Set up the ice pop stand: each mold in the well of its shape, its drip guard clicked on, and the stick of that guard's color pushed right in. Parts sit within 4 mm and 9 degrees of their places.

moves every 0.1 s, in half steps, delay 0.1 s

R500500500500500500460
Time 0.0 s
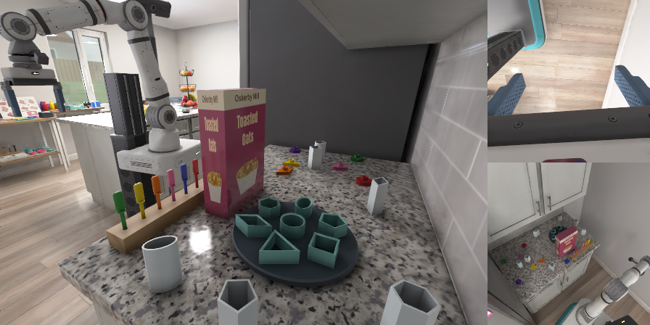C520 R343522431500600500464500407110e392439506

R513502506501500502460
R531506517501500502460
R561510532503500503500
R588516549504502507463
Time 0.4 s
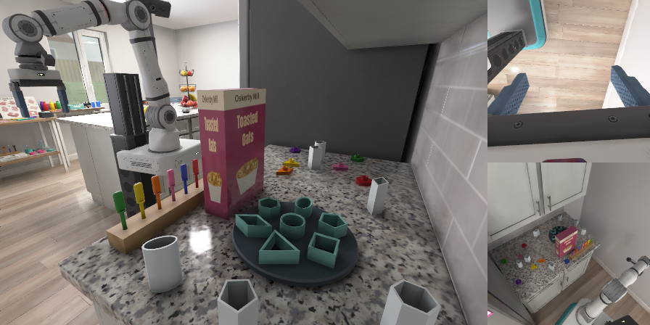C520 R347523433499600500464500407097e394438508

R608520559505502509500
R616522565507500508500
R619522566507500508500
R619524566507502508500
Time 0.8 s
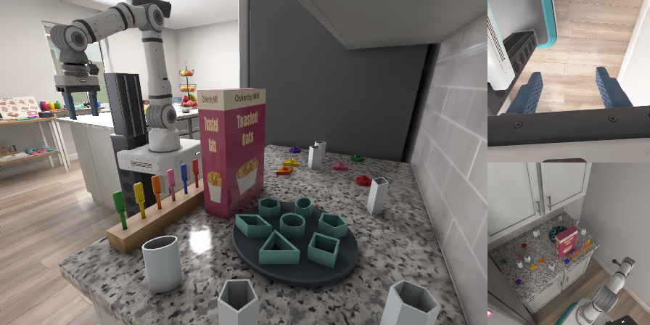C520 R370528446493600504463501407064e404437523

R619522568507502508500
R619522566507502508500
R619522566506502506500
R619522568506502506500
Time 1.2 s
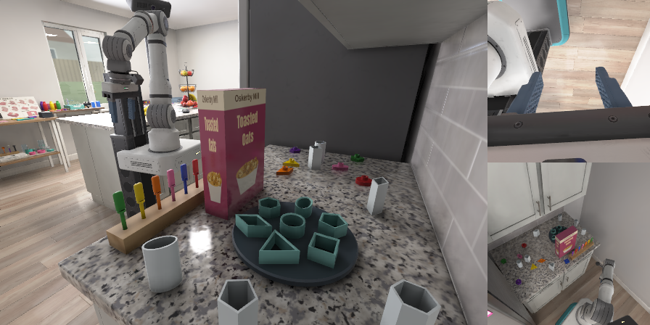C520 R395532459485599509462503408064e405438538

R618520571506502506500
R617518573506500504500
R614516578505500503500
R610514584503500501500
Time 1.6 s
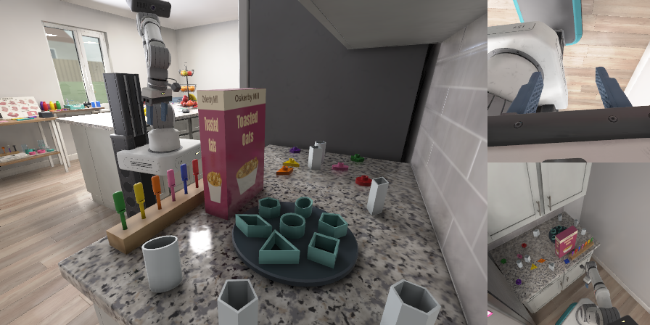C520 R419537475480597512461504408064e395439543

R605512589
R602512597499500498500
R597512603499500496500
R592516606498500494500
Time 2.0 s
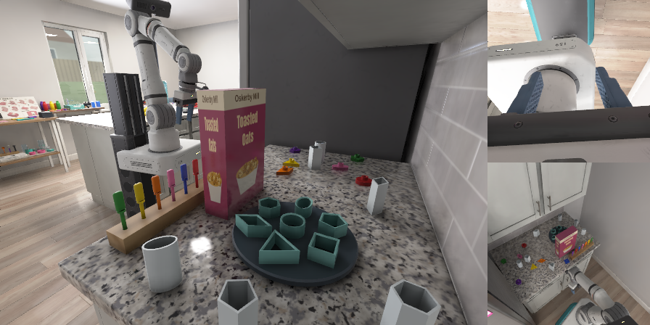C520 R440540494479597511462502408064e387439537

R587520610497500492500
R579526613497500491500
R571532613496498489500
R560538613496500487500
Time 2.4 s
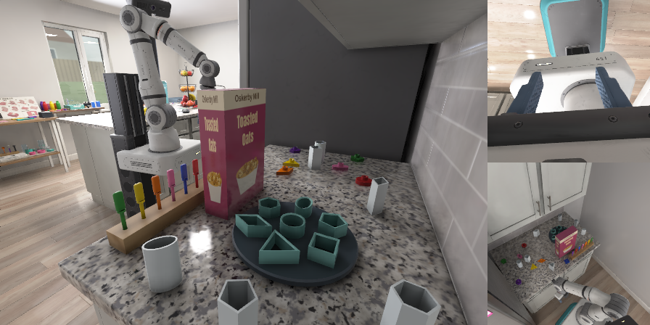C520 R457544517483598507462500407064e388438526

R548534596496500487500
R534526571499500490500
R520514542500500494500
R510506518
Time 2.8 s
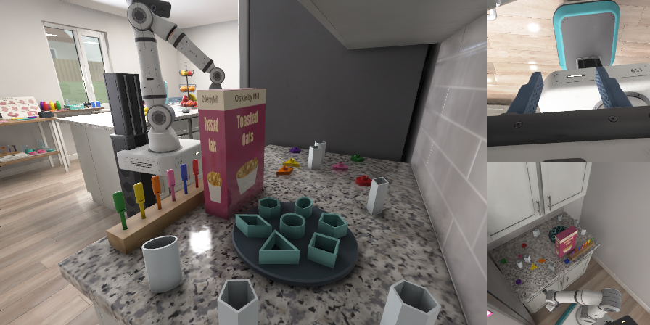C520 R466551534490599503463499407064e397437522

hold
hold
hold
hold
R501494502
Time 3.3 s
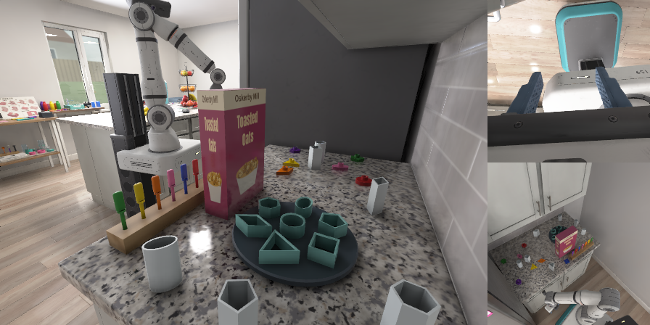C520 R466551535491600504463500407064e399437522

R500480500e497482499
R500464500e497464499
R500456500e500456500
R500460500e500458500
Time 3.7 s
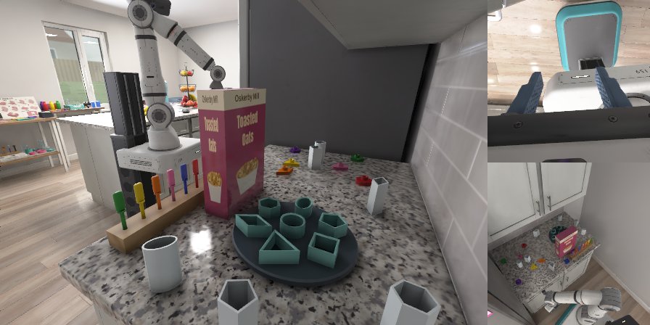C520 R466547535491600504463500407064e398433522

R500472500e504466501
Re504482501
hold
hold
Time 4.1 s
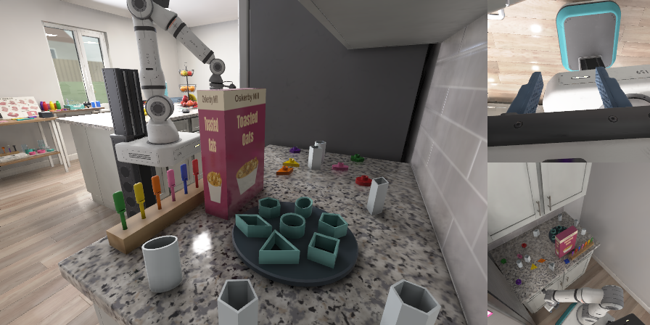C520 R466541535491600504463500407064e399426522

hold
hold
B499500498
B496500491
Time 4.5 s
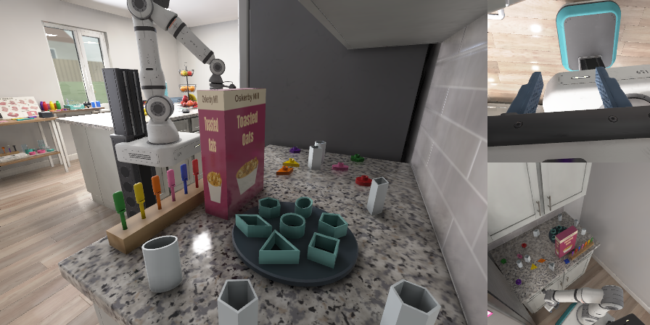C520 R466541535491600504463500407064e399427522

B492500478
B487500461
B482501444
R499500498 B478501429
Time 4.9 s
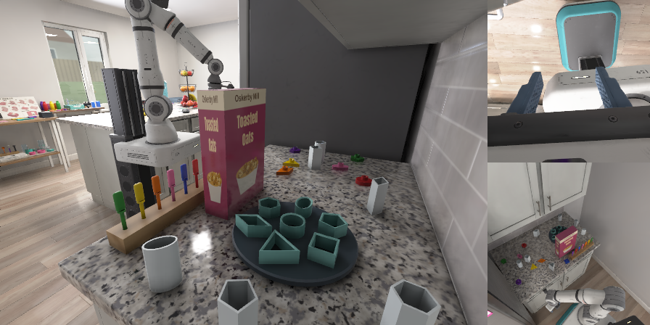C520 R464541534491599504460500408064e396427523

B475502415
B472502403
B469503395
B468504390
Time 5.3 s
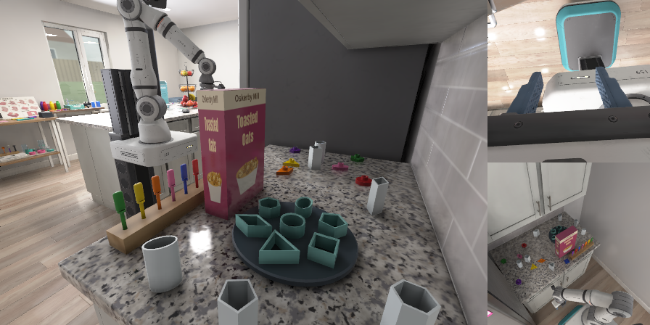C520 R455541526491599505446500416064e386427527

R500500500499502498500 B469503389
R500500494 B470505389
R500500500500500500500 B470507397
B476504409
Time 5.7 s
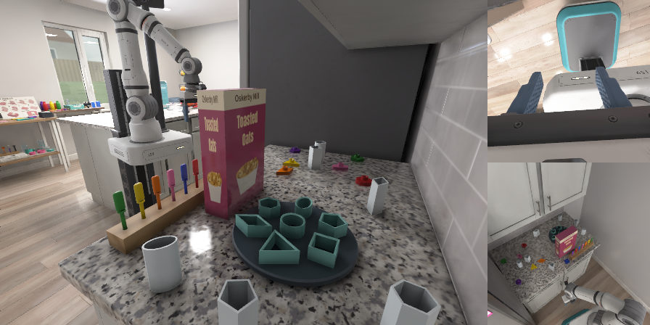C520 R441541516494600507427501432064e373427534

B481504420
B482509442
R505498515 B486508463
B492505478
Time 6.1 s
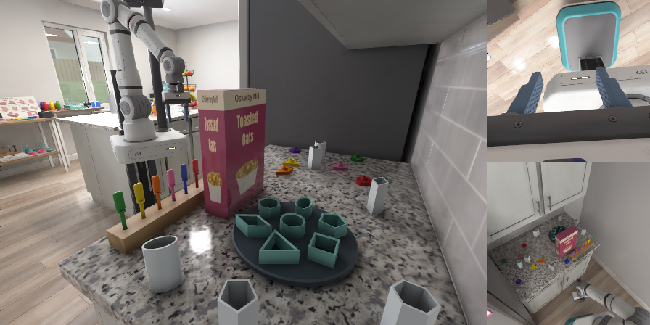C520 R427541509495600509414500448064e365427540

B497506489
B505507491
B514507483
B523506469
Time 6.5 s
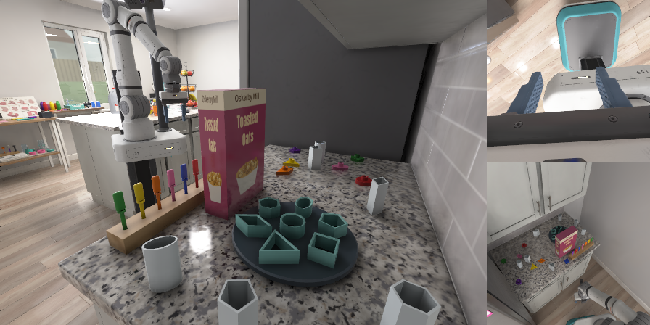C520 R425541509495600508413500451064e363427540

B531505451
B538503432
B543501416
B548500405
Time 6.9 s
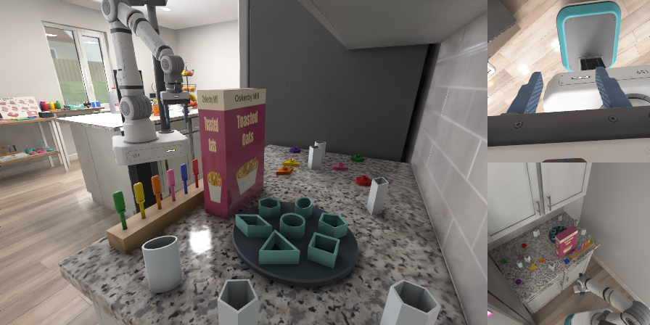C520 R430541495496600508411500454064e369427529

R499500498 B550498401
R499500498 B550496399
B547496401
B543494407
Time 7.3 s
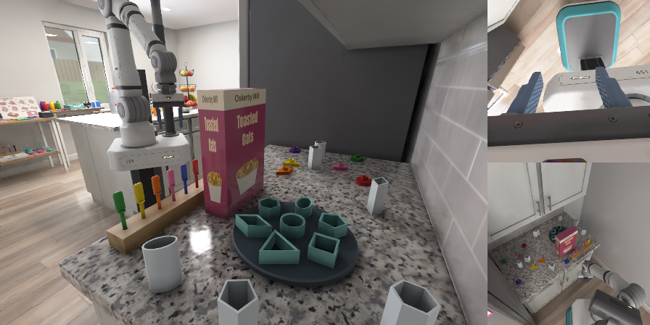C520 R430541466497600509405500468064e376427510

B538492421
B529492439
B519492457
B510490480
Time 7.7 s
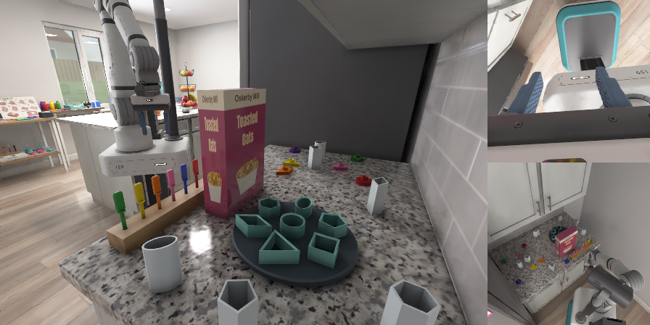C520 R425541441499600510401500486064e379427495

R499500503 B505488499
R501500504 B505488511
B510488524
B513489542
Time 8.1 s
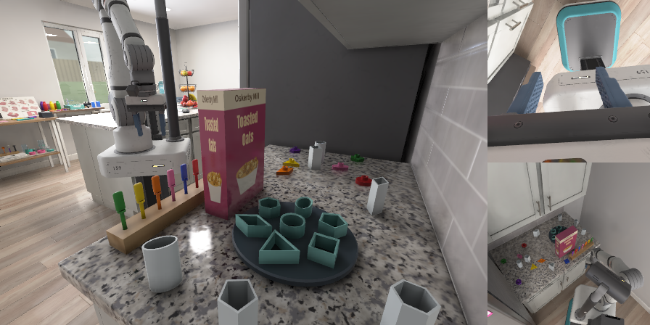C520 R424541438499600509401500489064e380427491

R499500498500498500500 B516489563
B519490582
B523492599
R503500497 B526493614
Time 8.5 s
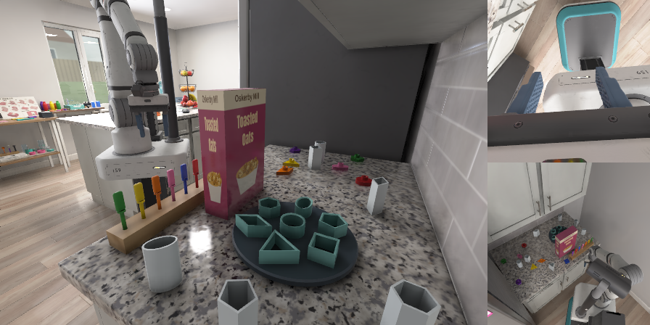C520 R429541434498600509402500483064e381427485

B529494626
R501500502 B532496635
B533497641
B534497646
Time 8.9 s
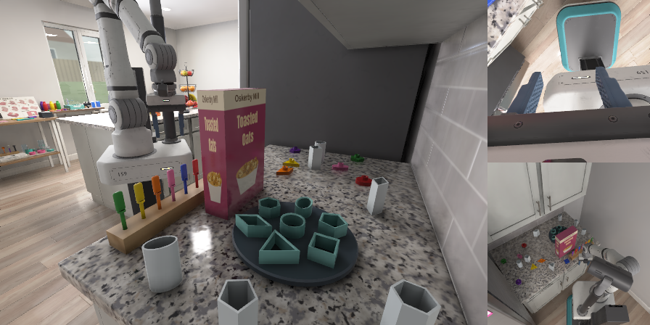C520 R442541433497600509406500465064e387427475

B534499649
B536502645
B533500636
B529499628
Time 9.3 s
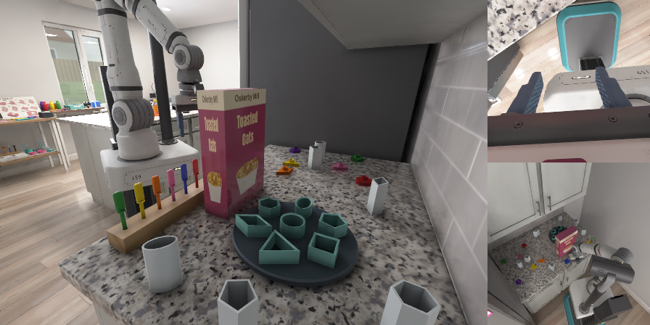C520 R461541438495600508418500443064e396427464

B529503616
B527505602
B520500583
R484494497 B518502572
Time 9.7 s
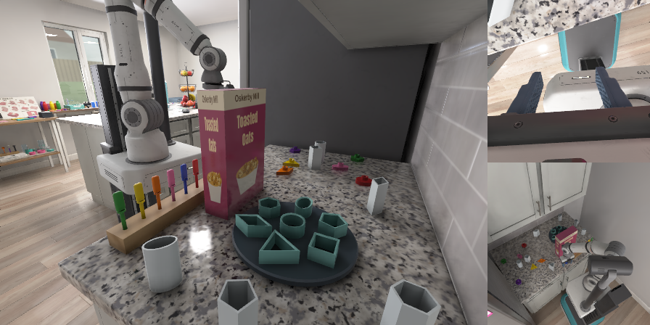C520 R475542447492600506434499425064e405427457

B515505554
B508502538
hold
R493498498
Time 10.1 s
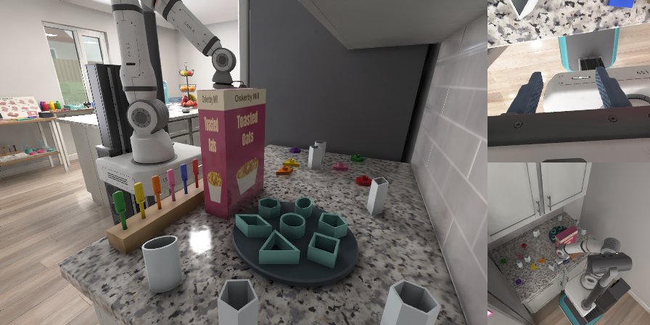C520 R480542453492600505444500417064e410427454

hold
R503502497
hold
hold
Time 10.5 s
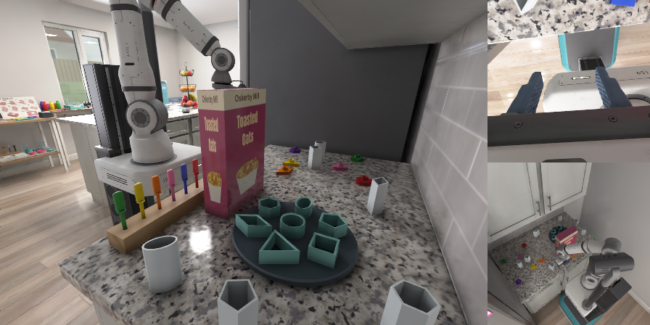C520 R480541453492600505445500416064e410427454

hold
hold
hold
hold
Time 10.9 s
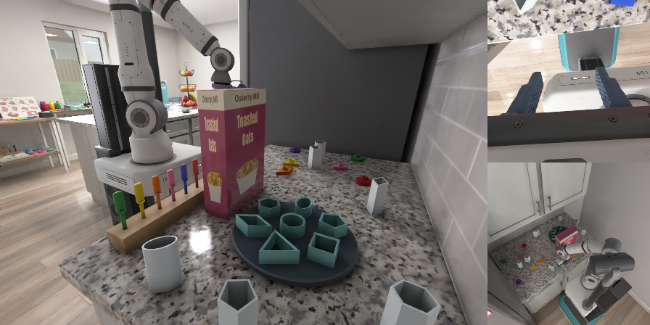C520 R480541453492600505445500416064e410427454

hold
R516504497499498498500 B500500500
R534510495499494496500
R562520490496488495500
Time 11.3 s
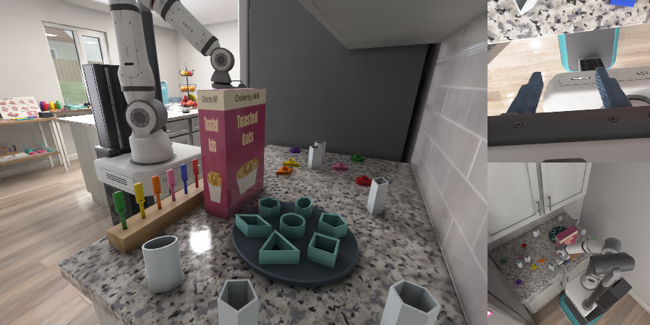C520 R480542453493600505445500416064e411427454

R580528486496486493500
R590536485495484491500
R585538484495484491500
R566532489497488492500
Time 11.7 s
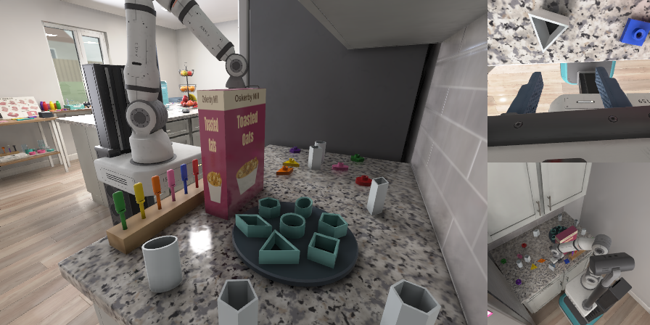C520 R496547451497600502454500411064e428427453

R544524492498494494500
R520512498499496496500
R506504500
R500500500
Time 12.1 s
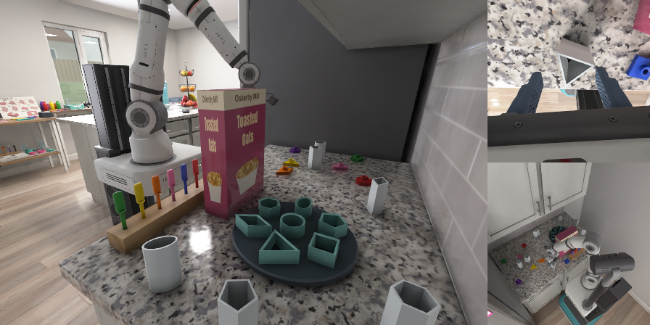C520 R506553449500600500459500409064e439429453

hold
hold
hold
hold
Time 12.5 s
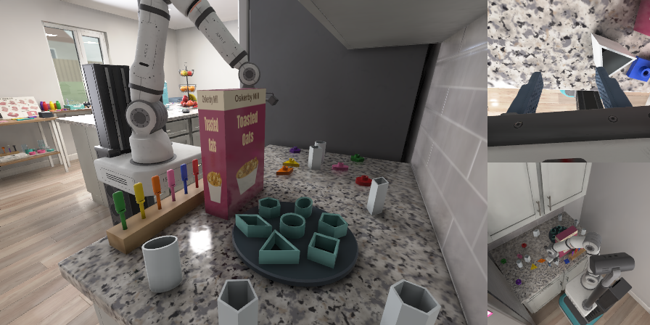C520 R506553449500600500460500408064e439429453

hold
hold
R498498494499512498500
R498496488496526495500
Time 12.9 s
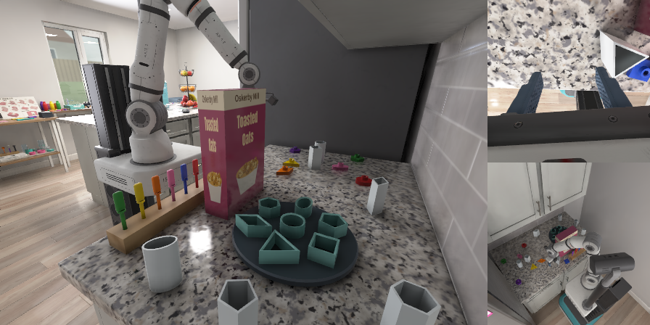C520 R506553449500600500460500409064e439429453

R495494478492546490500
R492494471489560485500
R491494465486570484500
R490494463485572486500
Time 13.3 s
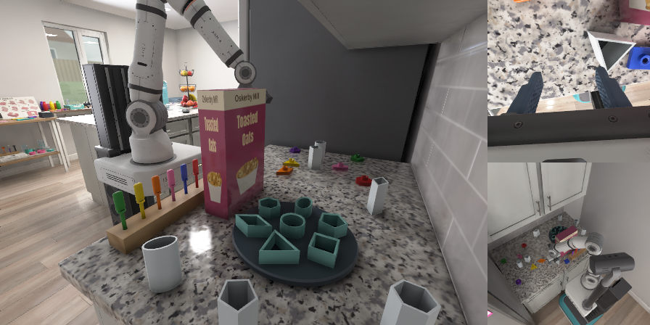C520 R505552445506600494434500425064e435428453

R489498461484572489500
R490504463482568491500
R492510469485552494500
R494512477489536497500
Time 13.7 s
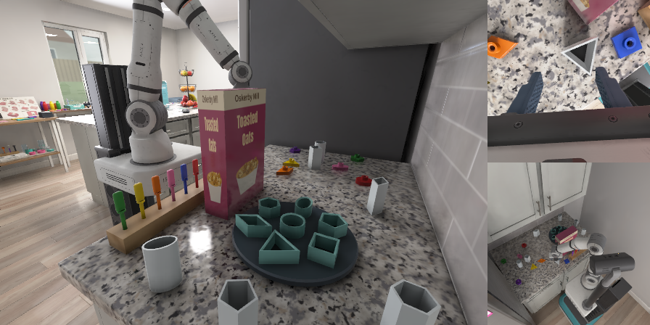C520 R503551437508597479406500467064e433428453

hold
R499502496497506499500
hold
hold
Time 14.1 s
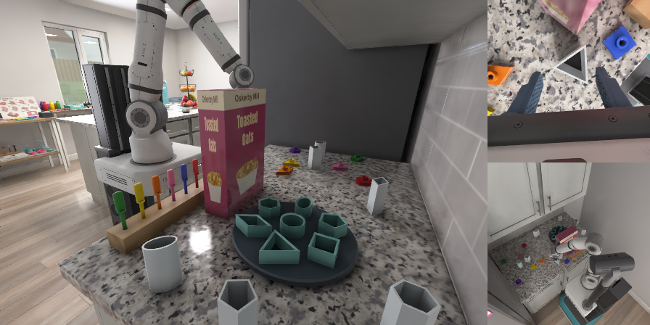C520 R502553434505596473402500482064e436429453

R500522494
R501544485
R503556482
R503550484
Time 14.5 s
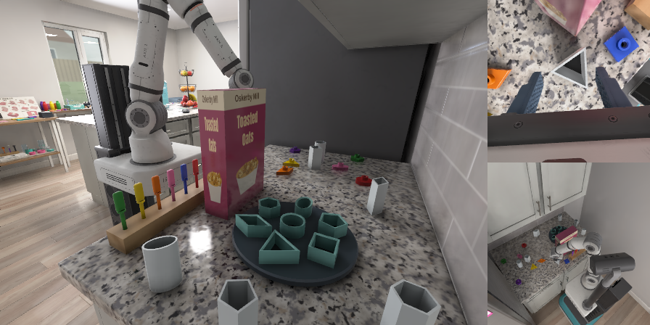C520 R502558433505596472402500483064e440430452

R499532492
hold
R500500500
hold
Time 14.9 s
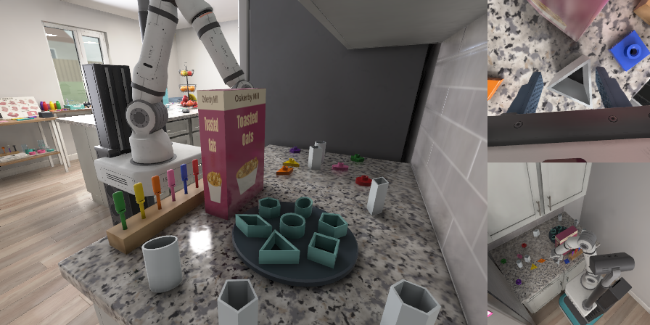C520 R502565430505596472402500482064e447432451

hold
hold
R500500500501500502479
hold
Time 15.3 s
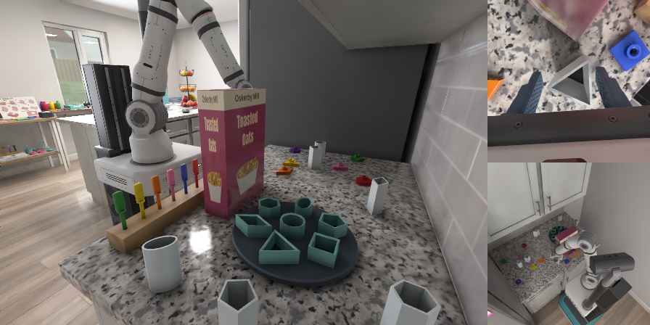C520 R502565430505596472402500482064e447432451

hold
hold
hold
hold
R502488499
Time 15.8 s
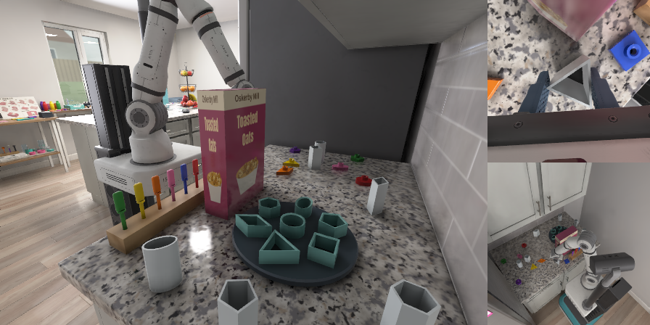C520 R502565430504596473402500482046e447432451

R509468501500498500500
R529452499501494502500
R558448496501490504500
R589456481503486508500
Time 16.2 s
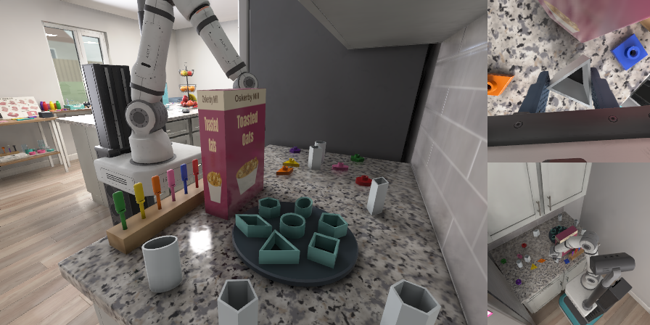C520 R506558430504596473402499480046e444431451

R610468464503480509500
R615478441503474509500
R608484420503470508500
R589488401503468508500
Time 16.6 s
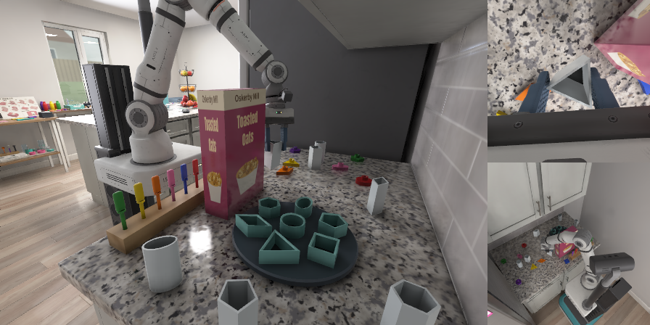C520 R529551421502597476407493464046e454435448

R569492384502466506500
R548494372503462503500
R528494367505460503500
R505494363504456501500
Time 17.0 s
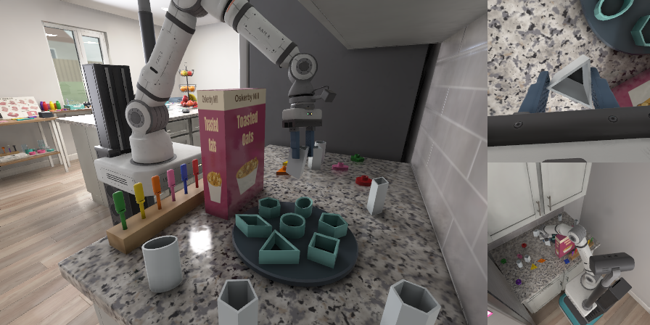C520 R542550397504598480419491442046e465442437

R485494364501452497500
R465494368500448494500
R450494375501446491500
R441496378501444491500
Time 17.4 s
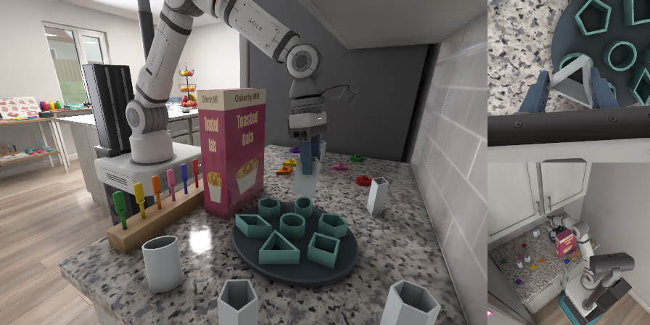C520 R538549369512598485444494417046e464445424

R432498383501442491500
R429502393501446491500
R429506407501450491500
R438510428502460493500
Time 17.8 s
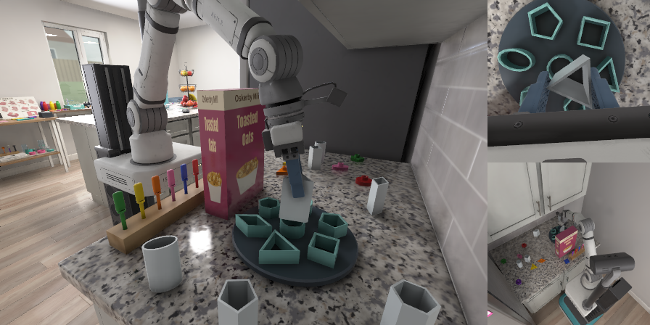C520 R524549345524597494480499402046e456446411

R454510450503472495500
R474506473501482496500
R489504491
hold
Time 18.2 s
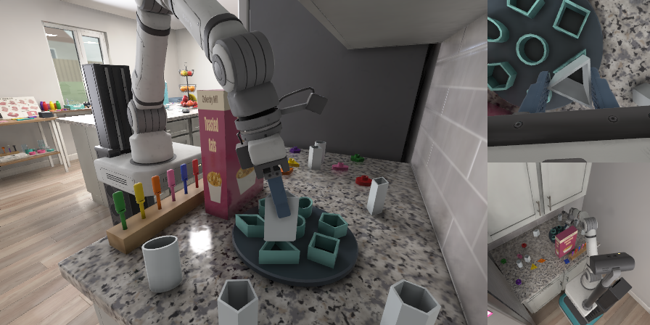C520 R516550336528596500499500400046e452449402

hold
hold
R502508499
R504516499499500503500
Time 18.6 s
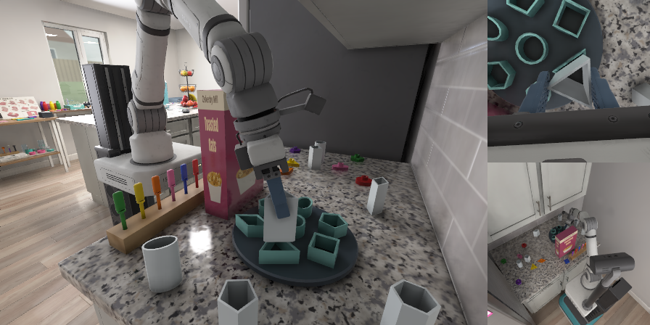C520 R516551336528596500498500400046e452449402

R504522499
R502524499
R498530501
R498532501
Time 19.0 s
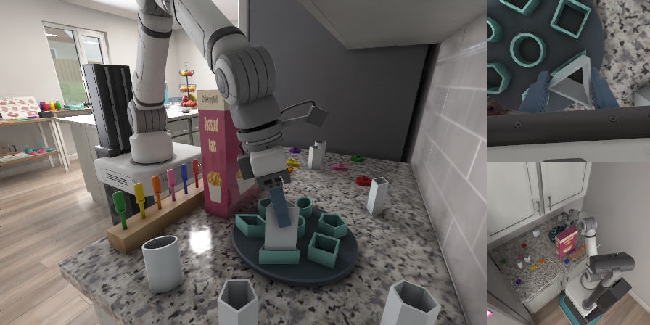C520 R516555335527596499498499400046e453451401

R500528500
R500520500
R500510500
R500504500
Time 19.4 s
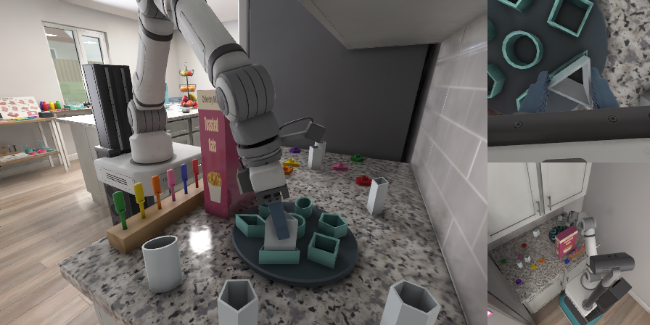C520 R516561336527596499498499400046e455453399

hold
hold
R500500500
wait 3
R500500500500500500511
hold
hold
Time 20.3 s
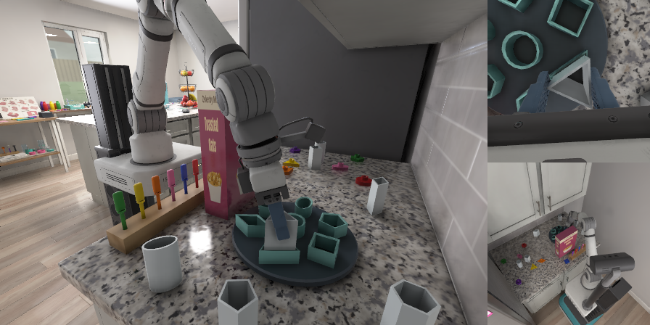C520 R516561335527596499498499400046e455453399

hold
R498492501
R492474501
R488454502500504500500
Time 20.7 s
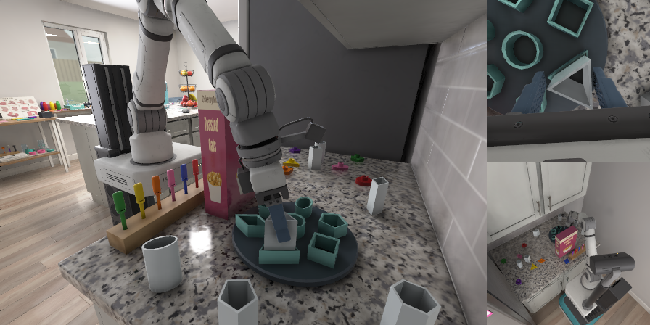C520 R516560335527596499498500400057e455453399

R489436506501514504500
R499438511503530508500
R517460520504548511500
R530486528505560515500
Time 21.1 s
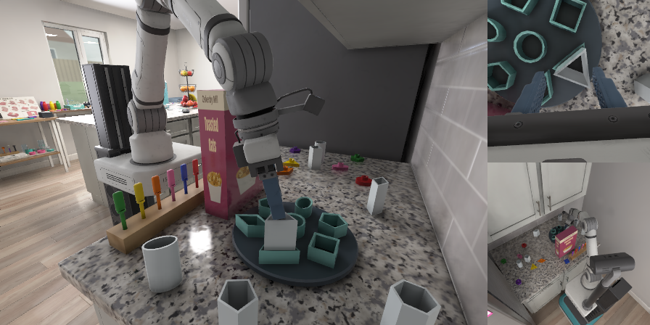C520 R514549337525597497488500401057e452448404

R540504533508568516500
R544514536509572516500
R546520537511574513500
R547520539513574513500
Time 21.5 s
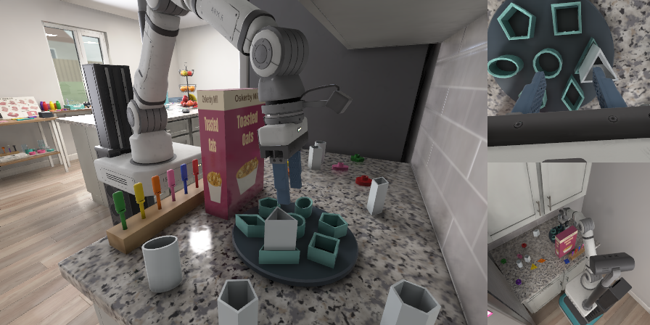C520 R522549343511599494444501417057e458449408

R549520541516574510500
R551520540517574507500
R554520541519574506500
R556516541518574504500
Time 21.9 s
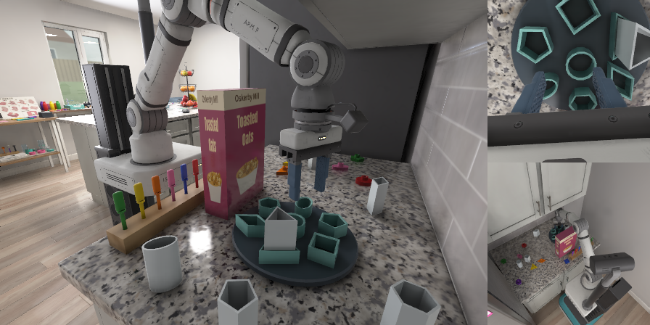C520 R532553351502600501409502458057e468455407

R558512542520574502500
R560508541518574498500
R564504540520574496500
R567502537520574496500
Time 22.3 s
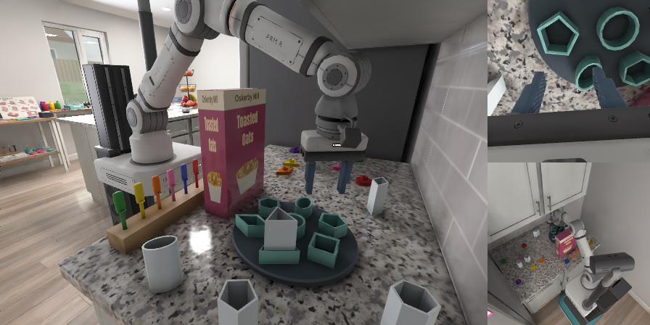C520 R545556360504599514401502510057e475462406

R571498536519574494500
R575496534516572491500
R576490534515572489500
R578488531513570487500
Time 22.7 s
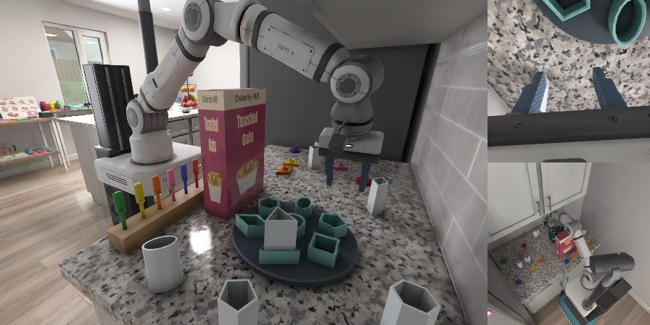C520 R560556368518596521420501560057e479466407

R576490527511566488500
R566492522509556489500
R549496515506540492500
R530498509503524495500
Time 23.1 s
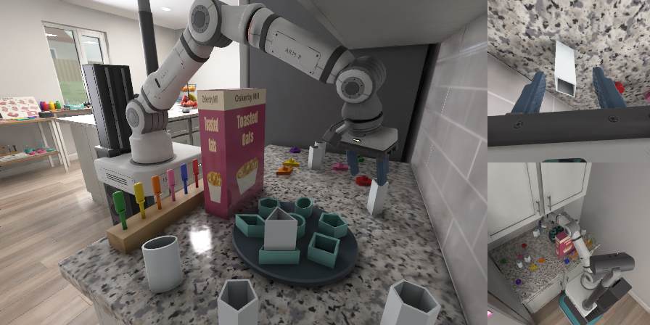C520 R575554373534592517456500590057e482466410

R515498506501512497500
hold
hold
hold
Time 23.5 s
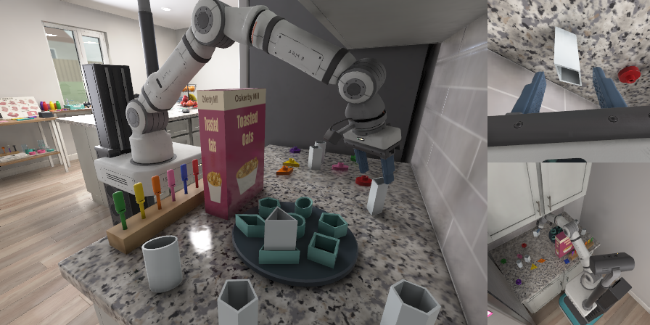C520 R579553375538591514467500594057e483466412

R507504502500494500493
R511508503500488500500
R512514504
R510520505500496500500
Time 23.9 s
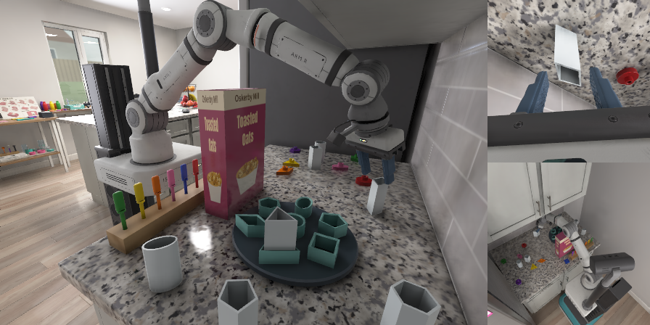C520 R581555375537591516462500592050e484468411

R513530506
R517542507
R517542507
R513530506
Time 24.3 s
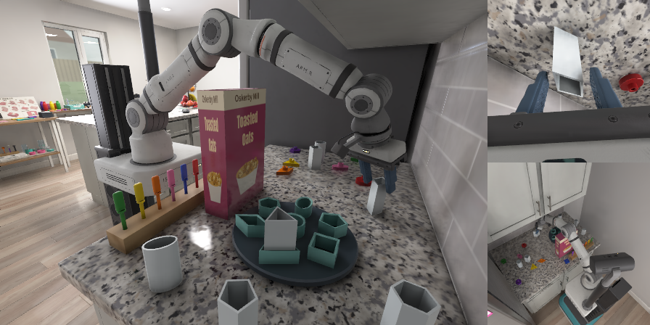C520 R584562376537591516461499592050e487472411

R506514504
hold
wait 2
R499498498500500500478
hold
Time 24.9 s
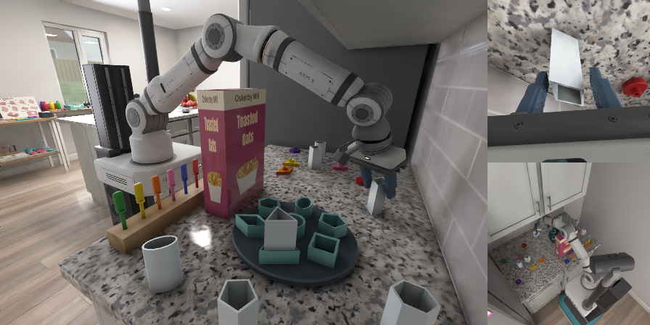C520 R585565377537591516461500592050e489474411

hold
hold
hold
hold
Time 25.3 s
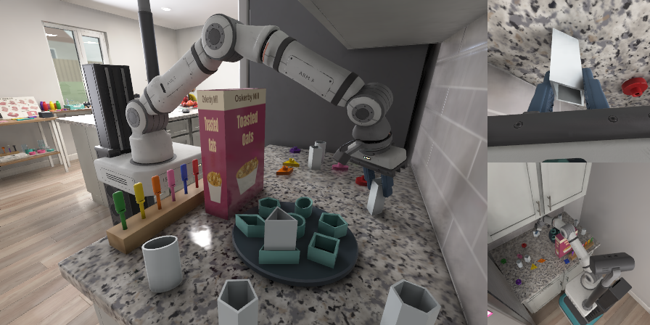C520 R585565377537591516461500592031e489475410

R498490501
R496470499499498498500
R480454496499488498500
R457448491499474498500
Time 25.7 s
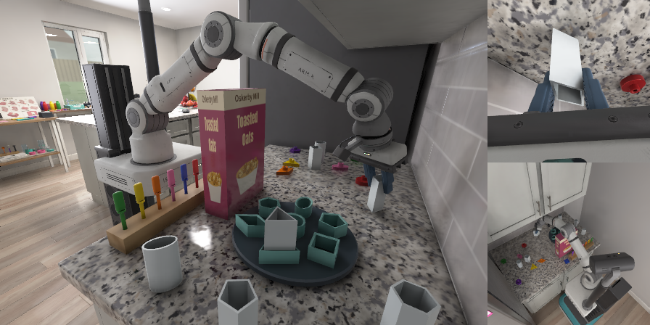C520 R584561377538591516460500592031e488473411

R429456483500460500500
R404466477502446499500
R387476472502434499500
R380484468502428499500
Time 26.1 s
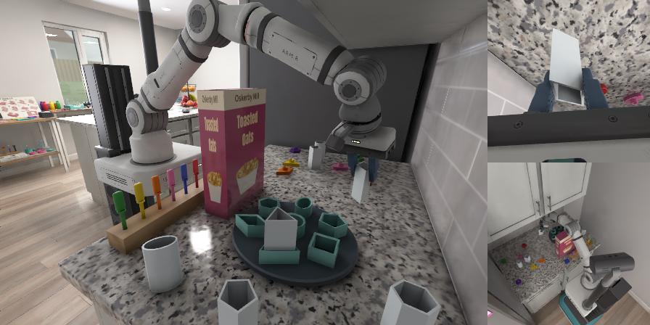C520 R568553373532591528433501574031e481466408

R379486466502426499500
R379488466503426501500
R379488466501426502500
R381488464499426503500
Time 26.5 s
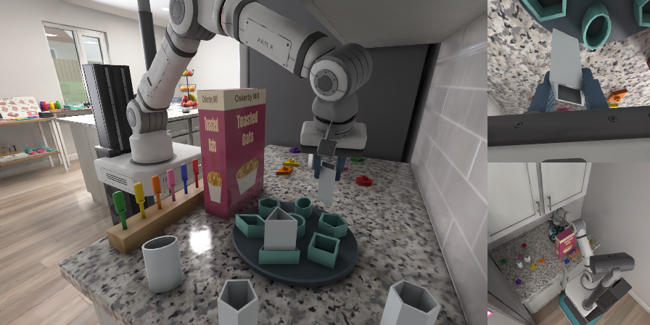C520 R543550366514590541405501530031e472463402

R380490462499426503500
R382494461499428503500
R391500462499432503500
R405506466496440501500
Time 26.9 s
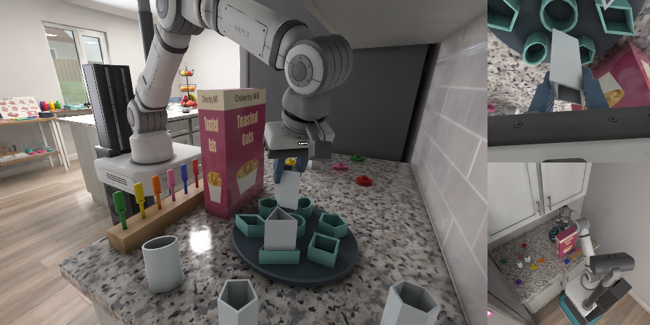C520 R519548358492591541402501479031e466461398

R425510472496452501500
R448514482498466501500
R469512489499480503500
hold
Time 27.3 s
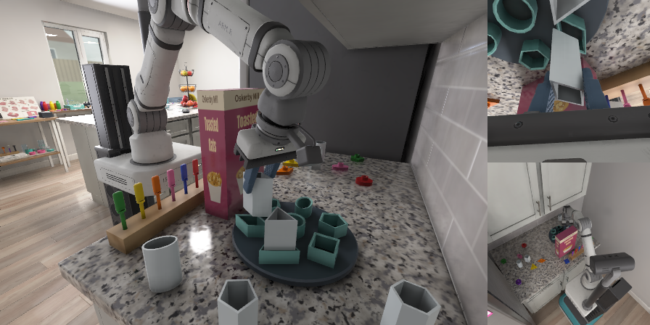C520 R505550353480591536413501450031e462458398

R497500499500498500500
hold
hold
R500508500
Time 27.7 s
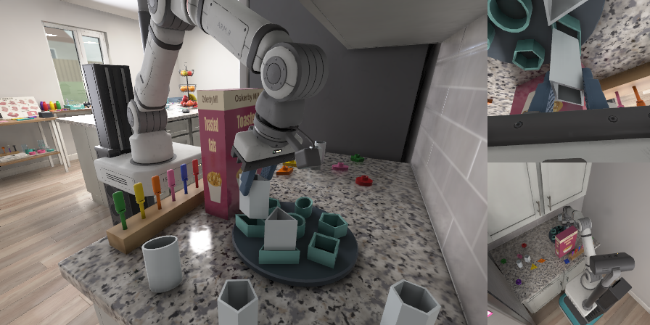C520 R504551353479591535414500448031e462458397

R499516498499500498500
R497522499
R498524501
R501530502
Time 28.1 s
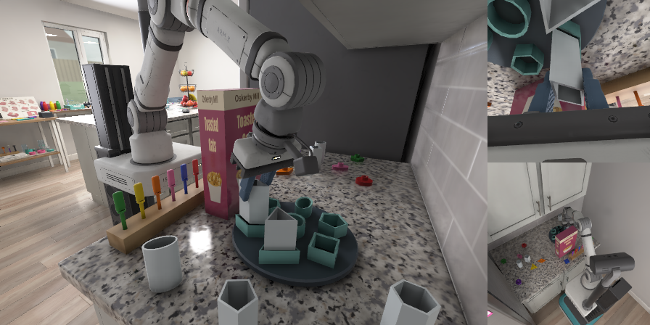C520 R504554353480592535414501448031e462459397

R500532500
R500528500
R500520500
R500510500
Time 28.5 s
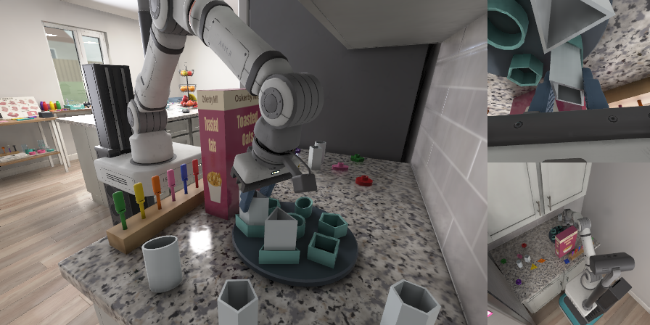C520 R504560353480592535414501448031e464461395

hold
hold
R500502500502500499527
hold
hold
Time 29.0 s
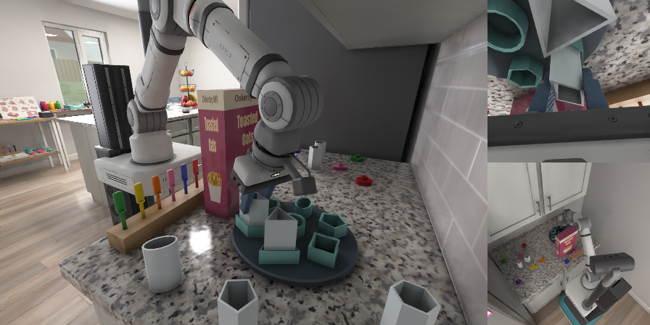C520 R504561353480591535414501448031e464462395

hold
hold
hold
hold
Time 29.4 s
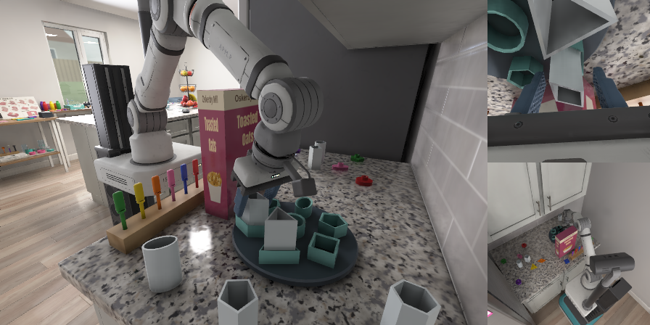C520 R504561353480591536414501448058e464462395

hold
R501488496
R506468487
R514452472495498497500
R521444455487492494500
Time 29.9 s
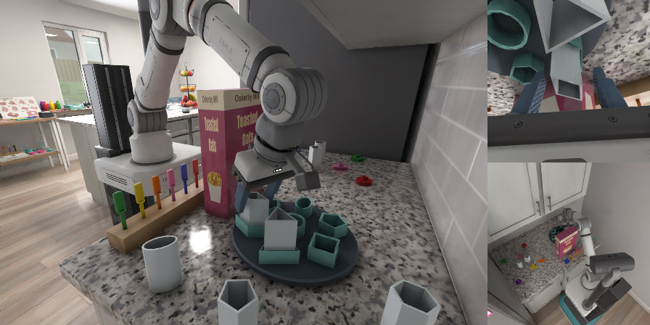C520 R505557351480591535414501448058e464462395

R531456433478482484500
R539480413465472471500
R553500400458464463500
R570506395455460458500
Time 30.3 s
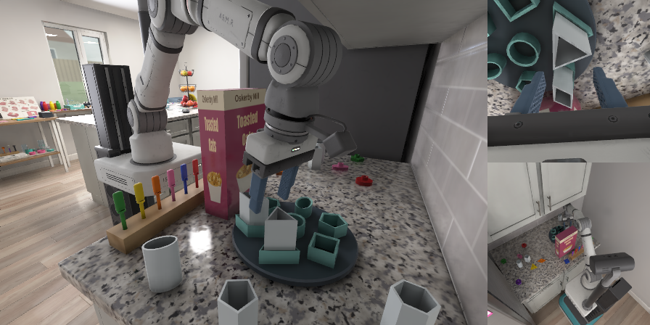C520 R512550336491598515423502436058e463461395

R585508394457456453500
R593508393460454448500
R591508400465458451500
R586510415470464455500
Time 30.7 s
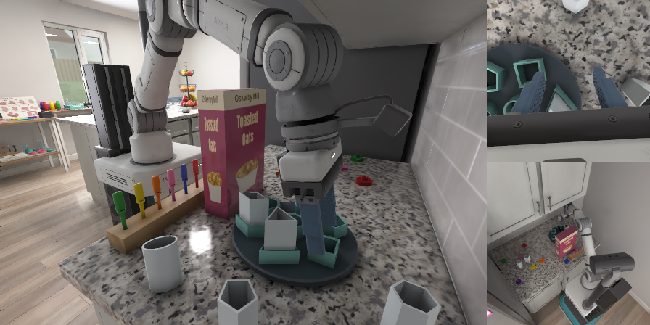C520 R530551314524596488448502415058e462464392

R569512435479472463500
R549512452487480473500
R529508474492488484500
R513506489496496493500
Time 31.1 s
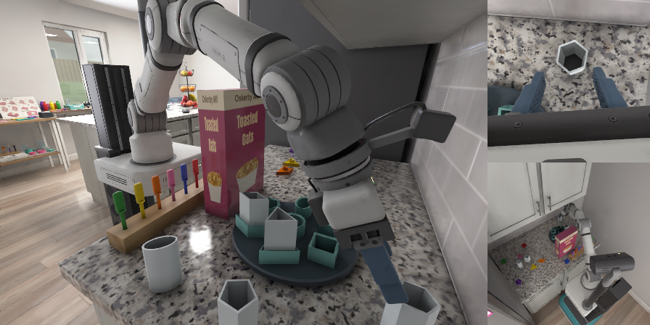C520 R543554301547586483465500406058e464473385

hold
hold
R506504498500530500500
R511508496500554500500
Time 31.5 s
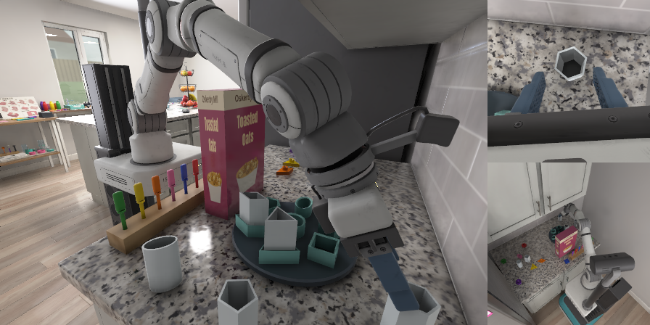C520 R543554300549585481464500407058e464474384

R515510499499542498500
R511518494
R513530487
R519538487
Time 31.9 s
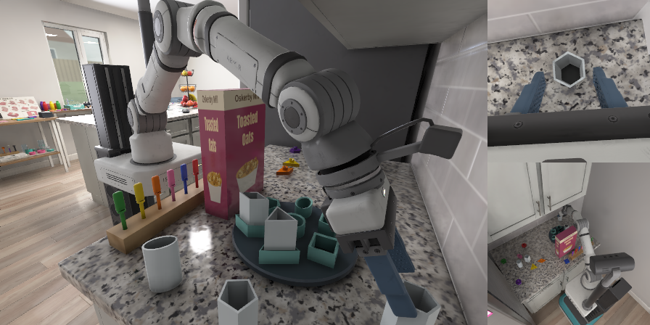C520 R546557299543585470443500418058e467474386

R520536489
R514526491
R506512494
R502504499
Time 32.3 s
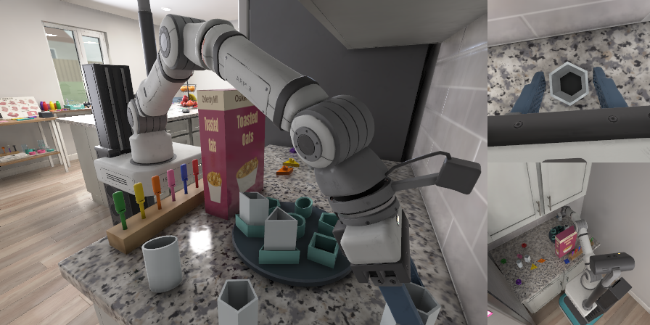C520 R550564297543585470443500418058e470481383

hold
hold
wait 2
R500500500500502500479
hold
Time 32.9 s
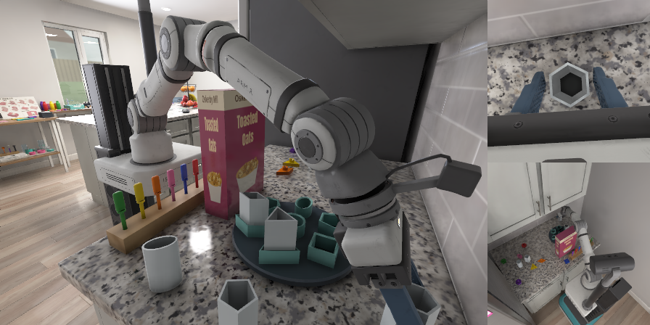C520 R550564297543585470443500418058e470482383

hold
hold
R498498501
hold
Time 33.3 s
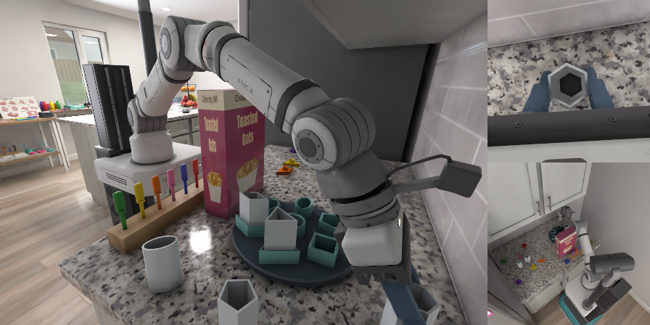C520 R550564297543585470442500418040e470482383

R498488501500498500497
R499468504500496500500
R494450519500484500500
R486442540500468500500
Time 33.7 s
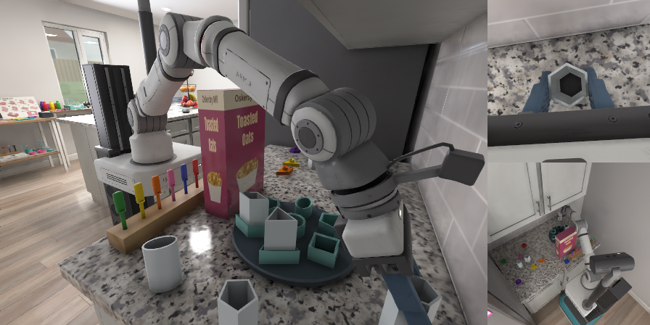C520 R550560298544585471444500417040e470480384

R476448561500450500500
R469460580500436500500
R464476590501426502500
R462484595503424501500
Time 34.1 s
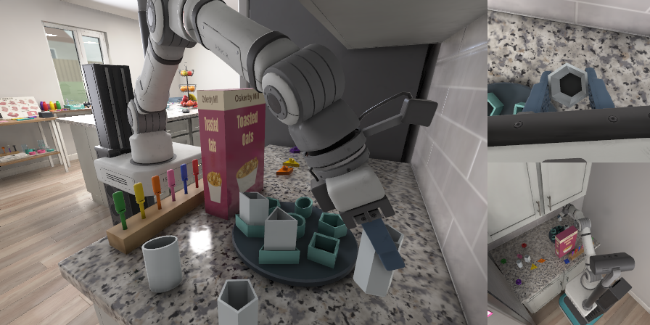C520 R544551311551585489479499402040e464469388

R462490595502422499500
R460492595502422499500
R457494594501422502500
R455494593501424502500
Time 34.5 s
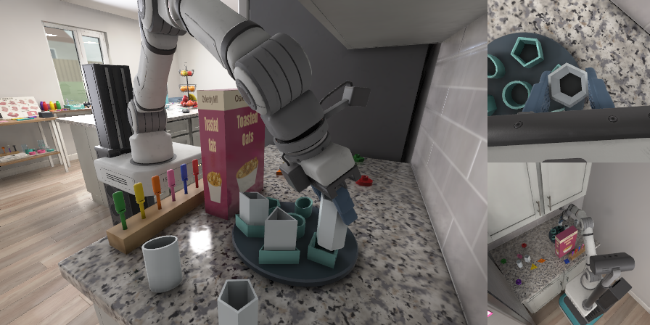C520 R536548331550585518534500406040e459462391

R455494593503424501500
R455494593503422501500
R452498592501422502500
R452500590500422500500
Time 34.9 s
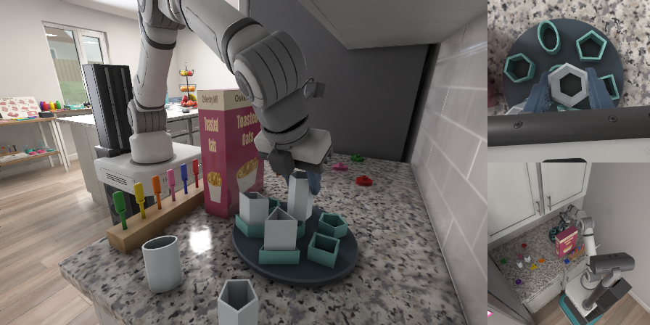C520 R527547350533585541578500438040e458459394

R452504585501426502500
R456510578501432502500
R466514562501444502500
R474516542501460502500
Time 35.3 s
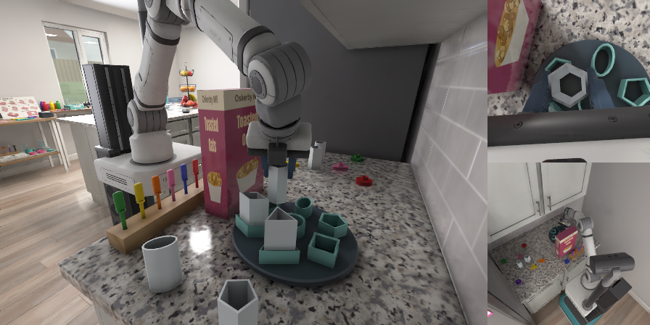C520 R518548367509585551599499484040e460455400

R485512524501478502500
R495506510
R499502503500498500500
hold
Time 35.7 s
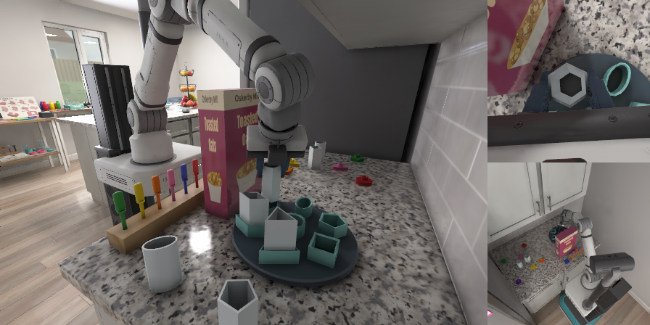C520 R515550372501585552600500498040e461454402

hold
R499502503502498499500
R497504505
R497508503
R499512503
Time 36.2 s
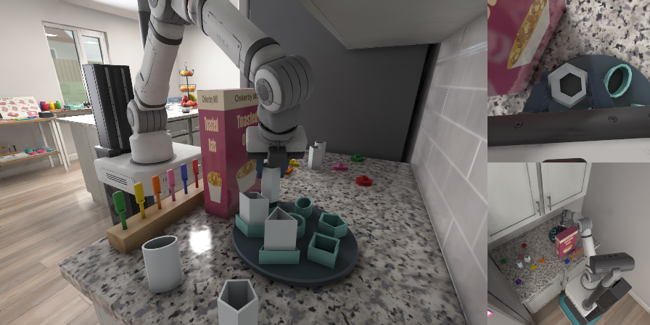C520 R515551372501585553600500499040e461455402

R500518500
R500524500
R500530500
R500532500
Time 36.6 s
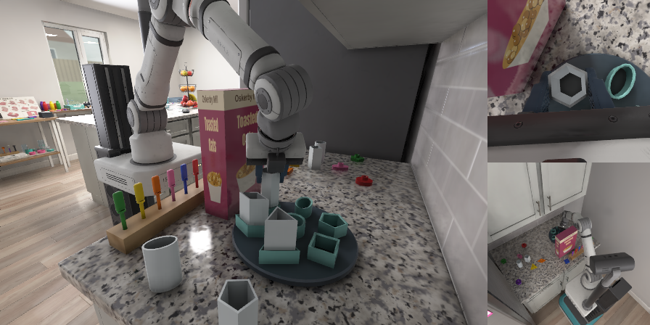C520 R515555372501585553600500499040e462456401

R500528500
R500520500
hold
R498502501
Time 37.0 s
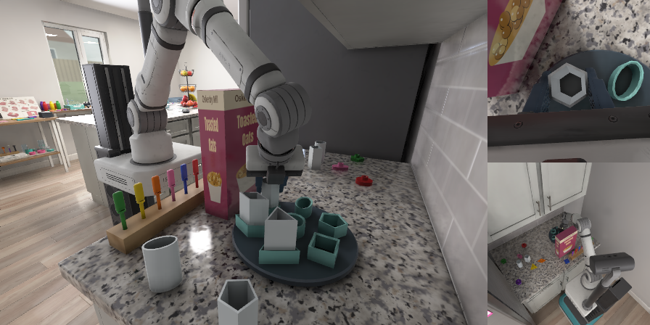C520 R515560372501585553600500499040e464458399

hold
hold
R500500500
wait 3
R500500500500500500521
hold
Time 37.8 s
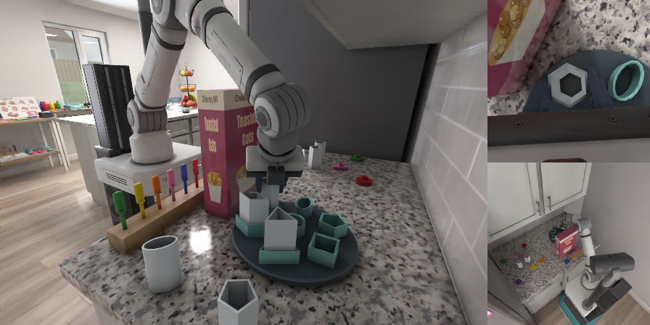C520 R515561372501585553600500499040e464458399

hold
hold
hold
hold
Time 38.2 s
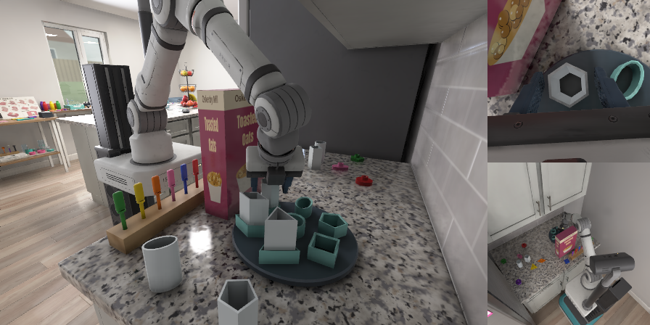C520 R515561372501585553600500499061e464458399

R499492496
R500478487
R502460480500502500500
R507444483498506501500
R520442502496514501500
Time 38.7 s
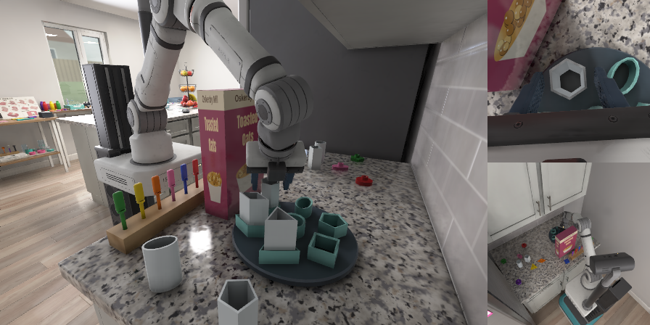C520 R515556370501585553600500498061e463458399

R535454537494522502500
R551470572490532501500
R563484595488538502500
R567492608488542502500
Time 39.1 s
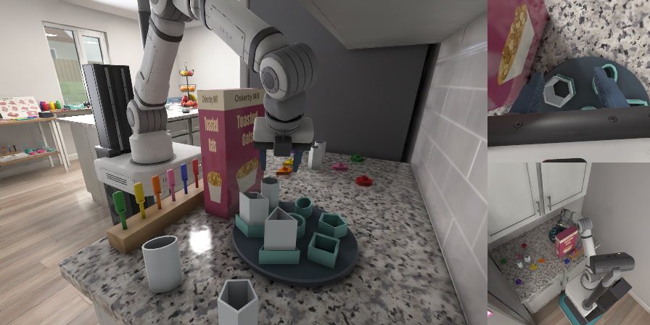C520 R522547376508587548599500483061e461451407

R569498612489542504500
R569502612489542504500
R567502613489542506500
R564504611489542506500
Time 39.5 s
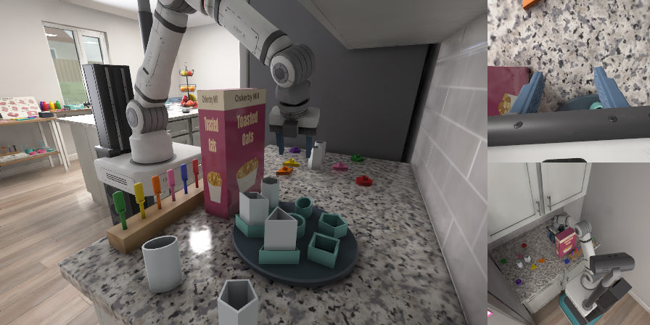C520 R537546399518591536589500454061e461443423

R564504611490540508500
R567504613492542507500
R567504613492542507500
R564504611492542509500
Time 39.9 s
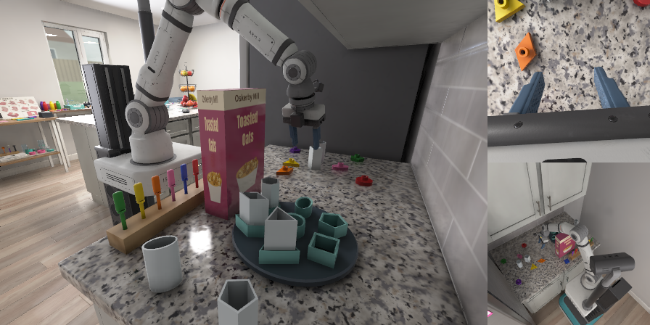C520 R551547423522595523571500430061e464441436

R562506612495542510500
R562506612495542510500
R562508612495542510500
R562510610495540510500
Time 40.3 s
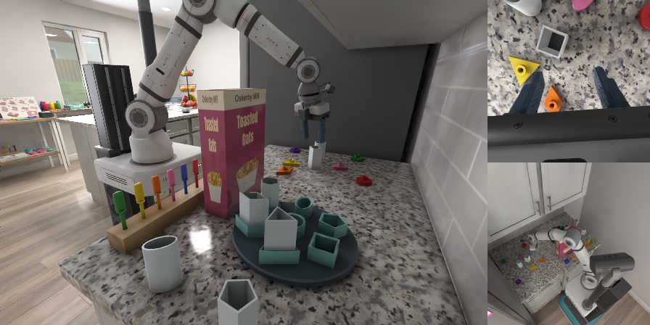C520 R564548446520597511548500412061e472444448

R559516603497538509500
R550518587498532507500
R535516562499524504500
R521510537499516504500
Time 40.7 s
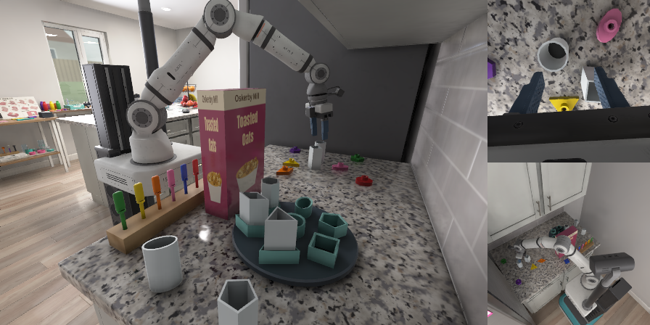C520 R576551468515599503523500403061e483453459

R509506516
hold
hold
hold
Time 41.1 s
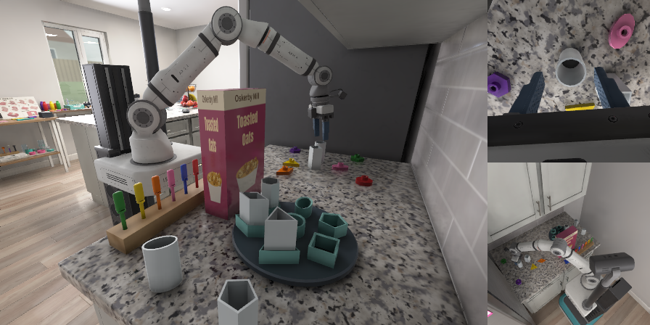C520 R579553473513599502516500401061e487457462

hold
R497514497
R496530495
R501544496
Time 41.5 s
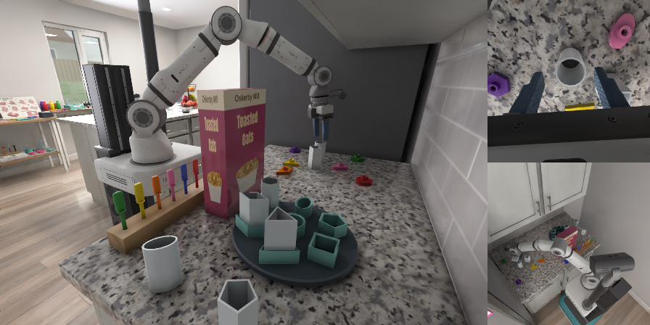C520 R579554473514599502516500401061e487457462

R506546500
R504538501
R503528501
R500516500
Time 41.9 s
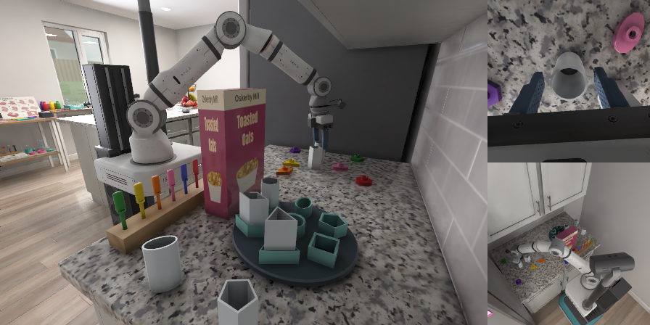C520 R580563472513599502516500401061e490460462

hold
R500500500
hold
R500500500502500499478
R500500500
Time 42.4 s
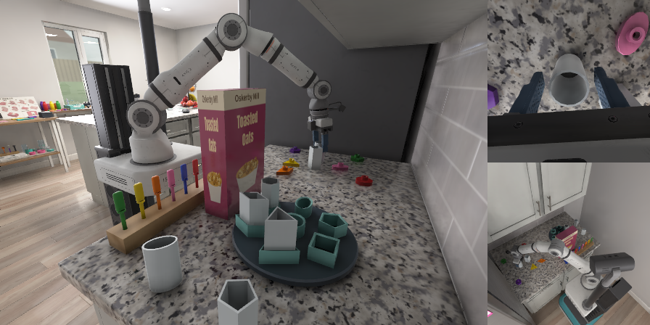C520 R580565472513599502516500401061e491461462

hold
R500498500
hold
hold
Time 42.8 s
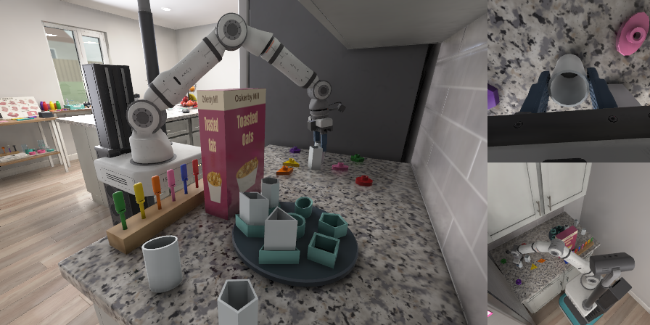C520 R580565472514599503516501401042e491461462

R500496500
R501480496
R504462486499500498500
R511448458499502496500
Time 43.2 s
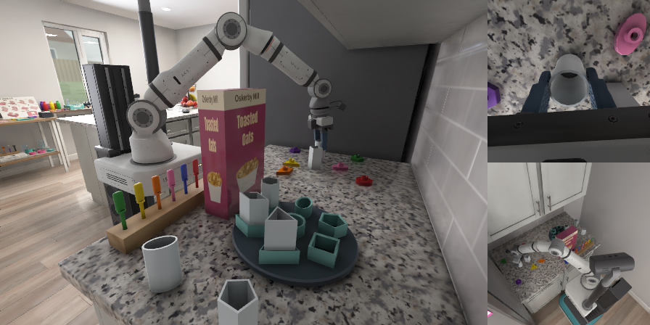C520 R580562472514599503516501401042e491461462

R517446429499504496500
R515456398501504496500
R505470380501504496500
R484482375499504496500
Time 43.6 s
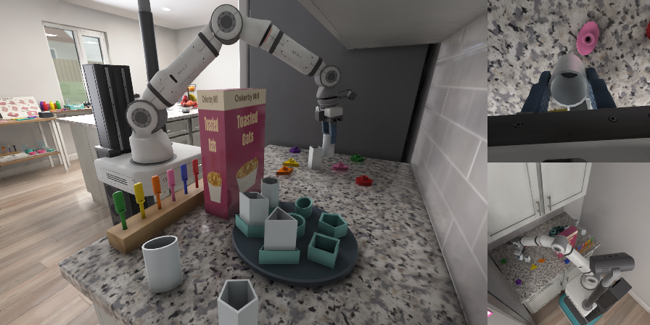C520 R583553455517599502514500401042e488457455

R466488378497506499500
R452490381497506499500
R443492384500506500500
R435492387501504502500
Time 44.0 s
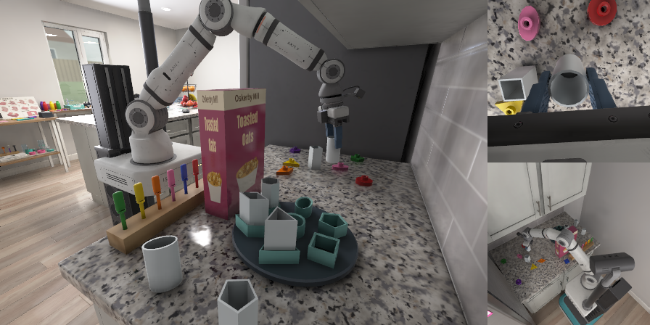C520 R575550430519598501510499400042e483453444

R433494387499504503500
R432494390499504503500
R430494390499504503500
R428496391499506503500
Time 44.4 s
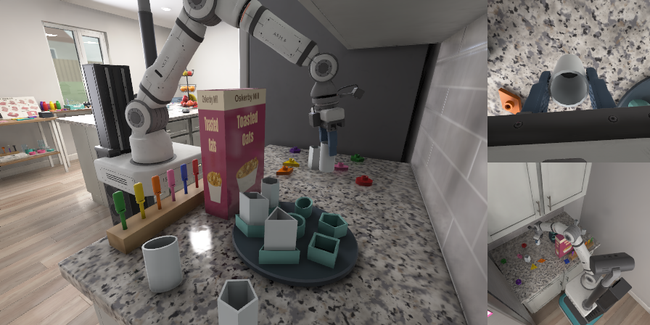C520 R561549406517598501507499400042e474448434

R430496390501506502500
R430496390501504504500
R428496391499504504500
R429498393499506503500
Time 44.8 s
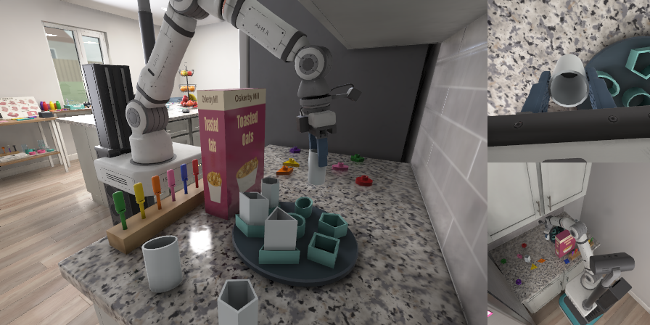C520 R546548383516599501504500400042e467446425

R429502393499506503500
R432508396
R439512404501504502500
R453512427
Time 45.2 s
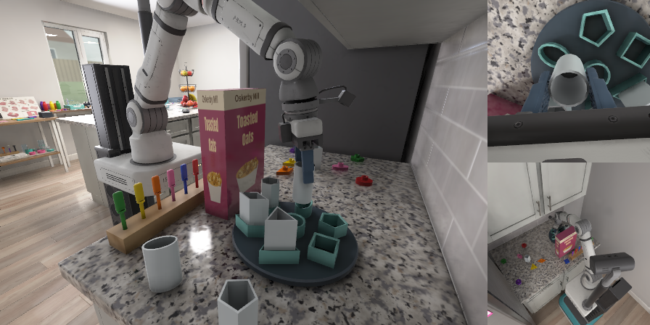C520 R531549361515599500500500400042e461446416

R469512451499502503500
R484508478
R496502493
hold
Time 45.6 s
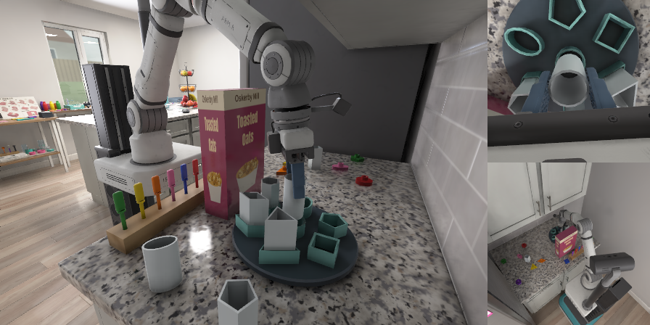C520 R526551352513599500499500400042e460449410

hold
R502506499
R501514497502500499500
R501522497
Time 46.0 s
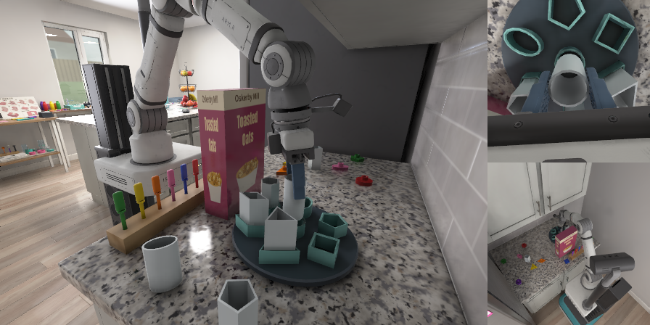C520 R526552352513599500499500400042e460449409

R500524500
R501528502
R500532500
R500528500
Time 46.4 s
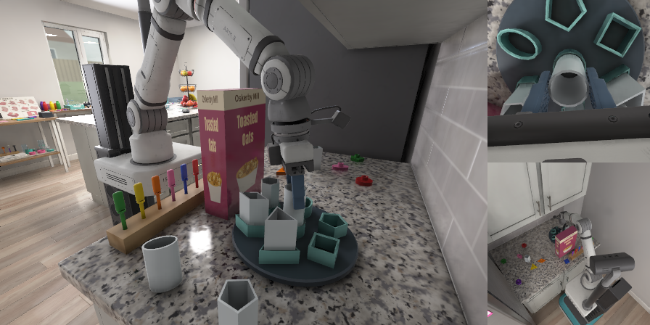C520 R526558352514599500499501400042e461451408

R500520500
hold
R500504500
hold
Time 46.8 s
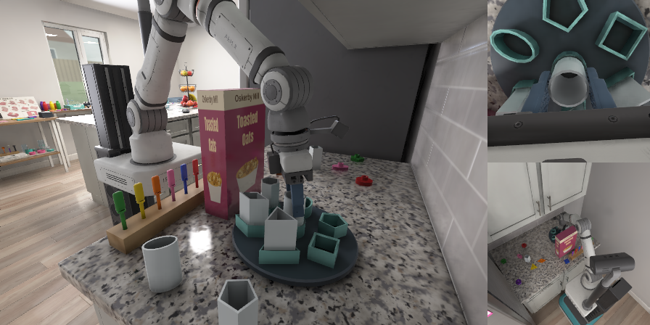C520 R526561351514599500499501400042e463452406

hold
R500500500
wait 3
R500500500500500500511
hold
hold
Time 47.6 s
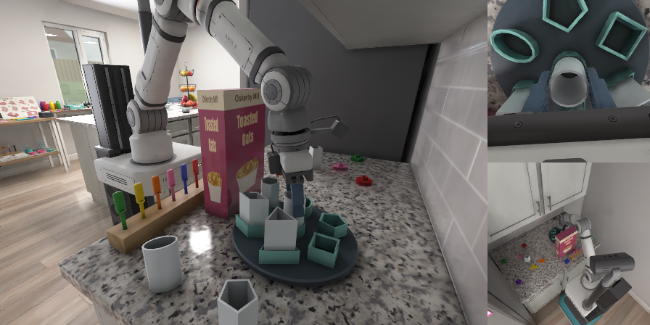C520 R526561351514599500499501400046e463452406

hold
R498492501
R496472499
R484450497
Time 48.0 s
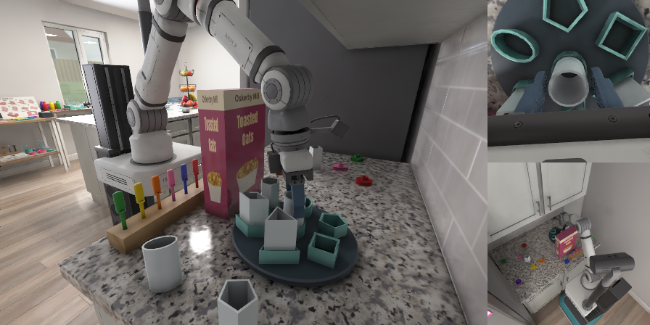C520 R526560351514599500499501400053e463452406

R467432490499496498500
R442434477501490496500
R413452459500486494500
R391476445500482494500
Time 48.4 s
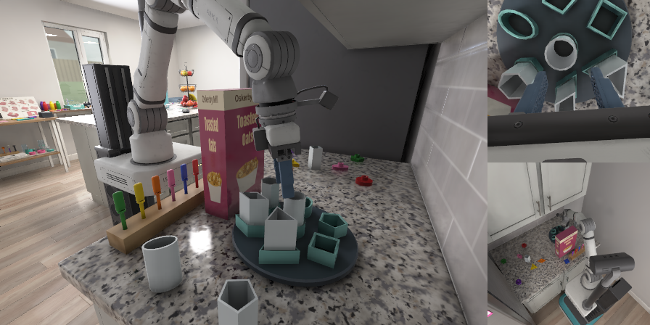C520 R517547348516599501503500400053e455446409

R380494436502480493500
R379506435502478493500
R379514435501478491500
R382520436501478491500
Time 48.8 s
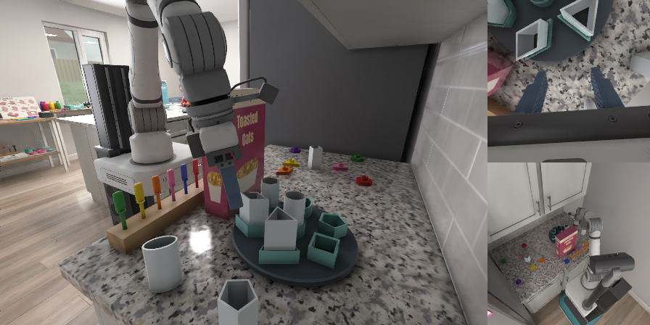C520 R492547335521598505518501402053e443444405

R385524439502478493500
R400528447501480496500
R427526459501486496500
R456520475501492497500
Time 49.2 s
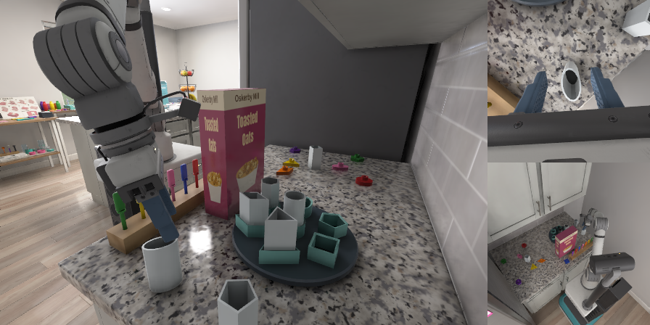C520 R470552323525596509532500405053e433447396

R480510490
R495502497
R501498502498500501500
hold
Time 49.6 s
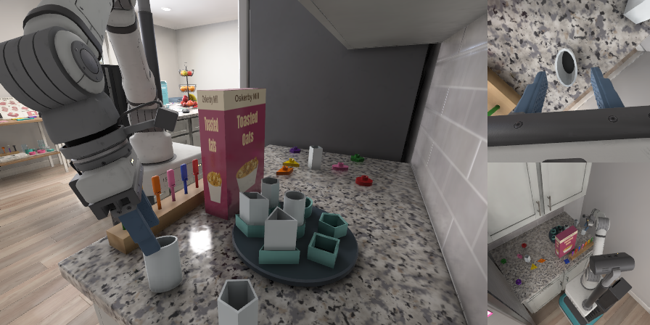C520 R466554321526596510535501406053e431449392

hold
R503514503500496500495
R506530506500492500500
R509540508
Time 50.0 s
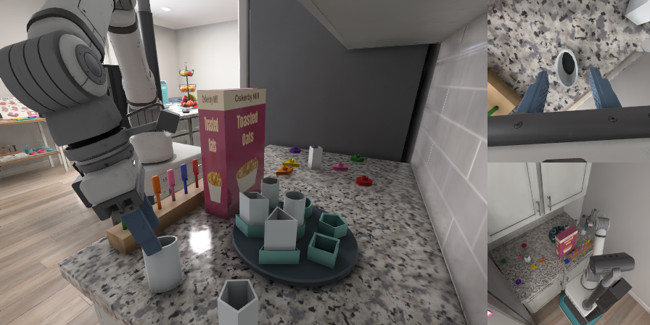C520 R466555321526596510536500407048e431449392

R511540507
R508536506
R508528504
R504516501
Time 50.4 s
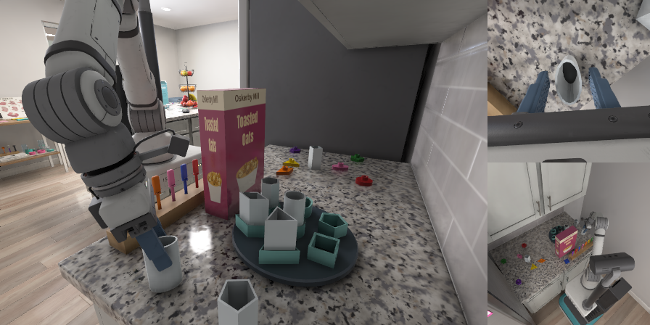C520 R468563322526596511538500407048e433452389

R501506502
hold
hold
R500500500500500500478
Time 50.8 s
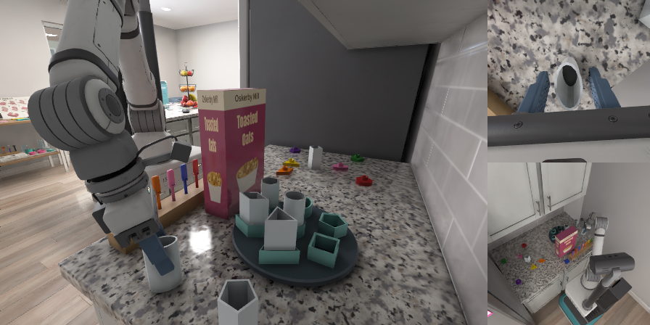C520 R469565323526596511538500407048e433453389

hold
hold
hold
hold
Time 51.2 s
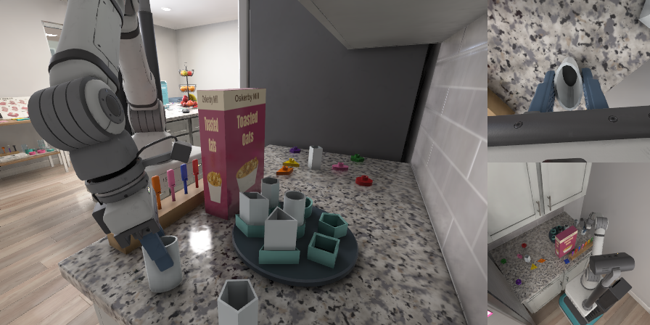C520 R469565323526596511538500407029e433453388

hold
R500496500
R503478501
R511458507499498498500
R530434522501494496500
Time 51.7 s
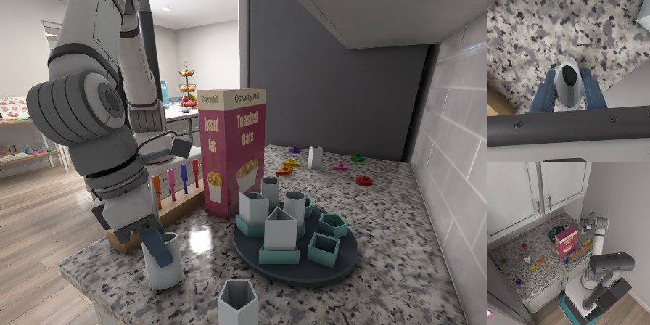C520 R469562323526596511538500407029e433452389

R554420537501488496500
R576420551503484495500
R588426562502482493500
R596436567503480491500
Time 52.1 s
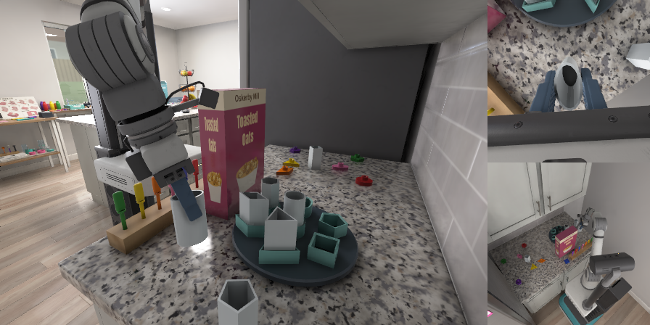C520 R481547331528595514546499411029e435446398

R600446572503480491500
R603460576503480491500
R604474579504478492500
R604488584502476493500
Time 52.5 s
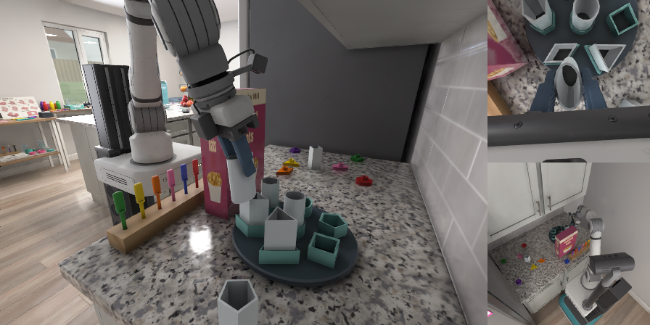C520 R503536347531593519559497419029e441442407

R601500582501476496500
R599516577500474500500
R594530568497470503500
R582550551494468508500
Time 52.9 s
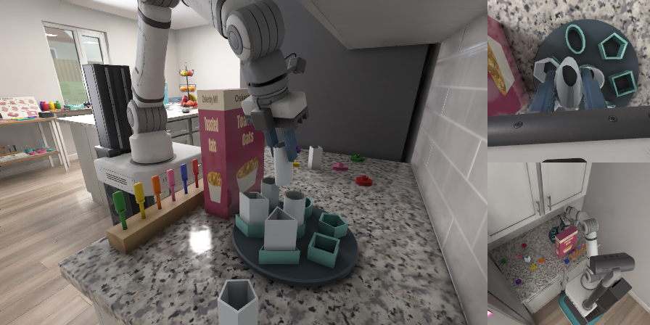C520 R524538363528593525573497432029e450443412

R564562536491470511500
R543558522493478511500
R527544510494484506500
R510522505497492503500
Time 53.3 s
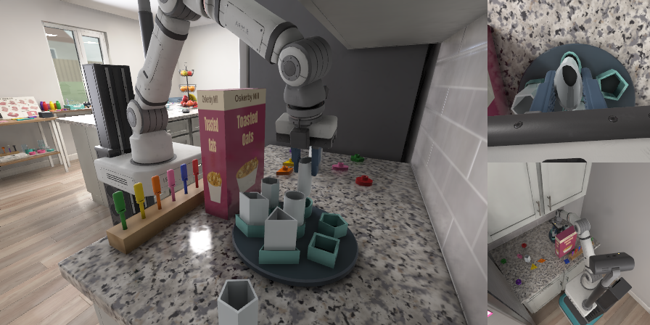C520 R536549370516596525585500447029e463450411

R503506501
hold
hold
R498508501498502501500
R496516501497502503500
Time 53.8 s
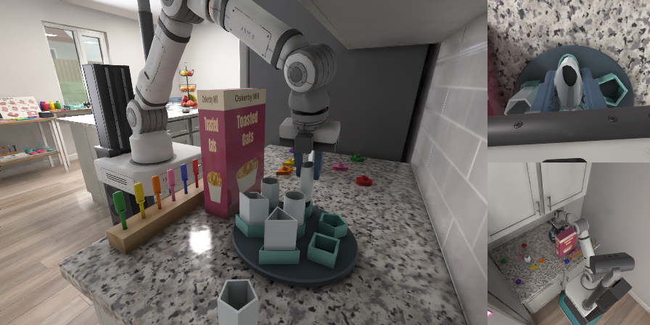C520 R537551370514596524586500449029e466452410

R496522501
R500524500
R500530500
R500532500
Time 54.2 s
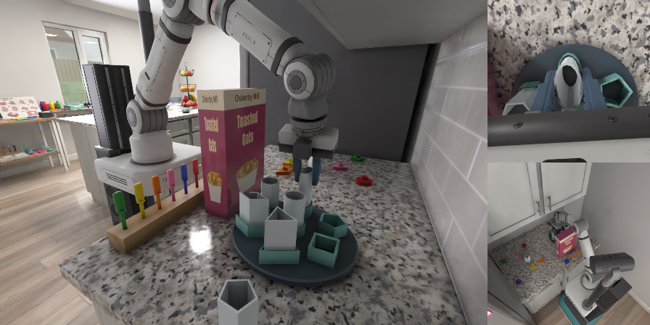C520 R537555371513597523585501448029e467453410

R500528500
R498520501
R498510501
hold
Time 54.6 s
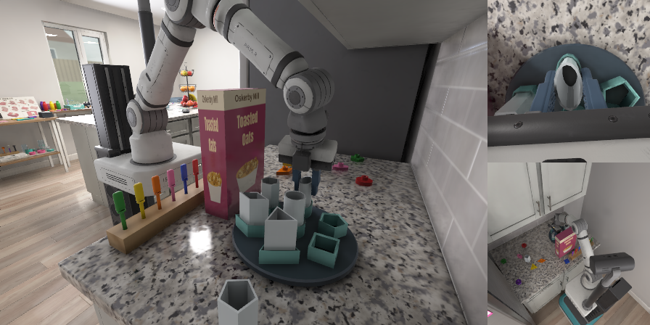C520 R537561371513596523585501448029e469455408

hold
R500500500500500500500
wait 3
R500500500500500500525
hold
hold
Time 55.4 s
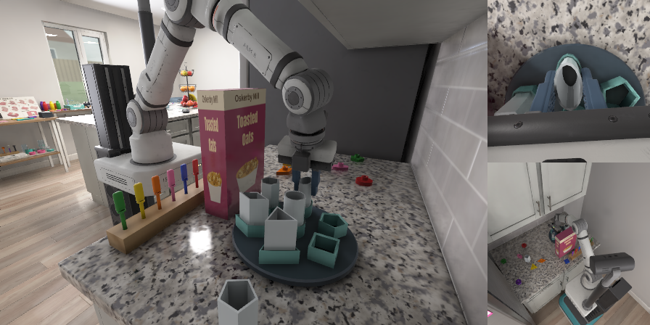C520 R537561371514596523585500448029e468455408

hold
hold
hold
R500498500
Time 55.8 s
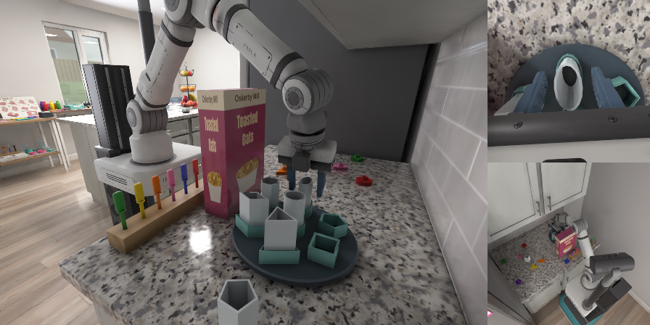C520 R537561371514596523585500448054e468455408

R497484497
R495464491
R498446501500506500500
R504436518501510502500
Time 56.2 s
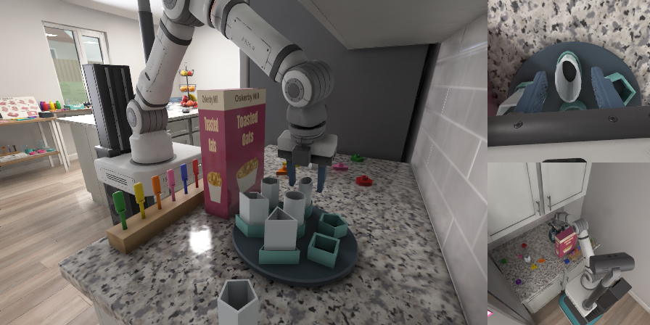C520 R536556369514596523585500448054e467454409

R519446553501520502500
R537466587498530501500
R548484613498536501500
R552494624500538500500
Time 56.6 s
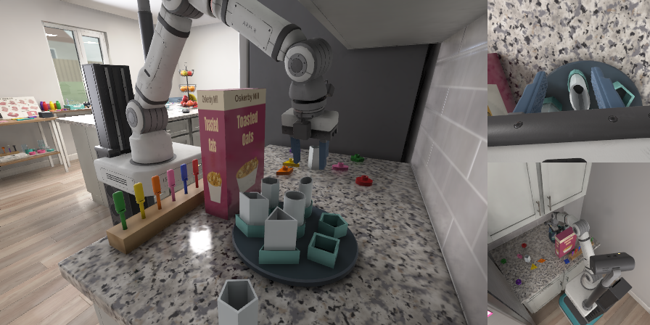C520 R541547383517597519575500434054e464448417

R553502628502540499500
R553506628502540499500
R551506629500540500500
R546506628500542500500
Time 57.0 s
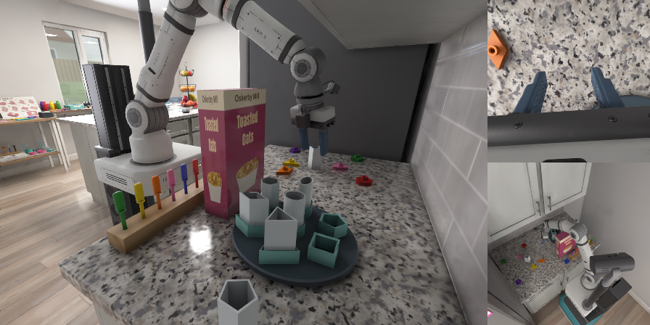C520 R553547409521597514553501415054e466443431

R543508629501542497500
R541512630501544497500
R537514625501542497500
R534518615501538497500
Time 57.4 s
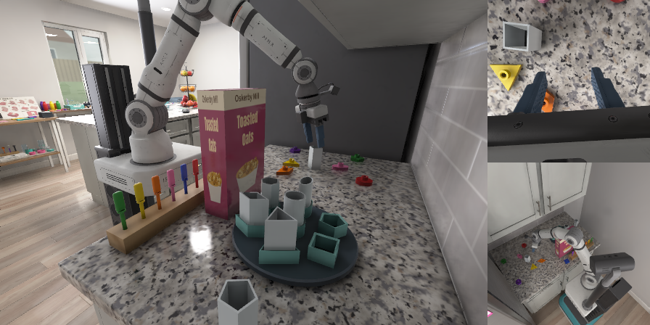C520 R562549436526596507525500403054e469443443

R525518589501530497500
R520516561499522498500
R512508530
R504502511502504499500
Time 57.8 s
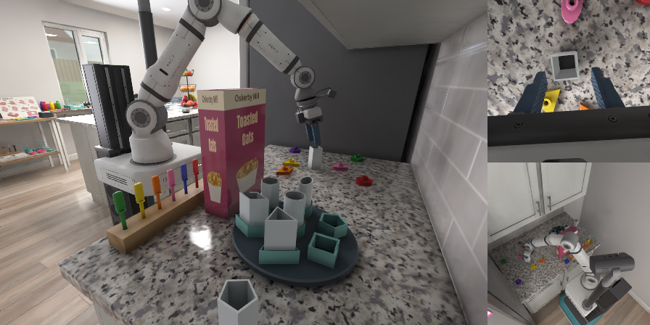C520 R567553453528596501505499400054e473445453

hold
hold
R502516499500496500500
R506532498500492500500
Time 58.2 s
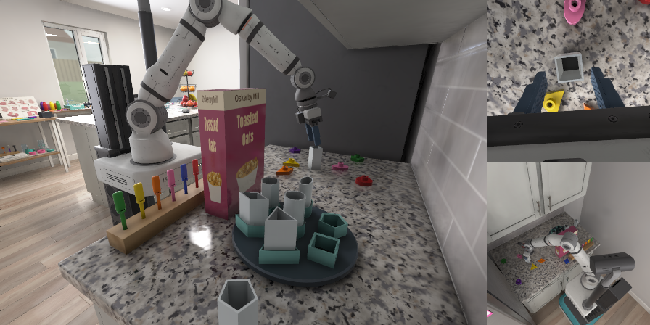C520 R567553454528596502505500400054e473445453

R510542499
R513540500
R509536501
R506528500
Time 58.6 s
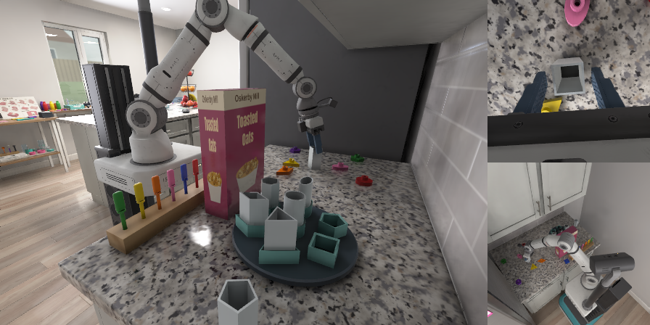C520 R569562454528596502508500400054e478449453

R504516499
hold
R500500500
hold
R500500500500500500479
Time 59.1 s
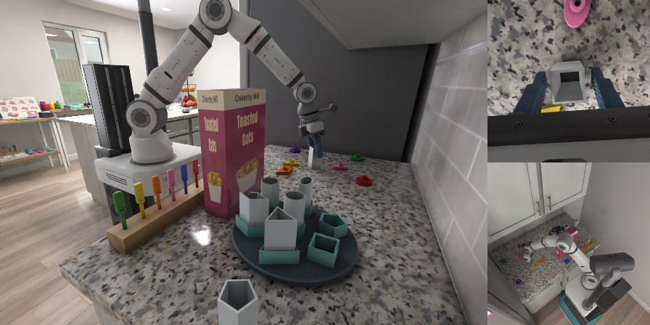C520 R570565454528596502508500400054e481451453

hold
hold
hold
hold
hold
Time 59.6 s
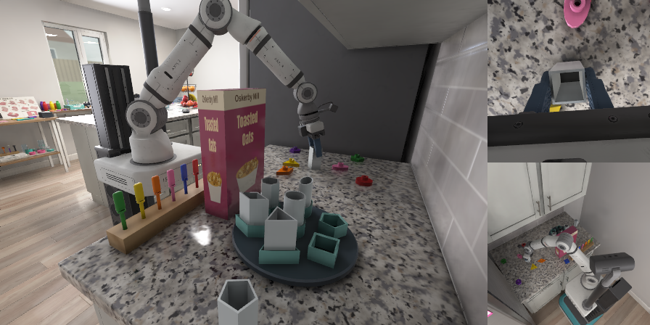C520 R570565454528596502508500400036e481451453

R498496501
R499480496500500500497
R498460488500502500500
R491446459500506500500
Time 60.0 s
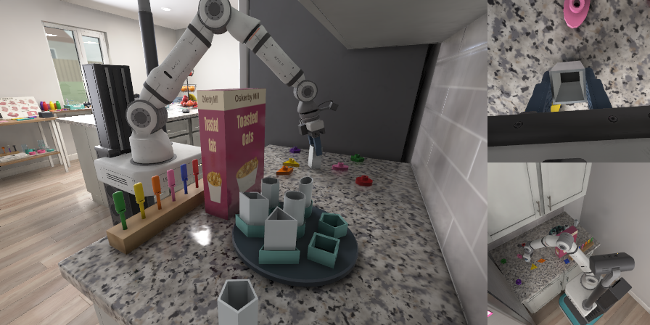C520 R570562453528596502508500400036e480450453

R484444427500512500500
R478456396500516500500
R475472380500518500500
R474482372500520500500
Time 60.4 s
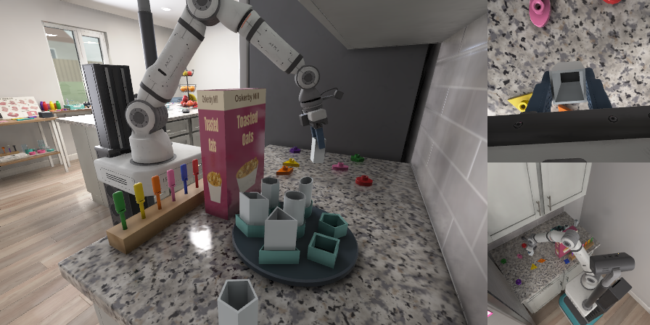C520 R566552436528596500499500400036e473445448

R474488370500520500500
R472490370500520500500
R472492370498520501500
R472494370498520501500
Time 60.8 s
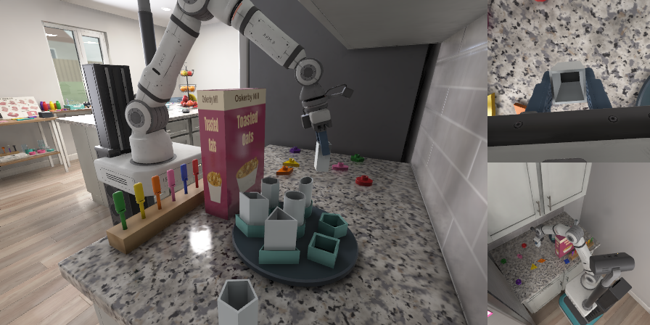C520 R560550409528596497485501401036e469444437

R470494371500518500500
R468494372500518500500
R466494372497518499500
R464494373497518499500
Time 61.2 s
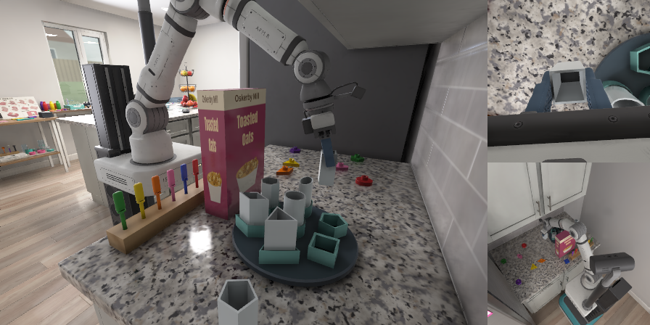C520 R554549382527596493472501404036e467446426

R460496374500520500500
R456498373500520500500
R455500376498518501500
R453506383499516503500
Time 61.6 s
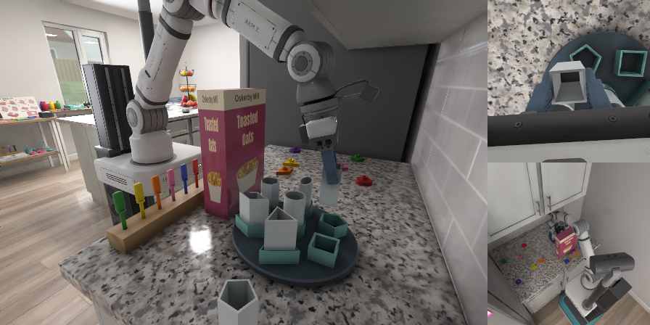C520 R545548355526596489459501409036e465449415

R456510392499516503500
R467514418498512501500
R478512446498508501500
R489506474
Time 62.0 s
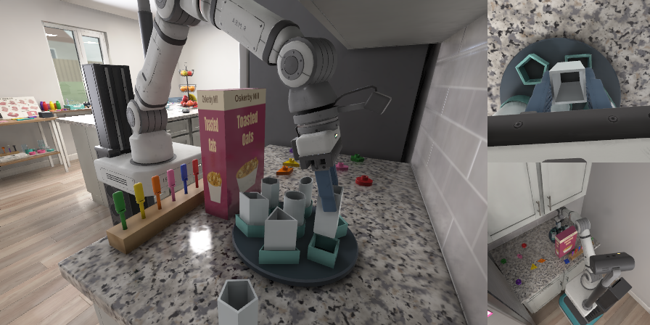C520 R537550335524596486450500413036e464454404

hold
hold
hold
hold
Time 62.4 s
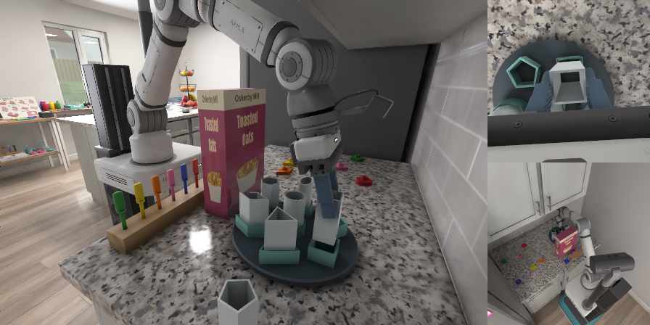C520 R536551333524596486449500414036e464456403

R501506497
R501514497
R501522497
R500524500
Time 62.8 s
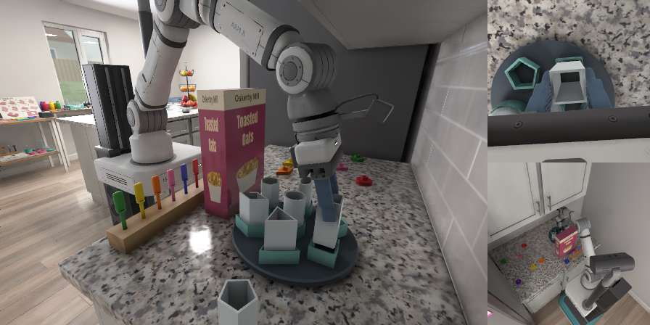C520 R537553333523596486449500414036e464456402

R498530501
R498532501
R500530500502500499500
R500520500
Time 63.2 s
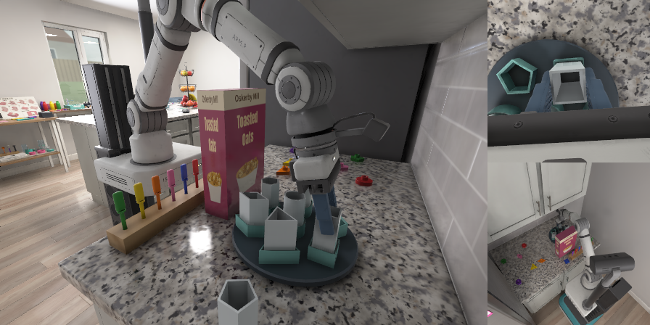C520 R537559333523596486449500414036e466459401

hold
R500502500
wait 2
R500502500500500500526
hold
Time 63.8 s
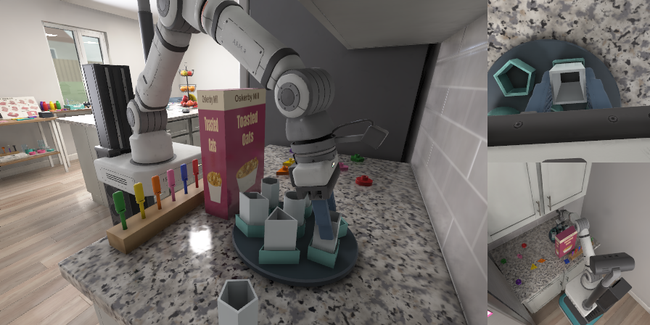C520 R537561333524596486449500414036e466460400

hold
hold
hold
hold
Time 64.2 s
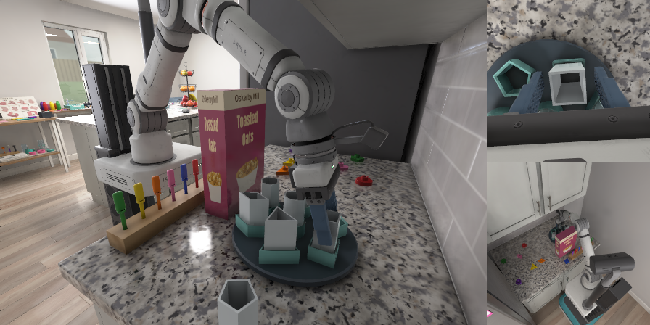C520 R537561333524596486449500414062e466460400

R499488503
R493468504
R480446502
R462432494499502498500
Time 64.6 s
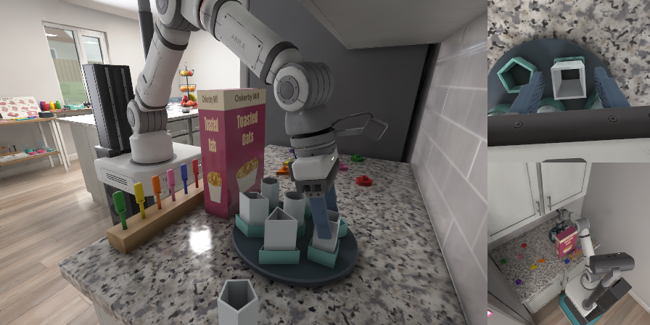C520 R536557333524596486449500414062e465458401

R439440474499504496500
R418462449496504493500
R402488427495504491500
R396506416495506491500
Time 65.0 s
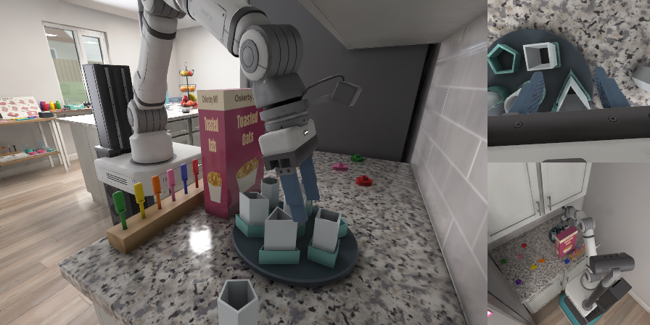C520 R522547326527595484447500415062e456451403

R398518414495506491500
R406526413493506492500
R421528425494504494500
R444524445494504496500
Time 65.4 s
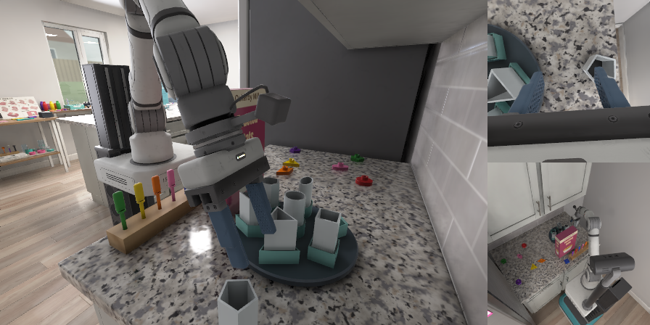C520 R501551308533592479444501417062e446452395

R468516468
R489508487
hold
R501500502
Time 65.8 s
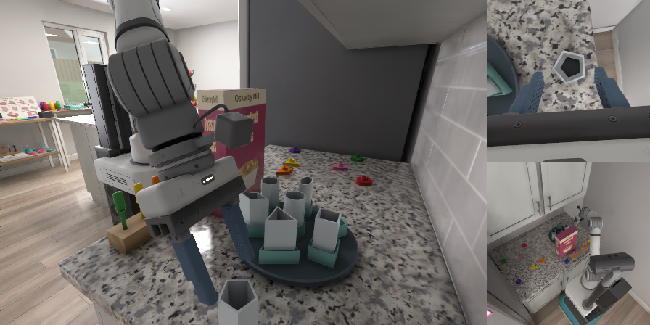C520 R495554302534591477443500418062e443455390

hold
hold
R507522496
R513542489
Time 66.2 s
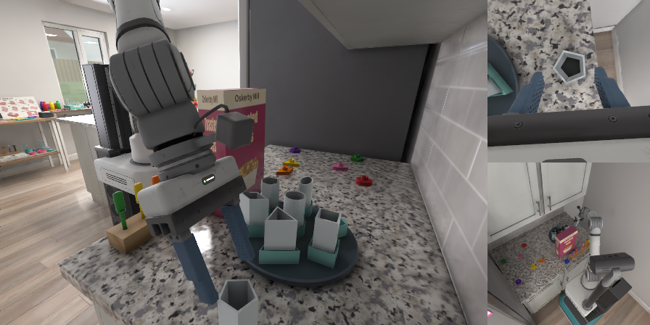C520 R495554302534591476443500418062e443455390

R519554487
R519548487
R513530494
hold
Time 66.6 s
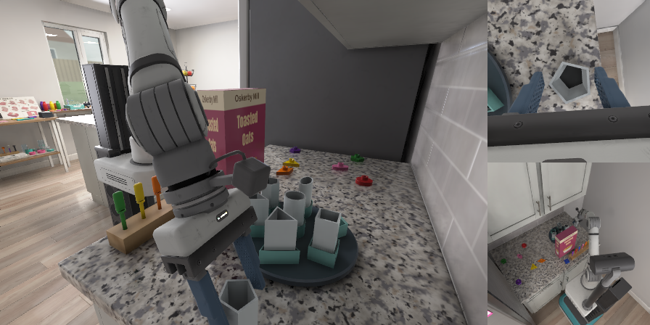C520 R499564300533591477443500418062e446460385

hold
R498498501
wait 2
R500498500500500500479
hold
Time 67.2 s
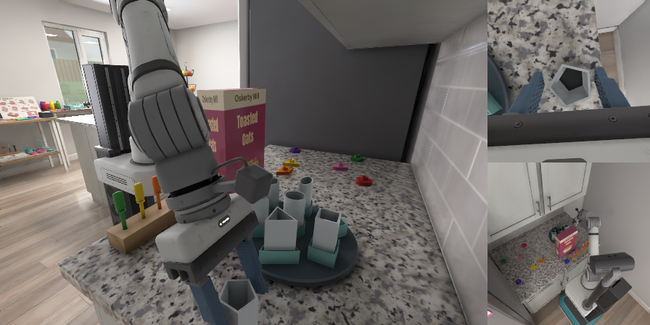C520 R499565299533591477443500418062e447461385

hold
hold
hold
hold
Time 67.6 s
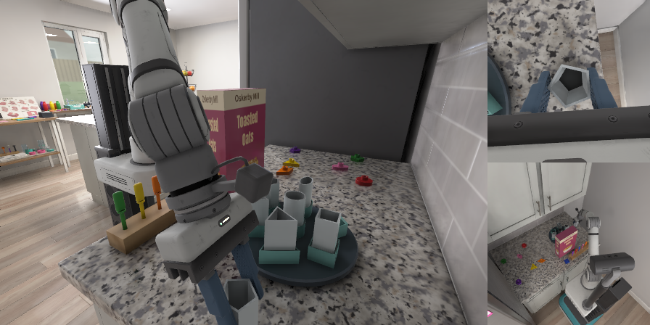C520 R499565299533591477443500418043e447461385

R503490501
R507470502500502500497
R528454510499502498500
R558446523499504496500
R589452534499506496500
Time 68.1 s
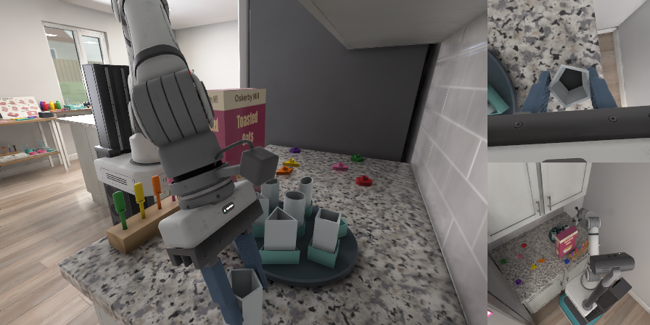C520 R502559300534591476442500419043e447459387

R611462541499508496500
R621474548499508496500
R623480552498508494500
R619484560498510494500
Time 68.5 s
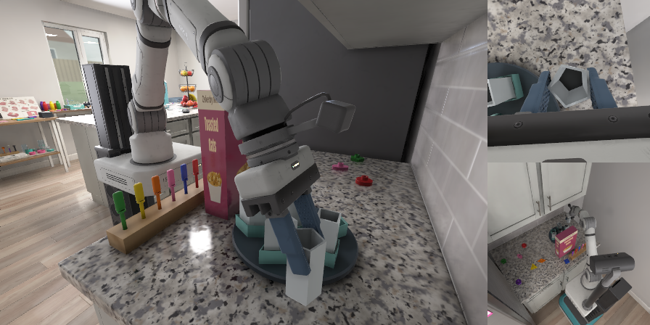C520 R523551308535590474438501422043e456458393

R610488571499510496500
R593490585499510498500
R573492600500510500500
R543494610503512503500
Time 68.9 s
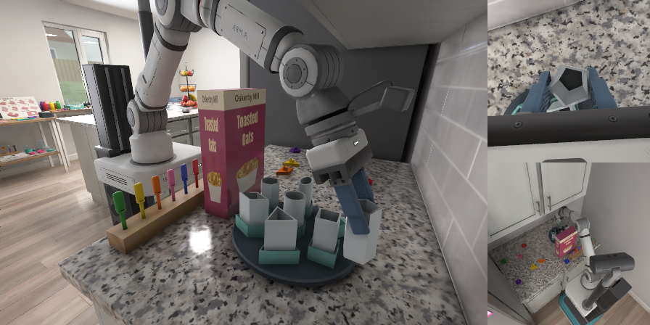C520 R546549323535589470432502426043e466458401

R507500611504512505500
R485508595504512505500
R476514569504510505500
R482512540
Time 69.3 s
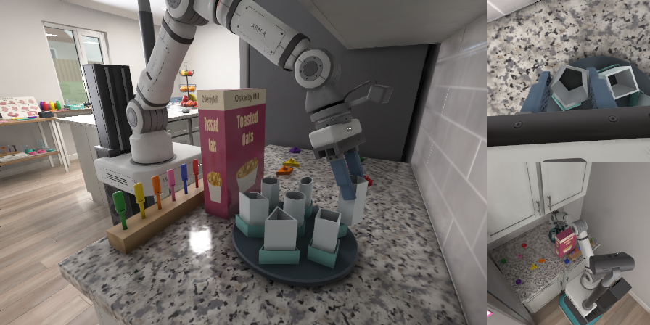C520 R550549345529590469426501432043e468452413

R490506516
R497502503501500502500
R500500500
R500500500
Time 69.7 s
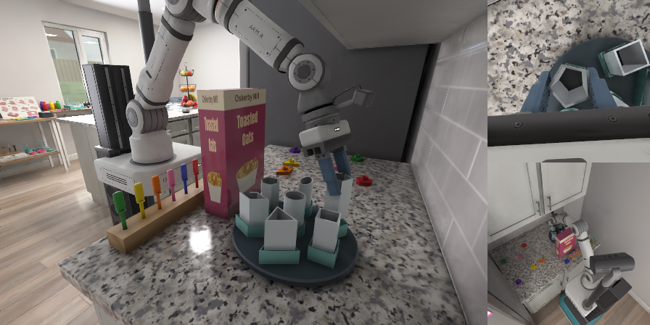C520 R548550350527591469425500434043e467450416

R498502501
R498510501502500499500
R499520498
R499526498
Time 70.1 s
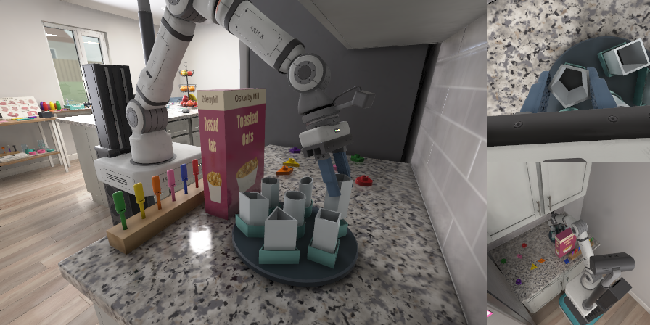C520 R548551350527591470425500434043e467450415

R498528501
R498530501
R500530500
R500524500
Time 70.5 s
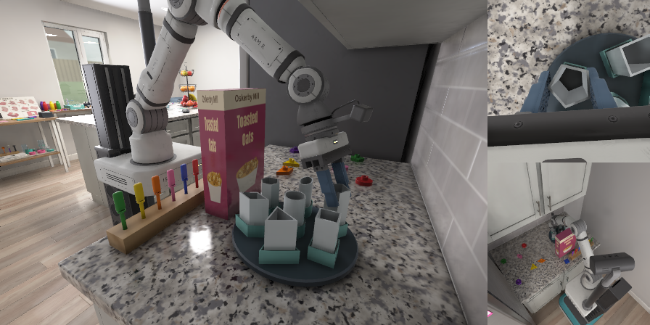C520 R548557350527591470425501434043e469452414

R501514502
hold
R500502500
hold
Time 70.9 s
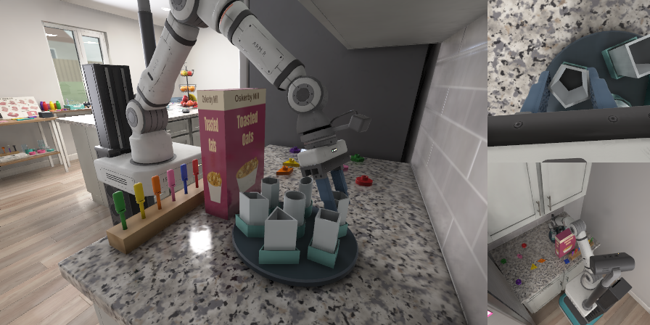C520 R548561350527591470425500434043e470454413

hold
R500502500501500502511
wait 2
R500502500
hold
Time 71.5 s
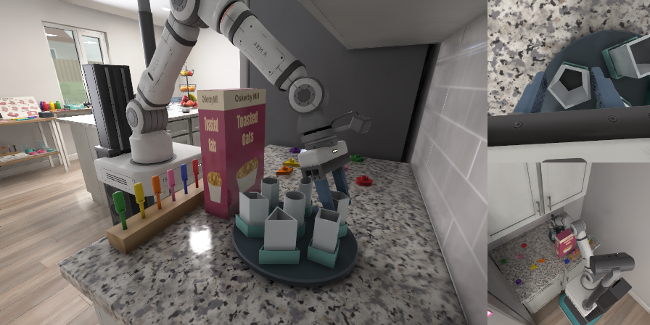C520 R548561350526592470425500434054e471454413

hold
R497488503
R490468509
R486448528
R485436551501502502500
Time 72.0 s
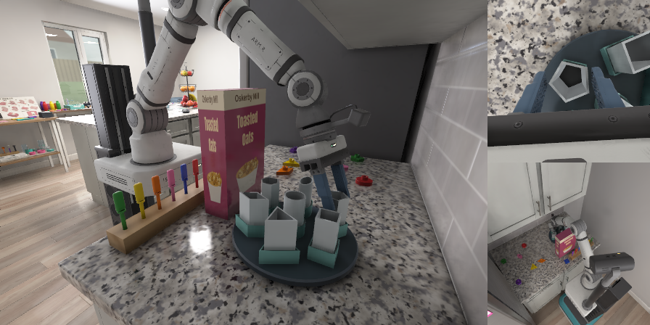C520 R547557351526592470425500434054e469452414

R490442579503504503500
R500462608506504506500
R509488628507504508500
R514504639507504508500
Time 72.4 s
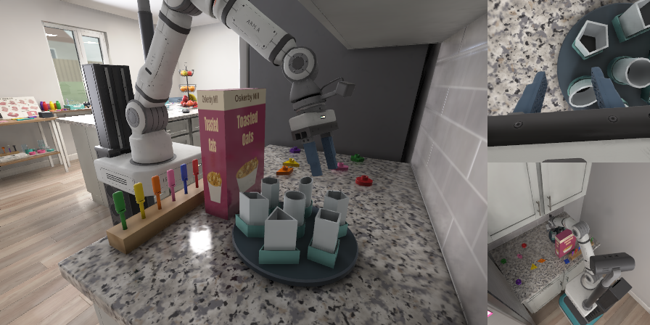C520 R546547370523593472423500436054e464444424

R513516641509502508500
R508520640509500508500
R504524640509500508500
R502524640508498506500
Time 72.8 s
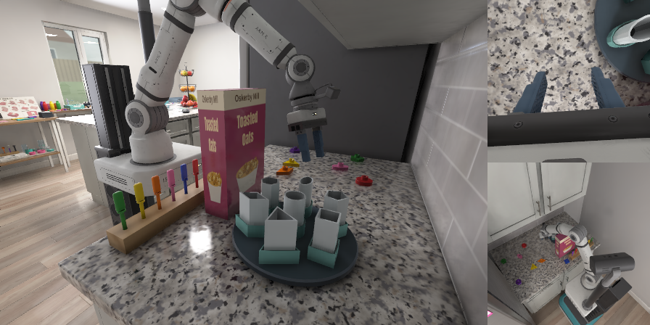C520 R548550399517596476422498437054e465441436

R502526640508498506500
R502526639510498505500
R500530639510498505500
R500530639510496505500
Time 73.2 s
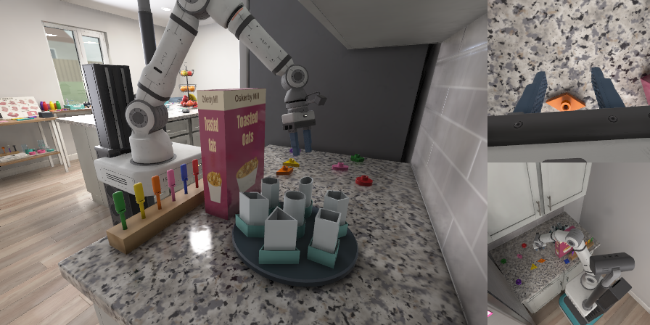C520 R548555429514597482423499436054e467441446

R501532637508496506500
R503536630508498506500
R503536611508498504500
R501530580507498502500
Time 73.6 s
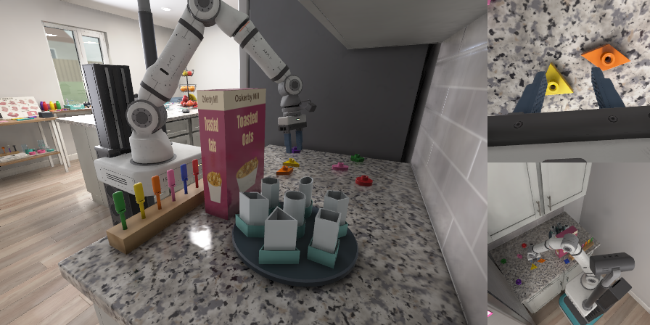C520 R549563456510599487424499435054e471444457

R501520546
R500510519503500501500
hold
hold
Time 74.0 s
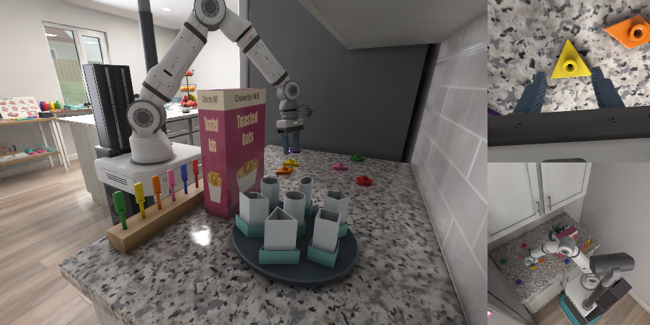C520 R549566465509599489425500434054e474446462

hold
hold
R501514496500500500482
R502530493
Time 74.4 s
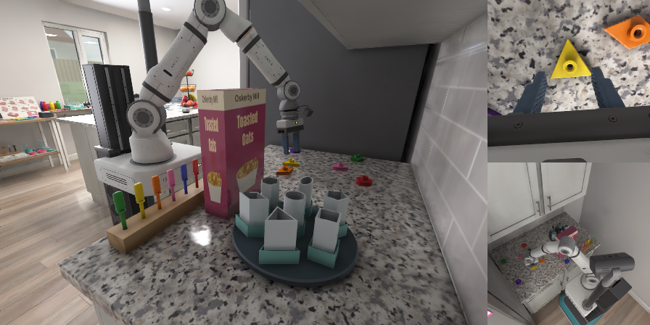C520 R549566465509599490425500434054e474446462

R504540492
R504538494
R501524497
hold
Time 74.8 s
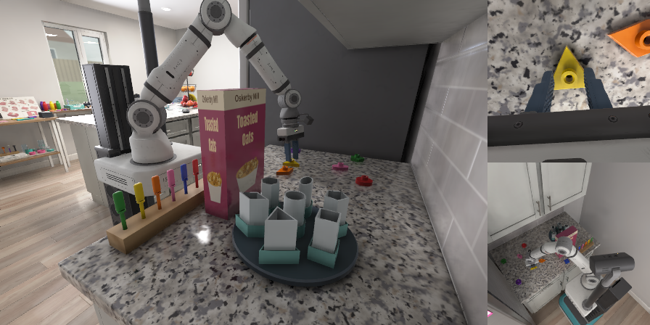C520 R549574464509599490425500434036e479449462

R500500500
hold
R500500500500498500475
hold
hold
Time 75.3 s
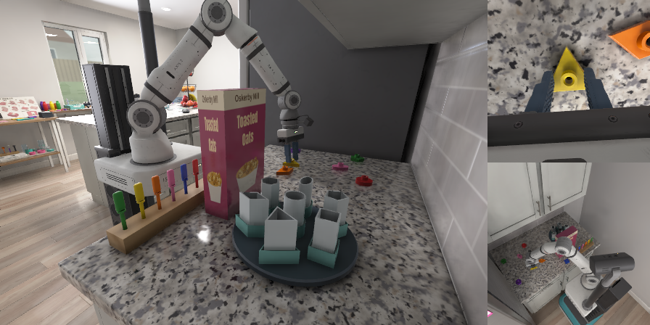C520 R549575464509599490425500434036e479450462

hold
hold
hold
R500496500
R501480496500500500492
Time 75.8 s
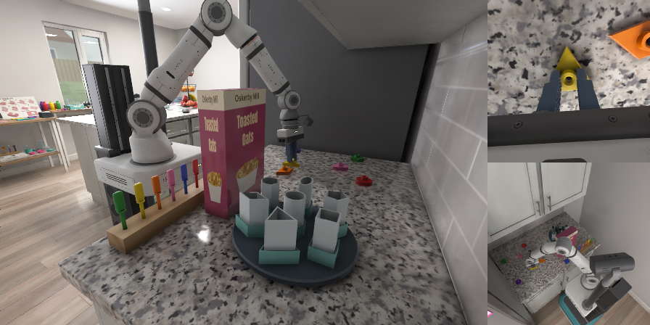C520 R549575464509599490425500434018e479450462

R500458487
R498442456
R496436425501498502500
R497444396501496504500
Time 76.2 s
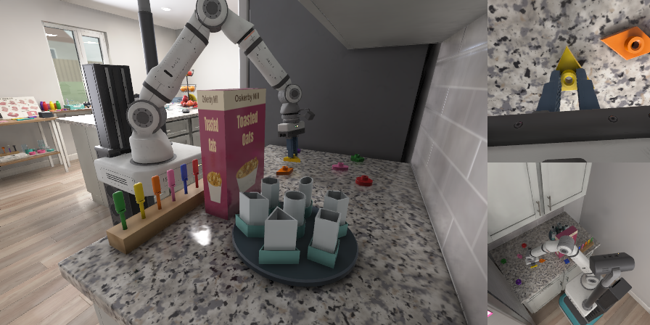C520 R549567460509599490425500433018e475446459

R497454381501496504500
R496464373501496504500
R495468371501496504500
R493472370499496504500
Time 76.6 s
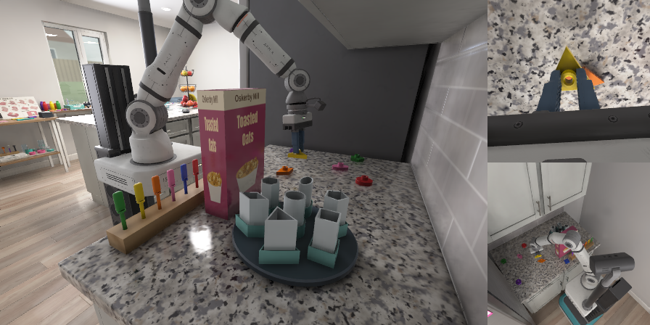C520 R549557436507599492427500431018e470443448

R493472370499496503500
R491474370501494502500
R487476372501494502500
R481478372499494503500
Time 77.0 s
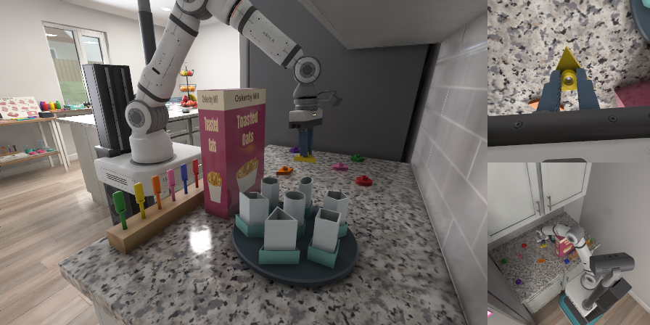C520 R547551409506600493430499429018e468443437

R473476374498494501500
R459480377497492499500
R450484380497490497500
R442488382496488495500
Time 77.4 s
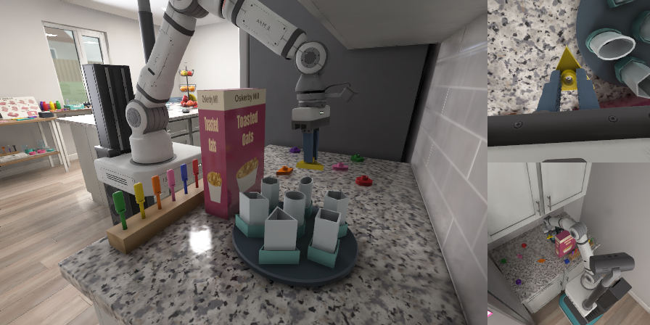C520 R541546382506600493434498425018e466445426

R438490383496488495500
R438494383499488496500
R438496383499488498500
R442502389499488498500
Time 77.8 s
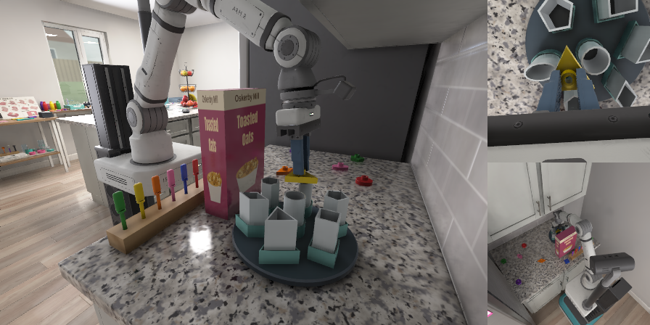C520 R528544357510599492440499420018e459445416

R445506398499488498500
R458510423499490498500
R472510446
R486506475498498501500
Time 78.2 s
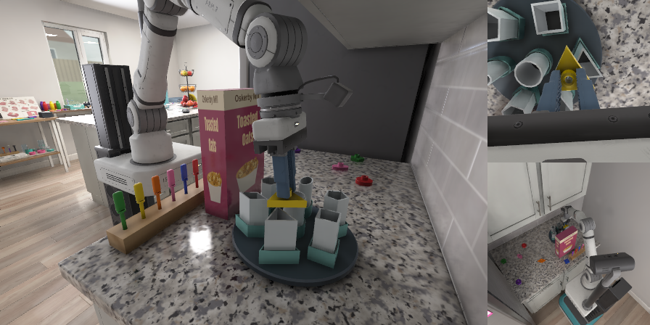C520 R517546336512599493447501415018e456449405

R496502493
hold
hold
R500506500
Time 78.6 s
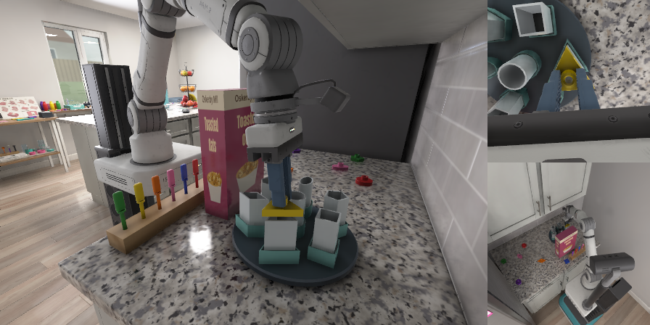C520 R515547333512599493448500414018e455450403

R500514500499498498500
R500520500
R500522500
R501528502
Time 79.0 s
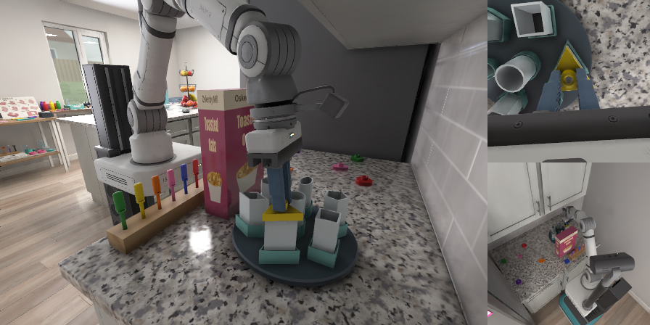C520 R516549333513599492449500414018e456451403

R501536502
R500542500
R502538499
R502540499
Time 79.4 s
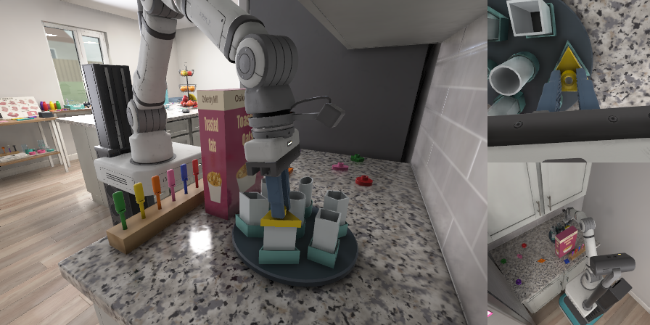C520 R515552333513599492450500414018e456451402

R502536499
R502518499
R504502499
R502500499
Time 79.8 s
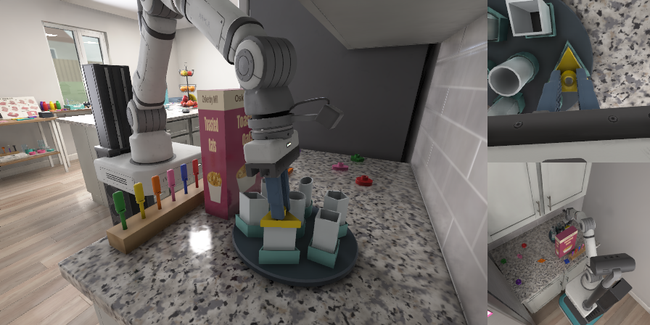C520 R515552333514599492450500414018e456451402

R502500499
hold
hold
R502500499500502500518
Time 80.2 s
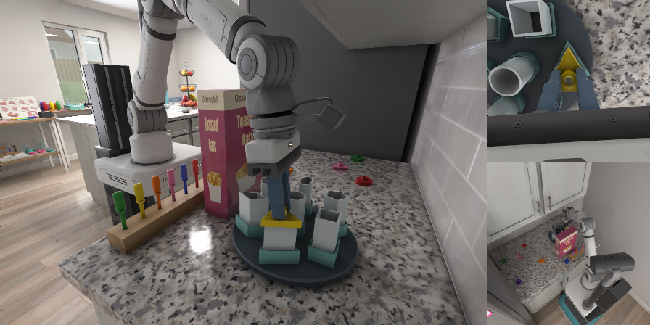C520 R515552333513599493450500414018e456452402

hold
hold
hold
hold
hold
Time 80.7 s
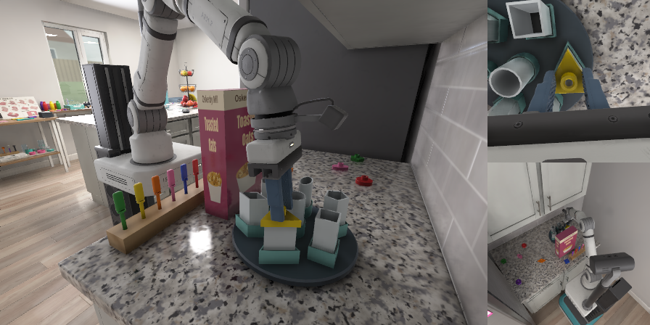C520 R516552333512599492449500414036e457452402

R499488504
R501470510
R514456529500498500500
R535458556499494498500
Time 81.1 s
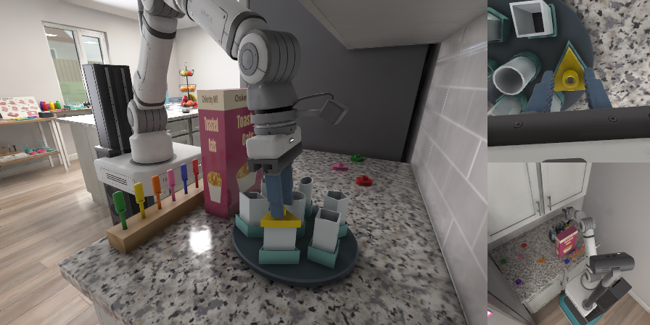C520 R516549334513599492449500414036e456450403

R559470582497490497500
R573488600496488495500
R581504610498486494500
R581512612498486494500
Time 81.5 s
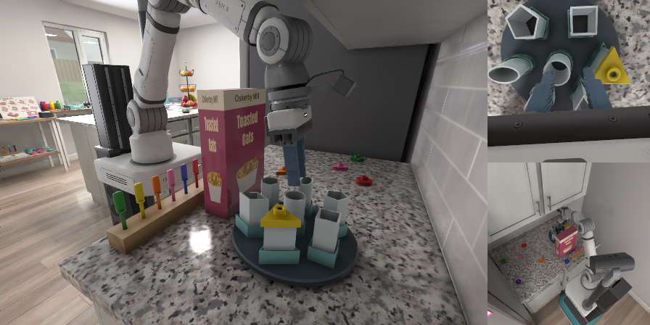C520 R527543349515598491454499411036e457446413

R579514613498486494500
R580516615498486494500
R580518615499486492500
R581518612499488492500
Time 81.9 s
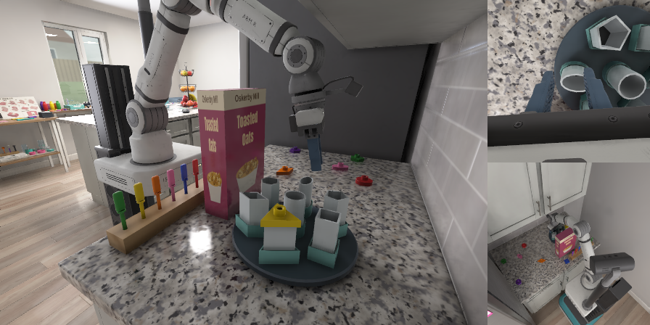C520 R544546373520598491464499407036e463445423

R579518613500488494500
R579518613498486494500
R582516614497486492500
R580516615499486492500
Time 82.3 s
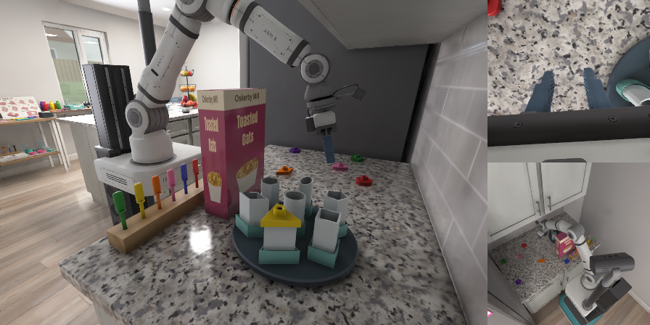C520 R561550397525597492472499404036e471447431

R579518613500486494500
R579518613500488494500
R582518614500488494500
R580518615499486492500
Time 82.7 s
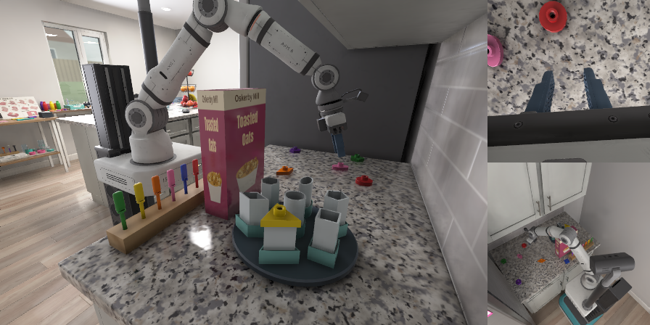C520 R578554421530595494482499402036e481452440

R579518613499486492500
R579518613502486493500
R581520612502486493500
R581522612500488494500
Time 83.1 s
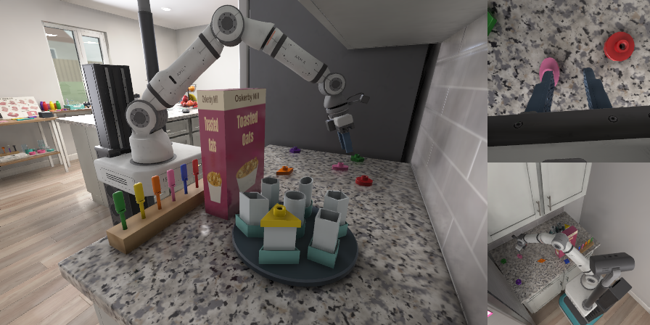C520 R595557445535594497491500400036e491461450

R581524610500488494500
R577526605500488494500
R567526587500490494500
R550522561500492494500
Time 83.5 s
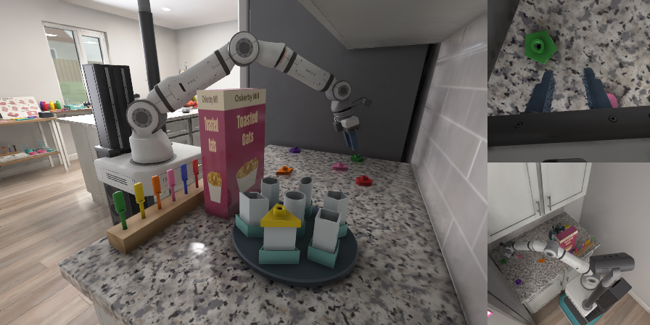C520 R612563468538592500500500400036e502476461

R528514535
R511504513501498497500
hold
hold
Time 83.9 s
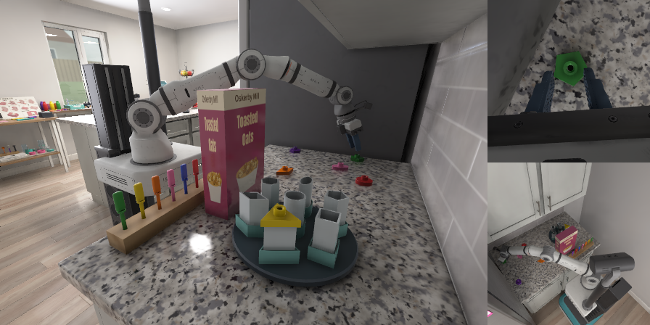C520 R619566477541591501504500400036e506486465

hold
hold
R508516497
R514530498
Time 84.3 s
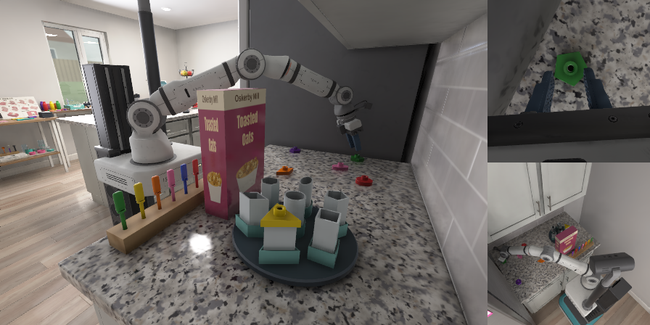C520 R619566477541591502504500400036e506486465

R518540498
R517534501
R509520501
hold
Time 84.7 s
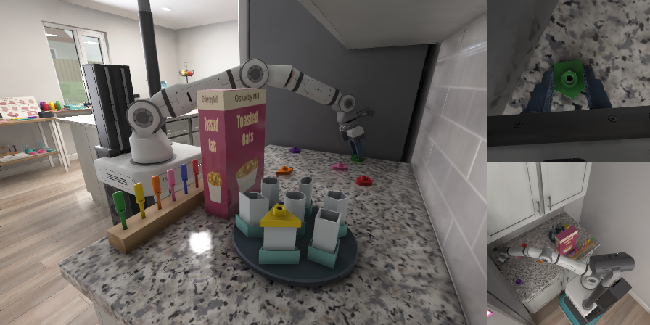C520 R622574477541591502504500400036e509493465

R500500500
hold
R500500500500500500475
hold
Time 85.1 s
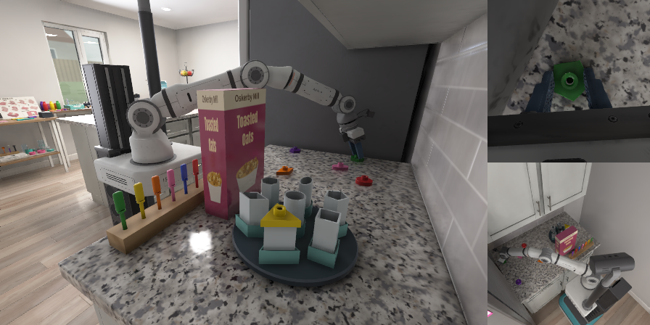C520 R623574477541591502504500400036e510494465

hold
hold
hold
hold
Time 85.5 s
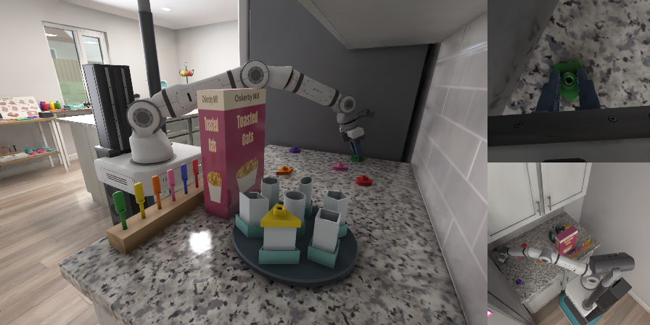C520 R622574477541591502504500400019e510494465

R499496498
R496478495
R491456486
R474440458
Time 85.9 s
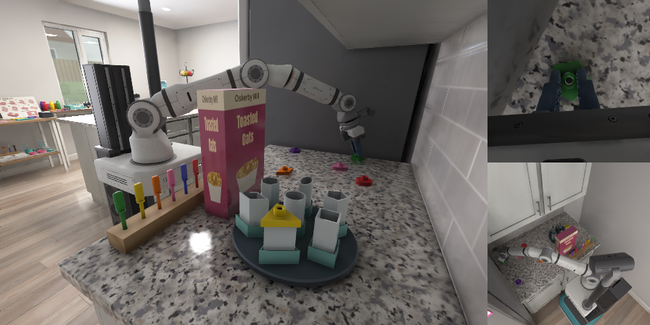C520 R622571476541591502504500400019e509493465

R457438428
R442446401
R434458389501502502500
R430470384
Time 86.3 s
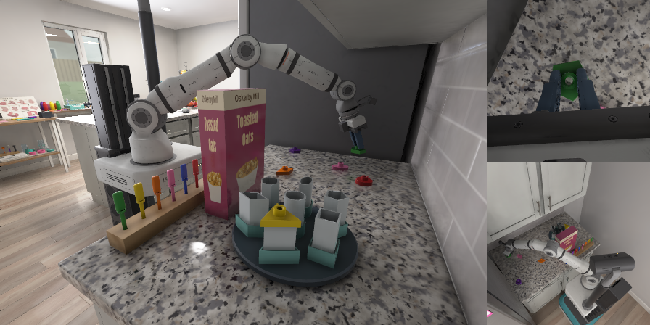C520 R613560460541591502504500400019e502477458

R429474382
R429478382
R429480382500502500500
R429480382
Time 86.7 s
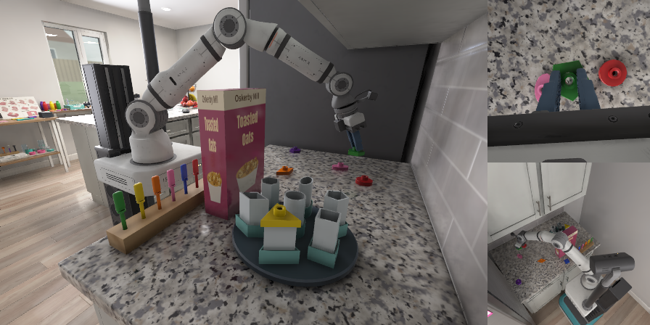C520 R598554435541591502503500400019e492462446

R429480382
R429480382
R430482384498502501500
R430482384
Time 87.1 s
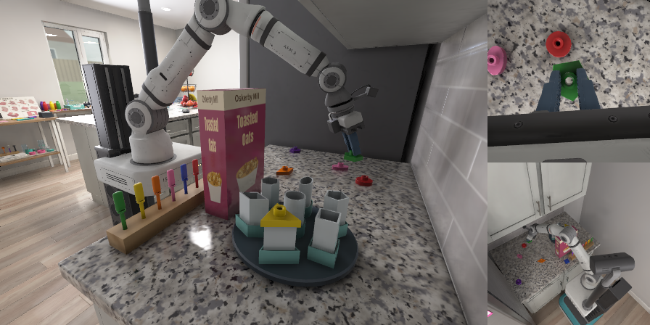C520 R583550410541591501502500400019e481454435

R429482382
R429482380500502500500
R429482380
R429484382
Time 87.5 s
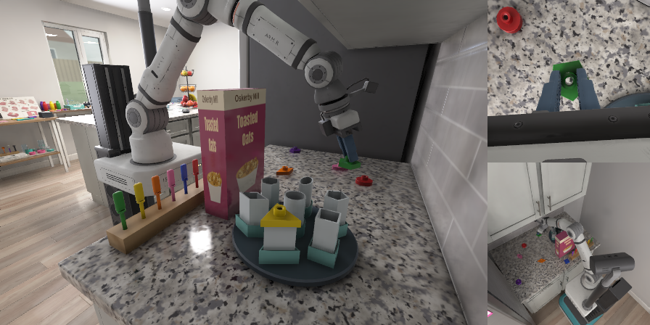C520 R568547386542591501501500400019e472449425

R430488384
R433494385501502502500
R437498392
R451504415
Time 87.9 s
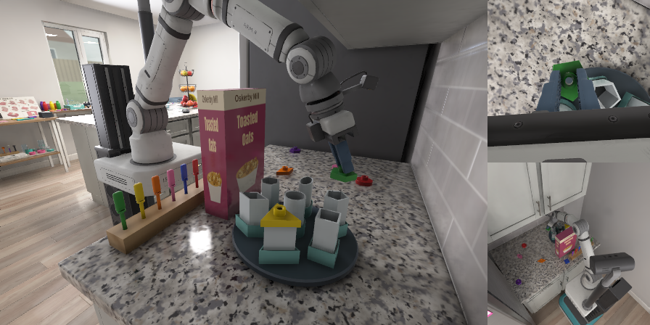C520 R554544361541591501501501400019e465449415

R467508444
R485506473
R495502491
hold
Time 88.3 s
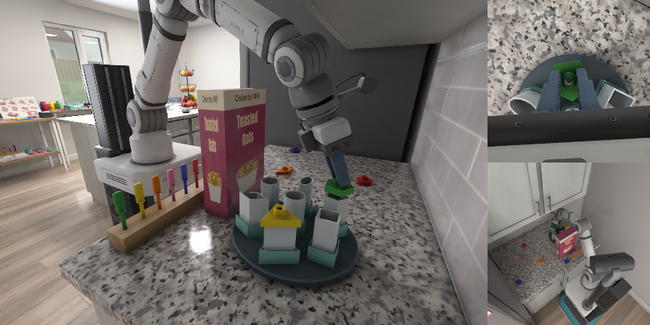C520 R547546351541591501500500400019e463451408

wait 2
R501508502
R501516504499502503500
R501522504
R501522502
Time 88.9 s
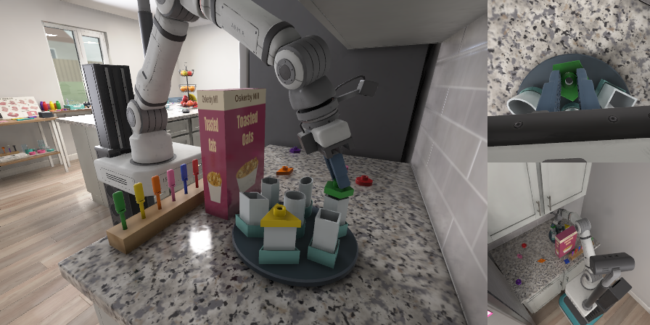C520 R548547351540591500500500400019e463452408

R498530501
R498542501
R502542499
R500546500
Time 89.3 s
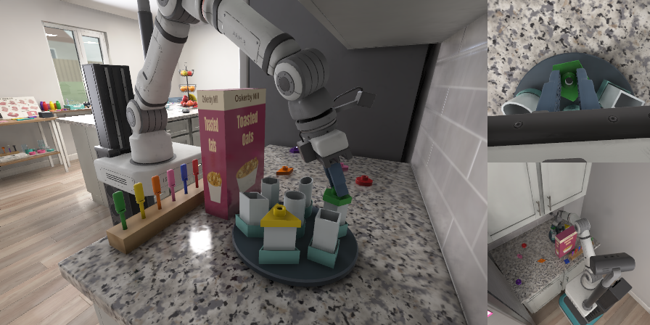C520 R547551351541591499499499400019e464453407

hold
R504540501
R504522501
R504504501
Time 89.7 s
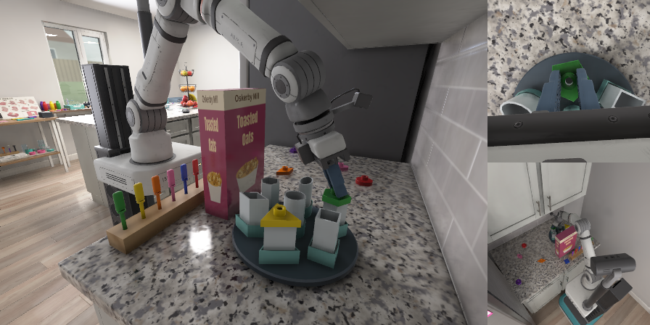C520 R547552351542591499499499400019e464453407

R503498501
hold
hold
hold
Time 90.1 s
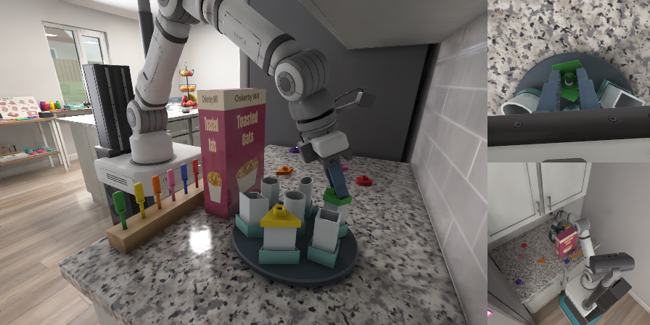C520 R548552351540592499499499400019e464453408

R500500500500500500518
hold
hold
hold
hold
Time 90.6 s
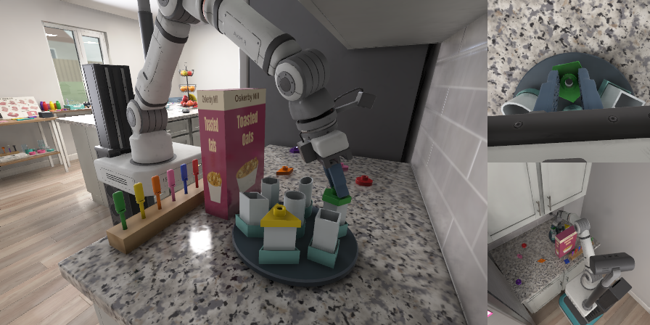C520 R548551351540592499499499400028e464453408

hold
R497488503
R492470507
R499462523
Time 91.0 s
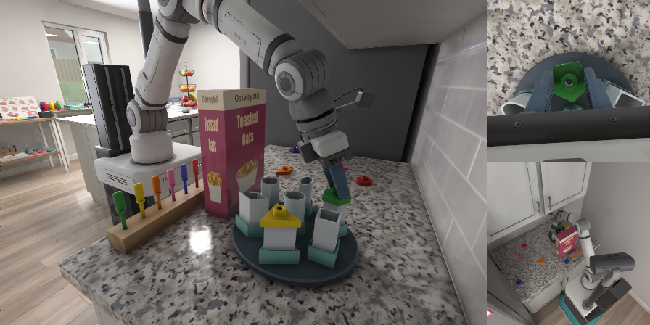C520 R547551352540592499499500400037e464452408

R519466551501502502500
R545486578501504504500
R566506598500504506500
R578522607500504506500
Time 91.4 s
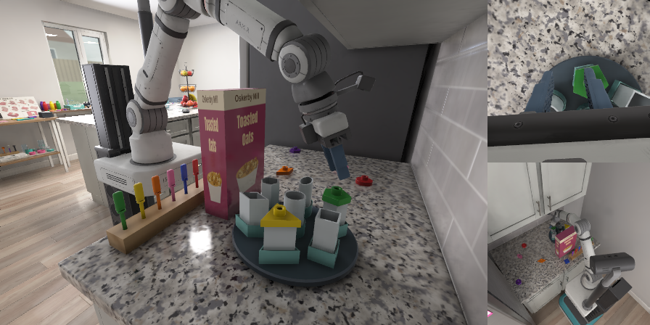C520 R551545361539592499498500400037e464449414

R584530609500504506500
R584532607502504506500
R584536607502504506500
R583536605499504504500
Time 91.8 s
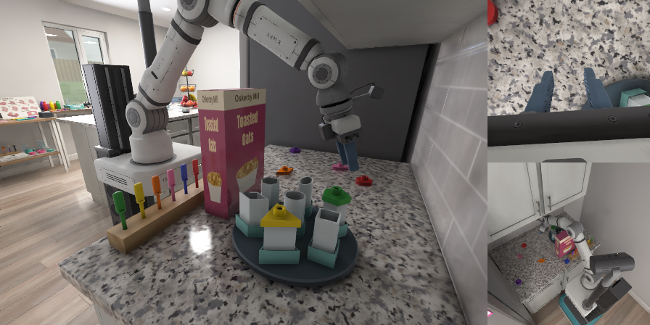C520 R568550384534594498495500400037e475452423

R585540605499504504500
R582542601502504506500
R580544596502504506500
R569542581501504504500
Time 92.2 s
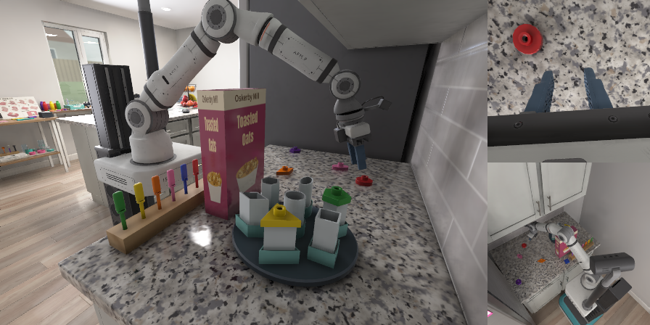C520 R586559405530595497492500400037e488462431

R551534559501502502500
R528520533
R511508513
hold
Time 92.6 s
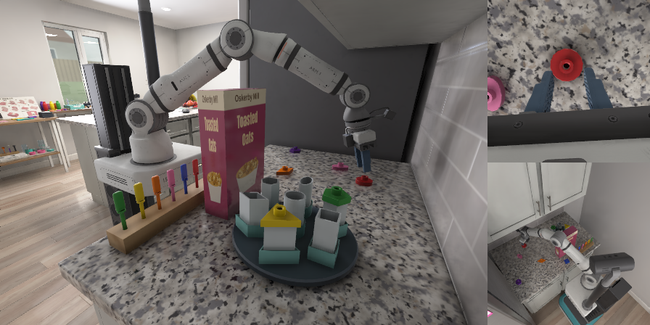C520 R597566418527596497490500401037e497472437

hold
hold
R506514498
R510530499
R513542500
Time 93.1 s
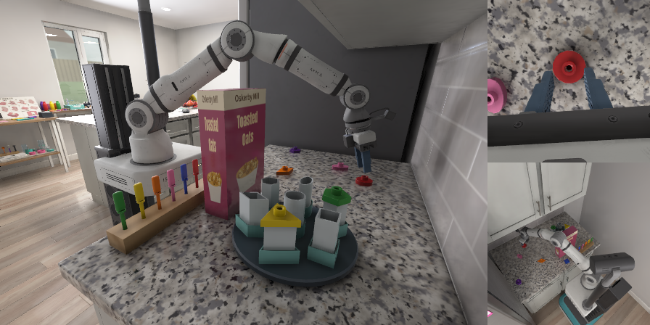C520 R598567419528596497490500400037e498473437

R511536501
R504522501
hold
R500500500
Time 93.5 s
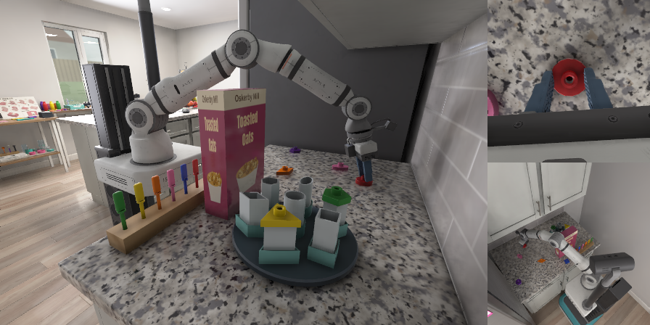C520 R600574419528596497490500400037e501478437

hold
R500500500500500500475
hold
R500498500
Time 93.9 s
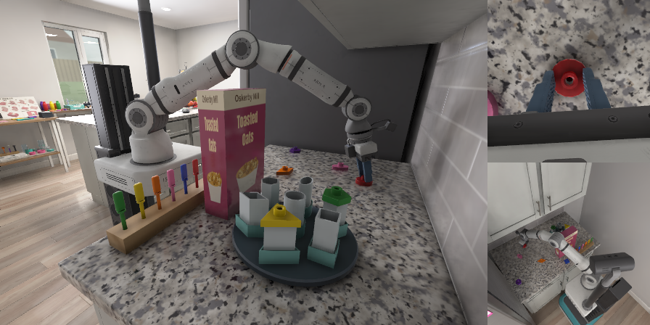C520 R600575419528596497490500400030e501478437

hold
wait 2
R499496498
R497478497500500500490
R489456491
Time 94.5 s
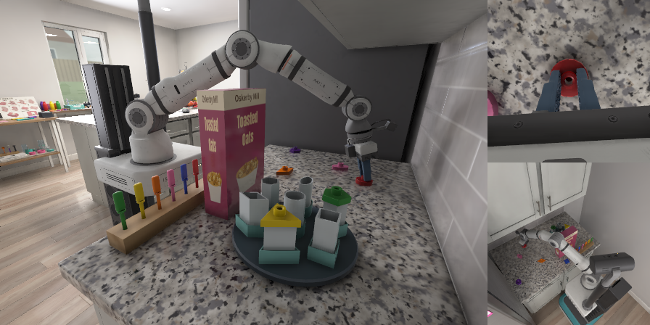C520 R600574419528596497490500400019e501478437

R465438470
R440430446500498500500
R421436425
R410446418501496502500
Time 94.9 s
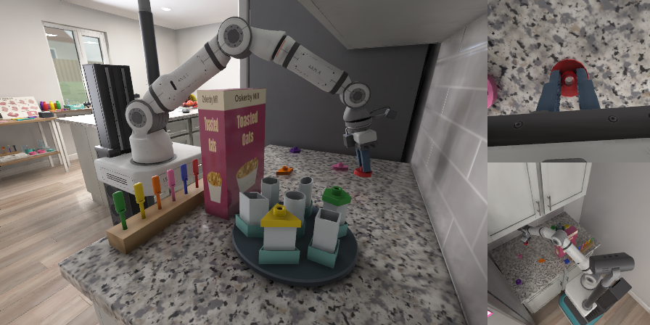C520 R593563413528596497491500400019e494468434

R404458414
R403462410501496502500
R401466411
R401468411500496500500
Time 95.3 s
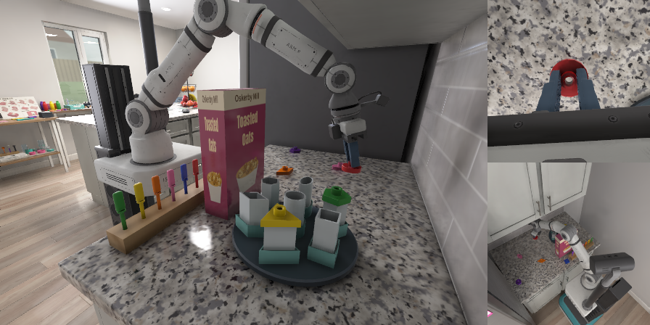C520 R574553395528596498493500400019e480455427

R401470411
R402472408498498501500
R402476408499496503500
R401482411
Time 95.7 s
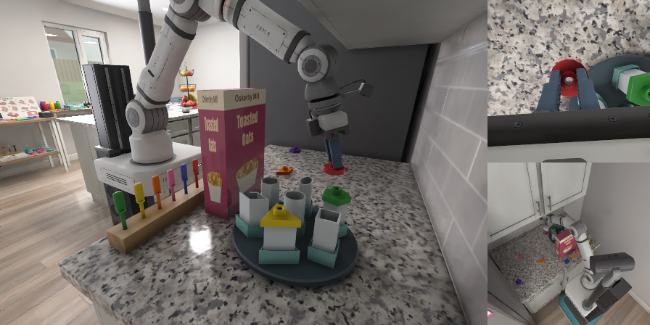C520 R553547376528596499495500400019e467447421

R402492412500498500500
R410500418500498500500
R429508437
R452510457499498503500
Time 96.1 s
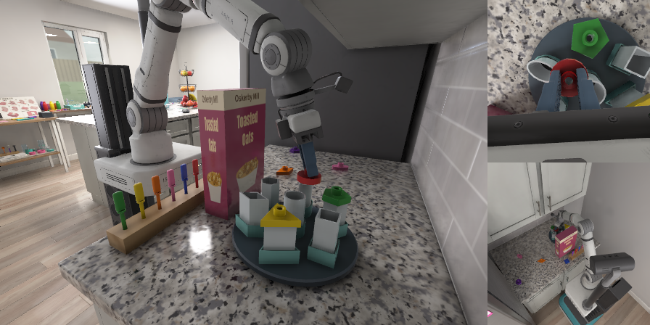C520 R533545357528596500498500400019e457445414

R478508478
hold
R500500500500500500500
hold
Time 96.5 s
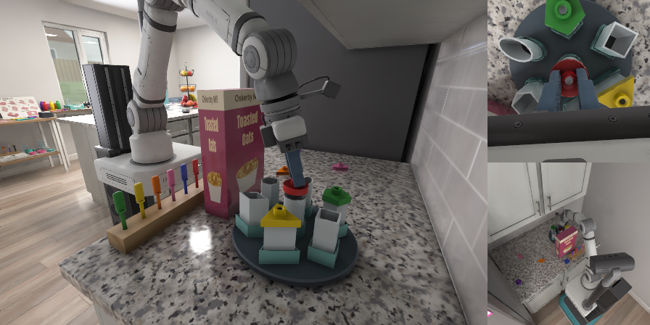C520 R526546351527596500499500400019e455445411

R500500500
R502508499
R502516499
R501520502
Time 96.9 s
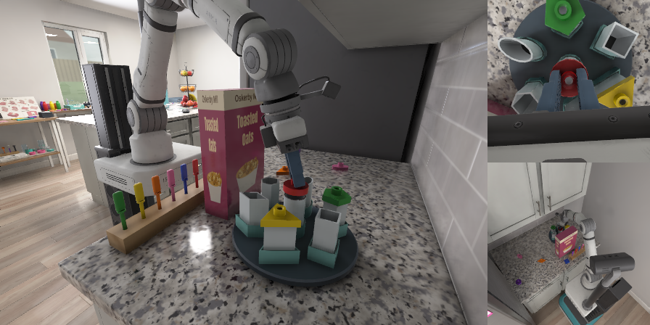C520 R526547351527596500499500400019e455445411

R500522500
R500528500
R500536500
R501546502
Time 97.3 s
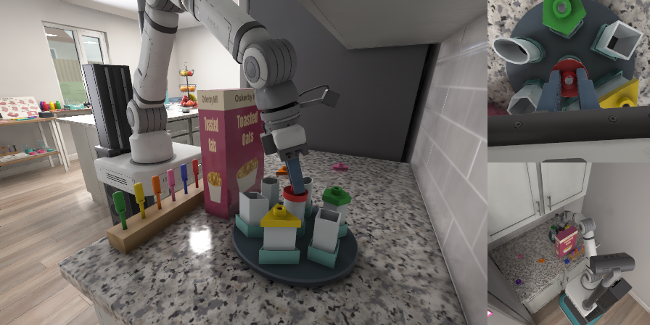C520 R527550351528596499498500400019e456446410

R501546502
R501548502
R500544500
R500530500
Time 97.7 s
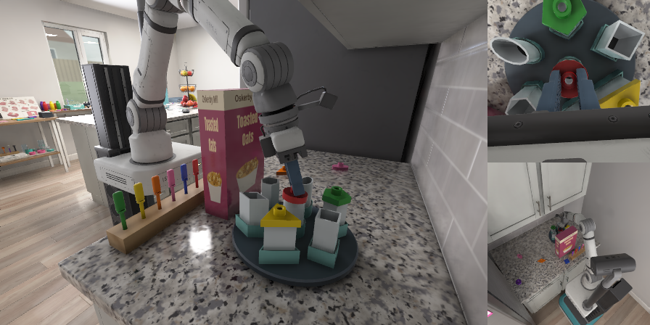C520 R527551351529596498498499400019e456446410

R500514500
R501510502
hold
hold
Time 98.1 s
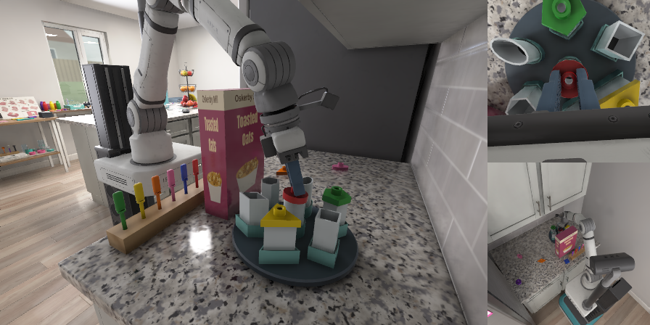C520 R527551351528596499498500400019e456446410

R498510501
R498508501
R498496501
R498484501
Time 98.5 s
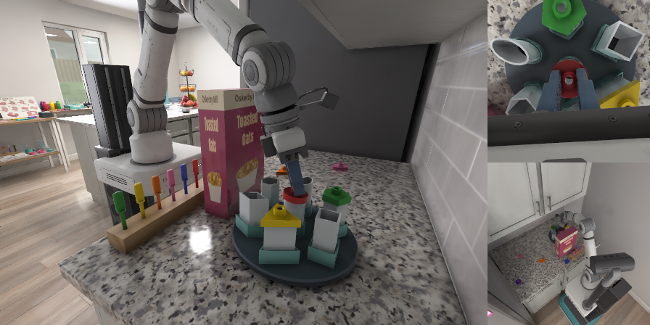C520 R527551351528596499499500400019e456446410

R500474500
R500474500
R500484500
hold
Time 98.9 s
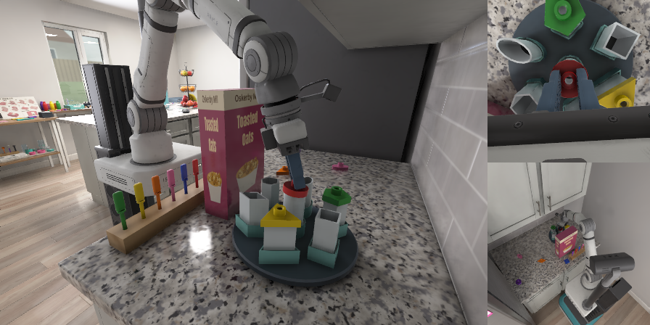C520 R527547351527596500499500400019e455445411

hold
R498508501499500498500
R496516501
R498522501501500497500
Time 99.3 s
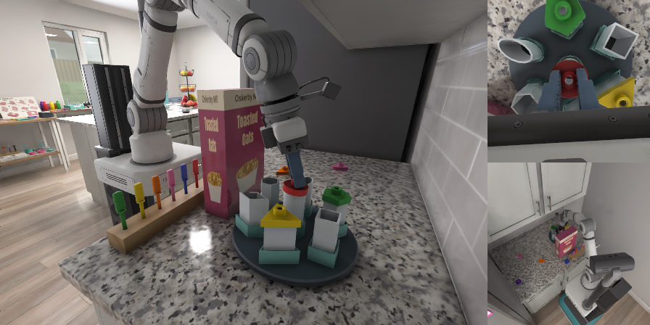C520 R526547351528596499499500400019e455445411

R500524500
R500528500
R499532503
R499538503
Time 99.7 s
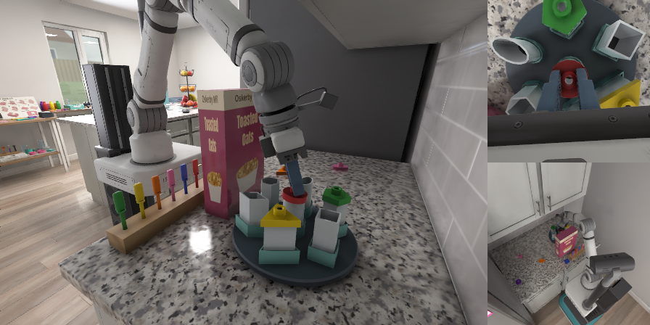C520 R526551351529596500499500400019e456446410

R500546500
R500548500
R501544502
R501530502
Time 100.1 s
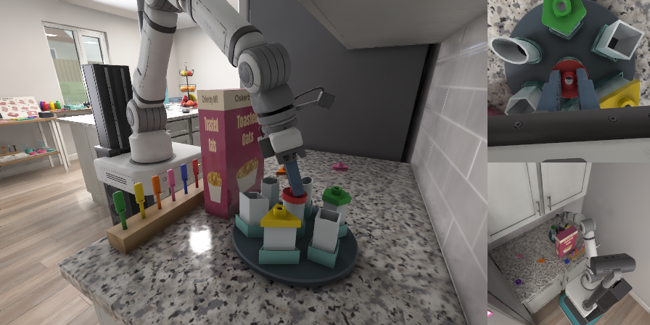C520 R526551351531595498499499400019e456446410

R501514502
R501510502
hold
R498510501
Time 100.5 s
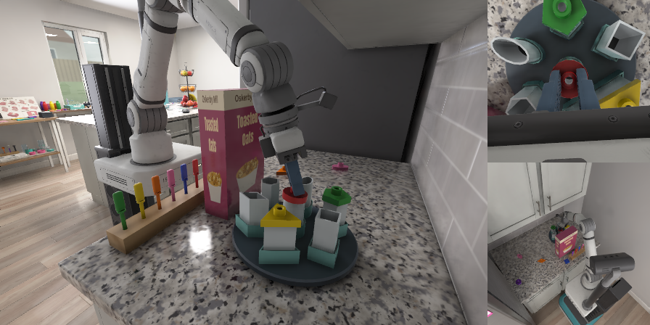C520 R526551351530596499498500400019e455446410

hold
R498512501
R498520501
R498530501
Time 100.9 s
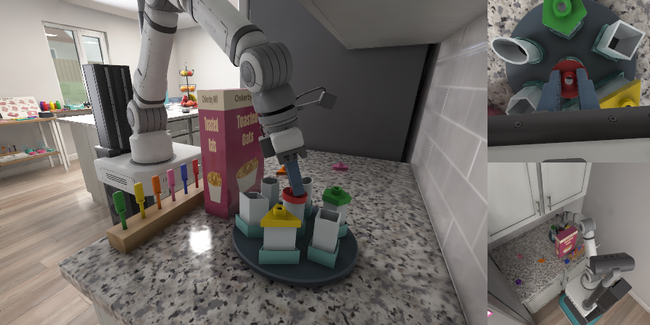C520 R526551351530595500499500400019e455446410

R500540500
R501546502
R501550502
hold
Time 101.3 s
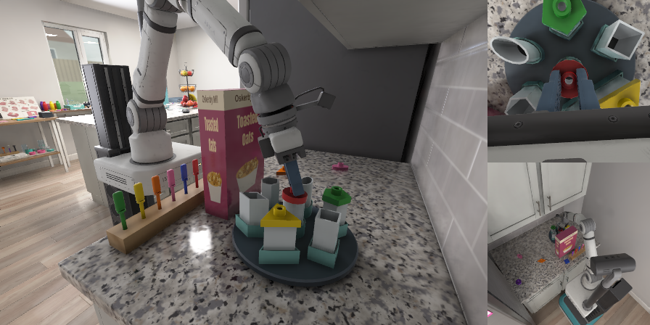C520 R526551351531595498499499400019e456446410

R501552502
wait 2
R501550502504490505500
R501550502504482505500
R501550502504476505500
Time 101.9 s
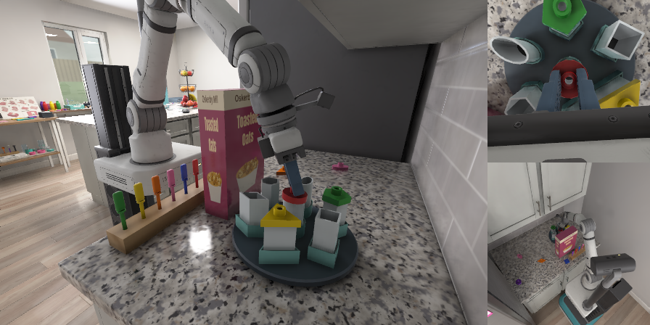C520 R526551351531595499500499400019e456446410

R501550502504474505500
R499550503504472505500
R499550503502472506500
hold
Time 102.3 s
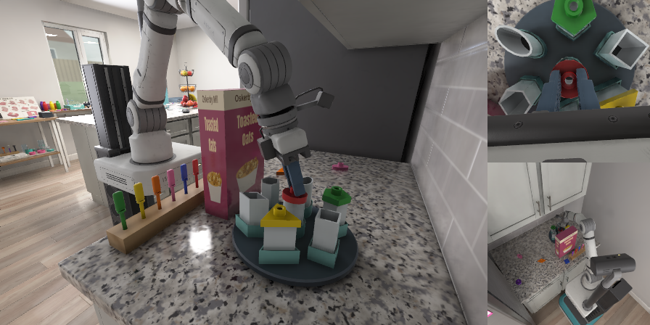C520 R526551352531595504516499401019e456447408

R500546500
R500530500504496505500
R500514500
R498510501502498506500
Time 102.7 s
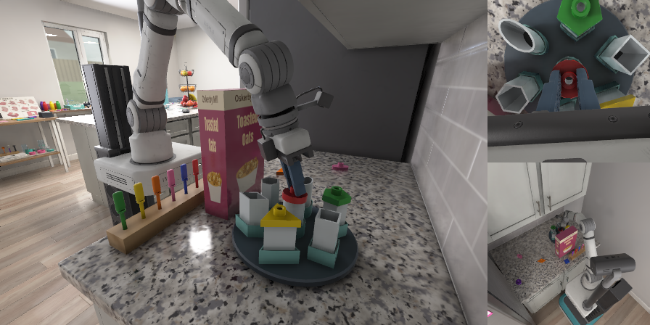C520 R526551352530595506523499403019e456448407

hold
R498510501
hold
hold
R500520500501500504500
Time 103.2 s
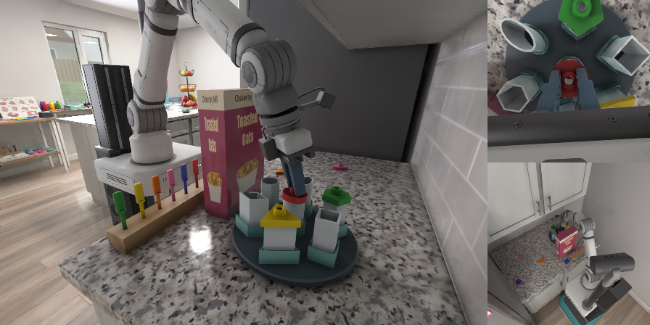C520 R526551352529596507524500403019e456448408

R500532500
R498542501502500506500
R500550500503500508500
R500552500506500511500
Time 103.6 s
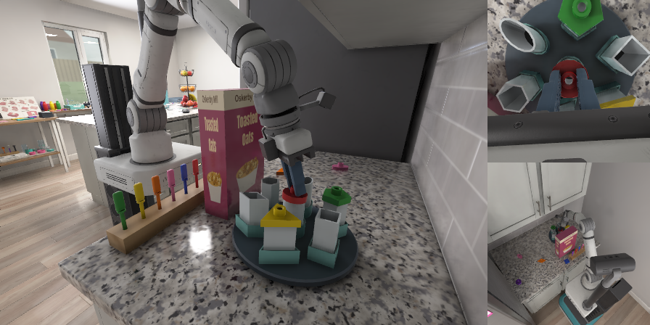C520 R526551352528596507524500403019e457448407

R500552500504500513500
R501552502501500510500
R499552503496498508500
R499552503496498501500
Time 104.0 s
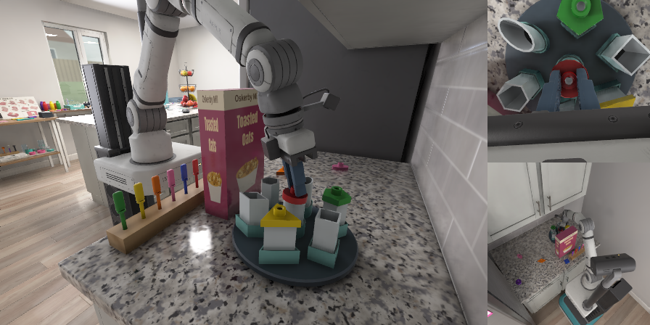C520 R526551352525597507524501403019e458449407

R500552500497500497500
R500552500503500495500
R500552500507500496500
R500552500512500498500
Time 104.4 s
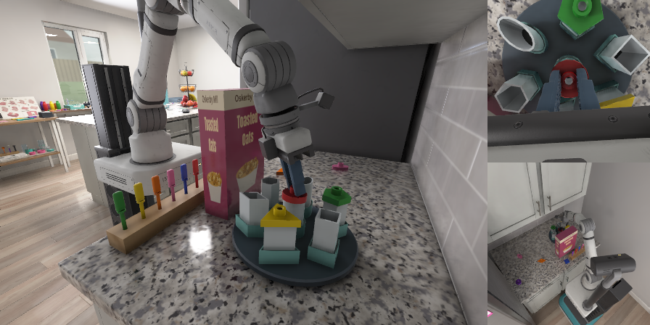C520 R526551352529596504524497403019e457448408

R500552500514500504500
R501552502513500508500
R501552502510500511500
R501552502503498509500
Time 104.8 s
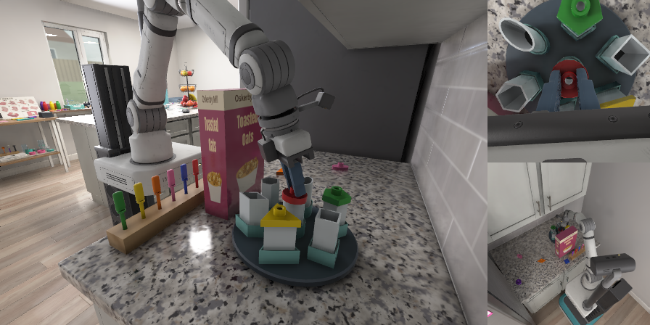C520 R526551351529595509524502403019e457449406

R499548504498498507500
R499530503497500503500
R501512502
R500510500
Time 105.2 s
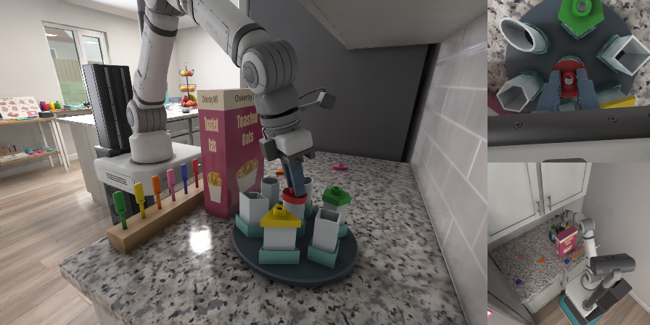C520 R526551352528596507524500403019e457449407

R500508500
hold
hold
R500520500
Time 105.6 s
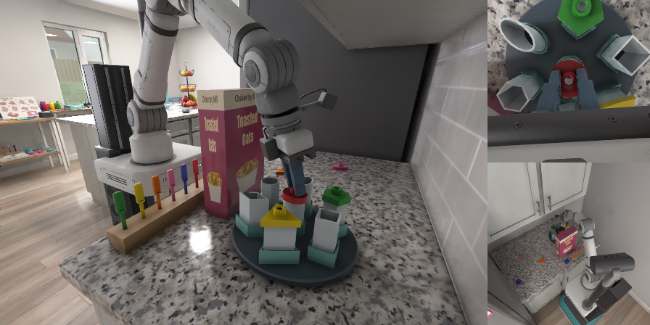C520 R526551352527596508524501403019e457448407

R498532501
R500542500
R500550500504500505500
R500552500507500515500
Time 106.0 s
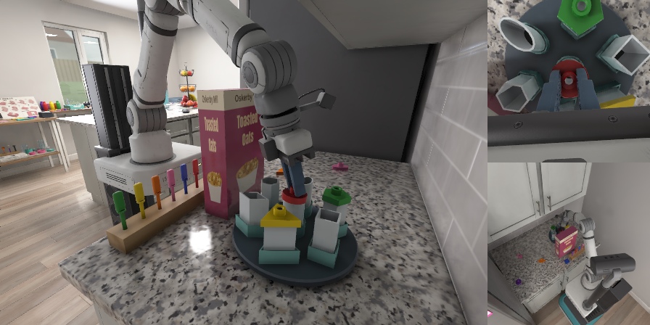C520 R526551352528596507524500403019e457448407

R500552500509500520500
R501552502500500519500
R501552504493498511500
R501552504488498502500
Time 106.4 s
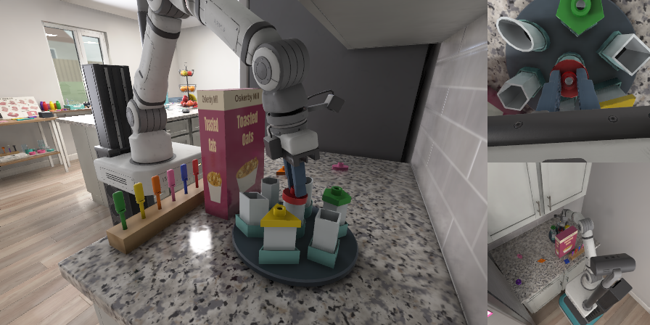C520 R526551352520598507524502403019e459450406

R501550502490498495500
R500550500494498489500
R500550500499500485500
R500550500506500487500
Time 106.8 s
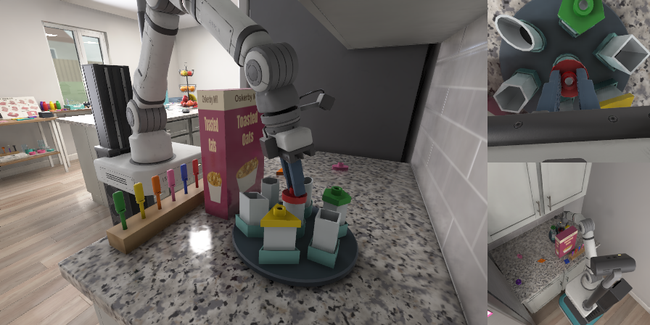C520 R526551352527596500525493403019e457448409

R502548499512500492500
R504550499518500496500
R504548499519500500500
R504548501519500506500
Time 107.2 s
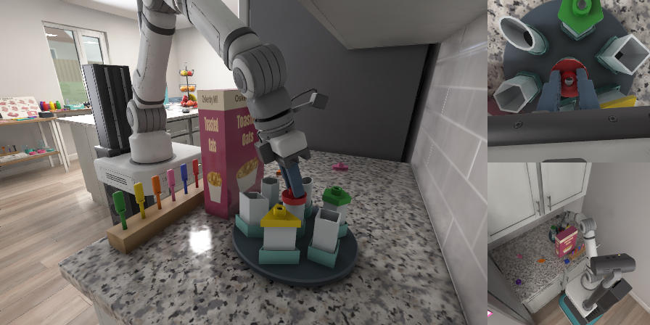C520 R526552352534594508525499403019e455448407

R504548501516500511500
R503548503512500517500
R503548503504500520500
R503548503498500520500
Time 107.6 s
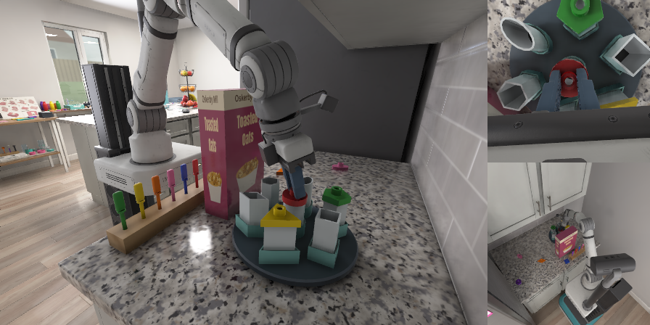C520 R526552351527595515525508403019e457451404

R501548504495500516500
R502544506495500504500
R499544504496500493500
hold
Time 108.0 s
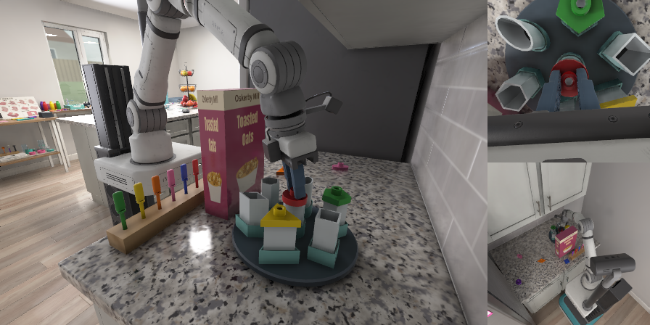C520 R526552352523597508524502403019e459450406

R503544501501500497500
hold
hold
R503524501502498499500
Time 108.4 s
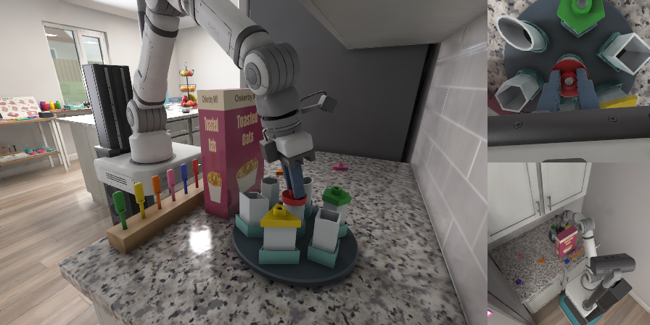C520 R526552352526596507524501403019e458449406

R503508501501498497500
R503504501
hold
hold
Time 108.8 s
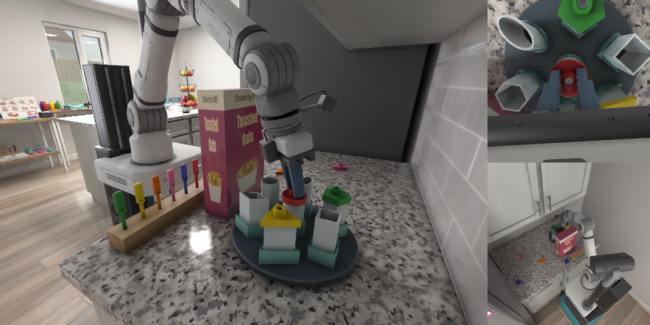C520 R526552352526596507525501403019e457449407

R500500500500500500500
hold
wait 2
R500500500500500500518
hold
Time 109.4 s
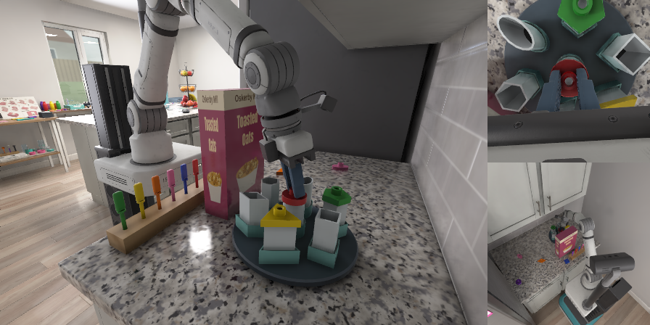C520 R526552352526596507525501403019e457448407

hold
hold
R498496501
R497480505501500497500
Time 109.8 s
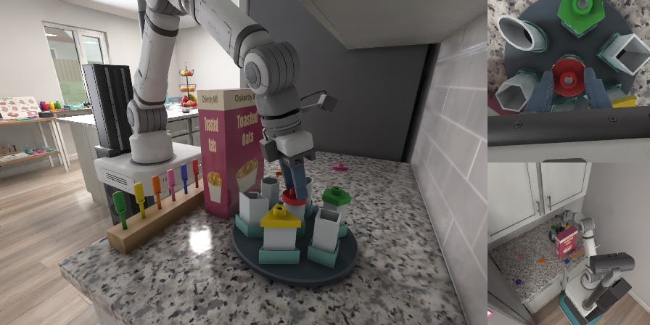C520 R526552352526596507525501403037e457448407

R499464517501498497500
R505456540500492500500
R519462570499488504500
R533480599500484506500
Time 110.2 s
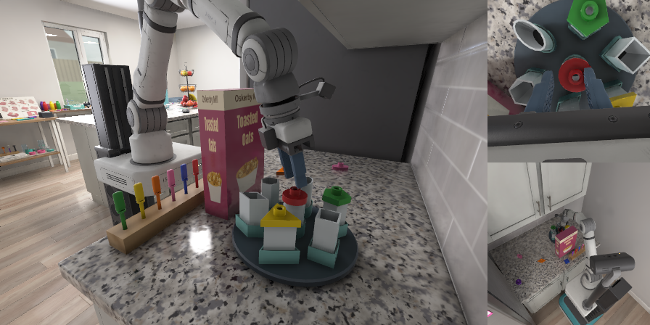C520 R526546356527596508527501404037e455445411

R543496616500480506500
R546508622502480506500
R548514621501480504500
R548518621499480504500
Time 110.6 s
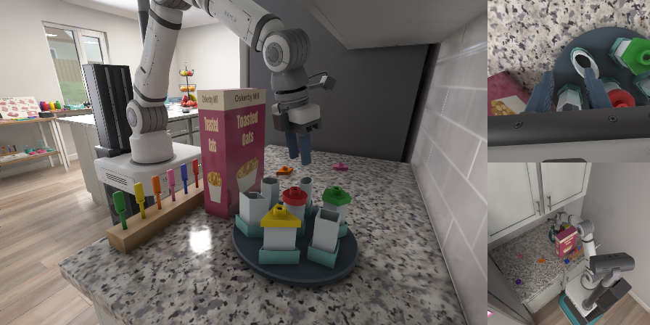C520 R534543378521597511539502408037e457442421

R546518622499480504500
R545518622499482504500
R543518623501482504500
R541518623501484504500
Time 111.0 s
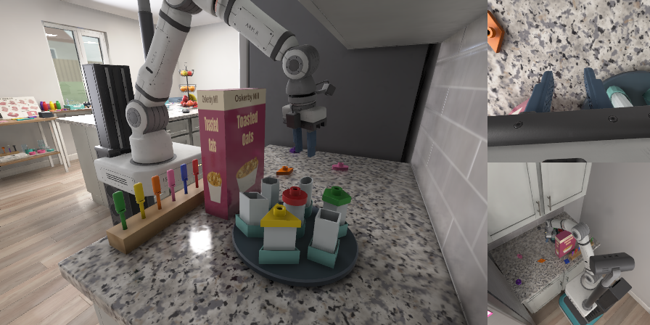C520 R544547404516598513551503414037e463442431

R537518625499486503500
R529518625499486503500
R523518627499488503500
R521518628498490501500
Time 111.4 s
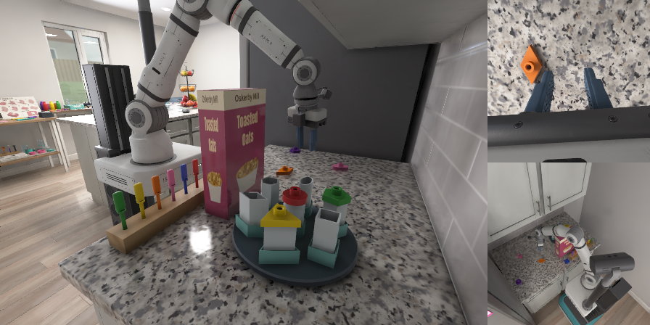C520 R552551430512598514561504421037e469443441

R519518628497490499500
R517518627497490499500
R515518628500492500500
R515520628500492500500
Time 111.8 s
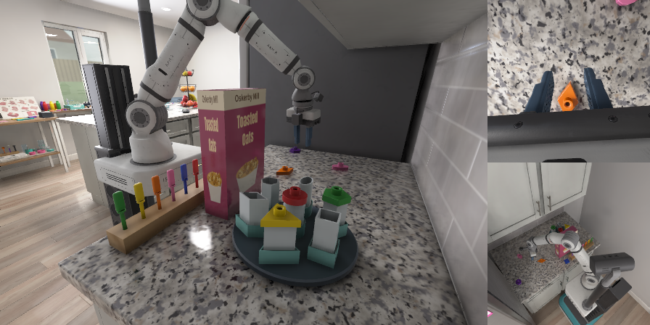C520 R556555457511599512566502425037e473445452

R515520628497492499500
R515522628497492499500
R516524625498492501500
R516528617500492500500
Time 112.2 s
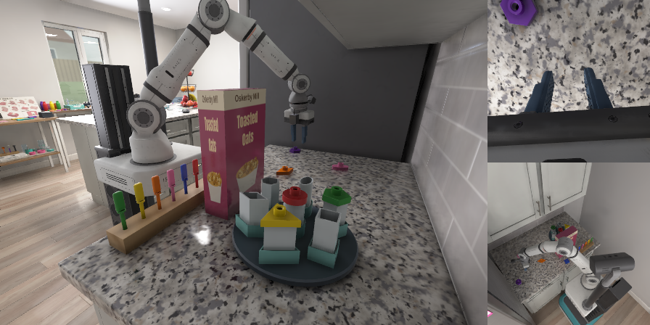C520 R559559484510599511570501429037e478449464

R513528603499494498500
R509522577499496498500
R506516549
R502508520
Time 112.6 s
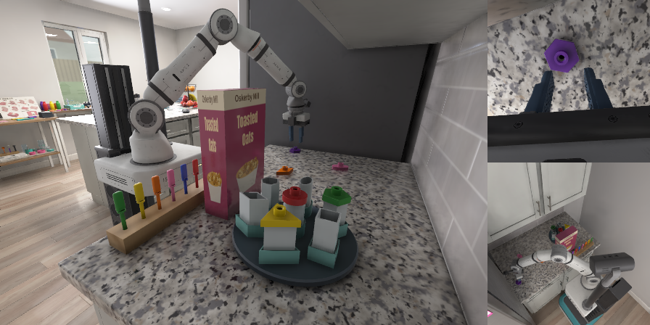C520 R562565505510599510574500432037e483455475

hold
hold
hold
R503516501500498500500
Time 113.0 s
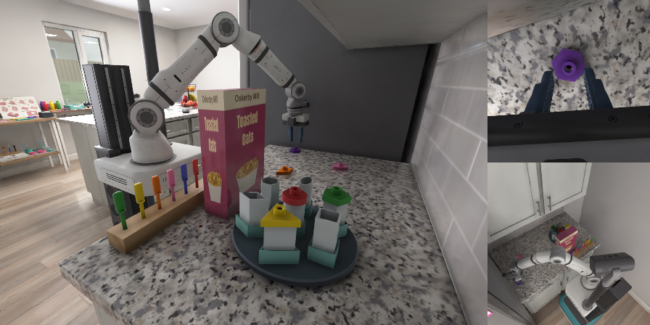C520 R562566508510599510574500432037e483457477

R503532503
R502542506
R502538506
R501524502
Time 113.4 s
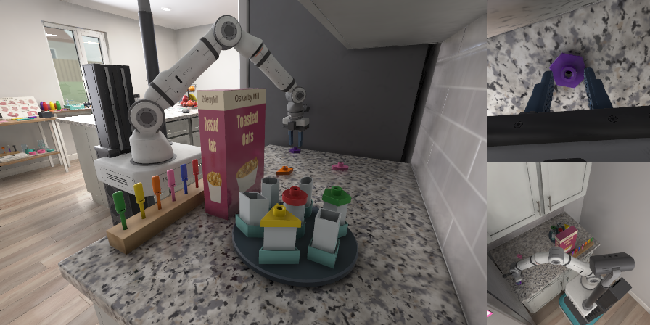C520 R563571509510599510574500433037e486459478

hold
hold
R500498500
hold
hold
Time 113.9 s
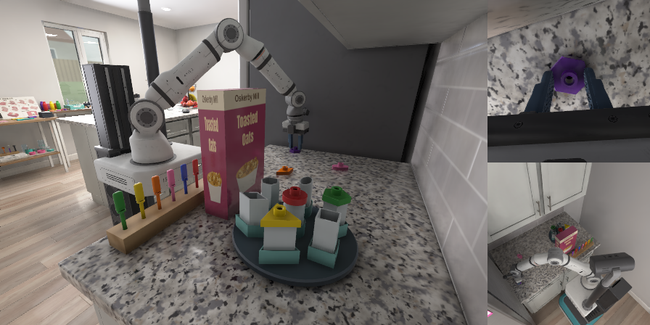C520 R563574509510599510574500433037e487461478

R500500500500500500475
hold
hold
hold
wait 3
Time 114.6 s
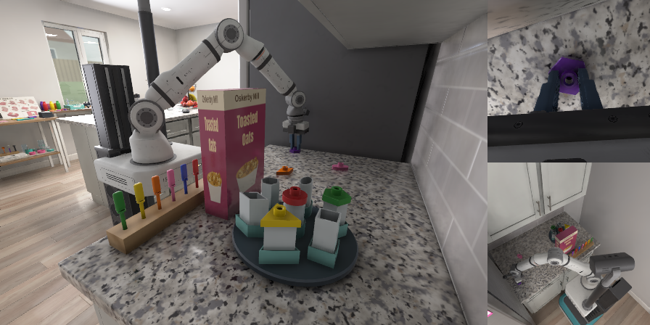C520 R563575509510599510574500433019e487461478

hold
R499488498500500500492
R498470494
R494452475500498500500
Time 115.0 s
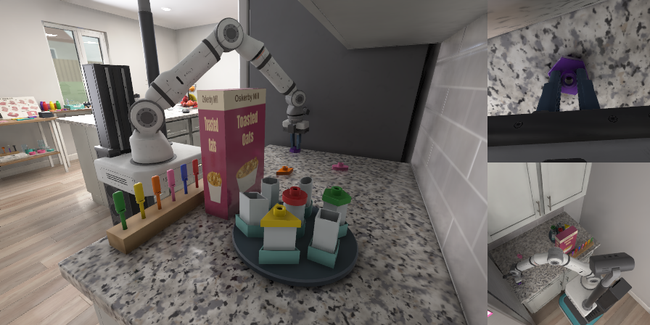C520 R563573509510599510574500433018e487461478

R486442446501494502500
R482442413501492502500
R474452391501490502500
R473464380501488502500
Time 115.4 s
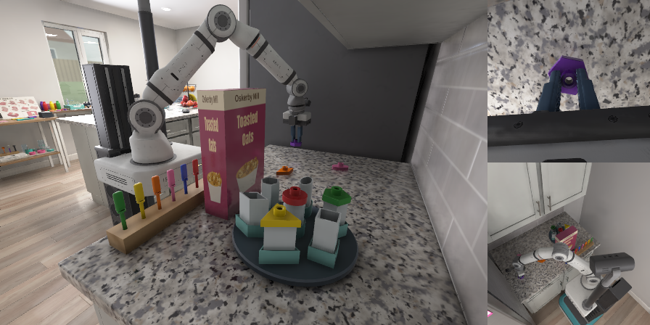C520 R560562496509599511577501436018e481453472

R472474377501488502500
R471478375499488503500
R471480375498486501500
R471482375500486500500
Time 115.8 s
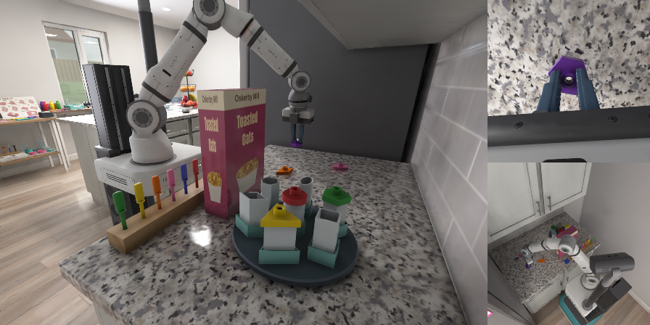C520 R554556470507599513582502444018e474446459

R472482377501488502500
R471482375499488503500
R471482375499488503500
R469482375501488502500
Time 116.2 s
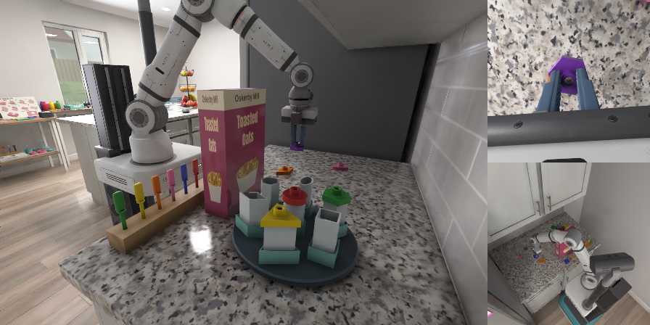C520 R548552443505599514588502452018e469443447

R469482375500488500500
R467482376498488501500
R464482377498488501500
R458484379498488501500
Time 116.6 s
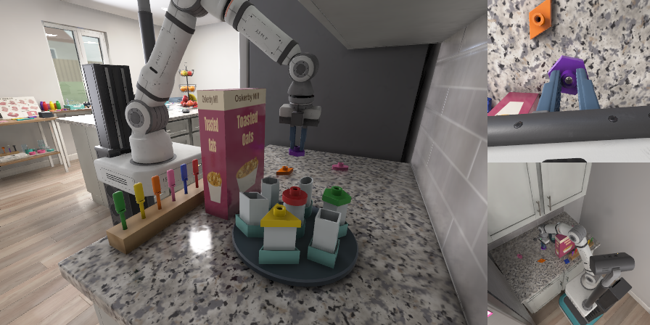C520 R541549417503599514591503460018e465442437

R450486382500488500500
R443486386500488500500
R440486387497488499500
R437492392497490499500
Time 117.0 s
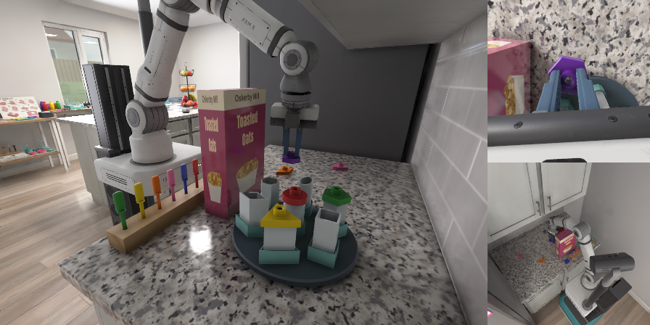C520 R530546392502599515595503468018e461442427

R435498399499490498500
R443506416499492498500
R457508440497494499500
R474506466497496499500
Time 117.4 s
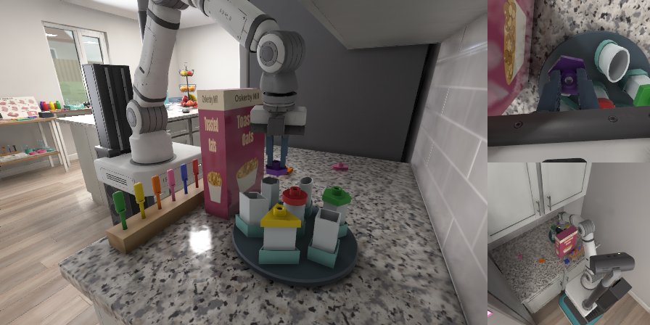C520 R518546373503599515597501474018e456442419

hold
hold
R500500500
R500500500
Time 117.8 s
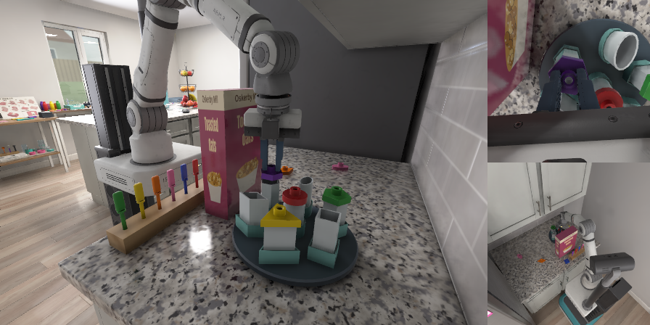C520 R516546370503599514597500475018e454442417

R500504500
R499512503
R499518504
R499522503
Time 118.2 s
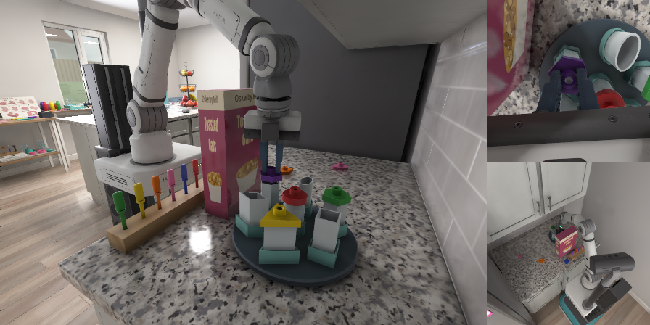C520 R516548370503599514597500475018e455442417

R498526501
R500530500
R502530499
R500530500
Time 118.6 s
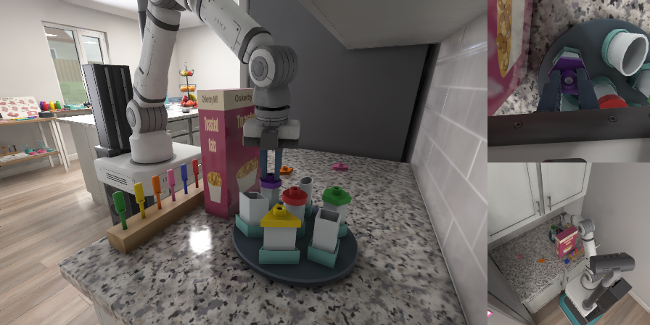C520 R515552370504599514597500475018e456444416

R500534500
R503532501503498501500
R503524501
R503508501
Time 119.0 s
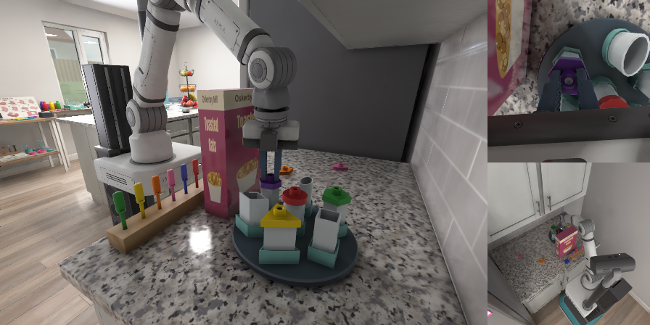C520 R515552370504599514597500475018e457444415

R501500502
hold
R501500502
hold
hold
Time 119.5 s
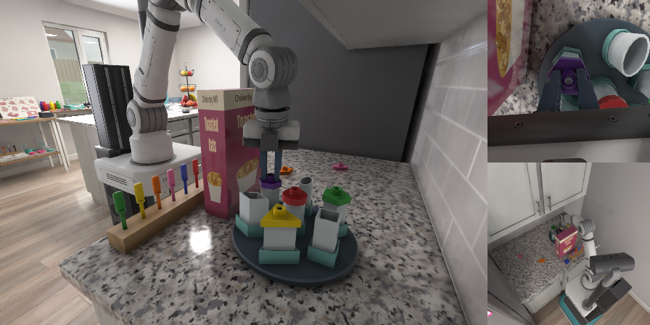C520 R515552370503599514597500476018e456444416

R501500502500500500518
hold
R501500502502500499500
hold
hold
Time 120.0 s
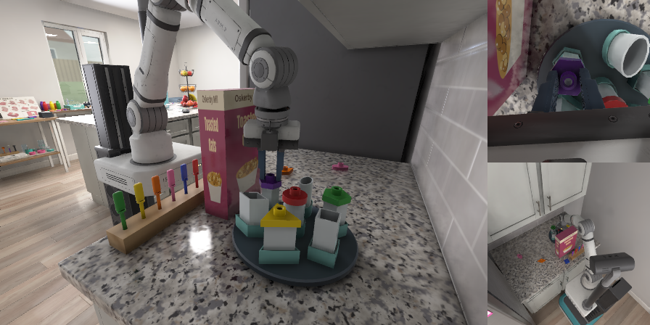C520 R515552371503599514597500476030e456444416

hold
R502490499
R506470500
R521458514
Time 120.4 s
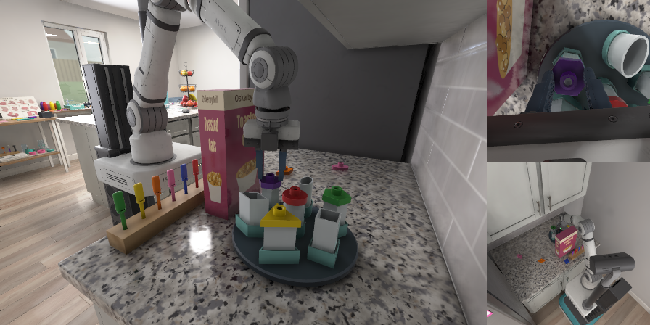C520 R516552370503599514597500476036e456444416

R542460537
R566476560500498500500
R584494582
R592510594
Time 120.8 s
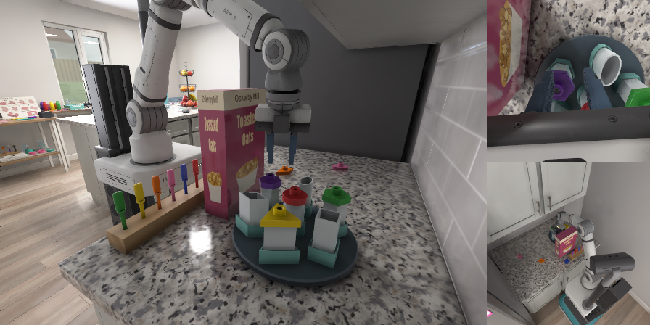C520 R524544377503599514597500476036e458442420

R593518598
R593524596500498500500
R591526596
R591528598
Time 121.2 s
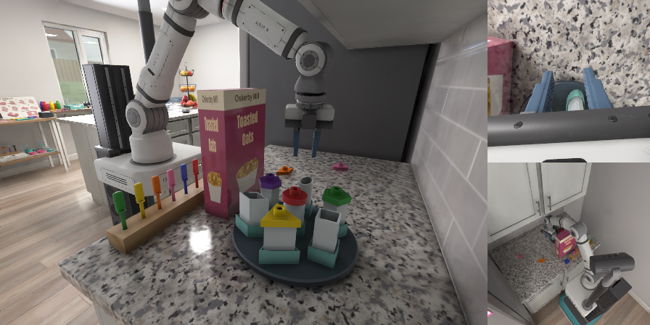C520 R543547397503599514597501477036e468446427

R591528598
R591528596
R591528596
R589530597499498498500
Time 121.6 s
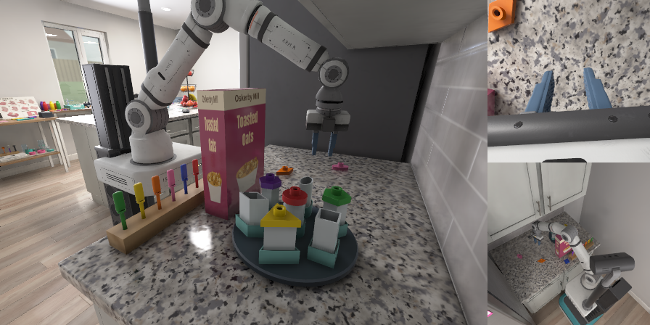C520 R563553417502599514597501477036e481454434

R591532596
R588534593
R585538590
R569536576
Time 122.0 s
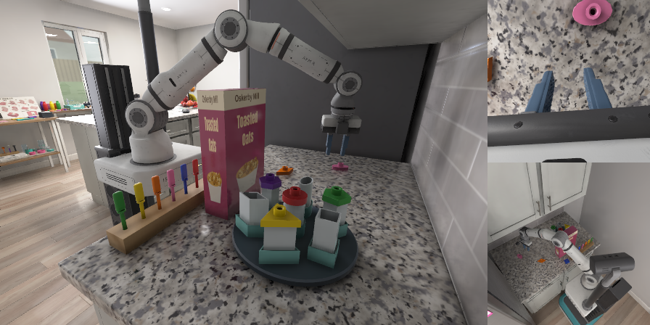C520 R581560438502599513598501478036e495466442

R550530555
R529518530
R512506511
R503500503
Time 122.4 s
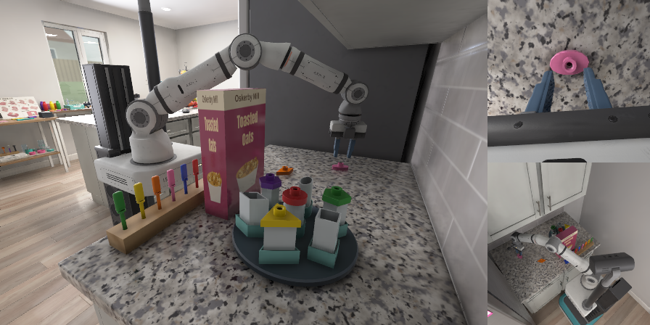C520 R593566450502599514598501478036e503478448

hold
hold
R498516501
R497532505
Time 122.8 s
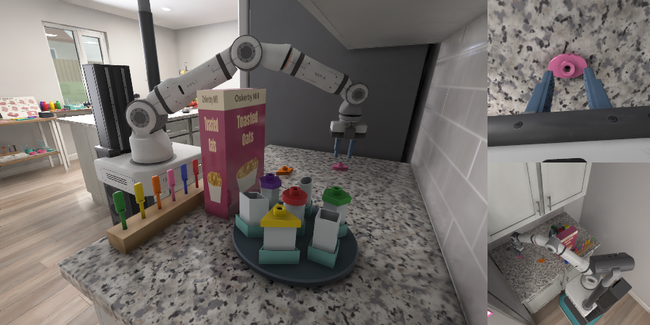C520 R593566451503599514598500478036e503479448

R498540507
R500536506
R499524503
hold
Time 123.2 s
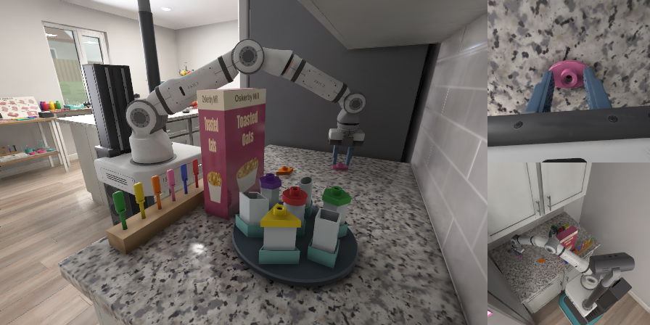C520 R593574452503599514598500478036e505481448

hold
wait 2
R500500500500498500476
hold
R500500500500500500500
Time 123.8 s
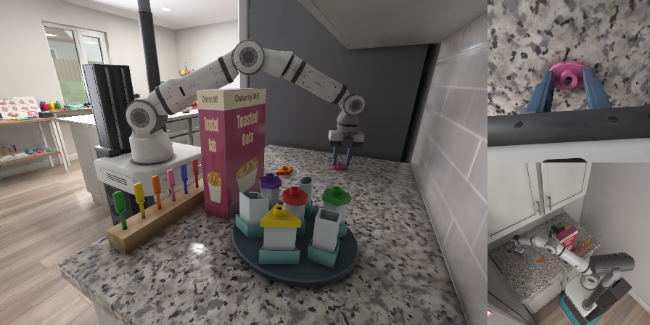C520 R593575452503599514598500479030e505482448

hold
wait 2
R500496500
R499480498500502500490
R495460491500506500500
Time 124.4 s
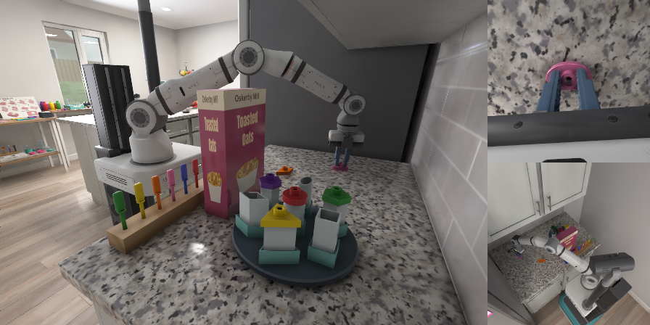C520 R593575452503599514598500479019e505482448

R481442475500516500500
R466436454500530500500
R451440430500546500500
R440452413500558500500
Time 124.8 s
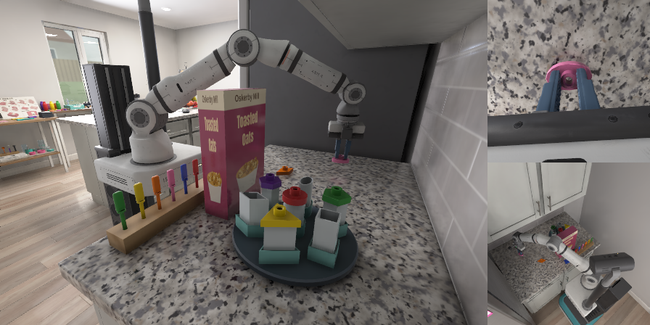C520 R590564447505599513595500467019e500473446

R431462401500566500500
R428468397500568500500
R428472395500568500500
R428474395500570500500
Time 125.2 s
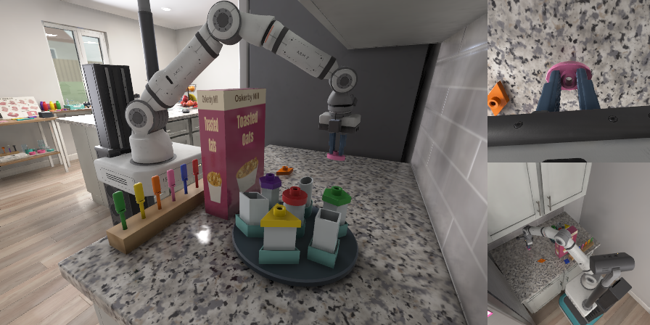C520 R576556427511599510570500429019e487458438

R428474395501570502500
R427474394499570503500
R427474394498570501500
R426476396500568500500
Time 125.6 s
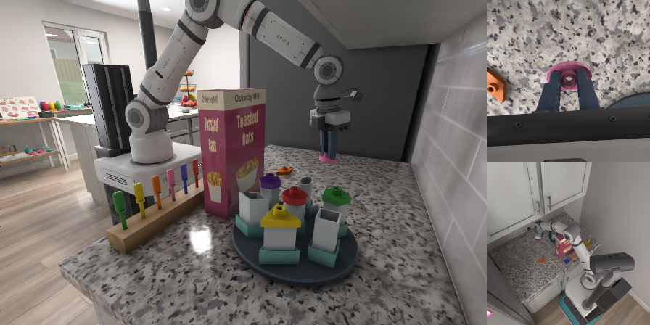C520 R561550405514599504526500404019e475449431

R428478395500568500500
R430482397501568502500
R440488406499560503500
R448498425499550503500
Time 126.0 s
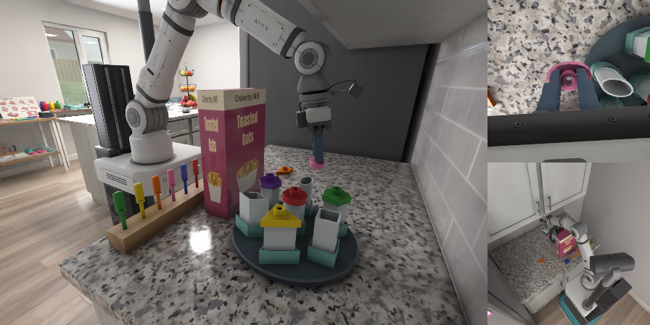C520 R545546382515599497477501403019e465445425

R463506447501536502500
R476508466500522500500
R488506483500510500500
R496502495
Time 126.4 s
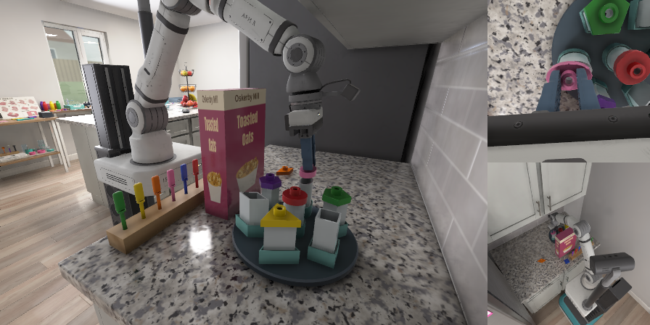C520 R537546370512599494451501413019e462445421

hold
R500500500
hold
R500506500500502500500
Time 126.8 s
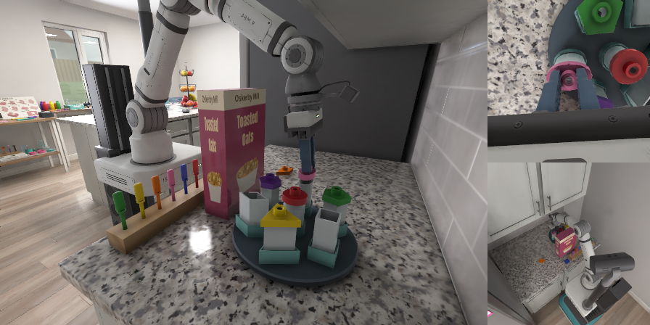C520 R536547369512599494450501414019e462445421

R501514497
R501522497499502498500
R499524498
R498526501
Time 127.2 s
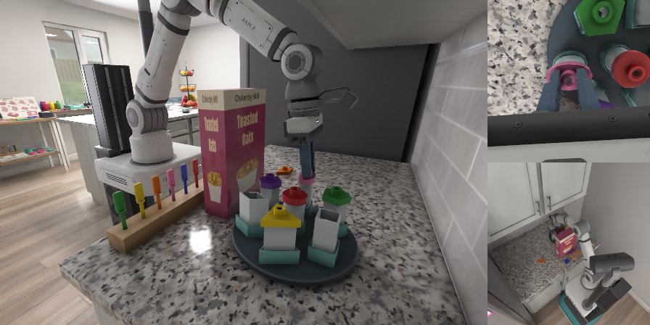C520 R537550369513599493448501414019e463445420

R500534500
R502530499
R501536502501500502500
R500536500
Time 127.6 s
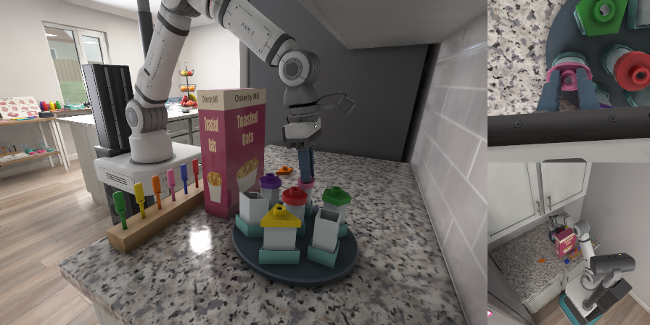C520 R536552369514599492448501414019e464446419

R500534500
R500520500
R500506500
R500502500
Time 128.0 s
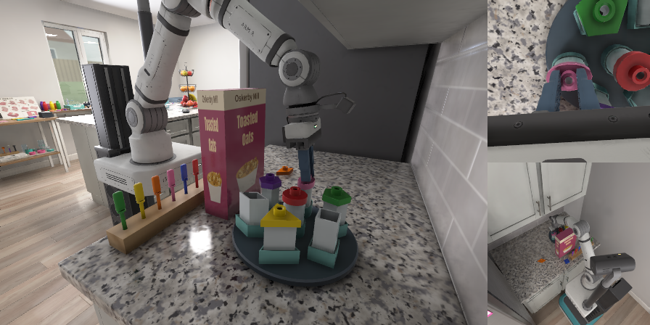C520 R537552369514599492448500414019e464446419

hold
hold
R500500500500500500500
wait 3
R500500500500500500518
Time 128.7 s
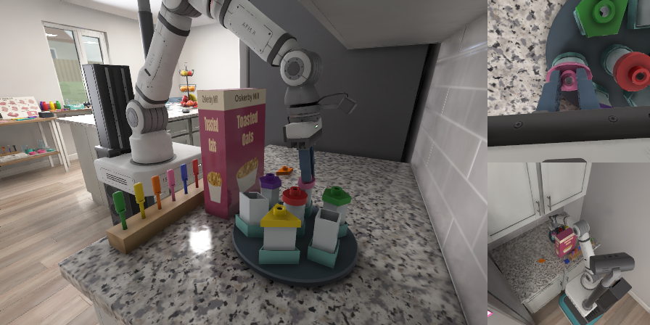C520 R537552369513599493448500414019e464446419

hold
hold
hold
hold
hold
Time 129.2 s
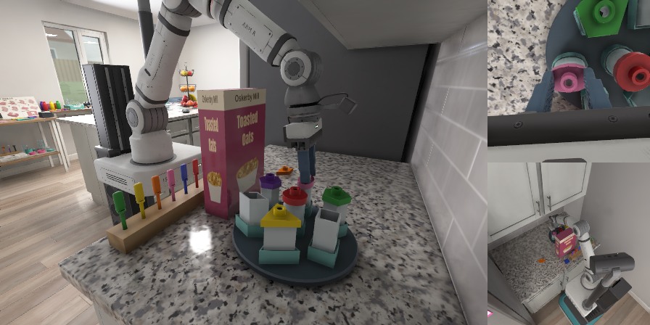C520 R537552369513599493448500414037e464446419

R499492503
R498478507501500502500
R504466518501500504500
R516468535501502504500
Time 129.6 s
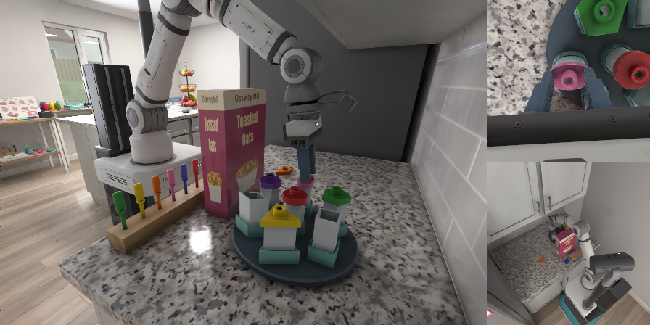C520 R537550369512599493448500414037e463446420

R528484558502504506500
R539506586503504509500
R541522604506504513500
R530532616506502511500
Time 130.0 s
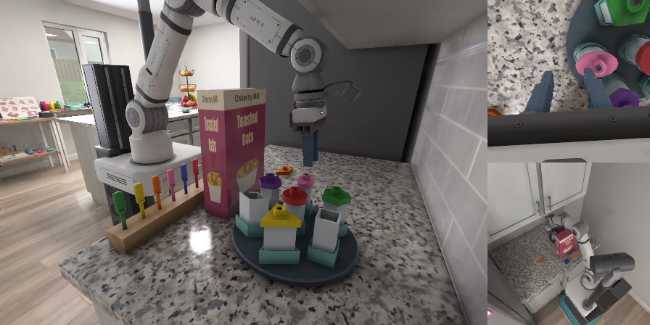C520 R542547381508600494446499416037e466445425

R515534621505500509500
R497532625504498505500
R487534626503496503500
R480536625504496501500
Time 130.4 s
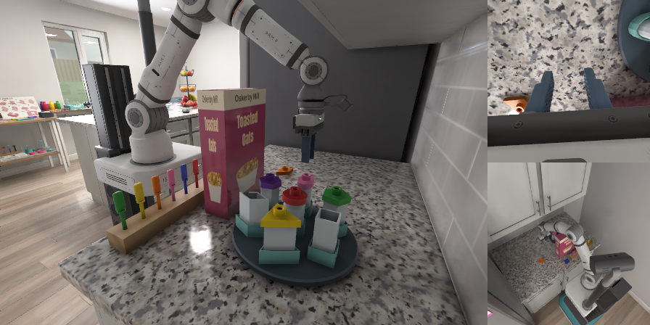C520 R546554406501600497446498416037e471446434

R476538619504496501500
R474540612503496501500
R477538596503496501500
R483530571
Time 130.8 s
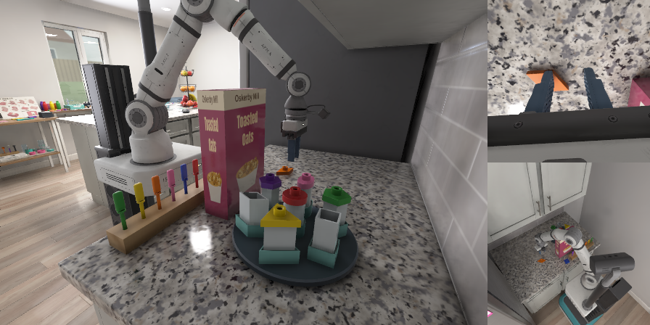C520 R541562431500600499449499414037e470444444

R489522544502498499500
R494510519
R497502505
hold
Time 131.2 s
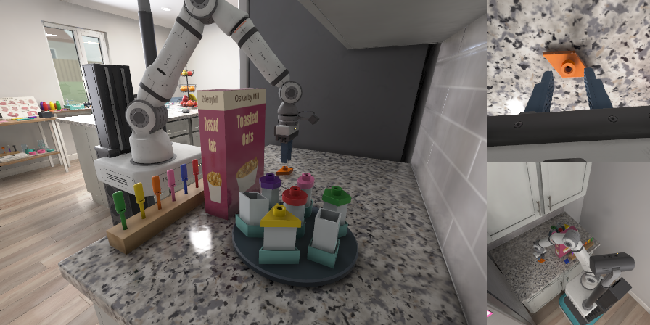C520 R538567442500600500450500413037e471444448

hold
R500516500
R500532500
R500542500
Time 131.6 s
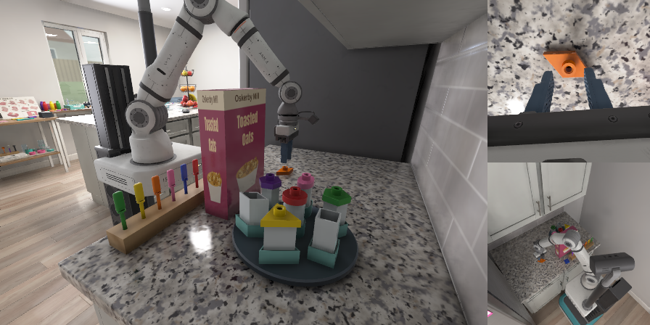C520 R539568442500600500450500413037e472444448

R500538500
R500524500
hold
hold
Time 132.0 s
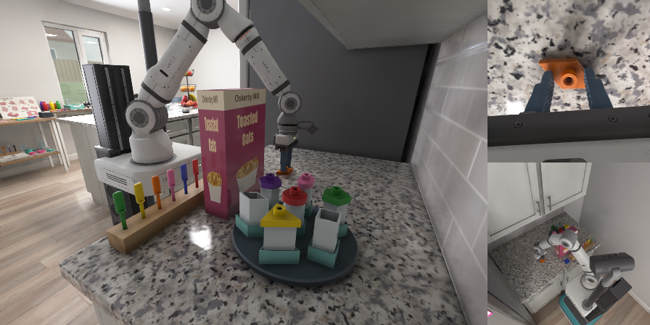C520 R539575442500600500450500413037e476447448

hold
hold
R500498500500500500475
hold
hold
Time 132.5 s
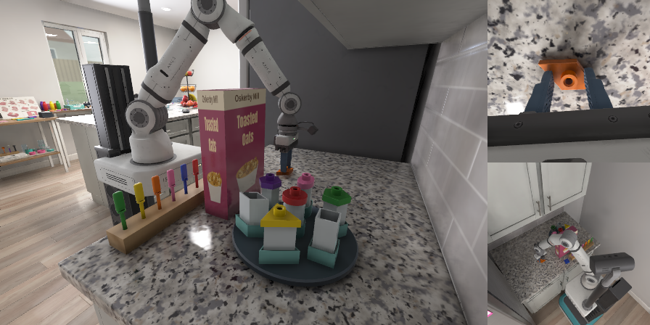C520 R539575442500600500450500413035e476447448

hold
hold
hold
R500498500500500500492
R499482498
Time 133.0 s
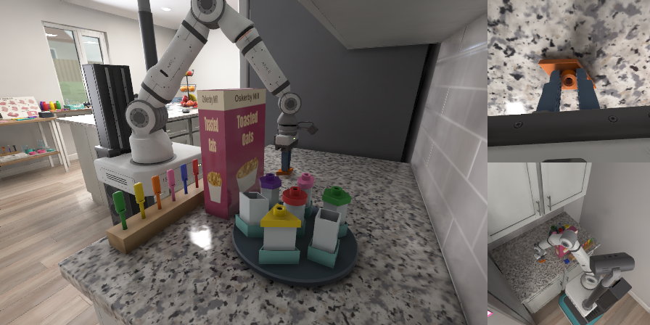C520 R539575442500600500450500413018e476447448

R499462490500504500500
R498442467501512502500
R495432441499522504500
R495436413499532504500
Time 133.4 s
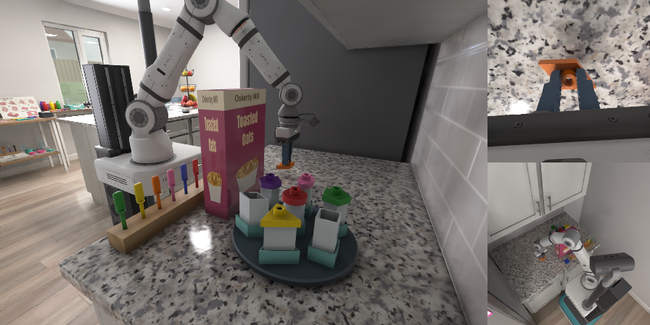C520 R538566437500600500445500416018e472444447

R493444395499538504500
R491452383500542506500
R490458379500544506500
R486462380499544504500
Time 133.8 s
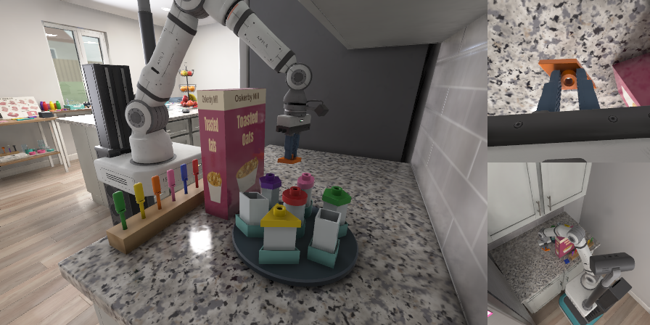C520 R537555415496600501424498435018e467442439

R482464382499542504500
R472464383499540503500
R464468384498538501500
R450470388497536499500
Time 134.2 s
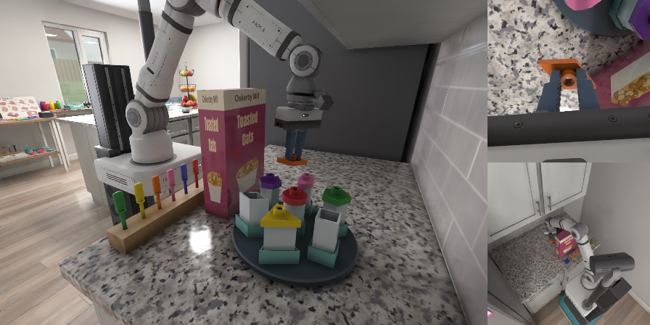C520 R532547390494600503408496461018e464443429

R440476394497534499500
R432484396497532497500
R427494400496528495500
R428508408496526495500
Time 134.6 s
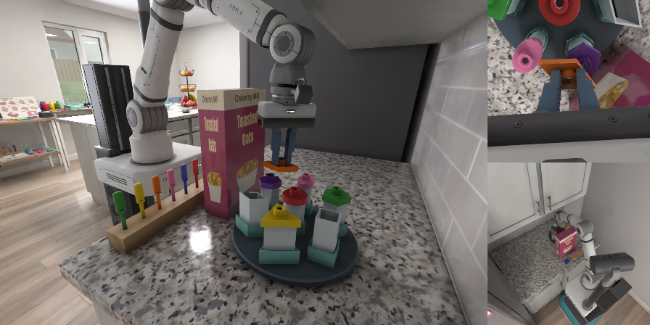C520 R519543368497600503401497484018e458443420

R432518421495522497500
R447520442495516497500
R465518463496510499500
R482510483
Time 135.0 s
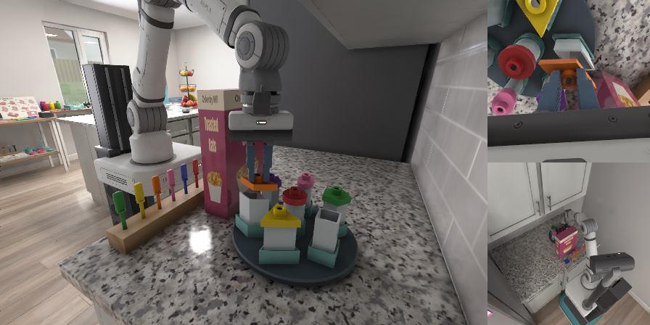C520 R506546353500600500400500498018e452443414

R494504496500502500500
hold
hold
R500506500
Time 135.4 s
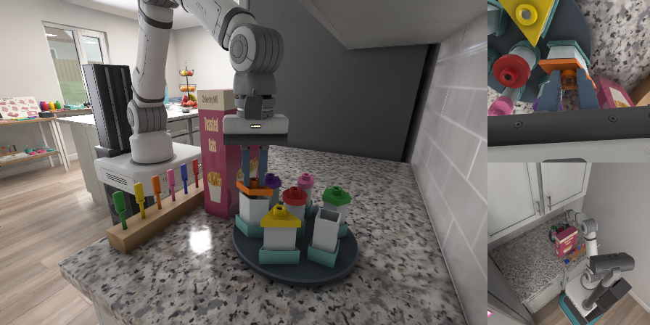C520 R505547351500600500400500500018e451443413

R499516498
R499522498
R499522498
R500526500
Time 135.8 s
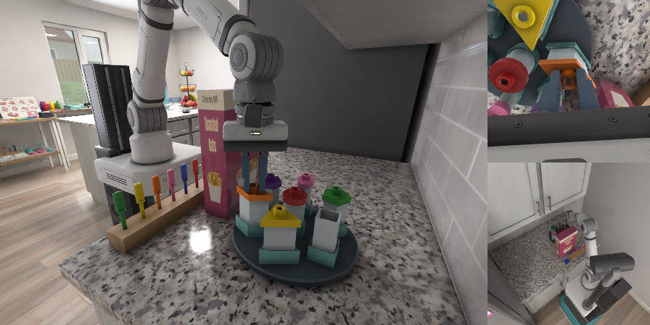C520 R505550351500600500400500500018e452444411

R500528500
R500530500
R500536500
R500536500
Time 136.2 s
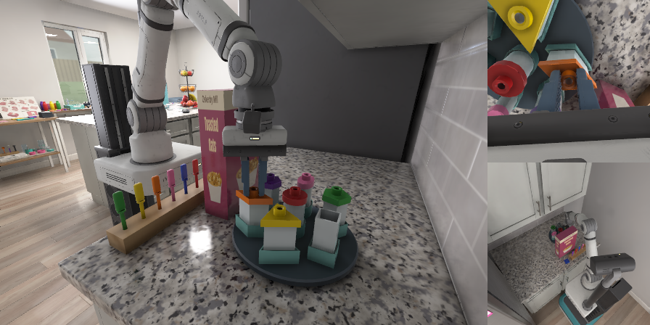C520 R505552351501600499400501501018e453445410

R500530500
R502516499
R502504499
R502502499
hold
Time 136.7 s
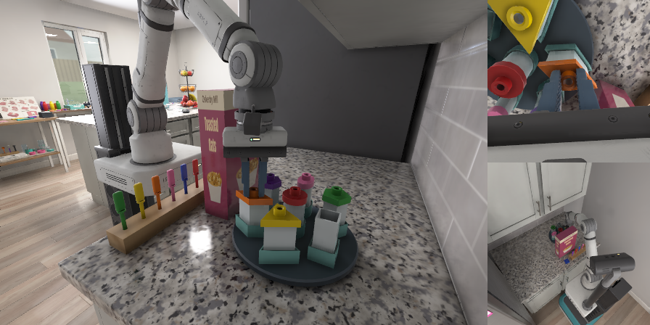C520 R505553351500600500400500501018e453445411

hold
R500502500502498499518
hold
hold
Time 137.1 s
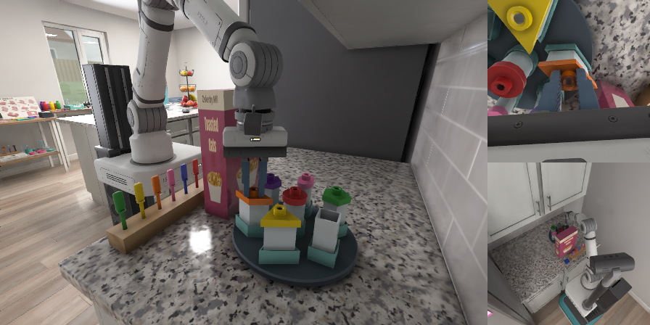C520 R505553351500600500400500500021e453445410

hold
hold
hold
R503492503
R504472507
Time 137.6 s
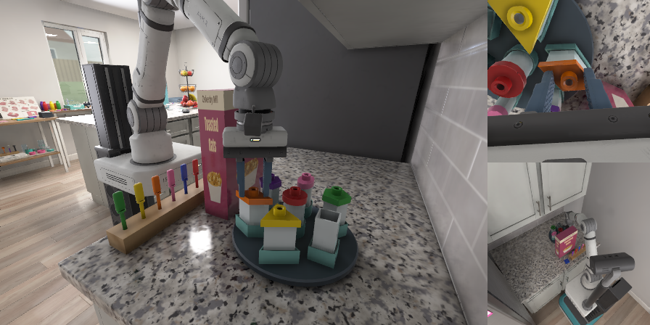C520 R505553351500600501400500500036e453445410

R516456522501498502500
R532450546501498504500
R551464572502496506500
R563482595500492506500
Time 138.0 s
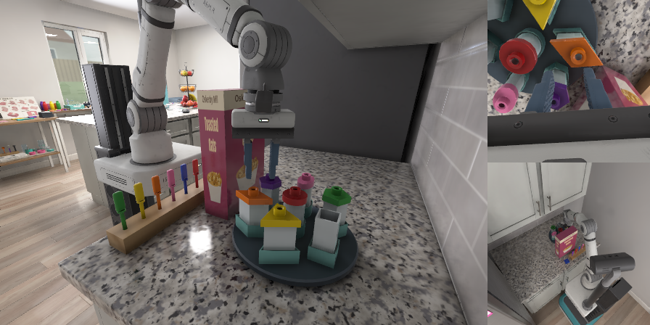C520 R510544358498600501400498499036e452442415

R567496608500490506500
R567504613502490506500
R565512613502492506500
R563516614502492506500
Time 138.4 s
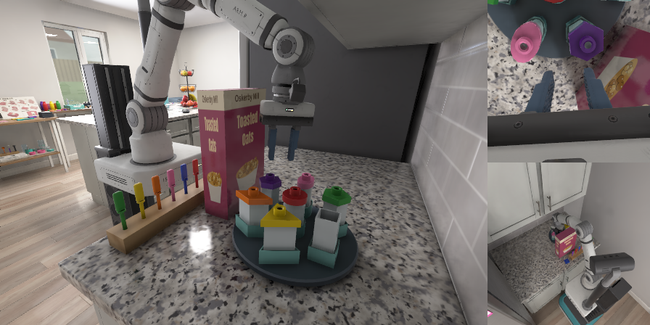C520 R524543380494600501401494492036e458441424

R556516618501490504500
R546516622501490504500
R526516622503492501500
R502516621502492499500
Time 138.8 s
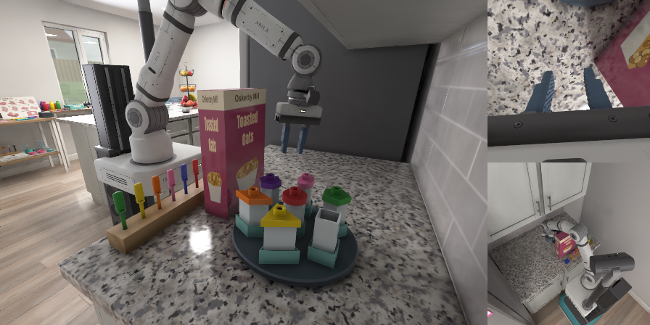C520 R534547405490599501402490485036e465442433

R472516619501492496500
R447516614500492494500
R428516608502494493500
R420516602502494493500
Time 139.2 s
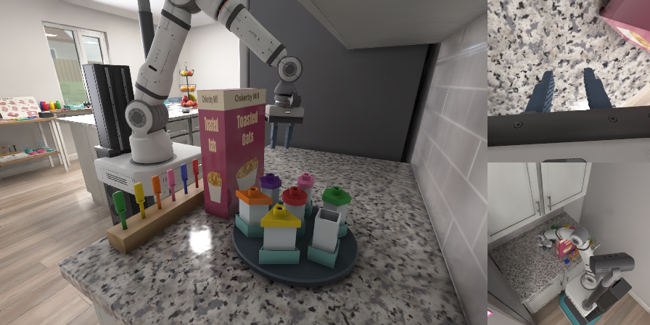C520 R528551430493600500402493480036e460438444

R418514597502494493500
R418514590502494493500
R430512576503496495500
R449508555503498497500
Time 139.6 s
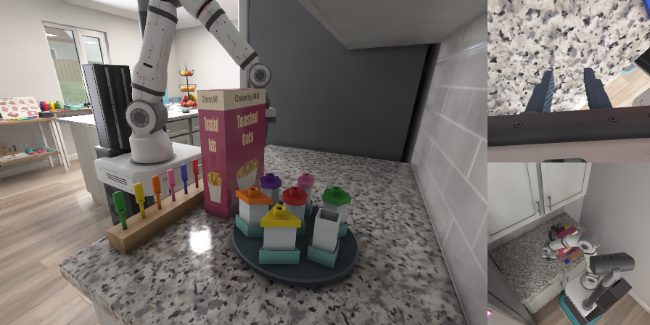C520 R511554450498600500403498476036e446431452

R471504533503498497500
R487502513
hold
hold
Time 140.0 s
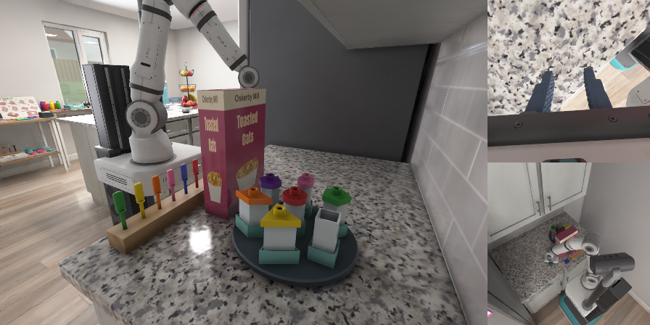C520 R505555456500600502403500474036e440430454

hold
hold
B499500500
B492500500
B481500500
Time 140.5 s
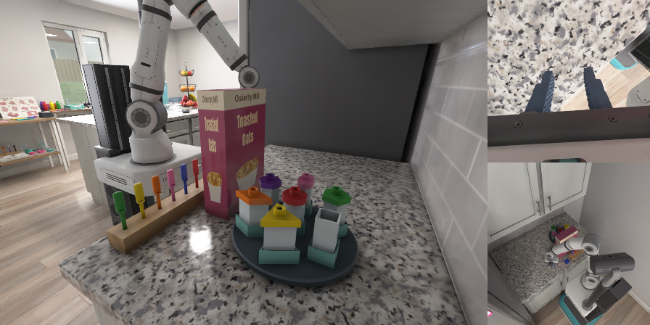C520 R505555456500600502403500475036e440430454

B473500500
B472500500
B478500500
hold
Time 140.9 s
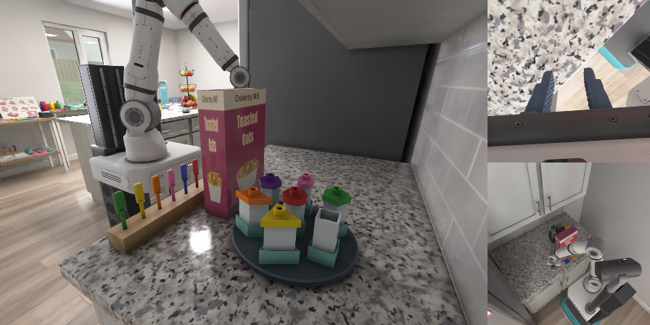C520 R497555461500600502403500475036e432430459

hold
hold
hold
hold
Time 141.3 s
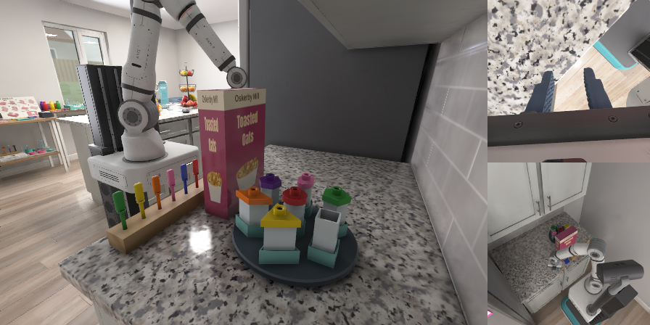C520 R495555462500600502403500475036e430430461

hold
R492504484
R482508464
R468512435497498499500
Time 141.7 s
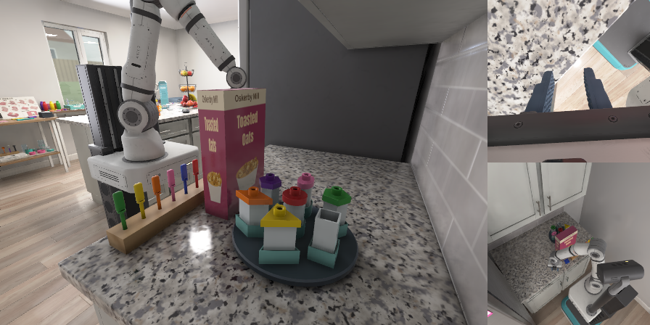C520 R494555461500600502403500474036e430430461

R458518413497496499500
R453524397497496499500
R453528389
R462530390498498501500
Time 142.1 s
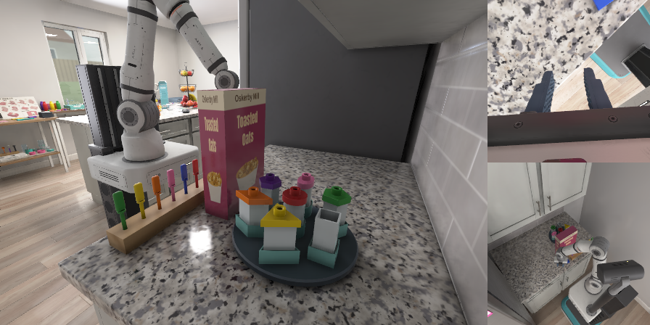C520 R487559445501600501404501473036e427429456

R475532399
R489530422
R497524446
R501512472
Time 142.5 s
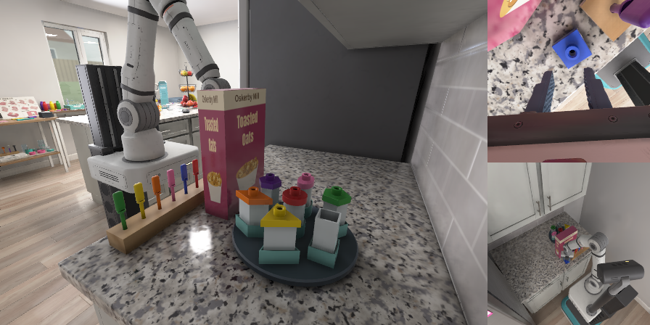C520 R481565424501600501404501472036e431431448

R501502491498500501500
hold
R500500500
R500504500
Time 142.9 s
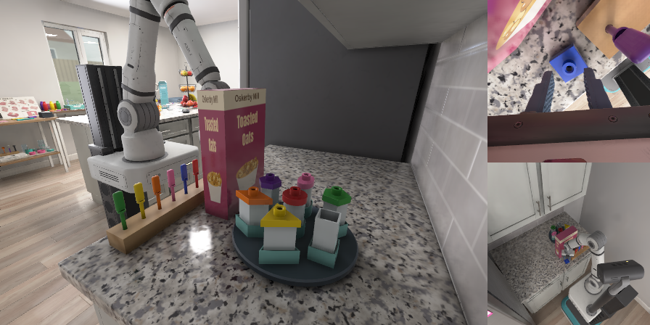C520 R481567421500600500404500472036e433432446

R500516500
R500530500
R500540500
R500538500
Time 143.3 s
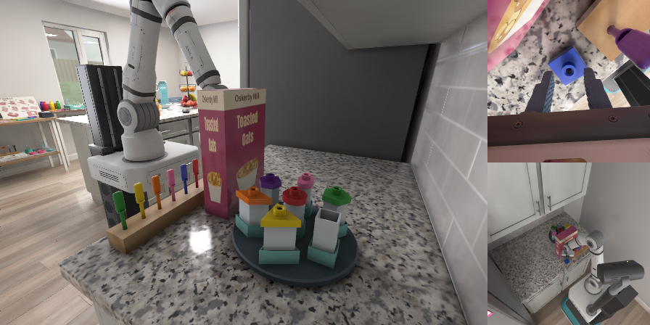C520 R481570421500600500404500472036e436433444

R500524500
hold
hold
hold
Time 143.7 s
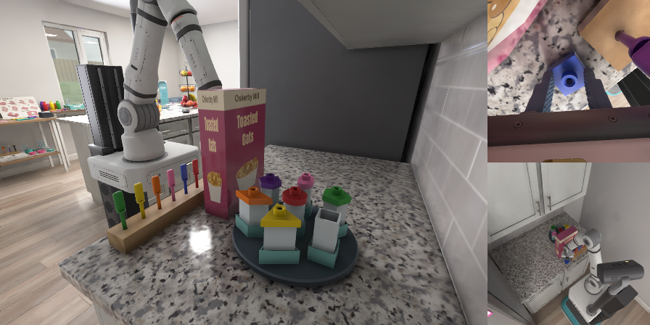C520 R481575421500600500404500472036e441435442

R500498500500500500475
hold
R500500500
hold
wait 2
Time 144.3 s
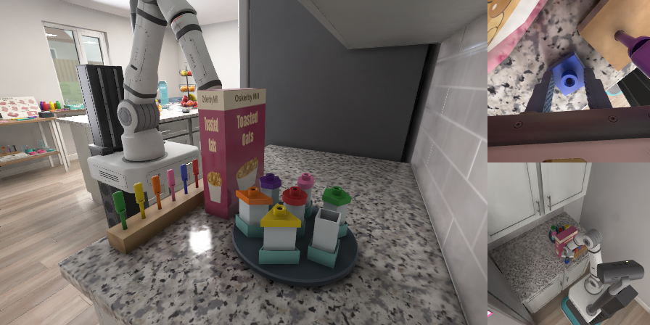C520 R481575421500600500404500472036e441435442

hold
hold
hold
hold
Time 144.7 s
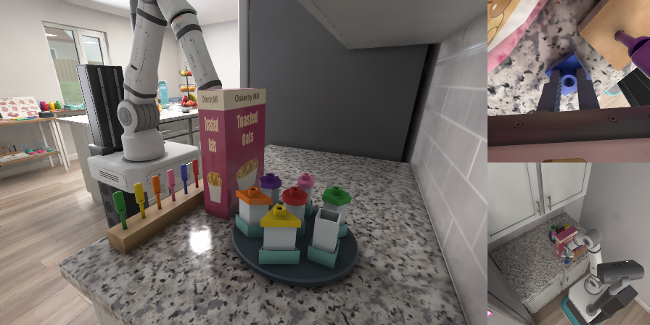C520 R481575421500600500404500472018e441435442

R498488501500500500492
R496468499
R482442496
R460416488503502497500
R444400476505502496500
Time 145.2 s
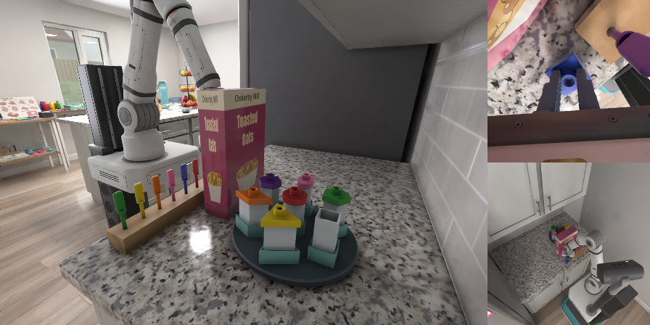C520 R480569420500600500404500472018e434432445

R435396463505502496500
R440400446505504496500
R449404428506504494500
R461410414506502494500
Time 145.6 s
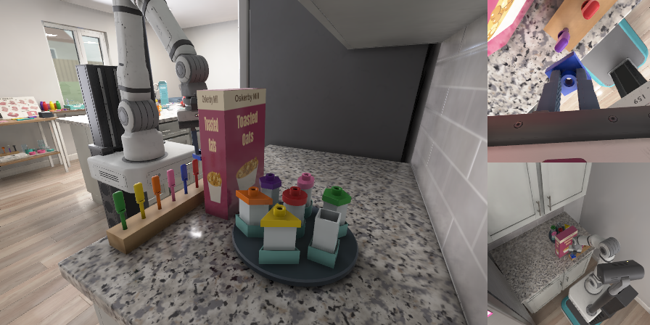C520 R467548413505600504404506474018e412427455

R470414403504502492500
R482420394504504492500
R491428389504504494500
R507444386507504496500
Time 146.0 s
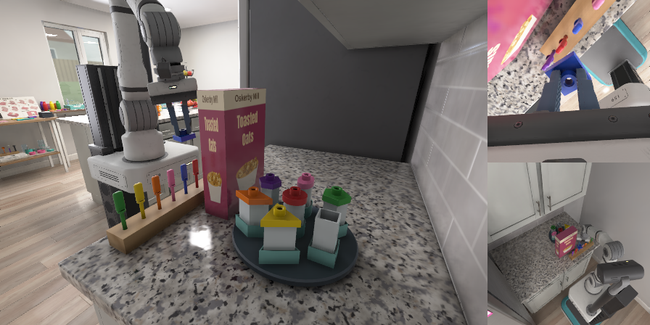C520 R461529394511599508404513476018e408427457

R527464386507504496500
R554490389509504497500
R577512401509504497500
R596528414510502499500
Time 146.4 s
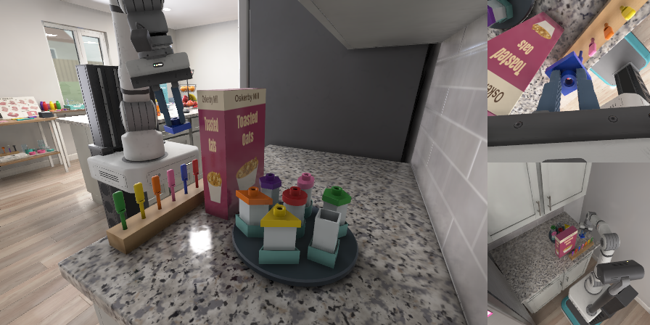C520 R466521371514598513404517480018e416430439

R605538428508502499500
R610546438506500500500
R613554448504498501500
R613558454500492500500
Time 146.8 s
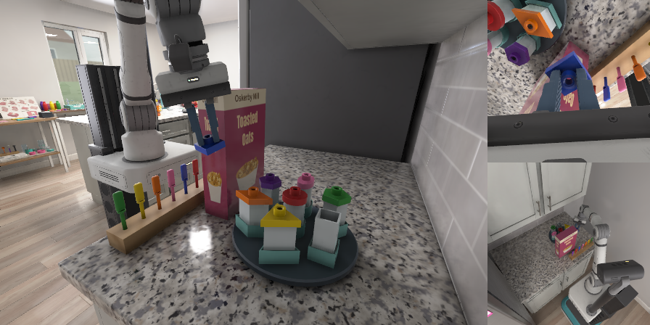C520 R486528354514597520403518482018e431440417

R613564460496488501500
R613562460491482503500
R616556455483476506500
R612542450477474508500
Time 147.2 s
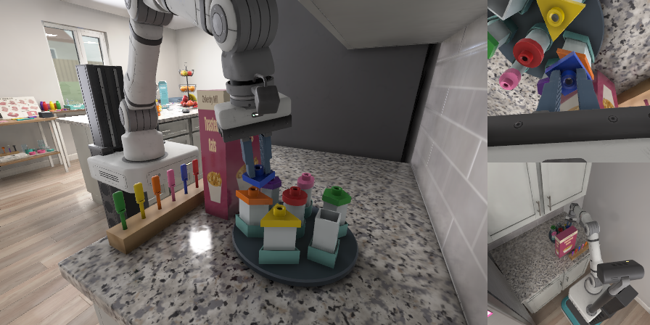C520 R509540345511597520405516473018e448456404

R605526448475474508500
R587514457477476508500
R563508469481482506500
R537504484489490504500
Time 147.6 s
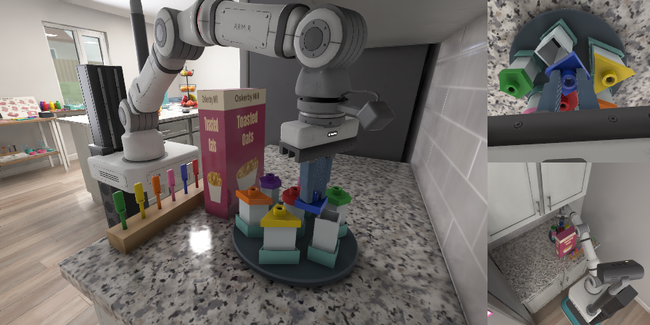C520 R530547335502600506411504455018e465477398

R515500493494496502500
hold
R500500500
R501500502
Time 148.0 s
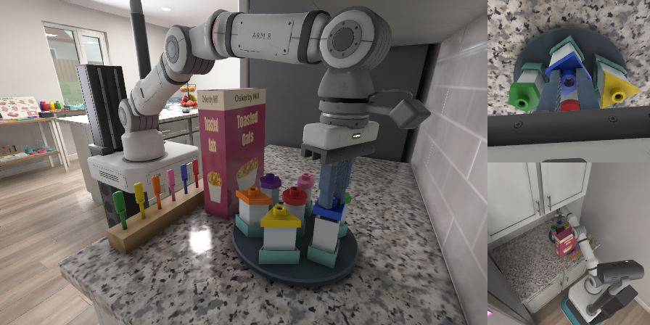C520 R535547332500600500413500451018e469483397

hold
hold
R503500503499498498500
R504502505499496498500
R503506503500496500500
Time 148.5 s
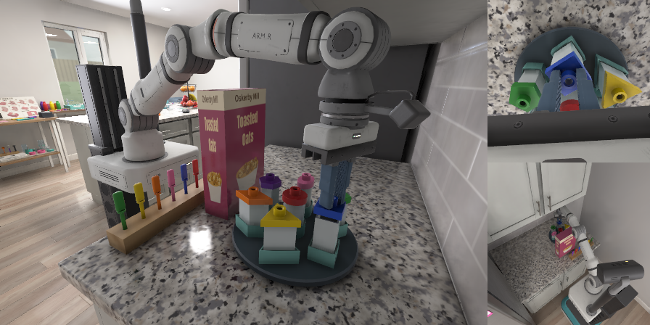C520 R536547333501600500413500450018e469482397

R501512502
R500518500
R500522500
R500530500
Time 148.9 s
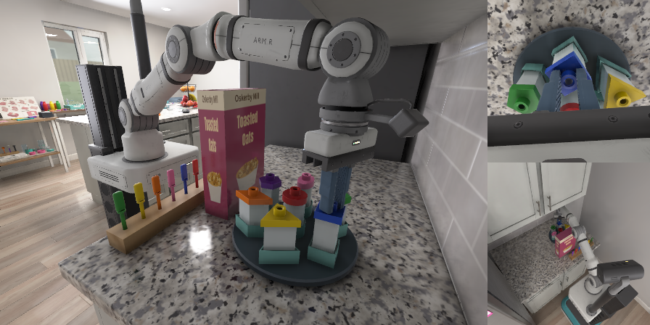C520 R536550333500600500414500449018e469483398

R500540500
R500538500
R502546499
R502548499
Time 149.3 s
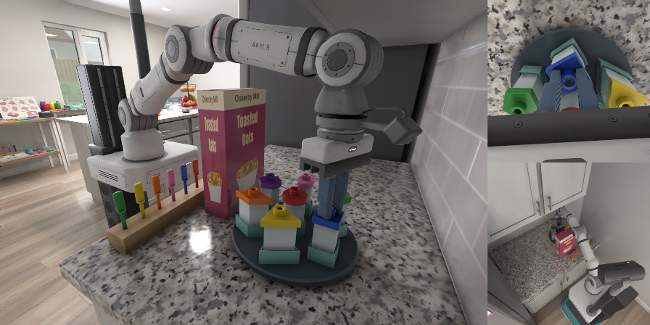C520 R536553333501600499414500448018e469483397

R502544499
R502526499
R502506499
R502502499
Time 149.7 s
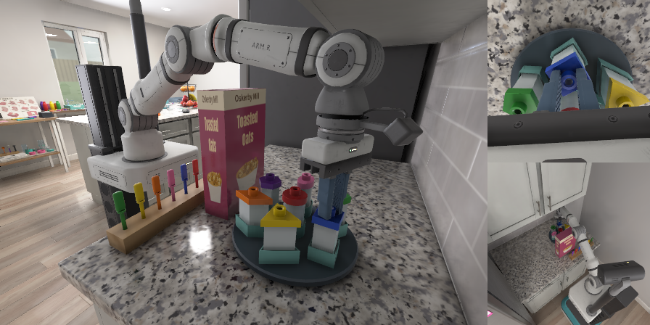C520 R536553333501600499414500449018e469483397

hold
hold
R500504500500500500513
hold
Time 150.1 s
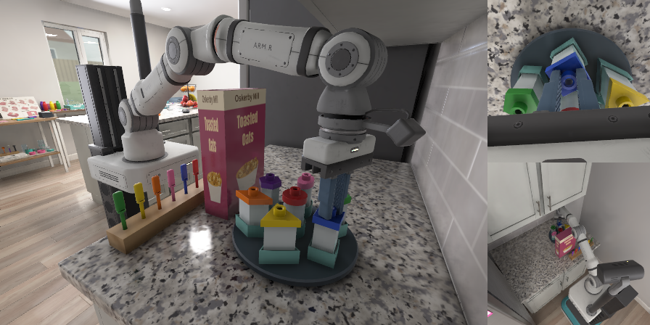C520 R536553333500600500414500449018e469483397

hold
hold
R501500502
R498484501503502501500
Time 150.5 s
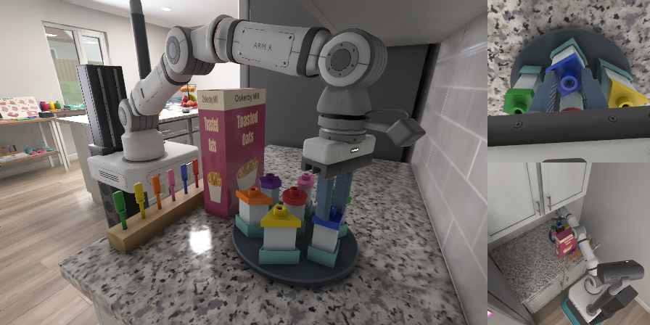C520 R536553333500600500414500449031e469483397

R491466503505506503500
R473460507513514506500
R451468512520522510500
R423486521527530512500
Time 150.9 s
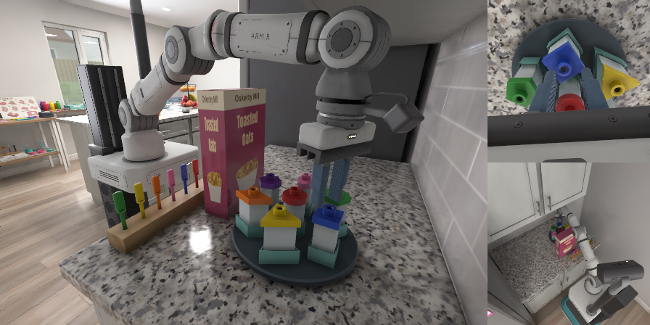C520 R532546334497600506411500455031e469483397

R399496533529538511500
R382492545530544507500
R380488550528544503500
R380486552526544502500
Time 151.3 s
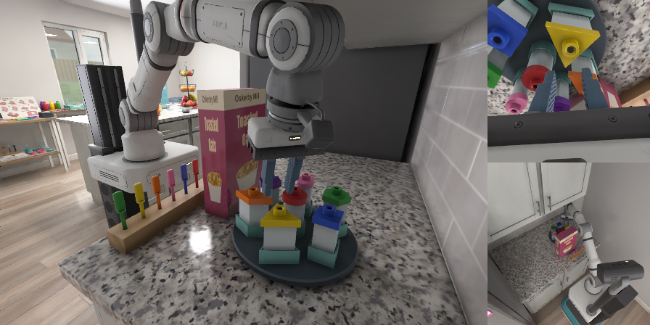C520 R511545342496596528402501481031e458472396

R382486556523544501500
R385486561523544499500
R390490568520544498500
R396494574518544496500
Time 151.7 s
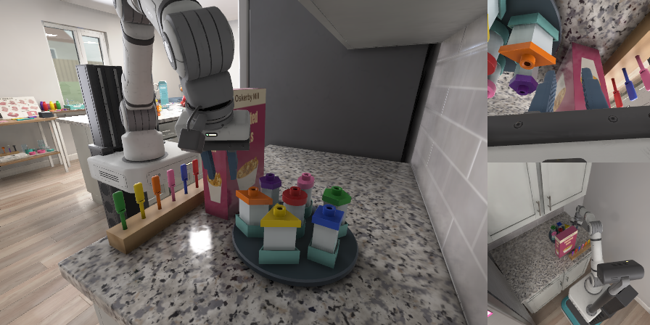C520 R487542354508590543401502513031e441455401

R403496583516544497500
R414498590515544495500
R431502597515542493500
R459506606515540493500
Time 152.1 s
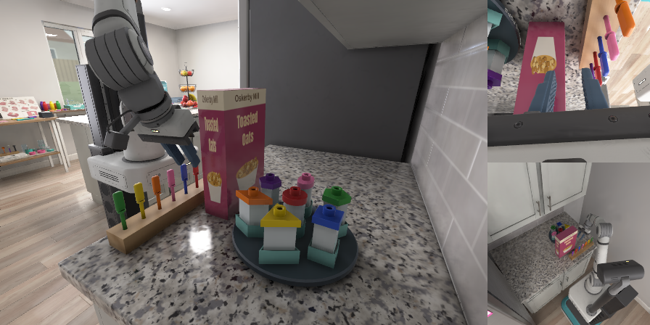C520 R468542371526584548411503545031e425441413

R487512614513536494500
R513520609511530496500
R528526598509524497500
R530526572508516497500
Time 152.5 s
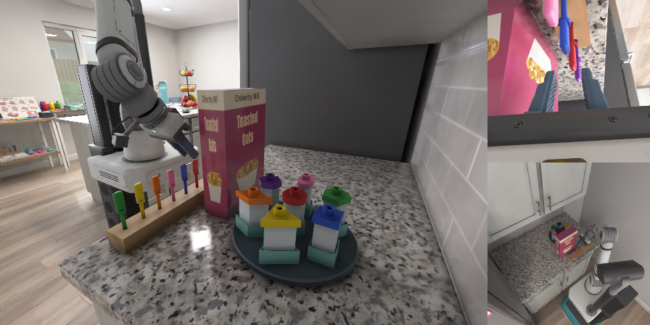C520 R466545394542578546425501566031e418433427

R524520547506508498500
R513510521
R506504504
R500500500500500500500
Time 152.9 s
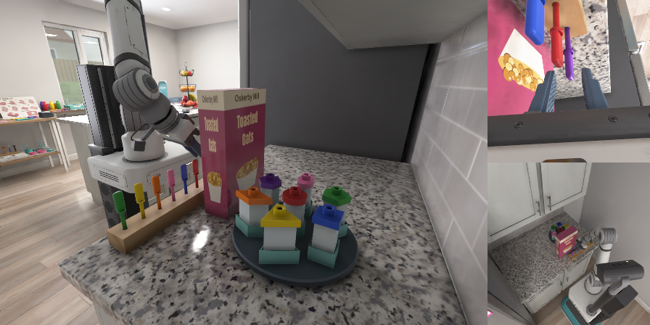C520 R471549403545576546428500570031e419432430

R500500500
R501502502500500500492
R507512508
R513522515500502500500
R514526516
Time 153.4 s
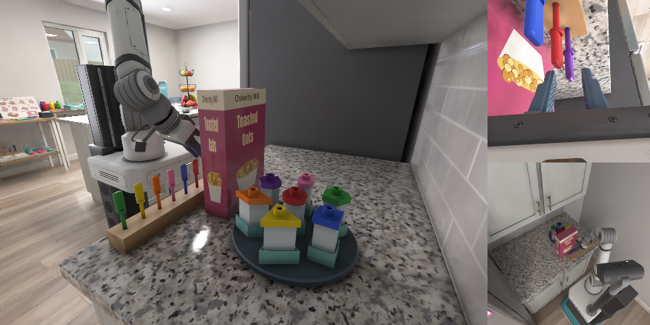C520 R471550403545576546428500570027e420433429

R513522513
R513520513
R511520513
R507514508
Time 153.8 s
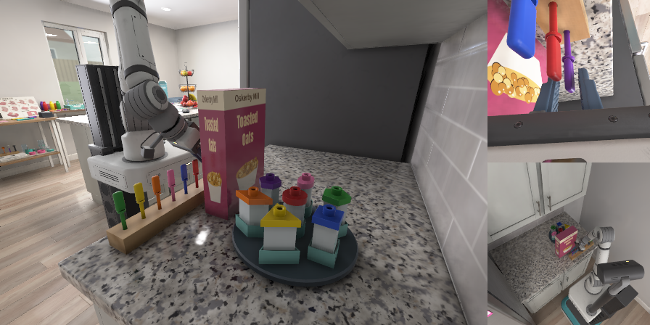C520 R474555407545576546429500571023e422434427

hold
hold
hold
R500498500500500500484
hold
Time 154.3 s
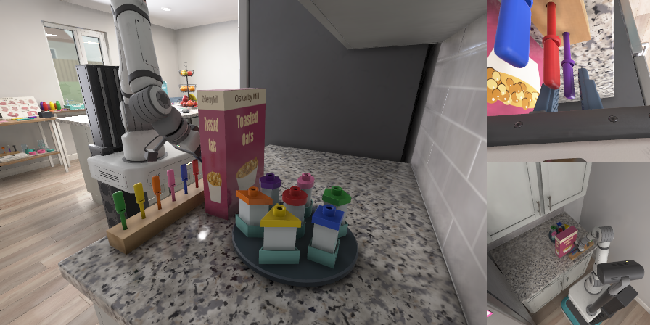C520 R475557408546576546429500571023e423434426

hold
hold
hold
hold
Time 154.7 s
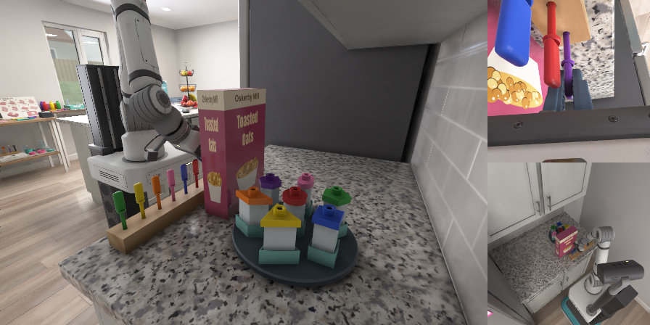C520 R475556408546576546429500571008e423434426

R500490500
R500472500
R500454500
R500442500
R485432494501498502500
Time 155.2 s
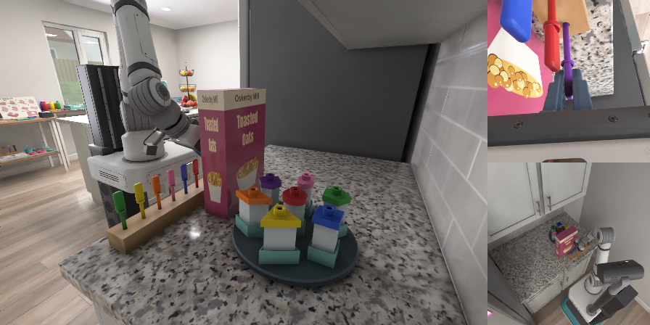C520 R475551407546576546429500571008e421433431

R459420484503494501500
R444416466503490503500
R446422444503488503500
R464438417503486503500
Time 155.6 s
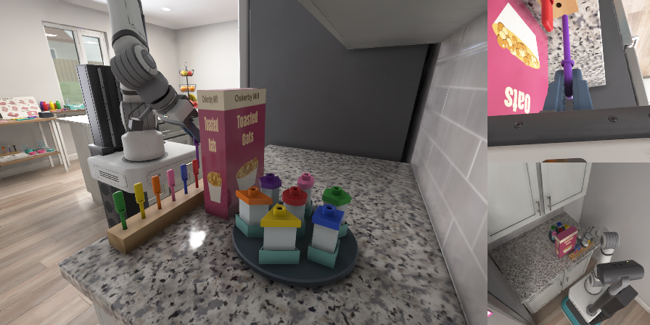C520 R468535404543577548427499568008e414429440

R484454396503486503500
R510470383503488501500
R534484381502490499500
R561494391502490499500
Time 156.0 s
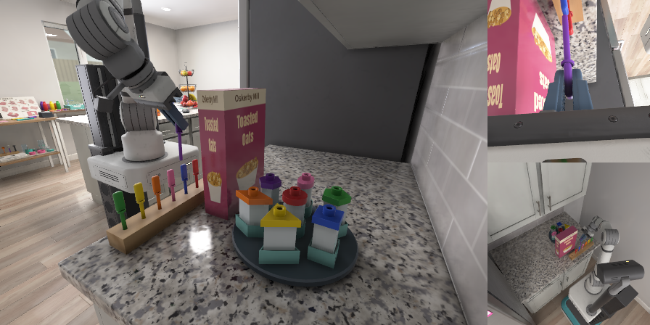C520 R464524384537576553421496561008e416432429

R585502407499492498500
R606506425499492498500
R618506442501492496500
R625508465501492496500
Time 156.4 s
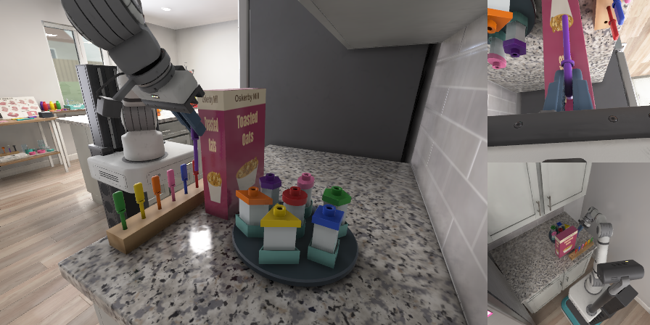C520 R480524364534576556417496555008e426443410

R630508493501494496500
R622508525499496496500
R604508552497498497500
R575506562
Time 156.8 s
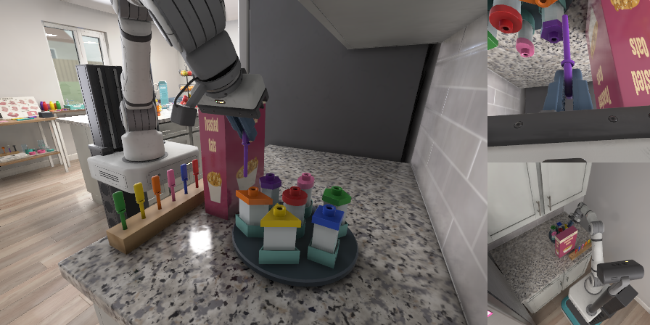C520 R506525361532575558414498551008e440453403

R546504556495502497500
R523504539
R508500518
hold
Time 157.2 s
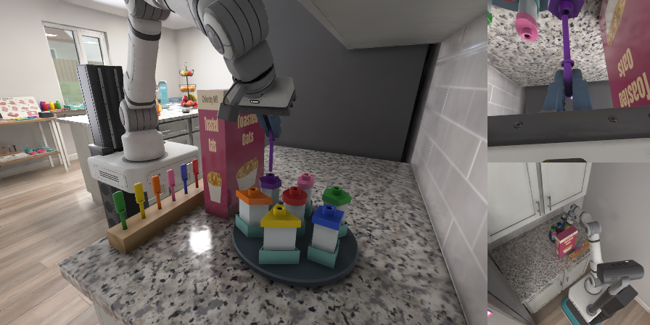C520 R517526372533576555414500551008e444450409

hold
R500500500
R500504500
R497512497501500497500
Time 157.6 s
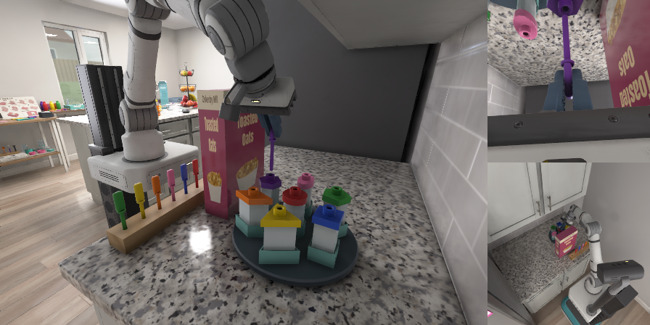C520 R517526373533576555414500551008e444450409

R497518497
R497524499
R500534500
R500550500
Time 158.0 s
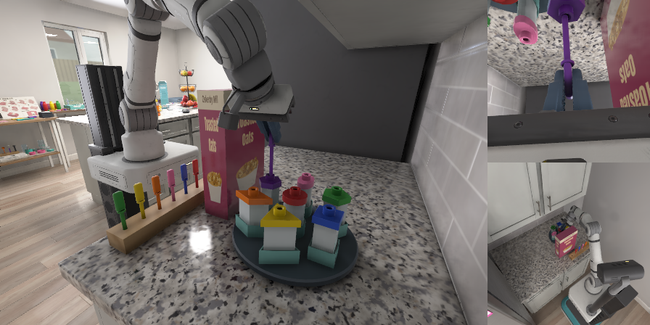C520 R517530372534575556414501551008e444451408

R500558500
R498562501
R498554501
R499542498
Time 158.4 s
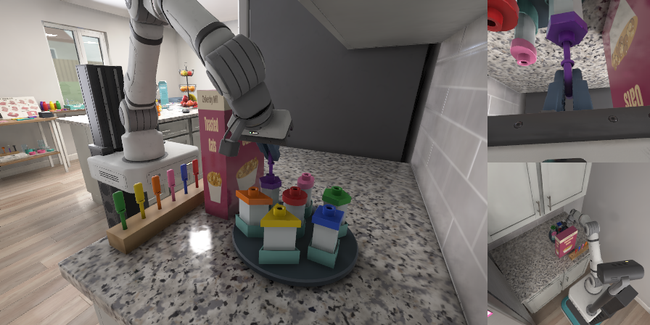C520 R517541372534575556414501551008e447455405

R500526500
hold
R500510500
hold
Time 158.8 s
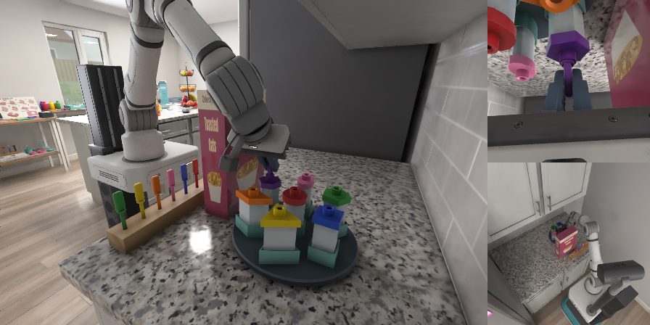C520 R517546372534575556414501551008e448456404

hold
R502500499500500500500
hold
hold
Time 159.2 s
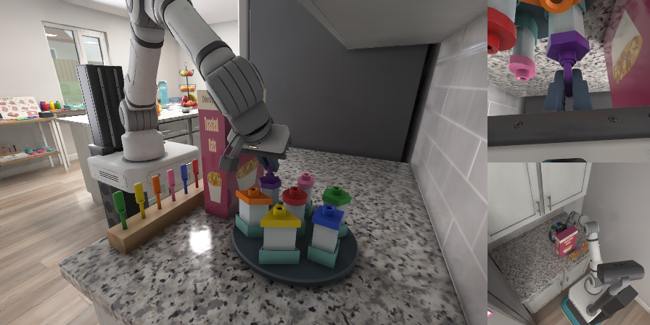C520 R517546372534575556414501551008e448456403

hold
hold
hold
R500500500
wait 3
R500500500500500500512
hold
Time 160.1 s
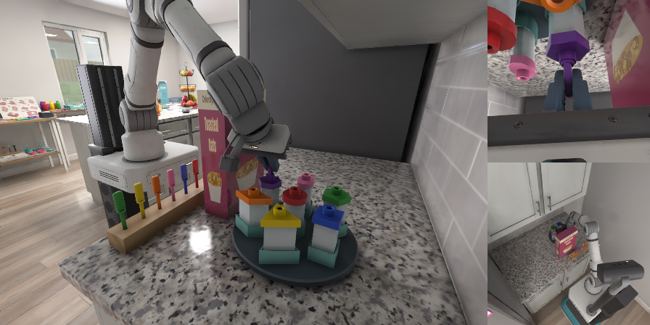C520 R517546372534575556414501551008e448456404

hold
hold
R497496497
R491488486
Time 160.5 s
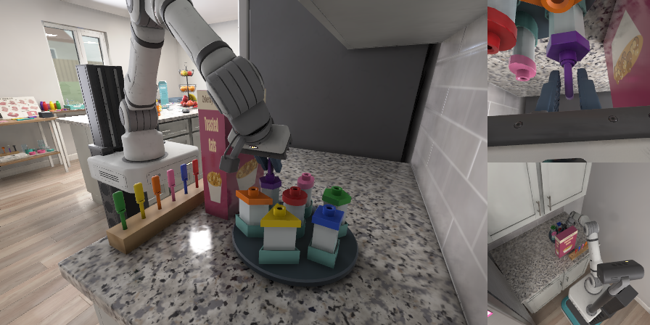C520 R517546372534575556414501551020e448456404

R480476471500498500500
R465464451
R448460439501496502500
R426466442
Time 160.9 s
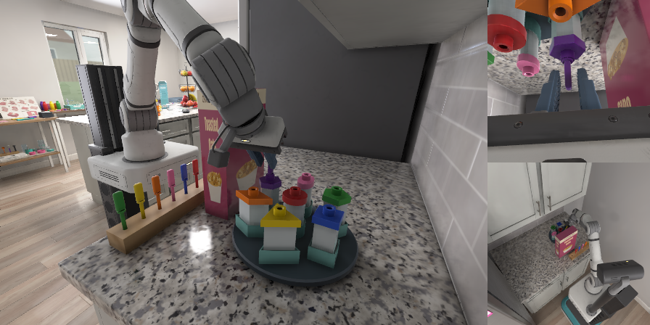C520 R511541364534575556414501550020e445457402

R407478455
R388488474500498500500
R378496488
R375504499
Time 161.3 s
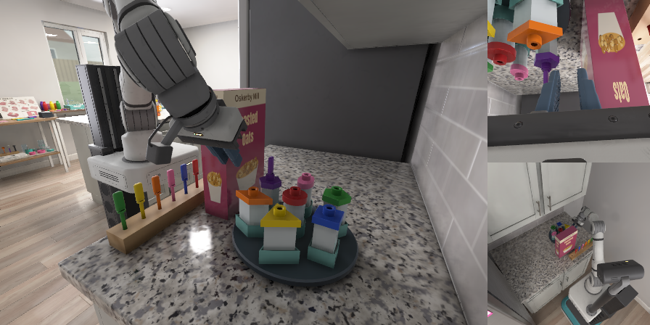C520 R491537356532575557413500549020e436455399

R378510507499500503500
R379518515
R385526521499502503500
R396538528
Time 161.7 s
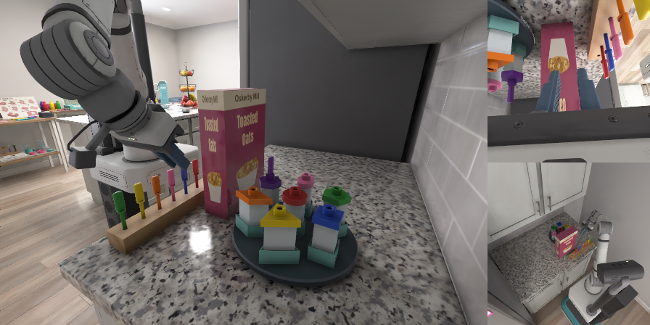C520 R465539358532576557413500549020e424448401

R416544532
R444540529
R470530518498500501500
R488514508
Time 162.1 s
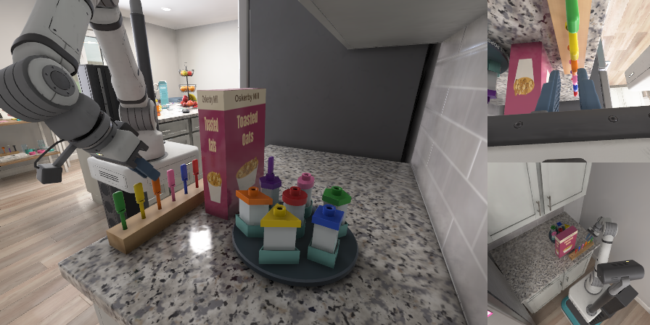C520 R450548364532576556413500550020e417446403

hold
hold
hold
R505512509500502500503
R510524518
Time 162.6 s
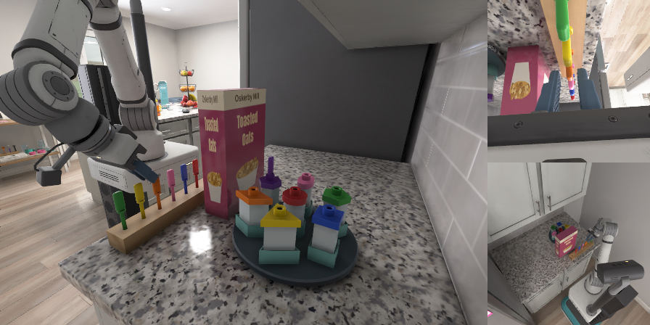C520 R449549364532577555414500550020e416445403

R511528522
R510524518
R508522516
R509518514
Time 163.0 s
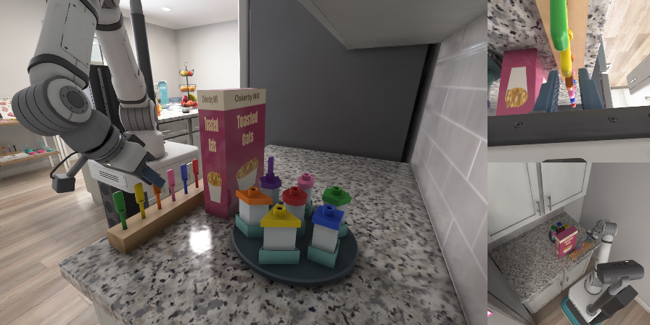C520 R451554368533577555414500551023e417446403

R505512509
hold
R500500500
hold
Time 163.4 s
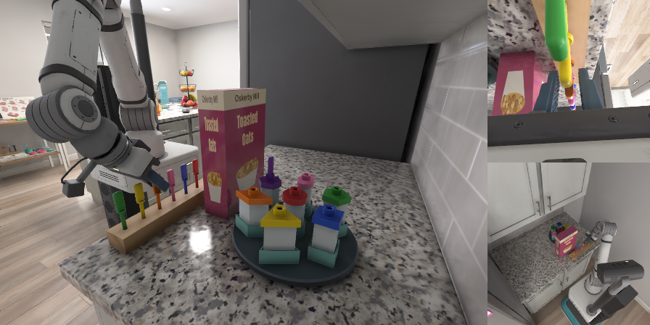C520 R452557370533577555414500551023e418446402

hold
hold
R500500500500500500484
hold
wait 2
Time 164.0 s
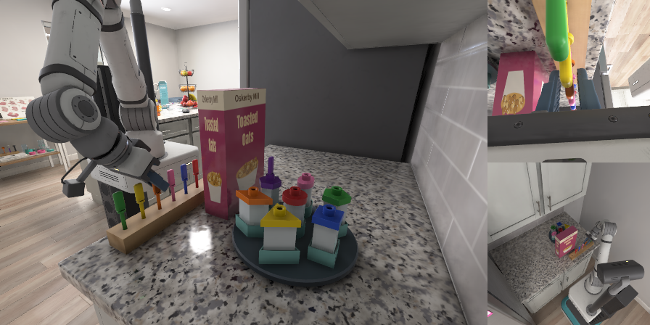C520 R452557370533577555414500551015e418446402

hold
hold
R498490501500500500497
R500472500
R500452500
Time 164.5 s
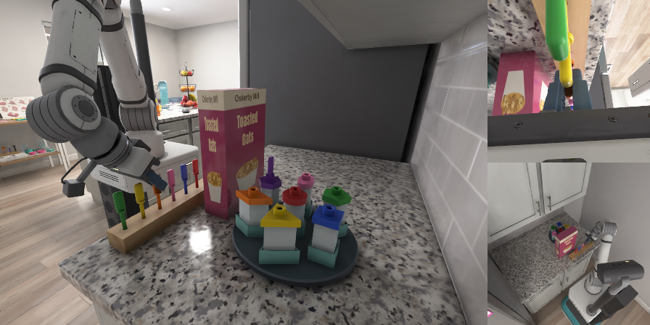C520 R452556370533577555414500551008e418446403

R500442500
R517434494
R550424486
R585424476
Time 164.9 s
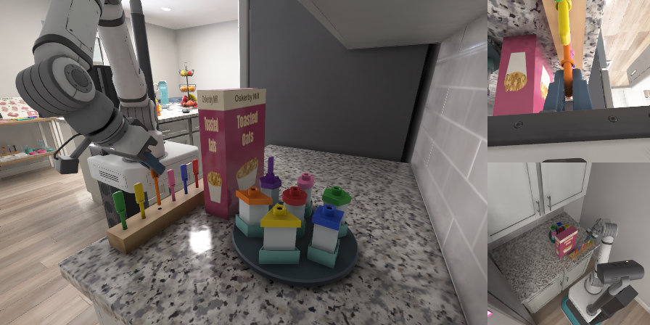C520 R453545370533577555414500551008e417442408

R609432468
R623446464
R628456462
R629470464
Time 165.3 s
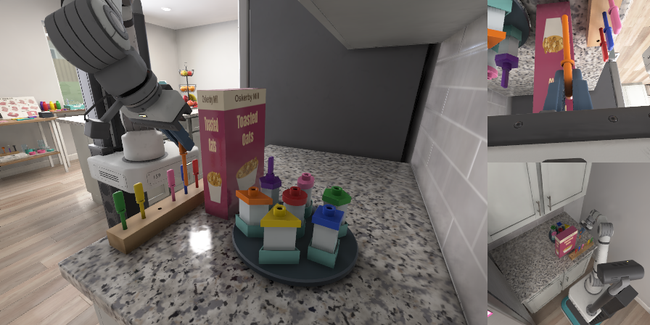C520 R474530363532577555414500551008e425443409

R627482464
R610494470
R583504477
R548508486
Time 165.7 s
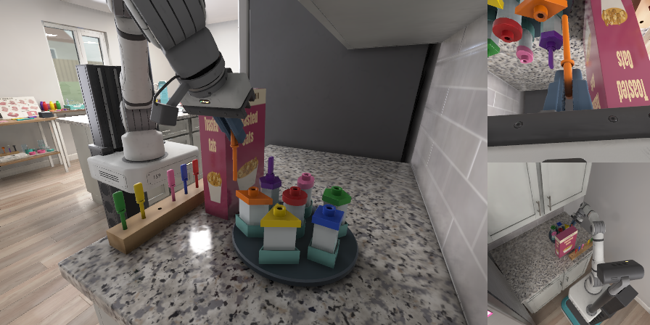C520 R500525356532577555414500550008e438453401

R519506494
R504502499
hold
hold
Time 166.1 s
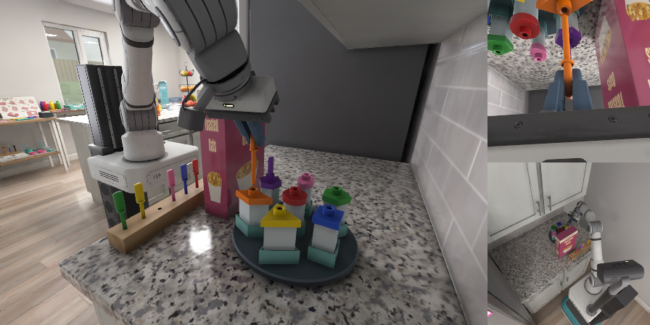C520 R506527354533577555414500551008e441457399

R500506500
R501514502
R501522502
R500528500
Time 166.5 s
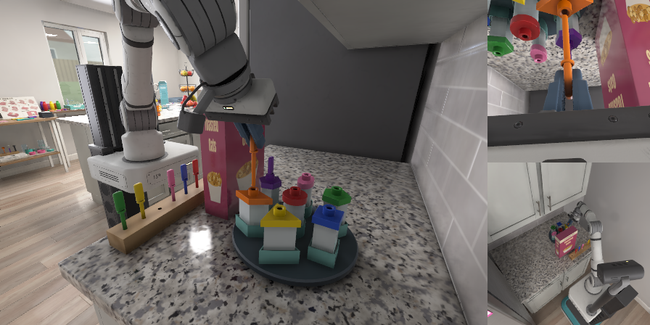C520 R506528354533577555414500551008e441457399

R500542500
R500554500
R500560500
R498558501
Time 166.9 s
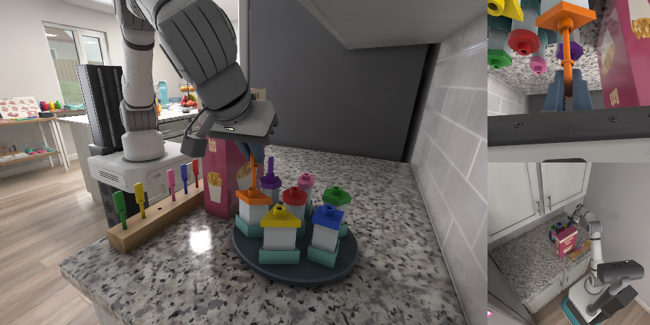C520 R506536355533576555414500551008e442459397

R498548501
R498534501
R500520500
hold
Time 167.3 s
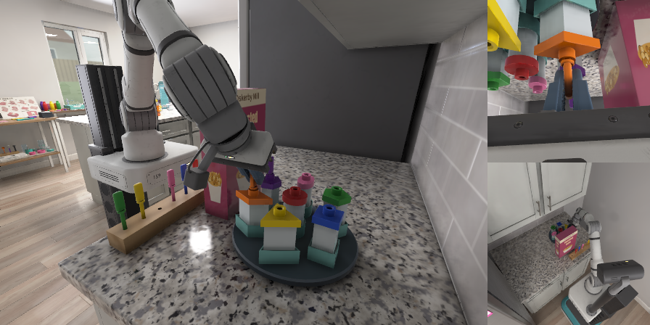C520 R506547355533576555414500551008e444462395

hold
R502500499
hold
hold
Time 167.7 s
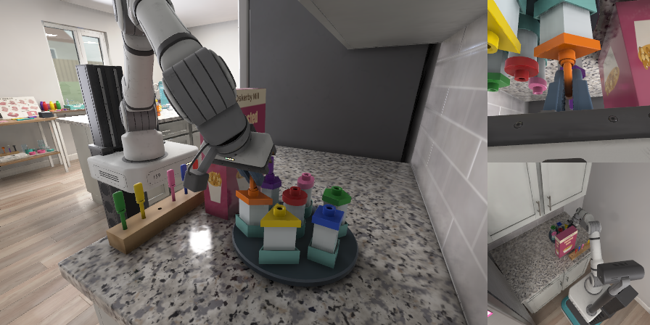C520 R506546354533576555414500551008e444462394

hold
R500500500500500500523
hold
hold
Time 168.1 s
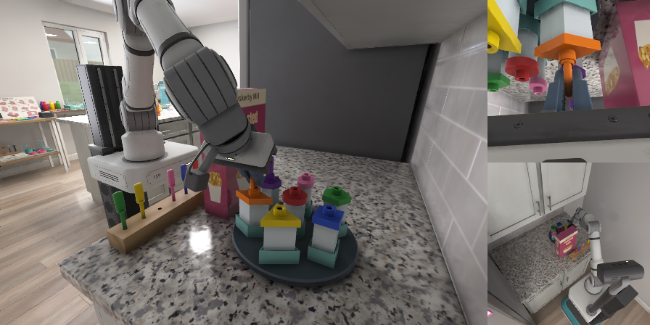C520 R506546354533576555414500551008e444462394

hold
R500500500
hold
hold
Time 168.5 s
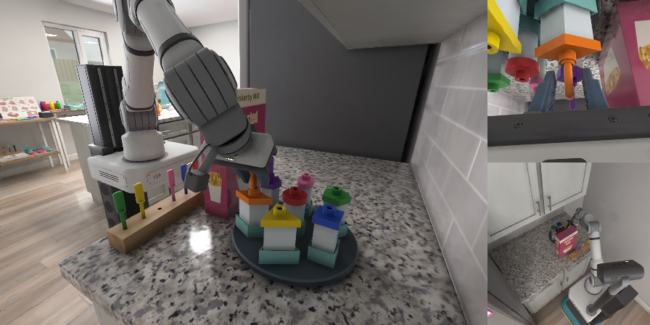C520 R506547354533576555414500551031e444462394

R494492494
R488480483
R475464468498508501500
R463454459498518501500
R445458468496532501500
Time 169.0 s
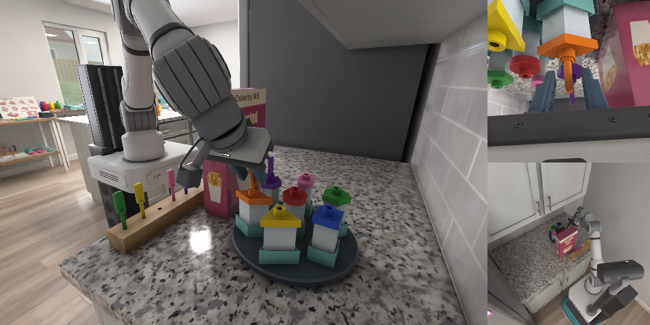C520 R504543351534577554415500553031e442462394

R433472482497544503500
R420486499497556503500
R411498512496566506500
R406506521496570508500
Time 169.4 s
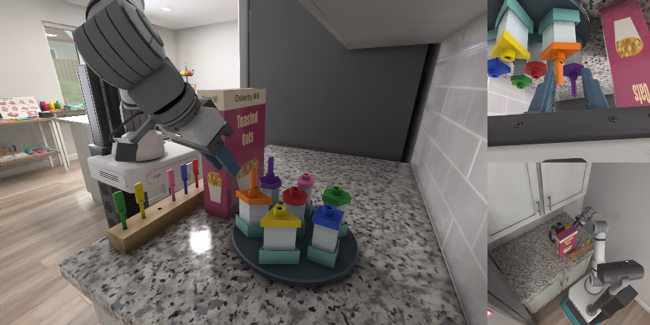C520 R491537346547578540435500576031e430451400

R405508525496570508500
R405512525498570507500
R404514528500568506500
R403516530501568508500
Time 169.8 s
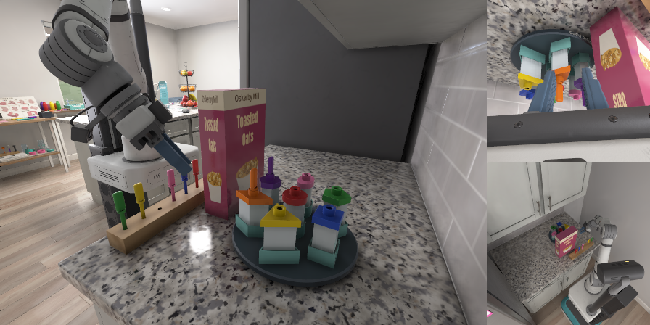C520 R471538351557581511481500598031e417437418

R404518529501568508500
R411520525501564508500
R425522521502556506500
R444520514501542504500
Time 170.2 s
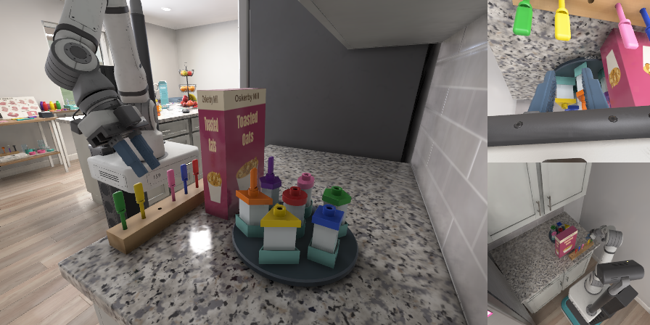C520 R451542357552584484529500596031e409430434

R463518510501528504500
R480512504501516504500
hold
hold
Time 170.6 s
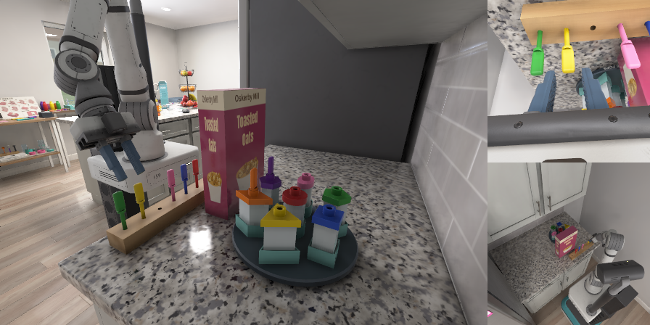C520 R442546359545585473551500586031e408429439

hold
hold
R507512496
R513526494
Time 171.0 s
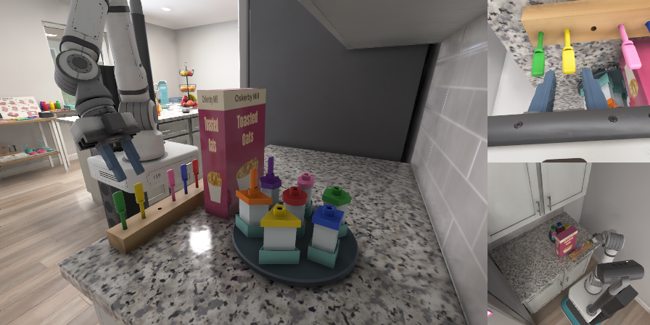C520 R442546359545585473551500586031e408429439

R514530491
R512526492
R513524494
R513522494
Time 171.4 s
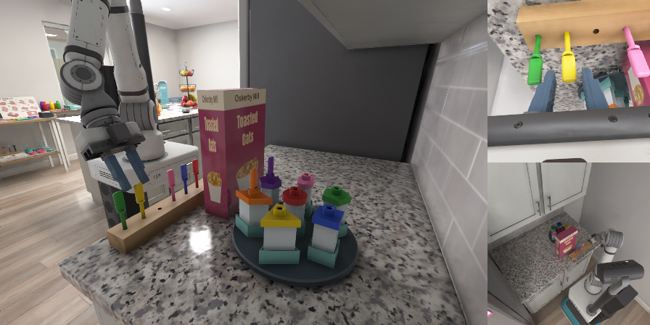C520 R444551358545585474551500586031e409430433

R509514495
hold
hold
hold
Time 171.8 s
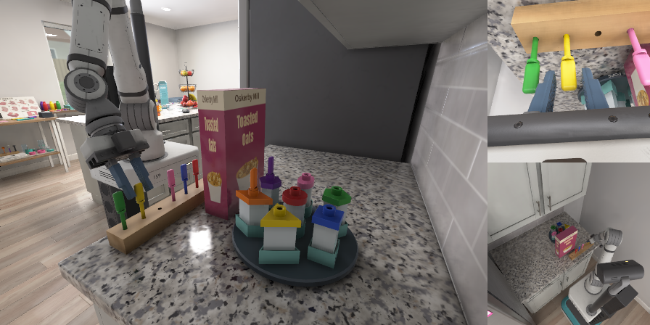C520 R446554357545585474551500586031e410432430

hold
R500500500500500500481
hold
hold
hold
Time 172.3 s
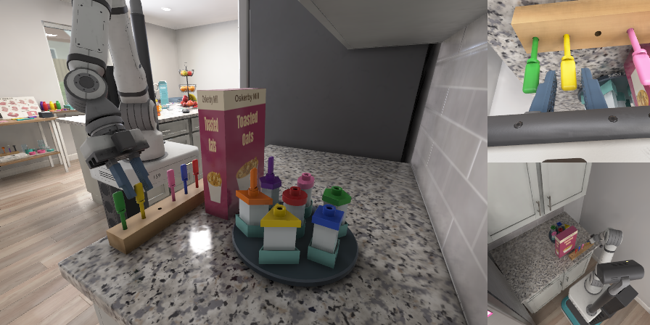C520 R446554357545585473551500586025e410432430

hold
hold
R500490500
R500472500500500500494
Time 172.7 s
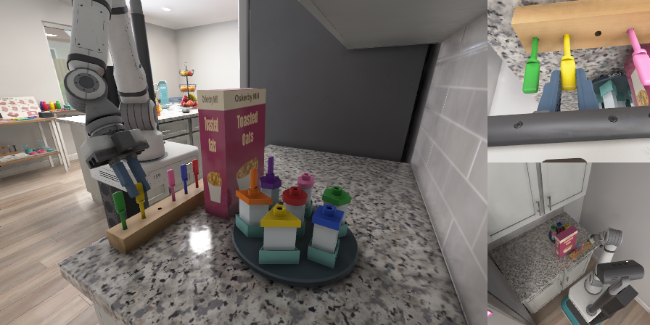C520 R446554357545585474551500586017e410432430

R500454500
R498442501
R515436495
R541432484
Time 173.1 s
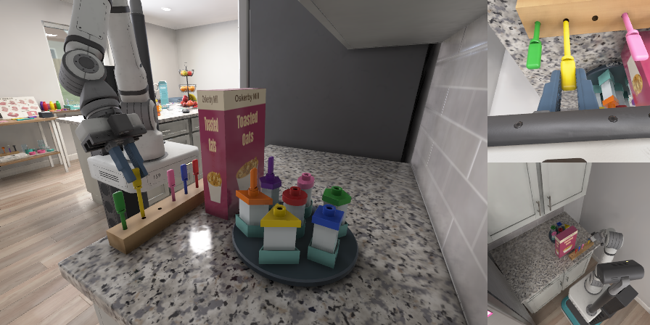C520 R446544357545585473551500586017e409430437

R572438474
R594446465
R607456460
R613464459
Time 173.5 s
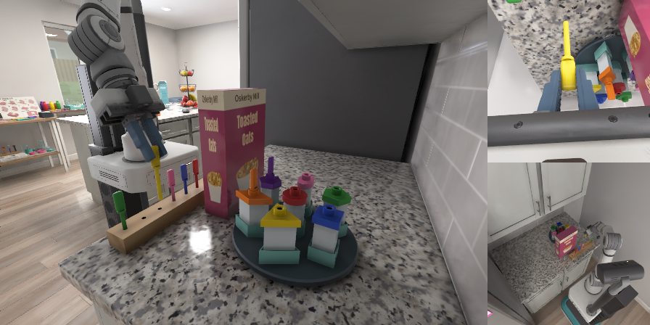C520 R462532351544586474551500586017e411429440

R613470460
R615472460
R615476460
R615480460
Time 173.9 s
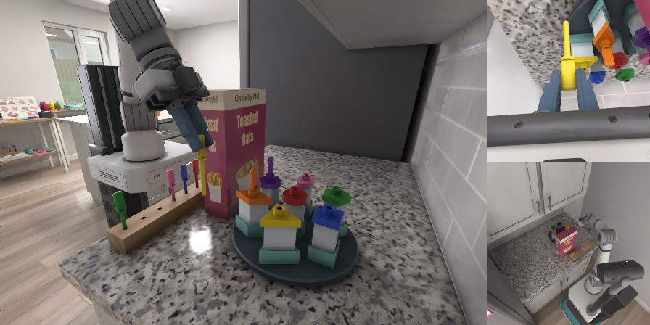C520 R486525342544586474551500586017e420432432

R614488462
R608494464
R592500472
R565504481
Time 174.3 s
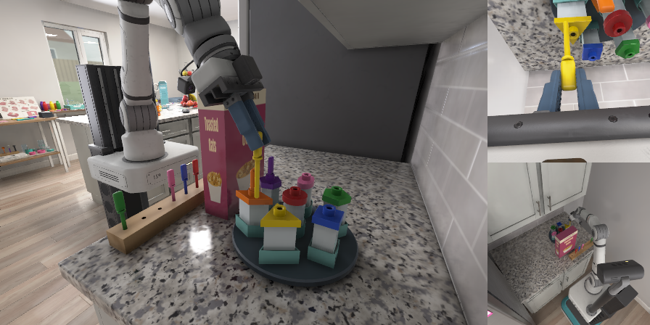C520 R509523335544586474551500586017e432438422

R536504488
R515500493
hold
hold
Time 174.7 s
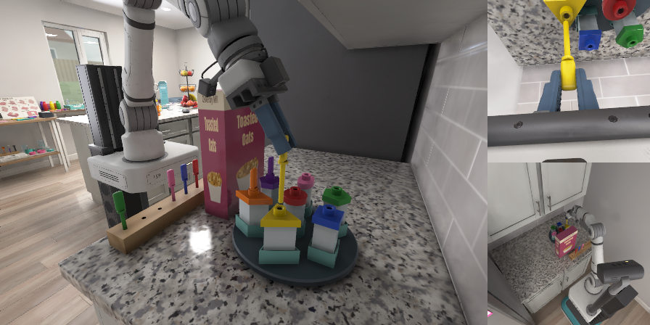C520 R516524332545585474551500586017e437442418

hold
R498500501
hold
R498500501
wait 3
R499504503
R497512505498500501500
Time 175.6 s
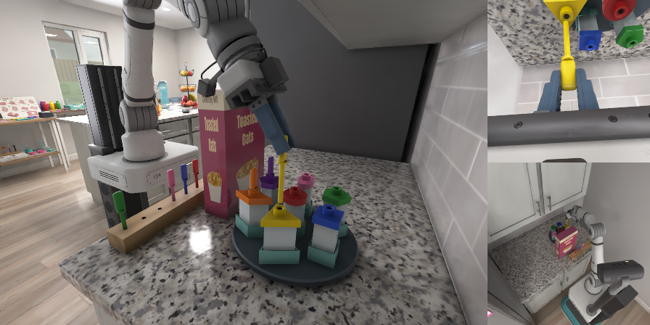C520 R516524332545585474551500586017e437442418

R497520505
R499528503
R500542500
R500554500
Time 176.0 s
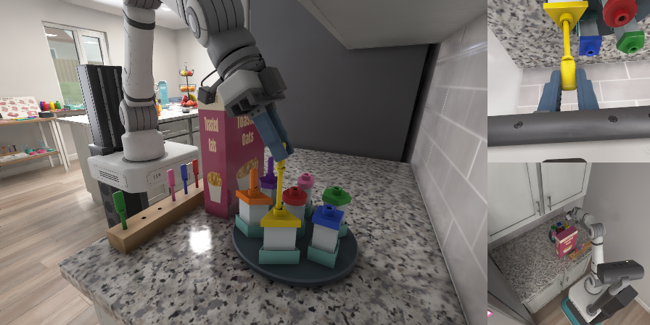C520 R516528333545585473551501586017e438442417

R500562500
R500560500
R500548500
R499536503
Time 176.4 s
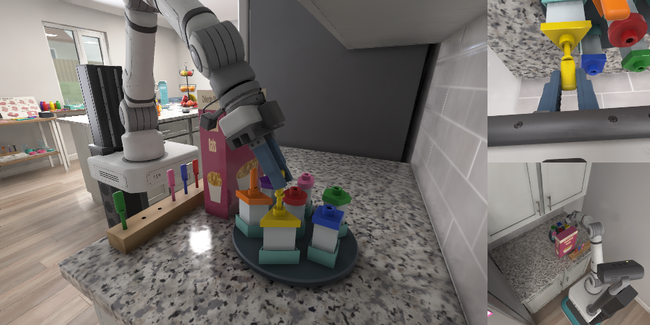C520 R516540333545585473551501586017e440445414

R498518501
hold
R500504500
hold
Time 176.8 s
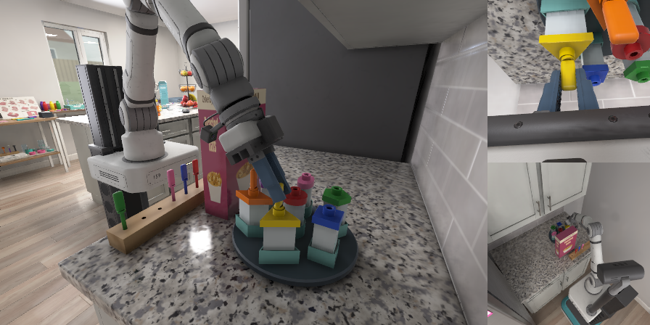C520 R516544333545585473551501586017e441447413

R500500500500500500500
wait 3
R500500500500500500511
hold
hold
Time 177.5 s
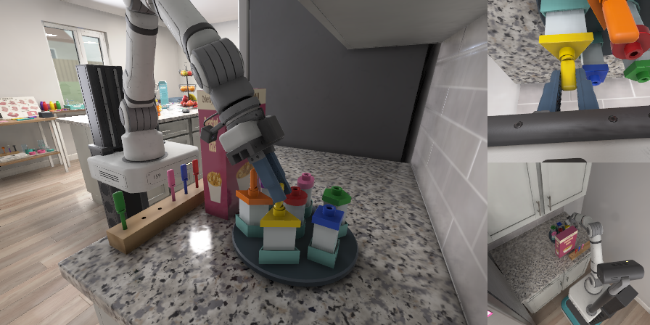C520 R516544333545585473551501586017e441447413

hold
hold
R493488504
R482474510
R464458518499492498500
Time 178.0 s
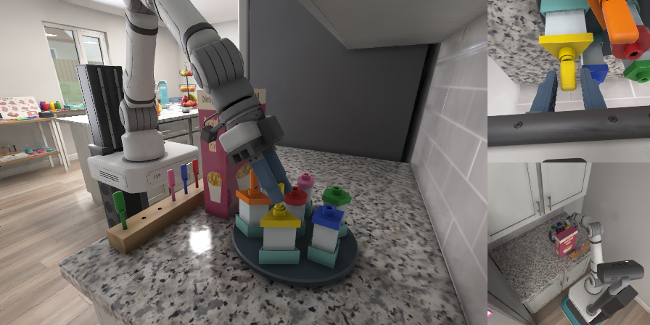C520 R516544333545585473551501586028e441446413

R445452525499480498500
R427464533501462496500
R416482540499446492500
R413500543499436490500
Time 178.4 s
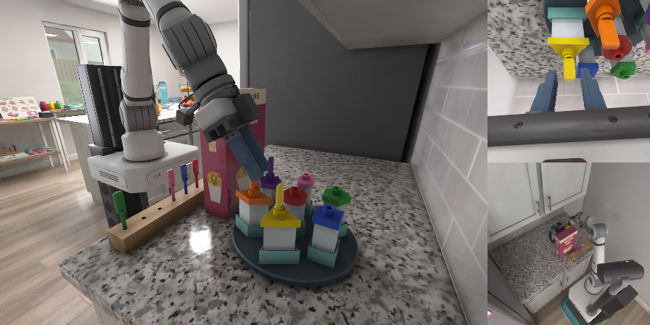C520 R505535338550584479538500592028e432440418

R411510548500430487500
R411516550502430487500
R410520553503430489500
R409522555505430490500
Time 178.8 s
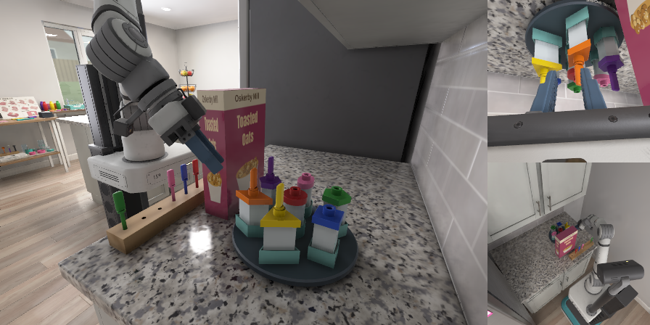C520 R486536348561579505491500600028e422438417

R409524557505428490500
R409528557507428489500
R410532559508430491500
R425534559508438493500
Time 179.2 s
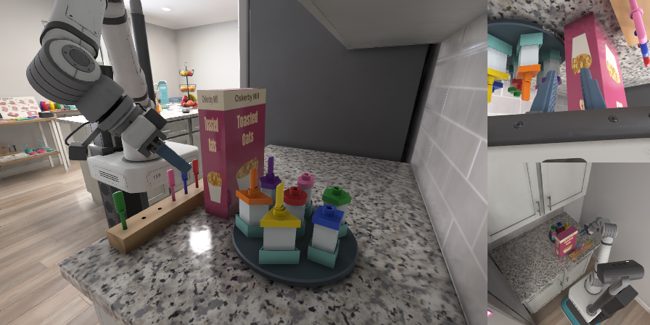C520 R468541360556574537444501583028e417441410

R441536557509446495500
R461534549508460497500
R480526534504474499500
R492516520502486499500
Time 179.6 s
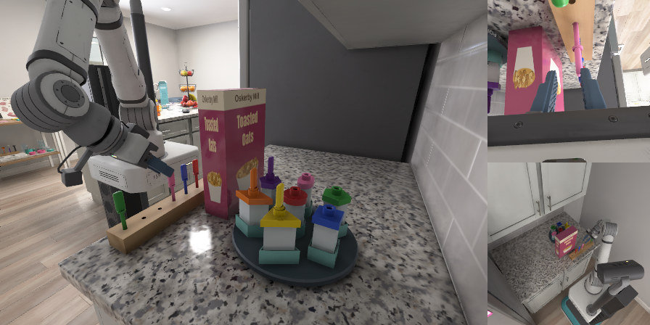C520 R455548371541569560417500556028e417445404

R497506509
hold
hold
hold
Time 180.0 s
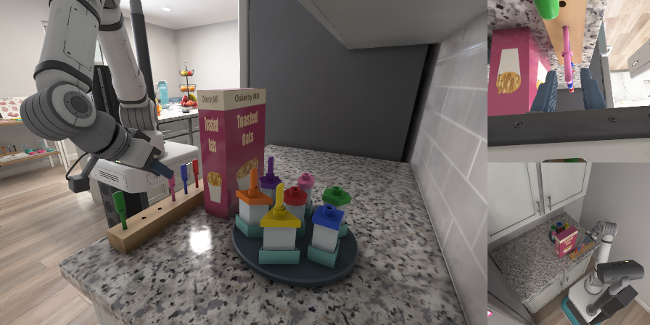C520 R454550374538568563414500551028e417446403

hold
hold
R502500499
hold
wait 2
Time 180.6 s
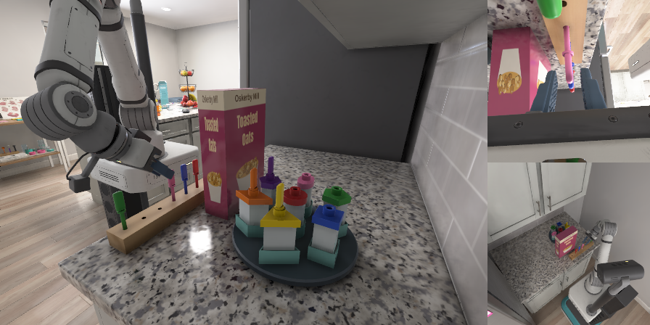C520 R454550374538568563414500551028e418446403

R506512513500498500495
R514526525
R518534530
R516530529
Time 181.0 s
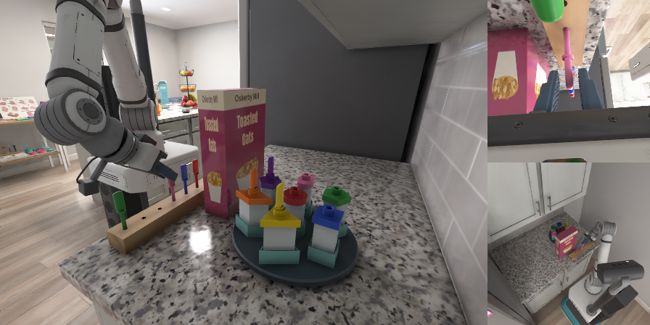C520 R456554377537568563414500550023e419446402

R510518518
hold
R500500500
hold
R500500500500500500484
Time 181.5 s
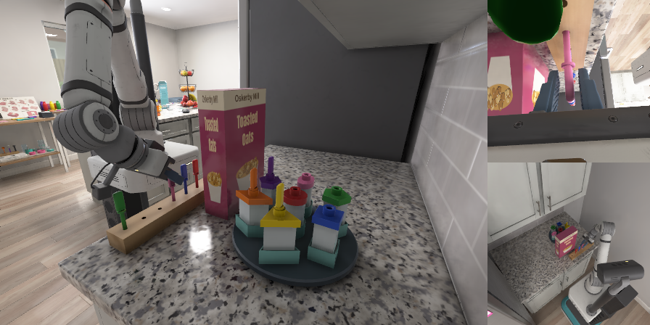C520 R458557380537568563414500550023e420447402

R500500500
hold
hold
hold
hold
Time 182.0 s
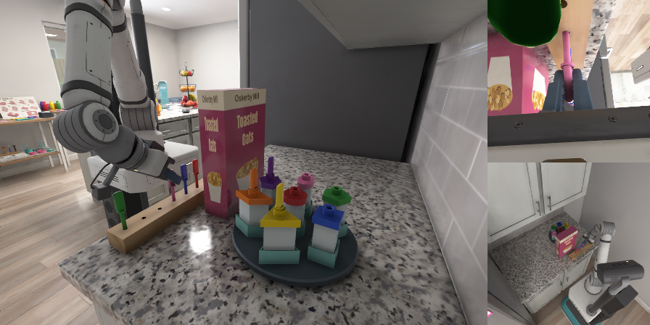C520 R458557380537568563414500550009e420447402

R500496500
R500480500
R500462500
R500448500
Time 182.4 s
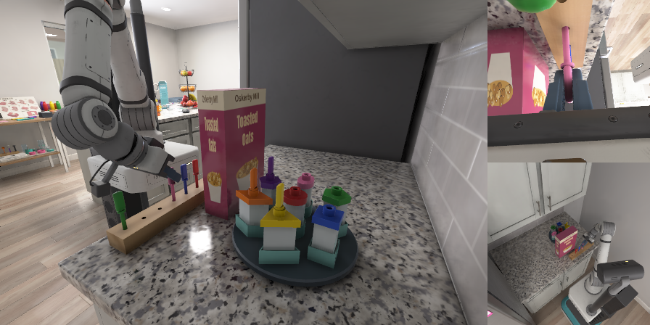C520 R458555380537568563414500550008e420446403

R503440497
R523434480
R546434462
R572444443
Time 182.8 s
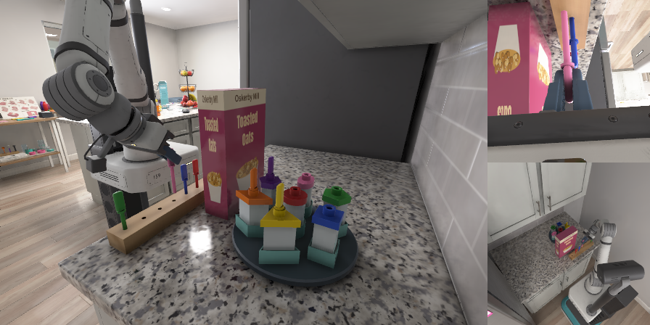C520 R461542377537568563414500550008e419442409

R587454433
R598464432
R604470438502502499500
R611476459
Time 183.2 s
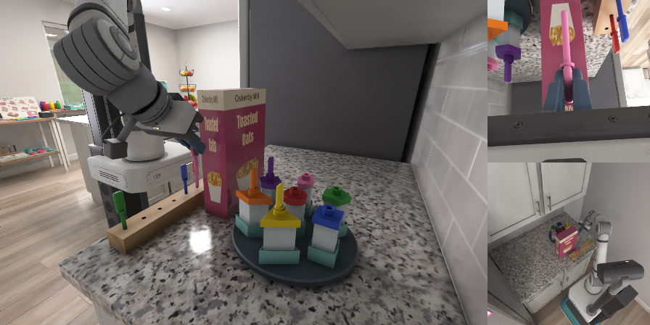C520 R479532364537568563413500550008e426447404

R616480481
R621480509
R621484528
R620486538499502498500
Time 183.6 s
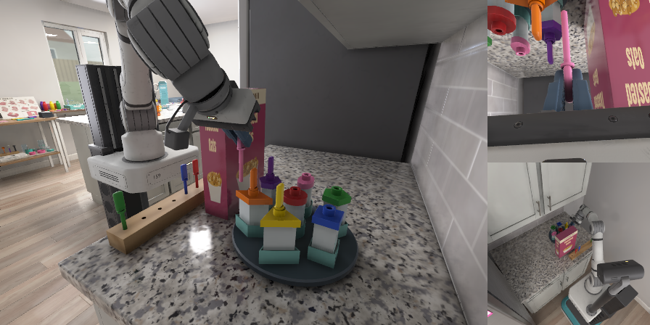C520 R504528361537568564414499550008e438455399

R619490541
R614496540
R605502537500502500500
R581504528
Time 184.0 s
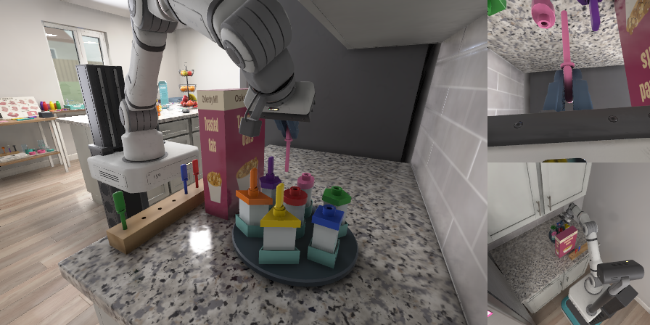C520 R528526370537568563414500551008e449459402

R554504518
R526502508497500499500
hold
hold
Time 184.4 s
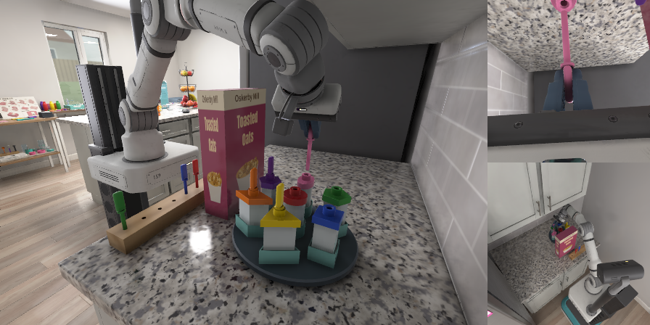C520 R538527373537568563414500551008e456463403

hold
hold
hold
R498506501
R498512501
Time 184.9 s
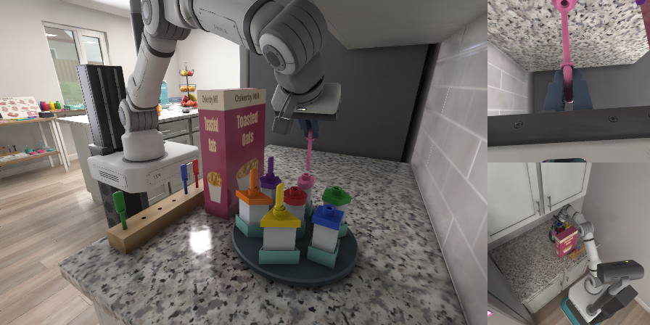C520 R538527373537568563414500551008e456463403

R498522501
R500528500
R500542500
R500554500
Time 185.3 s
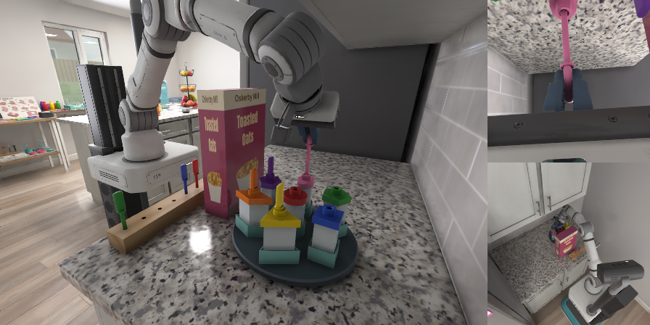C520 R538531373537568563414500551008e457464402

R500562500
R498560501
R498548501
R498534501
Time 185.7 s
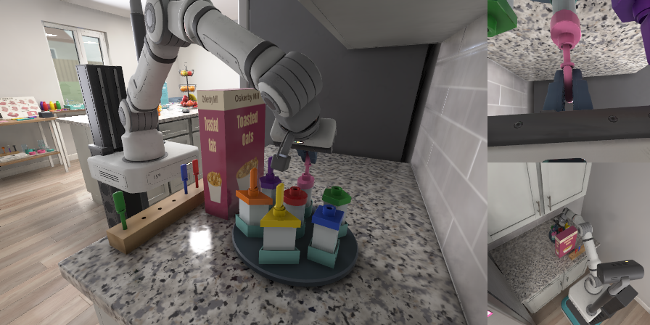C520 R538543373537568563414500551008e458467400

R500518500
hold
hold
R500500500
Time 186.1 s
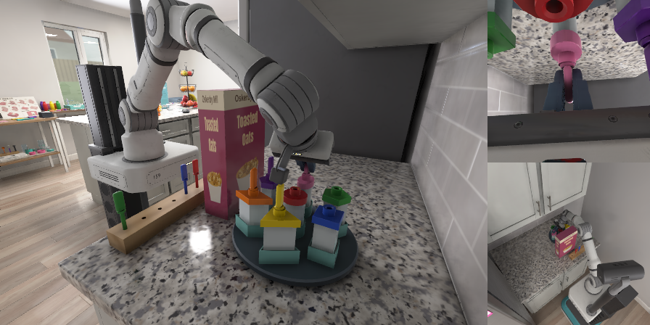C520 R538547373538568563414500551008e459469399

hold
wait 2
R500500500500500500515
hold
hold
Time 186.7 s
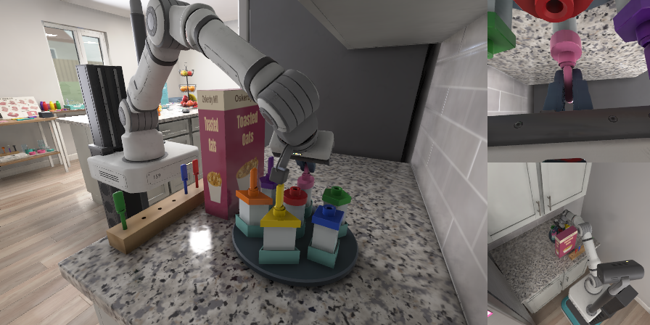C520 R538547373537568563414500551008e459469399

hold
hold
R494490489
R486478477
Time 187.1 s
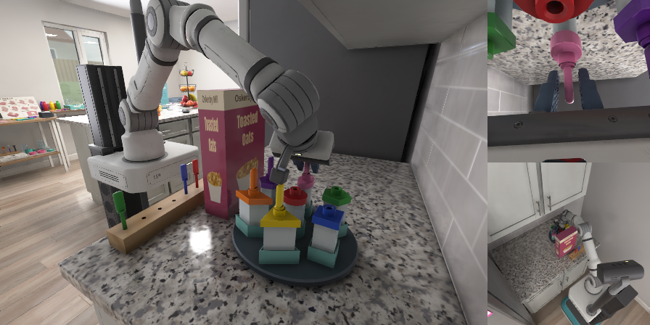C520 R538547373537568563414500551023e459469399

R467466458
R446456444502502499500
R422454442
R401460450504500499500
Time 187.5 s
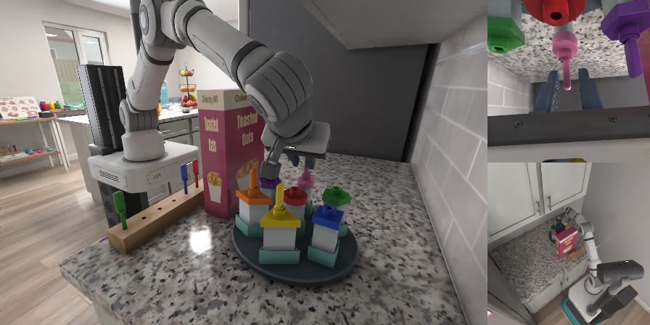C520 R531541365538568563414500552023e455468397

R386470466505500496500
R377482479505500496500
R375496497506498498500
R375510512506498498500
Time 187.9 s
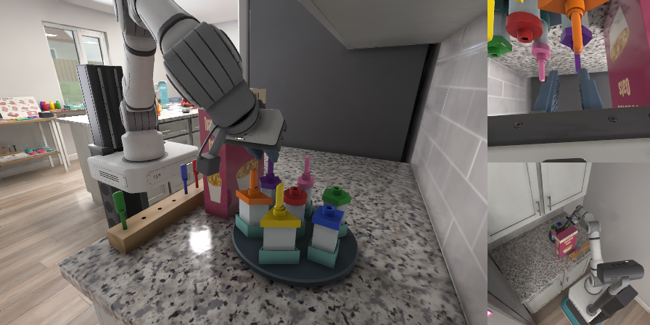C520 R508534357540565564415501552023e442461394

R379522529506498498500
R384530543506498498500
R390536557506498498500
R397540564504498499500
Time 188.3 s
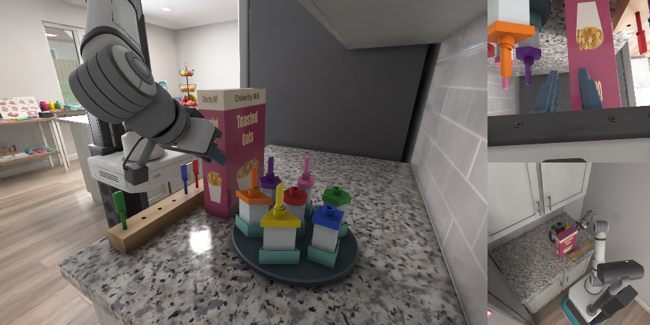C520 R483538362541562567414500552023e430454397

R409544570504498499500
R423546574504498499500
R447540564
R468530549502500499500
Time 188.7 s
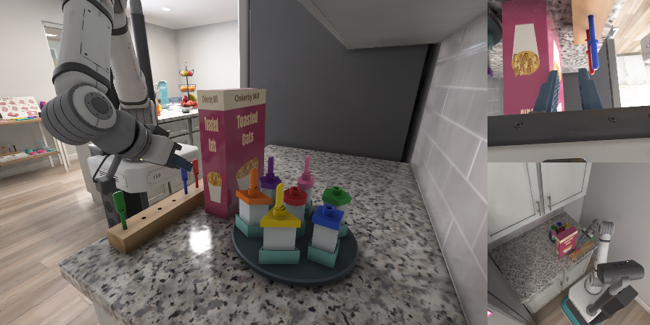C520 R464547376542559569414500551023e421448400

R484518528
hold
hold
hold
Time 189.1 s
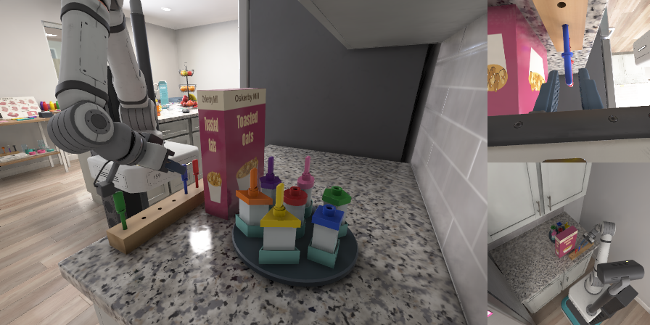C520 R459551383542558570414500552023e420447402

R508510510
R513518521
R514520525
R511518522
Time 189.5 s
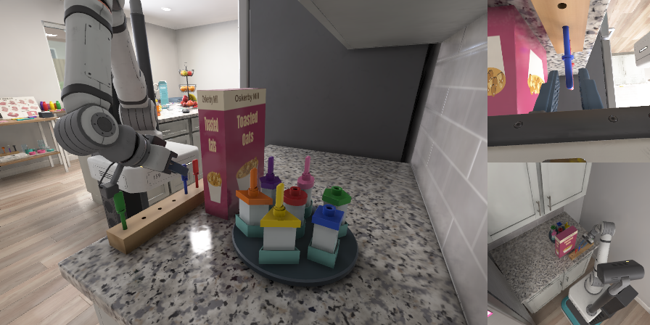C520 R461553385542558570414500551023e421447401

R511516520
R511516520
R508510512
hold
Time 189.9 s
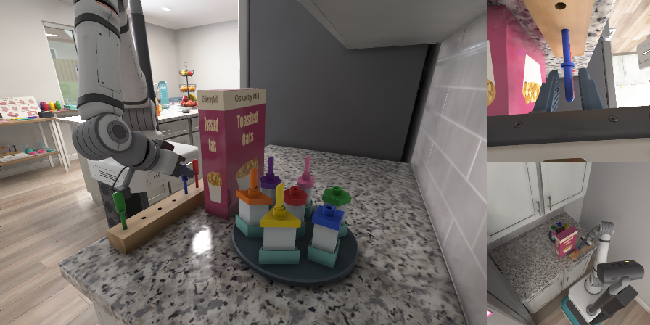C520 R463557389542558570414500551023e423448401

hold
hold
R500500500500500500484
hold
hold
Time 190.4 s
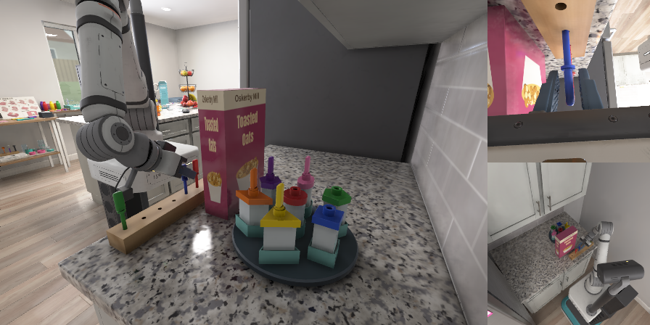C520 R464557390542558570414500551023e423448401

hold
hold
hold
R500488500
R500472500500500500497
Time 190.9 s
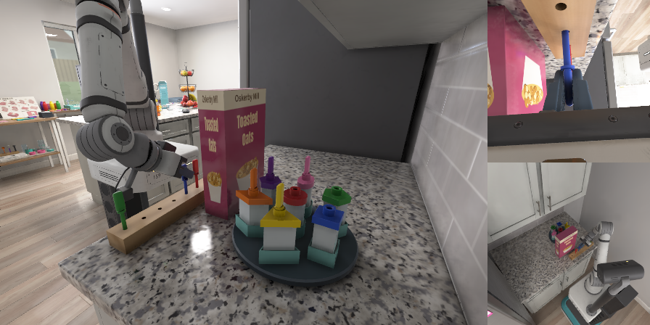C520 R464557390542558570414500551008e423448401

R500454500
R500442500
R499438492500488500500
R501440477499470503500
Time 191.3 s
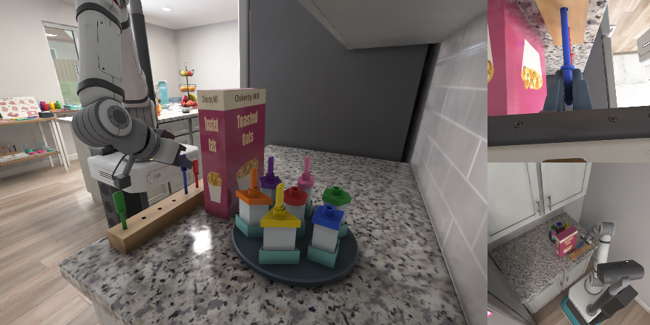C520 R464549390542558570414500551008e421444407

R503452459497452503500
R506468448495436504500
R508482441492428503500
R513492437492426501500
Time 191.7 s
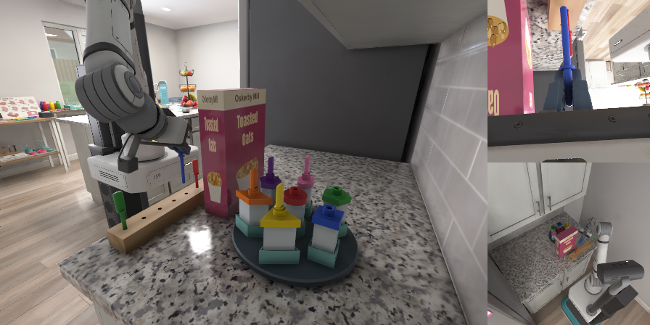C520 R464539382517561577402499522008e427446405

R517496437494426500500
R524498437494426500500
R529498442493426498500
R534498444493424498500
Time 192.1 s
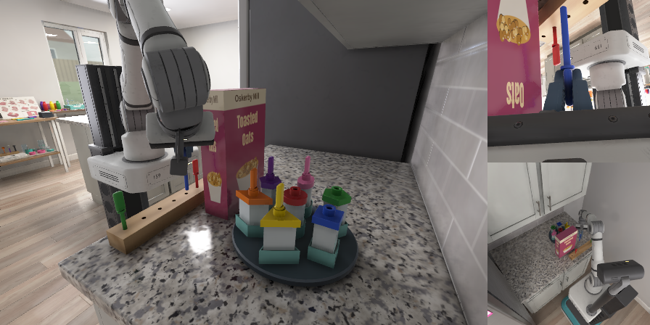C520 R468537369475565572405499469008e441457399

R536496450495424497500
R542494455495424497500
R547490457497424499500
R552484460500426500500
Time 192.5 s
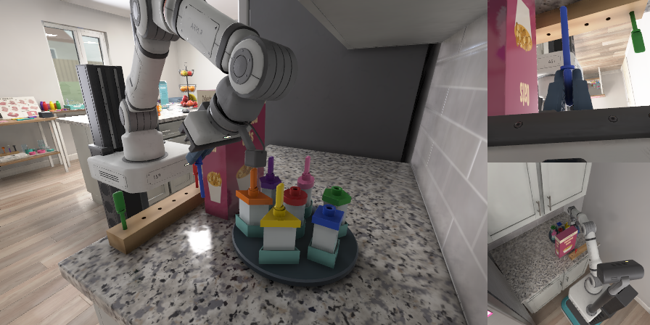C520 R475536358444568546435498424008e454464399

R560480457501426504500
R567476455502426506500
R576476456503428508500
R581480458501428508500
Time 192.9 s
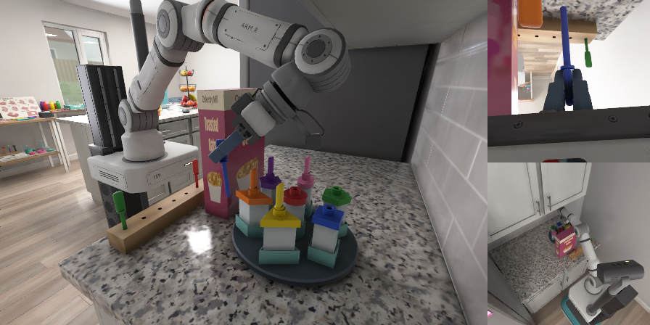C520 R488532349426567511484498401008e465470404

R588484460499428509500
R592484461499428509500
R597488462498428507500
R600490459497426505500
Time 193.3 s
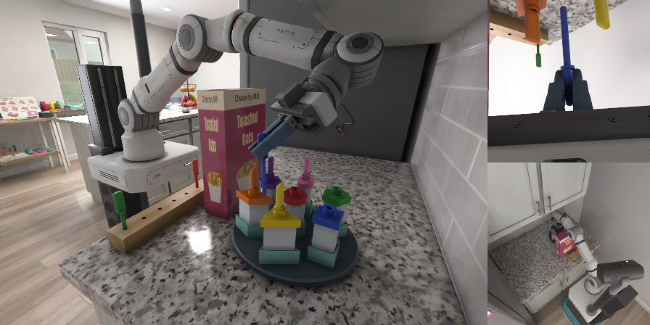C520 R506528340426562472535499406008e475476410

R595492462497430505500
R585496465497436503500
R570500470498448501500
R550502479500462500500
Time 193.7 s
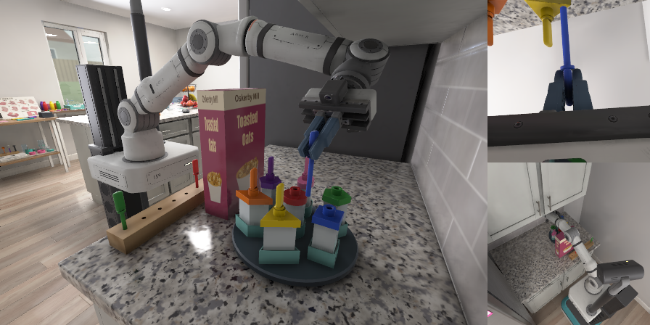C520 R526527333446558439575500434008e479476416

R528504489500478500500
hold
R502502499499498498500
hold
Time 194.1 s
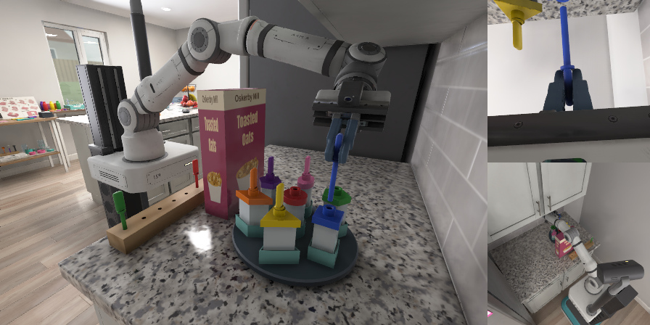C520 R533527330458558430586501449008e479475417

hold
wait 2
R497500499
hold
R498500501
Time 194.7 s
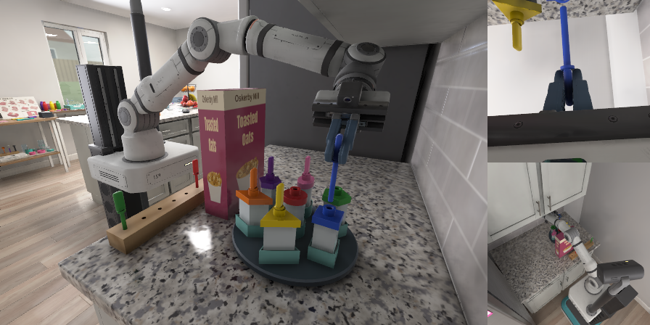C520 R533527330458558430586500449008e479475417

hold
hold
R501506502503500503500
R501514502504502505500
R501522502
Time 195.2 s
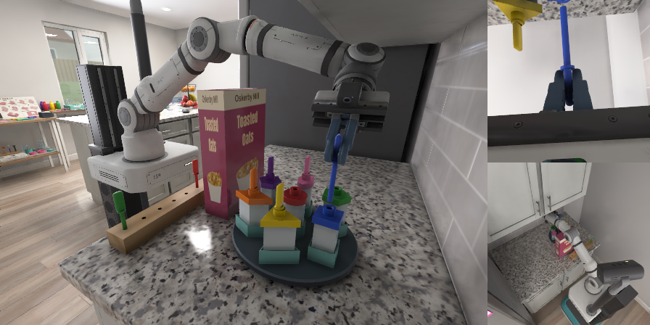C520 R533528330458558431586501449008e479475417

R500526500
R498540501
R500554500
R500562500
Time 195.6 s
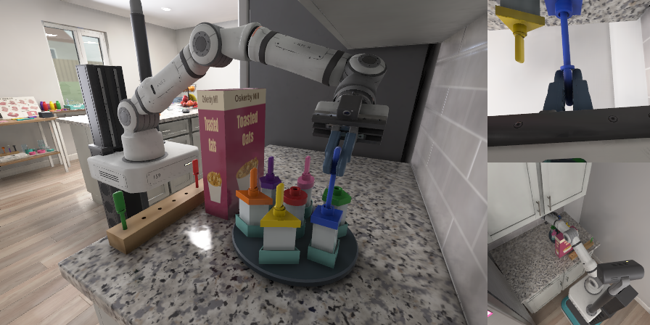C520 R533534330456558431585503448008e480478416

R500560500
R498548501
R500534500
R500518500
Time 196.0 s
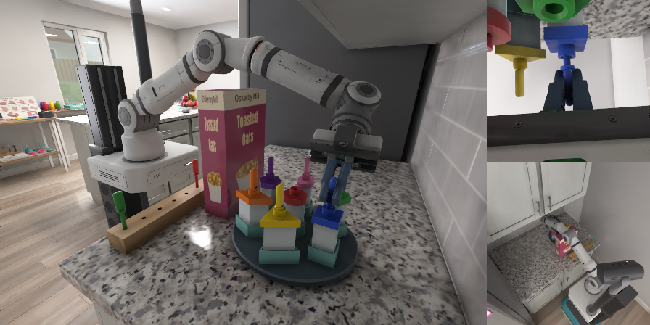C520 R533546330456558431585503448008e482482415

hold
hold
R500500500500500500500
R500500500
hold
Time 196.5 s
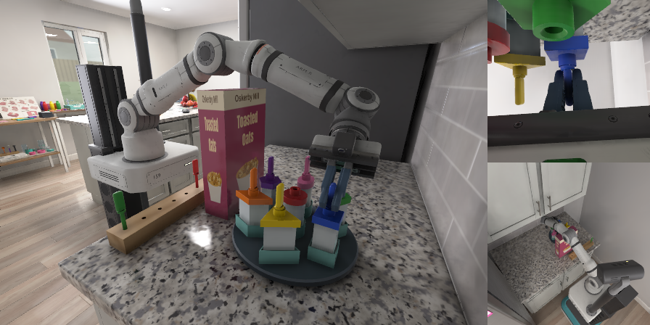C520 R533547330457558431585502448008e483483415

hold
R500500500500500500523
hold
hold
hold
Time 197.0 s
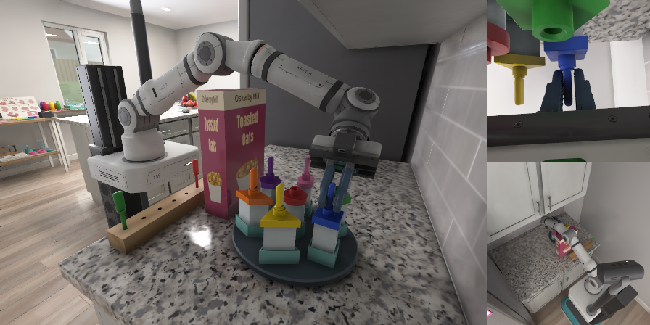C520 R533548330457558431585502448017e483483415

hold
hold
hold
R506490513
R514480529
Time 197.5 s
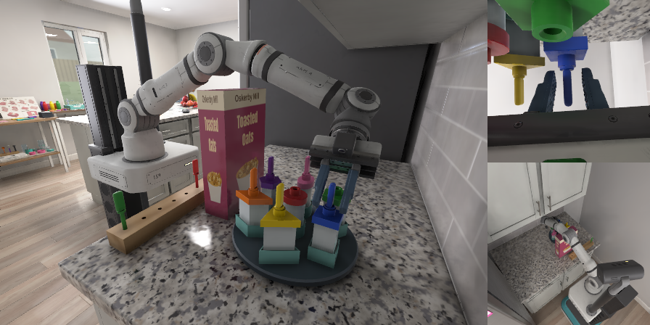C520 R533547330456558431585502448031e483483415

R515464546502506499500
R506454555504516499500
R476454550503528497500
R439462537505538496500
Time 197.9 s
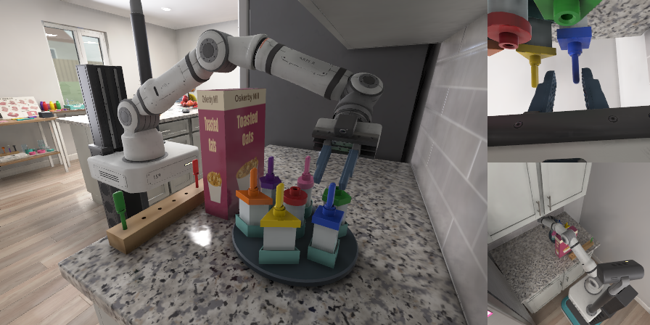C520 R535540340452559435581502442031e484481419

R399472521504550494500
R373480510506558492500
R358492505506562492500
R355500502504564492500
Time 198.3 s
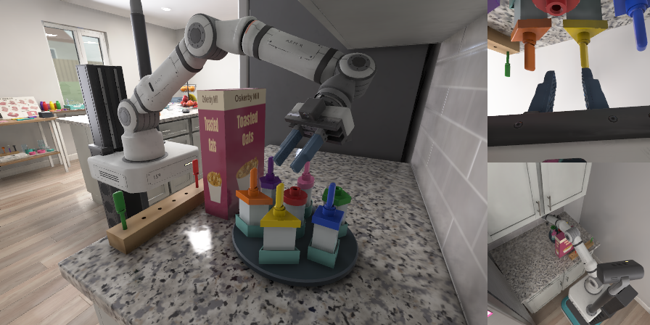C520 R514535344436564458556501417031e477473417

R358510503504564492500
R360518504503562491500
R362524503501562489500
R364528503499562490500
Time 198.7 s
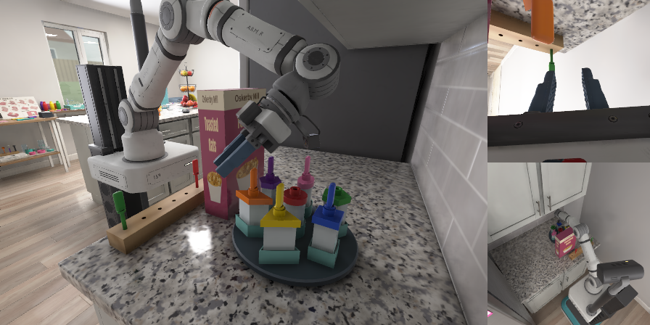C520 R485537345428569490514501401031e464464409

R366530502499562492500
R369532505499560492500
R380532506497554492500
R394530505496546493500
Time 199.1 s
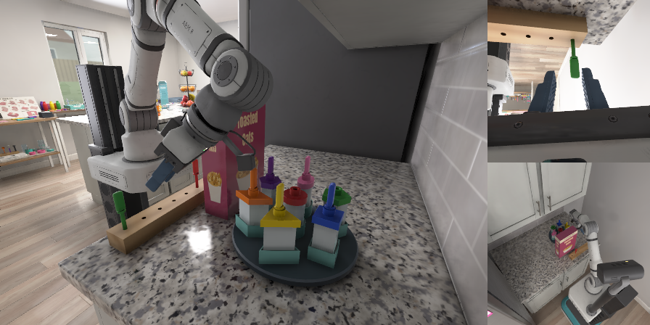C520 R457544346436574520471501404031e449458402

R422526505496534495500
R447520505499524496500
R472512503499512498500
hold
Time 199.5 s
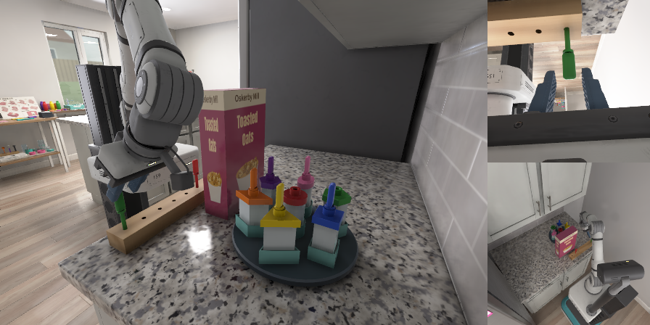C520 R442549347444576533449500414031e438456398

hold
hold
hold
hold
R494512506
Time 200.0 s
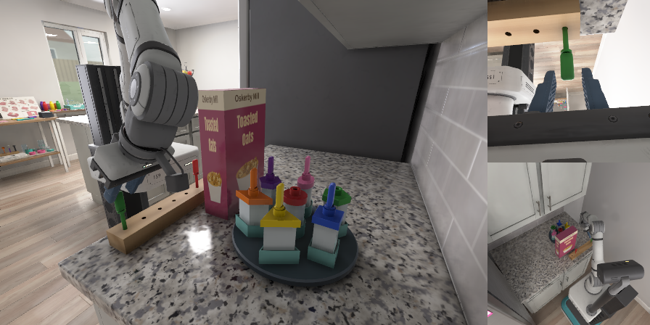C520 R441549347444576533449500414031e437456398

R485524513
R481526513
R484520509
R486520509
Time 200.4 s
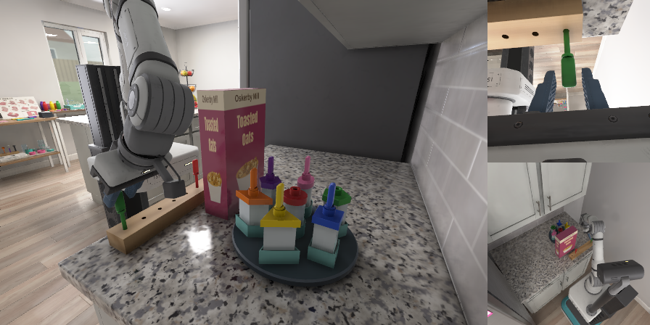C520 R439553349444576533449500414031e437456398

R486518509
R489512506
hold
hold
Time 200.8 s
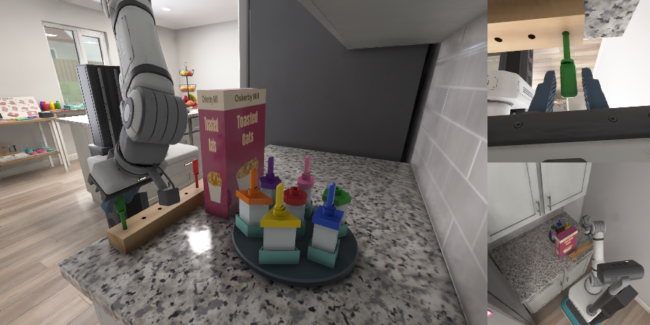C520 R436557350444576533449500414031e436455397

hold
hold
R500500500500500500481
hold
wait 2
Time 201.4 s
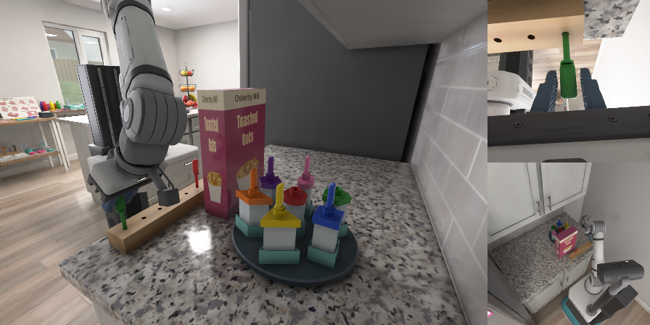C520 R436557350444576533449500414023e436456397

hold
hold
R501496502500500500494
R500480500
R500462500
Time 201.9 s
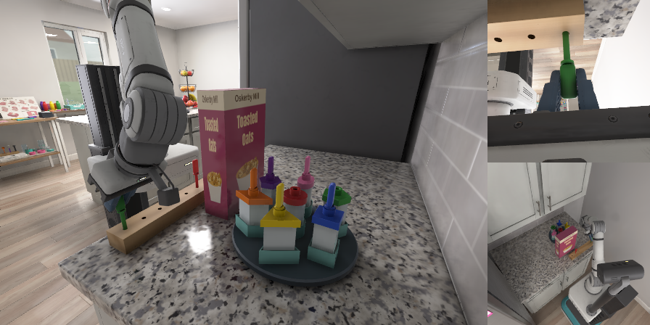C520 R436556350444576533449500414017e436455397

R500448500
R503440501500504500500
R522436501500518500500
R543438503500538500500
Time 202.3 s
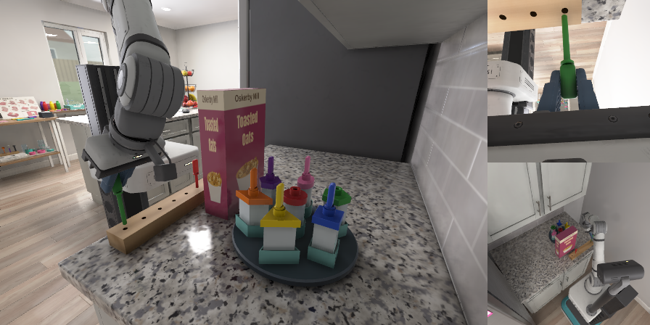C520 R437545350445577534447500415017e434452401

R566452501500556500500
R580466501500568500500
R587476501502572499500
R590482500501574497500
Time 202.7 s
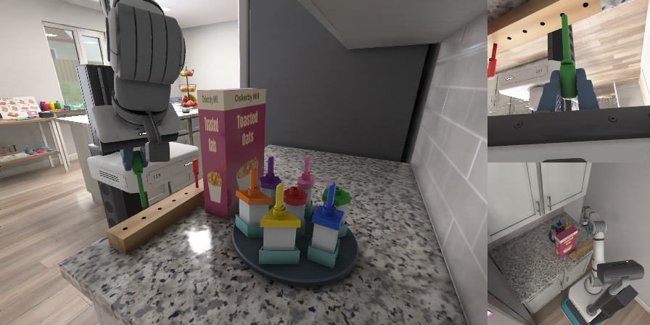C520 R451535350463577552418499443017e435454398

R590486500499576498500
R592488499500576500500
R594490496500576500500
R595492494499576498500
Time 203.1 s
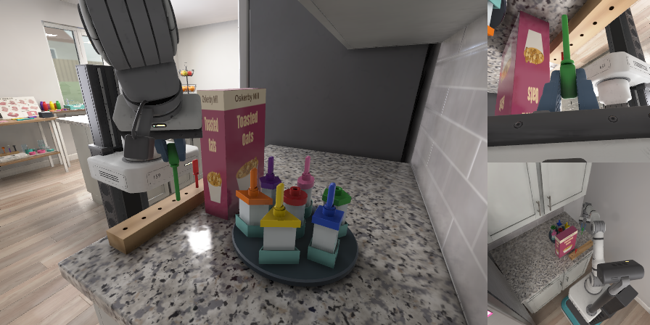C520 R470532350495577564400500493017e436459394

R595490494497576499500
R594488492497576499500
R596488491499576498500
R596490491500576500500
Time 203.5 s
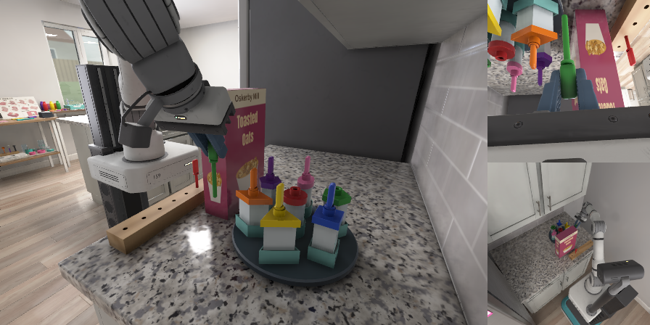C520 R490530349529577556411500545017e435457395

R595490494500576500500
R596488496497576499500
R594488498497576499500
R595490500500576500500
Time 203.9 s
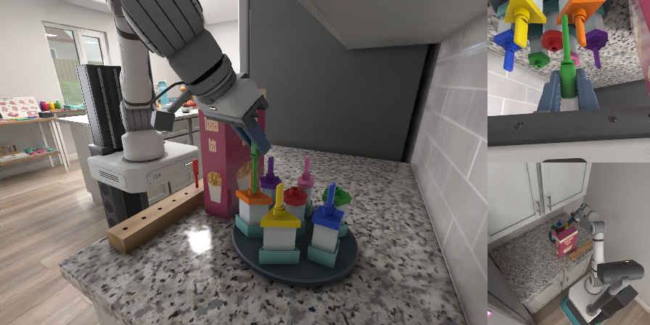C520 R510527347554577534447500585017e436451403

R594492503500576500500
R592492505497576499500
R590492506497576499500
R589494507497576499500
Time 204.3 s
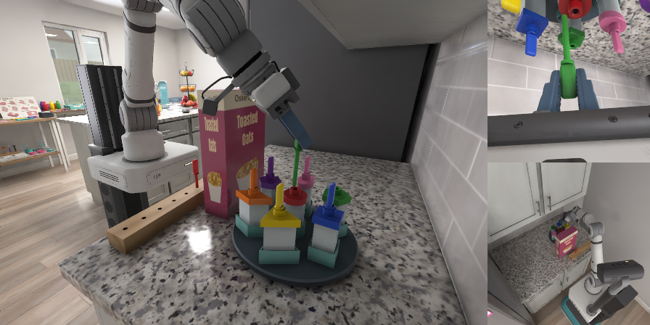C520 R530525348564577502498500600017e439445414

R580500507497568499500
R570504508497558499500
R552506506499542498500
R537506505499528498500
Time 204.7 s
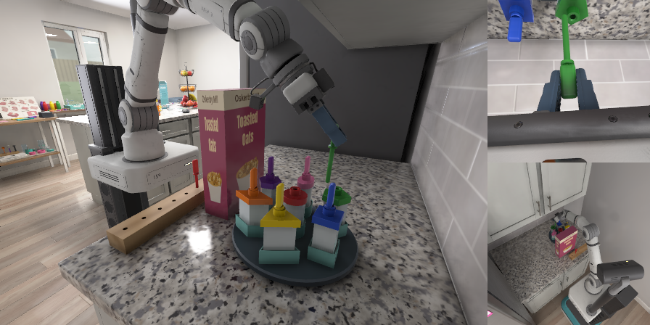C520 R545526350558577473542500591017e446444422

R520504502499516498500
hold
hold
hold
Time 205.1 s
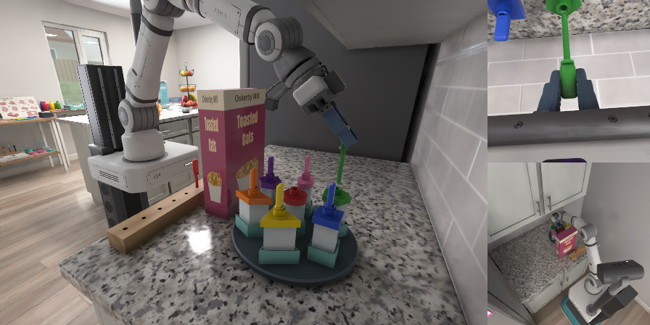C520 R549526350556576467550500586017e450445423

R497506499
R496514501500502500500
R496522501
R498528501
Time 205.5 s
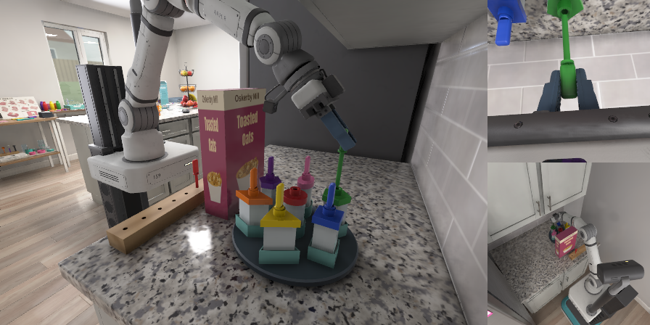C520 R549528350556576467551500586017e450445423

R500542500
R500554500
R500562500
R500558500
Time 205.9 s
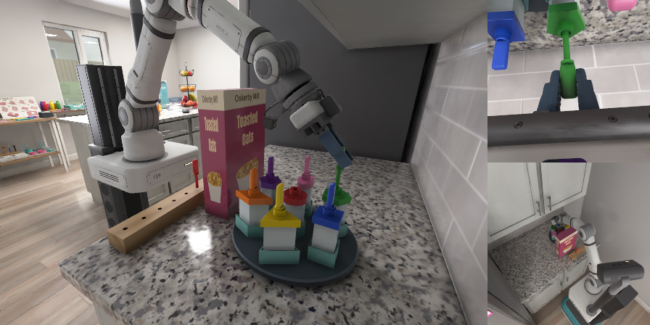C520 R549538350556576467551500586017e452448421

R498550501
R500534500
R500518500
hold
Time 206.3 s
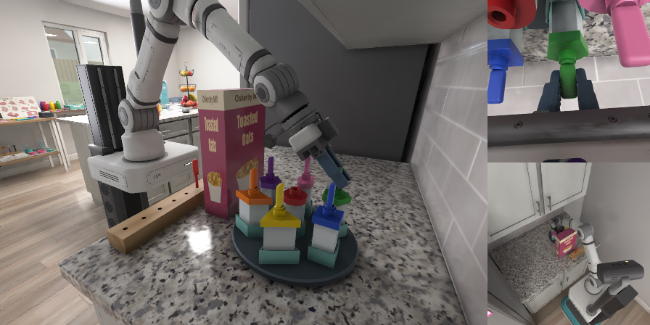C520 R549546350556576467551500586017e456451419

hold
hold
R500500500500500500500
hold
hold
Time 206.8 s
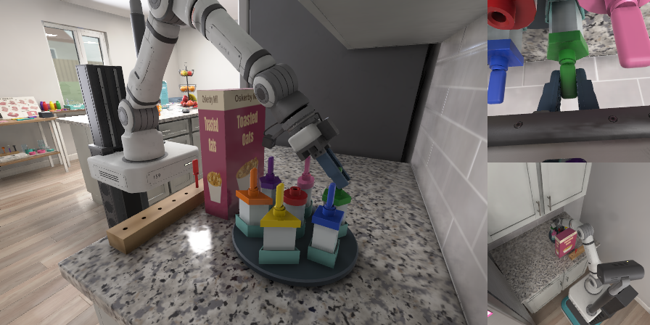C520 R549546350556576467551500586017e456451419

hold
R502500499500500500511
hold
R500500500
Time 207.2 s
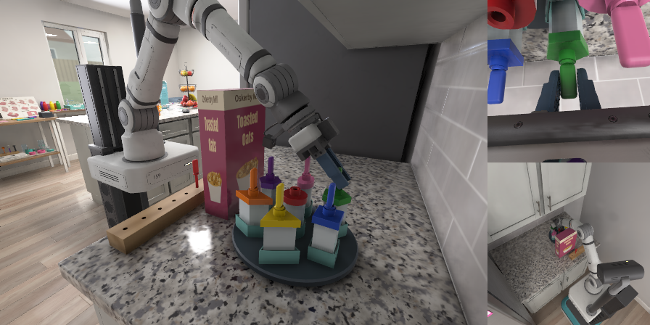C520 R549547350556576467551500586024e456451419

hold
hold
R491490505
R479478513
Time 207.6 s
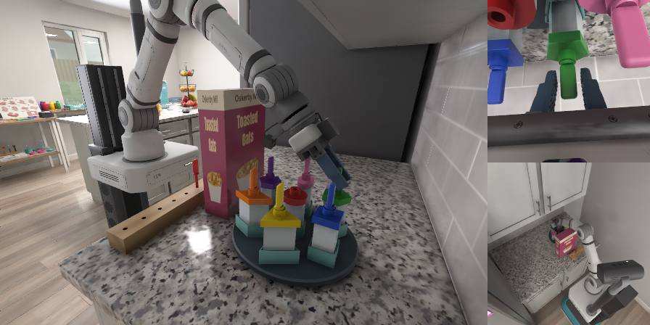C520 R549547350556576467551500586028e456451419

R458460520501490504500
R442446521504474507500
R432452516506456513500
R430466511506442517500
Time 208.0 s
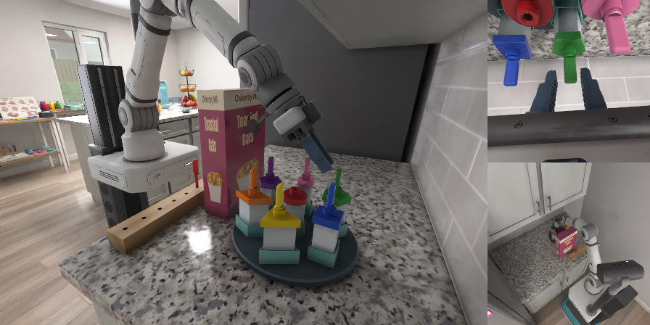C520 R539538354557578475541500591028e448445422

R434480503502434520500
R436490498501430521500
R437496495499428522500
R437498494496428520500
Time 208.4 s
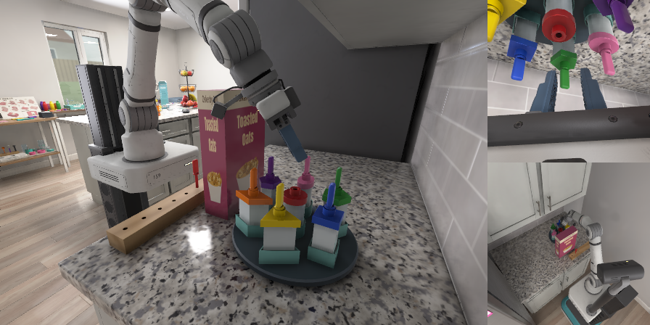C520 R525534354551586502494502600028e441443419

R437496494492430520500
R436496492489430518500
R438496491487430517500
R438498491486430515500
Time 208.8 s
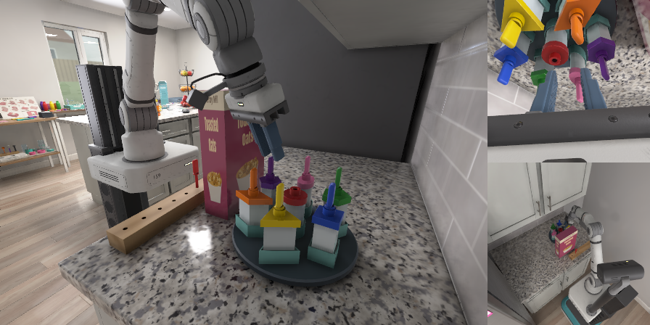C520 R512533353533593518445504584028e441446413

R436496492484430514500
R437494494483430512500
R437492495482430508500
R439492495479430507500
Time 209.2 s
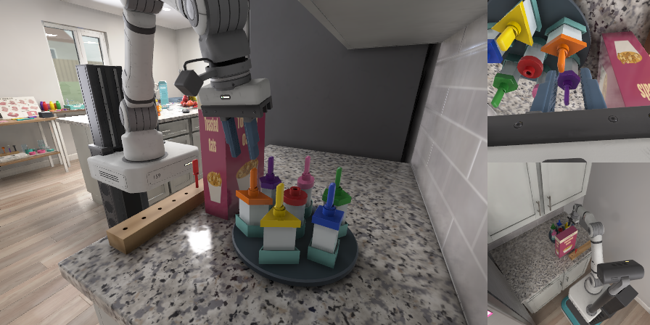C520 R499532351515597518411505545028e439446412

R441492494478428503500
R443494494479428501500
R446496495478430499500
R448496496477430495500
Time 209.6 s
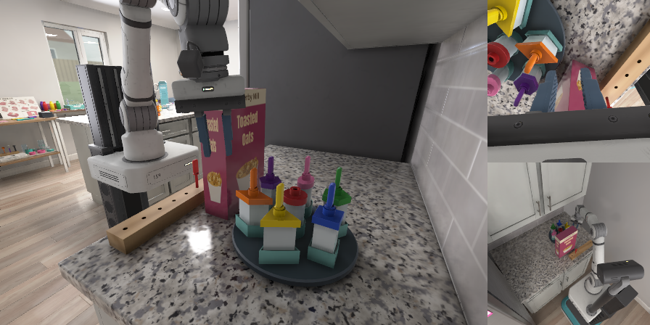C520 R487531350507599508400507494028e435442417

R452502501476430491500
R454508507475430489500
R459514511477432487500
R463518516478432484500
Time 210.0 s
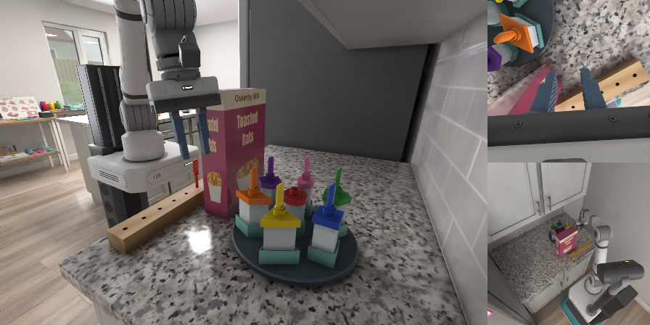C520 R477532351513599495417508445028e427436425

R468520523479432482500
R472520530480432477500
R477522539483432474500
R482522546487432473500
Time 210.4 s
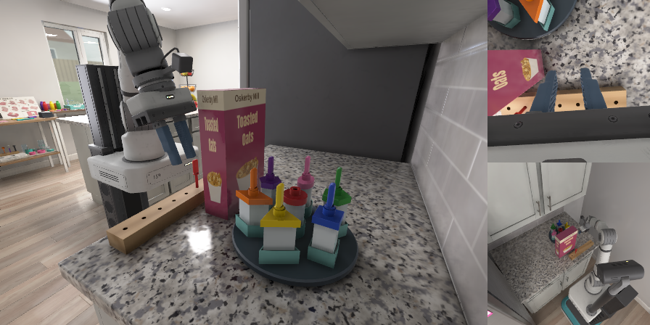C520 R470536356532594491453507412028e419432432

R486522553489432472500
R488522559491432472500
R489522563494434470500
R488522567499434471500
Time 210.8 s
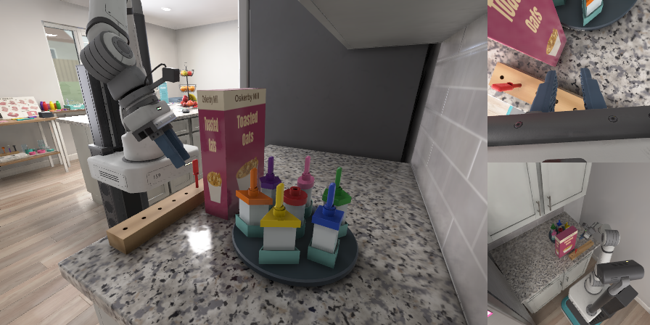C520 R467541367552586504501504400028e415431433

R489524569503434470500
R490524571507434470500
R490526571510438473500
R493526568513442475500
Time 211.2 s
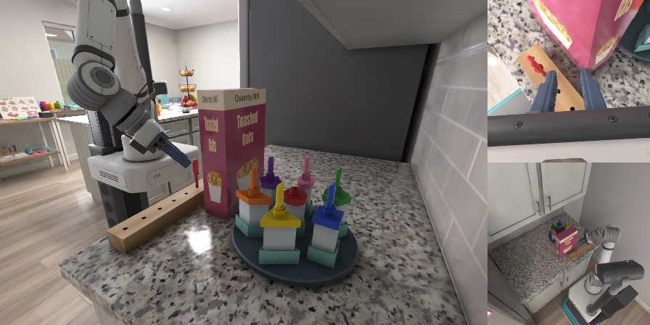C520 R465546382560573533547502412028e414434425

R498522558511456482500
R501518542509470489500
R502510525504484494500
R501506508
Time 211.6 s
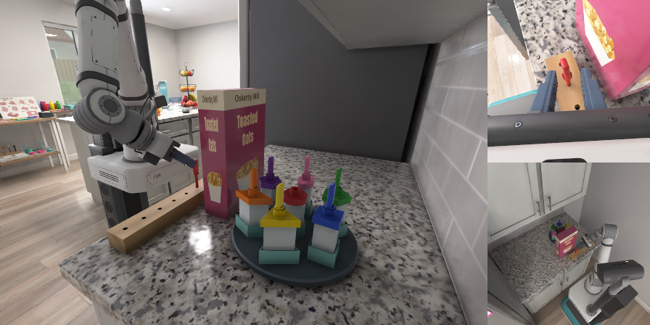C520 R465551393556563555570500428028e417439415

R500500500500498500500
hold
R500500500500500500495
R501502504
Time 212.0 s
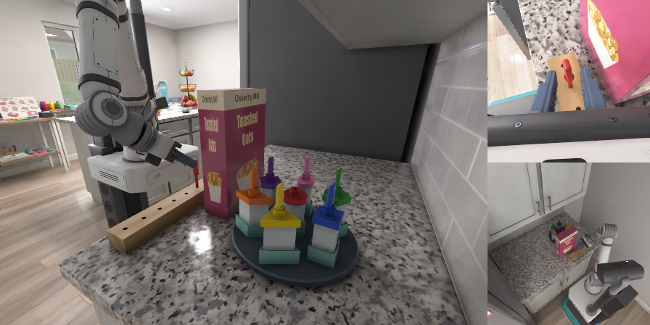C520 R465551393555562556571500430028e418439414

R505502509500502500500
R509506514
R513510515500502500500
R515516514
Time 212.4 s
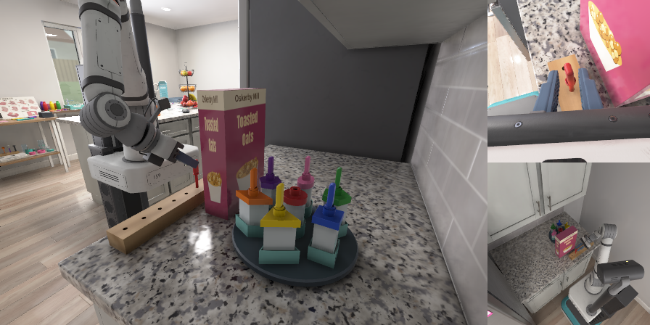C520 R466552395556562555570500429023e418439414

R518520517
R519522519
R516520518
R510512511
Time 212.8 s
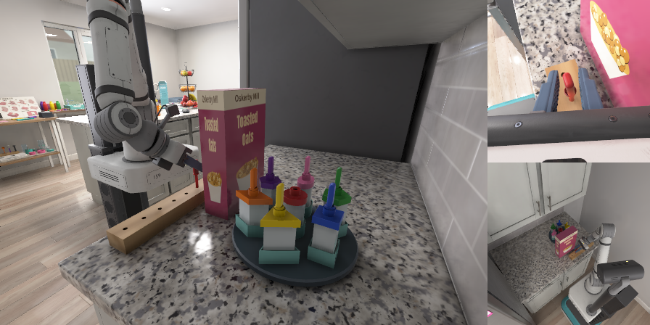C520 R470556399556562555570500429023e421440413

hold
hold
R500500500
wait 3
R502498499
hold
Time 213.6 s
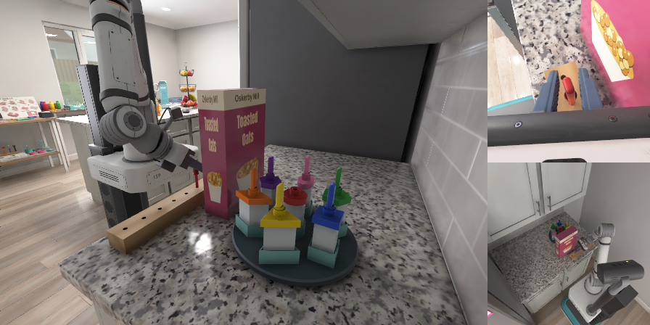C520 R471557400556562555570500428023e422441412

hold
hold
R500500500500500500484
hold
hold
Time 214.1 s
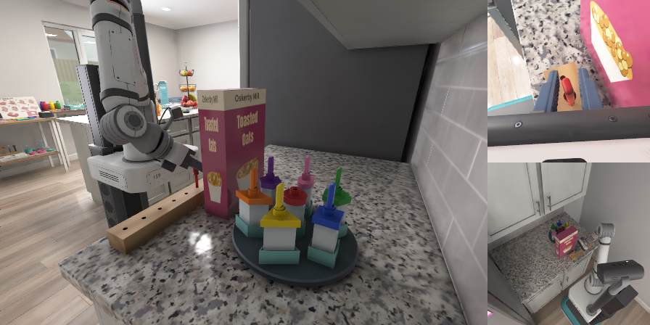C520 R471557400556562555570500428022e422441412

hold
hold
hold
R500494500500500500497
R500478500
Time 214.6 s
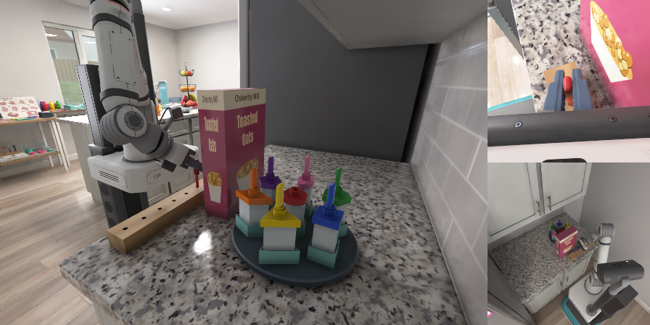C520 R471557400556562555570500428008e422441412

R500460500
R500446500
R495438491
R483438461
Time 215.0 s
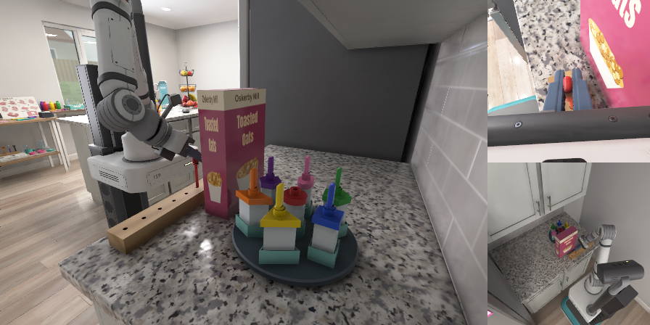C520 R471548399556562555570500428008e420437418

R476442428498498501500
R481450397496496501500
R496458386497494503500
R524466387497492503500
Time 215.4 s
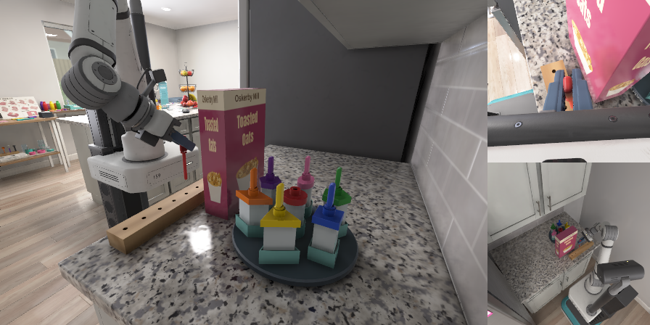C520 R467536383554564554571499430008e417436419

R553472394496492501500
R582474403498490501500
R600476414498490501500
R615480426498490501500
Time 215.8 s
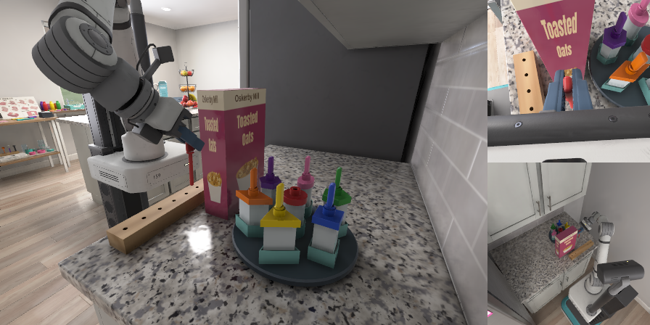C520 R479530361549566557576499435008e422445406

R622480441498490501500
R628482460500488500500
R631488482503488497500
R630496510505488496500
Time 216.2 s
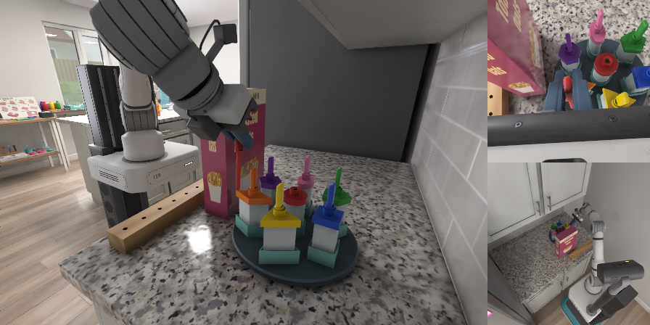C520 R504526350543567561581500442008e436458395

R614500527507488496500
R587504532507490496500
R554506524
R525502513
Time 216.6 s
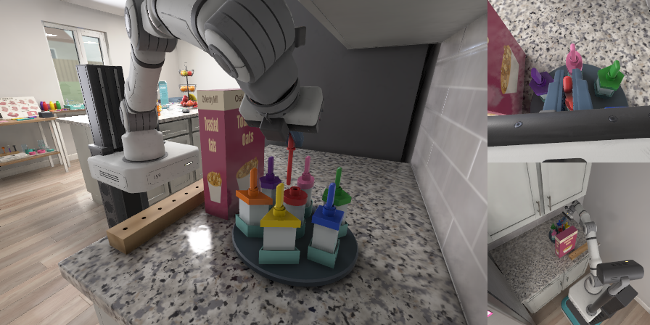C520 R525527355539563567586501449008e450471391

R508500506501500497500
hold
hold
hold
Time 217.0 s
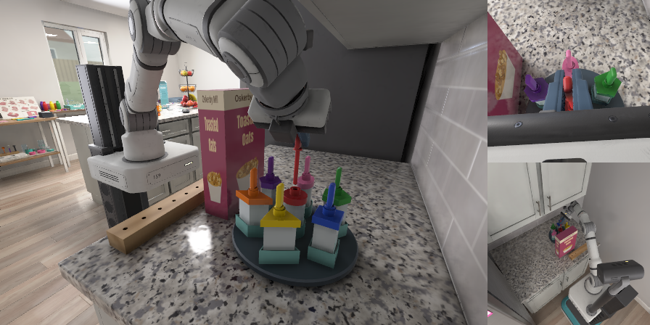C520 R527527355540562568586500449008e452472391

hold
R498498501
hold
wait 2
R501500502
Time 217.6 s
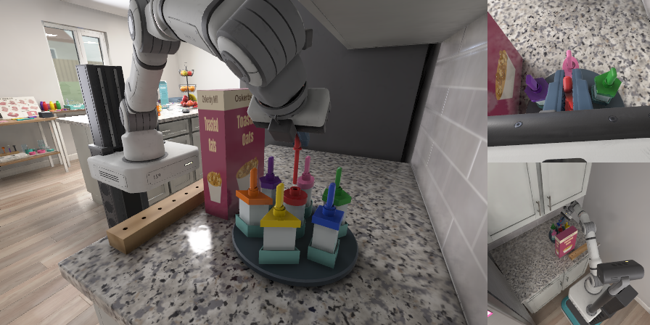C520 R527527356540562568586500449008e452472391

R504502505502500499500
R504508505
R501514502502500499500
R498520501
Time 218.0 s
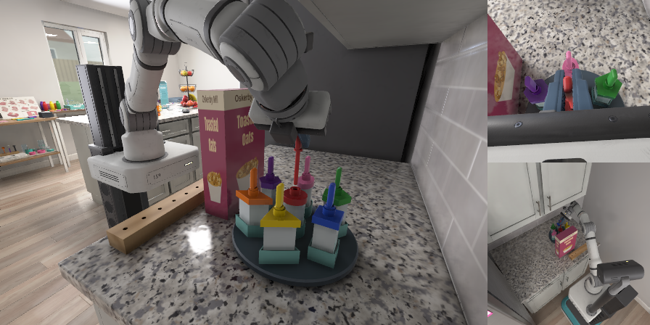C520 R528528356540561568586500449008e452472391

R498526501
R500540500
R500554500
R500562500
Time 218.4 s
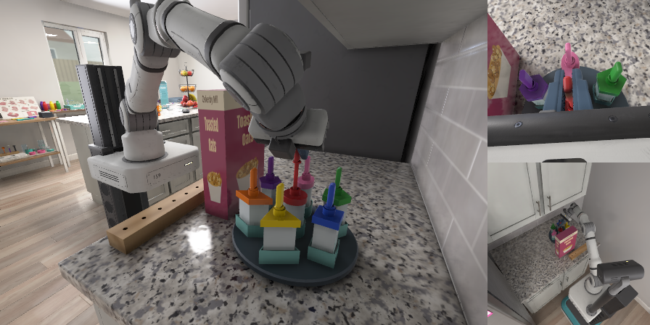C520 R528535356540561568586500449008e453474390

R498560501
R500548500
R498534501
R500518500
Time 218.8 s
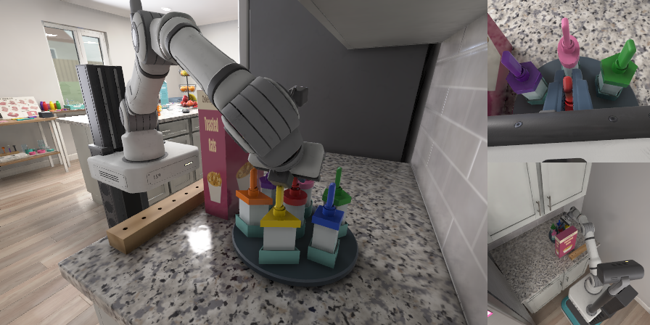C520 R528546356540561568586500449008e454478388

hold
hold
R502500499
hold
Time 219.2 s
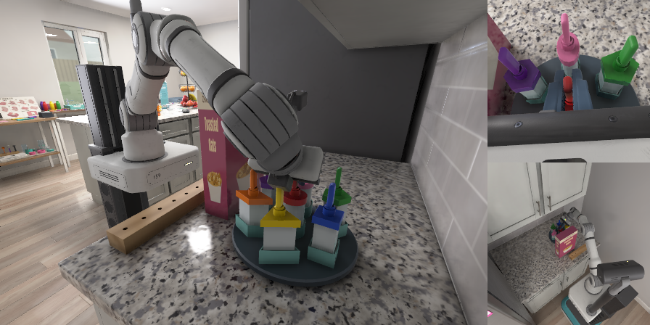C520 R528547356541561568586500449008e454479388

hold
hold
R500500500
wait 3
R500500500500500500519
hold
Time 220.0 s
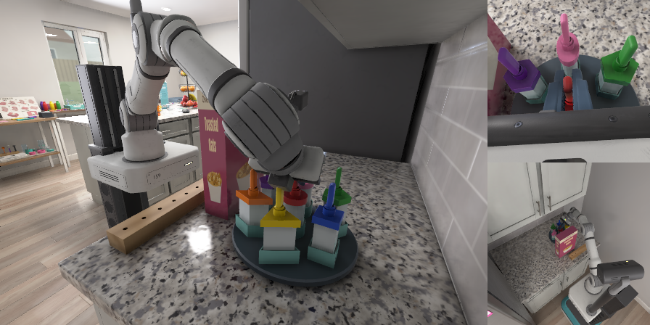C520 R528547356540561568586500449008e455479388

hold
hold
hold
R493492492
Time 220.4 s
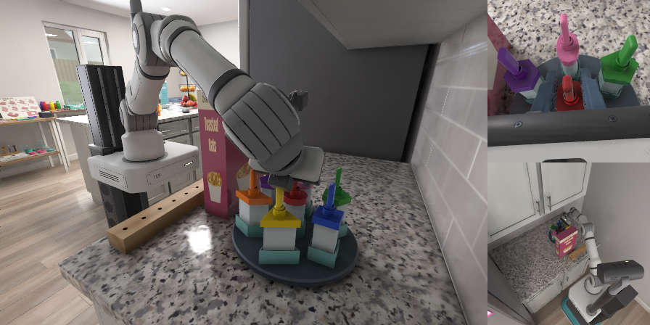C520 R528547356540561568586500449027e455479388

R484482476
R467468456
R450456443500502500500
R430452454
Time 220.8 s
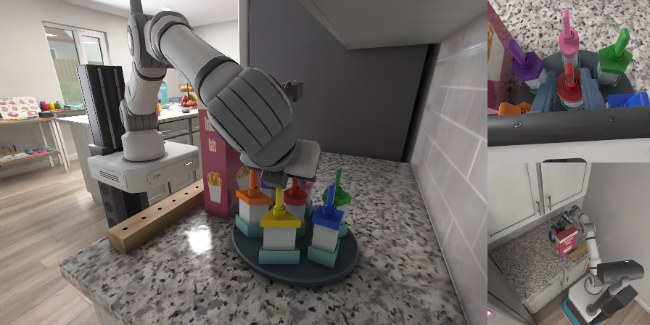C520 R523542350540561568586500449027e453480386

R416458481499502498500
R400472516
R386486544500500500500
R382496562
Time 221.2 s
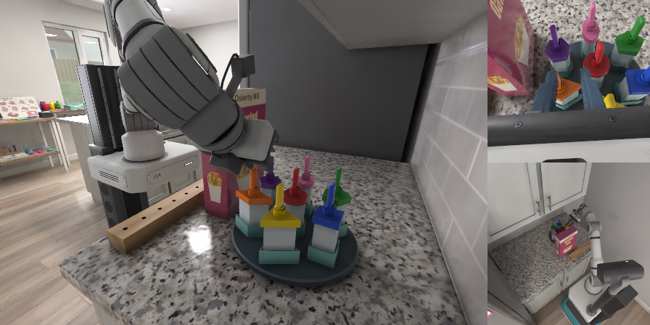C520 R504535348542561567585499447027e442471386

R380504571501498502500
R383510574501496502500
R390512574
R407510564
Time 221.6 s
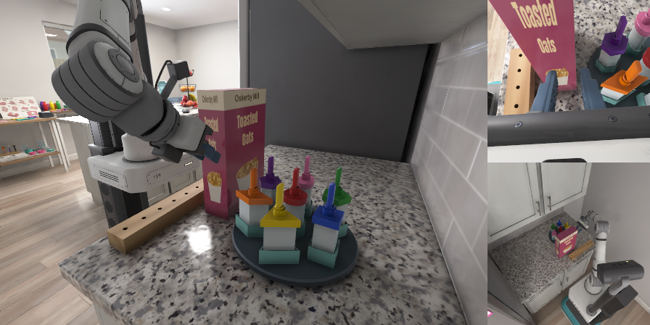C520 R480536363541561568585500448027e429454396

R432506548
R460506526
hold
hold
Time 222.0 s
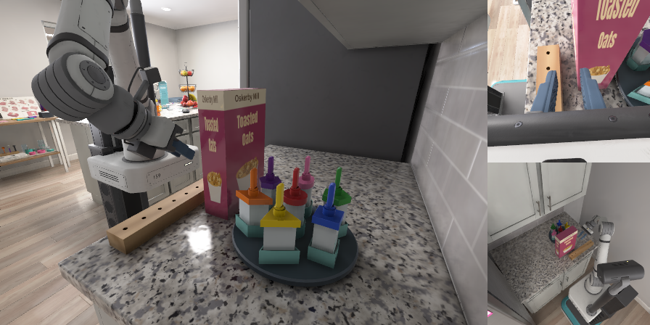C520 R468538371541561568586500448027e422447403

R500500500500498500500
hold
hold
hold
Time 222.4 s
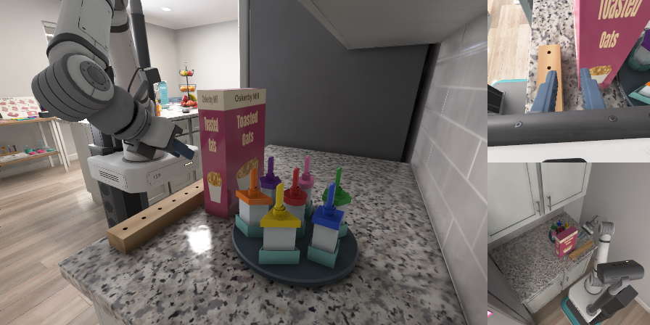C520 R467538371540561568586500449027e422447403

hold
hold
hold
hold
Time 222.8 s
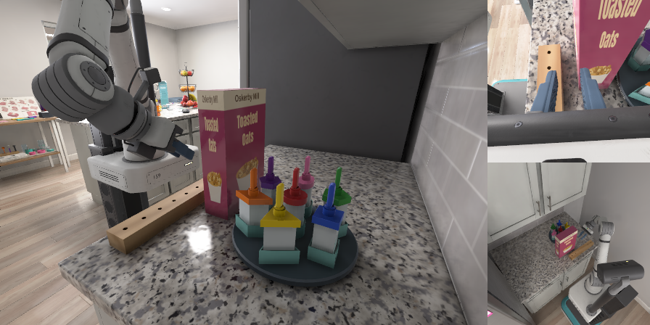C520 R468538371540561568586500449027e422447403

hold
hold
hold
hold
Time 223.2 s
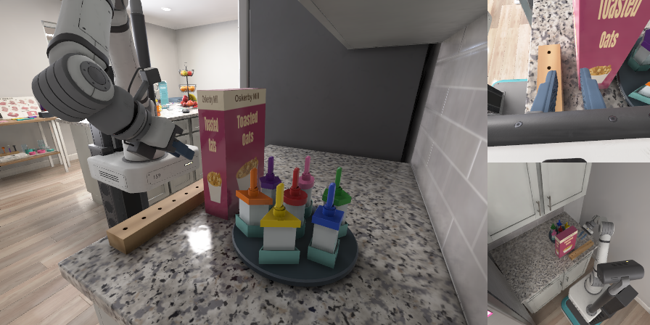C520 R468538371540561568586500449027e422447403

done
